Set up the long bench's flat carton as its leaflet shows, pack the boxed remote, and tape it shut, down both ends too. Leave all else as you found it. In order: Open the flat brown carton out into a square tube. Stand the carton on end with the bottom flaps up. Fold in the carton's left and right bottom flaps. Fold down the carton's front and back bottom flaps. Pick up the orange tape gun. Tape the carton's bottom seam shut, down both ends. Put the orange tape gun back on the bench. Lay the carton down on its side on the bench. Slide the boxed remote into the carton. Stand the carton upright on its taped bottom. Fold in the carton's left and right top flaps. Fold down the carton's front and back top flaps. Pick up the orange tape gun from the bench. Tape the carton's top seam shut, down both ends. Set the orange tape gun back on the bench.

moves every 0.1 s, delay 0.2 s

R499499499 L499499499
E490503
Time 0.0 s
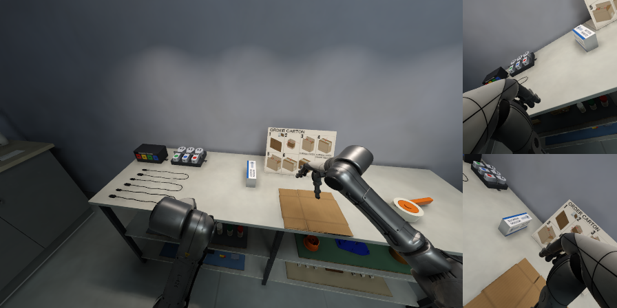C535 R575621369500600500482500598104t509490633i525612635m507613635r489613631e622615280 L459632332500600500518500402104t509510633i525388635m506387635r489387631e445648257 E490534

E468511
E444520
E434523
E446519
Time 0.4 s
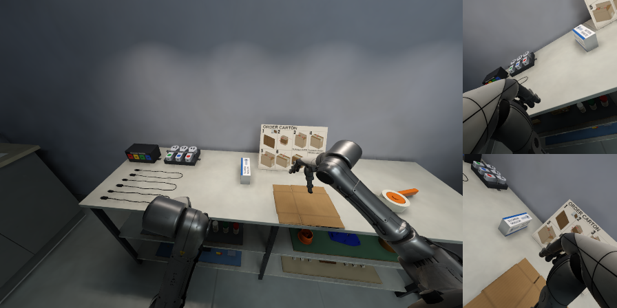C537 R559620377500600500471500596104t509490633i525612635m507613635r489613631e616614294 L448631328500600500529500404104t509510633i525388635m506387635r489387631e442647251 E483536

hold
hold
hold
hold
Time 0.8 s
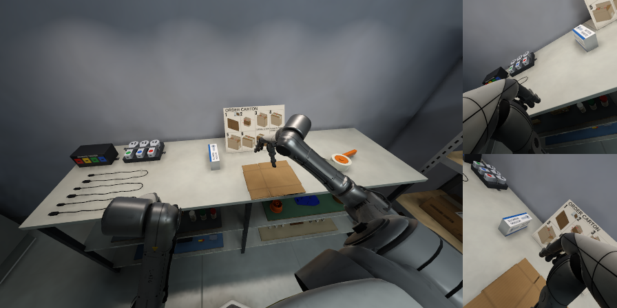C541 R531619387500600500454500589104t509490633i525612635m507613635r489613631e602613316 L431630318500600500546500411104t509510633i525388635m506387635r489387631e439646242 E473540

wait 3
R500501498 L500502498
R500508498e500509500 L500509498e500509500
R499516498e499518501 L500517499e500518501
R499522499e499523500 L499523499e500522500
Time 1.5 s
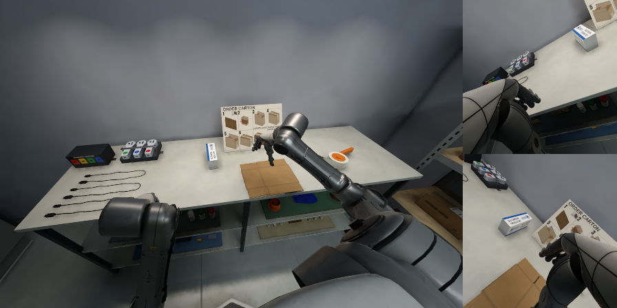C541 R531619387500600500454500589104t509490633i525612635m507613635r489613631e601613316 L431630318500600500546500411104t509510633i525388635m506387635r489387631e439646241 E472540

R500524500e499523499 L499524499e500522497
R500522499e500522499 L499522499e500521499
R500517498e500519501 L500518498e500520502
R500512498e500517504 L500512498e500518507
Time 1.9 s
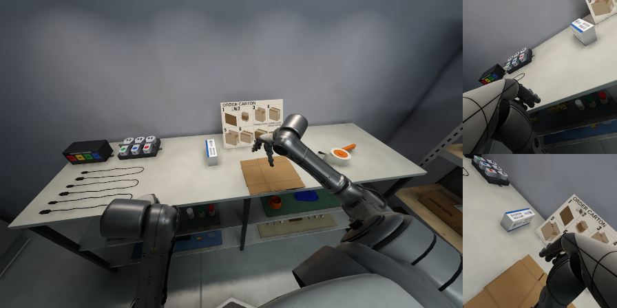C541 R531620387500600500454500589104t509490633i525612635m507613635r489613631e601613316 L431632318500600500546500411104t509510633i525388635m506387635r489387631e439647240 E472540

L500505499
R499499499
hold
hold
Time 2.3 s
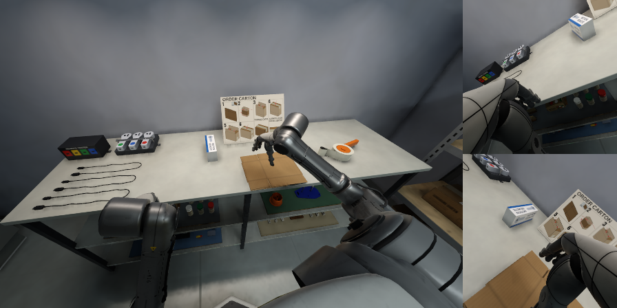C541 R531618387500600500454500589104t509490633i525612635m507613635r489613631e601612316 L431630318500600500546500411104t509510633i525388635m506387635r489387631e439646242 E472540

hold
hold
Le489500500
Le483500500
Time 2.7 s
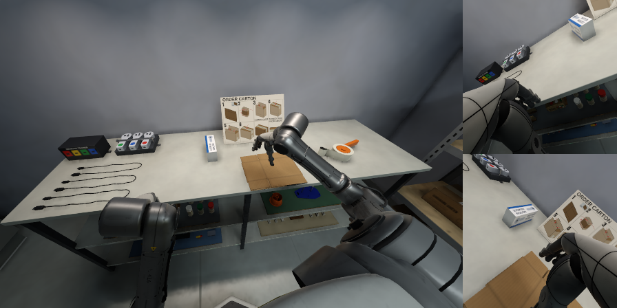C541 R531619387500600500454500589104t509490633i525612635m507613635r489613631e601613317 L431630318500600500546500411104t509510633i525388635m506387635r489387631e439646242 E472540

hold
hold
hold
hold
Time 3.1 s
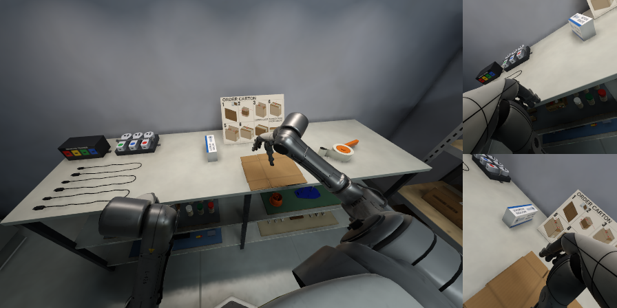C541 R531619387500600500454500589104t509490633i525612635m507613635r489613631e601613317 L431630318500600500546500411104t509510633i525388635m506387635r489387631e435646242 E472540

hold
hold
B499497499
B498490496
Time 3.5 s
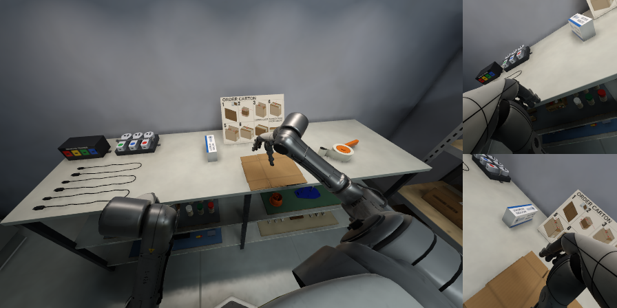C541 R531619387500600500454500589104t509490633i525612635m507613635r489613631e601613316 L431630318500600500546500411104t509510633i525388635m506387635r489387631e435646242 E472540

B496480492
B493470487
B491461484
B490454481
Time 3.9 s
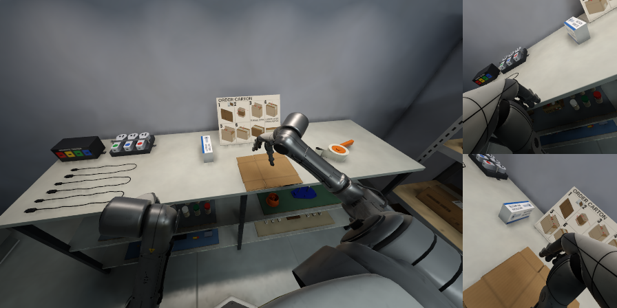C541 R531619387500600500454500589104t509490633i525612635m507613635r489613631e601613317 L432630318500600500546500411104t509510633i525388635m506387635r489387631e435646241 E473540

B488448478
B487443476
B486440475
B486439475
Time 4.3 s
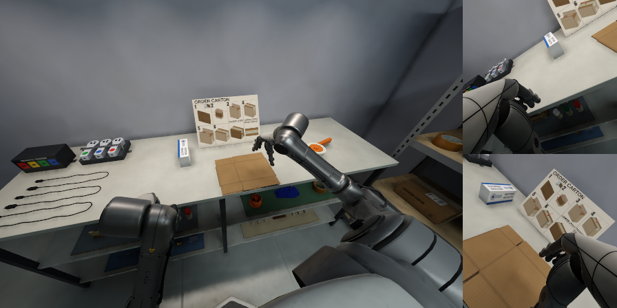C541 R531619387500600500454500589104t509490633i525612635m507613635r489613631e598613316 L431630318500600500546500411104t509510633i525388635m506387635r489387631e433646240 E472540

B486439475
B486442476
B487446477
B489451479
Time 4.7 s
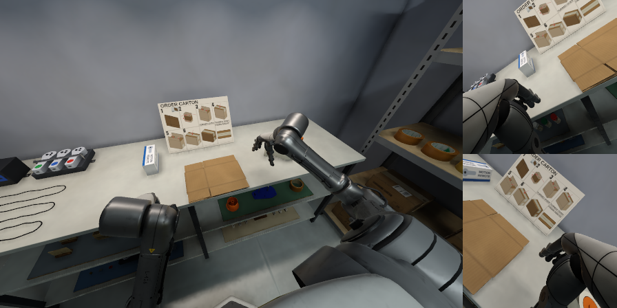C541 R530619387500600500454500589104t509490633i525612635m507613635r489613631e601613316 L430630318500600500546500411104t509510633i525388635m506387635r489387631e435646241 E472540

B491458482
B492466485
B494475489
B497485494
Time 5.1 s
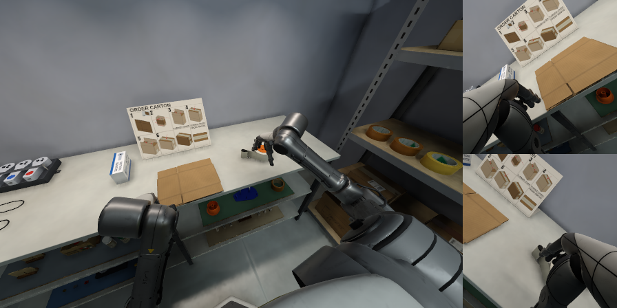C541 R530619387500600500454500589104t509490633i525612635m507613635r489613631e598613316 L430630318500600500546500411104t509510633i525388635m506387635r489387631e432646240 E472540

hold
hold
hold
hold
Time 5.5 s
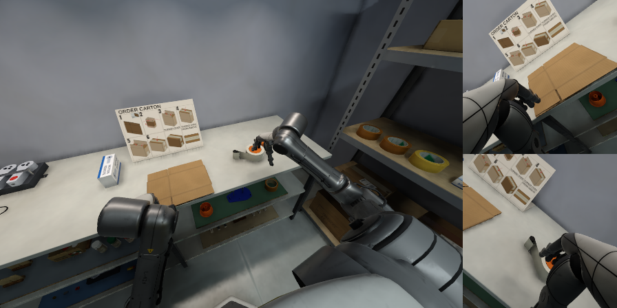C541 R530619387500600500454500589104t509490633i525612635m507613635r489613631e600613317 L430630318500600500546500411104t509510633i525388635m506387635r489387631e434646241 E472540

hold
R482508501500502501500 L488504513e477497504
R460516503500504501500 L473510526501499499500e457493506
R450520504500505501500 L465512531501499498500e447490506
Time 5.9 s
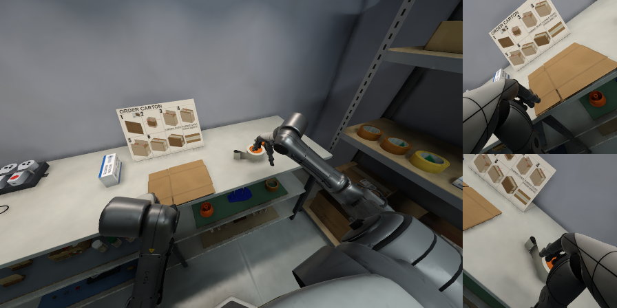C541 R530619387499600500454500589104t509490633i525612635m506613635r489613631e601613317 L430630319500600500546500411104t509510633i525388635m506387635r489387631e435646242 E472540

R452519504500505501500 L465512531502499498500e443485505
R455519503500505502500 L468510530e445482505
R456519502500504502500 L469509529502499499500e461484506
R455519503500504502500 L469510530502499498500e478488508
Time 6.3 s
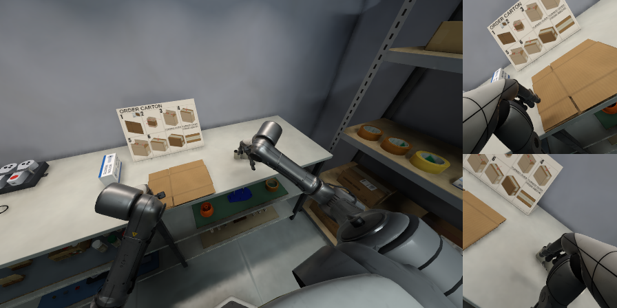C541 R510628389498600499461500592104t509490633i525612635m506613635r489613631e587619322 L417636333502600500547500412104t509510633i525388635m506387635r489387631e415641244 E472540

R454519503500505502500 L468511531502499498500e486489509
R455519503501505502500 L468511531502499499500e488489510
R455519503501505502500 L467510530503498499500
R455519503500505502500 L468511530
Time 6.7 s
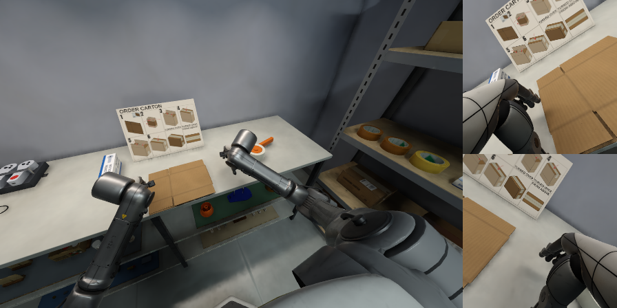C541 R487638391495600499468500595104t509490633i525612635m506613635r489613631e566626326 L402642348504600501549499413104t509510633i525388635m506387635r489387631e401634249 E472540

R458518503500504501500 L470510528502499499500
R474511501 L481505517
hold
hold
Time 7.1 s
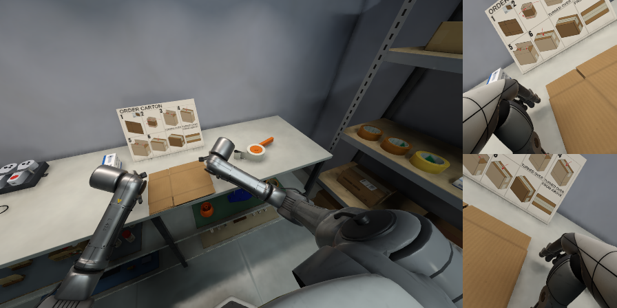C541 R471646393494600498474500596104t509490633i525612635m506613635r489613631e552628326 L391646360506600503550499413104t509510633i525388635m506387635r489387631e399629254 E472540

R502498499
hold
R500500500
R500506499500501500500 L500506500
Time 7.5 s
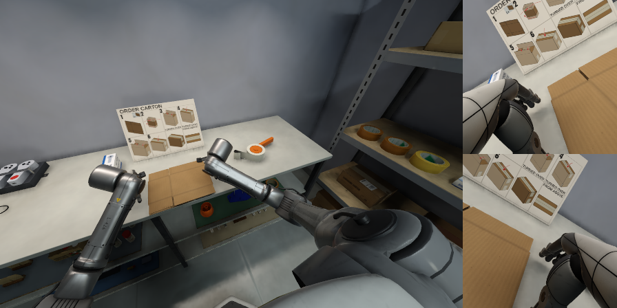C541 R470646393493600499474499596104t509490633i525612635m506613635r489613631e551628326 L390646360505600504550501413104t509510633i525388635m506387635r489387631e398630254 E472540

R499517498 L501517501
R499521498 L501521502
R499515499 L501516501501500500500
R499507499 L501509499
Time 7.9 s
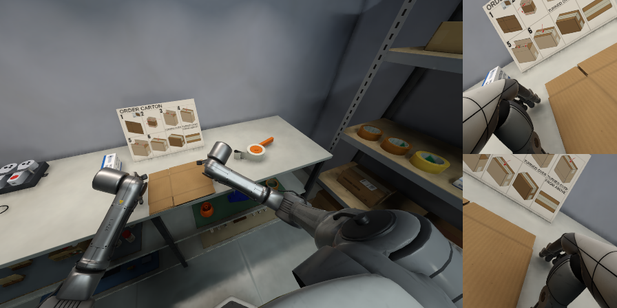C541 R470651393493600499474500597104t509490633i525612635m506613635r489613631e551630325 L391651360506600504550500413104t509510633i525388635m506387635r489387631e399630254 E472540

R500505498
hold
hold
R494502497 L505501502
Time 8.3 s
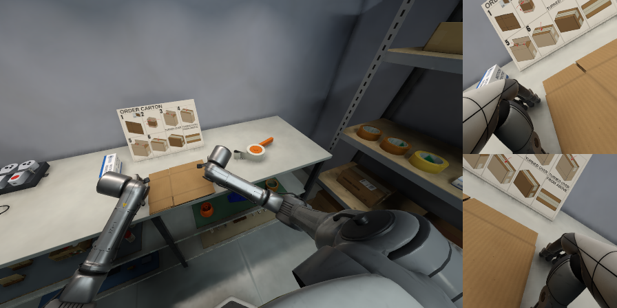C541 R469653394493600500475498597104t509490633i525612635m506613635r489613631e551631324 L391653361505600506550502413104t509510633i525388635m506386635r489387631e400632253 E472540

R492500493498500500500 L512500502499501499500m500501501
R506500485m501499501 L523499492m501502501
R524500477 L532500479
R535500472m500496502e533508483 L536499473m501504501e508512485
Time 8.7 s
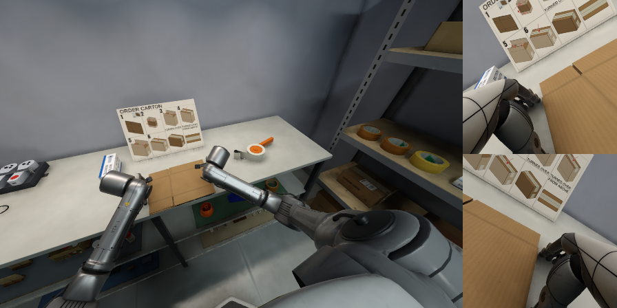C541 R468653391493600500475498597104t509490633i525612635m506615635r489613631e550631323 L394653361505600505550502413104t509510633i525388635m506385635r489387631e401632253 E472540

R535497474m500495502e533505485 L533497474e502508487
R529485488 L512485481e496501495
R520473500m500498500 L493474487m500499500e490495501
R500473497499499499500m499501499 L499476484500503500500
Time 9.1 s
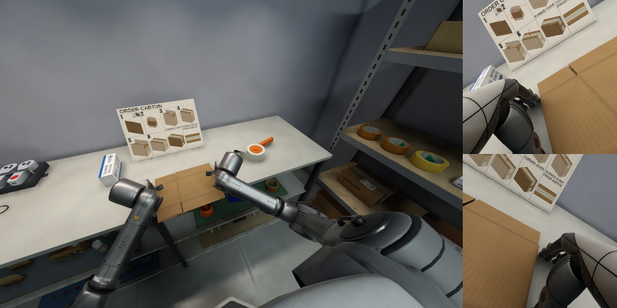C541 R481652381492600500475498597104t509490633i525612635m507612636r489613631e562634316 L407652351505600505549502413104t509510633i525387635m507388636r489387631e404637247 E472540

R482479487499498499500 L515485478502506501500
R468488478500497499500 L529496471504509502500
R461495474500496498500 L536503467504510502500
R458498473500495498500 L538508466504511502500
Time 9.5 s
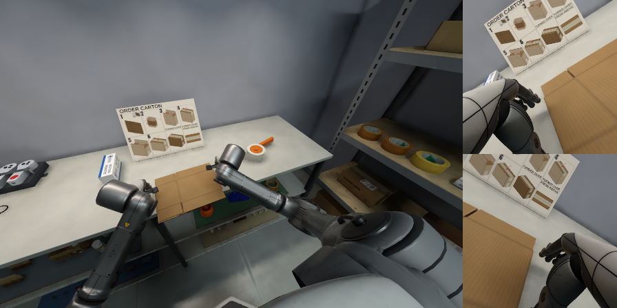C541 R480642378493600499473499596104t509490633i525612635m506612636r489613631e562632319 L410643343504600508544505410104t509510633i525387635m507387636r489387631e403637243 E472540

R458500473500495498500 L538509467504511502500e507512465
R458500473500496498500 L539509467505511502500e506510465
R459499474500496499500 L539509466505511502500
R459500473499495499500e467498501 L539509466504511502500
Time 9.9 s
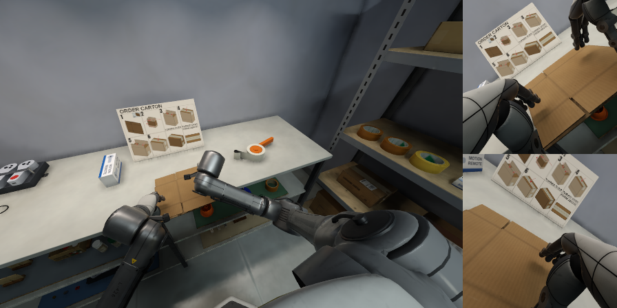C541 R461642367497600499466500594104t509490633i525612635m506612636r489613631e548634320 L427647330502599514529513405104t509510633i525387635m507387636r489387631e407644229 E472540

R459499473500495499500e466496500 L538509466504511502500
R459499474500496499500e465496497 L538510467504511502500
R458499474500496499500e468491503 L539510467505511502500
R459499474500496499500e474481516 L538509467505511502500
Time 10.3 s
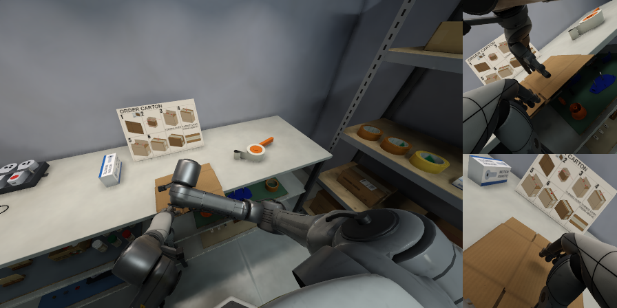C541 R441642354499600498459501591104t509490633i525612635m506612636r489613631e528633320 L446651314501598522510522403104t509510633i525387635m507387636r489387631e412648210 E472540

R462499475500496499500e477476522 L536508469504511502500
R478500485499497500500e487483515 L523505481502507501500
L508502493
R501499501
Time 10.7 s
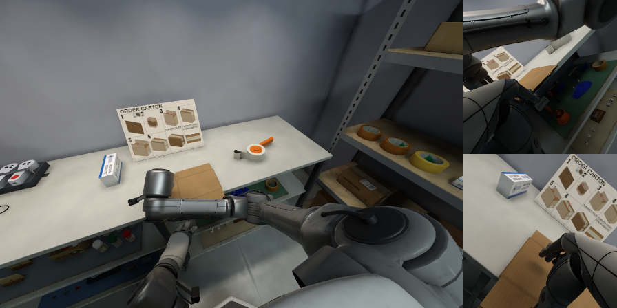C541 R426642345502600499455502589104t509490633i525612635m506612636r489613631e520626325 L460654303501596528496528404104t509510633i525387635m507387636r489387631e414648199 E472540

hold
R501499499
Lt501490503i501493497m500497499r500499500
Lt508451504i502478489m499484497r499491498
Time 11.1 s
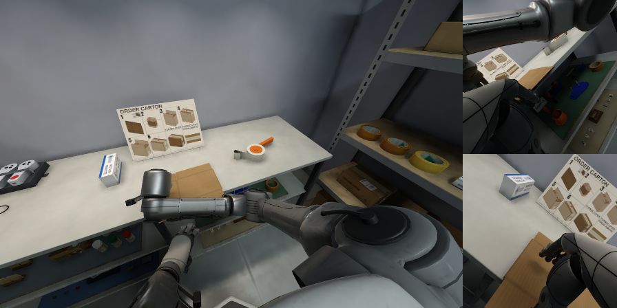C541 R425642345501600498454503589104t509490633i525612635m506612636r489613631e519625326 L460655302501596528495528404104t509510633i525387635m507387636r489387631e415648197 E472540

Lt515415491i503465477m499468492r497476490
Lt519401469i503467475m498460483r495471485
Li502481483m498469482r494469479
Lm499484488r495481485
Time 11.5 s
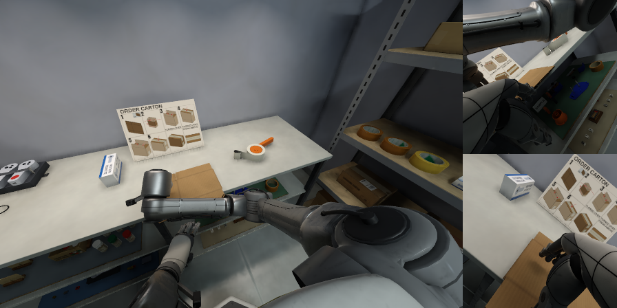C541 R426642345501600497454503589104t509490633i525612635m506612636r489613631e519625326 L460655302501596528495528404062t521434630i528355615m506356628r486365623e415648197 E472540

Li500496495m500491491r497490491
Lt502494493m500494494r499495495
R502499503 Li500497497m500495495
R510500519499501499500
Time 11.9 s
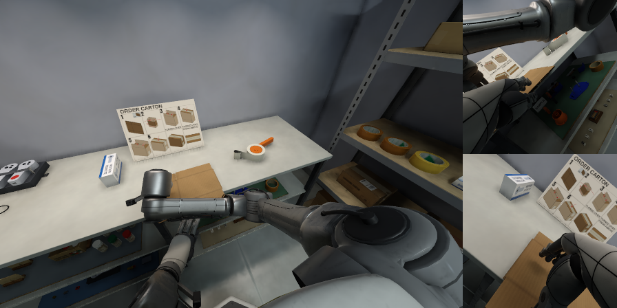C541 R426642345501600497454503589104t509490633i525612635m506612636r489613631e519625326 L460655302501596528495528404040t530399605i529346605m505338613r481346608e415648197 E472540

R518501536496503498500 Lm500498499
R522502544495504498500
R522502544496503498500
R522501544496503498500e515488516
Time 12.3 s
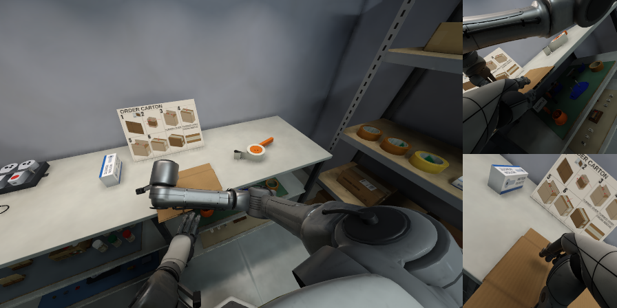C541 R431643356503600493457507590104t509490633i525612635m506612636r489613631e522623329 L460655302501596528495528404040t530396601i529345604m505334610r481344605e415648197 E472540

R520500544496504499500e512486516
R512501544497503499500e504485515
R503503542
R495506536500501500500
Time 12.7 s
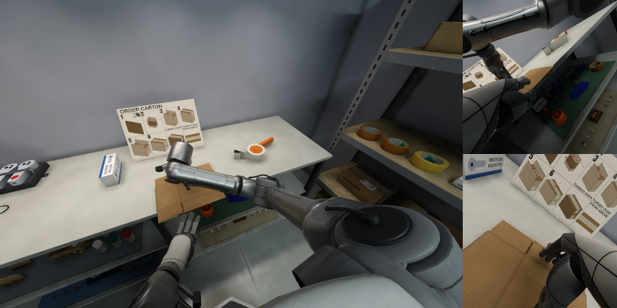C541 R439644378505599486462515591104t509490633i525612635m506612636r489613631e528617337 L460655302501596528495528404040t530396601i529345604m505334610r481344605e414648197 E472540

R491509527
R494511512 L501502500501500500500
R500512498 L501505500502500500500
R505508491 L501509501503500500500
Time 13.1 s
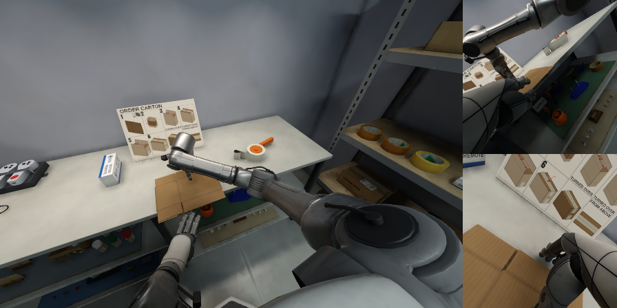C541 R437647390506599484463517591104t509490633i525612635m506612636r489613631e525612340 L460655302501596528495528404040t530396601i529345604m505334610r481344605e415648197 E472540

R506502489 L502513502504500500500
R506500489 L502515503505500500500
R505498491 L502514503505500500500
R502489495 L501508501
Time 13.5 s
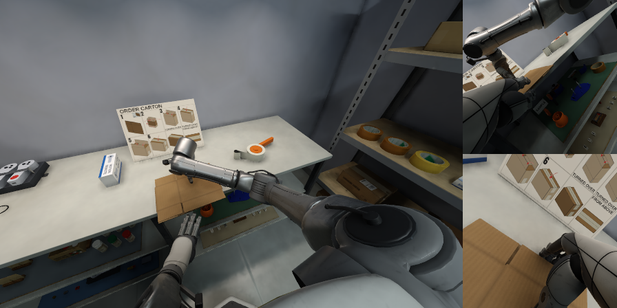C541 R439650386505599486463515592104t509490633i525613635m506613635r489613631e527616338 L461660304501594533495533406040t530396601i529345604m505334610r481344606e415648192 E472540

R497480495
R491484480502498500500
R486494463503497501500e495508492
R483498454504497502500e494511488 L501499499
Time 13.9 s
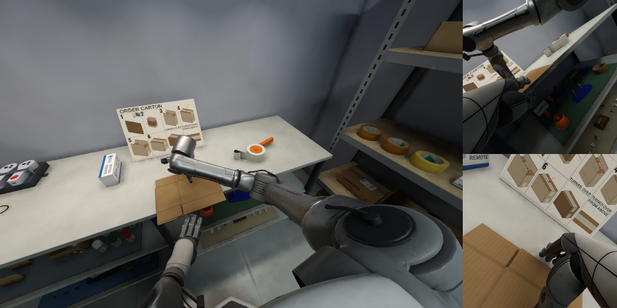C541 R439645383505599486463515592104t509490633i525613635m506613636r489613631e527615338 L461663304501593536495536407040t530396601i529345604m505334610r481344606e416648190 E472540

R483499453504497501500
R484499454503497501500
R484500454503497502500 L500500500
R483500453503497502500
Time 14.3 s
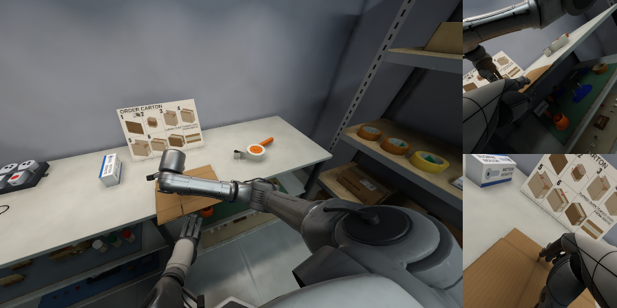C541 R431645364503600493458508590104t509490633i525613635m506613636r489613631e524620333 L461663304501593536495536407040t530396601i529345604m505334610r481344606e416648190 E472540

R485499457503498501500e487504492
R491499473e493498500
R497500491500499500500
hold
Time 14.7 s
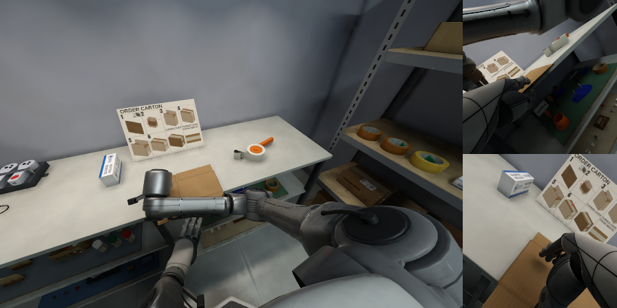C541 R424644346501600498455502589104t509490633i525613635m506613636r489613631e519624327 L461663305501593536495536407040t530396601i529345604m505334610r481344606e416648191 E472540

hold
hold
hold
R501498499 L501499499
L501498499
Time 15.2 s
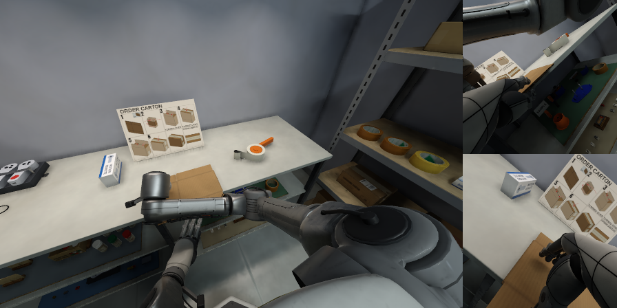C541 R424645345501600498454503589104t509490633i525613635m506613636r489613631e519624327 L461663305501593536495536407040t530396601i529345604m505334610r481344606e416648191 E472540

R501498499
hold
hold
hold
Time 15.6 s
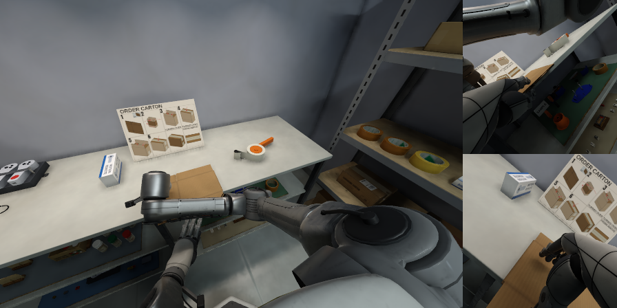C541 R424644345501600498454503589104t509490633i525613635m506613636r489613631e519624328 L461662304501593536495536407040t530396601i529345604m505334610r481344606e416648191 E472540

R501509500 L505510504504499496500
R501519500500499500500 L509520508507499493500
R501519500502499501500 L508522510508499494500e513501490
R501515499504499503500 L505519510507499496500
R502511498507500505500 L501516510506499497500
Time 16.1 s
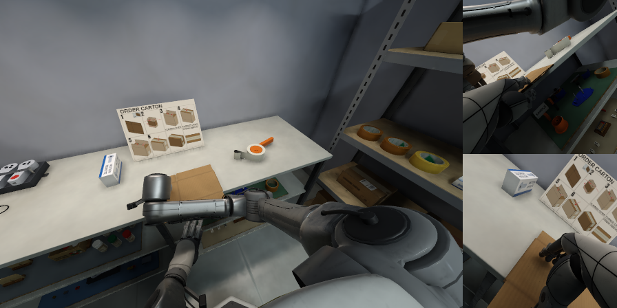C541 R424648345501600498454503589104t509490633i525613635m506613636r489613631e520625327 L463667307506591540498540409040t530396601i529345604m505334610r481344606e419648188 E472540

R502512498508500505500m501501500 L499513510506500499500
R502510499505500503500 L498507506
Rm501501500 L499502502
hold
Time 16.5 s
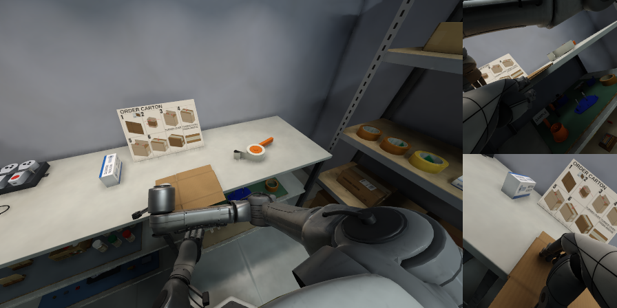C541 R424652346495600508454490588104t509489633i525613635m506612635r489613631e523628325 L463674312509587549501549413040t530396601i529345604m505334610r481344606e424649186 E472540

Rm501501501
Rm502501501 L500499501
Rt500501500 L498499506501500499500
Rm502502501 L496499511502500499500
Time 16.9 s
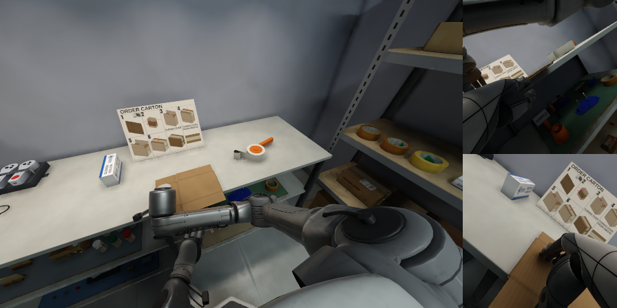C541 R424653346495599509454489588104t509489633i525613635m506612635r489613631e524628325 L463675313509586550501550413040t530396601i529345604m505334610r481344606e425649186 E472540

Rt500502501 L495498513502499500500
L495497514502499501500m500499498
L494496515501500501500m499499498
R501506500499500500500 L493495515500500501500m499499498
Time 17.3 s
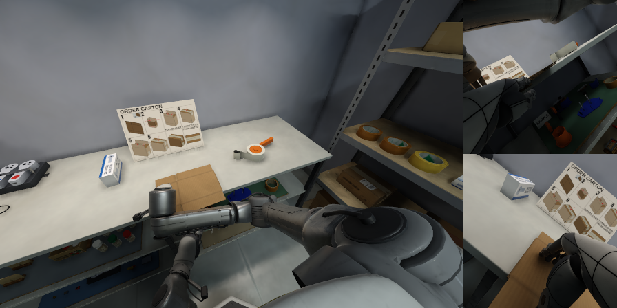C541 R424652346495599509454489588104t509489633i525613635m507613635r489613631e524628325 L461674318509585552502552415039t530396601i529345604m505336612r481344606e425650190 E472540

R500500500496500498500 L493497511499500503500m499497496
R500493501493500496500m499500500 L494498508498500505500
R499484503492500496500 L495498505498500505500
R499476505492500496500t500499500m498496501e487485512 L495497503498500504500m497498497r499500500
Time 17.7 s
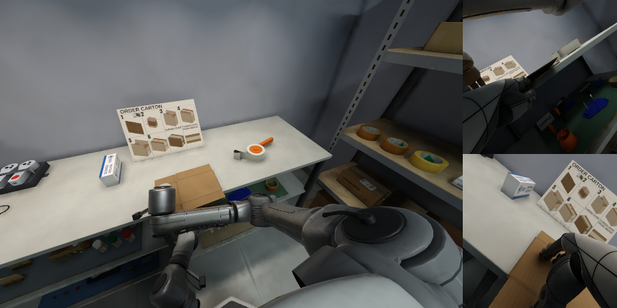C541 R424652345496600506454492588104t509491633i525613635m508615635r489613631e523628325 L459673323507585552500552414038t530396601i529345604m506337613r481344606e422650195 E472540

R500470512496501498500m499498500 L496494504497500502500
R503469521500502501500 L497492506497500501500m499499499
R516480529502504502500t500499500 L497494507497500501500
R530491536501506502500 L497496508497500500500e489498516
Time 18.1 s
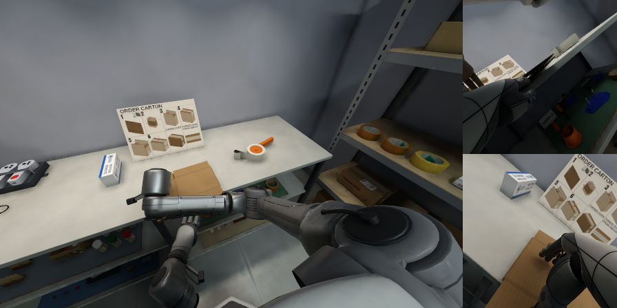C541 R424643348502600497454504589104t509491633i525613635m507613636r489613631e518622329 L457672325502587549497549413040t530396601i529345604m504334609r481343604e419650199 E472540

R536496538501508502500 L497496508498500500500e490498515
R537497539501508502500 L497497508498499500500e493498513
R536497538501508502500 L497498508m501500500
R536497537500508502500 L497498507498500500500r500501501
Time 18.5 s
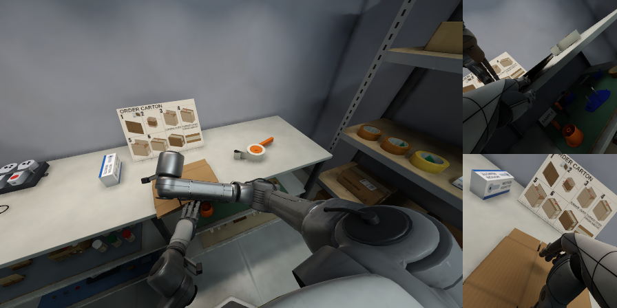C541 R436637365498600498463501593104t509490633i525613635m507613635r489613631e530620334 L455670328502589545496545411040t530396601i529345604m504334609r481343604e414649206 E472540

R539499534500506502500e533497506 L497498505497500501500
R542502530501504502500e538497504 L498500502496500501500m501500501
R546505524e541499500 L499501500494500500500r500502501
R548506520e543500497 L500502498493500500500
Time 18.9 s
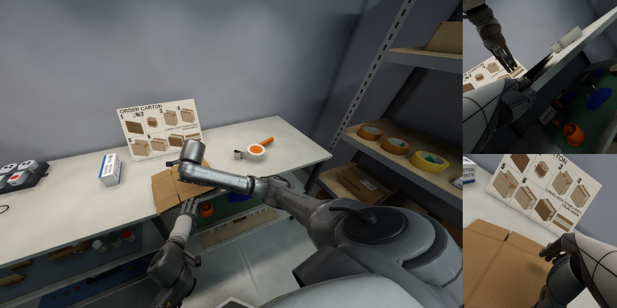C541 R450637380495600498472500596104t509490633i525613635m507613635r489613631e541619336 L453670331501591542497542409040t530396601i529345604m504334609r481343605e412648210 E472540

R549507519500500501500e543499495 L500503497493500500500m501500500
R546508519e539498493 L500505496492500500500m500502502
R533514513e528500492 L500507497493500501500m500502503r500504505
R517521507 L499510498494500501500m500504505r501507508
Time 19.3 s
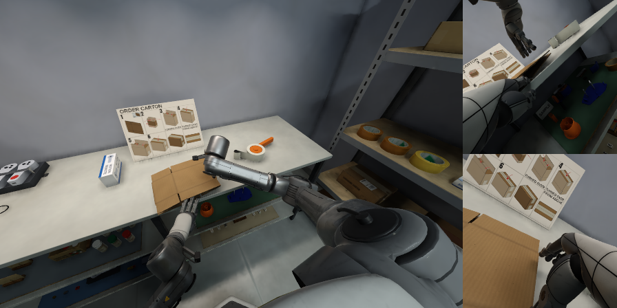C541 R471639390493600499473499596104t509490633i525613635m507613635r489613631e559619335 L453670331501594535497535406042t530396601i529344604m505330606r481341602e409647214 E472540

R504526501 L499512498i501503503m501505507
R496527498 L499513498m501507509
R495517498 L499513499i501505506m501508510r501509511
R498506499 Li501504505m501510512r501510512
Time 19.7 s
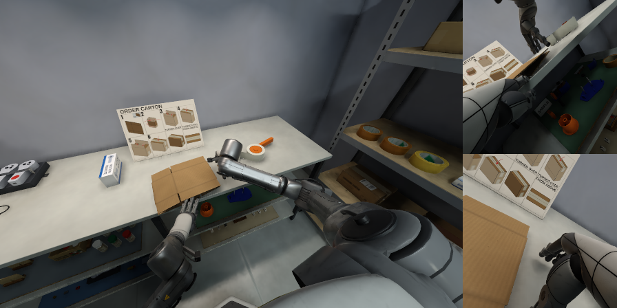C541 R480650394493600499473499596104t509490633i525613635m507613635r489613631e567622331 L453671330500594533496533406045t530396601i529341600m504327601r480339598e409647215 E472540

L500511498493500499500i501505506r501510513
Li501506507m501513515r502511514
Lm502515517r502512514
Li500506507m502516518r502510513
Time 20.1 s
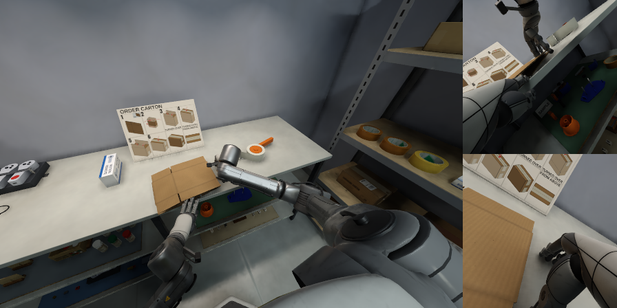C541 R479653394493600499473499596104t509490633i525613635m507613635r489613631e567622330 L453671331500594534496534406045t530396601i529342600m504328601r480338598e409647214 E472540

R499500500m499499500 Li499505507m502517518r502511513
Li497505506m502518519r502512514
Lm502519520r502513515
Lm502519520
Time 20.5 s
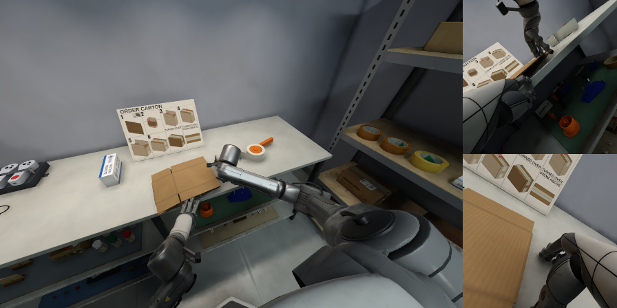C541 R479653394493600499473499596104t509490633i525613635m507613635r489613631e566622330 L453671331500594534496534406042t530396601i531346605m504329602r480339599e410647214 E472540

Li496503503m503520520r503513515
Li496502502m503520521r503514515
R497500500 Li496501501m503521521r503514515
R492499502499498501500 Li495501501m503522522r503515515
R488499504499497502500 Li495500500r504515515
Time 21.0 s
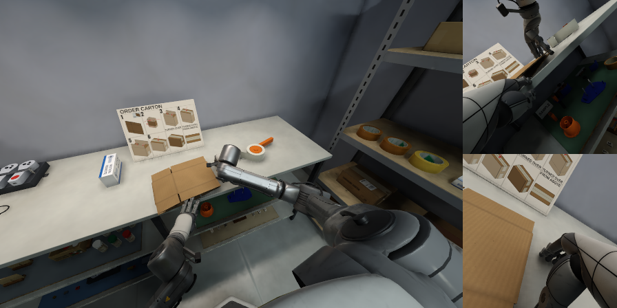C541 R478653394493600499473499596104t509490633i525613635m506613635r489613631e566623330 L453671331500594535496535406040t530396601i531348607m504330605r480340602e409647214 E472540

R487499504499497502500 Li495499499m504522521r504516515
R487498504499497502500m501500500 Li495498498m504523522r504518516
R487498504499496502500 Lm504524522r504518517
R489496503 Li494497497m504525523r504517516
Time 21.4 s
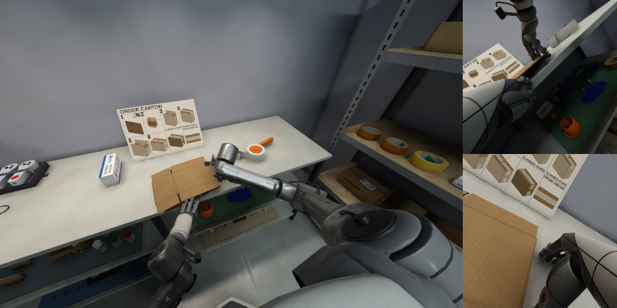C541 R474653396491600498470499595104t509490633i525613635m506612635r489613631e562622332 L453671331500594535496535407040t530396601i530348608m504331605r480341602e409647214 E472540

R492493501499498501500 Lm504526523r505517516
R493490499499499502500 L499514497m505526524r505518517
R494486499499500502500 Lm505527524
R493483497499500502500 Lm505528524r505518517
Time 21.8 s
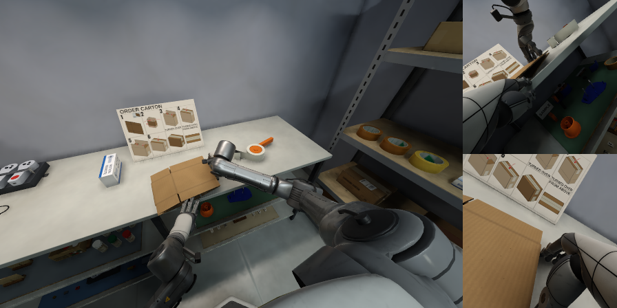C541 R470651397489599496466500594104t509489633i525613635m507612635r489613631e560621334 L453670331500593536496536407040t530396601i529348608m504331606r480342603e409647214 E472540

R491481496499501503500t500502501 Li495497496m505528524r505518517
R488479494498501503500e494494507 Lm505529524r505519517
R484477491498501503500 Li495496494m505529524r506519517
R480477489498501504500 Li496494493m505529524r505519517
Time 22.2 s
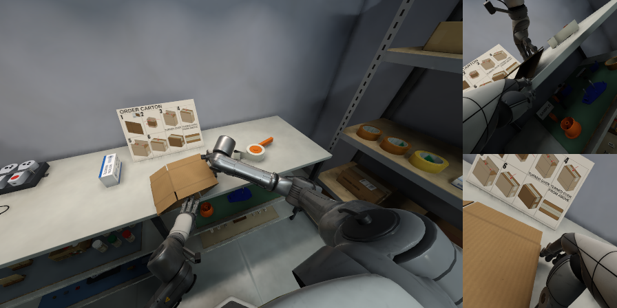C541 R467644396485599494465500594104t509488633i525613635m507612635r489613631e559618336 L452670331500593536496536407039t530396601i529349609m504332608r480343604e409647214 E472540

R475479487498501504500t500503501 Li499496495m505529524r505519517
R472484485497501504500t501504501 Li503499500r504519517
R469488484497501506500t501505502 Li505503503
R469493483497502506500 Li504503504r503518516
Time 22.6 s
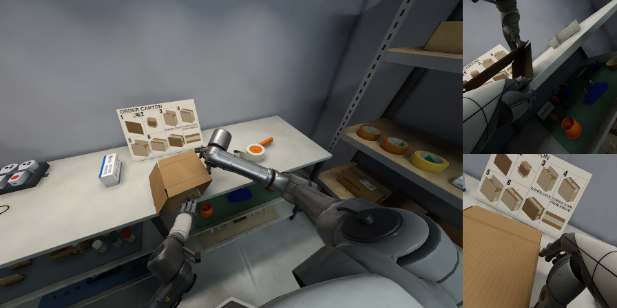C541 R458634391480598491464501593104t508488632i525613635m507612635r489613631e552617338 L452670331500593536497536407042t530396601i524342600m505334609r482344606e410648214 E472540

R468497483498501505500 Lm503529523
R468502483499501504500
R470507484499501503500 Lm502529523r502517516
R472511485499501503500
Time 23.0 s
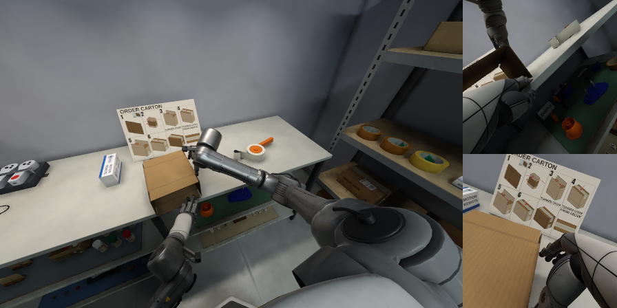C541 R445632384472595487464502593104t509489633i525613635m507612635r489613631e543620337 L452670331500593536497536407040t530396601i529345604m506334609r482344606e410648214 E472540

R474513486e483506493
R480511489499501501500 Lm502529523
R490505495 Lr502516515
R497501499 Lm502529523r501516515
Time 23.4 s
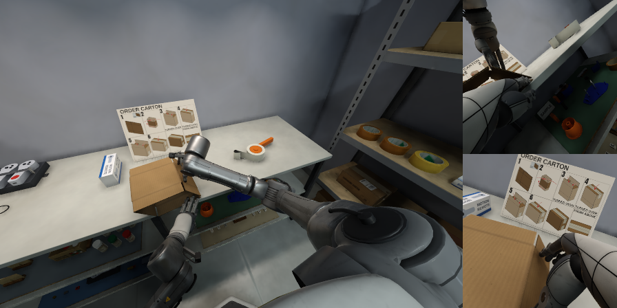C541 R434637378470594486465503594104t509490633i525613635m507612635r489613631e535622334 L452670331500593536497536407040t530396601i529345604m506334609r482344606e410648214 E472540

R498501499501501501500 Lm502529523
Lr502517515
hold
hold
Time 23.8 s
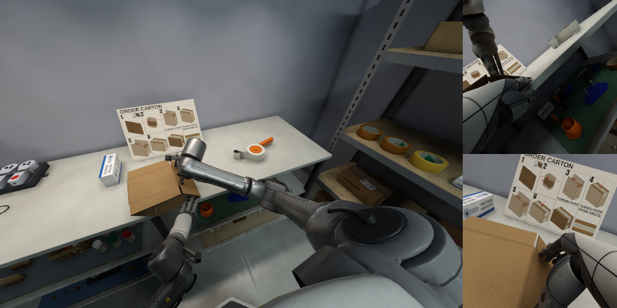C541 R432637378469594485464503593104t509490633i525613635m507612635r489613631e535622334 L452670331500593536497536407040t530396601i529345604m505334609r481344606e410648214 E472540

Lr502516514
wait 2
Rt501504501 Lr502515514
hold
R504498501 Lr502515513
R513493506500502501500
R521489511
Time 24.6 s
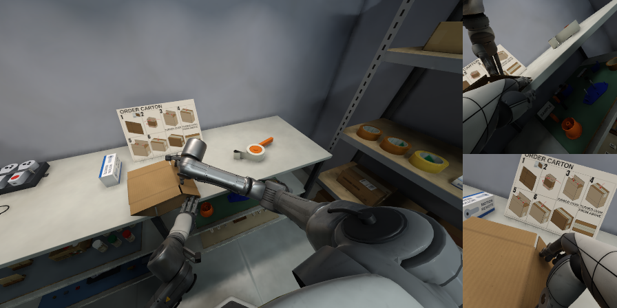C541 R433637378469594485464503593104t509490633i525613635m507612635r489613631e536622334 L452670331500593536496536407040t530396601i529345604m505334609r481344606e410648214 E472540

R524490513500501501500
R524493513499500501500
R523496512499500501500t501504501
R523499512500500501500 Lr502515514
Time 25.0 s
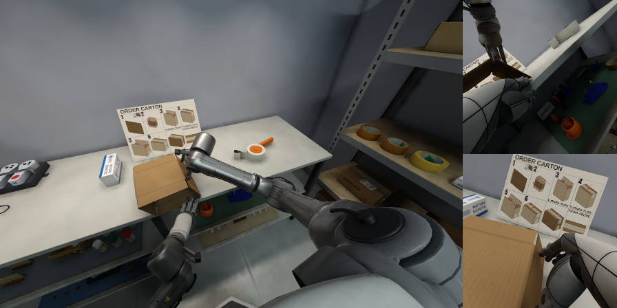C541 R441633382468593485465503594104t509491633i525613635m507612635r489613631e541621335 L453670331500593536496536407040t530396601i529345604m505334609r481344606e410647214 E472540

R523500512500500501500t500499500
R517501508t499497499 Lm502529523r501515514
R508500504t499496499
R501501501500500500500 Lr501514514
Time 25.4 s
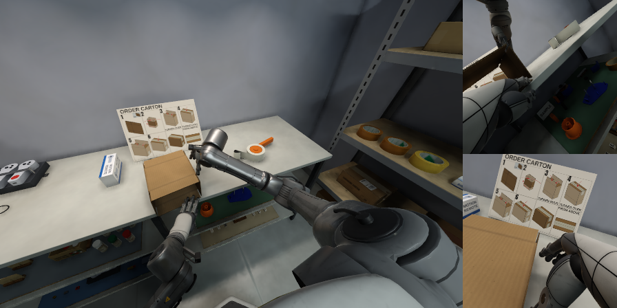C541 R451632387466593484465503594103t509493634i525613635m507612635r489613631e550621336 L453670331500593536496536407040t530396601i529345604m505334609r481344606e410647214 E472540

hold
R499500499
Lr502514513
L500514497
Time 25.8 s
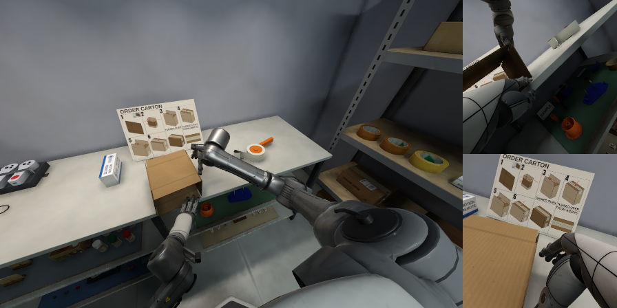C541 R452633388466593484465503594104t509490633i525613635m507612635r489613631e551621335 L453670331500593536496536407040t530396601i529345604m505334609r481344606e410648214 E472540

R502500501500499500500 L499499497
R503499502500498500500 L500483497
R504499503500498500500 L500471497r501511510
R504499502501498501500 L501467495m500517512r500506505e491494523
R504500499506499505500e513506492 L505474484496495500500m500505503r499490491e505500509
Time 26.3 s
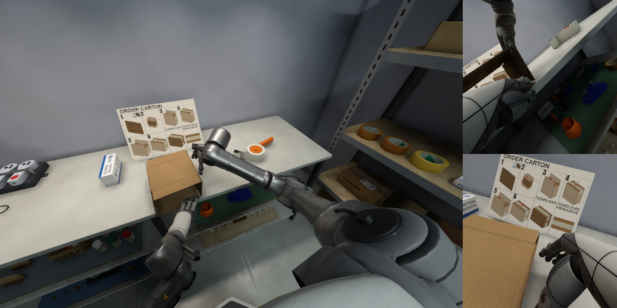C541 R453632388466593483463503593104t509490633i525613635m507612635r489613631e553620335 L453663330500595532497532405033t530396601i529345605m507349624r483356617e408646218 E472540

R504502497512499510500 L509486472497489500500m498481486r498486487e521507492
R505503496515499512500 L511492467498487500500m498476481r499487487
R505504497516500513500 L506493467498486500500m498479482
R502506497516500512500 L488492469498485500500
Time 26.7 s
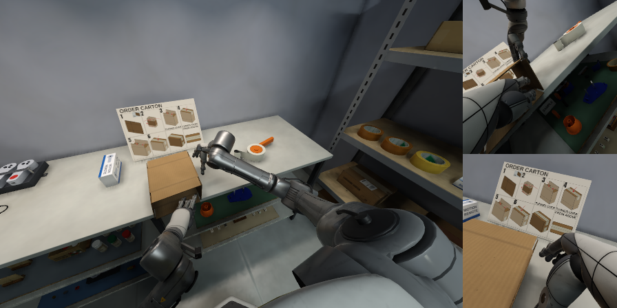C541 R455633389460591491462492592104t509490633i525613635m507612635r489613631e558623331 L455655323499596528504528404029t530396601i529345604m506357629r482349612e411647217 E472540

R500508496516500510500 L469490470497484499500m500496496
R498508496516500510500 L457490471497484499500m500498498e498499479
R498508496517500510500 L454489472498484500500e494498480
R499508495517500509500 L453488472498483500500e495498482
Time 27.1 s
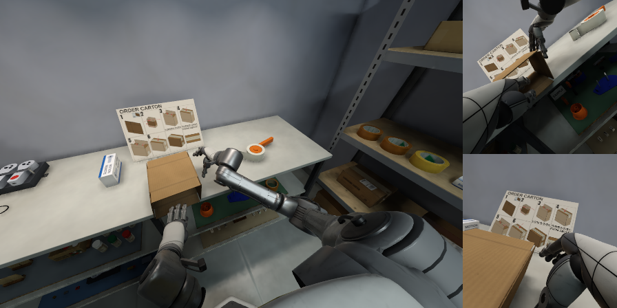C541 R455635389443581514466461586104t509490633i525613635m507612635r489613631e562636314 L447650308494597524529524407039t530396601i529345604m505335611r481344605e418650205 E472540

R499507495515501509500 L454488476497485500500e493497488
R499505496510501506500 L456487496e483495506
R500503498505500503500 L457484517498500500500e472493523
L458483529498504500500e466489533
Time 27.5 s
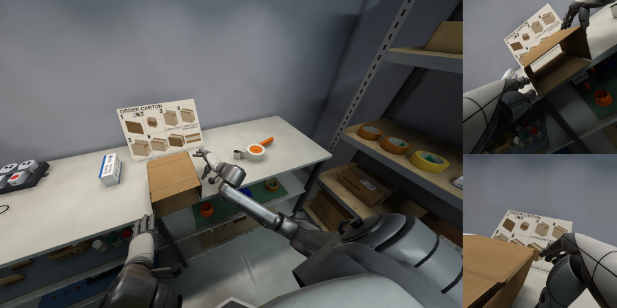C541 R454637388434569530472441575104t509490633i525613635m507612635r489613631e560643302 L429646299491598519547521414040t530396601i529345605m505335610r481344605e416649200 E472540

R500501500 L463483531498505500500e467487531
L478488519499503500500
L493495505
L500498498501500501500
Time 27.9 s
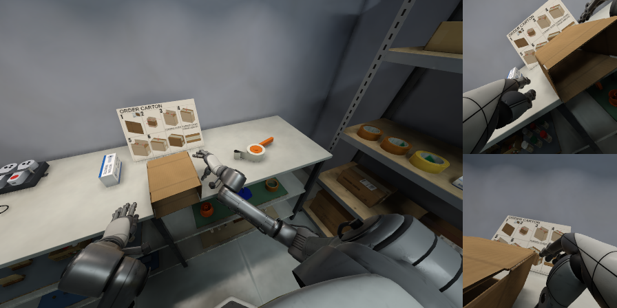C541 R454639388433566533473437573104t509490633i525613635m507612635r489613631e559645298 L411639310493599515543517411040t530396601i529345605m505335610r481344605e402644213 E472540

hold
L500500500
Lt497512513i500502502m500501501
Lt489550533i498505504m501505503r501501501
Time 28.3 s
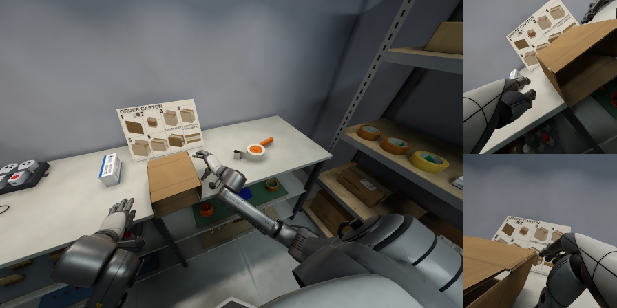C541 R454638388433566533473437573104t509490633i525613635m507612635r489613631e559645298 L410638311492598516543517411040t530396601i529345605m505335610r481344605e401644213 E472540

Lt482594533i497507504m501514504r503504502
Lt479623507i497507504m502518502r506510503
Lt485597487m501516499r506512503
Lt493556480i499505502m501508497r504507500
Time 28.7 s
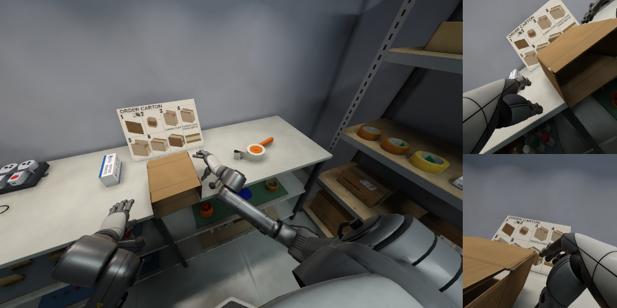C541 R454638388433566533473437573104t509490633i525613635m507612635r489613631e559645298 L410638311492598516543517411076t521438631i527350609m505341614r483345607e401644213 E472540

Lt498524485m500503498r502503499
hold
Li500501500
L499500501502500500500t500497502i500502502m500502502r500502502
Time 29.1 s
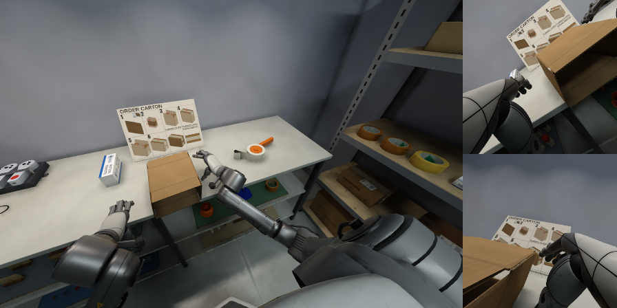C541 R454638388433566533473437573104t509490633i525613635m507612635r489613631e559645298 L410638311492598516543517411104t506537617i525357612m506357612r489357609e401644213 E472540

R501500497500501500500 L495501515508501498500i500505505m500505505r500505505
R502501496 L490502529514502496500t500495503i500507506m500507506r500507506
R502501495500501500500 L488502534517502496500t500495504i500506506m500506506r500505505
R502501495500502500500 L488502536519501495500t500495506i500506505m500506505r500506505
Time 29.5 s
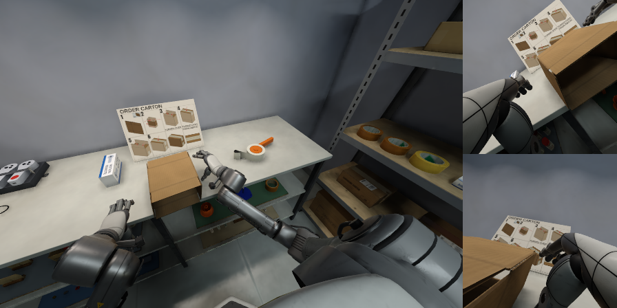C541 R454639387433566533474437573104t509490633i525613635m507612635r489613631e558645297 L408639316495597523542523412104t506536617i525360615m506360615r489360612e401644211 E472540

R502501494 L488502537519501495500t501491508i500507507m500507507r500507507
R501501494501502500500 L488503536519502495500t501489507i500509508m500509508r500510508
R502502495 L488503537520502496500t501488505i500511508m500511508r500511508e511504504
R502501495500501500500 L488503536519501496500i500512508m500512508r500511508
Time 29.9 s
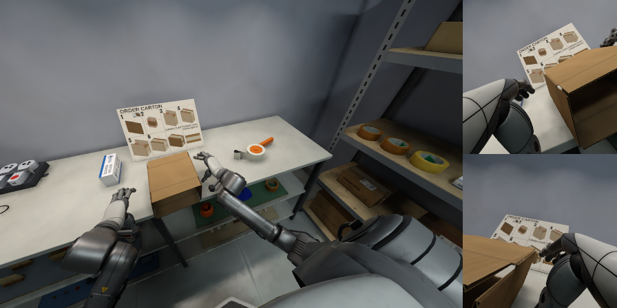C541 R455640386434566535475437573104t509490633i525613635m507612635r489613631e557647293 L403639333502588548543542420104t507528624i525368622m506368623r489368619e405646211 E472540

R502501495500501501500 L489503537519501495500i500512507m500512507r500511507
R502502495500502501500 L489503535518501495500i500509505m500505503r500507504
L493501521512501497500t500497501m500505503r500505503
Lt501494504i500503502m500504502r500503502
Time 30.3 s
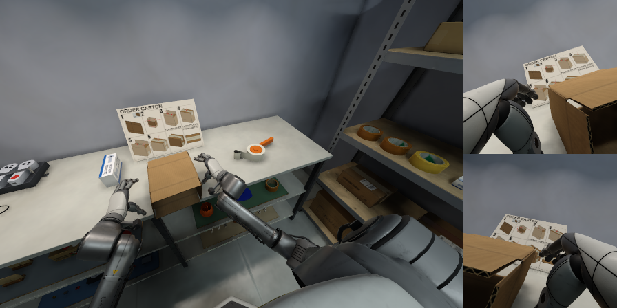C541 R456640384434566536477436574104t509490633i525613635m507612635r489613631e556648290 L399640348508574567544558431104t508517630i525381631m506381632r489380628e409647215 E472540

Lt500496502i500502501m500503501
Lt500484503i500511504m500508502
Lt500498500i500501500m500501500
R500499499 Lt500492502i500503501m500502500
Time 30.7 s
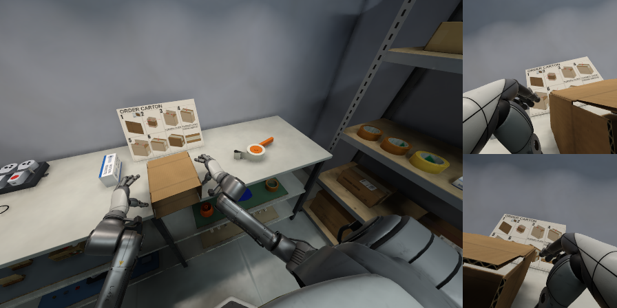C541 R456641383435566537478436574104t509490633i525613635m507612635r489613631e555648288 L397640354511566574545563437104t508513632i525386634m506386635r489385631e413648218 E472540

Lt499506500i500495499m500497500
R500498498 Lm500498500
Li500495498
R501499499
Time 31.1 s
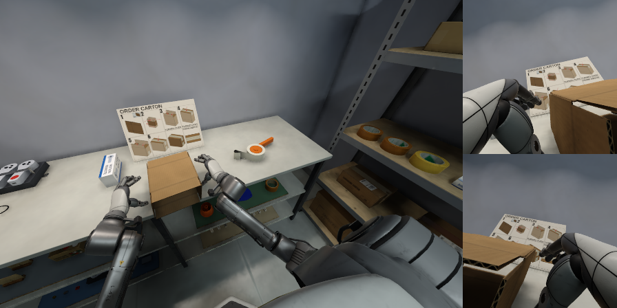C541 R456641383435566537478436574104t509490633i525613635m507612635r489613631e555648288 L397640354511566574545563437102t509508633i525391636m506388635r489386631e413648218 E472540

hold
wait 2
L501500499
R500499498 L501500498
R500499498500499499500
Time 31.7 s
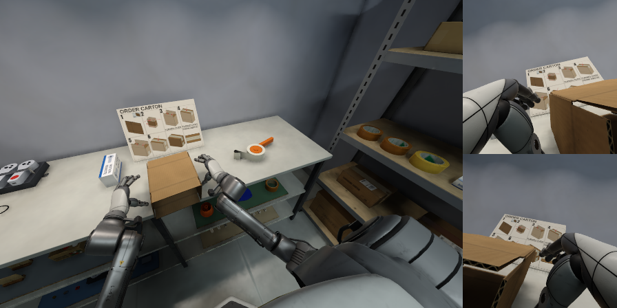C541 R456641383434566537478436574104t509490633i525613635m507612635r489613631e555648288 L397640354511566574545563437104t509511633i525387634m506387635r489386631e413648218 E472540

L501499498
R499500498 L502500499500499500500
R495502496 L507502501
R490503493 L512503504
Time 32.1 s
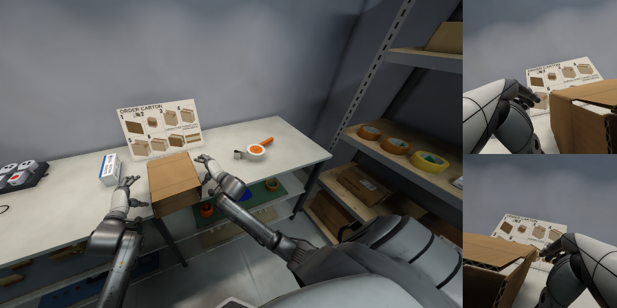C541 R456641383435566537477437574104t509490633i525613635m507612635r489613631e556648289 L398641354511566574545563437104t509511633i525387634m506387635r489386631e414648218 E472540

R488502493 L513502505
R490498494499500500500 L510498505499500500500
R494487497493500497500 L506487504493501497500e475492511
R498477500487501494500 L502477503487501493500e454484518
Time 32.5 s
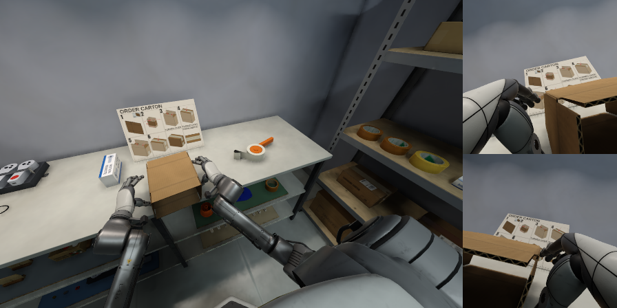C541 R452642381435566537477437574104t509490633i524613635m507612635r489613631e552649287 L401642355510566574545563437104t509511633i525387634m506387635r489386631e419649219 E472540

R499473501484501492500 L501474504484500491500t500498501e455480526
R499474500483501492500 L502474504484500491500t500497501e463479531
R500477500483501492500i501499500 L503476503483501492500e471478533
R500478500483501492500t500502500 L503478503483501492500t501496501e476477535
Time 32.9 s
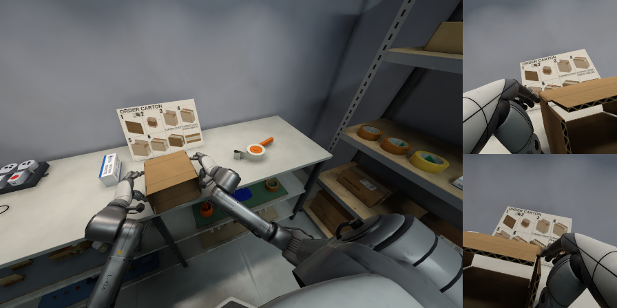C541 R452634381442578523473454585104t509489633i524613635m507612635r489613631e553643304 L402634357518578560550545426104t508513632i524387634m506387635r489386631e400641229 E472540

R499480500483501492500 L502480503483500491500
R499482500483501492500 L502482504483500491500
R499484500483501492500t500502501 L502483504483500492500t501496502
R499485500483502492500i501499501e481477530 L502485504483500492500
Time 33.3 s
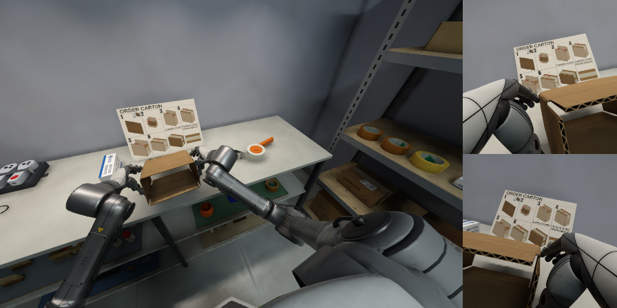C541 R452626381452588502469481593104t509489632i524613634m507612635r489613631e548634320 L403626357529588538552519417104t508512632i524387634m506387635r489386631e391631243 E472540

R499487500483502492500 L502487503483500492500i501500501e485471531
R499489501483501493500 L502488503483500492500e487471529
R499492500483501493500t500502500i502498500 L502491504483500492500t501496501
R500493500483502492500 L502494504483500492500i501502500
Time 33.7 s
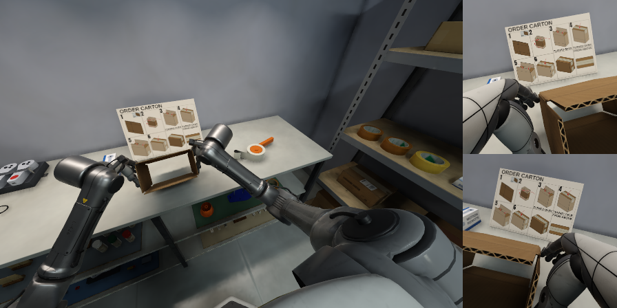C541 R453621380462591483470505595104t509490633i525613635m507612635r489613631e542627328 L403621358538591517552495415104t509511633i524386634m506387635r489386631e386623253 E472540

R499495500483502492500e488475522 L502495504483500493500
R499498500483501493500e499470526 L503497504483500493500
R500500501483501493500t500503500i501497501e503469525 L504500504483500493500e495472522
R500501501483502493500i501495502e501469523 L504502504483500493500i502497499e488466519
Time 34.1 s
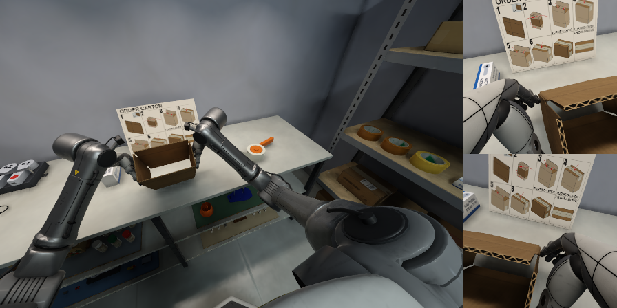C541 R453619380473586457474536590104t509490632i525613634m507612635r489613631e536615340 L403619359550586491548464420104t509511633i524390635m506387635r489386631e385610267 E472540

R498504500484502493500t501504501i501493502e498471519 L502504503484500493500e491467518
R498505500485501493500t501504501i501492502e495475515 L502505503485500493500i502496499e497470518
R499506499487501494500i501491502e495478512 L503506503487500495500i502496499e499474517
R499507499488502495500i501491502e496481510 L502507502489499496500t500497501e500477515
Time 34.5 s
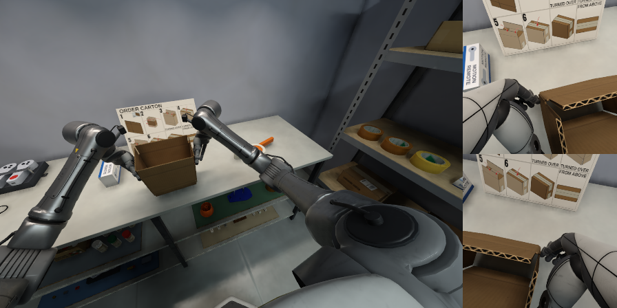C541 R454620381481575437480560577104t509490632i525611635m507612635r489613631e537603347 L404620359558575469541440432104t509510633i524389635m506387635r489386631e381597274 E472540

R500509498489502496500i501490503e496483509 L503508501489499496500e502478515
R501508499491501496500i501491502e497484508 L502508501491500497500e503479514
R508504502495499498500e505485508 L494504498495500498500t500498501i502499500e498482506
R516499505500497501500e516485508 L485499493500502500500
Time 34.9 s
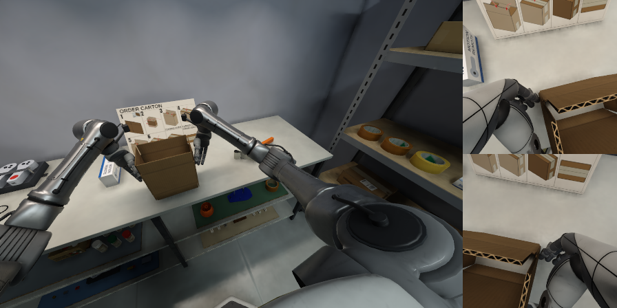C541 R455623381485565426486573567102t509491632i524605636m507612635r489613631e537597351 L404623360563565458537427442104t509510633i525386634m506387635r489386631e381590278 E472540

R517493504504493503500t500499500i500504499e519484508 L485493491505507501500t500501500i500501500
R513489501506489505500t499497500i500512498e516483507 L490489492508512501500t500502499i499501500
R510488500507486506500i500513497e511487505 L492488493509514501500i498500500
R508488500507485506500 L494489494509515500500
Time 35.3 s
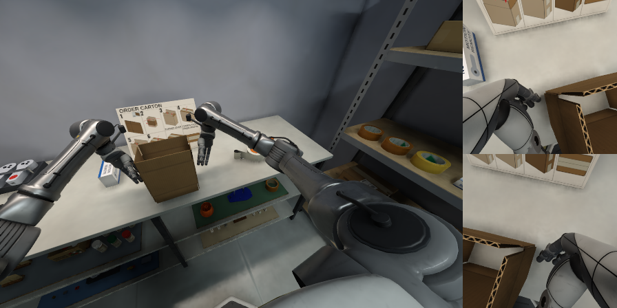C541 R460622382490564424480573565098t509493633i525601637m507612635r489613631e545588354 L399622357560565453531427439104t509508634i526388635m506387635r489386631e376585276 E472540

R508488501507484506500t500499500 L494489494509515500500t500501500
R508488501507484507500 L493488494510515500500t500501500
R508488499507485507500 L494487493510516500500
R509488499507485506500 L494487493509516501500
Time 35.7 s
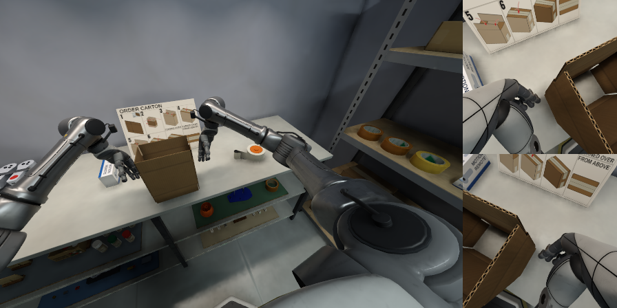C541 R465618383501572431457563565104t509490633i525608636m507612635r489613631e550586355 L395618355548572450516437424104t509511633i525387635m506387635r489386631e373584273 E472540

R509488500507485506500 L494488493509515501500
R508488500507485506500 L494488494509515500500
R508488499507485506500 L495488494509515500500
R508488499507484507500 L495489494510515500500
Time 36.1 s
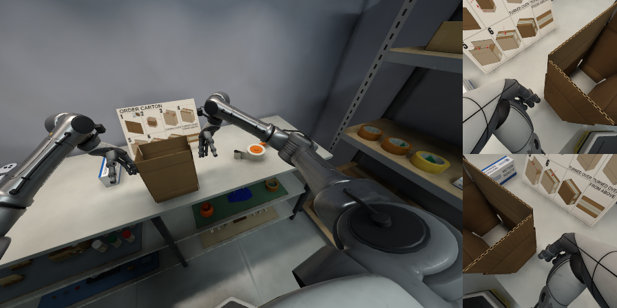C541 R468614384508579439440552560104t509489633i525608636m507612635r489613631e553585355 L392614353536579451499447415104t509511633i525387635m506387635r489386631e370583270 E472540

R507488498507484507500 L495489493510516500500
R506489498507485506500 L496489493509516500500
R506490498506485506500 L497489495509515500500
R505490498506485507500 L497490495510515500500
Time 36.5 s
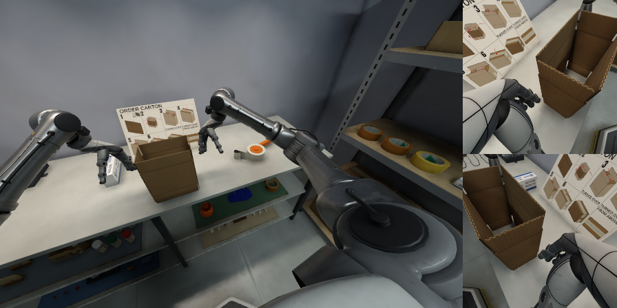C541 R471609385513586451422539548104t509489633i525608636m507612635r489613631e558584355 L389610351525586456478461411104t509511633i525387635m506387635r489386631e367583267 E472540

R505490498507485507500 L498490495510515500500
R505490498507485507500 L499490495510515500500
R503490497507485507500 L500491495510515500500
R502491496507485507500 L499492495509515499500
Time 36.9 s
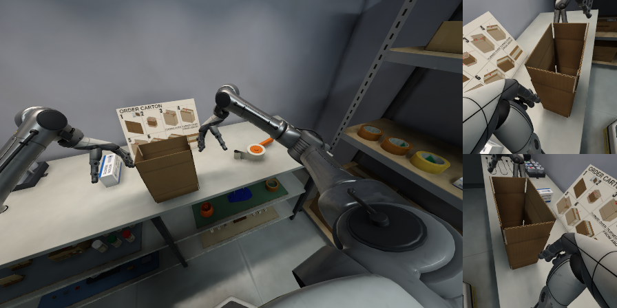C541 R474606385514592464409526532104t509490633i525608636m507612635r489613631e562583355 L388606350515592465457474413104t509511633i525387635m506387635r489386631e364582264 E472540

R502492497507485507500 L499491496509515499500
R502492497507485507500 L501491496510515500500
R502492497507486507500 L502492496510515500500
R502492496507486507500 L501492496510515499500
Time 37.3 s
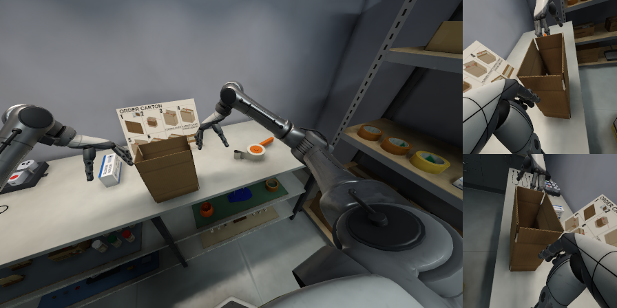C541 R475602385510597479401512509104t509490633i525608636m507612635r489613631e565584354 L387602349508597478436488424104t509511633i525387635m506387635r489386631e363583261 E472540

R502492496507485507500 L501492496510515499500
R502492497507485507500 L501492496510514500500
R501492497506485507500 L501493496510514500500
R501492497506486507500 L500493496509514500500
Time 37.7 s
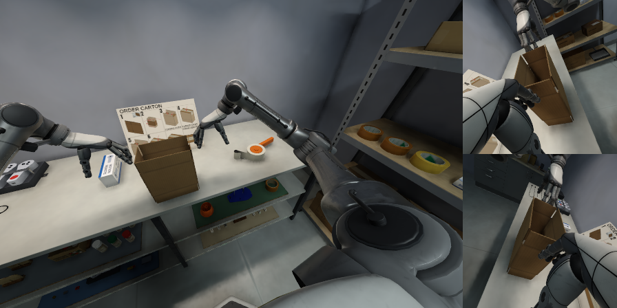C541 R475599384502600492401501487104t509490633i525608636m507612635r489613631e567584353 L387599348505600492420499440104t509511633i525387635m506387635r489386631e362583260 E472540

R501495497504491504500 L500495497506509500500
R501498498
hold
hold
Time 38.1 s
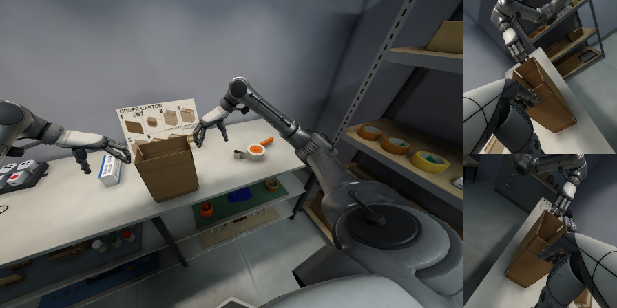C541 R475597384495600499405495470104t509490633i525608636m507612635r489613631e567585353 L387597348504600503411505455104t509511633i525387635m506387635r489386631e361584259 E472540

R489499495 L509499504
R478500491500501500500 L519500509
R474503489 L523503511500501500500
R474506489 L524507510
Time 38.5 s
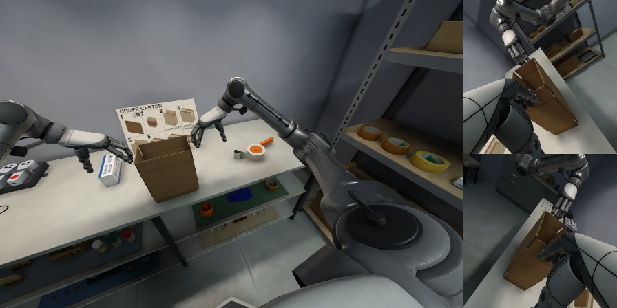C541 R472597383495600499405495470104t509489633i525608636m507612635r489613631e566585353 L390596349504600503411505454104t509511633i525387635m506387635r489386631e362584260 E472540

R476514489m500501500 L524514509
R480521491 L521521507i500496499
R489527494i500507498m500504500 L513526504i500495498
R496530497i500505498m500506500 L504529501
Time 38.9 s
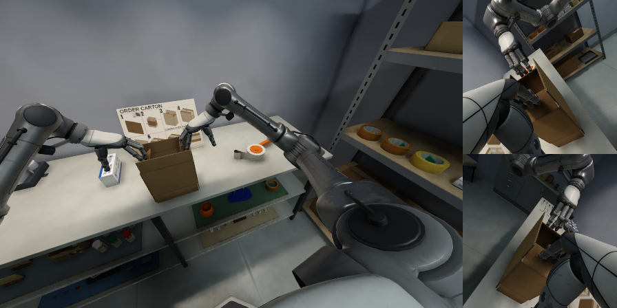C541 R460602379495600498404495471102t509490633i525607636m506609635r489613631e557589354 L401602354504600503411505455104t509511633i525388635m507390635r489386631e367587265 E472540

R504528500 L496527497i500499500m500497500
R510523502i500502499 L491524495i500501500m500498500
R513517503 L488517494
R513511504 L488511494m500501500
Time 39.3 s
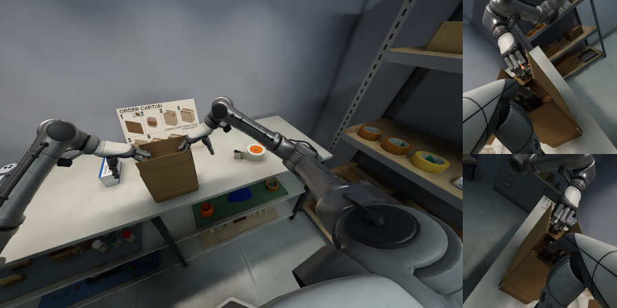C541 R460612378495600498404494471104t509490633i525613634m506615635r489613631e558593352 L400612354505600503411506455104t509511633i525386634m506385635r489386631e368592263 E472540

Ri500498501m500498500 L492505496r499502500
R504501501 Lm500502501
R502501500i500496501m500497500 Lm500503501
Ri500494502r500498501 L499500498i500502501r500503501
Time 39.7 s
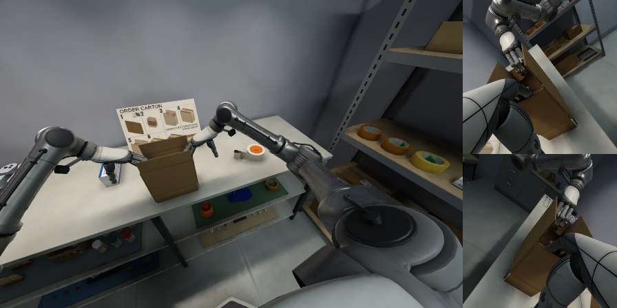C541 R464616380494600498404494471104t509490633i525616633m506615635r489615631e561596350 L397616353505600503411506455104t509511633i525386634m506385634r489384630e368594261 E472540

Ri500493502m501497501 Lr500504501
Rm501497501r500498501 Li500503501
Ri499493502m500497501r500498500 Li500504502m501503500
Ri499492502r500498500 Li500505502r500503501
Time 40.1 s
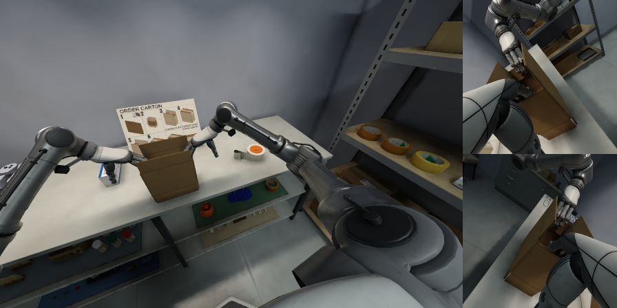C541 R464616380495600498404494471104t509489633i525614634m507614635r489614631e561596350 L397616353504600503411505455104t509511633i525384633m506386635r488385630e368594261 E472540

Ri499491502m500497500r500498500 Li500506502
R501498500i499490503 L500498499i500509503r500503501
R492485496i499488503 L509486503m500501500
R483470492r500501500 L518471506i500507502
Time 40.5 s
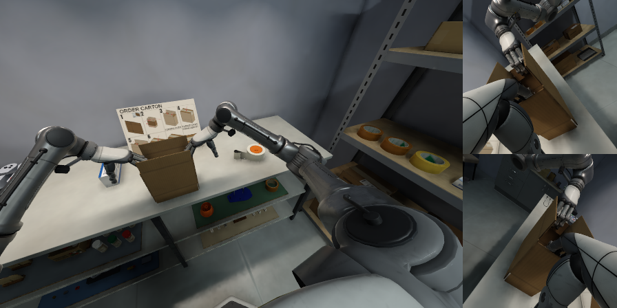C541 R463616380495600498404495471104t509490633i525610635m507612635r489612631e561595350 L397616353504600503411505455104t509511633i525387634m507387635r489387631e368594261 E472540

R483459489502500500500i500491502m500501500 L518458508500500501500i500502501r500501501
R488455486504500499500i500501500m500502500 L513452509499500502500i500498499m499499500r500498500
R495455481508500497500i501510498 L506451515497500505500i500495499
R501460475511501496500i501512497 L500455522496500507500i500495499r500498499
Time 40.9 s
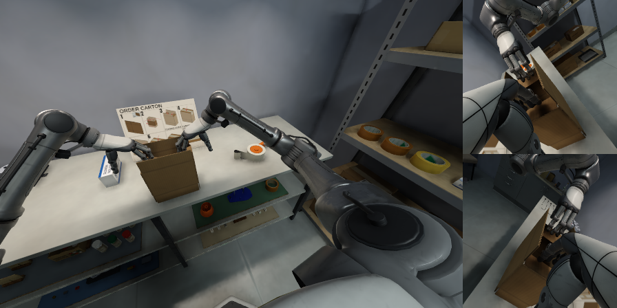C541 R457600375496600502404497471100t509490633i524599638m507612635r489613631e555588354 L404600357502600502411503455104t509511633i525392636m507388635r489388632e369585268 E472540

R507471466509501496500i501509498 L494466531497500506500
R511482459505500498500 L490478538499500504500
R509494458i500502500 L491492540
R504505462 L497505535
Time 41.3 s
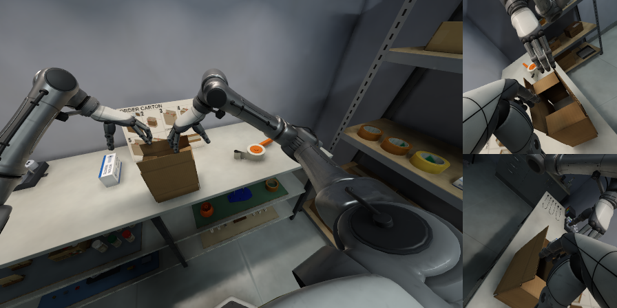C541 R459588364501599514404505472104t509490633i525612635m507613635r489613631e555581357 L402586368495600497411494455104t509511633i525388635m506387635r489386631e374571280 E472540

R492519475 L507519522
R482529489 L516529508501500501500
R482522504 L515524493
R488511514500500500500 L511512482
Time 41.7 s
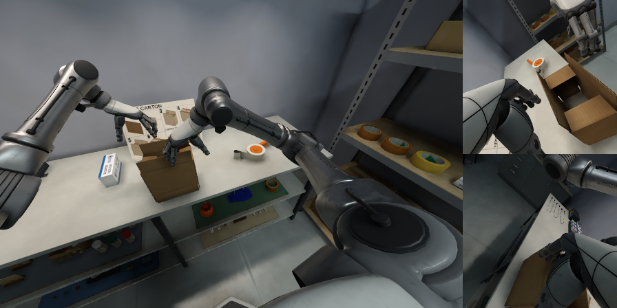C541 R458592352501599515404505472104t509490633i525611635m507613635r489613631e556584355 L402590381494600496411493455104t509511633i525389635m506387635r489386631e385561291 E472540

R491505518 L509505476
R492504518e490503500 L508505476
R493509518 L508511480i503498499
R494515518r494502500 L507515483i504497499
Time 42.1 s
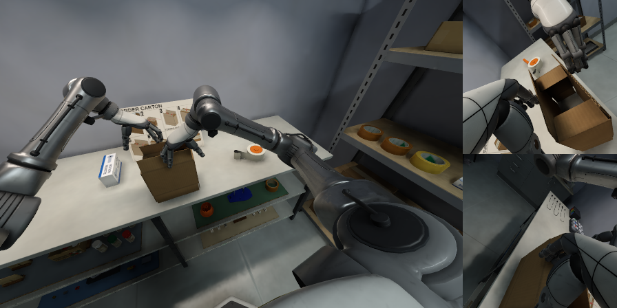C541 R453598358501599514404505471104t509490633i525611635m507613635r493612631e552587355 L408595374493600498411493455104t509511633i521389635m506387635r489386631e382571286 E472540

R495519513m499500500r493502500 L505518488e496512492
R497518508r493502500 L503518492i505497499
R500514504 L501512495i506496499
Rm497501502r501500500 Li507496499
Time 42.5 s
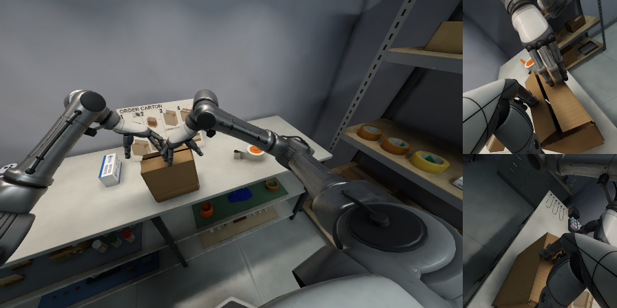C541 R450603364499599514404503471104t509490633i525611635m509612634r487613631e551590354 L410601369494600498411494454104t509511633i521389635m505387635r489386631e377580281 E472540

Rm496501502 Li506496498m503500501
L499505500
Rm496501503 Li499500500m504501501
R501505500 L499500500i497499500
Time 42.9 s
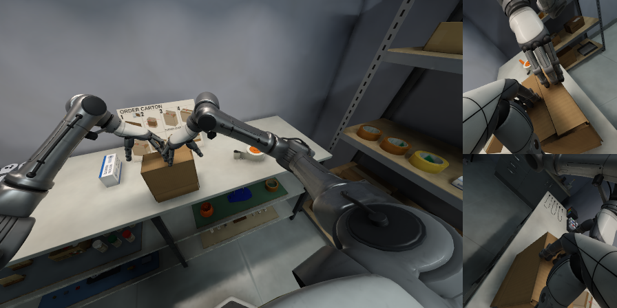C541 R450603365497599514404501471104t509490633i525611635m508613634r488614631e551591354 L410602369495600498411495455104t509511633i529388635m505386634r489386631e377580280 E472540

R504489498m496501503 L495483502i496498499
R509470496 L490464504
R514456497m498498501 L485455501499500501500m500501500
R517455498m502499499 L485456495m498500500
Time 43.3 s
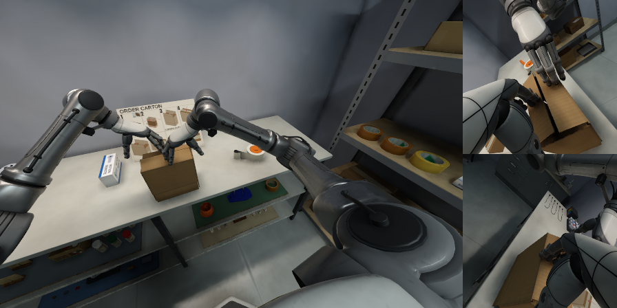C541 R452597364500599514404504472104t509490633i525611635m504614637r488614631e552587355 L408595369494600497411494455104t509511633i525387634m508387635r489386631e378574281 E472540

R511471498m503499499 L491471494
R504490499
hold
hold
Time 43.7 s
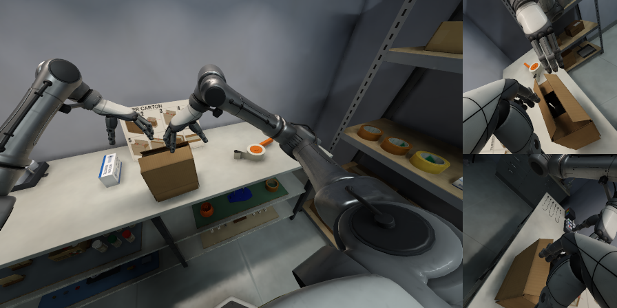C541 R457585364501599515404505472104t509490633i525611635m506613636r488614631e553579358 L404583369494600497411493455104t509511633i525387634m506387635r489386631e376567283 E472540

hold
hold
R501498497 L501498497
L501499497
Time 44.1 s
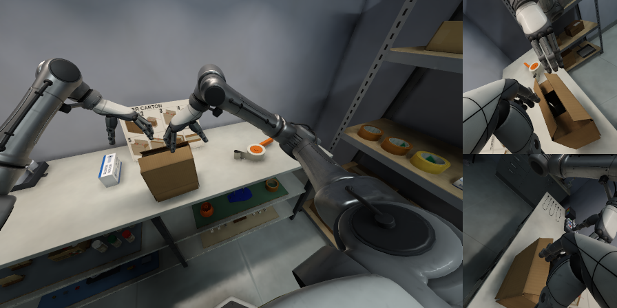C541 R457585364501599515404505472104t509490633i525611635m506613636r488614631e553579357 L404583368494600497411493455104t509511633i525387634m506387635r489386631e377567282 E472540

hold
hold
L500499498
R500499498
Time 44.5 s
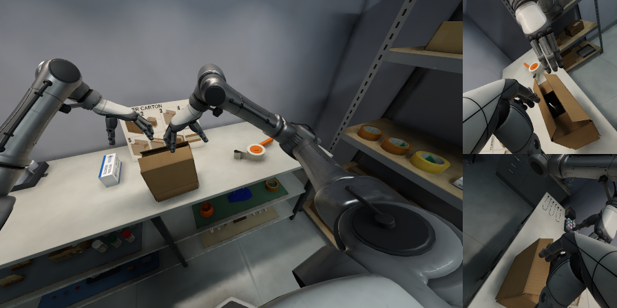C541 R457585364501599515404505472104t509490633i525611635m506613636r488614631e553579357 L404583368494600497411493455104t509511633i525387634m506387635r489386631e376567282 E472540

R509500506500503500500 L500499498
R525501520499508500500
R538502531499511501500
R541502534499511501500
R541502534499512501500e529503492
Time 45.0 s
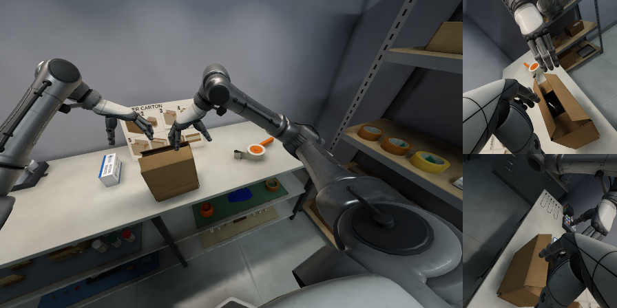C541 R464586370502599514402505480104t509490633i525611635m506613636r488614631e563579356 L404583368494600497411493455104t509511633i525387634m506387635r489386631e377567282 E472540

R539502533499512501500
R539503533499512501500
R539502532499512500500
R538503532499512500500
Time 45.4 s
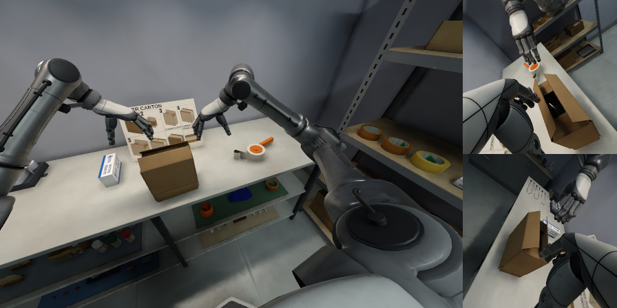C541 R479587383502599511400503495104t509490633i525611635m506613636r488614631e573579353 L404583368494600497411493455104t509511633i525387634m506387635r489386631e376567282 E472540

R538504532499512501500
R537508532500512500500
R536513530500512500500
R533520528499512501500
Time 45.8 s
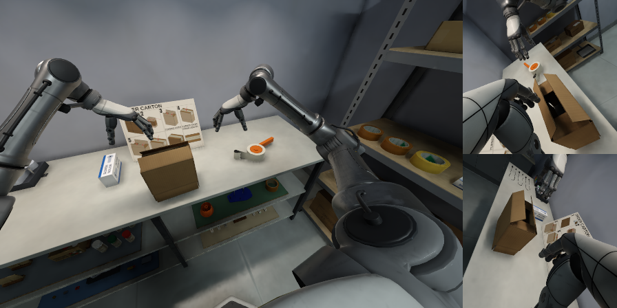C541 R496589398502600508401501513104t509490633i525611635m506613636r488614631e584578349 L404583368494600497411493455104t509511633i525387634m506387635r489386631e376567282 E472540

R532526527499512501500
R531529526499511500500
R531530526500511500500
R530530526500512501500
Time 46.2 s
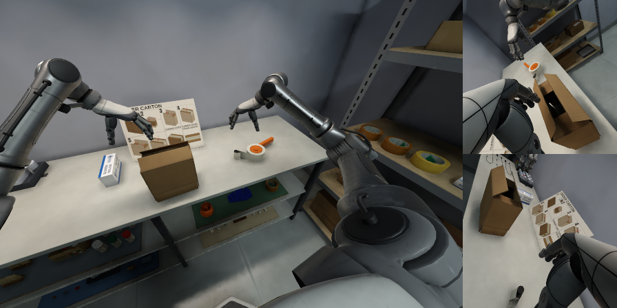C541 R512598412502600506405500531104t509490633i525611635m506613636r488614631e590581344 L404583368494600497411493455104t509511633i525387634m506387635r489386631e376567282 E472540

R530530525499512501500
R530530525499512500500
R530530526500512500500
R530530526500512501500
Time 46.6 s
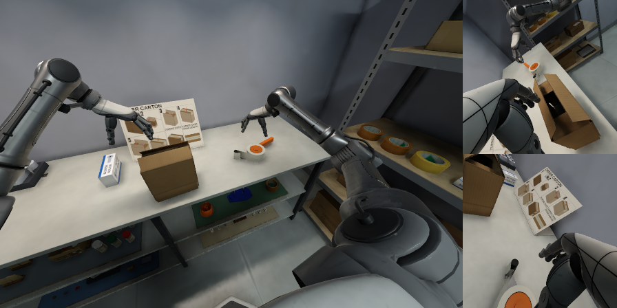C541 R526611424501600503412500548104t509490633i525611635m506613636r488614631e593585341 L404583368494600497411493455104t509511633i525387634m506387635r489386631e376567282 E472540

R531530525500512501500
R530530525500512500500
R530531526499512500500
R522523520500509500500
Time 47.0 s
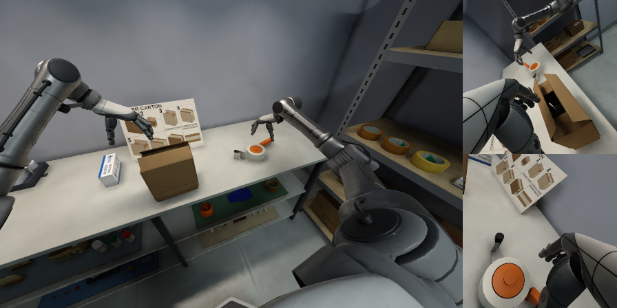C541 R540625436500600501422500563104t509490633i525611635m506613636r488614631e592589340 L404583368494600497411493455104t509511633i525387634m506387635r489386631e376567282 E472540

R509510508
hold
hold
hold
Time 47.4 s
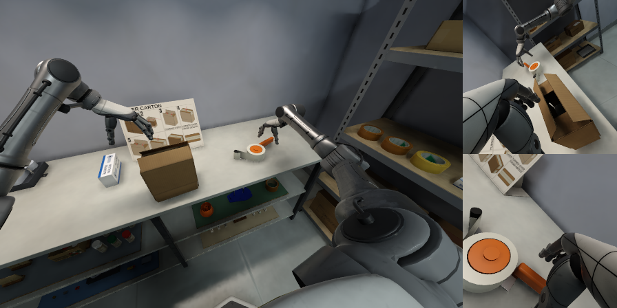C541 R550635444500600499431500572104t509490633i525611635m506613636r488614631e587590342 L404583368494600497411493455104t509511633i525387634m506387635r489386631e376567282 E472540

R499499499500500500500
R498502499
R498515497500501500500
R498529496
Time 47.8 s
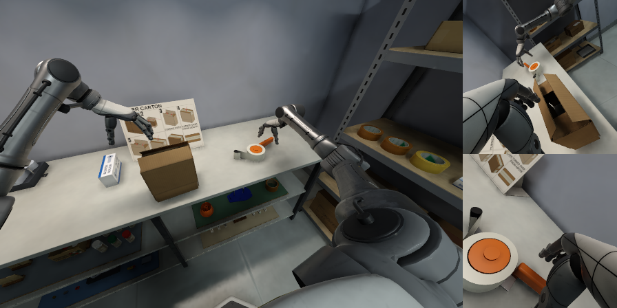C541 R550635445500600500431500572104t509490633i525611635m506613636r488614631e587590342 L404583368494600497411493455104t509511633i525387634m506387635r489386631e376567282 E472540

R498533496500501500500
R498529497
R498522497
R500515498
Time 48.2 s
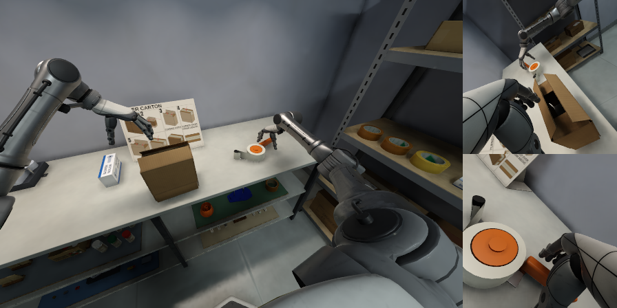C541 R549646444500600499432500573104t509490633i525611635m506613636r488614631e585595341 L404583368494600497411493455104t509511633i525387634m506387635r489386631e376567282 E472540

R500507498
hold
R500503498
hold
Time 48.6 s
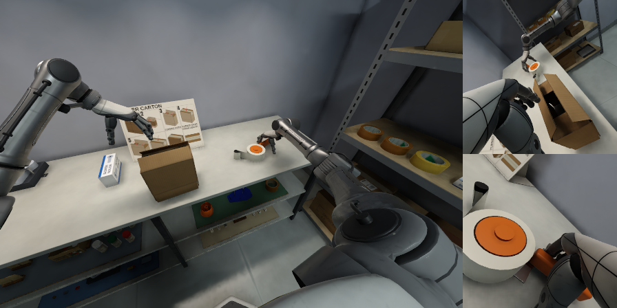C541 R549653444499600500432499573104t509490633i525611635m507613635r488614631e584598341 L404583368494600497411493455104t509511633i525387634m506387635r489386631e376567283 E472540

hold
Rt502513503i500505498m500503500
Rt507545505i502523489m500517497r499508498
Rt514581493i504540475m499534490r497524490
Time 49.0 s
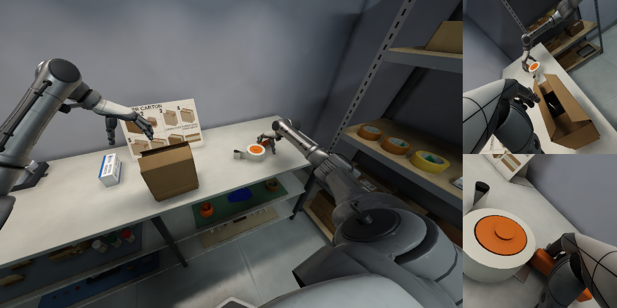C541 R549653444499600501432499573104t509490633i525611635m507613635r488614631e584598341 L404583368494600497411493455104t509511633i525387634m506387635r489386631e376567283 E472540

Rt519600473i504538473m498544480r495530486
Rt517585468i502521482r495526484
Rt510546470i501508492m499518486r495521482
Rt503512490i500504496m500506494r498504497
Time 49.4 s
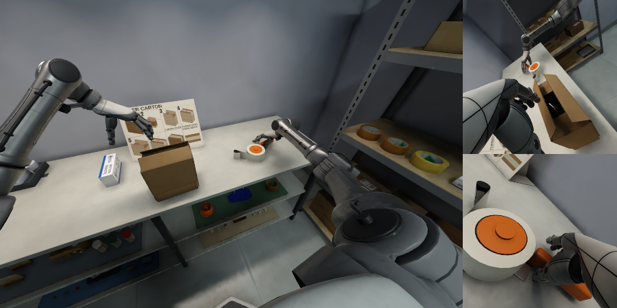C541 R549654444500600499432501573061t523573626i528648612m505652622r485640620e583597342 L404583368494600497411493455104t509511633i525387634m506387635r489386631e376567283 E472540

Rt502507493i499479514m500493506r499502498
Rt500498498i496426519m500442524r501477516
Rt499490498i494395485m501392499r505420514
Rt498485496i496412452m501394454r507392475
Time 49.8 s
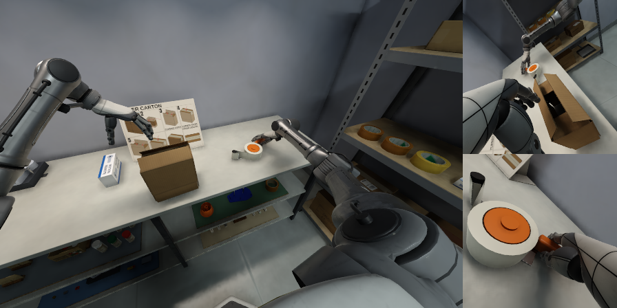C541 R549654444500600499432501573043t527592614i528644615m505658617r482650612e583598341 L404583368494600497411493455104t509511633i525387634m506387635r489386631e376567282 E472540

Rt500495491i498435443m499433435r506416439
Rt502505486i498469453m499482454r503466439
Ri499493478m501500479
Rt502506492i499499487m501502486r500502486
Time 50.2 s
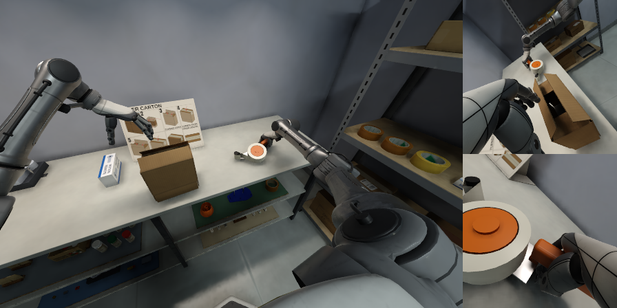C541 R549655443500600500432500573000t522566619i523549587m505543584r489539581e583598340 L404583368494600497411493455104t509511633i525387634m506387635r489386631e376567282 E472540

Rt501504495i499499487m501503485r500503485
Rt501503496i499500486m500504485r500504484
R499485499500500501500t501503497i499500485m500506486r500505484 L500500498500497498500t500497501i500502501m500502500r500503500
R498465499i499501484m500506485r500506483 L500500497499493495500t500496501i500501500m500501500
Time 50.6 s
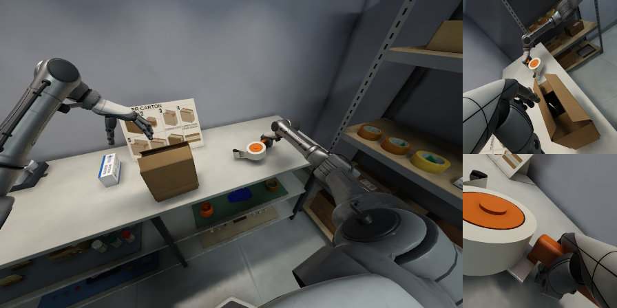C541 R549654444501600500432500573000t523565615i522545582m506541579r490537576e584598340 L404583368494600497411493455104t509511633i525387634m506387635r489386631e376567282 E472540

R493454498503498501500i499501483m500507484r499507482 L500500495499490492500t500492502i500504501m500503500r500504500
R486457498508495501500i500502482m500507483r499508481 L500500495500488491500t500499500i500501500m500503500
R481465499511492501500i500503481m500507482r499509482 L500501496499488491500t500498500i500504501m500505500r500504500
R478471501513490501500t501505497i500503481m500508483r499509481 L501502496499489491500i500503501m500501500
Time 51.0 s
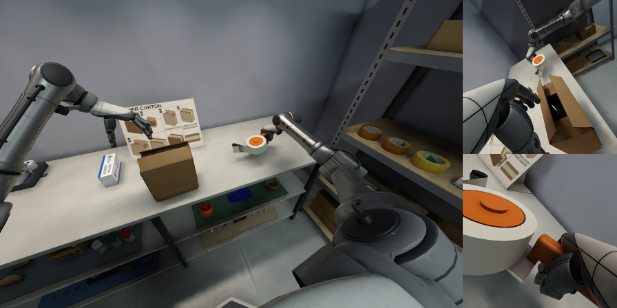C541 R547641444501600506430497571000t523565614i522544580m506540578r490537575e587595340 L404583367503600495417500445100t509506634i525389635m506389635r489390631e374569280 E472540

R477473501514490501500t501506496i499503480m500508482 L501501496499489491500t500494501i500506501m500501500r500505500
R477473500514490502500t502507496 L501501496499488491500t500498500i500503500m500503500
R477472500514490502500t502508495i499503479r499509481 L500501496499488491500t501497499i500503499m500505500r500505500
R476472499514490501500t502509494m499508482r499509480 L500501495499489491500t500498499i500503499m500505500
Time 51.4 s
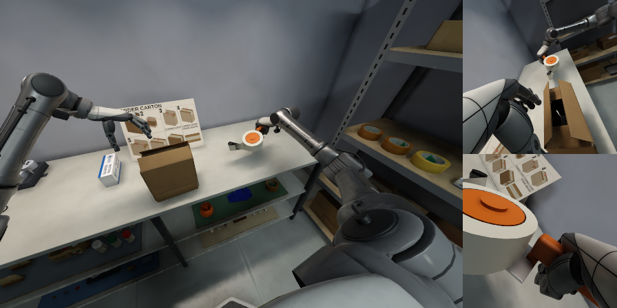C541 R537628446499596527421483558000t523565614i522543580m506539577r490536574e590595338 L405584366517598495428509431094t510503634i524394636m506392635r489394631e372576276 E472540

R476472498514490501500t502510493i499502479m499508481 L500501495499489491500t501497500i500504500m500505500r500505500
R477472497514490502500t503511492r499509480 L501502496499489491500t501495500i500505500m500505500
R476472494514490502500t503512492m499508481r499510479 L501502496499488491500t501495500i500506500m500505500r500505500
R475471491514490501500t503513491r499510479 L501501495499488491500t501496500m500505500
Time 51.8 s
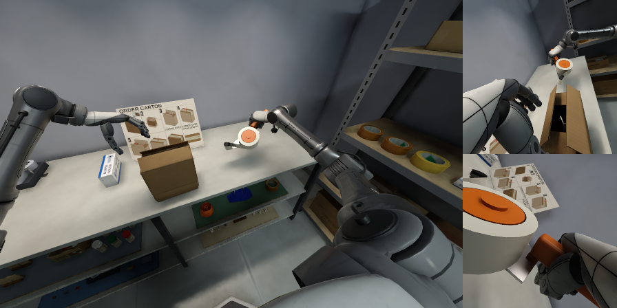C541 R527617447492588548413471540000t523565615i522543579m506539577r490535574e591596337 L406585365531595498443516419086t510500634i524398635m506398635r489400631e370582271 E472540

R475470488513490501500t503514490i500503479 L501501495500489491500t501495500i501505500m500505500r500505500
R475470487513490501500t503515489r499510478 L501501495500489491500t500498500i500502500m500501500
R476470487514490501500t504516488m499508481 L501502495499489491500t500492500i500505500m500501500r500505500
R475470487514490501500t504516487 L501502495499489491500t500499500i500502500m500501500r500502500
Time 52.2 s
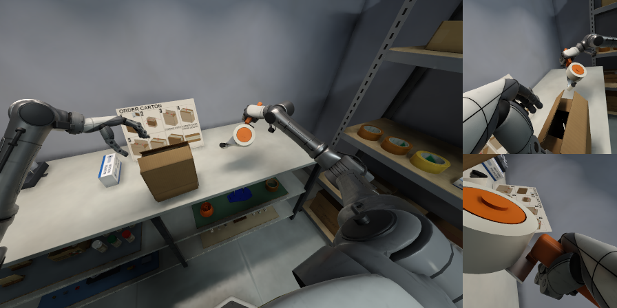C541 R515604445483575564409463519000t523565615i522543579m506538576r490534573e591597337 L407585365543590503461522410073t511494634i525405635m506404635r489405631e369590266 E472540

R475471486513490501500t504517486 L501502496499488491500t501496500i500505500m500505500r500504500
R475471485513490501500t504518486r498510478 L501502496499488491500t501496500i500504500r500503500
R476471483514490501500t504519485 L501502495499489491500i500505500m500505500r500505500
R476472480514490500500t505519484 L502502494499489491500t501495500i500504500m500505500r500504500
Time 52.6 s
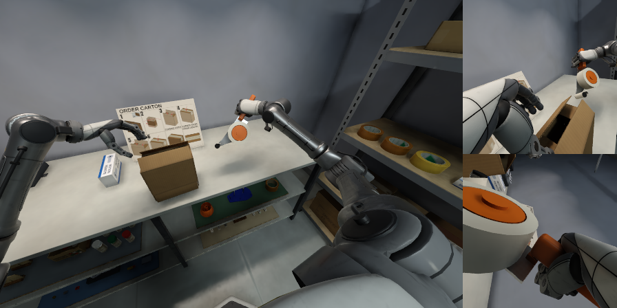C541 R504591440472558577408461496000t523566614i522542579m506538576r490534573e591597337 L408586364554583511481524405066t512490634i525409635m506407635r489409631e369597261 E472540

R477473478514490500500 L502501495499489491500t501496500i500505500m500505500r500505500
R477473476514490501500 L502501495499489491500t501496500i500504500m500505500
R478474474513490501500t505520484i499503479 L501501495499490492500t501496500i500504500m500505500r500504500
R478475473513490500500 L501502496499492494500t500499500i500501500m500501500
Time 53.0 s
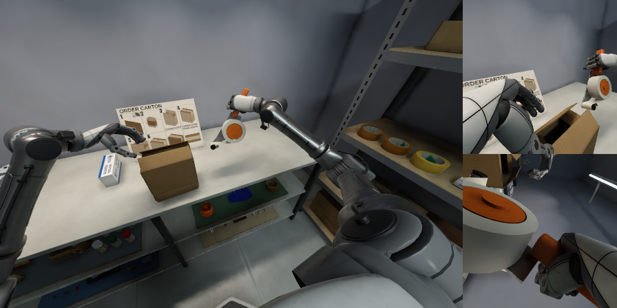C541 R494579432460539583410465474000t523566614i522542579m506538576r490534573e592596337 L409587363563576519501524403054t513484634i525415635m506413635r489414631e371605256 E472540

R478475473514490500500t505520483m499508481 L501500497500495496500t500493500i500504500m500502500
R478474474514489500500e497492506 Lt500499500i500501500m500502500
R478474474514489500500 Lt500495500i500503500
R478474473514490500500 Lt500502500i500499500
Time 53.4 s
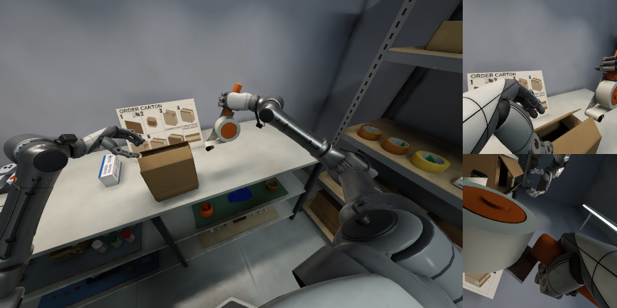C541 R483568421448520583416473453000t523566614i522543579m506538576r490534573e593594338 L410587362566571525514522403047t514480634i525418635m506416635r489417631e374610253 E472540

R483480479510492500500t505520482
R491490489504496500500
hold
hold
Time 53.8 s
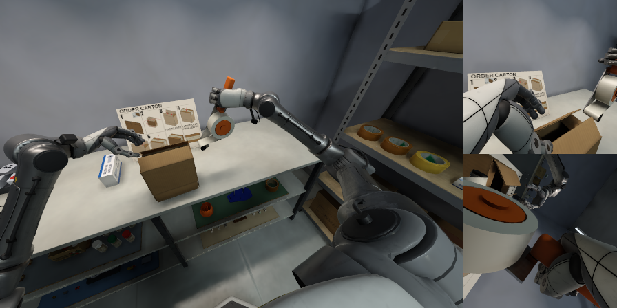C541 R475559412438504578423483439000t523566614i522543579m506538576r490534573e591591340 L410587362566571525513522403046t514480634i525418635m506418635r489417631e374610253 E472540

hold
hold
R500497498499500499500t505521482i500503479
R499498498 L499500499
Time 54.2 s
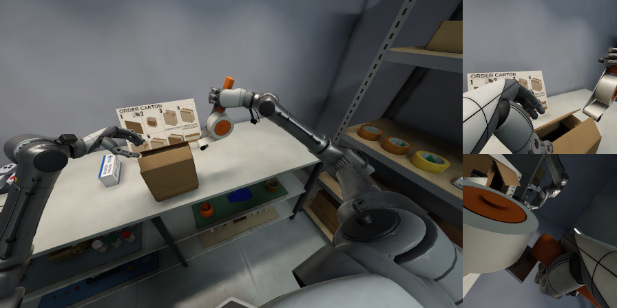C541 R475559412437504578423482439000t523566613i522542579m506538576r490534573e591592340 L410587362566571525513522403047t513481634i525418635m506418635r489417631e374610253 E472540

R499498498
Rm499508480
hold
Rt505521481
R499499498499500499500 L500500498
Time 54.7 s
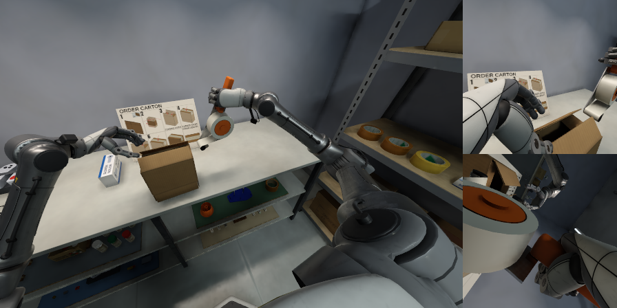C541 R475559412437504578423483439000t523566614i522542579m506538576r490534573e591591340 L410588362566571525513522403047t513481634i525418635m506418635r489417631e374610253 E472540

R495507496499500498500 L503508499
R490515494499501497500 L507516501
R488519493499501496500 L508520502500499500500
R487520493499501496500 L508521502
R488520493499502497500t505521482m499509481 L509520501500499500500
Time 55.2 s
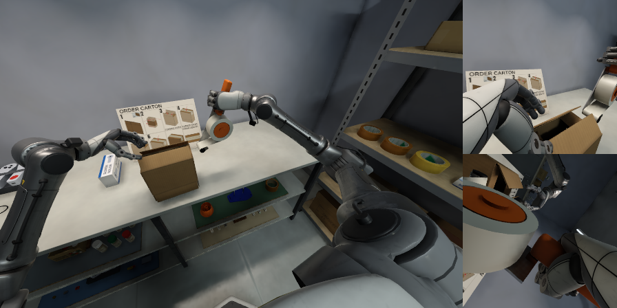C541 R473562411438506578422484439000t523566613i522542579m506538576r490534573e590593340 L412591363566571525513522403047t513481634i525418635m506418635r489417631e375613253 E472540

R488518493499502497500 L508520501
R486513492498501501500 L506517501
R484507493496500505500 L505514501r499502501
R489497495r499511478 L504512501t500501501r499502501
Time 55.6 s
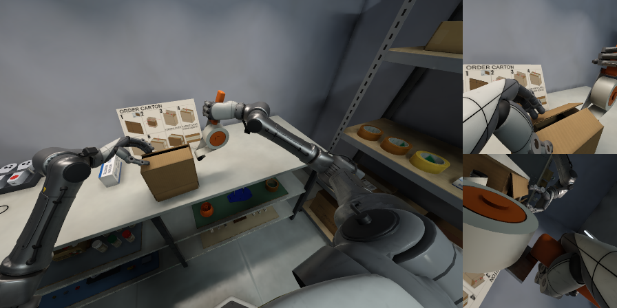C541 R467572409440509580420487441000t523566613i522542579m506538576r490534573e584601339 L415600365566571527515523404046t514480634i525418635m506418635r489415631e379618252 E472540

R493486497498500500500
R494480497499501500500 Lt500502501r498502501
R495480497t505521483 Lt499504501r498503501
R495479498498501502500
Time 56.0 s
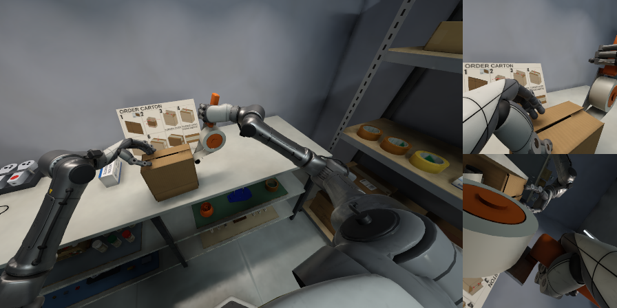C541 R463572408439510579421486441000t523566613i522542578m506538576r490534573e581601340 L415601365565571527515523404044t514478634i525418635m506418635r490416631e379618252 E472540

R495480498499501501500e488500505 Lt499505501
R493481497500501499500 Lr498503500
R490482495500501497500i499503479 Lt499506501r498503500
R488484494501501494500
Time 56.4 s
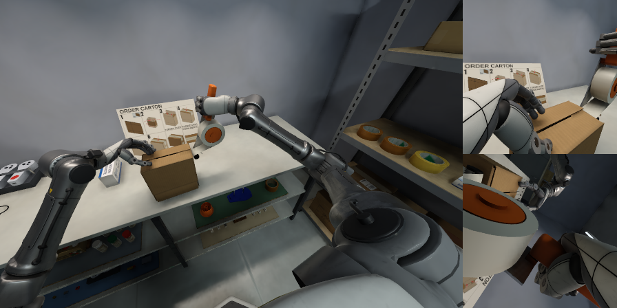C541 R461563407440510579420490440000t523566614i522542578m506538576r490534573e578597344 L415601365565571527514523404044t514478634i525418635m506418635r489417632e379618252 E472540

R487486494503501493500
R485487493503501493500m498509481 Lt499507500
R485489492502501493500r498511478 Lr498504500
R485491492502501493500 Lt499508500
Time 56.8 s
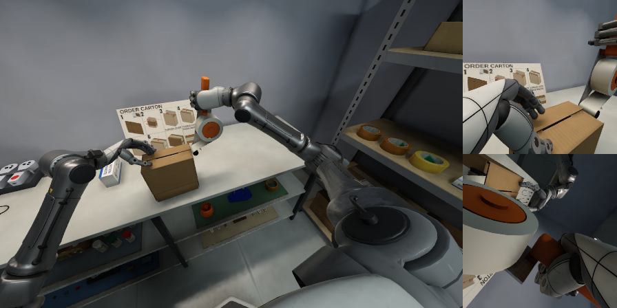C541 R457558405441512580420502440000t523566614i522543578m506538576r491534573e575592348 L415601365565571526514523404044t514478634i525418635m506418635r489417632e379618252 E472540

R485493492502500493500
R484496492502500493500 Lt499508501
R484499492502500493500 Lr499503500
R484500492502500493500m499509481 Lt498509501
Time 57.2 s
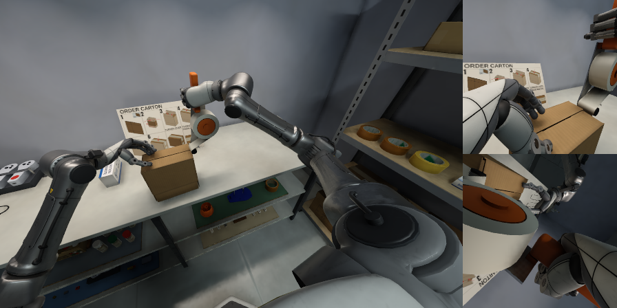C541 R451555402443515581420514441000t523566614i522543578m505538576r490534573e569586353 L416601365565571526514523404045t514479633i525418635m506418635r488417632e380618252 E472540

R483501492502500494500
R481501491502500494500i500503479e478499505
R480500490502501494500e476499505
R478500489501501495500e477497505 Lt498509501r500502499
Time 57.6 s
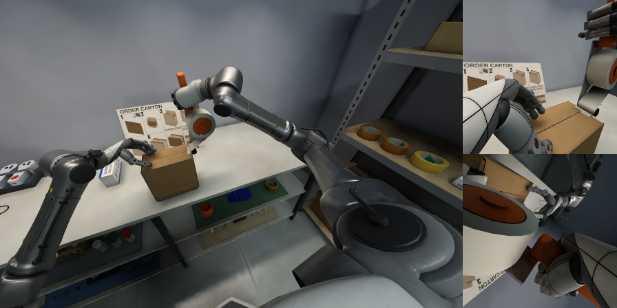C541 R443555399445517582423528442000t523566614i522542578m506538576r490534573e560581356 L415601365566571526514522404045t514479634i525418635m506418635r488418632e379618252 E472540

R477500489501501496500e477497504 Lt498510501
R477501489501501496500e476498503
R477501489501501497500m500509482e476497503 Lr500499500
R475501488500501498500
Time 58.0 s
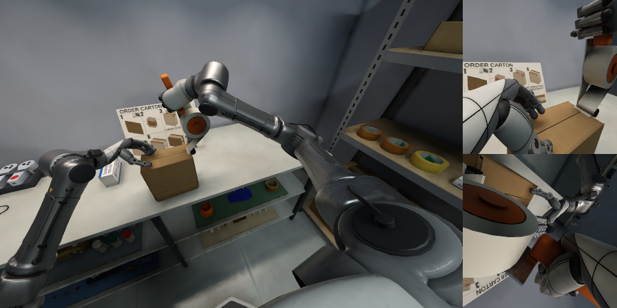C541 R436555395446519582427538444000t523566614i522542578m506538576r490534573e553578358 L415601365566571526514522404045t514479634i525418635m506418635r488420631e379618252 E472540

R473502487500501498500
R473505488501501498500 Lt498512501r500499501
R474505489501501497500 Lr500498501
R474505489501501497500
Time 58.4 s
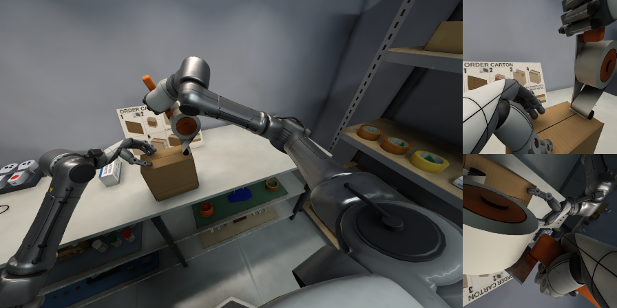C541 R426555390448520583431547445000t523566614i522542578m506538576r490534573e542573360 L416601366566571526515522403045t514479634i525418635m506418635r488419631e379618253 E472540

R474505488502500497500 Lt498513501r500498501
R474505488502500498500
R474504488501500498500 Lt498514501r500498500
R474504488501500499500
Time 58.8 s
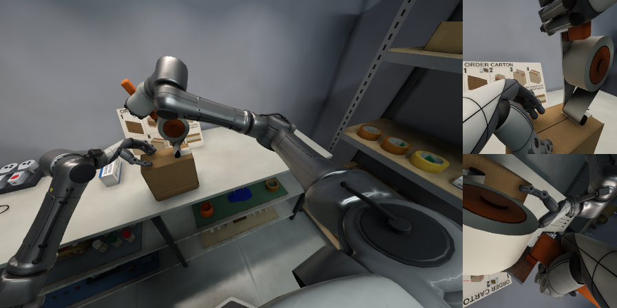C541 R413556384450521584434554447000t523566614i522542578m506538576r490534573e527569360 L416601366566571526515522403045t514479634i525418635m506418635r489418632e380618253 E472540

R475504489501500499500m499509482 L500507499t497517501i500498500m500498500r500496500
R480504490501500499500 L490500494502500497500t497521500i500494500m500494500r500495500
R485504493501500499500 L479493489503500495500t497519500i500498500m500498500r500499500
R487503493501500499500 L474491487503499494500t497519499i500496500m500496500r500498500
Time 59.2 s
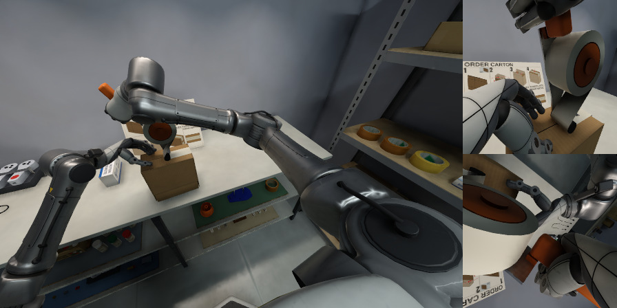C541 R402557379451522585437558448000t523566614i522542578m506538576r490534573e516566358 L415601365567570526515522403046t514480634i525417635m506417635r489415632e379618251 E472540

R487503492501500499500 L475492487502497494500t498513498i500496500m500496500r500496500
R487504493501500499500 L478500488499495494500t500500499i500492500m500492500r500492500
R487504493502500499500e485506493 L480511490495493495500t501495500i500491500m500491500r500491500
R487505493502500498500e484503493 L482520492492492495500t501496500i500490500m500490500r500490500
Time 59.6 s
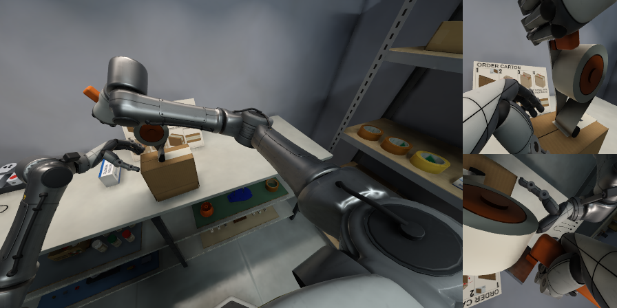C541 R397558376452523585440562449000t523566614i522542578m506538576r490534573e512564356 L406598360571564529519523404072t510500634i525413635m506413635r488412632e377618246 E472540

R487506493502500497500 L483525494491490496500t500497500i500495500m500495500r500495500
R487506493502500497500 L486527495492490495500t500502500i500495500m500495500r500495500
R486506492502500497500 L489527495494492494500t500501500i500499500m500499500r500499500
R486507493502500496500 L492526496497494493500t499504500i500496500m500496500r500496500
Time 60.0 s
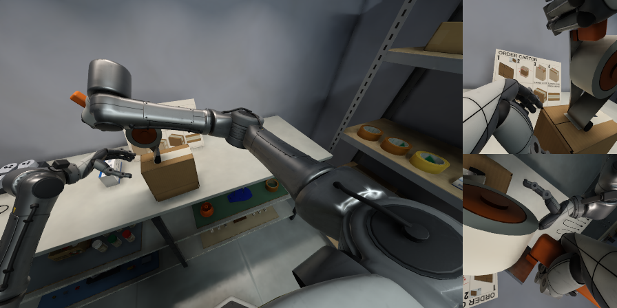C541 R390560373454523586445568452000t523566614i522542578m506538576r490534573e503562353 L397607357572561532534509406079t511497634i525402635m506402635r488401632e377623238 E472540

R486507493502500496500 L496526498499496492500t499506500i500494500m500493500r500494500
R486507492502500496500 L501526499501498491500t498509500i500493500m500490500r500490500
R486507492502500496500 L504525501504499489500t498510499i500493500m500489499r500489499
R485507492503500496500 L505524502505499489500t499511497i500489497m500489498r500489497
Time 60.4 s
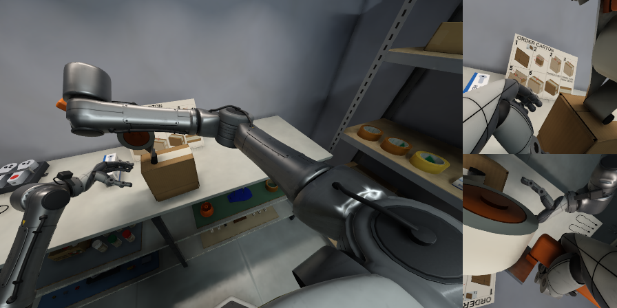C541 R384563370456524586450574454000t523566614i522542578m506538576r490534573e497559350 L393618356576555536542501409087t510501634i525397635m506398635r488397632e381627234 E472540

R486507493503500496500 L506523502505500490500t499511495i500488495m500489496r500489495
R487507493502500497500 L508519502504500492500t499512494i500487493m500489494r500490494
R488507493502500497500 L509514503503500494500t499510495i500489494m500490494r500490494
R489506492502500497500 L511510504502500496500i500493496m500494496
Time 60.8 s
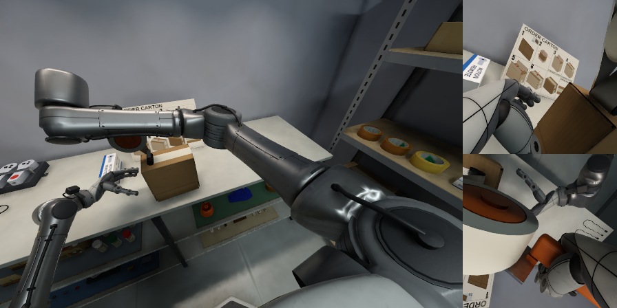C541 R377566367458524588458580458000t523566614i522542578m506538576r490534573e488556345 L395628357583539539542500409104t508513631i525385633m506384633r488383629e388633231 E472540

R489506493501500498500 L513507505501500497500t500500499i500499500m500499500r500499500
R489505494501500498500 L517504507t500499500i500501500m500501500r500501501
R491504494501500499500 L522502509i500503501m500502501
R492503494501500500500 L526500511t500498501i500502501r500503502
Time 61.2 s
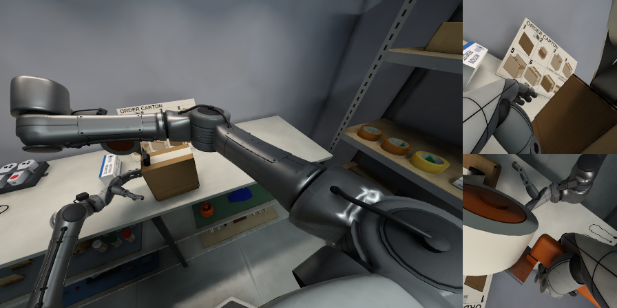C541 R371569364460524589465585461000t523566614i522542578m506538576r490534573e479553338 L401633359586531540542500409104t507521627i525375628m506375628r488375624e393636233 E472540

R492502495501500500500 L526499511t500494503i500504502m500502501r500507504
R493501496500500500500 L517499507t500497502i500501502m500503502r500503502
R493500495 L507499502t500496503i500504503m500506504r500505503
R493498495500500501500 Li500504503m500504503r500505503
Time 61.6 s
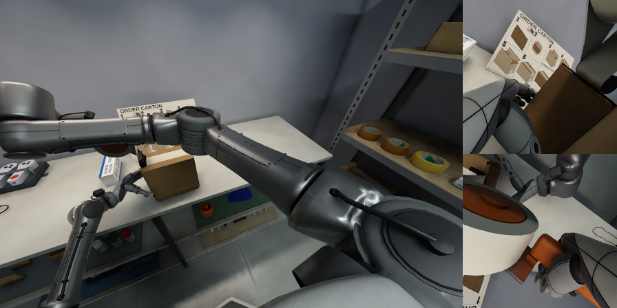C541 R367571362461523589468587463000t523566614i522542578m506538576r490534573e476553334 L410634363586531540542500409104t508519628i525378629m506377629r488378626e398638235 E472540

R494497495501500500500 Lt501494503i500501500m500505503
R495497496t505522482i500503479 Lt499508496m500505502r500506502
R497496497501499499500 Lt499509496m500505503r500506501
R499497497 Lm500505502
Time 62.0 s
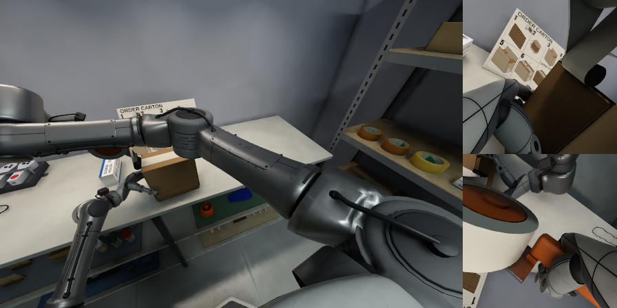C541 R363571360461523589469588464000t523566614i522543578m506538576r490533573e472551330 L411634364586531540542500409104t508517630i525379630m506383633r488385631e399638236 E472540

Lm500504501
Lt500499501i500502501m500501500r500499500
Lt499492503i500505502m500501500
Lt499486505i500509503m500503500
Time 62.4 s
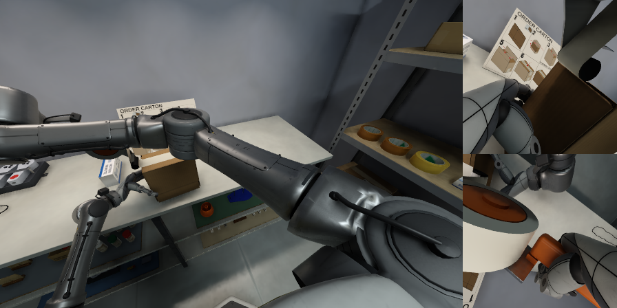C541 R362571359461522589469588465000t523566614i522543578m506538576r490533573e471551329 L411634364586531540542500409104t507527626i525379630m506388635r488390631e399638236 E472540

R502498499500500498500 Lt499486504i500509502
L502499500t499486503i500509503m500510500
L503498501t499485503i500510505m500511501r500504500
R503498499 Lt498488502i499510505r500507500
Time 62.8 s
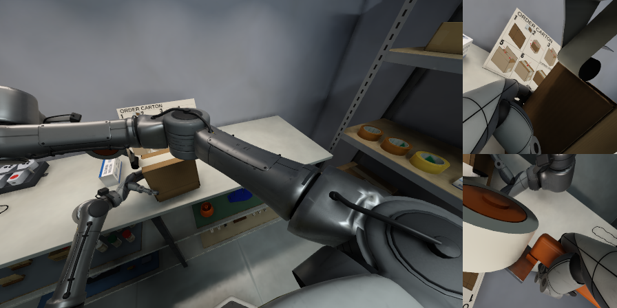C541 R361571360461522589470589465000t523566614i522543578m506538576r490533573e471551329 L411634364586531540542500409104t508517630i525386632m506390635r488388631e399638236 E472540

Lt498490501i499514505m500512500
Rm500509483 Lt498490501i499517505m500510500r500503501
Lt498489501
R502502499 Lt498489502
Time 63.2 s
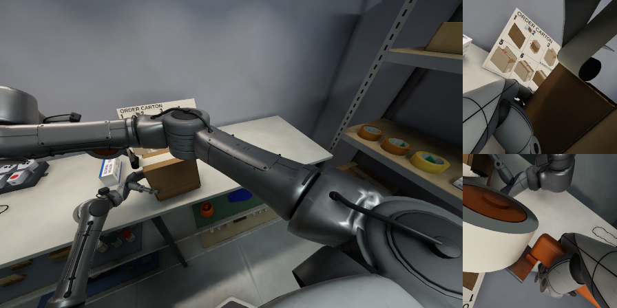C541 R362571359461522589470589465000t523566614i522543578m506538576r490533573e471551329 L412634364586531540542500409104t508514630i525382633m507391636r488391631e399638236 E472540

R503510498500500498500m499509483r498511478 L501499499t497489501i499513504
R505514498500500496500 Lt497489502r501502500
R507512500502500493500 Lt497489502
R507510501503500493500 Lt497489502
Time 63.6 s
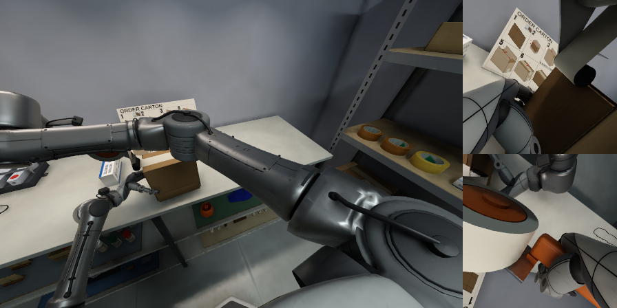C541 R362574359461522589471589465000t523566614i522543578m506538576r490533573e471552329 L412634364586531540542500409104t508514630i525384633m507392636r488391631e399638236 E472540

R506511501501500495500 Lt497489502
R505513502 Lt497488502
R504514502 Lt497489501
R504515501 Lt497489501
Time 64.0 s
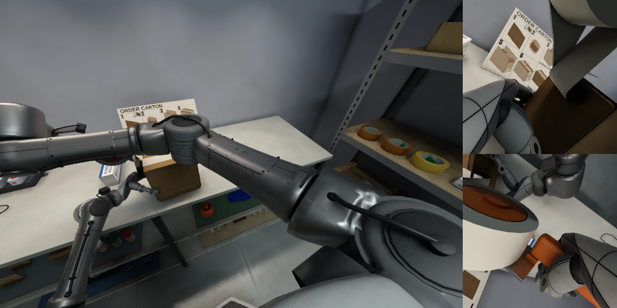C541 R363580360462522590475591467000t523566614i522543578m506538576r490533572e471555329 L412633365586531540542500409104t508515630i526383633m507392636r489391631e399638237 E472540

R504514500 Lt497489501r500503501
R508508502500499499500 Lt496490501
R515496505498499504500 Lt496490501
R521486509496499508500 Lt496490501r500502500
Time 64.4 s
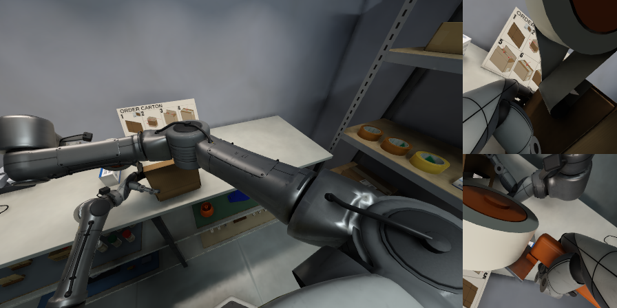C541 R363586360462523590474590466000t523566614i522543578m506538576r490533572e471559329 L412634365586531540542500409104t508514630i526383633m507392636r489391631e399638237 E472540

R523483511495499509500 Lt496490501i498512504
R522483511495499509500 Lt496490501
R521484510495499509500 Lt496490501
R516484507496499508500 Lt498494501i499508503m500505500r500501500
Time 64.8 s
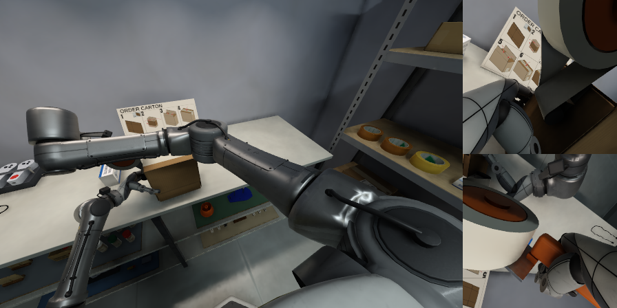C541 R370581363459523588459582460000t523566614i522543578m506538576r490533572e481563338 L412634364586531540542500409104t508514630i526382633m507392636r489391631e399638236 E472540

R504484501498499504500 Lt500499500i500502501m500501500r500501500
R493483496499499501500 Lt500501500i500501500m500499500r500499500
R488482492499499501500
R490485493499499501500 Lt500500499i500502500m500499500r500498500
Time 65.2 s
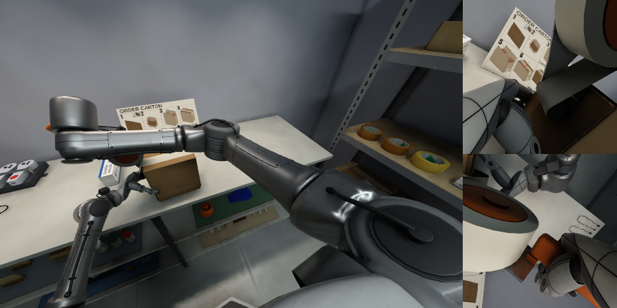C541 R372574364455523586448572454000t523566614i522543578m506538576r490533573e487565343 L411634364586531540542500409104t508516629i526379631m507391636r489391631e399638236 E472540

R497492496 Lt500499499i500500499m500498500r500498500
Lt500502499i500496497m500495499r500495499
Lt499504498i499494494m500491496r500491497
Lt499505498i499493493m500489494r500489495
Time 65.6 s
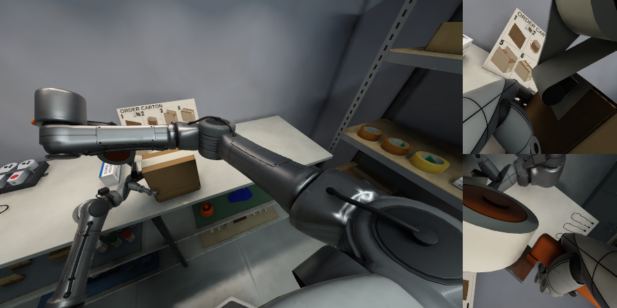C541 R369571363454522586447570453000t523566614i522543578m506538576r490533573e486563342 L411634364586531540542500409104t508520627i526381632m507389635r489388631e399638236 E472540

Li499496495
Lt500501500i499500500
R503498499 Lt500499500i500503502
R504498500 Li500503503
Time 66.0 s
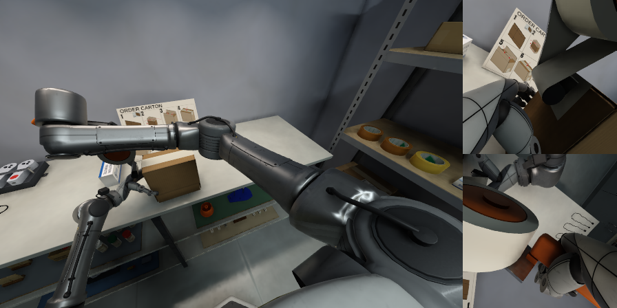C541 R369571363454522586447571453000t523566614i522543578m506538576r490533573e486563342 L411634364586531540542500409104t507522626i525374626m507379630r489378626e399638236 E472540

Rm498509483 Lt500498501
Lt500498501
hold
R501495498 L499499498t500501500i500499499m499498499r500498498
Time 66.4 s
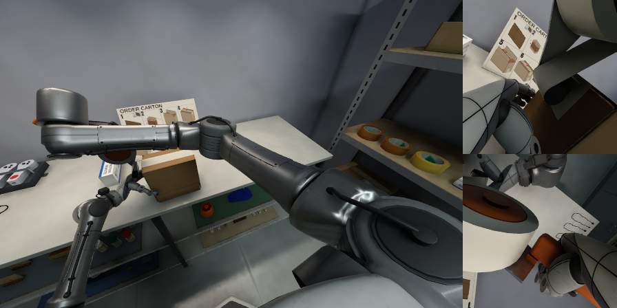C541 R370571363454522586447571453000t523566614i522543578m506538576r490533573e486563342 L411634364586531540542500409104t508521627i525377629m507378629r489377626e399638236 E472540

R501477499 L483496490t500504499i500497497m499496498r500496497
R502457500499501500500m499509483 L466493481500499500500t500501499i500499499m500499499r500499499
R510457507497503500500 L467493481501499502500t500503499i500497498m500497498r500497498
R520468517495506501500 L478494487501499503500r500499499
R531480529494508503500 L491495494501498504500m500498499
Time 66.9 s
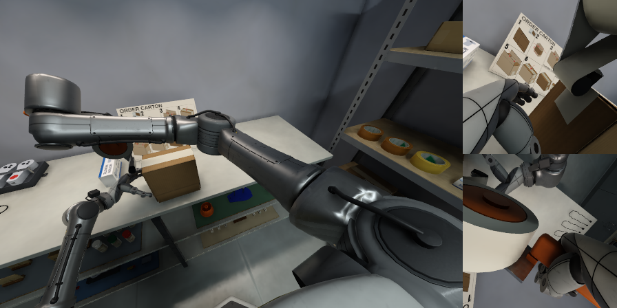C541 R369562363454522586446570453000t523566614i522543578m505538576r490533573e485558342 L403633360586531541543500410104t507523627i525376627m506375628r489374624e394637232 E472540

R538489537493510503500 L499496499501497506500t500499500i500501500m500501500
R540492539492511503500m500509483 L502497500502497506500t500499500i500501500m500501500
R540493537492512504500 L502496498502498506500t500499500i500501501m500501501r500501501
R540494534492511504500 L502496497502498506500t500497501i500501501
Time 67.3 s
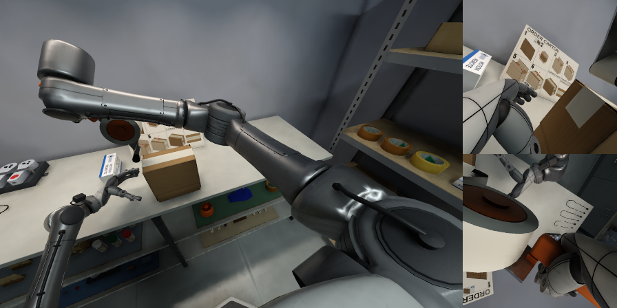C541 R381553375463527589437563454000t523566614i522543578m506538576r490533573e493554347 L397631357582536544546504411104t507524626i525374627m506374627r489373623e392636229 E472540

R541495534492511503500 L502496498501497506500t500499501i500500501
R543495534492512503500 L502496499501497506500i500501501m500501501r500501501
R543496534492511503500 L502496499502498506500t500499500i500501501m500502501r500502501
R544497534492511504500 L503496499502498506500t500497501i500503501m500501500
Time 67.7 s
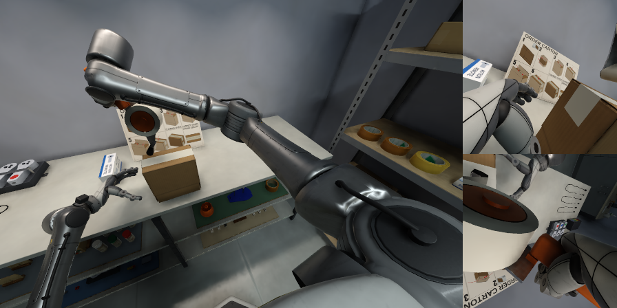C541 R399551391476536590426553459000t523566614i522543578m506538576r490533573e505556354 L397630357577542548548511413104t507521627i525375628m506375628r489374624e393637228 E472540

R544498532492512504500 L502496499501498506500t500501499i500502501m500501501
R545498531492512503500 L502496499501497506500t500502499m500501500r500501501
R545499530492511503500 L502496499502497505500t500498500i500503501r500501501
R545500529491511504500 L502497499502498505500t500499500i500501500m500501501
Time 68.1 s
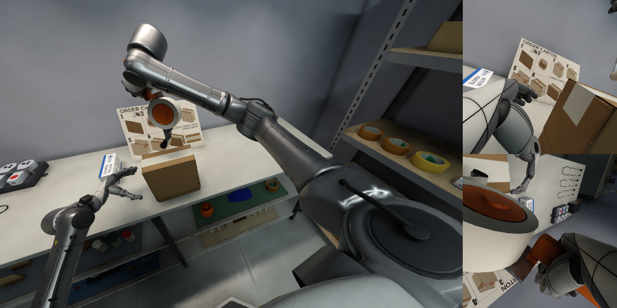C541 R418551406488545589416543467000t523566614i522543578m506538576r490533573e517559358 L397629356571548551550517415104t508520628i525378629m506376628r489376625e394638227 E472540

R546502529491511504500 L502497498502498506500i500501500m500500501r500502501
R546503528492511504500 L502497498502498506500t500495502i500503502m500502501
R546506526491511504500 L502496499501497506500t500498501i500500501m500502501
R545510523491512504500 L502496499501497506500t500496502i500499500
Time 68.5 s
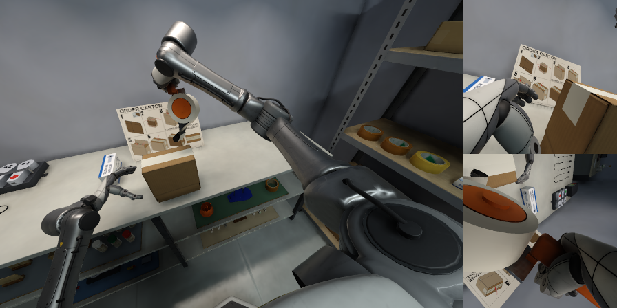C541 R438552420499555584408533477000t523566614i522543578m506538576r490533573e529560360 L397628356565552555552523418104t508520627i525379629m506377629r489377626e397640227 E472540

R544516521491512504500 L502497498502498506500t500501500i500499500
R542523519491511504500 L501497498502498506500t500499500i500502501r500501501
R540528517491511504500 L501497498501497506500t500495501i500505502m500502500r500502501
R540529516492511504500 L501497499501497506500t500501500i500501500m500499500
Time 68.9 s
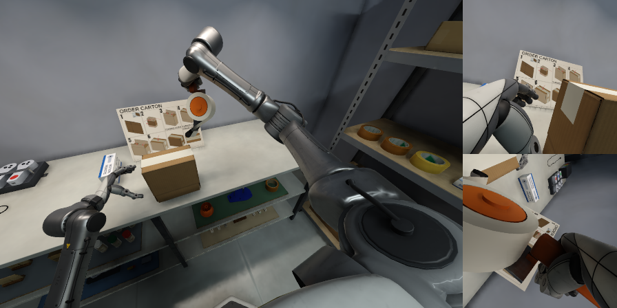C541 R458558431509564576403524490000t523566614i522543578m506538576r490533573e540564361 L397628356557557559552530420104t508517629i525379630m506379630r489378626e400641226 E472540

R540529515492511504500r497511478 L501497499502498506500t500497501i500502500m500501500r500502501
R540530514491511504500 L501497498502498506500t500503500i500499500m500500501r500500501
R540530514491511505500 L502497498502498505500t500500501i500499500r499501501
R540531512491511505500r498511478 L502496498502498505500t499498501i500500501m500501500
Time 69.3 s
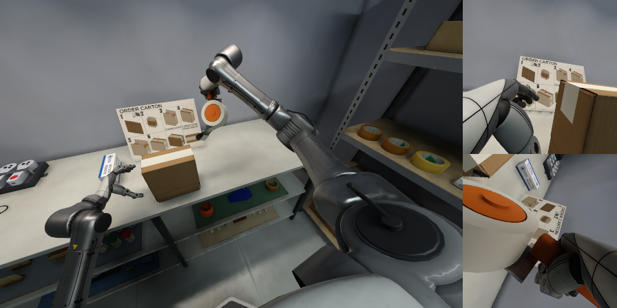C541 R478574440516575565401516506000t523566614i522543578m506538576r490533572e553574358 L397627356549561563552537423104t508515629i525382631m506379630r489380627e403643226 E472540

R540532510491511504500 L501496498501497506500t500499500i500500501m500501500r500502501
R540533508491512504500 L501497498501497506500t500499500i500501500
R539533507491512505500 L501498498502498506500t500495502i500503501m500502501r500502501
R539533507491511505500m499509483 L500497498502498506500t500500501i500502501
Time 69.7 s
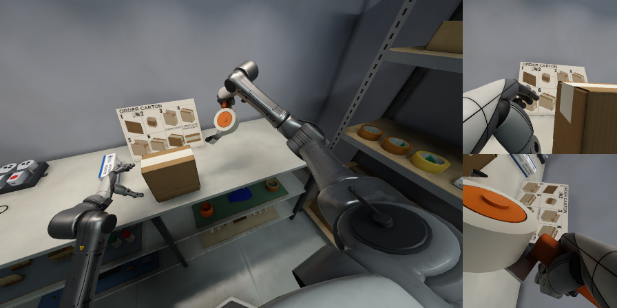C541 R496589445520583552403511521000t523566614i522543578m506538576r490533572e563581355 L397626356540564566552543426104t508514630i525381632m506380631r489381629e407644227 E472540

R539534506491511505500 L500497498502497506500t499500500m500499500
R539534505491512505500 L501497498502497506500t499496500i500504501m500501500
R539534504491512505500 L501497498501497506500t500499501i500502501m500501502r500502501e503501501
R539535502490512505500 L500497498501497506500t499500500m500499500
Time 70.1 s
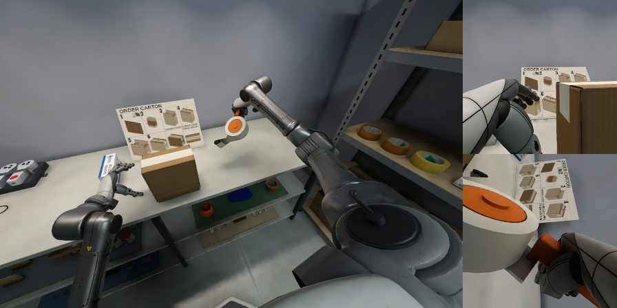C541 R512604448521589539407507535000t523566615i522543578m506538576r490533572e568585352 L397625356533565568550549429104t508513631i525383633m506382632r488383629e409645227 E472540

R537536500490512505500 L500497498502498506500t499497501i500502501m500501500e499500500
R537536499491512505500 L501497498502498507500t500500501i500501500m500502501e498500499
R537537498491513506500 L501497498502497507500t500499500m500501500r500501501e500500499
R538536497491513506500i501503479 L501497498502497506500t500495501i500502501m500502501
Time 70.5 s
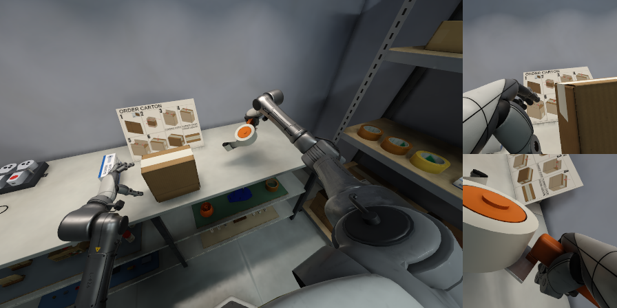C541 R529621450520595523414506551000t523566615i522543578m506538576r490533572e573590349 L397624356524566571548555432104t509512632i525386634m506381632r489385630e411646226 E472540

R536536497491512505500 L501497499502497506500t500500501i500500501m500501501e502500501
R526531498493508504500 L501498499501498505500t499500500i500499499m500499500
R514527498496505502500 L499499498501499502500t499495501i500502500m500502500e495499500
R505522498498502501500r499511478 Lt500501500i500499500m500502501e495499500
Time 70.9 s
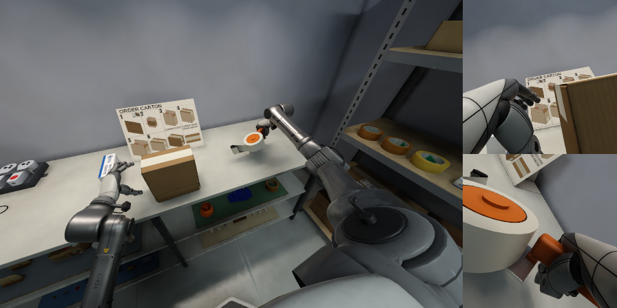C541 R545639449515599507425507566000t523566614i522543578m506538576r490533572e576595346 L397623356514566573545562436104t509508633i525388635m506384633r489386631e411646225 E472540

R500518497i500503479 Li500500501m500503502
R499509498 Li500499500
L500499499500500501500
Rr498511478
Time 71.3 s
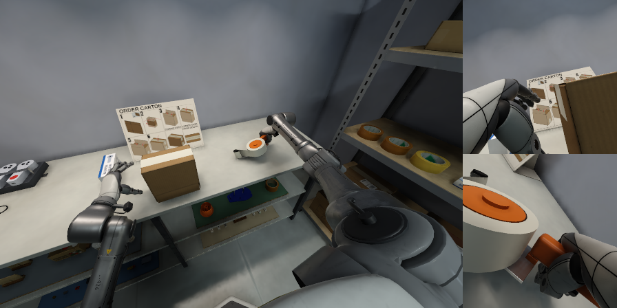C541 R549651449514599503428508568000t523566614i522543578m506538576r491533573e574597345 L397623356512566574544563436104t509510633i525386634m506385634r489386631e410646225 E472540

R499498498
hold
L500499498
hold
L499499497
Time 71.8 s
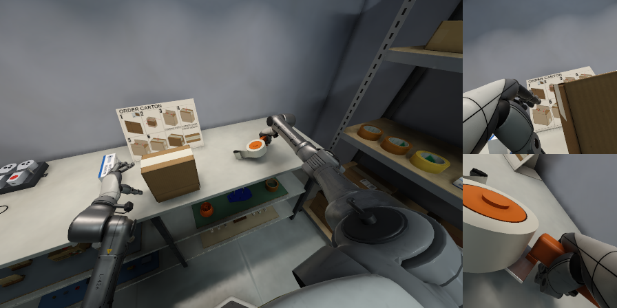C541 R549652449513599503427507568000t523566614i522543578m506538576r490533573e574597345 L396623356511566574544563436104t509511633i524390636m506386635r489386631e410646225 E472540

hold
Ri499503479
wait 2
R500499498501500500500t501503498i500501496m500501498r500503495
Rt498493507i500497516m500501505r499502498
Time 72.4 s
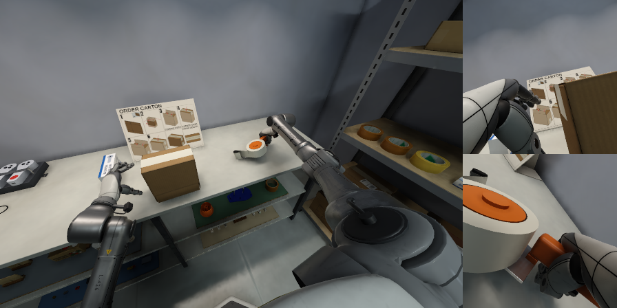C541 R549652449513599503427507568000t523566614i522543578m506538576r490533573e574597345 L396623356511566574544563436104t509511633i524390636m506386635r489386631e410646225 E472540

Rt493468520i501514546m500514535r499502515
Rt488441520i504550558m500544554r497529548
Rt490445510i504571546m502564550r496561555
Rt493460500i503551514m503561525r498567540
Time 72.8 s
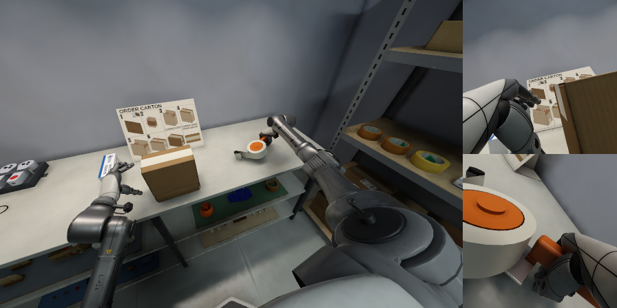C541 R549652449512599504427506568000t516535634i523553623m505549610r489537593e574598345 L396623356511566574544563436104t509511633i524390636m506386635r489386631e410646225 E472540

Rt497477496i500527499m499529506r499549511
Rt498488497i499513496m499516499r503522499
Ri499513496m499507500r502514498
Ri499513495
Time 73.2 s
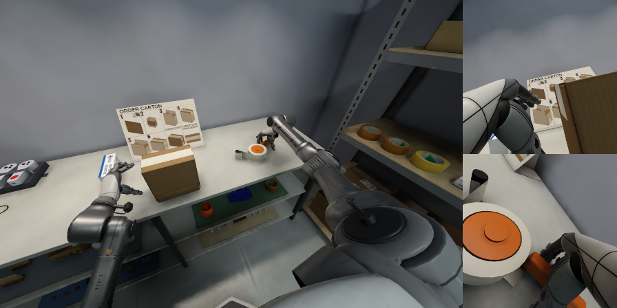C541 R549652449513599504427507568095t509494634i525606637m507605636r487603633e574597345 L396623356511566574544563436104t509511633i524390636m506386635r489386631e410646225 E472540

Ri500503499m500503500r500505499
R500488498i500496502r500501500
R499473498i501496502
R499463498
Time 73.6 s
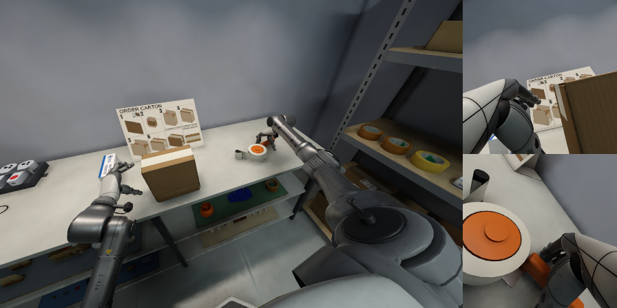C541 R549650449513599504427507568104t509490633i524615634m506613635r489614631e575597345 L396623356511566574544563436104t509511633i524390636m506386635r489386631e410646225 E472540

R500461498 L499499498
R500471499
R500486499
hold
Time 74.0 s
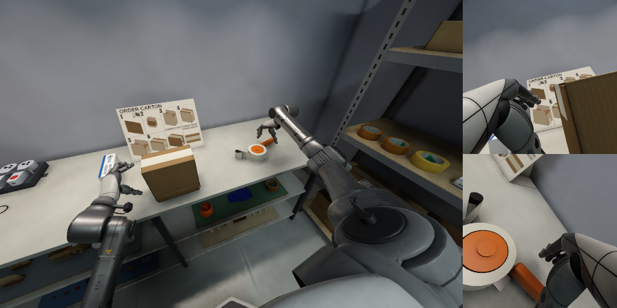C541 R550637449513599504427507568104t509490633i525611635m506613635r489613631e578594346 L396623356511566574544564436104t509511633i524390636m506386635r489386631e410646225 E472540

hold
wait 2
R499499498
R498499497
hold
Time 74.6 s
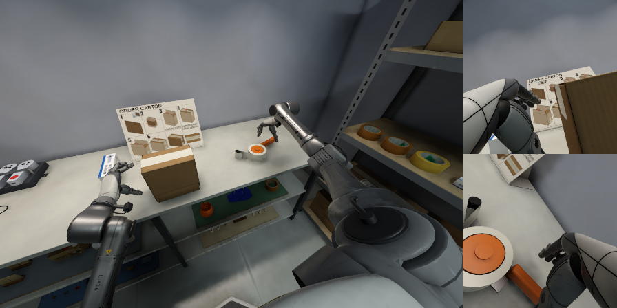C541 R549635449513599504427507568104t509490633i525610635m506613635r489613631e578592346 L396623356511566574544564436104t509511633i524390636m506386635r489386631e410646225 E472540

R499498498
hold
hold
B501501499
B507505496
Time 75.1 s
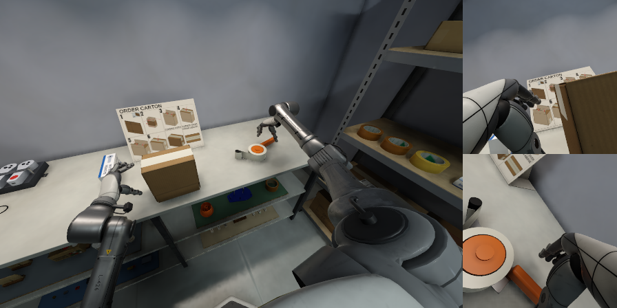C541 R549635449513599504427507568104t509490633i525610636m506613635r489613631e578593346 L396623356511566574544563436104t509511633i524390636m506386635r489386631e410646225 E472540

B519511491
B531517485
B539522480
B545525477
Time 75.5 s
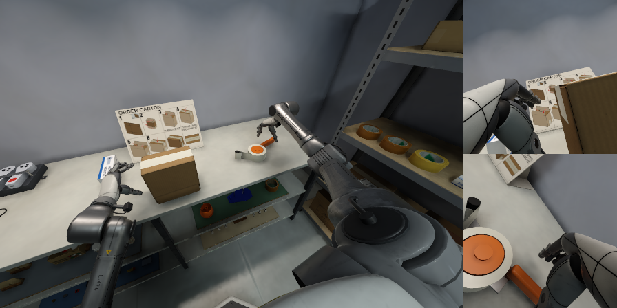C541 R548635450512599504427506568104t509490633i525610636m506613635r489613631e575593349 L395622356511566574544564437104t509511633i524390636m506386635r489386631e406646228 E472540

B547526476
B544524477
B537521480
B529516485
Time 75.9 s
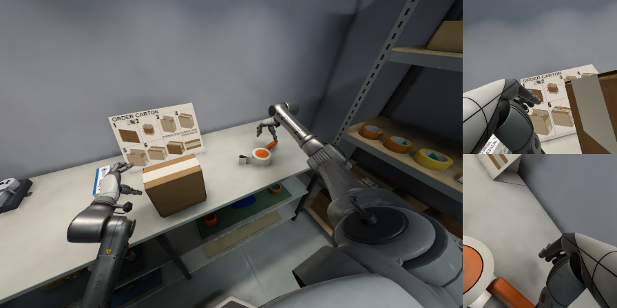C541 R549635449513599504427507568104t509490633i525610636m506613635r489613631e578592346 L396623356511566574544563436104t509511633i524390636m506386635r489386631e410646225 E472540

B518510491
hold
hold
hold
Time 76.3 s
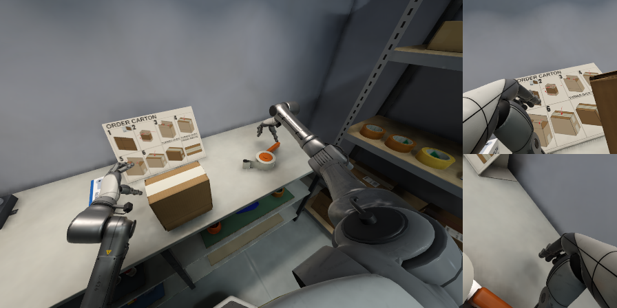C541 R550635448513599503427507568104t509490633i525610636m506613635r489613631e580593345 L397623355511567574544563436104t509511633i524390636m506386635r489386631e411646223 E472540

hold
hold
hold
hold
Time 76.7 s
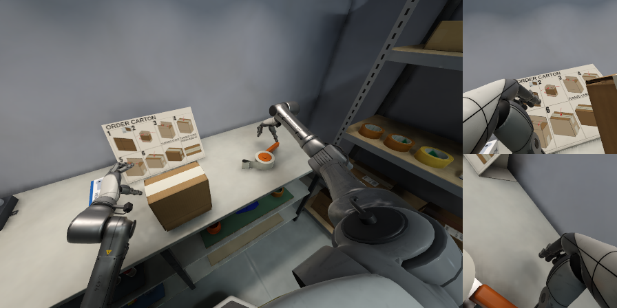C541 R549635449513599504427507568104t509490633i525610636m506613635r489613631e578593347 L396622356511566574544564436104t509511633i524390636m506386635r489386631e409646225 E472540

hold
hold
hold
R485496481501501505500 L503500493
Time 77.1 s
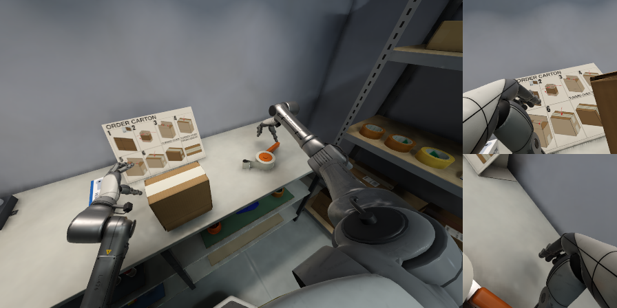C541 R549635449513599504427507568104t509490633i525610636m506613635r489613631e578593346 L396623356511566574544564436104t509511633i524390636m506386635r489386631e410646225 E472540

R472494463503502510500 L508499486500499500500
R469492454504503512500 L511498482
R468492454503503513500 L511498483500499500500
R467494456503502513500 L509500484500498500500e505503489
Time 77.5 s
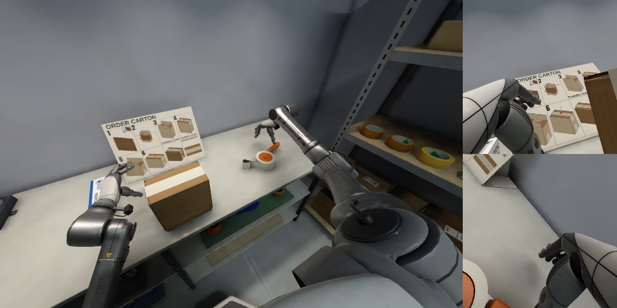C541 R543634441506600506428500570104t509490633i525610636m506613635r489613631e584599339 L398623353511567574544563437104t509511633i524390636m506386635r489386631e412647222 E472540

R467495457503502513500 L509501485e499501487
R466494457502502513500 L510500485e502502487
R467493456502502513500 L510499484500499499500e508503489
R467494456503502513500 L510500484
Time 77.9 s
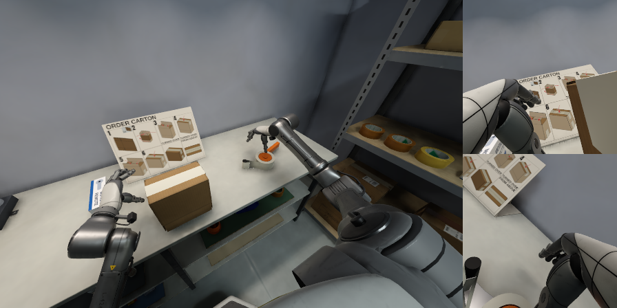C541 R528632423488599512433483572104t509490633i525610636m506613635r489613631e591613326 L402623346509567574545564438104t509511633i524390636m506386635r489386631e414649217 E472540

R467494456503502513500 L510499484500499500500
R467495456502502513500 L509499484e505502487
R467495456503502513500 L509500484500499500500e498500486
R467495456503502512500 L510500484e501500486
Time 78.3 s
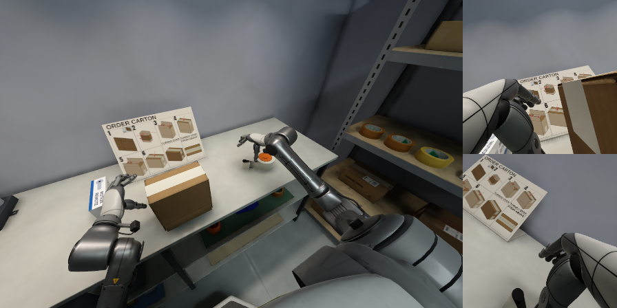C541 R513629404470594517440468573104t509490633i525610636m506613635r489613631e589626312 L407623340508566574547563438104t509511633i524390636m506386635r489386631e419650211 E472540

R467495457503502512500 L510500484500499500500e508502488
R467496457503502513500 L510499485501499500500e511502488
R467496456503502513500 L510499485501499500500e512502488
R467495456503503512500 L510499484500499500500e511501488
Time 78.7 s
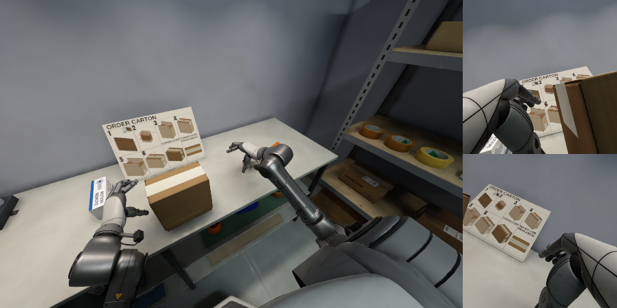C541 R497627384452584523452452573104t509490633i525610636m506613635r489613631e576643291 L412623333506566575548563439104t509511633i524390636m506386635r489386631e422651204 E472540

R467495457503503512500e467517453 L510500484e504500487
R467495458503502512500e481509457 L510500484500499499500e498498486
R469496461502501511500e491505463 L509500485500499499500e501499487
R481497475501501508500e496502478 L506500491500499500500e503500493
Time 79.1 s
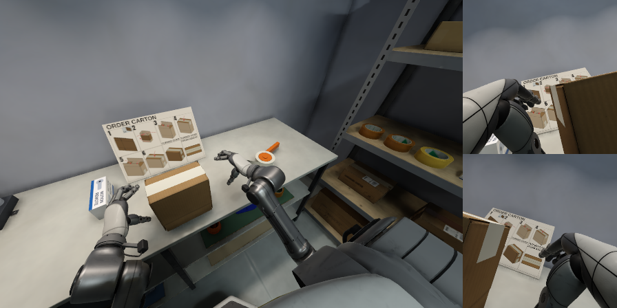C541 R482624365438573530465441573104t509490633i525610636m506613635r489613631e563651270 L417623326505566575549564440104t509511633i524390636m506386635r489386631e425651198 E472540

R494499491e501500494
Re503499501
R501500501500499500500
hold
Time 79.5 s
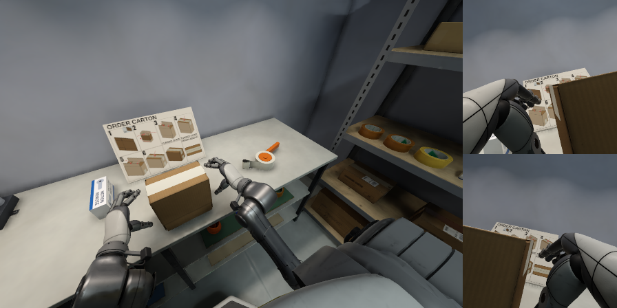C541 R475623357432566532472437572104t509490633i525610636m506613635r489613631e562651264 L419623324504566575550563441104t509511633i524390636m506386635r489386631e426651196 E472540

hold
hold
Re505499504
Re509498506
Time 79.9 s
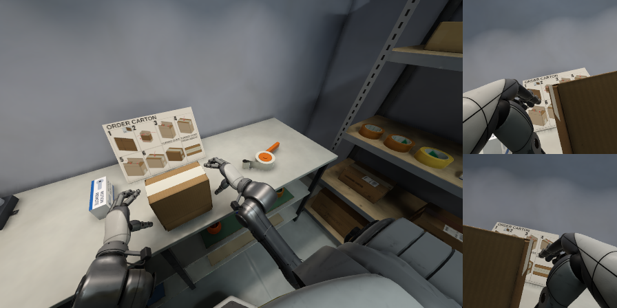C541 R475623357432566532472437572104t509490633i525610636m506613635r489613631e563651265 L418623324505566575550563441104t509511633i524390636m506386635r489386631e426651196 E472540

R501500499
L501498499
R499499498 L502499499
R494501495e498501500 L506501502
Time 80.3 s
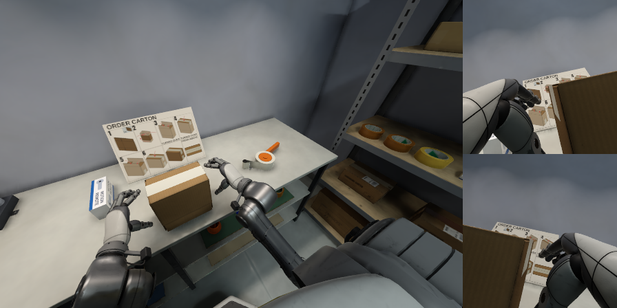C541 R475623357432566532472437572104t509490633i525610636m506613635r489613631e565650266 L418623324505566575550563441104t509511633i524390636m506386635r489386631e426651196 E472540

R490503492e498501500 L511503505e501501506
R489502492e498501500 L512502506e496500507
R490499494499500499500e497500505 L509500506499500499500e493500509
R493493500494500496500 L503493506493500496500
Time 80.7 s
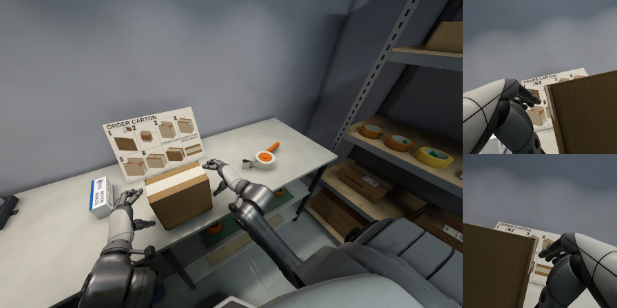C541 R472624355432566532472437572104t509490633i525610636m506613635r489613631e564651265 L422624325504566575550563441104t509511633i524390636m506386635r489386631e427651198 E472540

R494488505488500493500 L498487508487501492500
R493486508484500491500i501502499 L496487510485501491500i501495498
R493488508483500491500i501503499 L496489510484500491500
R494490507484500491500 L497490509484500490500i502494498
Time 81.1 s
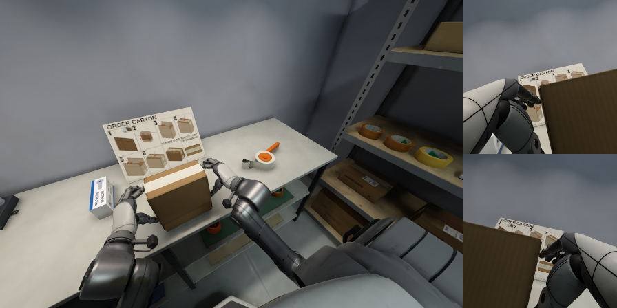C541 R469622356438575523467448579104t509489633i524610635m506613635r489613631e560650281 L422621328510575566554551433104t509512632i524391636m506386635r489386631e418650212 E472540

R495492506484500490500i502504498 L498492508484500490500i502493497e485488547
R494495506484501490500i502504499 L498495509484500490500t500498500e480485544
R493497507484501491500 L496497509484500491500i502494497e476482540
R493499507484501491500i502504498 L496499509484500491500e482482537
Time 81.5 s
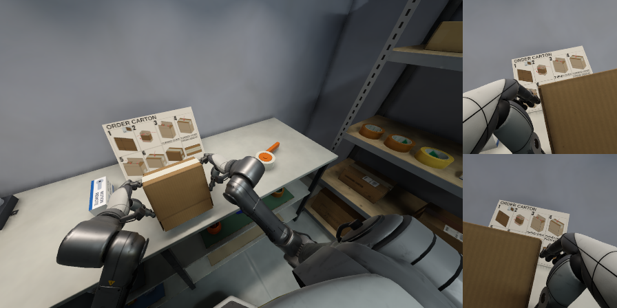C541 R468619358448585506462471588104t509490633i524611635m506613635r489613631e554646296 L421619331521585548559529424104t509511633i524389635m506386635r489386631e413647226 E472540

R493501508484501490500i502504499 L496501510484500491500i502494497e492484534
R493504507483500490500 L497503510484500490500i502494497e492484531
R493505507483500491500e486482529 L497505509484500490500i502494497e484482526
R493507507484501491500e499478533 L497507509484500491500i502494497e481481522
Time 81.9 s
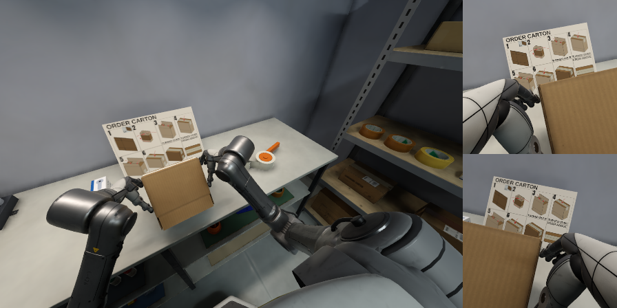C541 R466620362461591485461498592104t509490633i525612635m506613635r489613631e545639311 L419620334533591527560502420104t509510632i524387635m506386635r489386631e405639241 E472540

R493509507484501491500e506475534 L497509510484499491500i502494497e478479518
R494512507484501491500e507474532 L497511510484499491500t500501500i503493496e475478515
R493513507484501491500e506474530 L497513510484500491500i503492496e474477513
R493515507485501491500i502501500e504473528 L497515509485500491500i503492496e475476512
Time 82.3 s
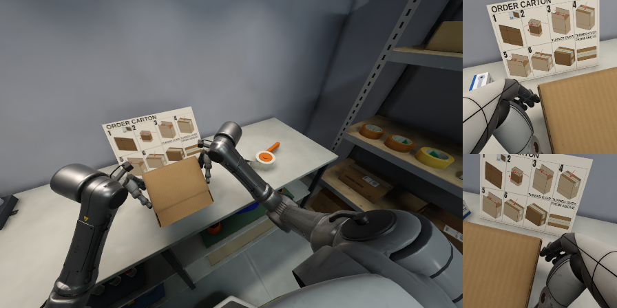C541 R464624365475588459463530588104t509490633i525614634m506613635r489613631e544627328 L417624338548588501558470424104t509510632i525386634m506386635r489386631e394629252 E472540

R493516507485501491500i502500500e502473525 L496517509485499491500i502492496e478476511
R494518507485501491500e497475522 L497518509485499491500e483477512
R494518506485501492500i501499500e493478518 L497518509486499491500i502493496e487479514
R495517505487501493500e493481515 L498517507488499493500e490482512
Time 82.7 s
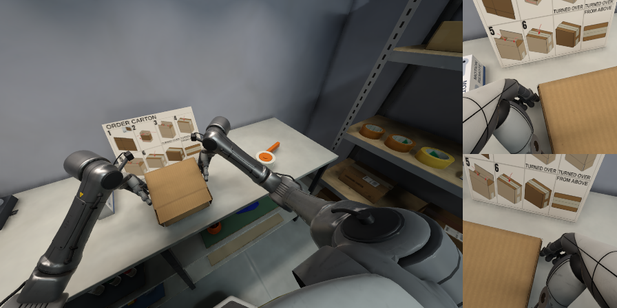C541 R462630368486580442468552579104t509490633i525614634m506613635r489613631e546619336 L415630340558580483552448432104t509510633i525384633m506386635r489386631e386621255 E472540

R496516504489501494500e493481514 L499516506490499494500e491483512
R496515503491501495500t500501500e492482512 L499515505491499495500t500499500e493483512
R498513503492501495500t500502500e492483511 L498514503492499495500t500498500i502495497e493483511
R506507506495501497500i502503499e502483511 L491508498495499497500t500497500i502495497e487484503
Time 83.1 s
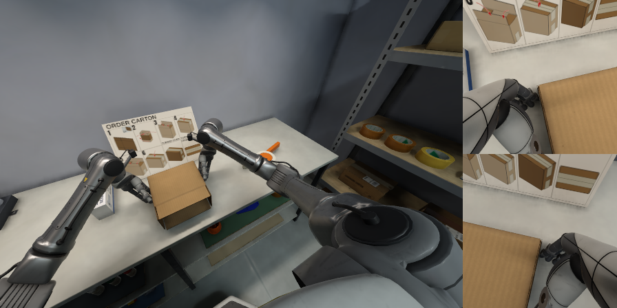C541 R461638370494568427475570567104t509489633i525611635m506613635r489613631e544610343 L414638343566568468545430445104t509511632i525382633m506386635r489386631e381613259 E472540

R515500508t500503500e514484510 L484500491499500500500t500498501i500501500e482485493
R516489506504500502500t500500501i500504499e518489506 L483486489506501503500t500499501i499507503m500501500r499497499e480489486
R510478503508498504500t500499500i499502499r499504499e516492504 L485473491512503505500t499495501i498510503m500503500r499499500
R506473500509497505500r500501500 L486477496513508504500t500488502i499510503m500505501r500501500
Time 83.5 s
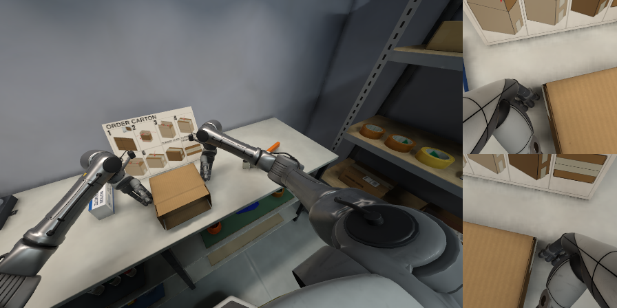C541 R465641373497563422479576562104t509492633i526611635m506613635r489612632e548602348 L409640342569563463542425450104t509509633i526384633m506387635r489387631e373605258 E472540

R505472500508496505500t500499500i499500500 L485489499511513503500t500502499i499500500m500500501
R502475500508494504500 L485495502509515502500t499504499i500498499m500500501r500502500
R500477499507493503500 L484496502509515501500t499506499i500497499m500499499
R499478498507492503500 L484496502510515501500
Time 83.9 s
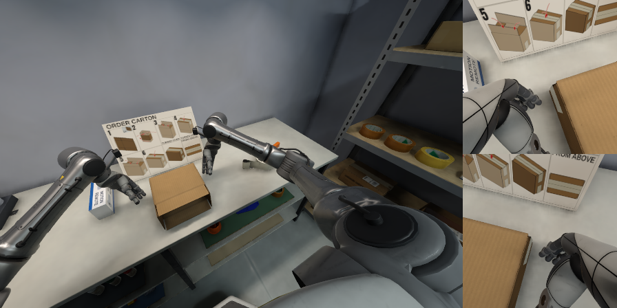C541 R467631375495571430472566569104t509490633i525612635m506613635r489614631e553599350 L403633341561572467539437433094t510502634i525393636m506390636r489387631e369603254 E472540

R500477498507492503500 L485496501510515502500m500501499r500501500
R500476498507492503500 L485495500510515502500
R500477497507492503500 L485496500510515502500t500499500i500501500m500501500r500502500
R500478498508492502500 L485496501510515502500r500501500
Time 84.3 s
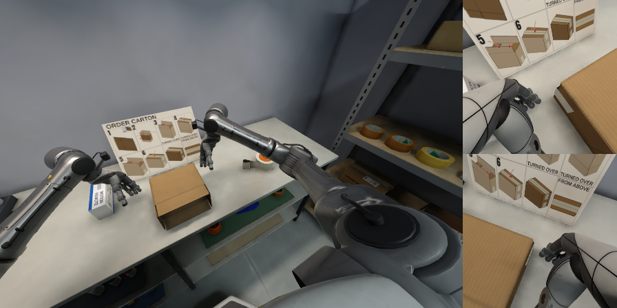C541 R467622375499579438460556573104t509490633i525612635m506613635r489614632e555596351 L395632342551579465523448418102t509508633i525390635m506390635r489389631e366601252 E472540

R500478498508492502500 L485496501510514502500t500498500i500502500m500502500r500502500
R499479497507492503500 L485496501510514501500r500501500
R498481496507491503500 L486496500510515501500t500498500i500502500r500502500
R496483495507491503500 L485495500510515502500i500501500r500501500
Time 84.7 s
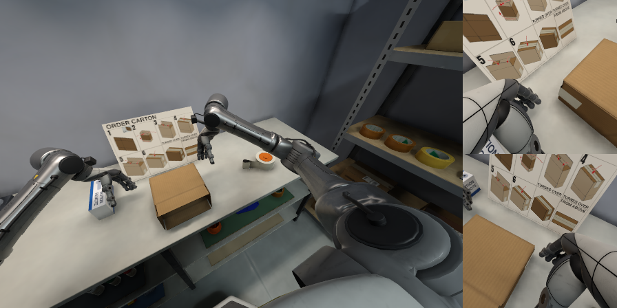C541 R467612375503586449450546573104t509490633i525612635m506613635r489614632e556591353 L388631343540585467504462408100t509507633i525391635m506391635r489390631e364599250 E472540

R493485495507492503500 L485496500509515502500t500499500i500501500m500502500r500502500
R490489494507493503500 L485496501509515502500r500501500
R487493492507492503500 L485496501510515502500t500499500i500501500r500502500
R485496490507492503500 L485496500510515502500r500501500
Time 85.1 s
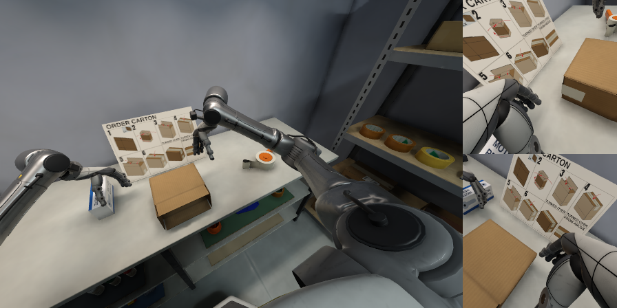C541 R465605374505591459438535570104t509490633i525612635m506613635r489614632e556588354 L381630344531591471482476405096t510505633i525393635m506392635r489392631e362597248 E472540

R484498490508492503500 L485496500510515502500t500498500i500501500m500502500r500501500
R484502490508492503500 L485495500510515502500i500501500r500501500
R485506490507492503500 L485496500510515501500t500498500i500501500r500502500
R486508491507492503500 L485496500509514501500i500501500
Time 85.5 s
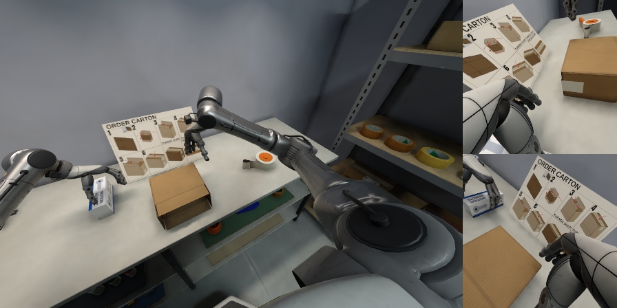C541 R458603371505595471429524566104t509490633i525612635m506613635r489614632e553589354 L374628345523595479461489409093t510504634i525394636m506394635r489394631e361595248 E472540

R486510491508492503500 L485496500509515502500t500499500i500501500m500502500r500502500
R488512492508492503500 L485496500510515502500t500499500i500501500r500501500
R489514492507492503500 L485496500510515502500t500499500r500501500
R488514492507492504500 L485496500510515502500t500499500i500502500r500501500
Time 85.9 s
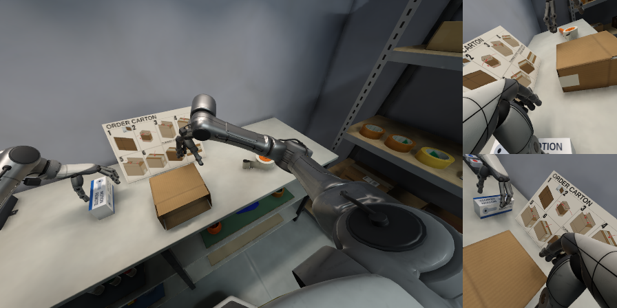C541 R451607367504598483420514558104t509490633i525612635m506613635r489614632e550592353 L366627345517598489441501419090t510502634i524396636m506396635r489396631e360593249 E472540

R488515492507492504500 L485496500510515502500t500499500i500501500m500501501r500502500
R489515492508492503500 L485496500509515502500t500497500
R490514492507493503500 L486496500509514502500t500499500i500501500m500501500r500501500
R494508495504495502500 L492497500506508502500
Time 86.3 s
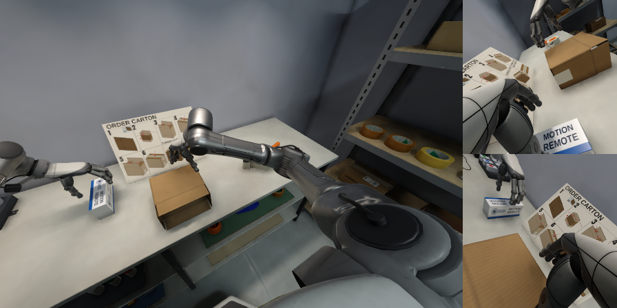C541 R445615364501600496412503548104t509490633i525612635m506613635r489614632e549598350 L358626346513599502422512439087t510500634i524398636m506397635r489397631e360589252 E472540

hold
hold
hold
hold
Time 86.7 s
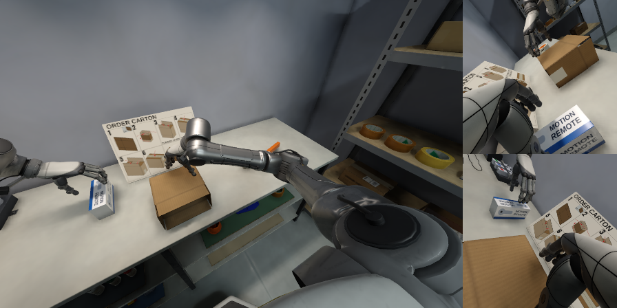C541 R442618363499600501409499542104t509490633i525612635m506613635r489614632e549600349 L355625347512599508416514448085t510499634i524398636m506398635r489398631e361588254 E472540

hold
R502500501
R503500501
L502498500
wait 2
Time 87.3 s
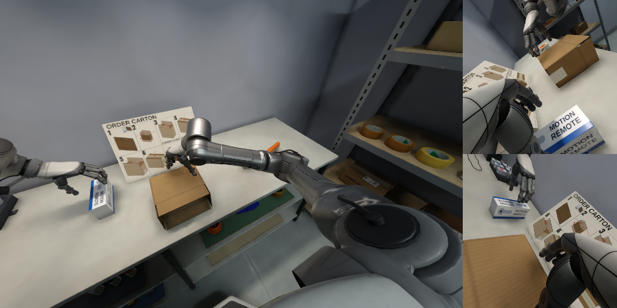C541 R443618364499600501409498542104t509490633i525612635m506613635r489614632e549600349 L355625347512599508416514447085t510499634i524398636m506398635r489398631e361588254 E472540

L502518500m500501500r500501500
L503535501500501500500t500496500i500501500r500503500
L504536501t500490500i500504500m500503500r500504500
L503525500t500497500i500502500m500503500
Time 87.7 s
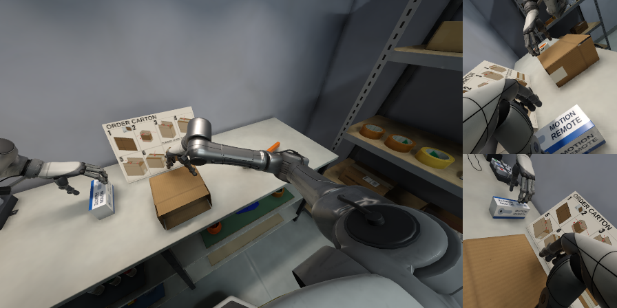C541 R443618364499600501409498542104t509490633i525612635m506613635r489614632e549600350 L355628348512599508416514447085t510499634i524398636m506398635r489398631e361589254 E472540

L502512499t500497500m500502500
Lt500503500i501501500m500502500
hold
L501499499t500499500m500502500r500502500
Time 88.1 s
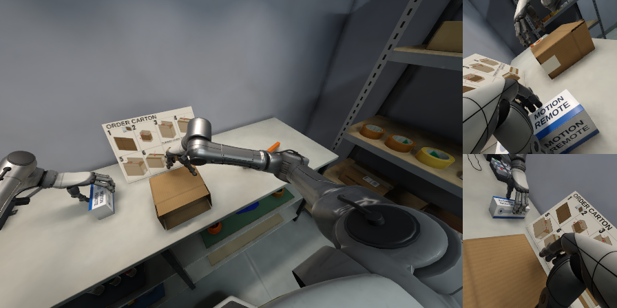C541 R443618364499600501409499542104t509490633i525612635m506613635r489614632e549600349 L356640348512599508416514448077t511494634i524401636m506401635r489402631e364593256 E472540

Lt501495500i500504500m500505500r500505500
Lt501495500i500505500m500505500r500505500
Lt501495500m500505500r500505500
Lt501496500i500505500m500505500r500505500
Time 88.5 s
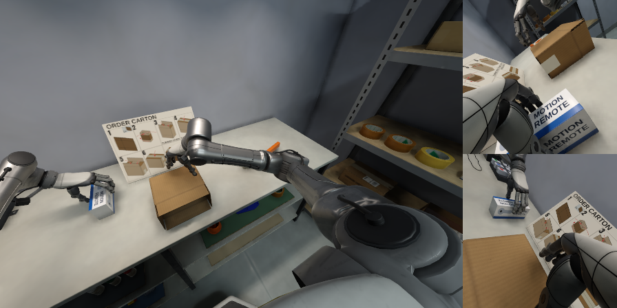C541 R443618364499600501409499542104t509490633i525612635m506613635r489614632e549600349 L356641348512599508416514448074t511493634i525403636m506404635r489404631e364593256 E472540

Lt501496500i500505500m500505500r500505500
Lt501496500i500505500m500505500r500505500
Lt501496500i500505500m500505500r500505500
Lt501496500i500505500m500505500r500505500
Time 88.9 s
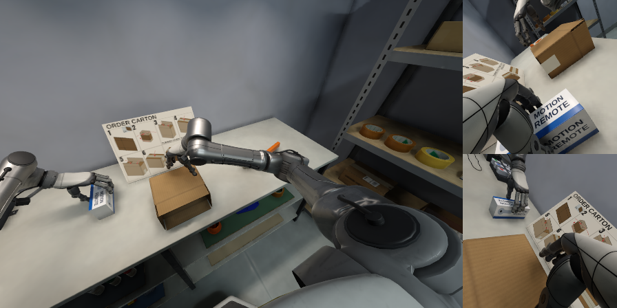C541 R443618364499600501409499542104t509490633i525612635m506613635r489614632e549600349 L356640348512599508416514448062t512488634i525409636m506410635r489410631e364593256 E472540

Lt501496500i500505500m500505500r500505500
Lt500501500i500505500m501500500r499500500
Lt500498500i500501500m501500500r499500500
Lt501490499i499504499m500502499r500501500
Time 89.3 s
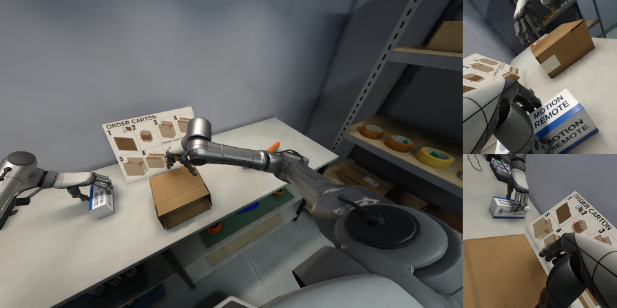C541 R443618364499600501409499542104t509490633i525612635m506613635r489614632e549600349 L356640348512599508416514448054t513485634i525415636m506415635r489415631e364593256 E472540

Lt501482498i499507499m500504499
Lt501481498i499509499m499505499r501502500
Lt501482498i499510499m500506500r500503500
Lt501483497m500507499
Lt501483498i499511499
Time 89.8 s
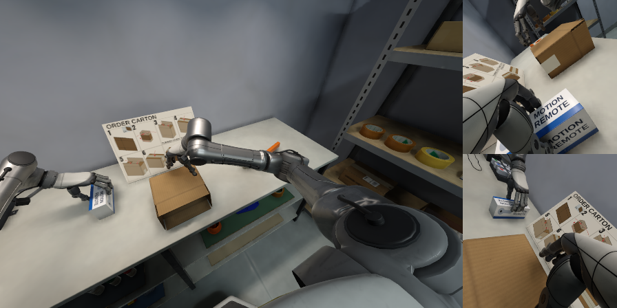C541 R443618364499600501409499542104t509490633i525612635m506613635r489614632e549600349 L356640348512599508416514448051t513483634i525416635m506415635r489415631e364593256 E472540

Lt501483497
L501496499t501483498
L501482499t501483497
L501468499t501482497r500503499
L502474498t501482497m500505499
Lt501482497
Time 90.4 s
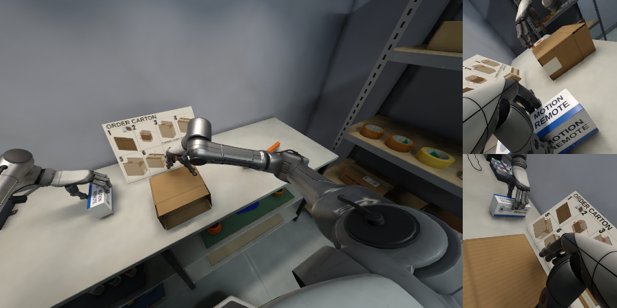C541 R443618364499600501409499542104t509490633i525612635m506613635r489614632e550600349 L356636348512599508416514448051t513484634i525417636m507416635r488416631e364593255 E472540

L501498499t501482497
Lt501482497r500502500
Lt500482497 B499500501
L502498499t500482497 B490500507
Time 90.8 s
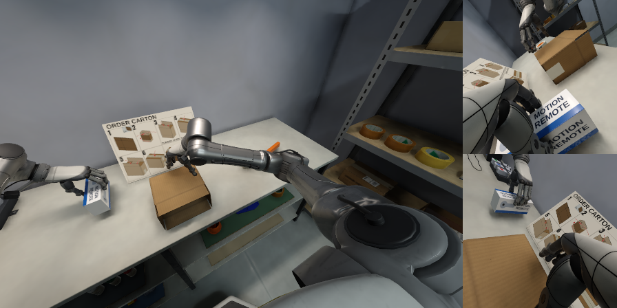C541 R443618364499600501409499542104t509490633i525612635m506613635r489614632e549600349 L356632348512599508416514448051t513484634i525417636m507416635r488416631e362591255 E472540

Lt500482497 B475500519
Lt500482497i500509498 B461500529
Lt500482497 B455500534
Lt500482497 B458500532
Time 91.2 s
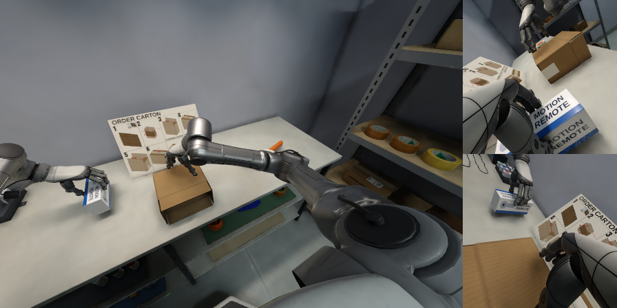C541 R443619362499600500409499542104t509490633i525612635m506613635r489614632e551600348 L356632346512599507416514448051t513484634i525417636m507416635r488416631e363590255 E472540

Lt500482497 B469500524
Lt500482497i499509499 B486500511
Lt500482497
Lt500482497
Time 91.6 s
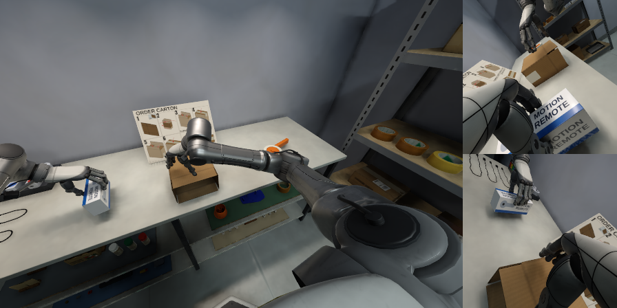C540 R442617365499600502409498542104t509490633i525612635m506613635r489614632e548600352 L355631349512599508416514448051t513484634i525417635m507416635r488415631e362591259 E472540

Lt500482497
Lt500482497
Lt500482497
Lt500482497
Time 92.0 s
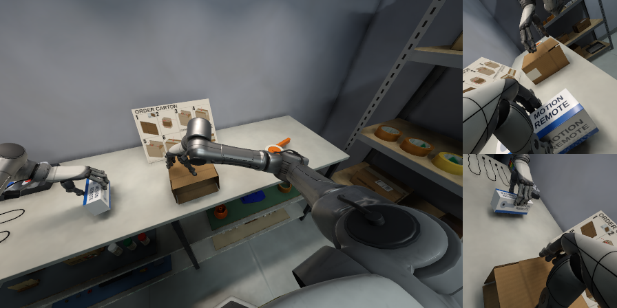C541 R443618363499600500409499542104t509490633i525612635m506613635r489614632e550600348 L356632347512599507416514448051t513483634i525417635m507416635r488415631e363590254 E472540

Lt500482497
Lt500482497
Lt500482497
L504497496t500482497
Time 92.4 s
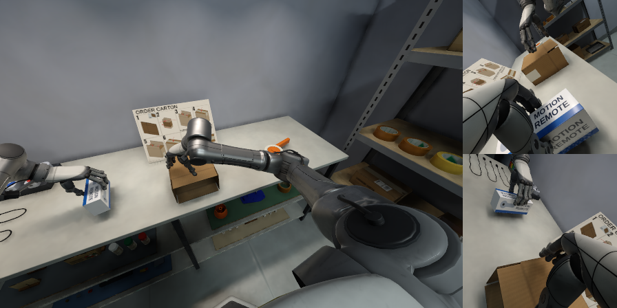C541 R443618364499600501409499542104t509490633i525612635m506613635r489614632e549600349 L356632348512599508416514448051t513483634i525417635m507416635r488415631e362591255 E472540

R503498502 L518498485501496500500t500482497
R504499507500501500500 L534498473502491500500t500482497
R505499509500502500500 L543498466503489499500t500482497
R505498509 L545498465503489498500t500482497
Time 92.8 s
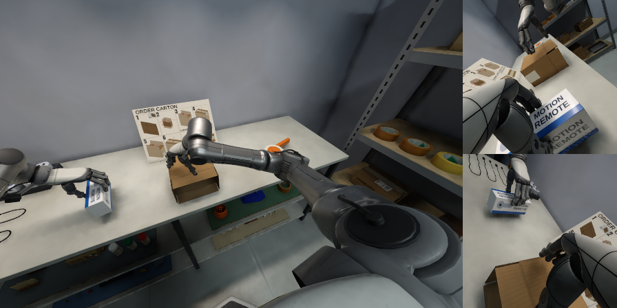C541 R443618365499600501410499543104t509490633i525612635m506613635r489614632e550600349 L361632344511599509418514445051t513483634i525417635m507416635r488415631e361594250 E472540

R505499510500501500500 L545499466503489498500t500482497
R505499510500502500500 L545499467503489498500t500482497
R505499510 L545498468503489498500t500482497
R504499510501501501500 L545499470502489498500t500482497
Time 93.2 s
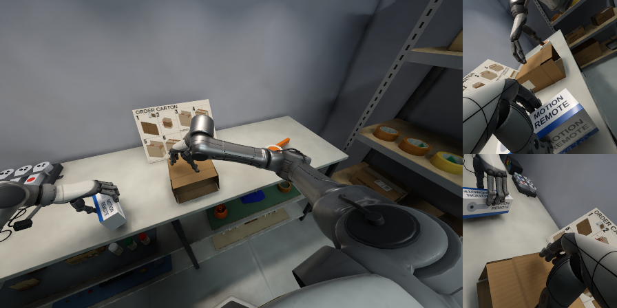C541 R445618370499600500411499545104t509490633i525612635m506613635r489614632e551599350 L382631328510598516431518430051t513483634i525417635m507416635r488415631e361609221 E472540

R504499510501501501500 L545499475502488499500t500482497
R505499509500502500500 L545499482503488499500t500482497e525530484
R505499509 L544499490504487498500t499482497
R505499510500501500500 L544499497504485498500t499482497
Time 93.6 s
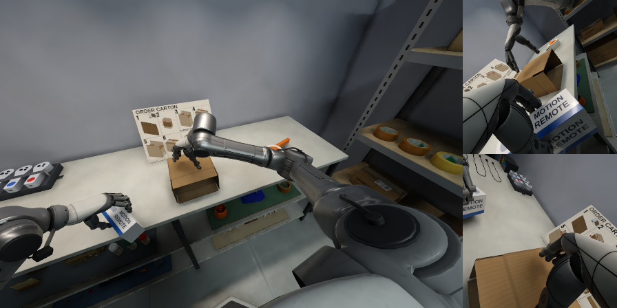C541 R446618375499600501412498547104t509490633i525612635m506613635r489614632e552598351 L401631318508597522445522420051t513483634i525417635m507416635r488415631e368620208 E472540

R505499510 L544499505504484499500t499482497
R504499510500502500500 L544499511504483499500t499482497
R504499510 L543498514504482499500t499482497
R505499509501502500500 L543498516504482499500t499482497
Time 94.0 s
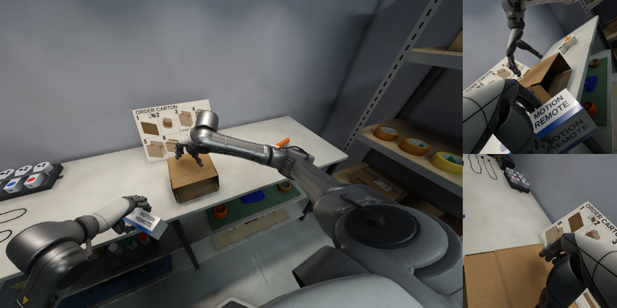C541 R448618379499600500412499548104t509490633i525612635m506613635r489614632e553597351 L418631319505596528464528411051t513484634i525417635m507416635r488416631e381632210 E472540

R505499509 L544499516504482499500t499482497
R504499509500501501500 L544499516504482499500t499482497e558518525
R504498508500501501500 L543499516504483500500t499482497e537507526
R503499508500502500500 L543499516504482500500t499482497e520499531
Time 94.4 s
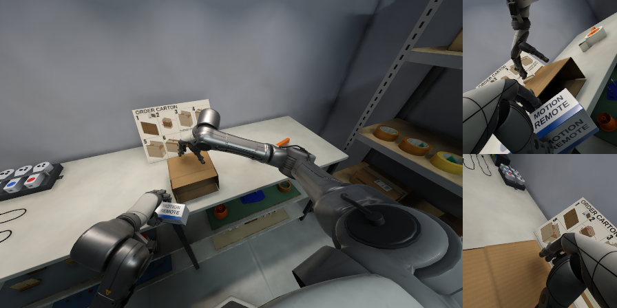C541 R449618383499600501414498550104t509490633i525612635m506613635r489614632e553596351 L436631326499594534490534406051t513484634i525417635m507416635r488416631e407646220 E472540

R503499509 L542499516505482499500t499482497e514495536
R503499509501501500500 L542499516505483499500t499482497e513491541
R503498509501501500500 L542498516504483499500t499482497e522490541
R503498508500501500500 L540498515504483498500t499482497e537492533
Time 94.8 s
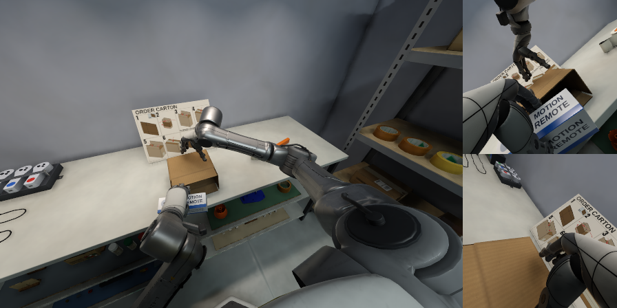C541 R451618388498600501415498552104t509490633i525612635m506613635r489614632e554596351 L454631334490592539517540410051t513484634i525417635m507416635r488416631e420646233 E472540

R502498504500501500500 L526498509503489499500t499482497
R501498500 L509498502t499482497i500509499
Lt499482497
R498499498 Lt499482497
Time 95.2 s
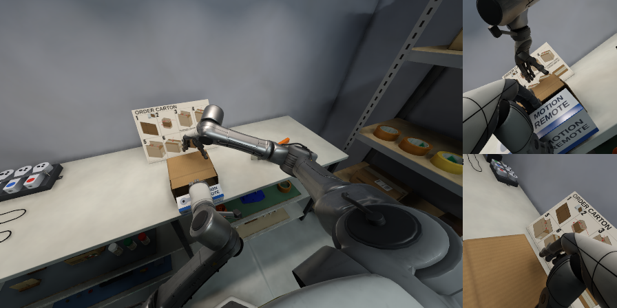C541 R451618391498600501415498553104t509490633i525612635m506613635r489614632e554595351 L468630339482590540535544417051t513484634i525417635m507416635r488416631e431644246 E472540

Lt499482497
Lt499482497
Lt499482497
Lt499482497
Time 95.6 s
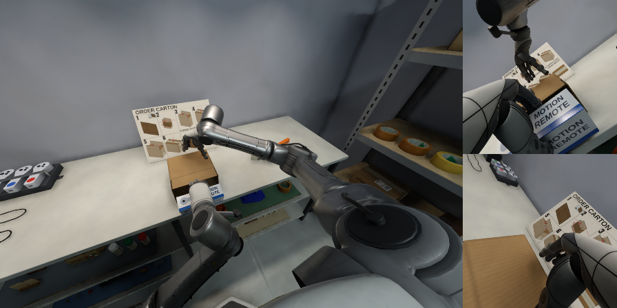C541 R452618391498600501415498553104t509490633i525612635m506613635r489614632e554595352 L468630339483590540534544417051t513484634i526417635m507416635r488415631e432644247 E472540

R499498497 Lt499482497
Lt499482497
Lt499482497
Lt499482497
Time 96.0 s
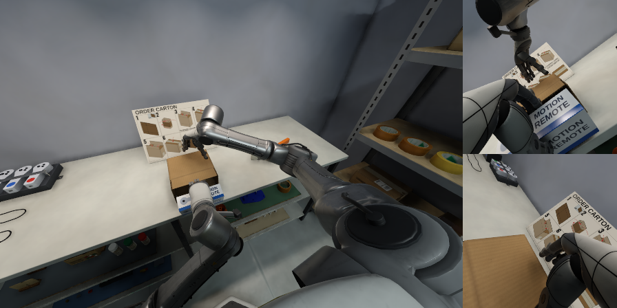C541 R452618390498600501415498553104t509490633i525612635m506613635r489614632e554595351 L468630339483590540534544417051t513484634i526417635m507416635r488415631e432644247 E472540

L499502501502500501500t499482497
L496509507506499503500t499482497
L494514511508499504500t499482497
R499499499 L493516512508500504500t499482497
L494514510507500503500t499482497
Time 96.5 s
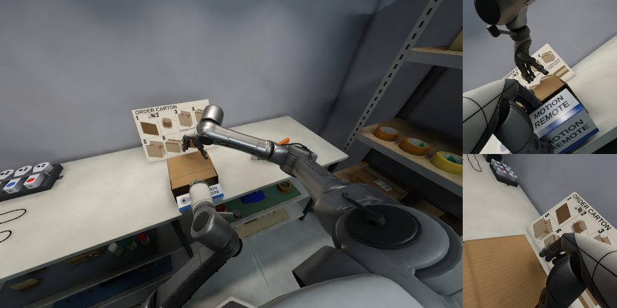C541 R452618390498600501415498553104t509490633i525612635m506613635r489614632e554595352 L466633342480587545534549420051t513484634i526417635m507416635r488415631e429644245 E472540

L496511506t499482497
R500499498 L498507502t499490499i499505500m500503500r500501500
L500503499501500500500t500499500i500501500m500501500r500501500
L500502498t500501500i500499500m500499500r500499500
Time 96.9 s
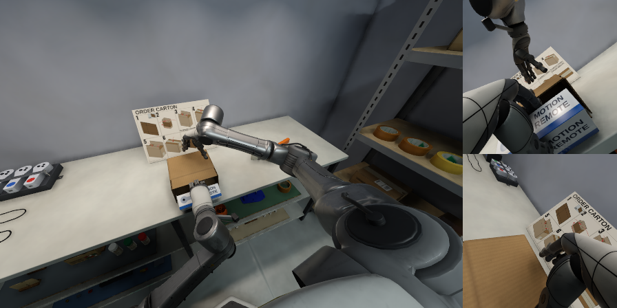C541 R452618391498600501415498553104t509490633i525612635m506613635r489614632e554595351 L465639346477583551532556424051t513484634i526417635m507416635r488415631e426644244 E472540

L500503497t500501500
L502499494t500501500i500499500m500499500r500499500e499500501
L504488488t500501500m500499500r500499500e501500502
L506478483499500500500t499503500i500497500m500497500r500496500
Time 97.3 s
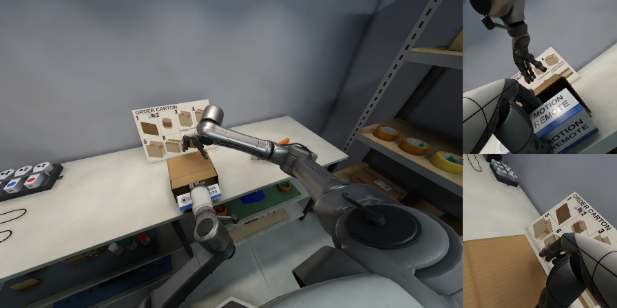C541 R452618391498600501415498553104t509490633i525612635m506613635r489614632e554595352 L464640346477582552532557424054t513485634i526415636m507414636r488414631e426644243 E472540

L507474478498501499500t499506500i500493500m500494500r500493500
L506479475494503499500m500494500
R499500499 L502491474489506498500t500503500i499496500
L498500474485508496500e499502495
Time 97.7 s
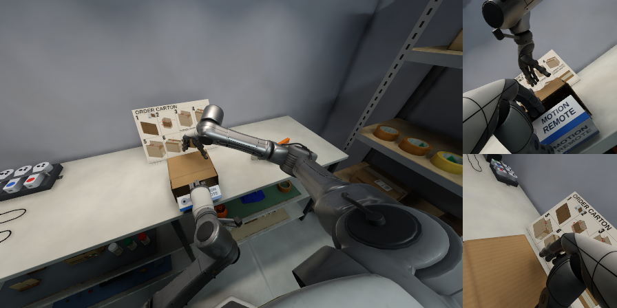C541 R452618391498600501415498553104t509490633i525612635m506613635r489614632e554595352 L467631338478584550531555422063t512489634i526410636m507410636r488409631e429645243 E472540

R498500499 L497504474483509496500e498501496
R498500499 L498504473483509496500e500501496
R499500498 L498504474484508496500m499500500
R500500498 L498504474483509497500
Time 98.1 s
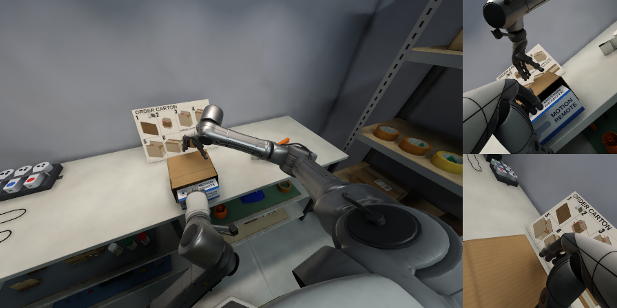C541 R451618391498600501415498553104t509490633i525612635m506613635r489614632e554595352 L468631328487593535524537410067t512491634i525408636m507408636r488407631e428646240 E472540

R499500498 L498505474483509497500
R499501499 L498505474483508496500
L498505474483508496500e520504494
R499500499 L499504479487507497500e545506485
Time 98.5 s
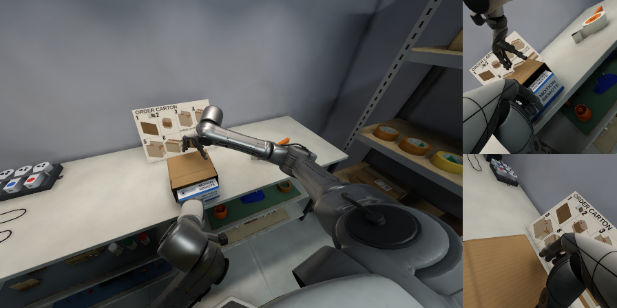C541 R451619391498600501415498553104t509490633i525612635m506613635r489614632e554595351 L467634316495599512512512402067t512491634i525408636m506408636r488407631e430647238 E472540

R499499498 L499502488e538504488
L500500496498501500500e514500497
hold
hold
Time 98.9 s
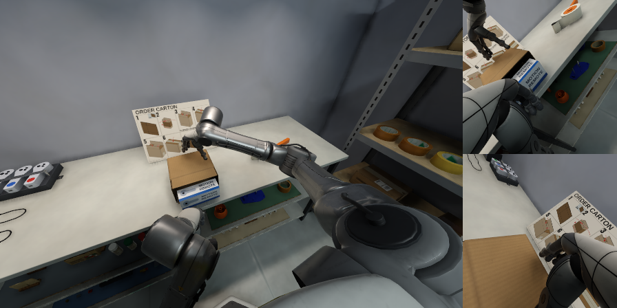C541 R451619391498600501415498553104t509490633i525612635m506613635r489614632e553595352 L467636307500600493503493400067t512491634i525408636m506408636r488407631e443648234 E472540

hold
hold
R500498498 L499499498
hold
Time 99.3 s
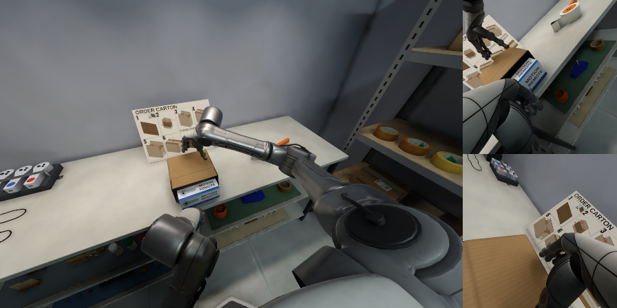C541 R451619391498600501415498553104t509490633i525612635m506613635r489614632e553596351 L467636307500600493503493400067t512491634i525408636m506408636r488407631e444649233 E472540

hold
hold
L500499499i500499500
Lt501491501i501491499m500496500r500499500
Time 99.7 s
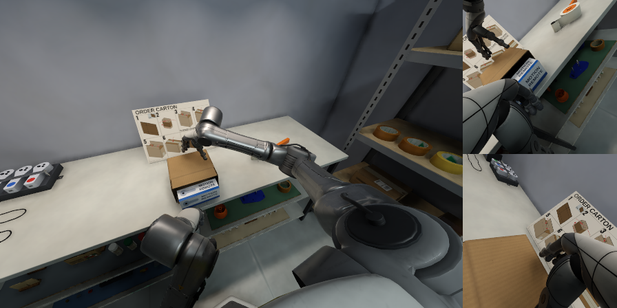C541 R451619391498600501415498553104t509490633i525612635m506613635r489614632e553596351 L467636307500600493503493400067t512491634i525408636m506408636r488407631e443649233 E472540

Lt506463500i502472494m500478501r500490500
Lt512434489i503452481m500454494r498471497
Lt517417467i503450473m499444484r495452486
Lt513439469i502468478m498454479r493451477
Li501485486r495467479
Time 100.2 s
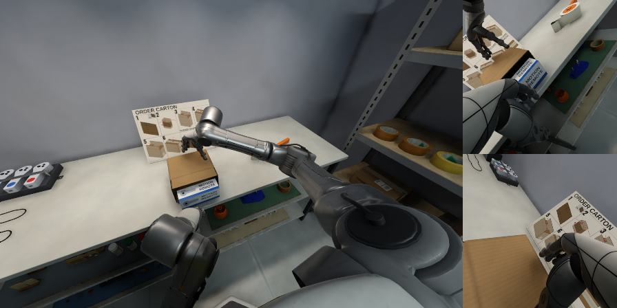C541 R451619391498600501415498553104t509490633i525612635m506613635r489614632e553596351 L467636307500600493503493400057t519446632i527371625m506375635r487388631e443649234 E472540

Lt502490492i501494493m499489490r497485487
Lt501496496i500496496m500493493r499494493
L500501499t501496496
R499503499 L501511503504500500500r500498498e481503493
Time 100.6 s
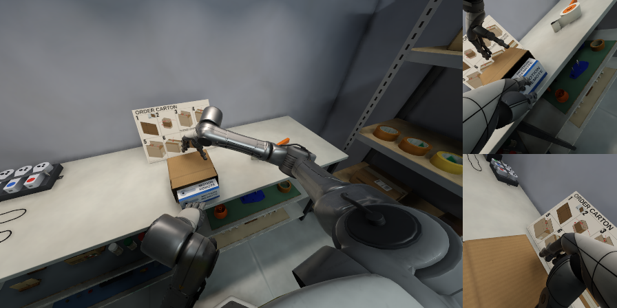C541 R451619391498600501415498553104t509490633i525612635m506613635r489614632e553596351 L467636307500600493503493400040t529399605i529346606m504339615r481346608e443649233 E472540

R499506499 L503522508509500500500m500499499e468505482
R499508498 L504528510510500500500e474505475
R500508498 L504530509510500500500e481504473
R501509499 L505531510511500500500e473502478
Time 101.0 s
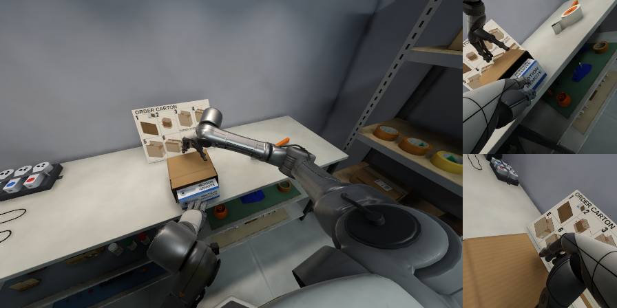C541 R450621391498600501415498553104t509490633i525612635m506613635r489614632e553597351 L468644311499600503503503400040t530395601i529345604m505334610r481343605e435650227 E472540

R501508499 L505529510511500500500e470499484
R499506499 L500522513509500500500e480498491
R499503499 L496514515505500499500e490499499
L494507517e492498508
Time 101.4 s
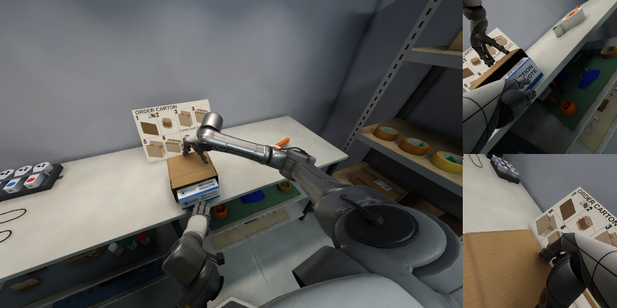C541 R451625391498600501415498553104t509490633i525612635m506613635r489614632e554598350 L470655316498599516502516401039t530395601i529345604m505334610r481343605e426650221 E472540

L492502519e486495517
L491500520501500500500e479492522
L491500520e482492521
L490500520m500500499e489493517
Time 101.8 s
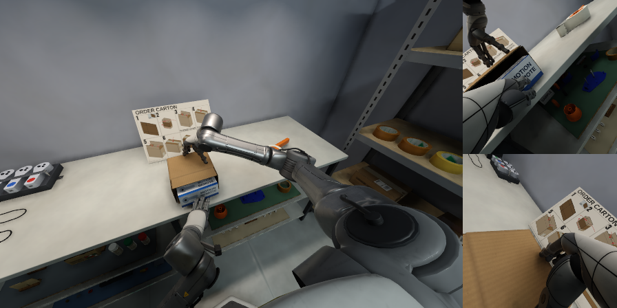C541 R450625391498600501415497553104t509490633i525612635m506613635r489614632e554599350 L467658324499598518503518402039t530395601i529345604m505334610r481343605e421649224 E472540

L491500520e487492518
L491500520e481489521
Rm501501501 L490500521501500500500m500500501e484490520
L490500522502500500500m500499500e490492516
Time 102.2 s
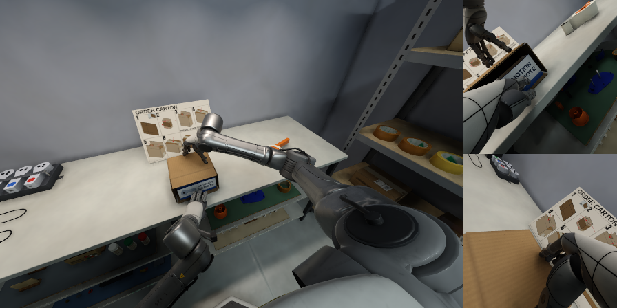C541 R450625391498600501415497553104t509490633i525612635m506613635r489614632e554599350 L463659335499598519502519402039t530395601i529345604m505335610r481343605e413644235 E472540

L491500522m500500501e495494514
Rm501501500 L490500522m500499499e496494513
Rt500501500 L490501522502499499500e497494513
L490501521
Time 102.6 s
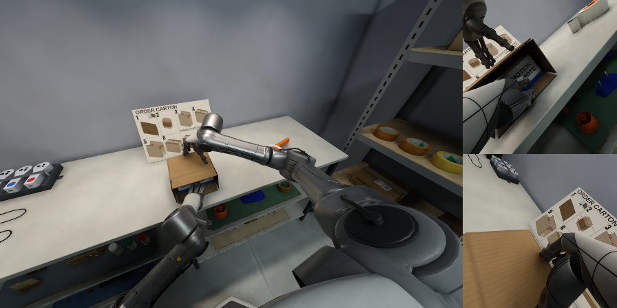C541 R451625391498600502415497553104t509490633i525612635m506612636r489614632e554599350 L459659344499598520502520402039t530395601i529345604m505334611r481344605e410642240 E472540

L491500519502500500500
Rt500501500 L492500518m499499498
Rt500502500 L492500517502500500500m499500500
Rt500503500 L492500516m499501500
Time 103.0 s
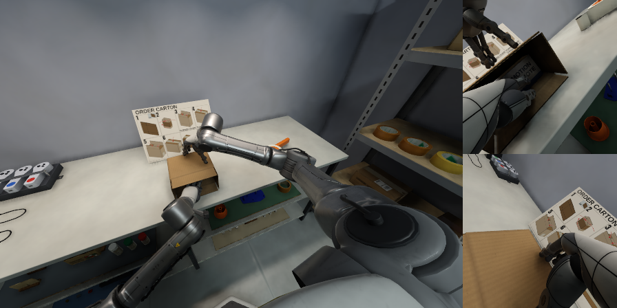C541 R451625391498600502416497553104t509490633i525612635m507613635r489614632e554599350 L455660353499597522503522403040t530395601i529345604m505334610r481344605e409639246 E472540

Rt501503501 L494499512
Rt501505502m500501500 L504498489m499500500
L514498464499500500500e502510479
Rt501504501 L518497451498500500500m501500500e502512473
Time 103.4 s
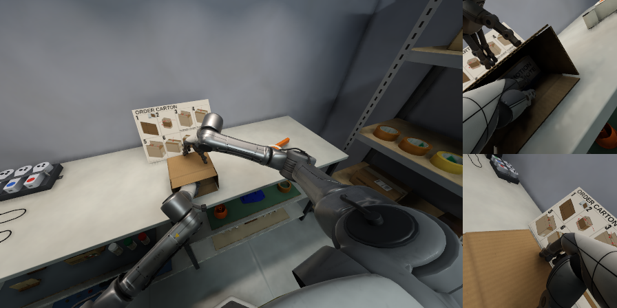C541 R451625391498600502415497553104t509491633i525612635m507612635r489614632e554599350 L453660359499597523503523403039t530395601i529345604m504335610r481344605e409637249 E472540

Rt500502500 L517496448498500500500m501501501e503512472
L513494448497500500500e503511471
R499501499t500502500 L508492448497500500500e500509471
R499497499 L495487454495500500500e492503477
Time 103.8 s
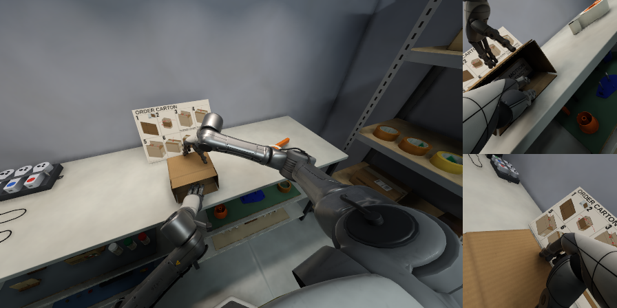C541 R451625391498600501415498553104t509492633i525612635m506613635r489614632e554599350 L461658336500598521503521402039t530395601i529345604m505335610r481344605e410644235 E472540

R499491499t500503501 L481482461493500500500e485498484
R499485499t500499500 L470478468491499500500e479494491
R500482499t499496500m500499500 L463476472490499500500e476491497
R502481499500501501500 L462475476490499500500e475489501
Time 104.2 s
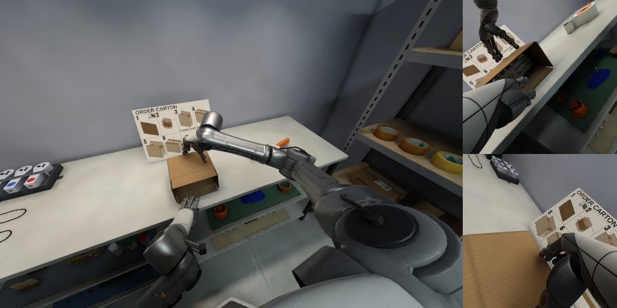C541 R451623391498600501415498553102t509495634i525612635m507614635r489614632e554598350 L456652320500599515503515401039t530395601i529345604m505335610r481344605e407644227 E472540

R505483500500503502500 L464475480490499500500
R512488502500507506500t500499500 L470478489490499500500
R518494504500510509500 L475480499491499500500
R523498505499512511500 L480481506492498500500
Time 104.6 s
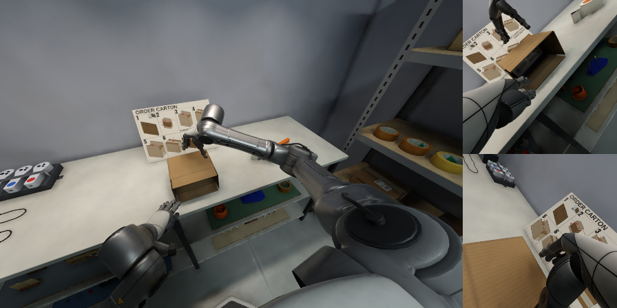C541 R452616391496600501417496556104t509490633i525612635m507613635r489614632e555595352 L441642310501600501505501400039t530395601i529345604m505335610r481343605e397640226 E472540

R524499505499513512500 L482483509492498500500
R525499505500513513500 L483483509492498500500
R524499505500514513500 L482483508492498500500e485481525
R524499504499514512500 L482484508493498500500e476475522
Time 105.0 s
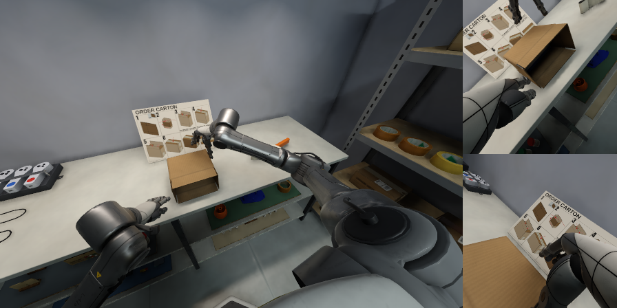C541 R462614394476597503433481572104t509490633i525612635m507613635r489614632e568604344 L431634313502599487508486401039t530395601i529345604m505335610r481343605e392634237 E472540

R523499504499513512500 L482483508493498500500e475473520
R523500504500513512500 L481483509493498500500e478473519
R523500504500514512500 L482483509493498499500e478472517
R523500504499514512500 L482484508493498499500e476470515
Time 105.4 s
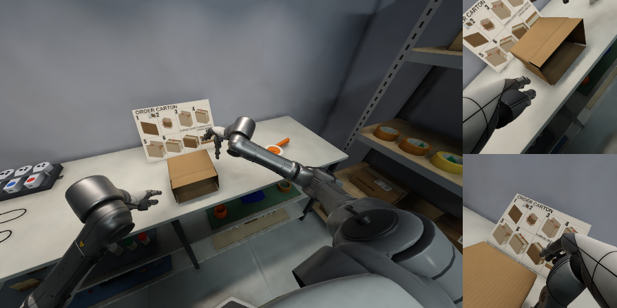C541 R471614397461592508452472583104t509490633i525612635m507613635r489614632e575611337 L424628316503597477510476403039t530395601i529345604m505335610r481343605e384626245 E472540

R522500504499513512500 L483484507493498500500e478470513
R514499502500508508500 L489489505496499500500e487480508
L496495501
hold
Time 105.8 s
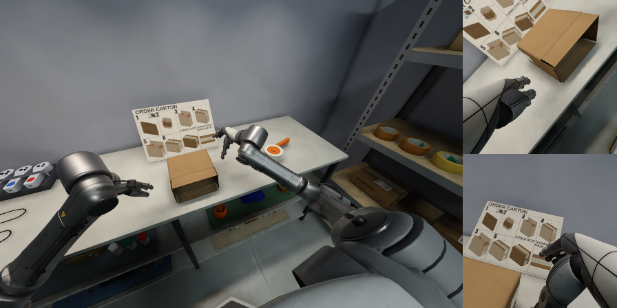C541 R481614399447583516475466591104t509490633i525612635m507613635r489614632e580622324 L416621320504594466513466407039t530395601i529345604m505335610r481343605e374611252 E472540

hold
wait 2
Lt499502503
Lt494526521i499503502m500502501r500501500
Lt486568535i498507505m501509503r502501500
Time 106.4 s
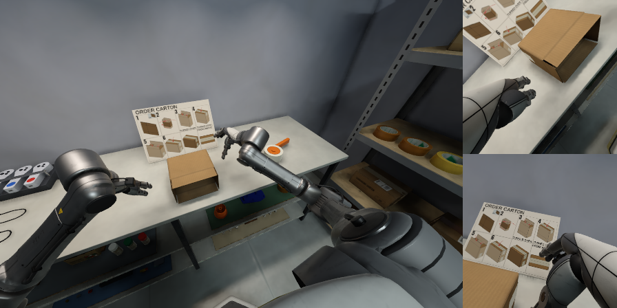C541 R481614400447583516475466591104t509490633i525612635m507613635r489614632e579622324 L416621319504594466513466407039t530395601i529345604m505335610r481343605e373611252 E472540

Lt480609525i497508505m501516503r505506502
Lt481615498i497509505m501515500r507511503
Lt488581483m501513498r505508501
Lt495542481
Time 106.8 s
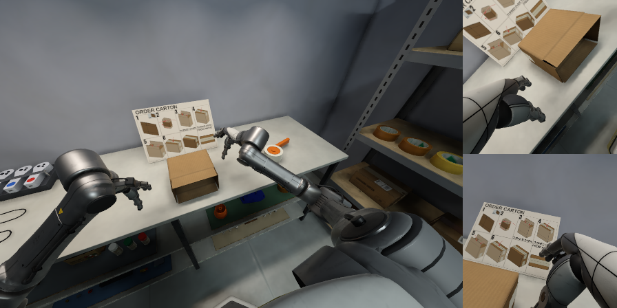C541 R481614399447583516475466591104t509490633i525612635m507613635r489614632e579622324 L416621319504594466513466407104t514475637i526353610m506348615r485348607e374611252 E472540

Lt498517489i500501500r501503500
hold
hold
R500500498 L500500501501500499500t500501500i500501501r500501501
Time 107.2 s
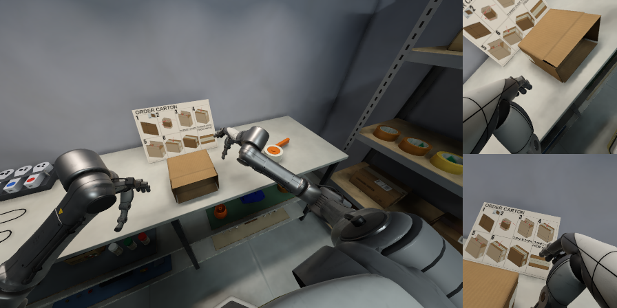C541 R481614400447583516475466591104t509490633i525612635m507613635r489614632e579622324 L416621319504594466513466407104t506536617i525357612m507357612r488355608e374611252 E472540

R499505498502501501500 L499503509507498499500m500501501r500503503e491494493
R497510497504500502500 L499507518514496498500t500497502i500502501r500506506e484491487
R497513497505500502500 L499508522517496497500t500500499i500502501r500501501e491500485
R497512497505500502500 L499509522517496497500t500497501i500505504m500504504r500503503
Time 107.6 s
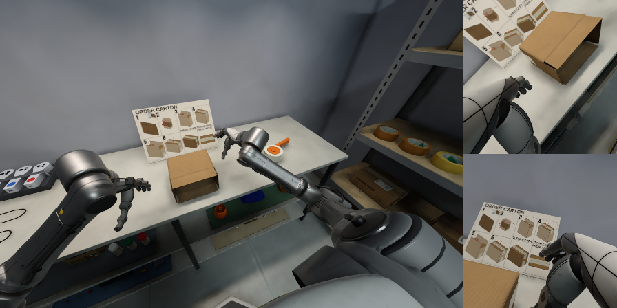C541 R480616399446582518476464590104t509490633i525612635m507613635r489614632e579625322 L416622323506596473514472405104t506539616i525358613m507358613r489359610e370609249 E472540

R498512497505500502500 L499509522517496497500t501495503m500505505r500505504
R498513497505500502500 L499509523517496497500t501494504i500504505m500506506
R498513498505500502500 L499509523518496497500t500495506i500506506m500505505r500505505
R498513498505500502500 L499510523518496497500t500495506i500504505m500506506r500505504
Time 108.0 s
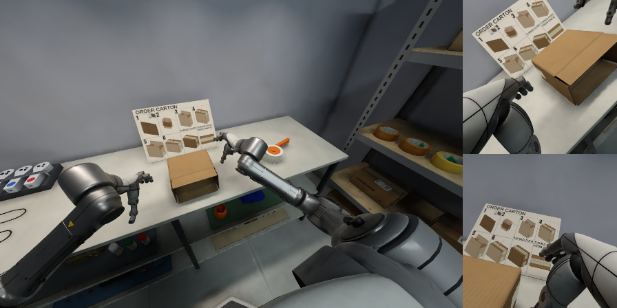C541 R479620399444580523477458588104t509490633i525612635m507613635r489614632e578629317 L416626333510599494518493402104t506535617i525363616m507361616r489362614e371614245 E472540

R498513497504500502500 L499511522518495497500t500495505i500505504m500506504r500505504
R497512497504500502500 L500511522518495497500t500496502i500506504m500506504r500506504
R498513498505500502500 L500510523518496498500t500497501i500506504m500506504r500505504
R498513497505500502500 L499510523517496498500t501496501i500506505m500506505r500504504
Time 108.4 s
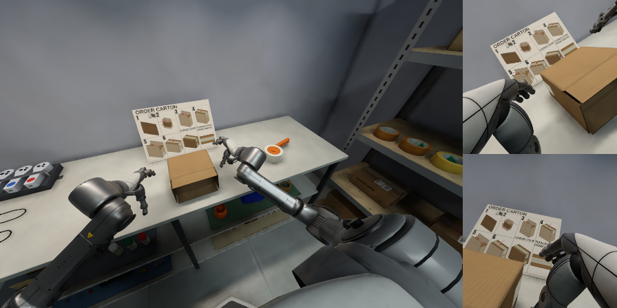C541 R478626398442576529478451585104t509490633i525612635m507613635r489614632e576634310 L415630345514597520525517405104t507528624i525368622m507368623r489369620e377623239 E472540

R498513497505500502500 L499511523517495497500t501493502i500505504r500504503
R497513498505500502500 L500511524518495497500t501492503i500505504m500505504r500505504
R497513498505500502500 L500511524518495497500t501492504i500506504m500505504r500506504
R498513497504500502500 L500511524518496497500t500496502i500506504m500507504r500506503
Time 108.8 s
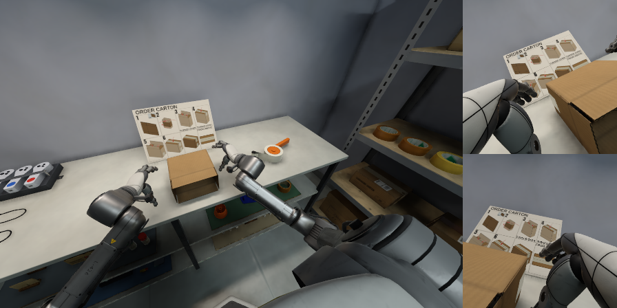C541 R477633398439572535480444580104t509490633i525612635m507613635r489614632e572640301 L415635358516587547533541415104t507521627i525376628m506375628r489376625e391635234 E472540

R498513497504500502500 L500511523518496497500t501494503i500506503m500506503r500507503
R498512498505500502500 L500511521517496498500t500497501i500506503m500506503r500506503
R499507498 L501508513511497499500t500497502i500505503m500505503
Lm500503502
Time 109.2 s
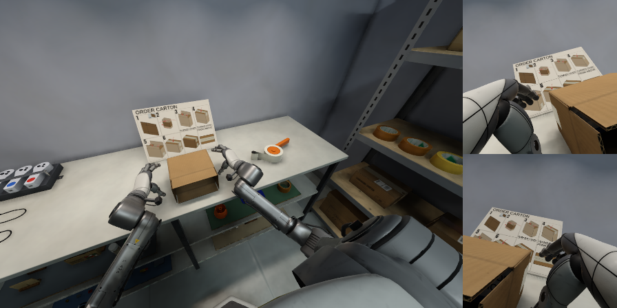C541 R476639398438567539481438576104t509490633i525612635m507613635r489614632e568644295 L415639370516571569539559430104t508515631i525383632m506383633r489383629e410644234 E472540

Lt500499500i500501500m500501500
Lt500498501i500501501
hold
hold
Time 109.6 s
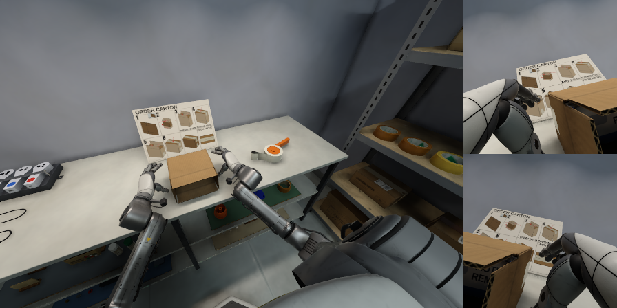C541 R475640398437566541482437575104t509490633i525612635m507613635r489614632e567645294 L415640372515566573541563434104t509512632i524387635m506386635r489386631e415645234 E472540

hold
hold
L499499498
R499499499
R498500498 L501499499
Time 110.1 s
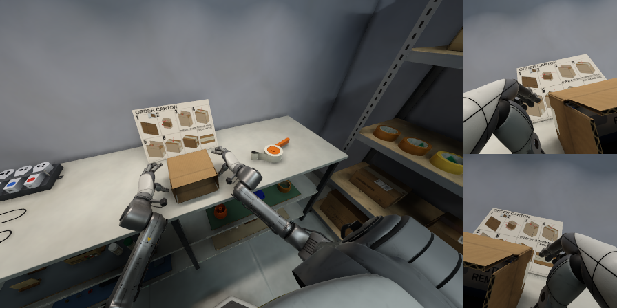C541 R475640397437566540482437575104t509490633i525612635m507613635r489614632e567645294 L415640372515566573541564434104t509511633i525387634m506386634r489386631e415645234 E472540

R493501496 L507501501
R489503494 L512503503
R488502494 L512502504e511501506
R490498495499500500500 L510498503499499499500e503499507
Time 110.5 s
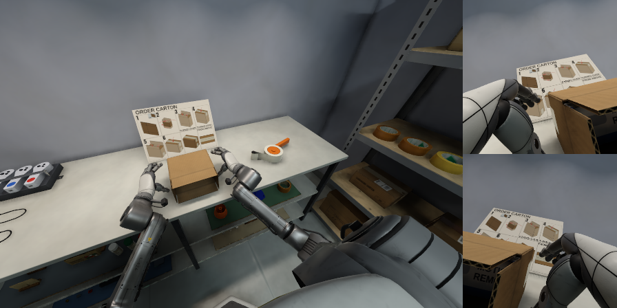C541 R474641397437566540482437575104t509490633i525612635m507613635r489614632e565645293 L416641372515566573541564434104t509511633i525387634m506386634r489386631e416646235 E472540

R495490494493500497500 L506490500493499496500e478491510
R499483494486500495500e518484532 L503483496487500494500e459483515
R500481493483500494500e517479538 L504481494484501493500
R501482492483500493500i501500500e512479537 L505483494483500492500t500497501
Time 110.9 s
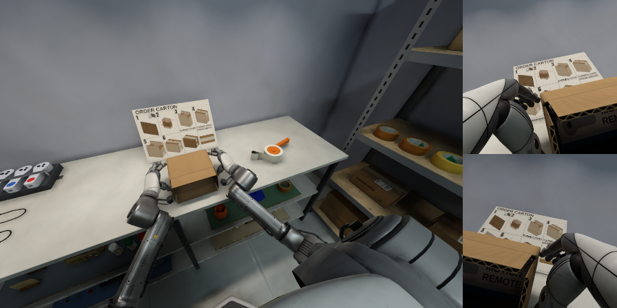C541 R470640395438569538480440578104t509489633i524612635m507613635r489614632e564645295 L420640374516569571543560432104t508512632i525387634m506386634r489386631e415644237 E472540

R502484492483500493500 L505484494482500492500
R501485492482501493500 L505485494482500492500t500496501
R501487492482501492500t500502501 L505487494483500492500
R500489492482500493500i501500500 L504489494483500492500
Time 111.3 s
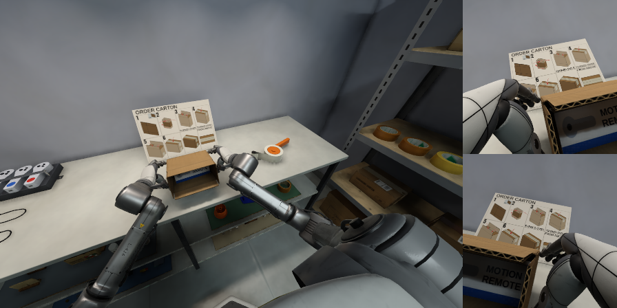C541 R472634392446582518476464590104t509489633i524612635m507613635r489614632e570636310 L421634371524582551547536420104t508513632i524387634m506386634r489386631e401636245 E472540

R500490493483500493500 L504491494482500493500t501496501
R501491493483500493500 L505492494482499493500
R501493493482501493500i501500500 L505493494483499492500t500497501
R501495493482501493500 L505495495483499492500t500494502i500503501m500502501e493479522
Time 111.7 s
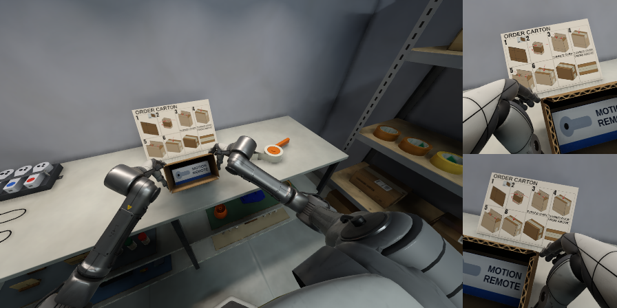C541 R473630388456590496473491596104t509490633i525613635m507613635r489614632e569628322 L423630367534590528549509413104t509511632i525387634m506386634r489386631e397629255 E472540

R500496493483501493500 L504497495483499493500t500500501i500500501m500501500e492478522
R500498493483501492500 L504499494483499493500
R501500493483501492500 L504501494483499493500m500499500
R501501493483501493500i499500500 L504502494483499493500
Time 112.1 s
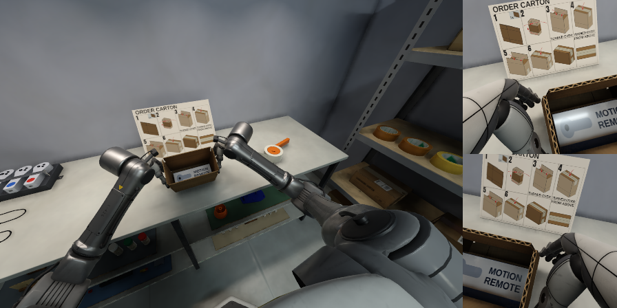C541 R475629385465590472473519594104t509490633i525613635m507613635r489614632e565621331 L424629364544590505548481415104t509509633i525388635m506387635r489386631e394621263 E472540

R501503493482501493500e489484516 L504503494483499493500
R501505493482501492500e496478519 L505504494482500493500
R501506493484501492500e498476518 L505506495483500493500e500483516
R501507494485501493500e498478516 L504508495484499494500e494481513
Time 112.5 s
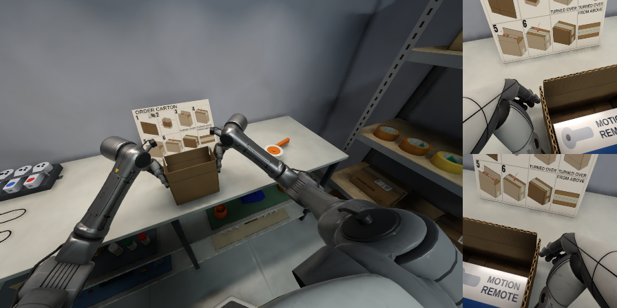C541 R476630382475582449476546586104t509490633i525613635m507613635r489614632e560615337 L426630361554583482545454423104t509511633i525388635m506386635r489386631e396616270 E472540

R500507493486502494500e497481514 L503508494486499495500e493481511
R500508494488502495500e497483512 L503508495488499496500e493483509
R500508494490501495500e497484511 L503508495489499496500e494483508
R502507496491501495500e497484510 L502507495490499497500e494484508
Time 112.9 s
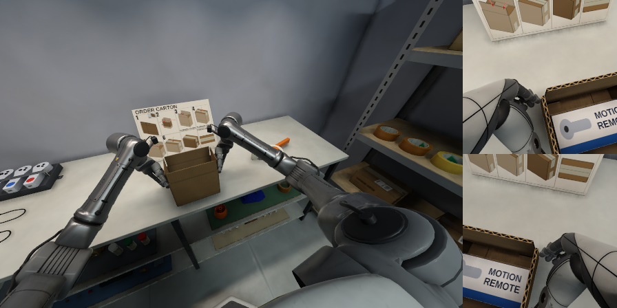C541 R477633379483570431482567572104t509490633i525613635m507613635r489614632e561606344 L427633358561570463539433436104t509511633i525388635m506386635r489386631e394609275 E472540

R509504500495500497500t500501500e505483508 L494504493495500498500i501500500e488486502
R516500504500499500500i501498501e514482506 L485499492500502499500e481488495
R516494504503494502500i501499500e514486504 L484494491504507500500e483490494
R512489502506488505500t500499500 L489490492507512501500
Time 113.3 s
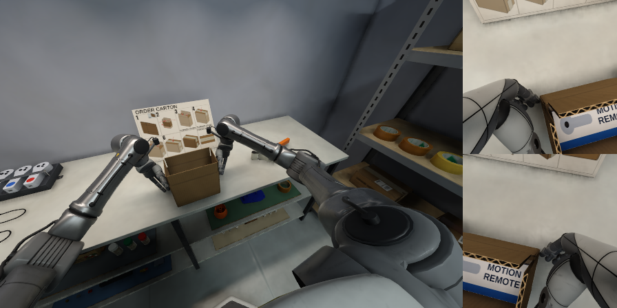C541 R480636378487562423485576563104t509490633i524613635m507613635r489614632e562599348 L427636356564562455535424445104t509511633i524388635m506386635r489386631e390603277 E472540

R509488501507485506500i500501500 L492488494509514501500
R508488500507485506500 L493488494510515500500
R507488500507485506500 L493488494510515500500
R508488500507485506500 L493488494510515500500
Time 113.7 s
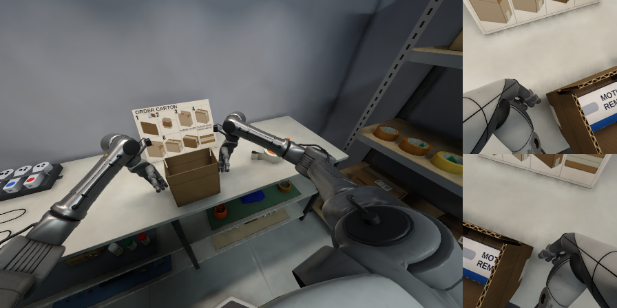C541 R486633380495567426471570565104t509490633i525609636m507613635r489614632e569595348 L421633353556567451526430433104t509511633i525389635m506386635r489386631e383600274 E472540

R508488499507485506500 L493488493509515500500
R508488499507484507500 L493488493509516501500
R508488500507484507500 L493488493509516501500
R508488499507485506500 L494488493509515500500
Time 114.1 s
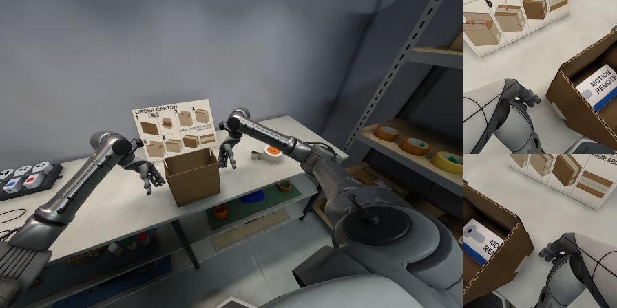C541 R490628381505576435447557562104t509490633i525612635m507613635r489614632e574592348 L417628351542576450507443418104t509511633i525389635m506386635r489386631e378598270 E472540

R508488499507485506500 L494489493510515500500
R507488499507485506500 L494489494510515500500
R506489498507485507500 L495489494509515500500
R506489498507485507500 L495490494509515500500
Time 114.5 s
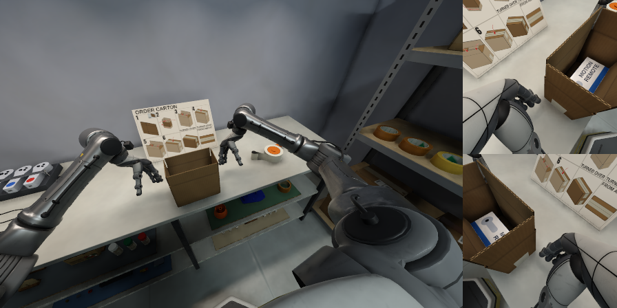C541 R494624381512583446428544553104t509490633i525612635m507613635r489614632e579590347 L414623348530584454487456411104t509511633i525389635m506386635r489386631e374597267 E472540

R506489498507485506500 L497490494510515500500
R505489498507485506500 L497490494510515500500
R504490497507485507500 L497490494510515500500
R503491497507485507500 L498490495510515500500
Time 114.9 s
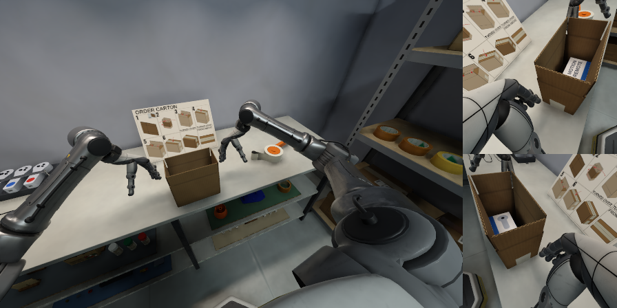C541 R497619382514590459413531538104t509490633i525612635m507613635r489614632e583589346 L412619347519590461466469411104t509511633i525389635m506386635r489386631e371596264 E472540

R503491497507485507500 L499491496510515500500
R503491497507485507500 L499491496510515500500
R502491497507485507500 L499491496510515500500
R501492497507485507500 L500492495509515499500
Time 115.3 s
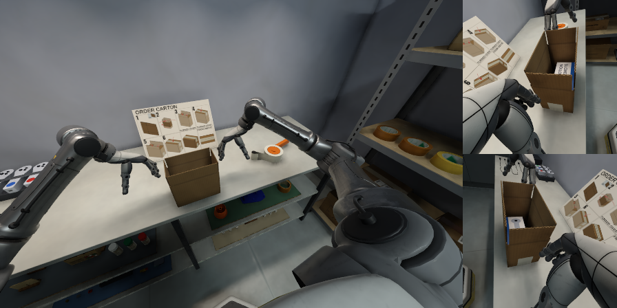C541 R498616382512595473403518519104t509490633i525612635m507613635r489614632e586589344 L411616346511595472446482418104t509511633i525389635m506386635r489386631e369596261 E472540

R501492496507485507500 L500492495510515499500
R501492496507485507500 L500492496510515500500
R501491496507485507500 L500492496510515500500
R502492496506485507500 L501492496510515499500
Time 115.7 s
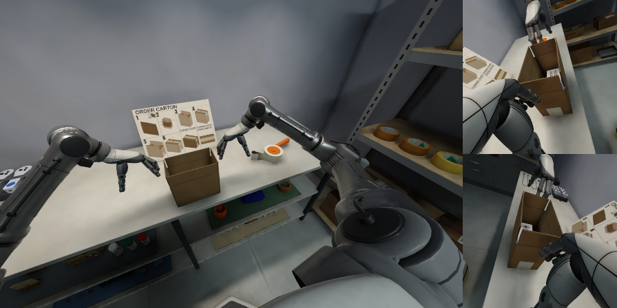C541 R499613381506599486400506498104t509490633i525612635m507613635r489614632e588589343 L411613345506599485428494431104t509511633i525389635m506386635r489386631e367596259 E472540

R502492497506485507500 L500492496510515499500
R501493497506486507500 L500493497509514500500
R500495497504492504500 L500496498506508500500
L500498498
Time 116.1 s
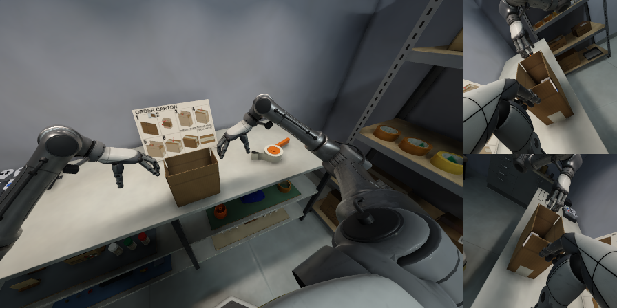C541 R499610381498600495403497477104t509490633i525612635m507613635r489614632e589589342 L411610345505600498415503447104t509511633i525389635m506386635r489386631e367596258 E472540

R500498499500500500500
hold
R498499498 L502500499
R490500493 L511500500
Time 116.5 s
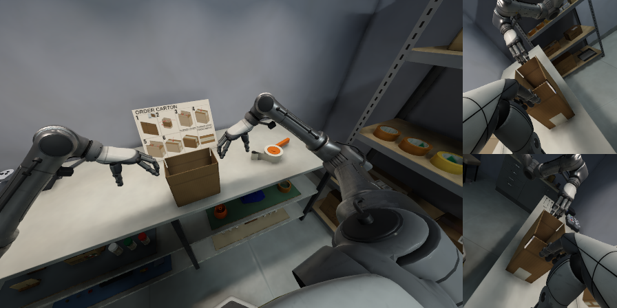C541 R499609381495600498405494470104t509490633i525612635m507613635r489614632e589590342 L411609344505600503412506453104t509511633i525389635m506386635r489386631e366596257 E472540

R480500487500499500500 L521500502
R475502486 L525502505
R474506486 L526506507
R477514488 L524513507
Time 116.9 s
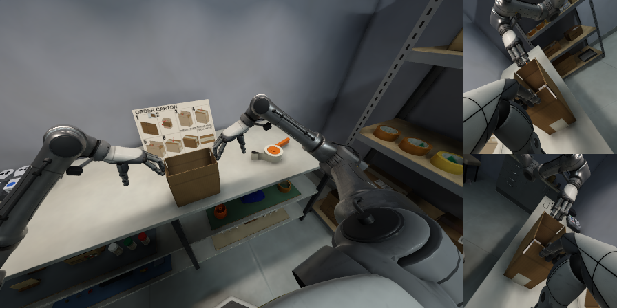C541 R492610377495600498405494469104t509490633i525611635m506612635r489614632e585591344 L418610346505600503412505453104t509511633i525389635m506387635r489386631e369598260 E472540

R481521490i501504499 L520521506500500500500i500496499
R488526493i501505499 L512527503i500495498
R496529496i500501500 L504529500i500498499m501497500
R504527500m500503500 L496527497m501497500
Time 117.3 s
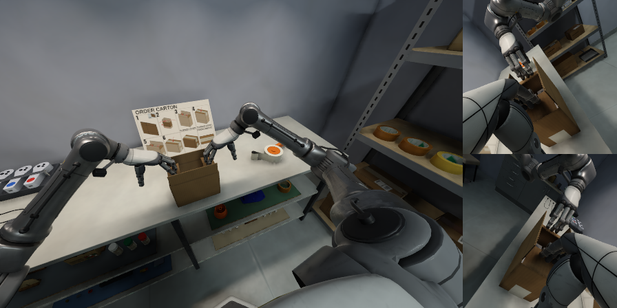C541 R484616374494600498405494470104t509490633i525613635m506610635r489614632e581595344 L426616349505600502412506453104t509510633i525388635m506389635r489386631e373601263 E472540

R509522503 L490523495
R512516504 L487516493
R512510504 L488510494
R507505502r500499500 L492505496i500501501
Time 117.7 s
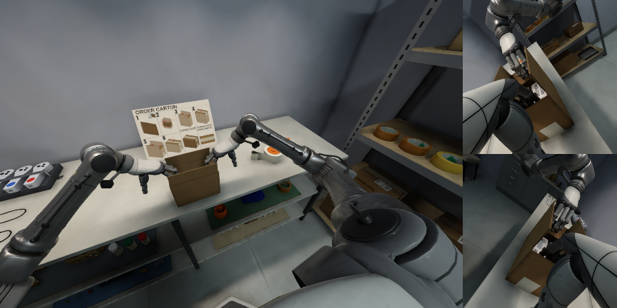C541 R487627375494600498405494469104t509490633i525613634m507615635r489614631e583601340 L424627348505600503412506453104t509510633i525386634m507385635r489385631e374606258 E472540

Ri500498501m500498501 Lm500502501r499502501
Ri500496502r499497500 Li500504502
Ri500494502m500497501 Li500507503m500503501
Ri500493502 Li500508503r500503501
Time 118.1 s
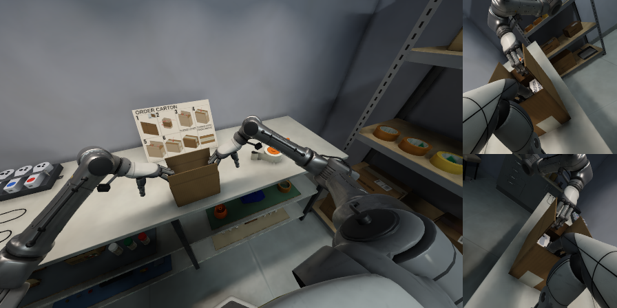C541 R488628375494600498405494469104t509490633i525617633m506615635r489615631e584601339 L422628347505600503412506453104t509510633i525382633m507385635r489385631e373607258 E472540

Ri500494502m500497500 Li500509503m499503500
Ri500494502r500498501 Li500509503
Li499510503
Ri499493502r500498501 Lm500503500
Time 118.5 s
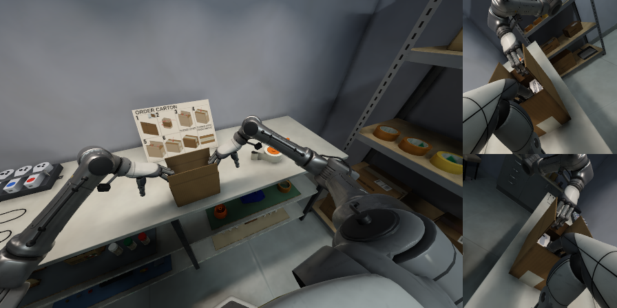C541 R488629375494600498405494469104t509490633i525614634m506613635r488614631e583601339 L422628347505600503412506453104t509510633i525384634m507386635r489386631e373607258 E472540

R500498499m500498500 L499499499r500502500
R491486495i499493502 L507486502i500507503m500502500
R482471491 L516471507
R482458488502500499500m500500501 L517458509500500501500r500499500
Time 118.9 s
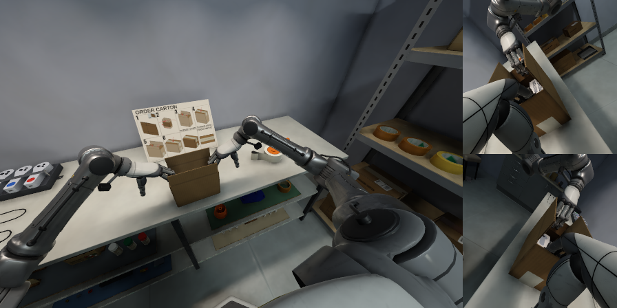C541 R488628375495600498405494469104t509490633i525610635m506612635r488613632e583601339 L423628348505600502412505453104t509510633i525389635m506387635r489387631e373607258 E472540

R488453486504500498500i500502500m500501500r500501500 L512452510499500503500i500499500m500499500
R495455481508500497500i501505499 L505452514497500505500i500493498m500498500
R501461475511501496500e500483508 L499455521496500507500
R507471466510501497500m500501500e506489502 L492466531497500506500
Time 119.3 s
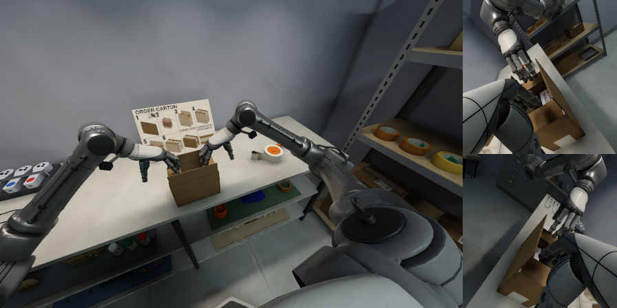C541 R482608369498600505405500469104t509490633i524610636m506612636r488613632e580592346 L429607353500600500412500453104t509510633i525392636m506388635r489387631e375593271 E472540

R511481459506500498500i500501500 L488478538499500504500i500498499
R509494458 L490492538
R504505462 L495504535
R493519475 L506519523
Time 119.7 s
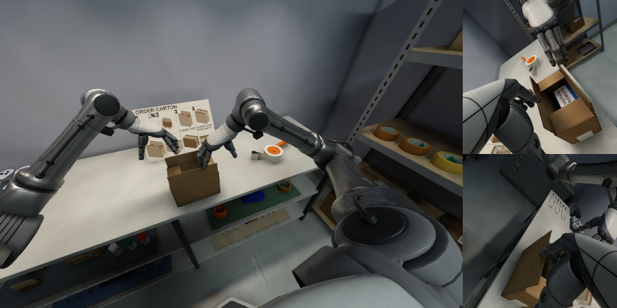C541 R485599355501599516405506471104t509490633i525612635m506613636r488613632e583588346 L425597367494600496412493453104t509510633i525389635m506387635r489387631e380580282 E472540

R482529489 L516529509
R482522504 L515524493
R487510514 L511511482
R490505517 L509505477
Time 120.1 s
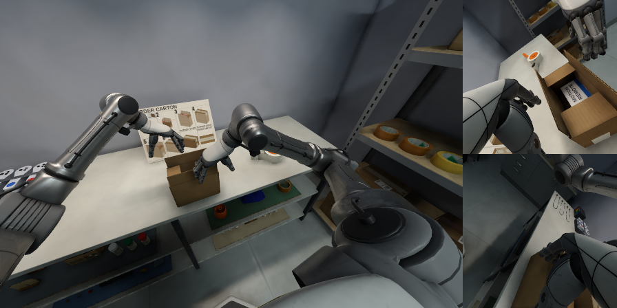C541 R481608347501599515405506470104t509490633i525612635m506613636r488613632e582594344 L429606375494600496412493453104t509510633i524391636m506387635r489387631e387579288 E472540

R492505518 L509506477
R493510519r497502499e490506501 L508510480i503495499
R493515518r497502499e491510499 L507515483i503494498
R494518513r496502500 L505518488i504494498
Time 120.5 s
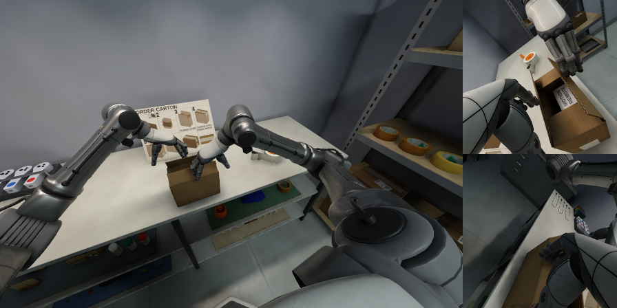C541 R477611355501599515405505469104t509490633i525612635m507613635r493612631e578595345 L433609367494600498413494452104t509510633i520391636m506387635r489387631e384586283 E472540

R496517508r495502500 L504518492i505495498
R499514504r497500501 L503513496i506496499
Rr499499500 Li506498500
L500506500498501501500i505500501
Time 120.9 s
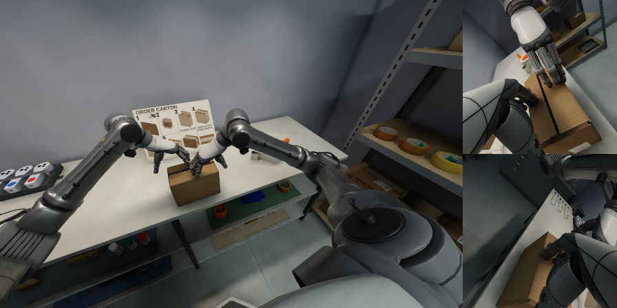C541 R474616360498599515405503469104t509490633i525612635m510612634r489614631e576599345 L435614363495600499412495452104t509510633i524385633m505387635r489387631e383593280 E472540

R500509502m496500502 Lm503499501
Rm495500503 Li499502501
R501505501 L499501500i497502501m503498501
R505488499m494501503 L495484502i496502501
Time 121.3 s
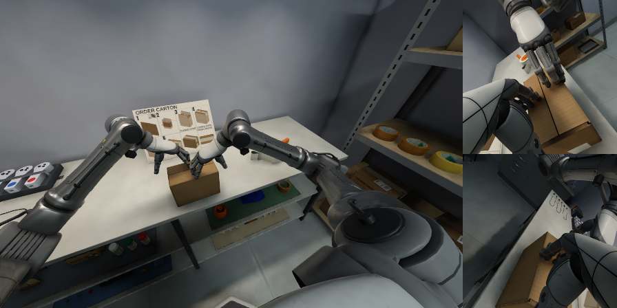C541 R474616360497599514405501469104t509490633i525612635m510612634r488613631e576599345 L434615364495600498412495452104t509510633i529385634m505388635r489387631e383593280 E472540

R510469497m494500502 L490465504
R514457498m496498501 L485454501
R516456499m501499500 L485455495m499501500
R511470498m503500499 L490471494
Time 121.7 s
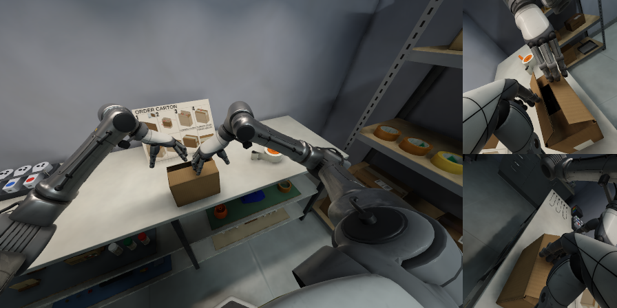C541 R478607359500599515405504470104t509490633i525612635m504613637r489613631e578595345 L432605364494600497412494453104t509510633i525386634m508386635r489387631e382587280 E472540

Rm503500499
hold
hold
hold
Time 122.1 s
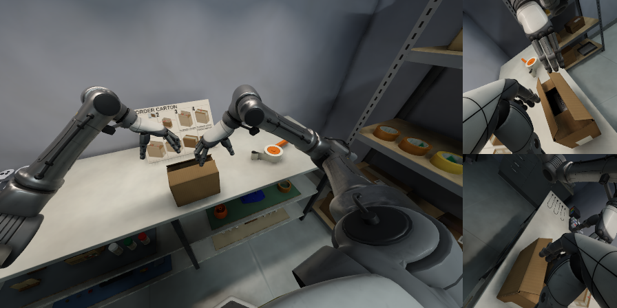C541 R481598359501599515405505470104t509490633i525612635m506613636r488613631e580586348 L428595363494600497412493453104t509510633i525387635m507386635r489387631e380580282 E472540

hold
L499499496
hold
L499499498
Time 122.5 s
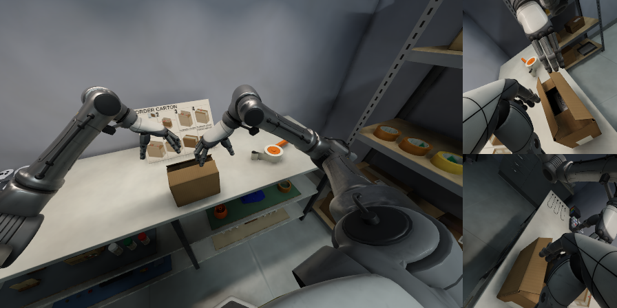C541 R481598359501599515405506470104t509490633i525612635m506613636r488613631e580586348 L429595363494600497412493453104t509510633i525387635m507386635r489387631e380580282 E472540

hold
hold
hold
R517500514499506501500
R535502529499511501500e528501486
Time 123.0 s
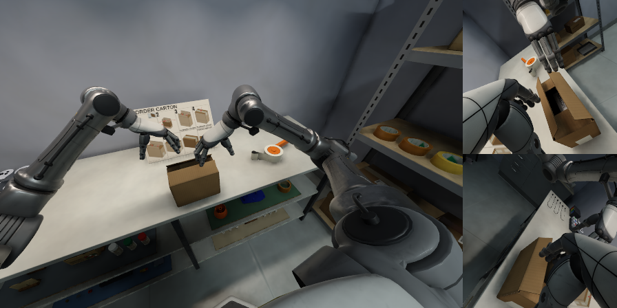C541 R481598359501599515405506470104t509490633i525612635m506613636r488613631e580586348 L428595363494600497412493453104t509510633i525387635m507386635r489387631e380580282 E472540

R543502535499513501500
R542502535499514501500
R540502535499514501500
R540503535499514501500
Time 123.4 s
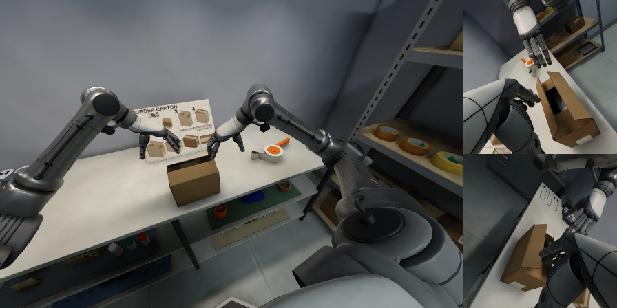C541 R494599370501599513402504483104t509490633i525612635m506613636r488613631e590586343 L428595363494600497412493453104t509510633i525387635m507386635r489387631e380580282 E472540

R540502534499513500500
R540502534499513500500
R540504534499514501500
R540507533499514501500
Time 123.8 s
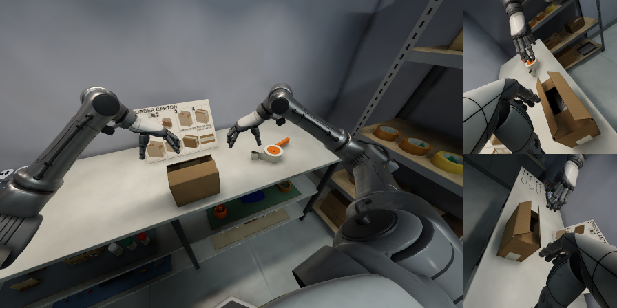C541 R512600386502600510400502504104t509490633i525612635m506613636r489613631e601583336 L428595363494600497412493453104t509510633i525387635m507386635r489387631e379580281 E472540

R538511532500513500500e506504493
R537515532500513500500
R535520531499514500500
R535524530499514500500
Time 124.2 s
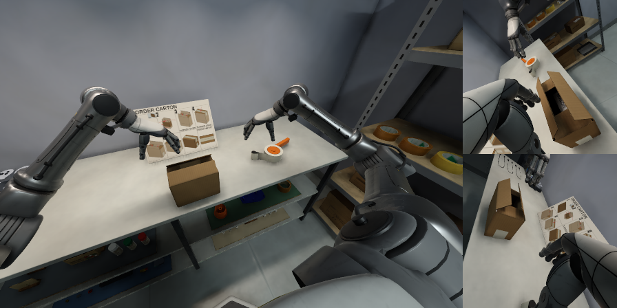C541 R531605403502600507404500527104t509490633i525612635m506613636r488613631e607583331 L428595363494600497412493453104t509510633i525387635m507386635r489387631e379580281 E472540

R535525530499514500500
R535525530500513501500
R535525530500513501500
R535525530499514500500
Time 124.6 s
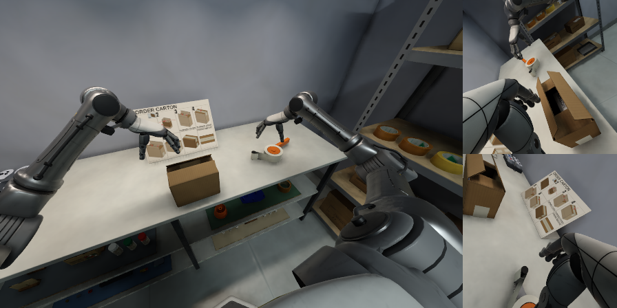C541 R547615417502600503411500546104t509490633i525612635m506613636r488613631e607586330 L428595363494600497412493453104t509510633i525387635m507386635r489387631e379580281 E472540

R535525530499514500500
R534525529500513500500
R534525530500513500500
R531523528500513500500
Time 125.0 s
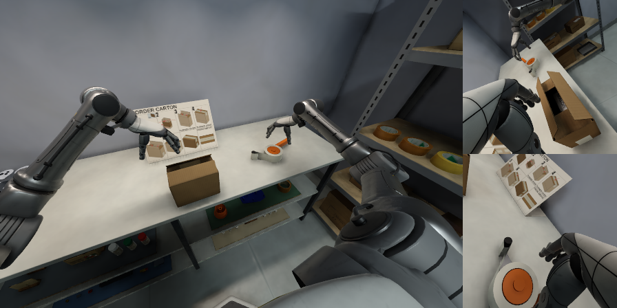C541 R561625429500600501421500561104t509490633i525612635m506613636r488613631e604588331 L428595363494600497412493453104t509510633i525387635m507386635r489387631e379580281 E472540

R519513516500508500500
R505503504
hold
R498498498501500499500
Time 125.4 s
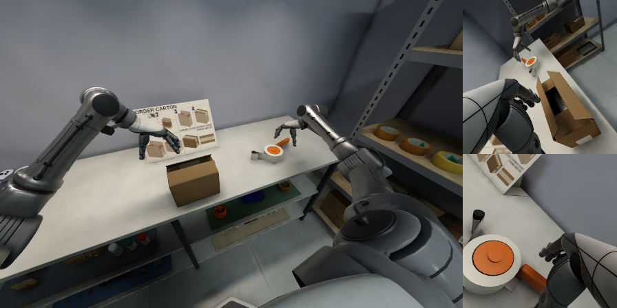C541 R575635440499600499433500574104t509490633i525612635m506613636r488613631e598588336 L428595362494600497412493453104t509510633i525387635m507386635r489387631e379580281 E472540

R498501498
R498516499
R498530499
R498532499
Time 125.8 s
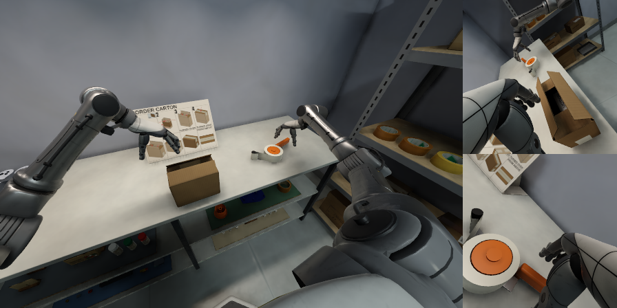C541 R574636441500600500433500574104t509490633i525612635m506613636r488613631e597590336 L428595363494600497412493453104t509510633i525387635m507386635r489387631e379580281 E472540

R498528499
R499521498
R499515498
R500507498
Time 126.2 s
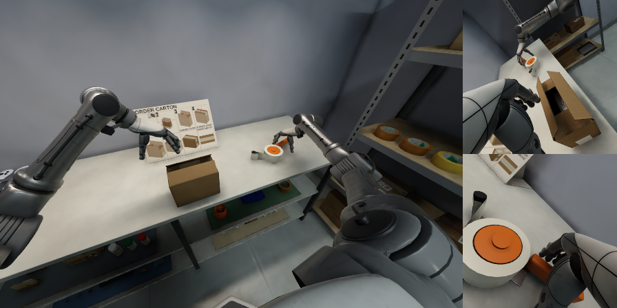C541 R574650441500600500433500574104t509490633i525612635m506613636r489613631e593595336 L428595362494600497412493453104t509510633i525387635m507386635r489387631e379580281 E472540

hold
R499502498500500499500
hold
R499502498
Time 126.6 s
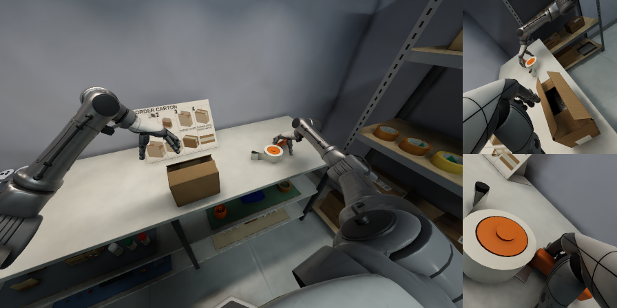C541 R574653441499600501433499574104t509490633i525612635m507613635r489613631e593596337 L428595363494600497412493453104t509510633i525387635m507386635r489387631e379580282 E472540

hold
Rt502513503i500508497m500503500r500501500
Rt507545505i502521490m499517498r499509498
Rt514581493i503535478m499530493r497521492
Rt519600472i503534474m498541483r495529486
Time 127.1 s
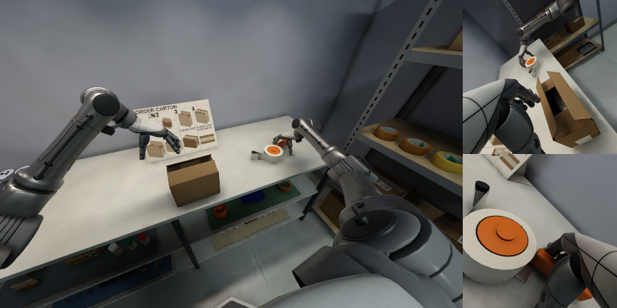C541 R574653441500600502433498574104t509492634i525614634m507613635r488613631e593596336 L428595363494600497412493453104t509510633i525387635m507386635r489387631e379580282 E472540

Rt517587465i502520482m499531482r494529482
Ri501509490m499518487
Rt503513490m500508493
Rt501504496i500479514m500495505r499503497
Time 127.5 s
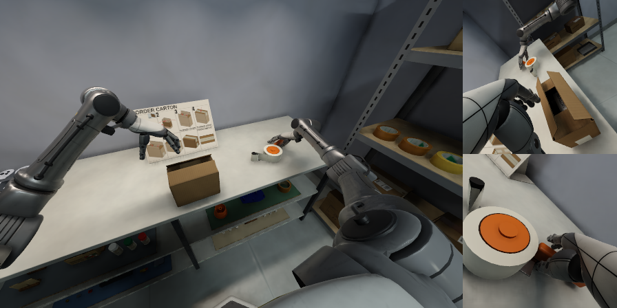C541 R574654441501600500433500574050t526586618i528651610m505654621r484643618e592596337 L428595363494600497412493453104t509510633i525387635m507386635r489387631e379580282 E472540

Rt500498499i496426518m500445522r500479513
Rt499490498i494395484m500394499r504419515
Rt498485496i496413450m501396454r507390476
Rt500495489i498437445m502430438r507415440
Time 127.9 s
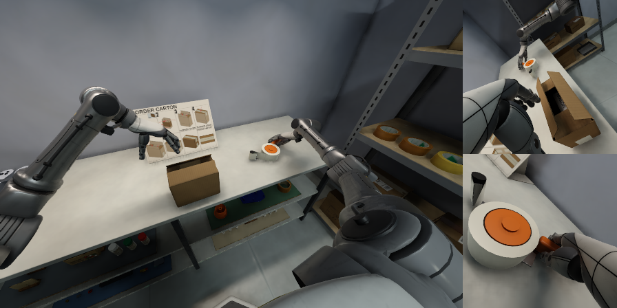C541 R574653441500600501433500574022t526585618i525618626m505629634r482641618e593596337 L428595363494600497412493453104t509510633i525387635m507386635r489387631e379580281 E472540

Rt502506488i497470450r504465439
Rt502505493i499493477m500498481
Rt501505494i499498484m499501488r500503485
Rt501505495i499500483m499502487r500504484
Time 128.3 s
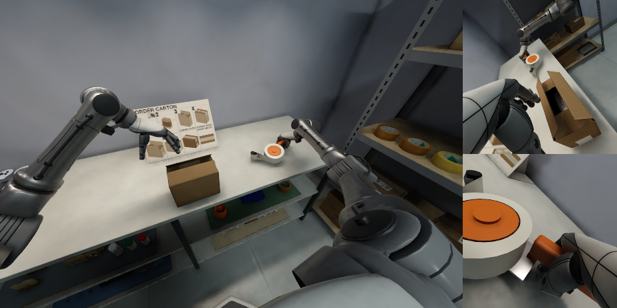C541 R574654441501600501433500574000t523566617i523546583m506541581r490538578e593596335 L428595362494600497412493453104t509510633i525387635m507386635r489387631e379580281 E472540

Rt501504496i499501482m499503486r499505484
R499487498i500501482m500504485r499506483 L500500498500498498500i500501500m500501500r500502500
R498467498500499501500t501504496i500502481m500505485r499507482 L501500497499493495500t500495501i500504501m500502500
R494456498502498501500i500503480m500505484r499509483 L501500495499490492500t500499500i500501500r500501500
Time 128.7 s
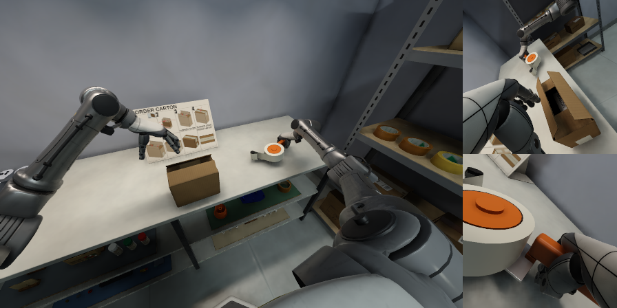C541 R574654441501600501433500574000t523565616i522544581m506540579r490536576e593596335 L428595362494600497412493453104t509510633i525387635m507387635r489387631e379581281 E472540

R488459497507495501500i500504480m500506484r499509481 L500500495499489491500t500497501i500503501m500504500r500503500
R482468497511492501500i500505479r499510482 L500501496499489491500t501496500i500505500m500505500r500505500
R479473499513491501500m499506483r499509480 L501501496499489491500m500505500
R477477499513491501500i500505478r499510481 L501502496499489491500t501496500i500504500m500505500r500505500
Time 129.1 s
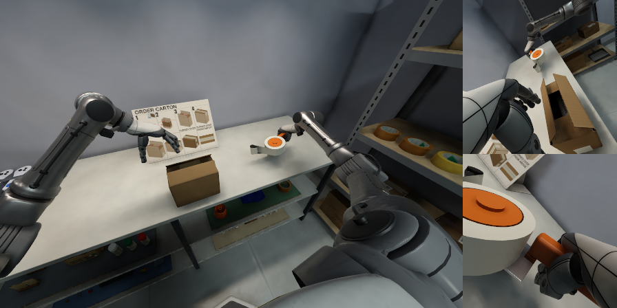C541 R571639441501600508430496571000t523565615i522544580m506539578r490536575e598593334 L429596362505600495419501442103t509508633i525389635m507389635r489389631e378585278 E472540

R477477499514490501500t501506496m499506483 L501501496499489491500t500501500i501500500m500501500
R477476498514490502500t502508495i499505478m499506483r499510481 L501501495499489491500t500494501i500504501m500502500r500505500
R478477497514490502500t502509494i499506479r499510480 L501501495499489491500t500499500i500501500r500501500e503518491
R477477496514490501500t502510493i499505479m499507482 L501502495499489491500t501497500i500504500m500505500r500504500e504519491
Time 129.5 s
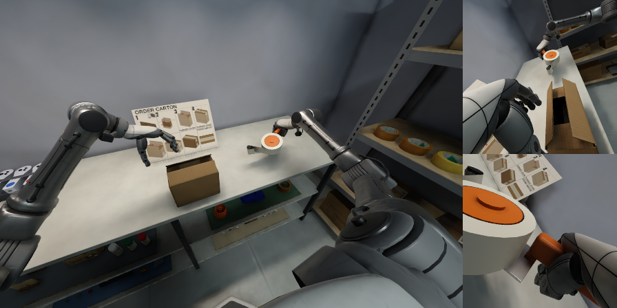C541 R560628442498595532419480555000t523564615i522542579m506538577r490535574e602596329 L430597360521598495432511427093t510504634i525395636m507394635r489395631e376593272 E472540

R477476495514490501500t503511492 L501502495499490491500t500499499m500505500r500504500
R476475493514490501500t503512491r498511479 L501501495499489491500t501497500i500503500m500505500r500505500
R476475490513490501500t503513490 L501501495499489492500t501496500i500503500m500505500r500504500
R476475487513490501500t503514489r498511479 L501501495499489491500t501495500i500503500m500505500r500505500
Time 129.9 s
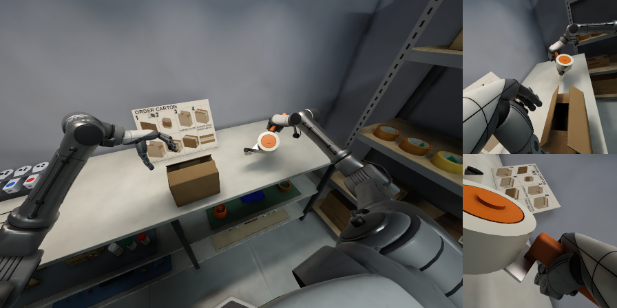C541 R550618442492585553412469536000t523565615i522542579m506538577r490534574e603599326 L431597359535594498448518417084t510500634i525399636m507399635r489400631e377601267 E472540

R476474486514490501500 L501501495499489491500i500503500m500505500
R475474485514490501500t504515488r498511478 L501502495499489491500t501496500i500503500m500505500r500505500
R475475485513490500500t504516488m499507482 L502502495499489492500t501496500i500503500m500505500
R475475485513490500500t504517487 L502502495499489491500t501496500i500506500m500505500r500505500
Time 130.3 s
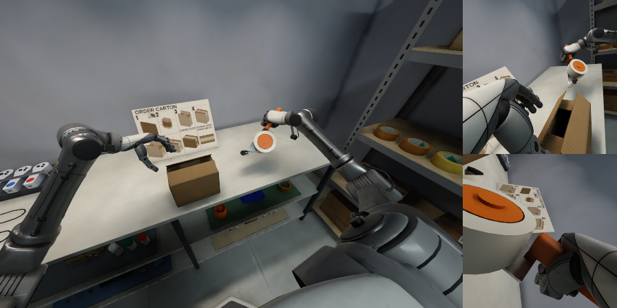C541 R539607438482570569408463515000t523565614i522542579m506538576r490533573e604601323 L432598358547588504465522409075t511495634i525403636m507405635r489405631e379609262 E472540

R476475484513490501500t504517486 L501502495499489491500t501496500i500504500m500504500
R476475481513490501500t504518485i500505479 L501501495499489491500t501496500i500505500m500505500r500505500
R477476479514490500500t505519485 L502501495499489491500t501495500i500504500
R477477477514490500500t505519484 L502502495499489492500t501495500m500505500r500505500
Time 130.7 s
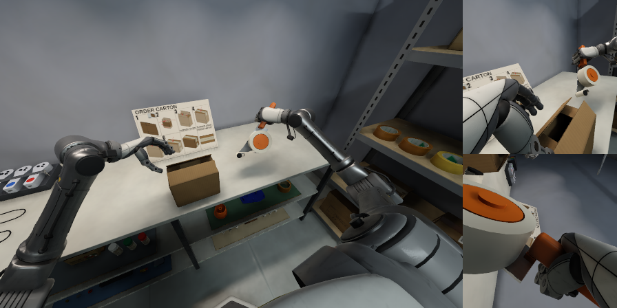C541 R529597433473556578408462495000t523565614i522542579m506537576r490533573e604603322 L434599357556582510482524404066t512491634i525408636m507410635r489410631e382615258 E472540

R478478475513490500500 L502502495499489492500t501496500i500504500
R478479473513490500500t505520484 L502502495499491492500t501496500i500505500m500504500r500504500
R478479472514490500500 L501501496499493494500t501496500
R478479472514490500500 L500500497500495496500t500499500i500501500m500501500
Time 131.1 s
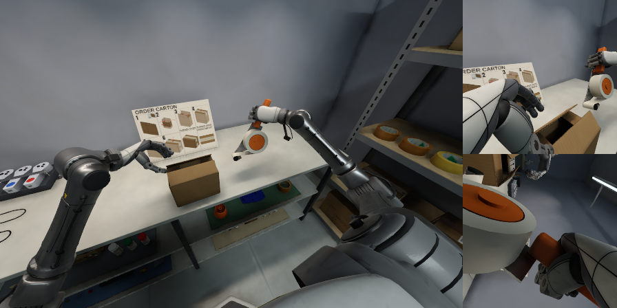C541 R519587424461537584410466473000t523566614i522542579m506537576r490533573e605605320 L435599356564575519502523403055t513485634i525412636m507415635r489415631e387623254 E472540

R478479472513490500500t505520483 Lt500494500i500503500m500502500
R478479472514489500500 L500500498t500500501i500502500m500501500
R478479472514489500500t505520482 L500500498500500500500t500498500
R482483478511492500500i501505479 Lt500501500m500499500
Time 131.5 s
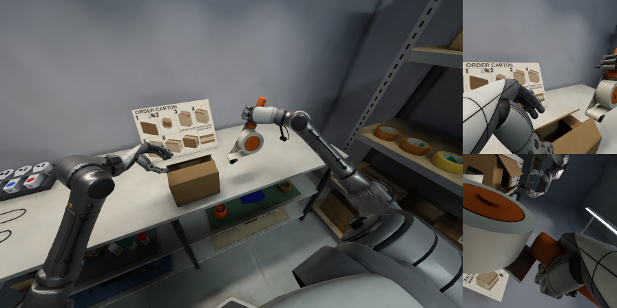C541 R507577411447515583416476451000t523566614i522542579m506537576r490533573e603608319 L435600356567570524511522403047t513481634i525416636m507418635r489417631e390627251 E472540

R491490488505496500500
hold
Rt505521482
Rr498512478
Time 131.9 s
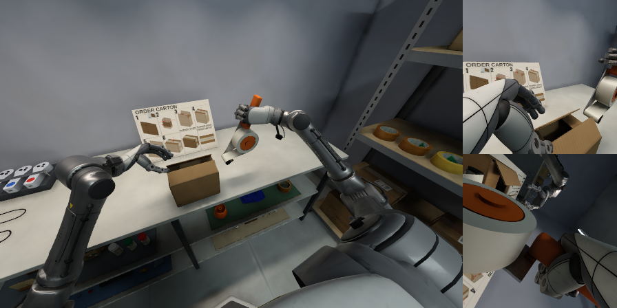C541 R501571404439504580421483441000t523566614i522542578m506537576r490533573e601610319 L435600356567570524511522403047t513481634i525417636m507418635r489417631e390627251 E472540

hold
R498499498499500499500i500505479
R494506497499500498500 L503507500
R490513495499501498500t505521481 L506516501
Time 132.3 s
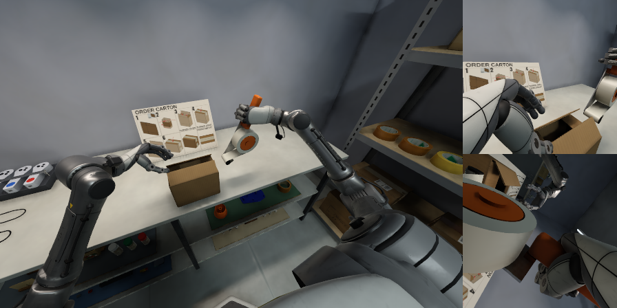C541 R501571404439504579421483441000t523566614i522542578m506537576r490533573e601610319 L435600356567570524511522403047t513481634i525417636m507418635r489417631e390627251 E472540

R488518494498502498500 L508521501500499500500
R488518494498502498500 L508521501
R488517493499501497500i499506479 L508521502
R488517493499501498500 L508521501
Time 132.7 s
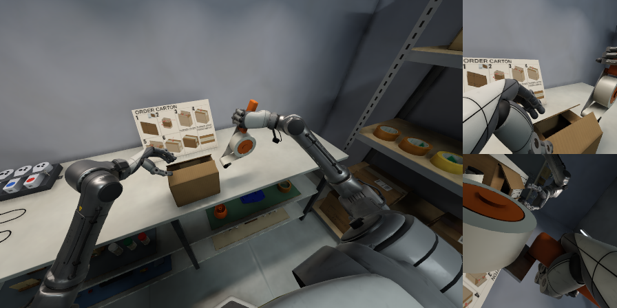C541 R498577403441506580420484442000t523566613i522542578m506537576r490532573e600612318 L438606357567570524511522403047t513481634i525417636m507418635r489417631e393629250 E472540

R486513493498501502500 L506518501t500499500
R485508494496501505500 L505514501
R489497496 L504511501r498502501
R493487497t505521482 Lr498502501
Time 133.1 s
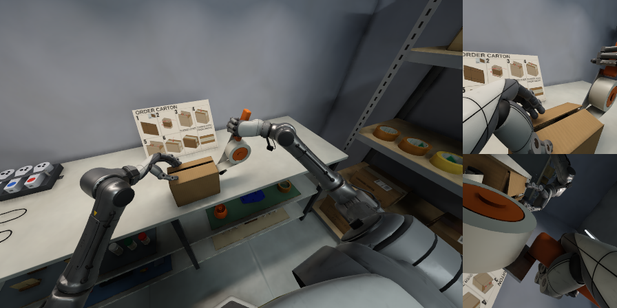C541 R491585401442506581419482444000t523566613i521542578m506537576r490533573e596618317 L440613358566570525512523403046t514479634i525417636m507418635r490416631e397633249 E472540

R494481497498500501500t506523480 Lt500502501
R494480497498501501500i500505480
R495480497498501501500t505521482 Lt499503501
R495480497499501501500i501505480
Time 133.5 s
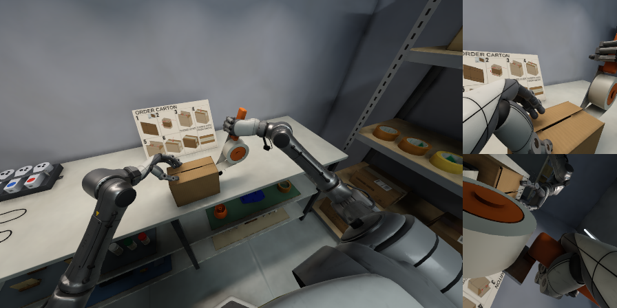C541 R489581400442507581419484443000t523566613i521542578m506537576r490533573e595616319 L440614359566571525512523403045t514479634i525417636m507418635r489417631e397633248 E472540

R493481497499501499500
R490482495500501497500 Lt499504501r498501501
R488484494501501495500t505521483
R486486494502501493500 Lt499505500
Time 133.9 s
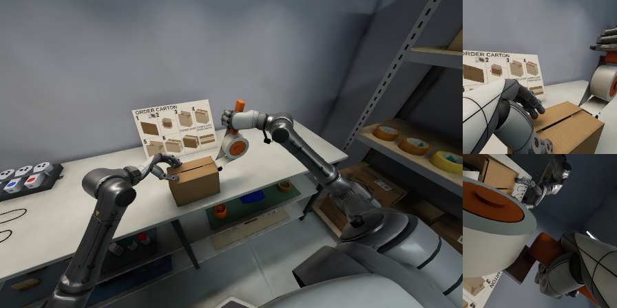C541 R487574399442509581419489443000t523566613i522542578m506537576r490533573e595612324 L440614359566571524512522403045t514479634i525417636m507418635r489417631e396633249 E472540

R485487493502501492500 Lr498501501
R485489492502501493500 Lt499506500
R485491493502501493500m498507483e485496513
R485493493502500493500t505522482e485494514 Lt499506501
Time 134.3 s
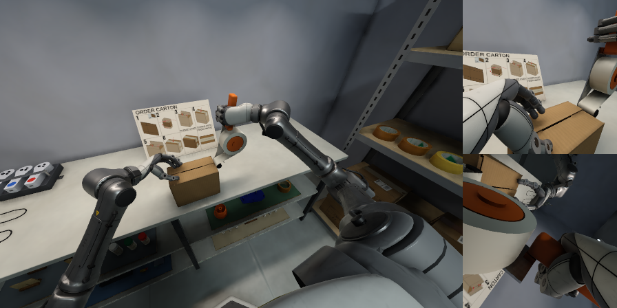C541 R482568397444512582418502443000t523566614i522543578m506537576r491532573e592606331 L441614359566571525512523403045t514479634i525417636m507418635r489418631e397633249 E472540

R484496492502500493500 Lt499507501
R484499492502500493500
R483500492502500493500
R483501492502500493500m499507483 Lt499508501r499500500
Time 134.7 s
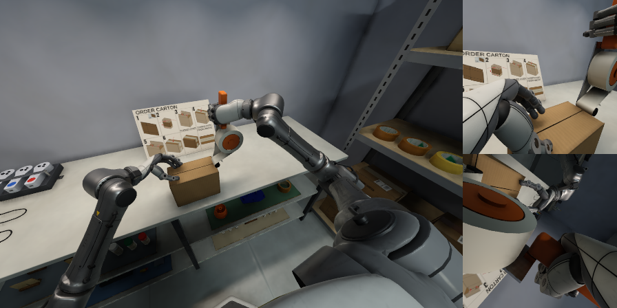C541 R475566394445513583418513444000t523566614i522543578m505537576r491532573e586604336 L441614359566571524512522403045t514479634i525417636m507418635r488418632e397633249 E472540

R481501492502500493500
R479501491501500494500 Lt499508501
R478501490501500495500 Lt498509501
R478501489501500496500e475503508 L502508499500499500500r500499500
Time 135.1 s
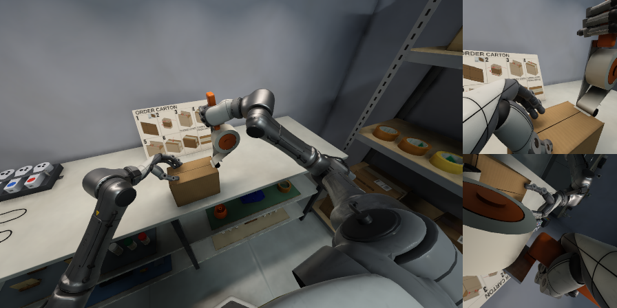C541 R468566391447515583421526445000t523566614i522543578m505537576r490533573e580600342 L441614359566571524512522403045t514479634i525417636m507418635r488418632e397633249 E472540

R477501489501501496500e473505508
R476501489500501497500m500507483e474502508 Lt498510501
R474502488500501498500
R473504488500501498500 Lt498512501
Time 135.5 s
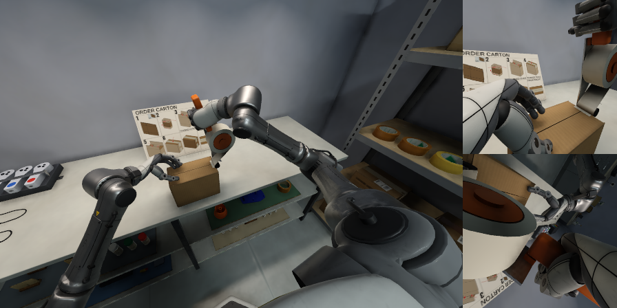C541 R458567386449517584426540446000t523566614i522542578m505537576r490533573e568596349 L440614358566571524512522403045t514478634i525417636m507418635r488417632e397633249 E472540

R473505489501501498500
R473506489501501497500 Lt498513501r500501500
R473506488501500497500
R472505488502500498500 Lt498514501
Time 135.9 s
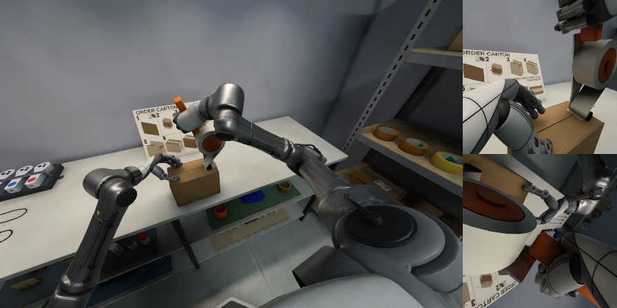C541 R449567382450519585428545448000t523566614i522543578m506537576r490533573e559594352 L441614359567571524512522403044t514478634i525417636m507418635r488417632e397633249 E472540

R473505489501500498500m499507484e470505500
R473505488501500499500 Lt498515500
R473504488501500499500
R474504489501500499500 L501507499501500500500t497517500i500499500m500499500r500499500
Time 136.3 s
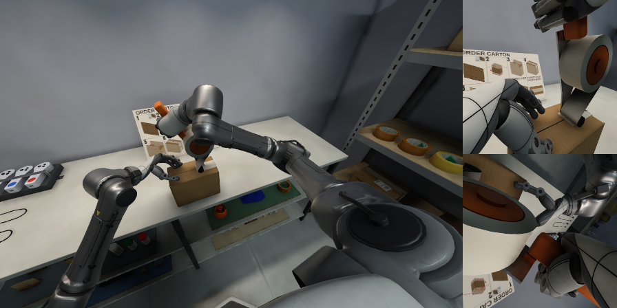C541 R436569376452521585432552449000t523566614i522543578m506537576r490533573e543592354 L441614359567571524512521403045t514478634i525417636m507418635r489417632e397633249 E472540

R478504491501500500500 L492500495502500497500t497521500i500496500m500496500r500495500e500504493
R483504492501500500500 L481493490503500495500t497519500i500499500m500499500r500497500
R486504493501500499500 L475490488503499494500t497520499i500496500m500496500r500496500
R486504492501500499500 L474491487501498493500t498512499m500497500r500497500
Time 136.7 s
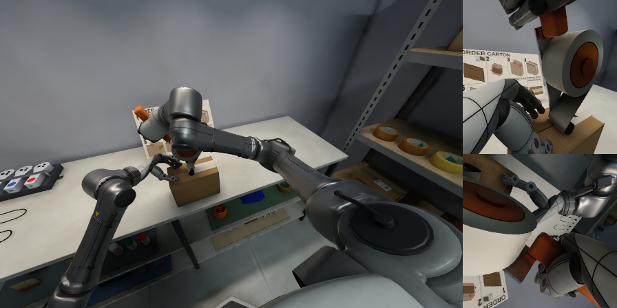C541 R427569372453521586434556450000t523566614i522543578m506537576r490533573e534590354 L440613358568569525513522403050t513482634i525416636m507416635r489416631e397633247 E472540

R486505492501500499500 L476500489498496494500t500498500i500493500m500493500r500494500
R485505492502500498500m500508484 L479511491495493495500t501493501i500492500m500492500r500493500
R486506493502500498500 L482519492493491496500t501495501i500490500m500490500r500491500
R486507493501499497500 L482525493491490496500t500497500i500495500m500495500r500495500
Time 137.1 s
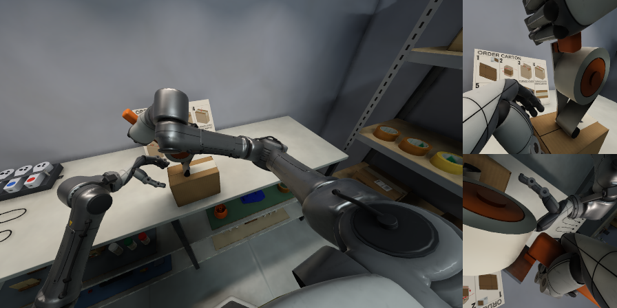C541 R421570369454521586437560451000t523566614i522543578m506537576r490533573e528588354 L429611353573562528519521404073t510501633i525412636m507412635r489411631e393634240 E472540

R485507493501499497500 L485527494492491495500t500503500i500495500m500494500r500494500
R484507493502500497500 L488527495493492494500m500497500
R484507492502500496500e482502494 L492527496496494493500t499506500i500494500m500494500r500494500
R485508492502500496500e482502494 L495526498499495492500t499508500i500492500m500492500r500492500
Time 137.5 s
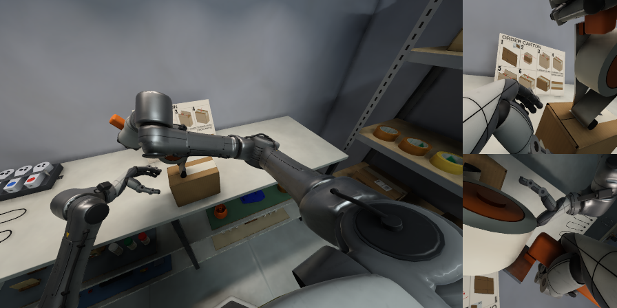C541 R414572366455522587442566453000t523566614i522543578m506537576r490533573e520585354 L421621350574560531533508406076t511495634i525403636m507403635r488403632e396638234 E472540

R484508492502500496500 L498526499501497491500t498510500i500490500m500490500r500490500
R484509493502500496500 L502525500503499489500t498510498i500490498m500489499r500489499
R485509493502500496500i500505480 L505524501505500489500t499510496i500490496m500489497r500489497
R485509492502500496500 L506524502505499490500t499511495i500490495m500489495r500489495
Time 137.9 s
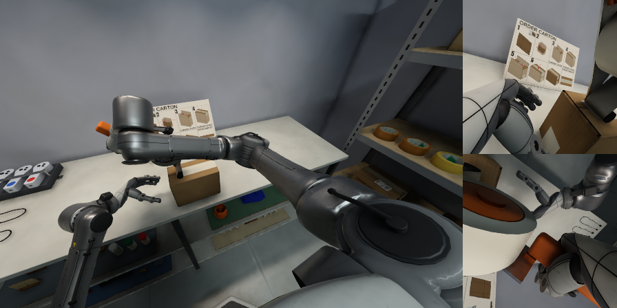C541 R406575363457522588449574456000t523566614i522543578m506537576r490533573e509581351 L419634350580550535540500408098t509506634i525391636m507392636r488392632e403643226 E472540

R485508492502500497500 L507520502504499492500t499512494i500487493m500489494r500490494
R486508493502500497500 L509515503503500493500t499510495i500487493m500490494r500491494
R488507494501500497500 L510511504501500495500t499506497i500489493
R489507494501500498500 L512508504501500497500t500499500i500499498m500500501r500499500
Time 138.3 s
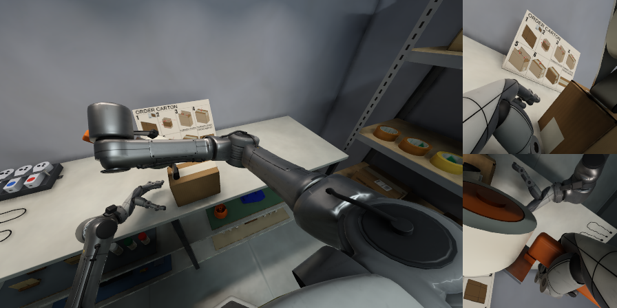C541 R399579360460522589456581460000t523566614i522543578m506537576r490533573e501578349 L422643351586535538540500409104t508519628i525381632m507379630r488378626e408645224 E472540

R489506494501500499500 L517504506t500499500i500501500m500501501r500500501
R490505494501500499500 L522502508t500499501i500505503r500500501e510501508
R491504495500500500500 L526500511i500501500m500501500r500503502e502498508
R491504495500500500500 L527500511500500500500t500495502i500502501m500502501r500507504e500498509
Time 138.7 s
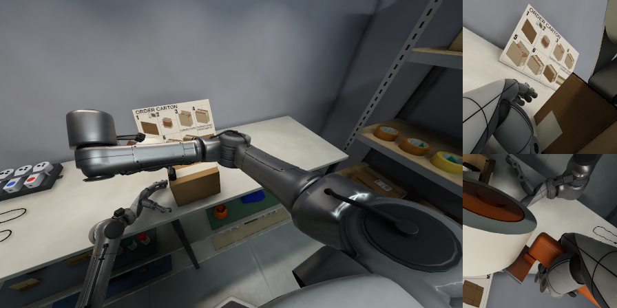C541 R394582358462523589462585462000t523566614i522543578m506537576r490533573e495576346 L428646354587531538540500408104t508521627i525377628m507376629r488375625e412646226 E472540

R492502496 L518499507t500500499i500502501m500501501r500502501e502499507
R493500496500500501500 Lt500498501i500505504m500504503r500503502
R493499496500499501500 Lt500497502i500504503m500505503r500504503
R494498496501499501500 Lt501494504i500499499m500507504r500507504
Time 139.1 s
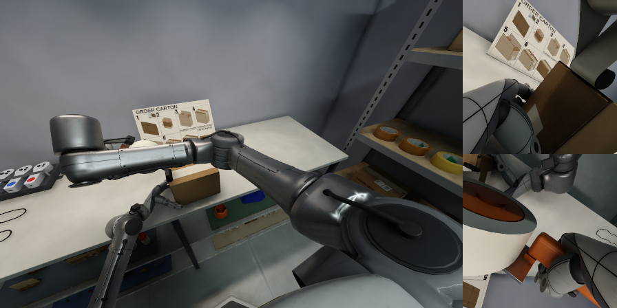C541 R390583356462523590465586463000t523566614i522543578m506537576r490533573e492575344 L436646357587531538540500408104t508518628i525378629m507377630r488380627e413646228 E472540

R495496495501500499500 Lt501491505m500508504r500506503
R495496495 L502499499m500505503r500506501
R497497497500500498500m499508484r497512478 Lt500502498m500505501r500505501
Lt500492502i500503502m500502500r500501500
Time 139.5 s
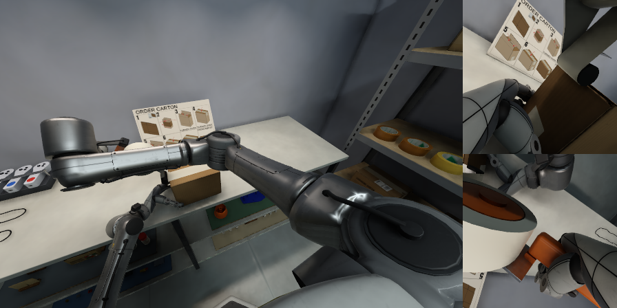C541 R386583354462522590465587464000t523566614i522543578m506537576r491532573e488574341 L437646357587531538540500408104t508514631i525379630m507385634r488385631e413646227 E472540

Lt500485504i500507503m500504500
Lt500478505i500510504m500503500r500501501
Lt500482503m500505500r500503501
R502499499500500498500 Lt499483503m500507501r500505501
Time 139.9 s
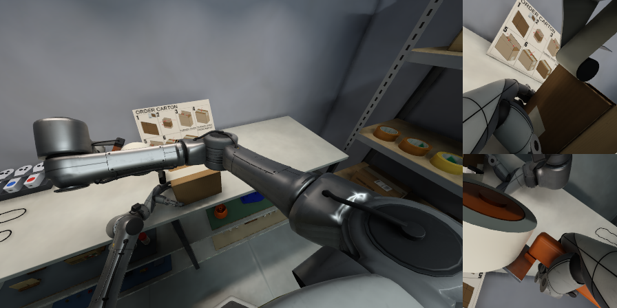C541 R385583354462522590466587464000t523566614i522543578m506537576r490532573e488574341 L437646357587531538540500408104t509512632i525381631m507386634r488386631e413646227 E472540

Lt499485503i500508502m500508501r500506501
R501498499 L502499501t499486503
Lt499485503r500504501
R502498499i501505480 Lt499483503i500504502
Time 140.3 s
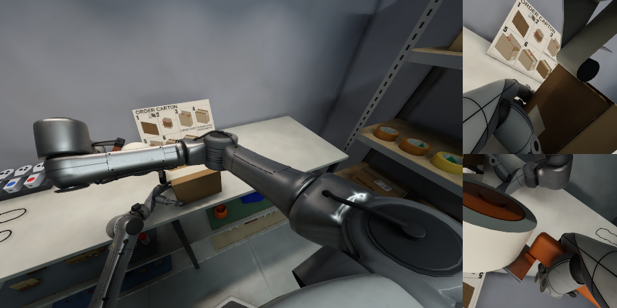C541 R385583354462522590466587465000t523566614i522543578m506537576r490532573e488574341 L437646357587531538540500408104t509510632i525383631m507386634r488386631e413646228 E472540

Lt499482504
Lt499483503
R503501500500499498500 Lt499483503i500507502
R504509500 Lt499483503i500507502m499506501
R506514501500499497500 Lt498484503
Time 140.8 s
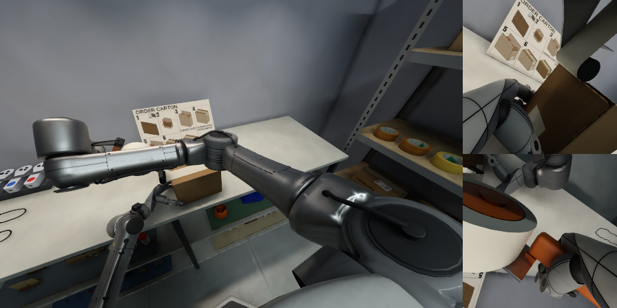C541 R386584354462522590467587465000t523566614i522543578m506537576r490532573e488574341 L437646358587531538540500408104t509510633i525382631m507386634r488386631e413646228 E472540

R508512502502499494500 Lt498484503m500507501
R508511502502499492500r498512478 Lt498484503
R505512501501500494500 Lt498484503i500505502
R503513501 Lt498484503
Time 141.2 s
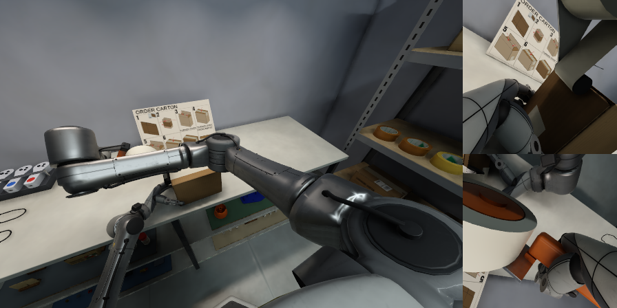C541 R387589354461522590471589466000t523566614i522543578m506537576r490532573e490576342 L437646358587531538540500408104t509511632i525383631m507386634r488386631e413646228 E472540

R503514501 L500500499t498484503
R504515501 Lt498484503
R504515500 Lt498484503
R506509501500499499500i500505480 Lt498484503
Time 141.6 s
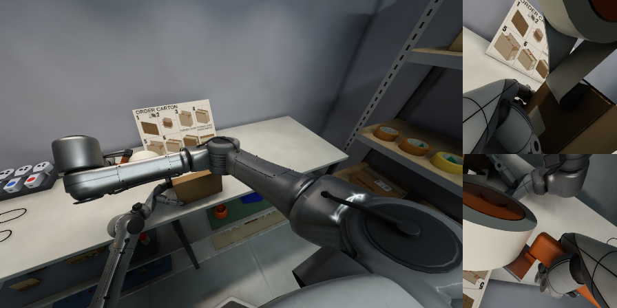C541 R388596355463522590472590466000t523566614i522543578m506537576r491532573e490579341 L437646358587531538540500408104t509511632i525382631m507386634r489386631e413646228 E472540

R513497505497499504500 Lt498484503
R520486508495499508500 Lt497484503
R522483509495499510500 Lt497484503r501505501
R522482509495499510500r497512479 Lt497484503
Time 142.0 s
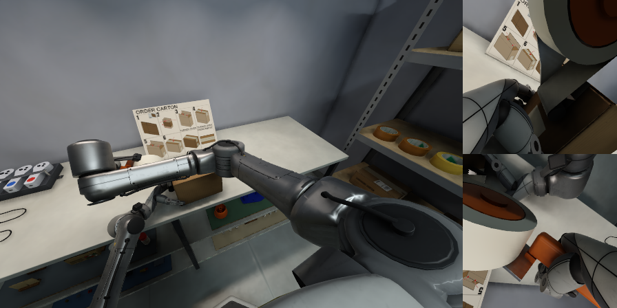C541 R391598356461523589465586463000t523566614i522543578m506537576r491532573e494583343 L438646358587530538540500408104t509511632i525382631m507386635r489386631e414646228 E472540

R522483509495499510500 Lt497484503
R516483507496499508500 Lt498490502i500504501m500504500r500503501
R504484502498500504500 Lt500498500i500501500m500501500r500501500
R493483496499500502500 Lt500501500i500499500m500499500r500499500
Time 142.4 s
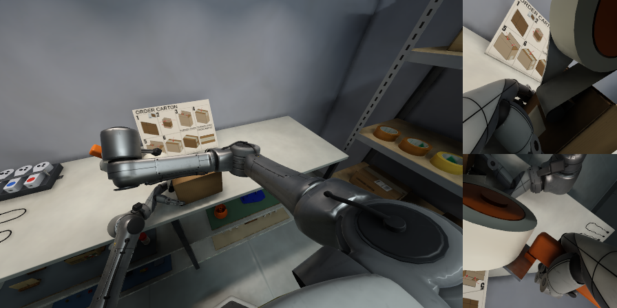C541 R398590359456522587449573456000t523566614i522543578m506537576r490532573e506588347 L437646358587531538540500408104t509511633i525382631m507386635r489386631e413646228 E472540

R488483492499499501500 Li500499500m500499500r500499499
R489485493499499501500 Lt500500499i500499499m500499499r500498499
R495491496 Lt500500499i500499499m500499499
Lt500504497i500495496m500496497r500496498
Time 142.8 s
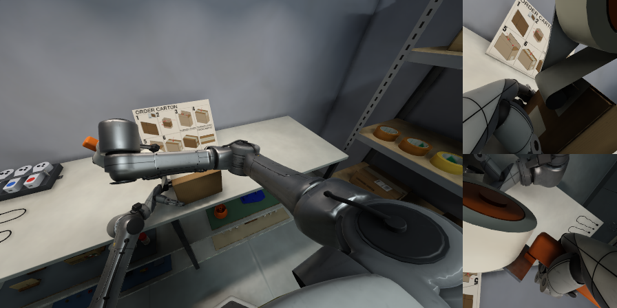C541 R394583358455522586444569453000t523566614i522543578m506537576r490532573e505586347 L437646358587531538540500408104t508514632i525381631m507384634r489384630e413646228 E472540

Ri501505480 Lt499507496i500494497m500493496r500493496
Li500496498
Li500499500m499497498
Li500501501
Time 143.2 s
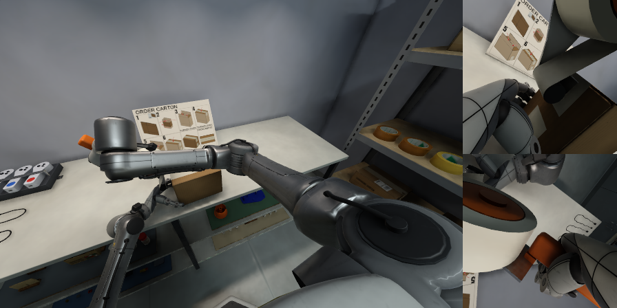C541 R394583358454521586444568453000t523566614i522543578m506537576r490532573e504586347 L437646358587531538540500408104t508518629i525376627m507379631r489379627e413646228 E472540

Li500502502
R502499499
hold
R502498499
Rm499508485
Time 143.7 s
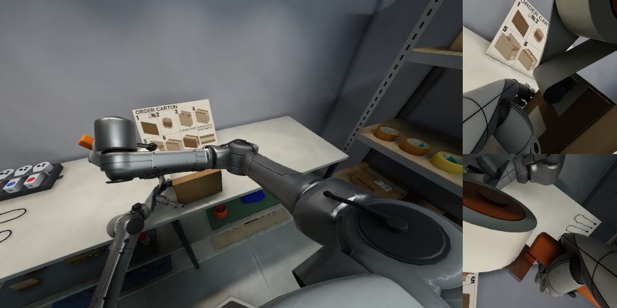C541 R394583358454521586444569453000t523566614i522543578m506537576r490532573e504586347 L437646358587531538540500408104t508519628i525377629m506378630r489377626e413646228 E472540

R501497499 L500499499t500501500m500499500
R500480499e494493500 L485497493t499504498i500497497m500496497r500496497
R499458499499500499500i500505480e489480502 L467494485500499500500t500501500i500500499m500499500r500500499
R503453503498503500500e492474505 L465492483t500504499i500497497m500497498r500497497
R511461512496506501500e499477507 L476493485500500501500t499504499i500497498m500497498r500497498
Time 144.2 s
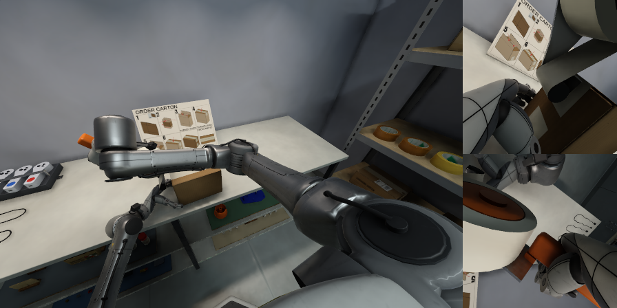C541 R394577358454521586444568453000t523566614i522543578m506537576r490532573e502582347 L432646355587531538540500409104t508521627i525377628m506376628r489375624e408645224 E472540

R523476524494509502500r498512480e512489509 L488493490499500502500
R534489534492510503500 L496494494
R539496537492511504500 L500495495499500502500
R538498537493511504500 L501495494
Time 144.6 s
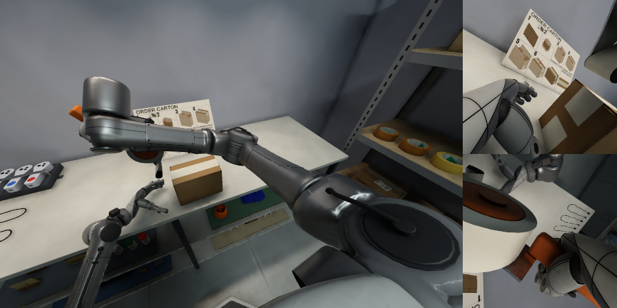C541 R401564366462525589436563455000t523566614i522543578m506538576r490532573e507577351 L423643351586532539541500409104t507525626i525374626m506373626r489372622e403644221 E472540

R537498535493511503500 L500494493500500502500
R538498534492511503500 L499494493500500502500
R540500534492511504500 L499494494499500502500
R541501534492511504500 L499494494
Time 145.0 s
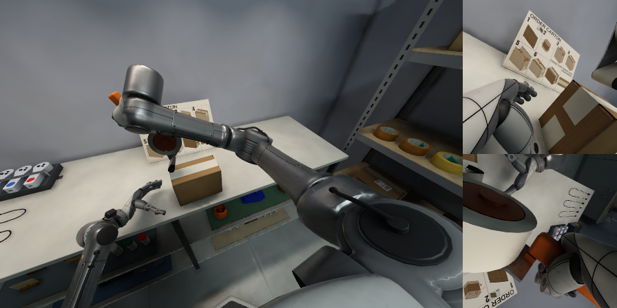C541 R415564380473532591426554459000t523566614i522543578m506538576r491532573e516580354 L422642348585535539541500409104t507526626i525373626m506372626r489372622e402644219 E472540

R542501533492511503500e524509502 L500494494499500501500
R542502531492511503500e523509501 L499494494499500502500
R541503530492511503500e524506501 L499494494
R541502530492512503500e524504501 L499495494500501502500
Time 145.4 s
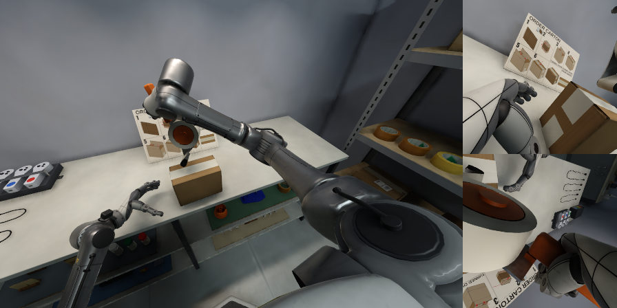C541 R433565396484541590417543466000t523566614i522543578m506538576r491532573e528583355 L421640346584537538542500409104t507526626i525373626m506372626r489372622e401644217 E472540

R542504529492512504500e524504500 L499495493
R543505528492511504500 L499494493499500502500
R544505527492511504500i501505480m500507484 L499494494
R544507526491511503500 L500495494499500501500
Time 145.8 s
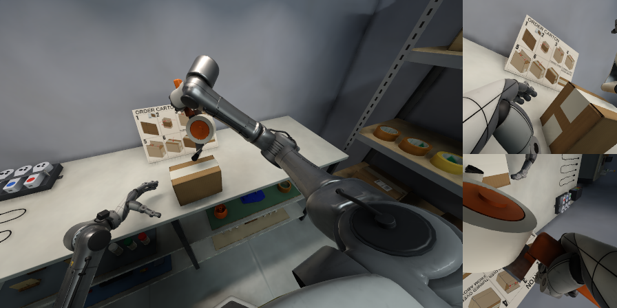C541 R455568411497551586408532478000t523566614i522543578m506538576r491532573e542587356 L420638343584540538541500409104t507526626i525373626m506372626r489372622e400643215 E472540

R544508525491511503500r497512480 L499494493500500502500
R544509524492511504500 L499494493500500502500
R544512522492511504500 L499495493499500502500
R543516520491511504500e516510494 L499495493
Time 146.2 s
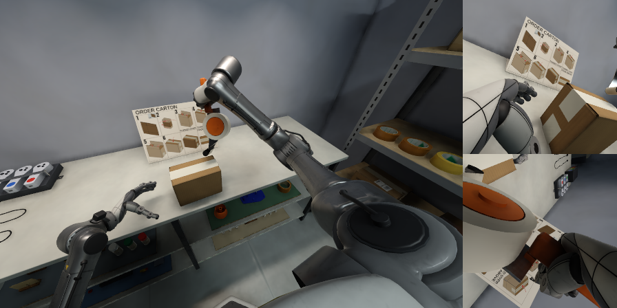C541 R472572422506560580404525488000t523566614i522543578m506537576r491532573e550588355 L419636341582543537541500409104t507526626i525373626m506372626r489372622e399643214 E472540

R542520518491511504500e515511493 L498494494499500501500
R541523517492511504500 L498494494499500502500
R541523516492511504500m499508484 L499494493
R542524515491511504500i500505480 L499495493500501502500
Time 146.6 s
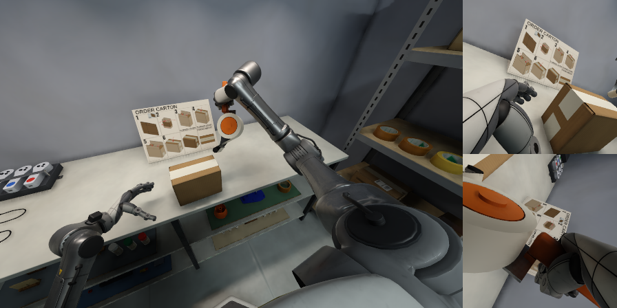C541 R491580432514570571402517502000t523566614i522543578m506537576r490532573e559592352 L419634338581545537542500409104t507526626i525373626m506372626r489372622e397642213 E472540

R542524514491511505500 L499494493
R541525513492512505500 L498494493499500502500
R542526512492512504500 L498495493
R541527510491511504500 L498494493499500501500
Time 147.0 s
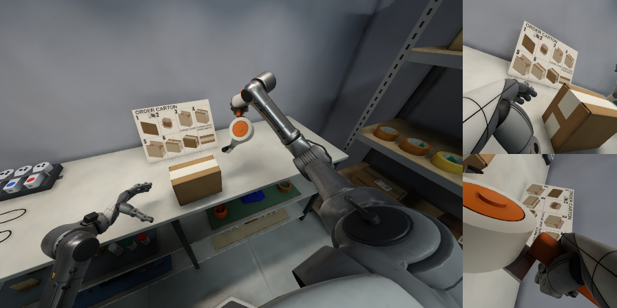C541 R513594440519579558402510519000t523566614i522543578m506537576r490532573e569596347 L418632335580548536541500409104t507526626i525373626m506372626r489372622e395641211 E472540

R541528508491511505500 L498494493499500502500
R542528508491512505500 L498494493
R542527507491512505500e505505495 L498494493500500502500
R541528506491512505500r498512480 L498494493
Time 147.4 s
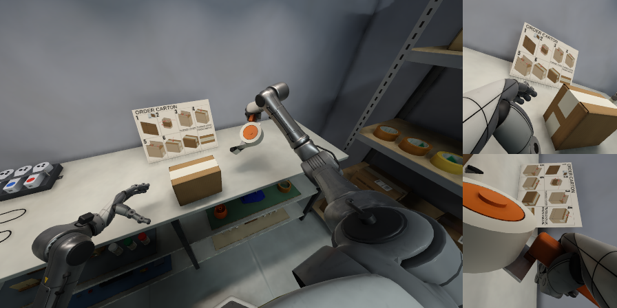C541 R529606444522586546406507533000t523566614i522543578m506537576r490532573e574599345 L417630333578551536542500409104t507526626i525373626m506372626r489372622e394641210 E472540

R540528505491512505500 L498495492499501502500
R540529503491512506500 L498494492499501502500
R540530501490513506500 L498493492499500502500
R540530500490513505500 L498494492
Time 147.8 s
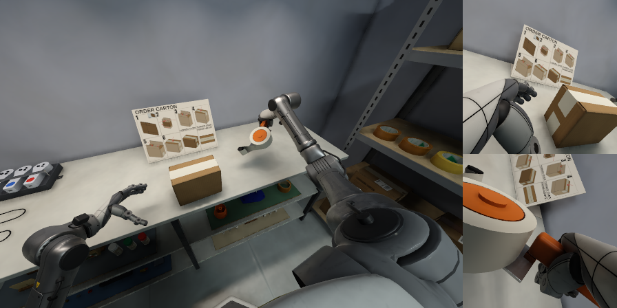C541 R550622447522593529414504551000t523566614i522543578m506538576r490532573e578601342 L416627330577554535541500409104t507526626i525373626m506372626r489372622e392639209 E472540

R539530499491512505500 L498494492499500502500
R538531499491512506500 L497494492
R528527499493510505500 L498495494
R515523499496505502500i501505480 L499498496500500501500
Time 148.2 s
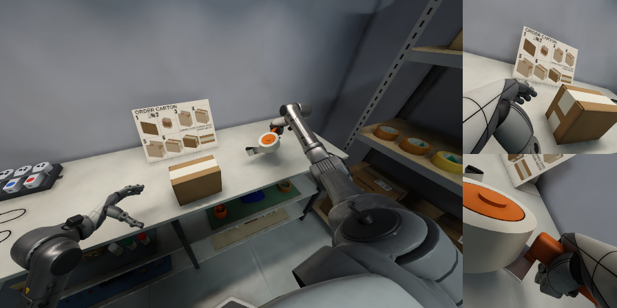C541 R565635448518597514423505564000t523566614i522543578m506538576r490532573e580600341 L415625328575556534542500409104t507526626i525373626m506372626r489372622e390639208 E472540

R505520499498502501500
R500517498 L499499498
R499510497
hold
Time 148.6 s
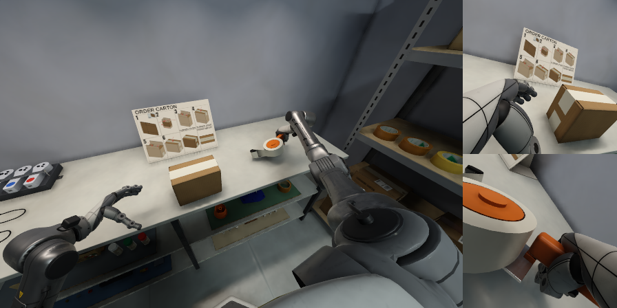C541 R574649448515599506430506571000t523566614i522543578m506537576r490532573e578600342 L415624326574557534542500409104t507526626i525373626m506372626r489372622e389638207 E472540

Rm499507484
hold
R499498499
hold
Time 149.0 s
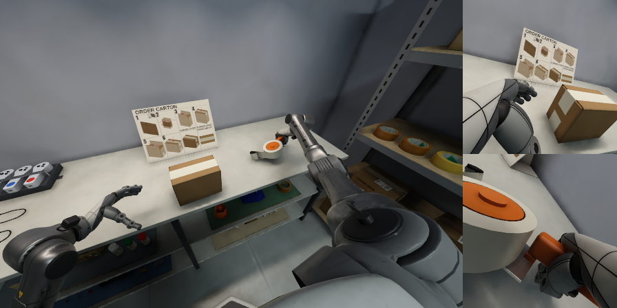C541 R574651448514599505430506571000t523566614i522543578m506537576r490532573e578600343 L415624326574557534542500409104t507526626i525373626m506372626r489372622e389638207 E472540

hold
L498499498
Ri500505480
hold
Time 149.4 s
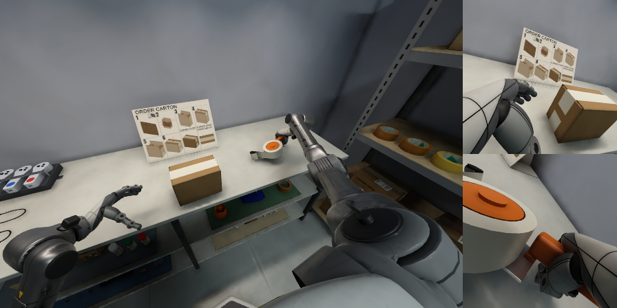C541 R574651448514599505430506571000t523566614i522543578m506537576r490532573e578599343 L414624326574557534542500409104t507526626i525373626m506372626r489372622e389638207 E472540

hold
R500499498500500500500t501503498i500500497m500503496r499507491
Rt498493507i500497514m500501502r499506494
Rt494473518i501511543m500512531r499504512
Rt489447520i504546557m500539552r497525545
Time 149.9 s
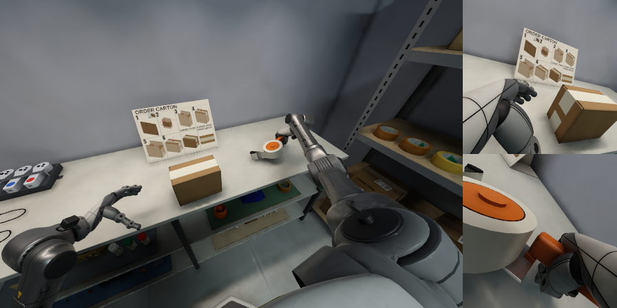C541 R574651448513599505430506571000t523565615i522543579m506538577r490534574e578600343 L414624326574557534542500409104t507526626i525373626m506372626r489372622e389638207 E472540

Rt489441511i504566549m500570552r498562554
Rt492455501i502556517r498568543
Rt496473497m501532507r498559513
Rt498488497i499513496m501514499r502529498 L500500499
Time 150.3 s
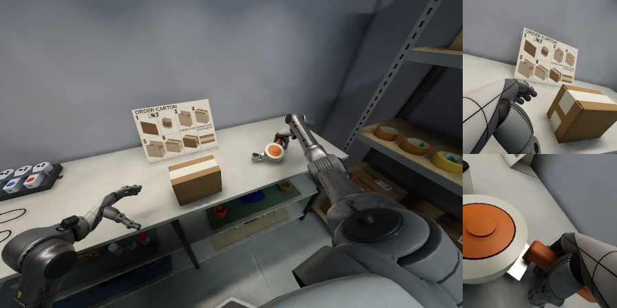C541 R574651448513599505429506571041t513518637i525578637m505572629r488556619e578599343 L414624326574557534542500409104t507526626i525373626m506372626r489372622e389638207 E472540

Ri500510497r502511498
Rr502502499
Rr500499500
R499486498
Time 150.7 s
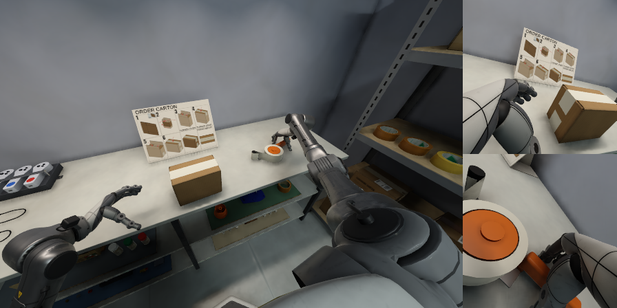C541 R574651448514599505429506571102t509491633i524607636m507610636r488615631e578599343 L414624326574557534542500409104t507526626i525373626m506372626r489372622e389638207 E472540

R499464498
R495453493501499501500
R488457484500498501500
R479469474499498501500
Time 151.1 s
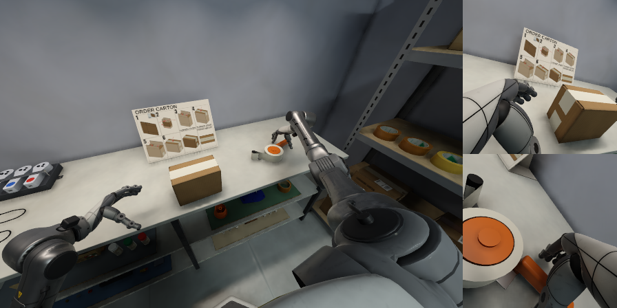C541 R574644447514599505430506571104t509490633i524609636m507612635r488613631e579598342 L414624326574557534542500409104t507526626i525373626m506372626r489372622e389638207 E472540

R471479465498497502500
R466485459498496503500
R465486458498495503500
R466486458498495503500e499518486
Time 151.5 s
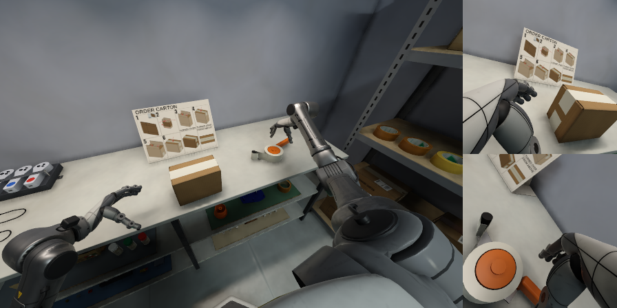C541 R565630438512599506427505568104t509490633i524609636m507612635r488614631e585603337 L414624326575557534542500409104t507526626i525373626m506372626r489372622e389638207 E472540

R465487458497496503500
R465487459497496502500
R465487459498495502500
R465487458498495503500
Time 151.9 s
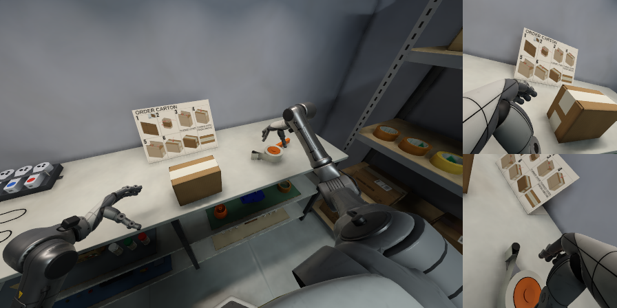C541 R550625420508600505423503563104t509490633i524609636m507612635r488614631e587613329 L414624326575557534541500409104t507526626i525373626m506372626r489372622e389638207 E472540

R465486458497496503500
R465486458497496503500
R465486458498495503500e502502497
R465486459498495503500e506497499
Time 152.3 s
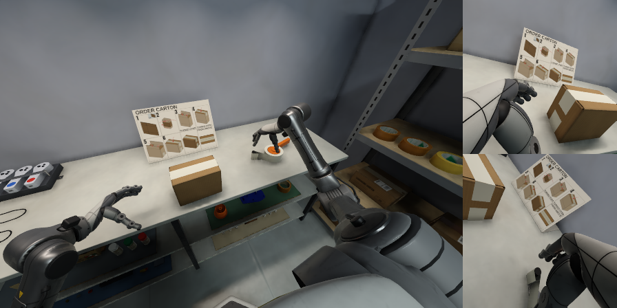C541 R535619402505600504419502558104t509490633i524609636m507612635r488614631e586618325 L414624327575557534541500409104t507526626i525373626m506372626r489372622e389638207 E472540

R465487458497495503500e509492502
R473490467e506493503
R487495484
R497498496499499501500
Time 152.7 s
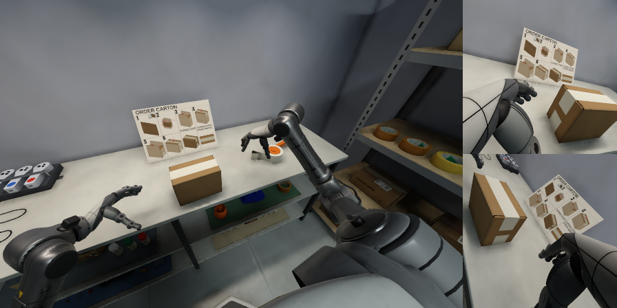C541 R519612383501600501415500552104t509490633i524609636m507612635r488614631e589617324 L414624327575557534542500409104t507526626i525373626m506372626r489372622e389638207 E472540

R500500499
hold
hold
hold
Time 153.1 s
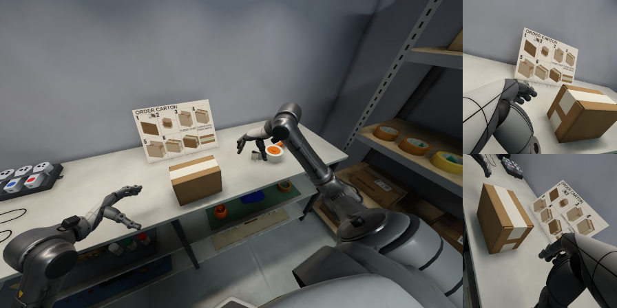C541 R517612381501600501414500551104t509490633i524609636m507612635r488614631e589617324 L414624327574557534542500409104t507526626i525373626m506372626r489372622e389638207 E472540

R498499499
hold
hold
R500499498
hold
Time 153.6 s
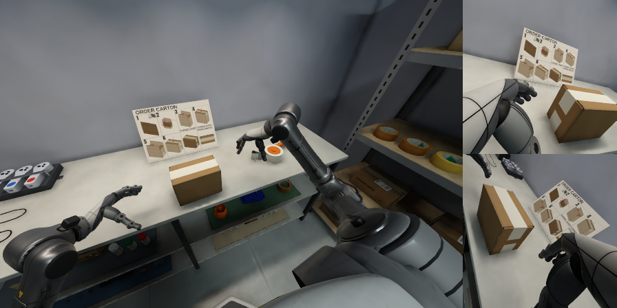C541 R516612381500600500414500551104t509490633i524609636m507612635r488614631e588617324 L414624327574557534542500409104t507526626i525373626m506372626r489372622e389638207 E472540

hold
hold
hold
hold
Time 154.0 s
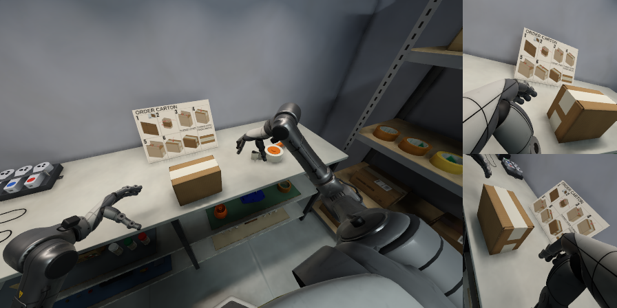C541 R516612381500600500414500551104t509490633i524609636m507612635r488614631e588617324 L414624327574557534542500409104t507526626i525373626m506372626r489372622e389638207 E472540

hold
hold
hold
hold
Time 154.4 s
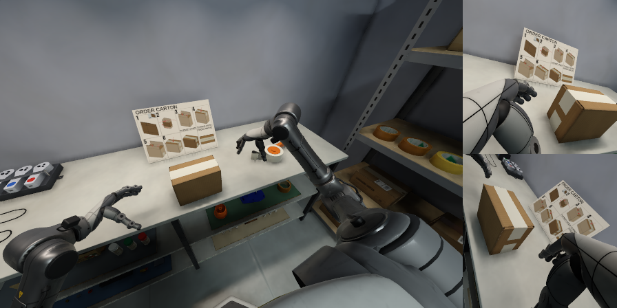C541 R516612381500600500414500551104t509490633i524609636m507612635r488614631e588617324 L414624327574557534542500409104t507526626i525373626m506372626r489372622e389638207 E472540

hold
hold
hold
hold
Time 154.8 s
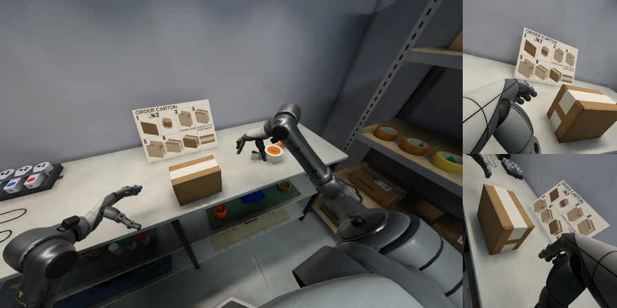C541 R516612381500600500414500551104t509490633i524609636m507612635r488614631e588617324 L414624327574557534542500409104t507526626i525373626m506372626r489372622e389638207 E472540

done
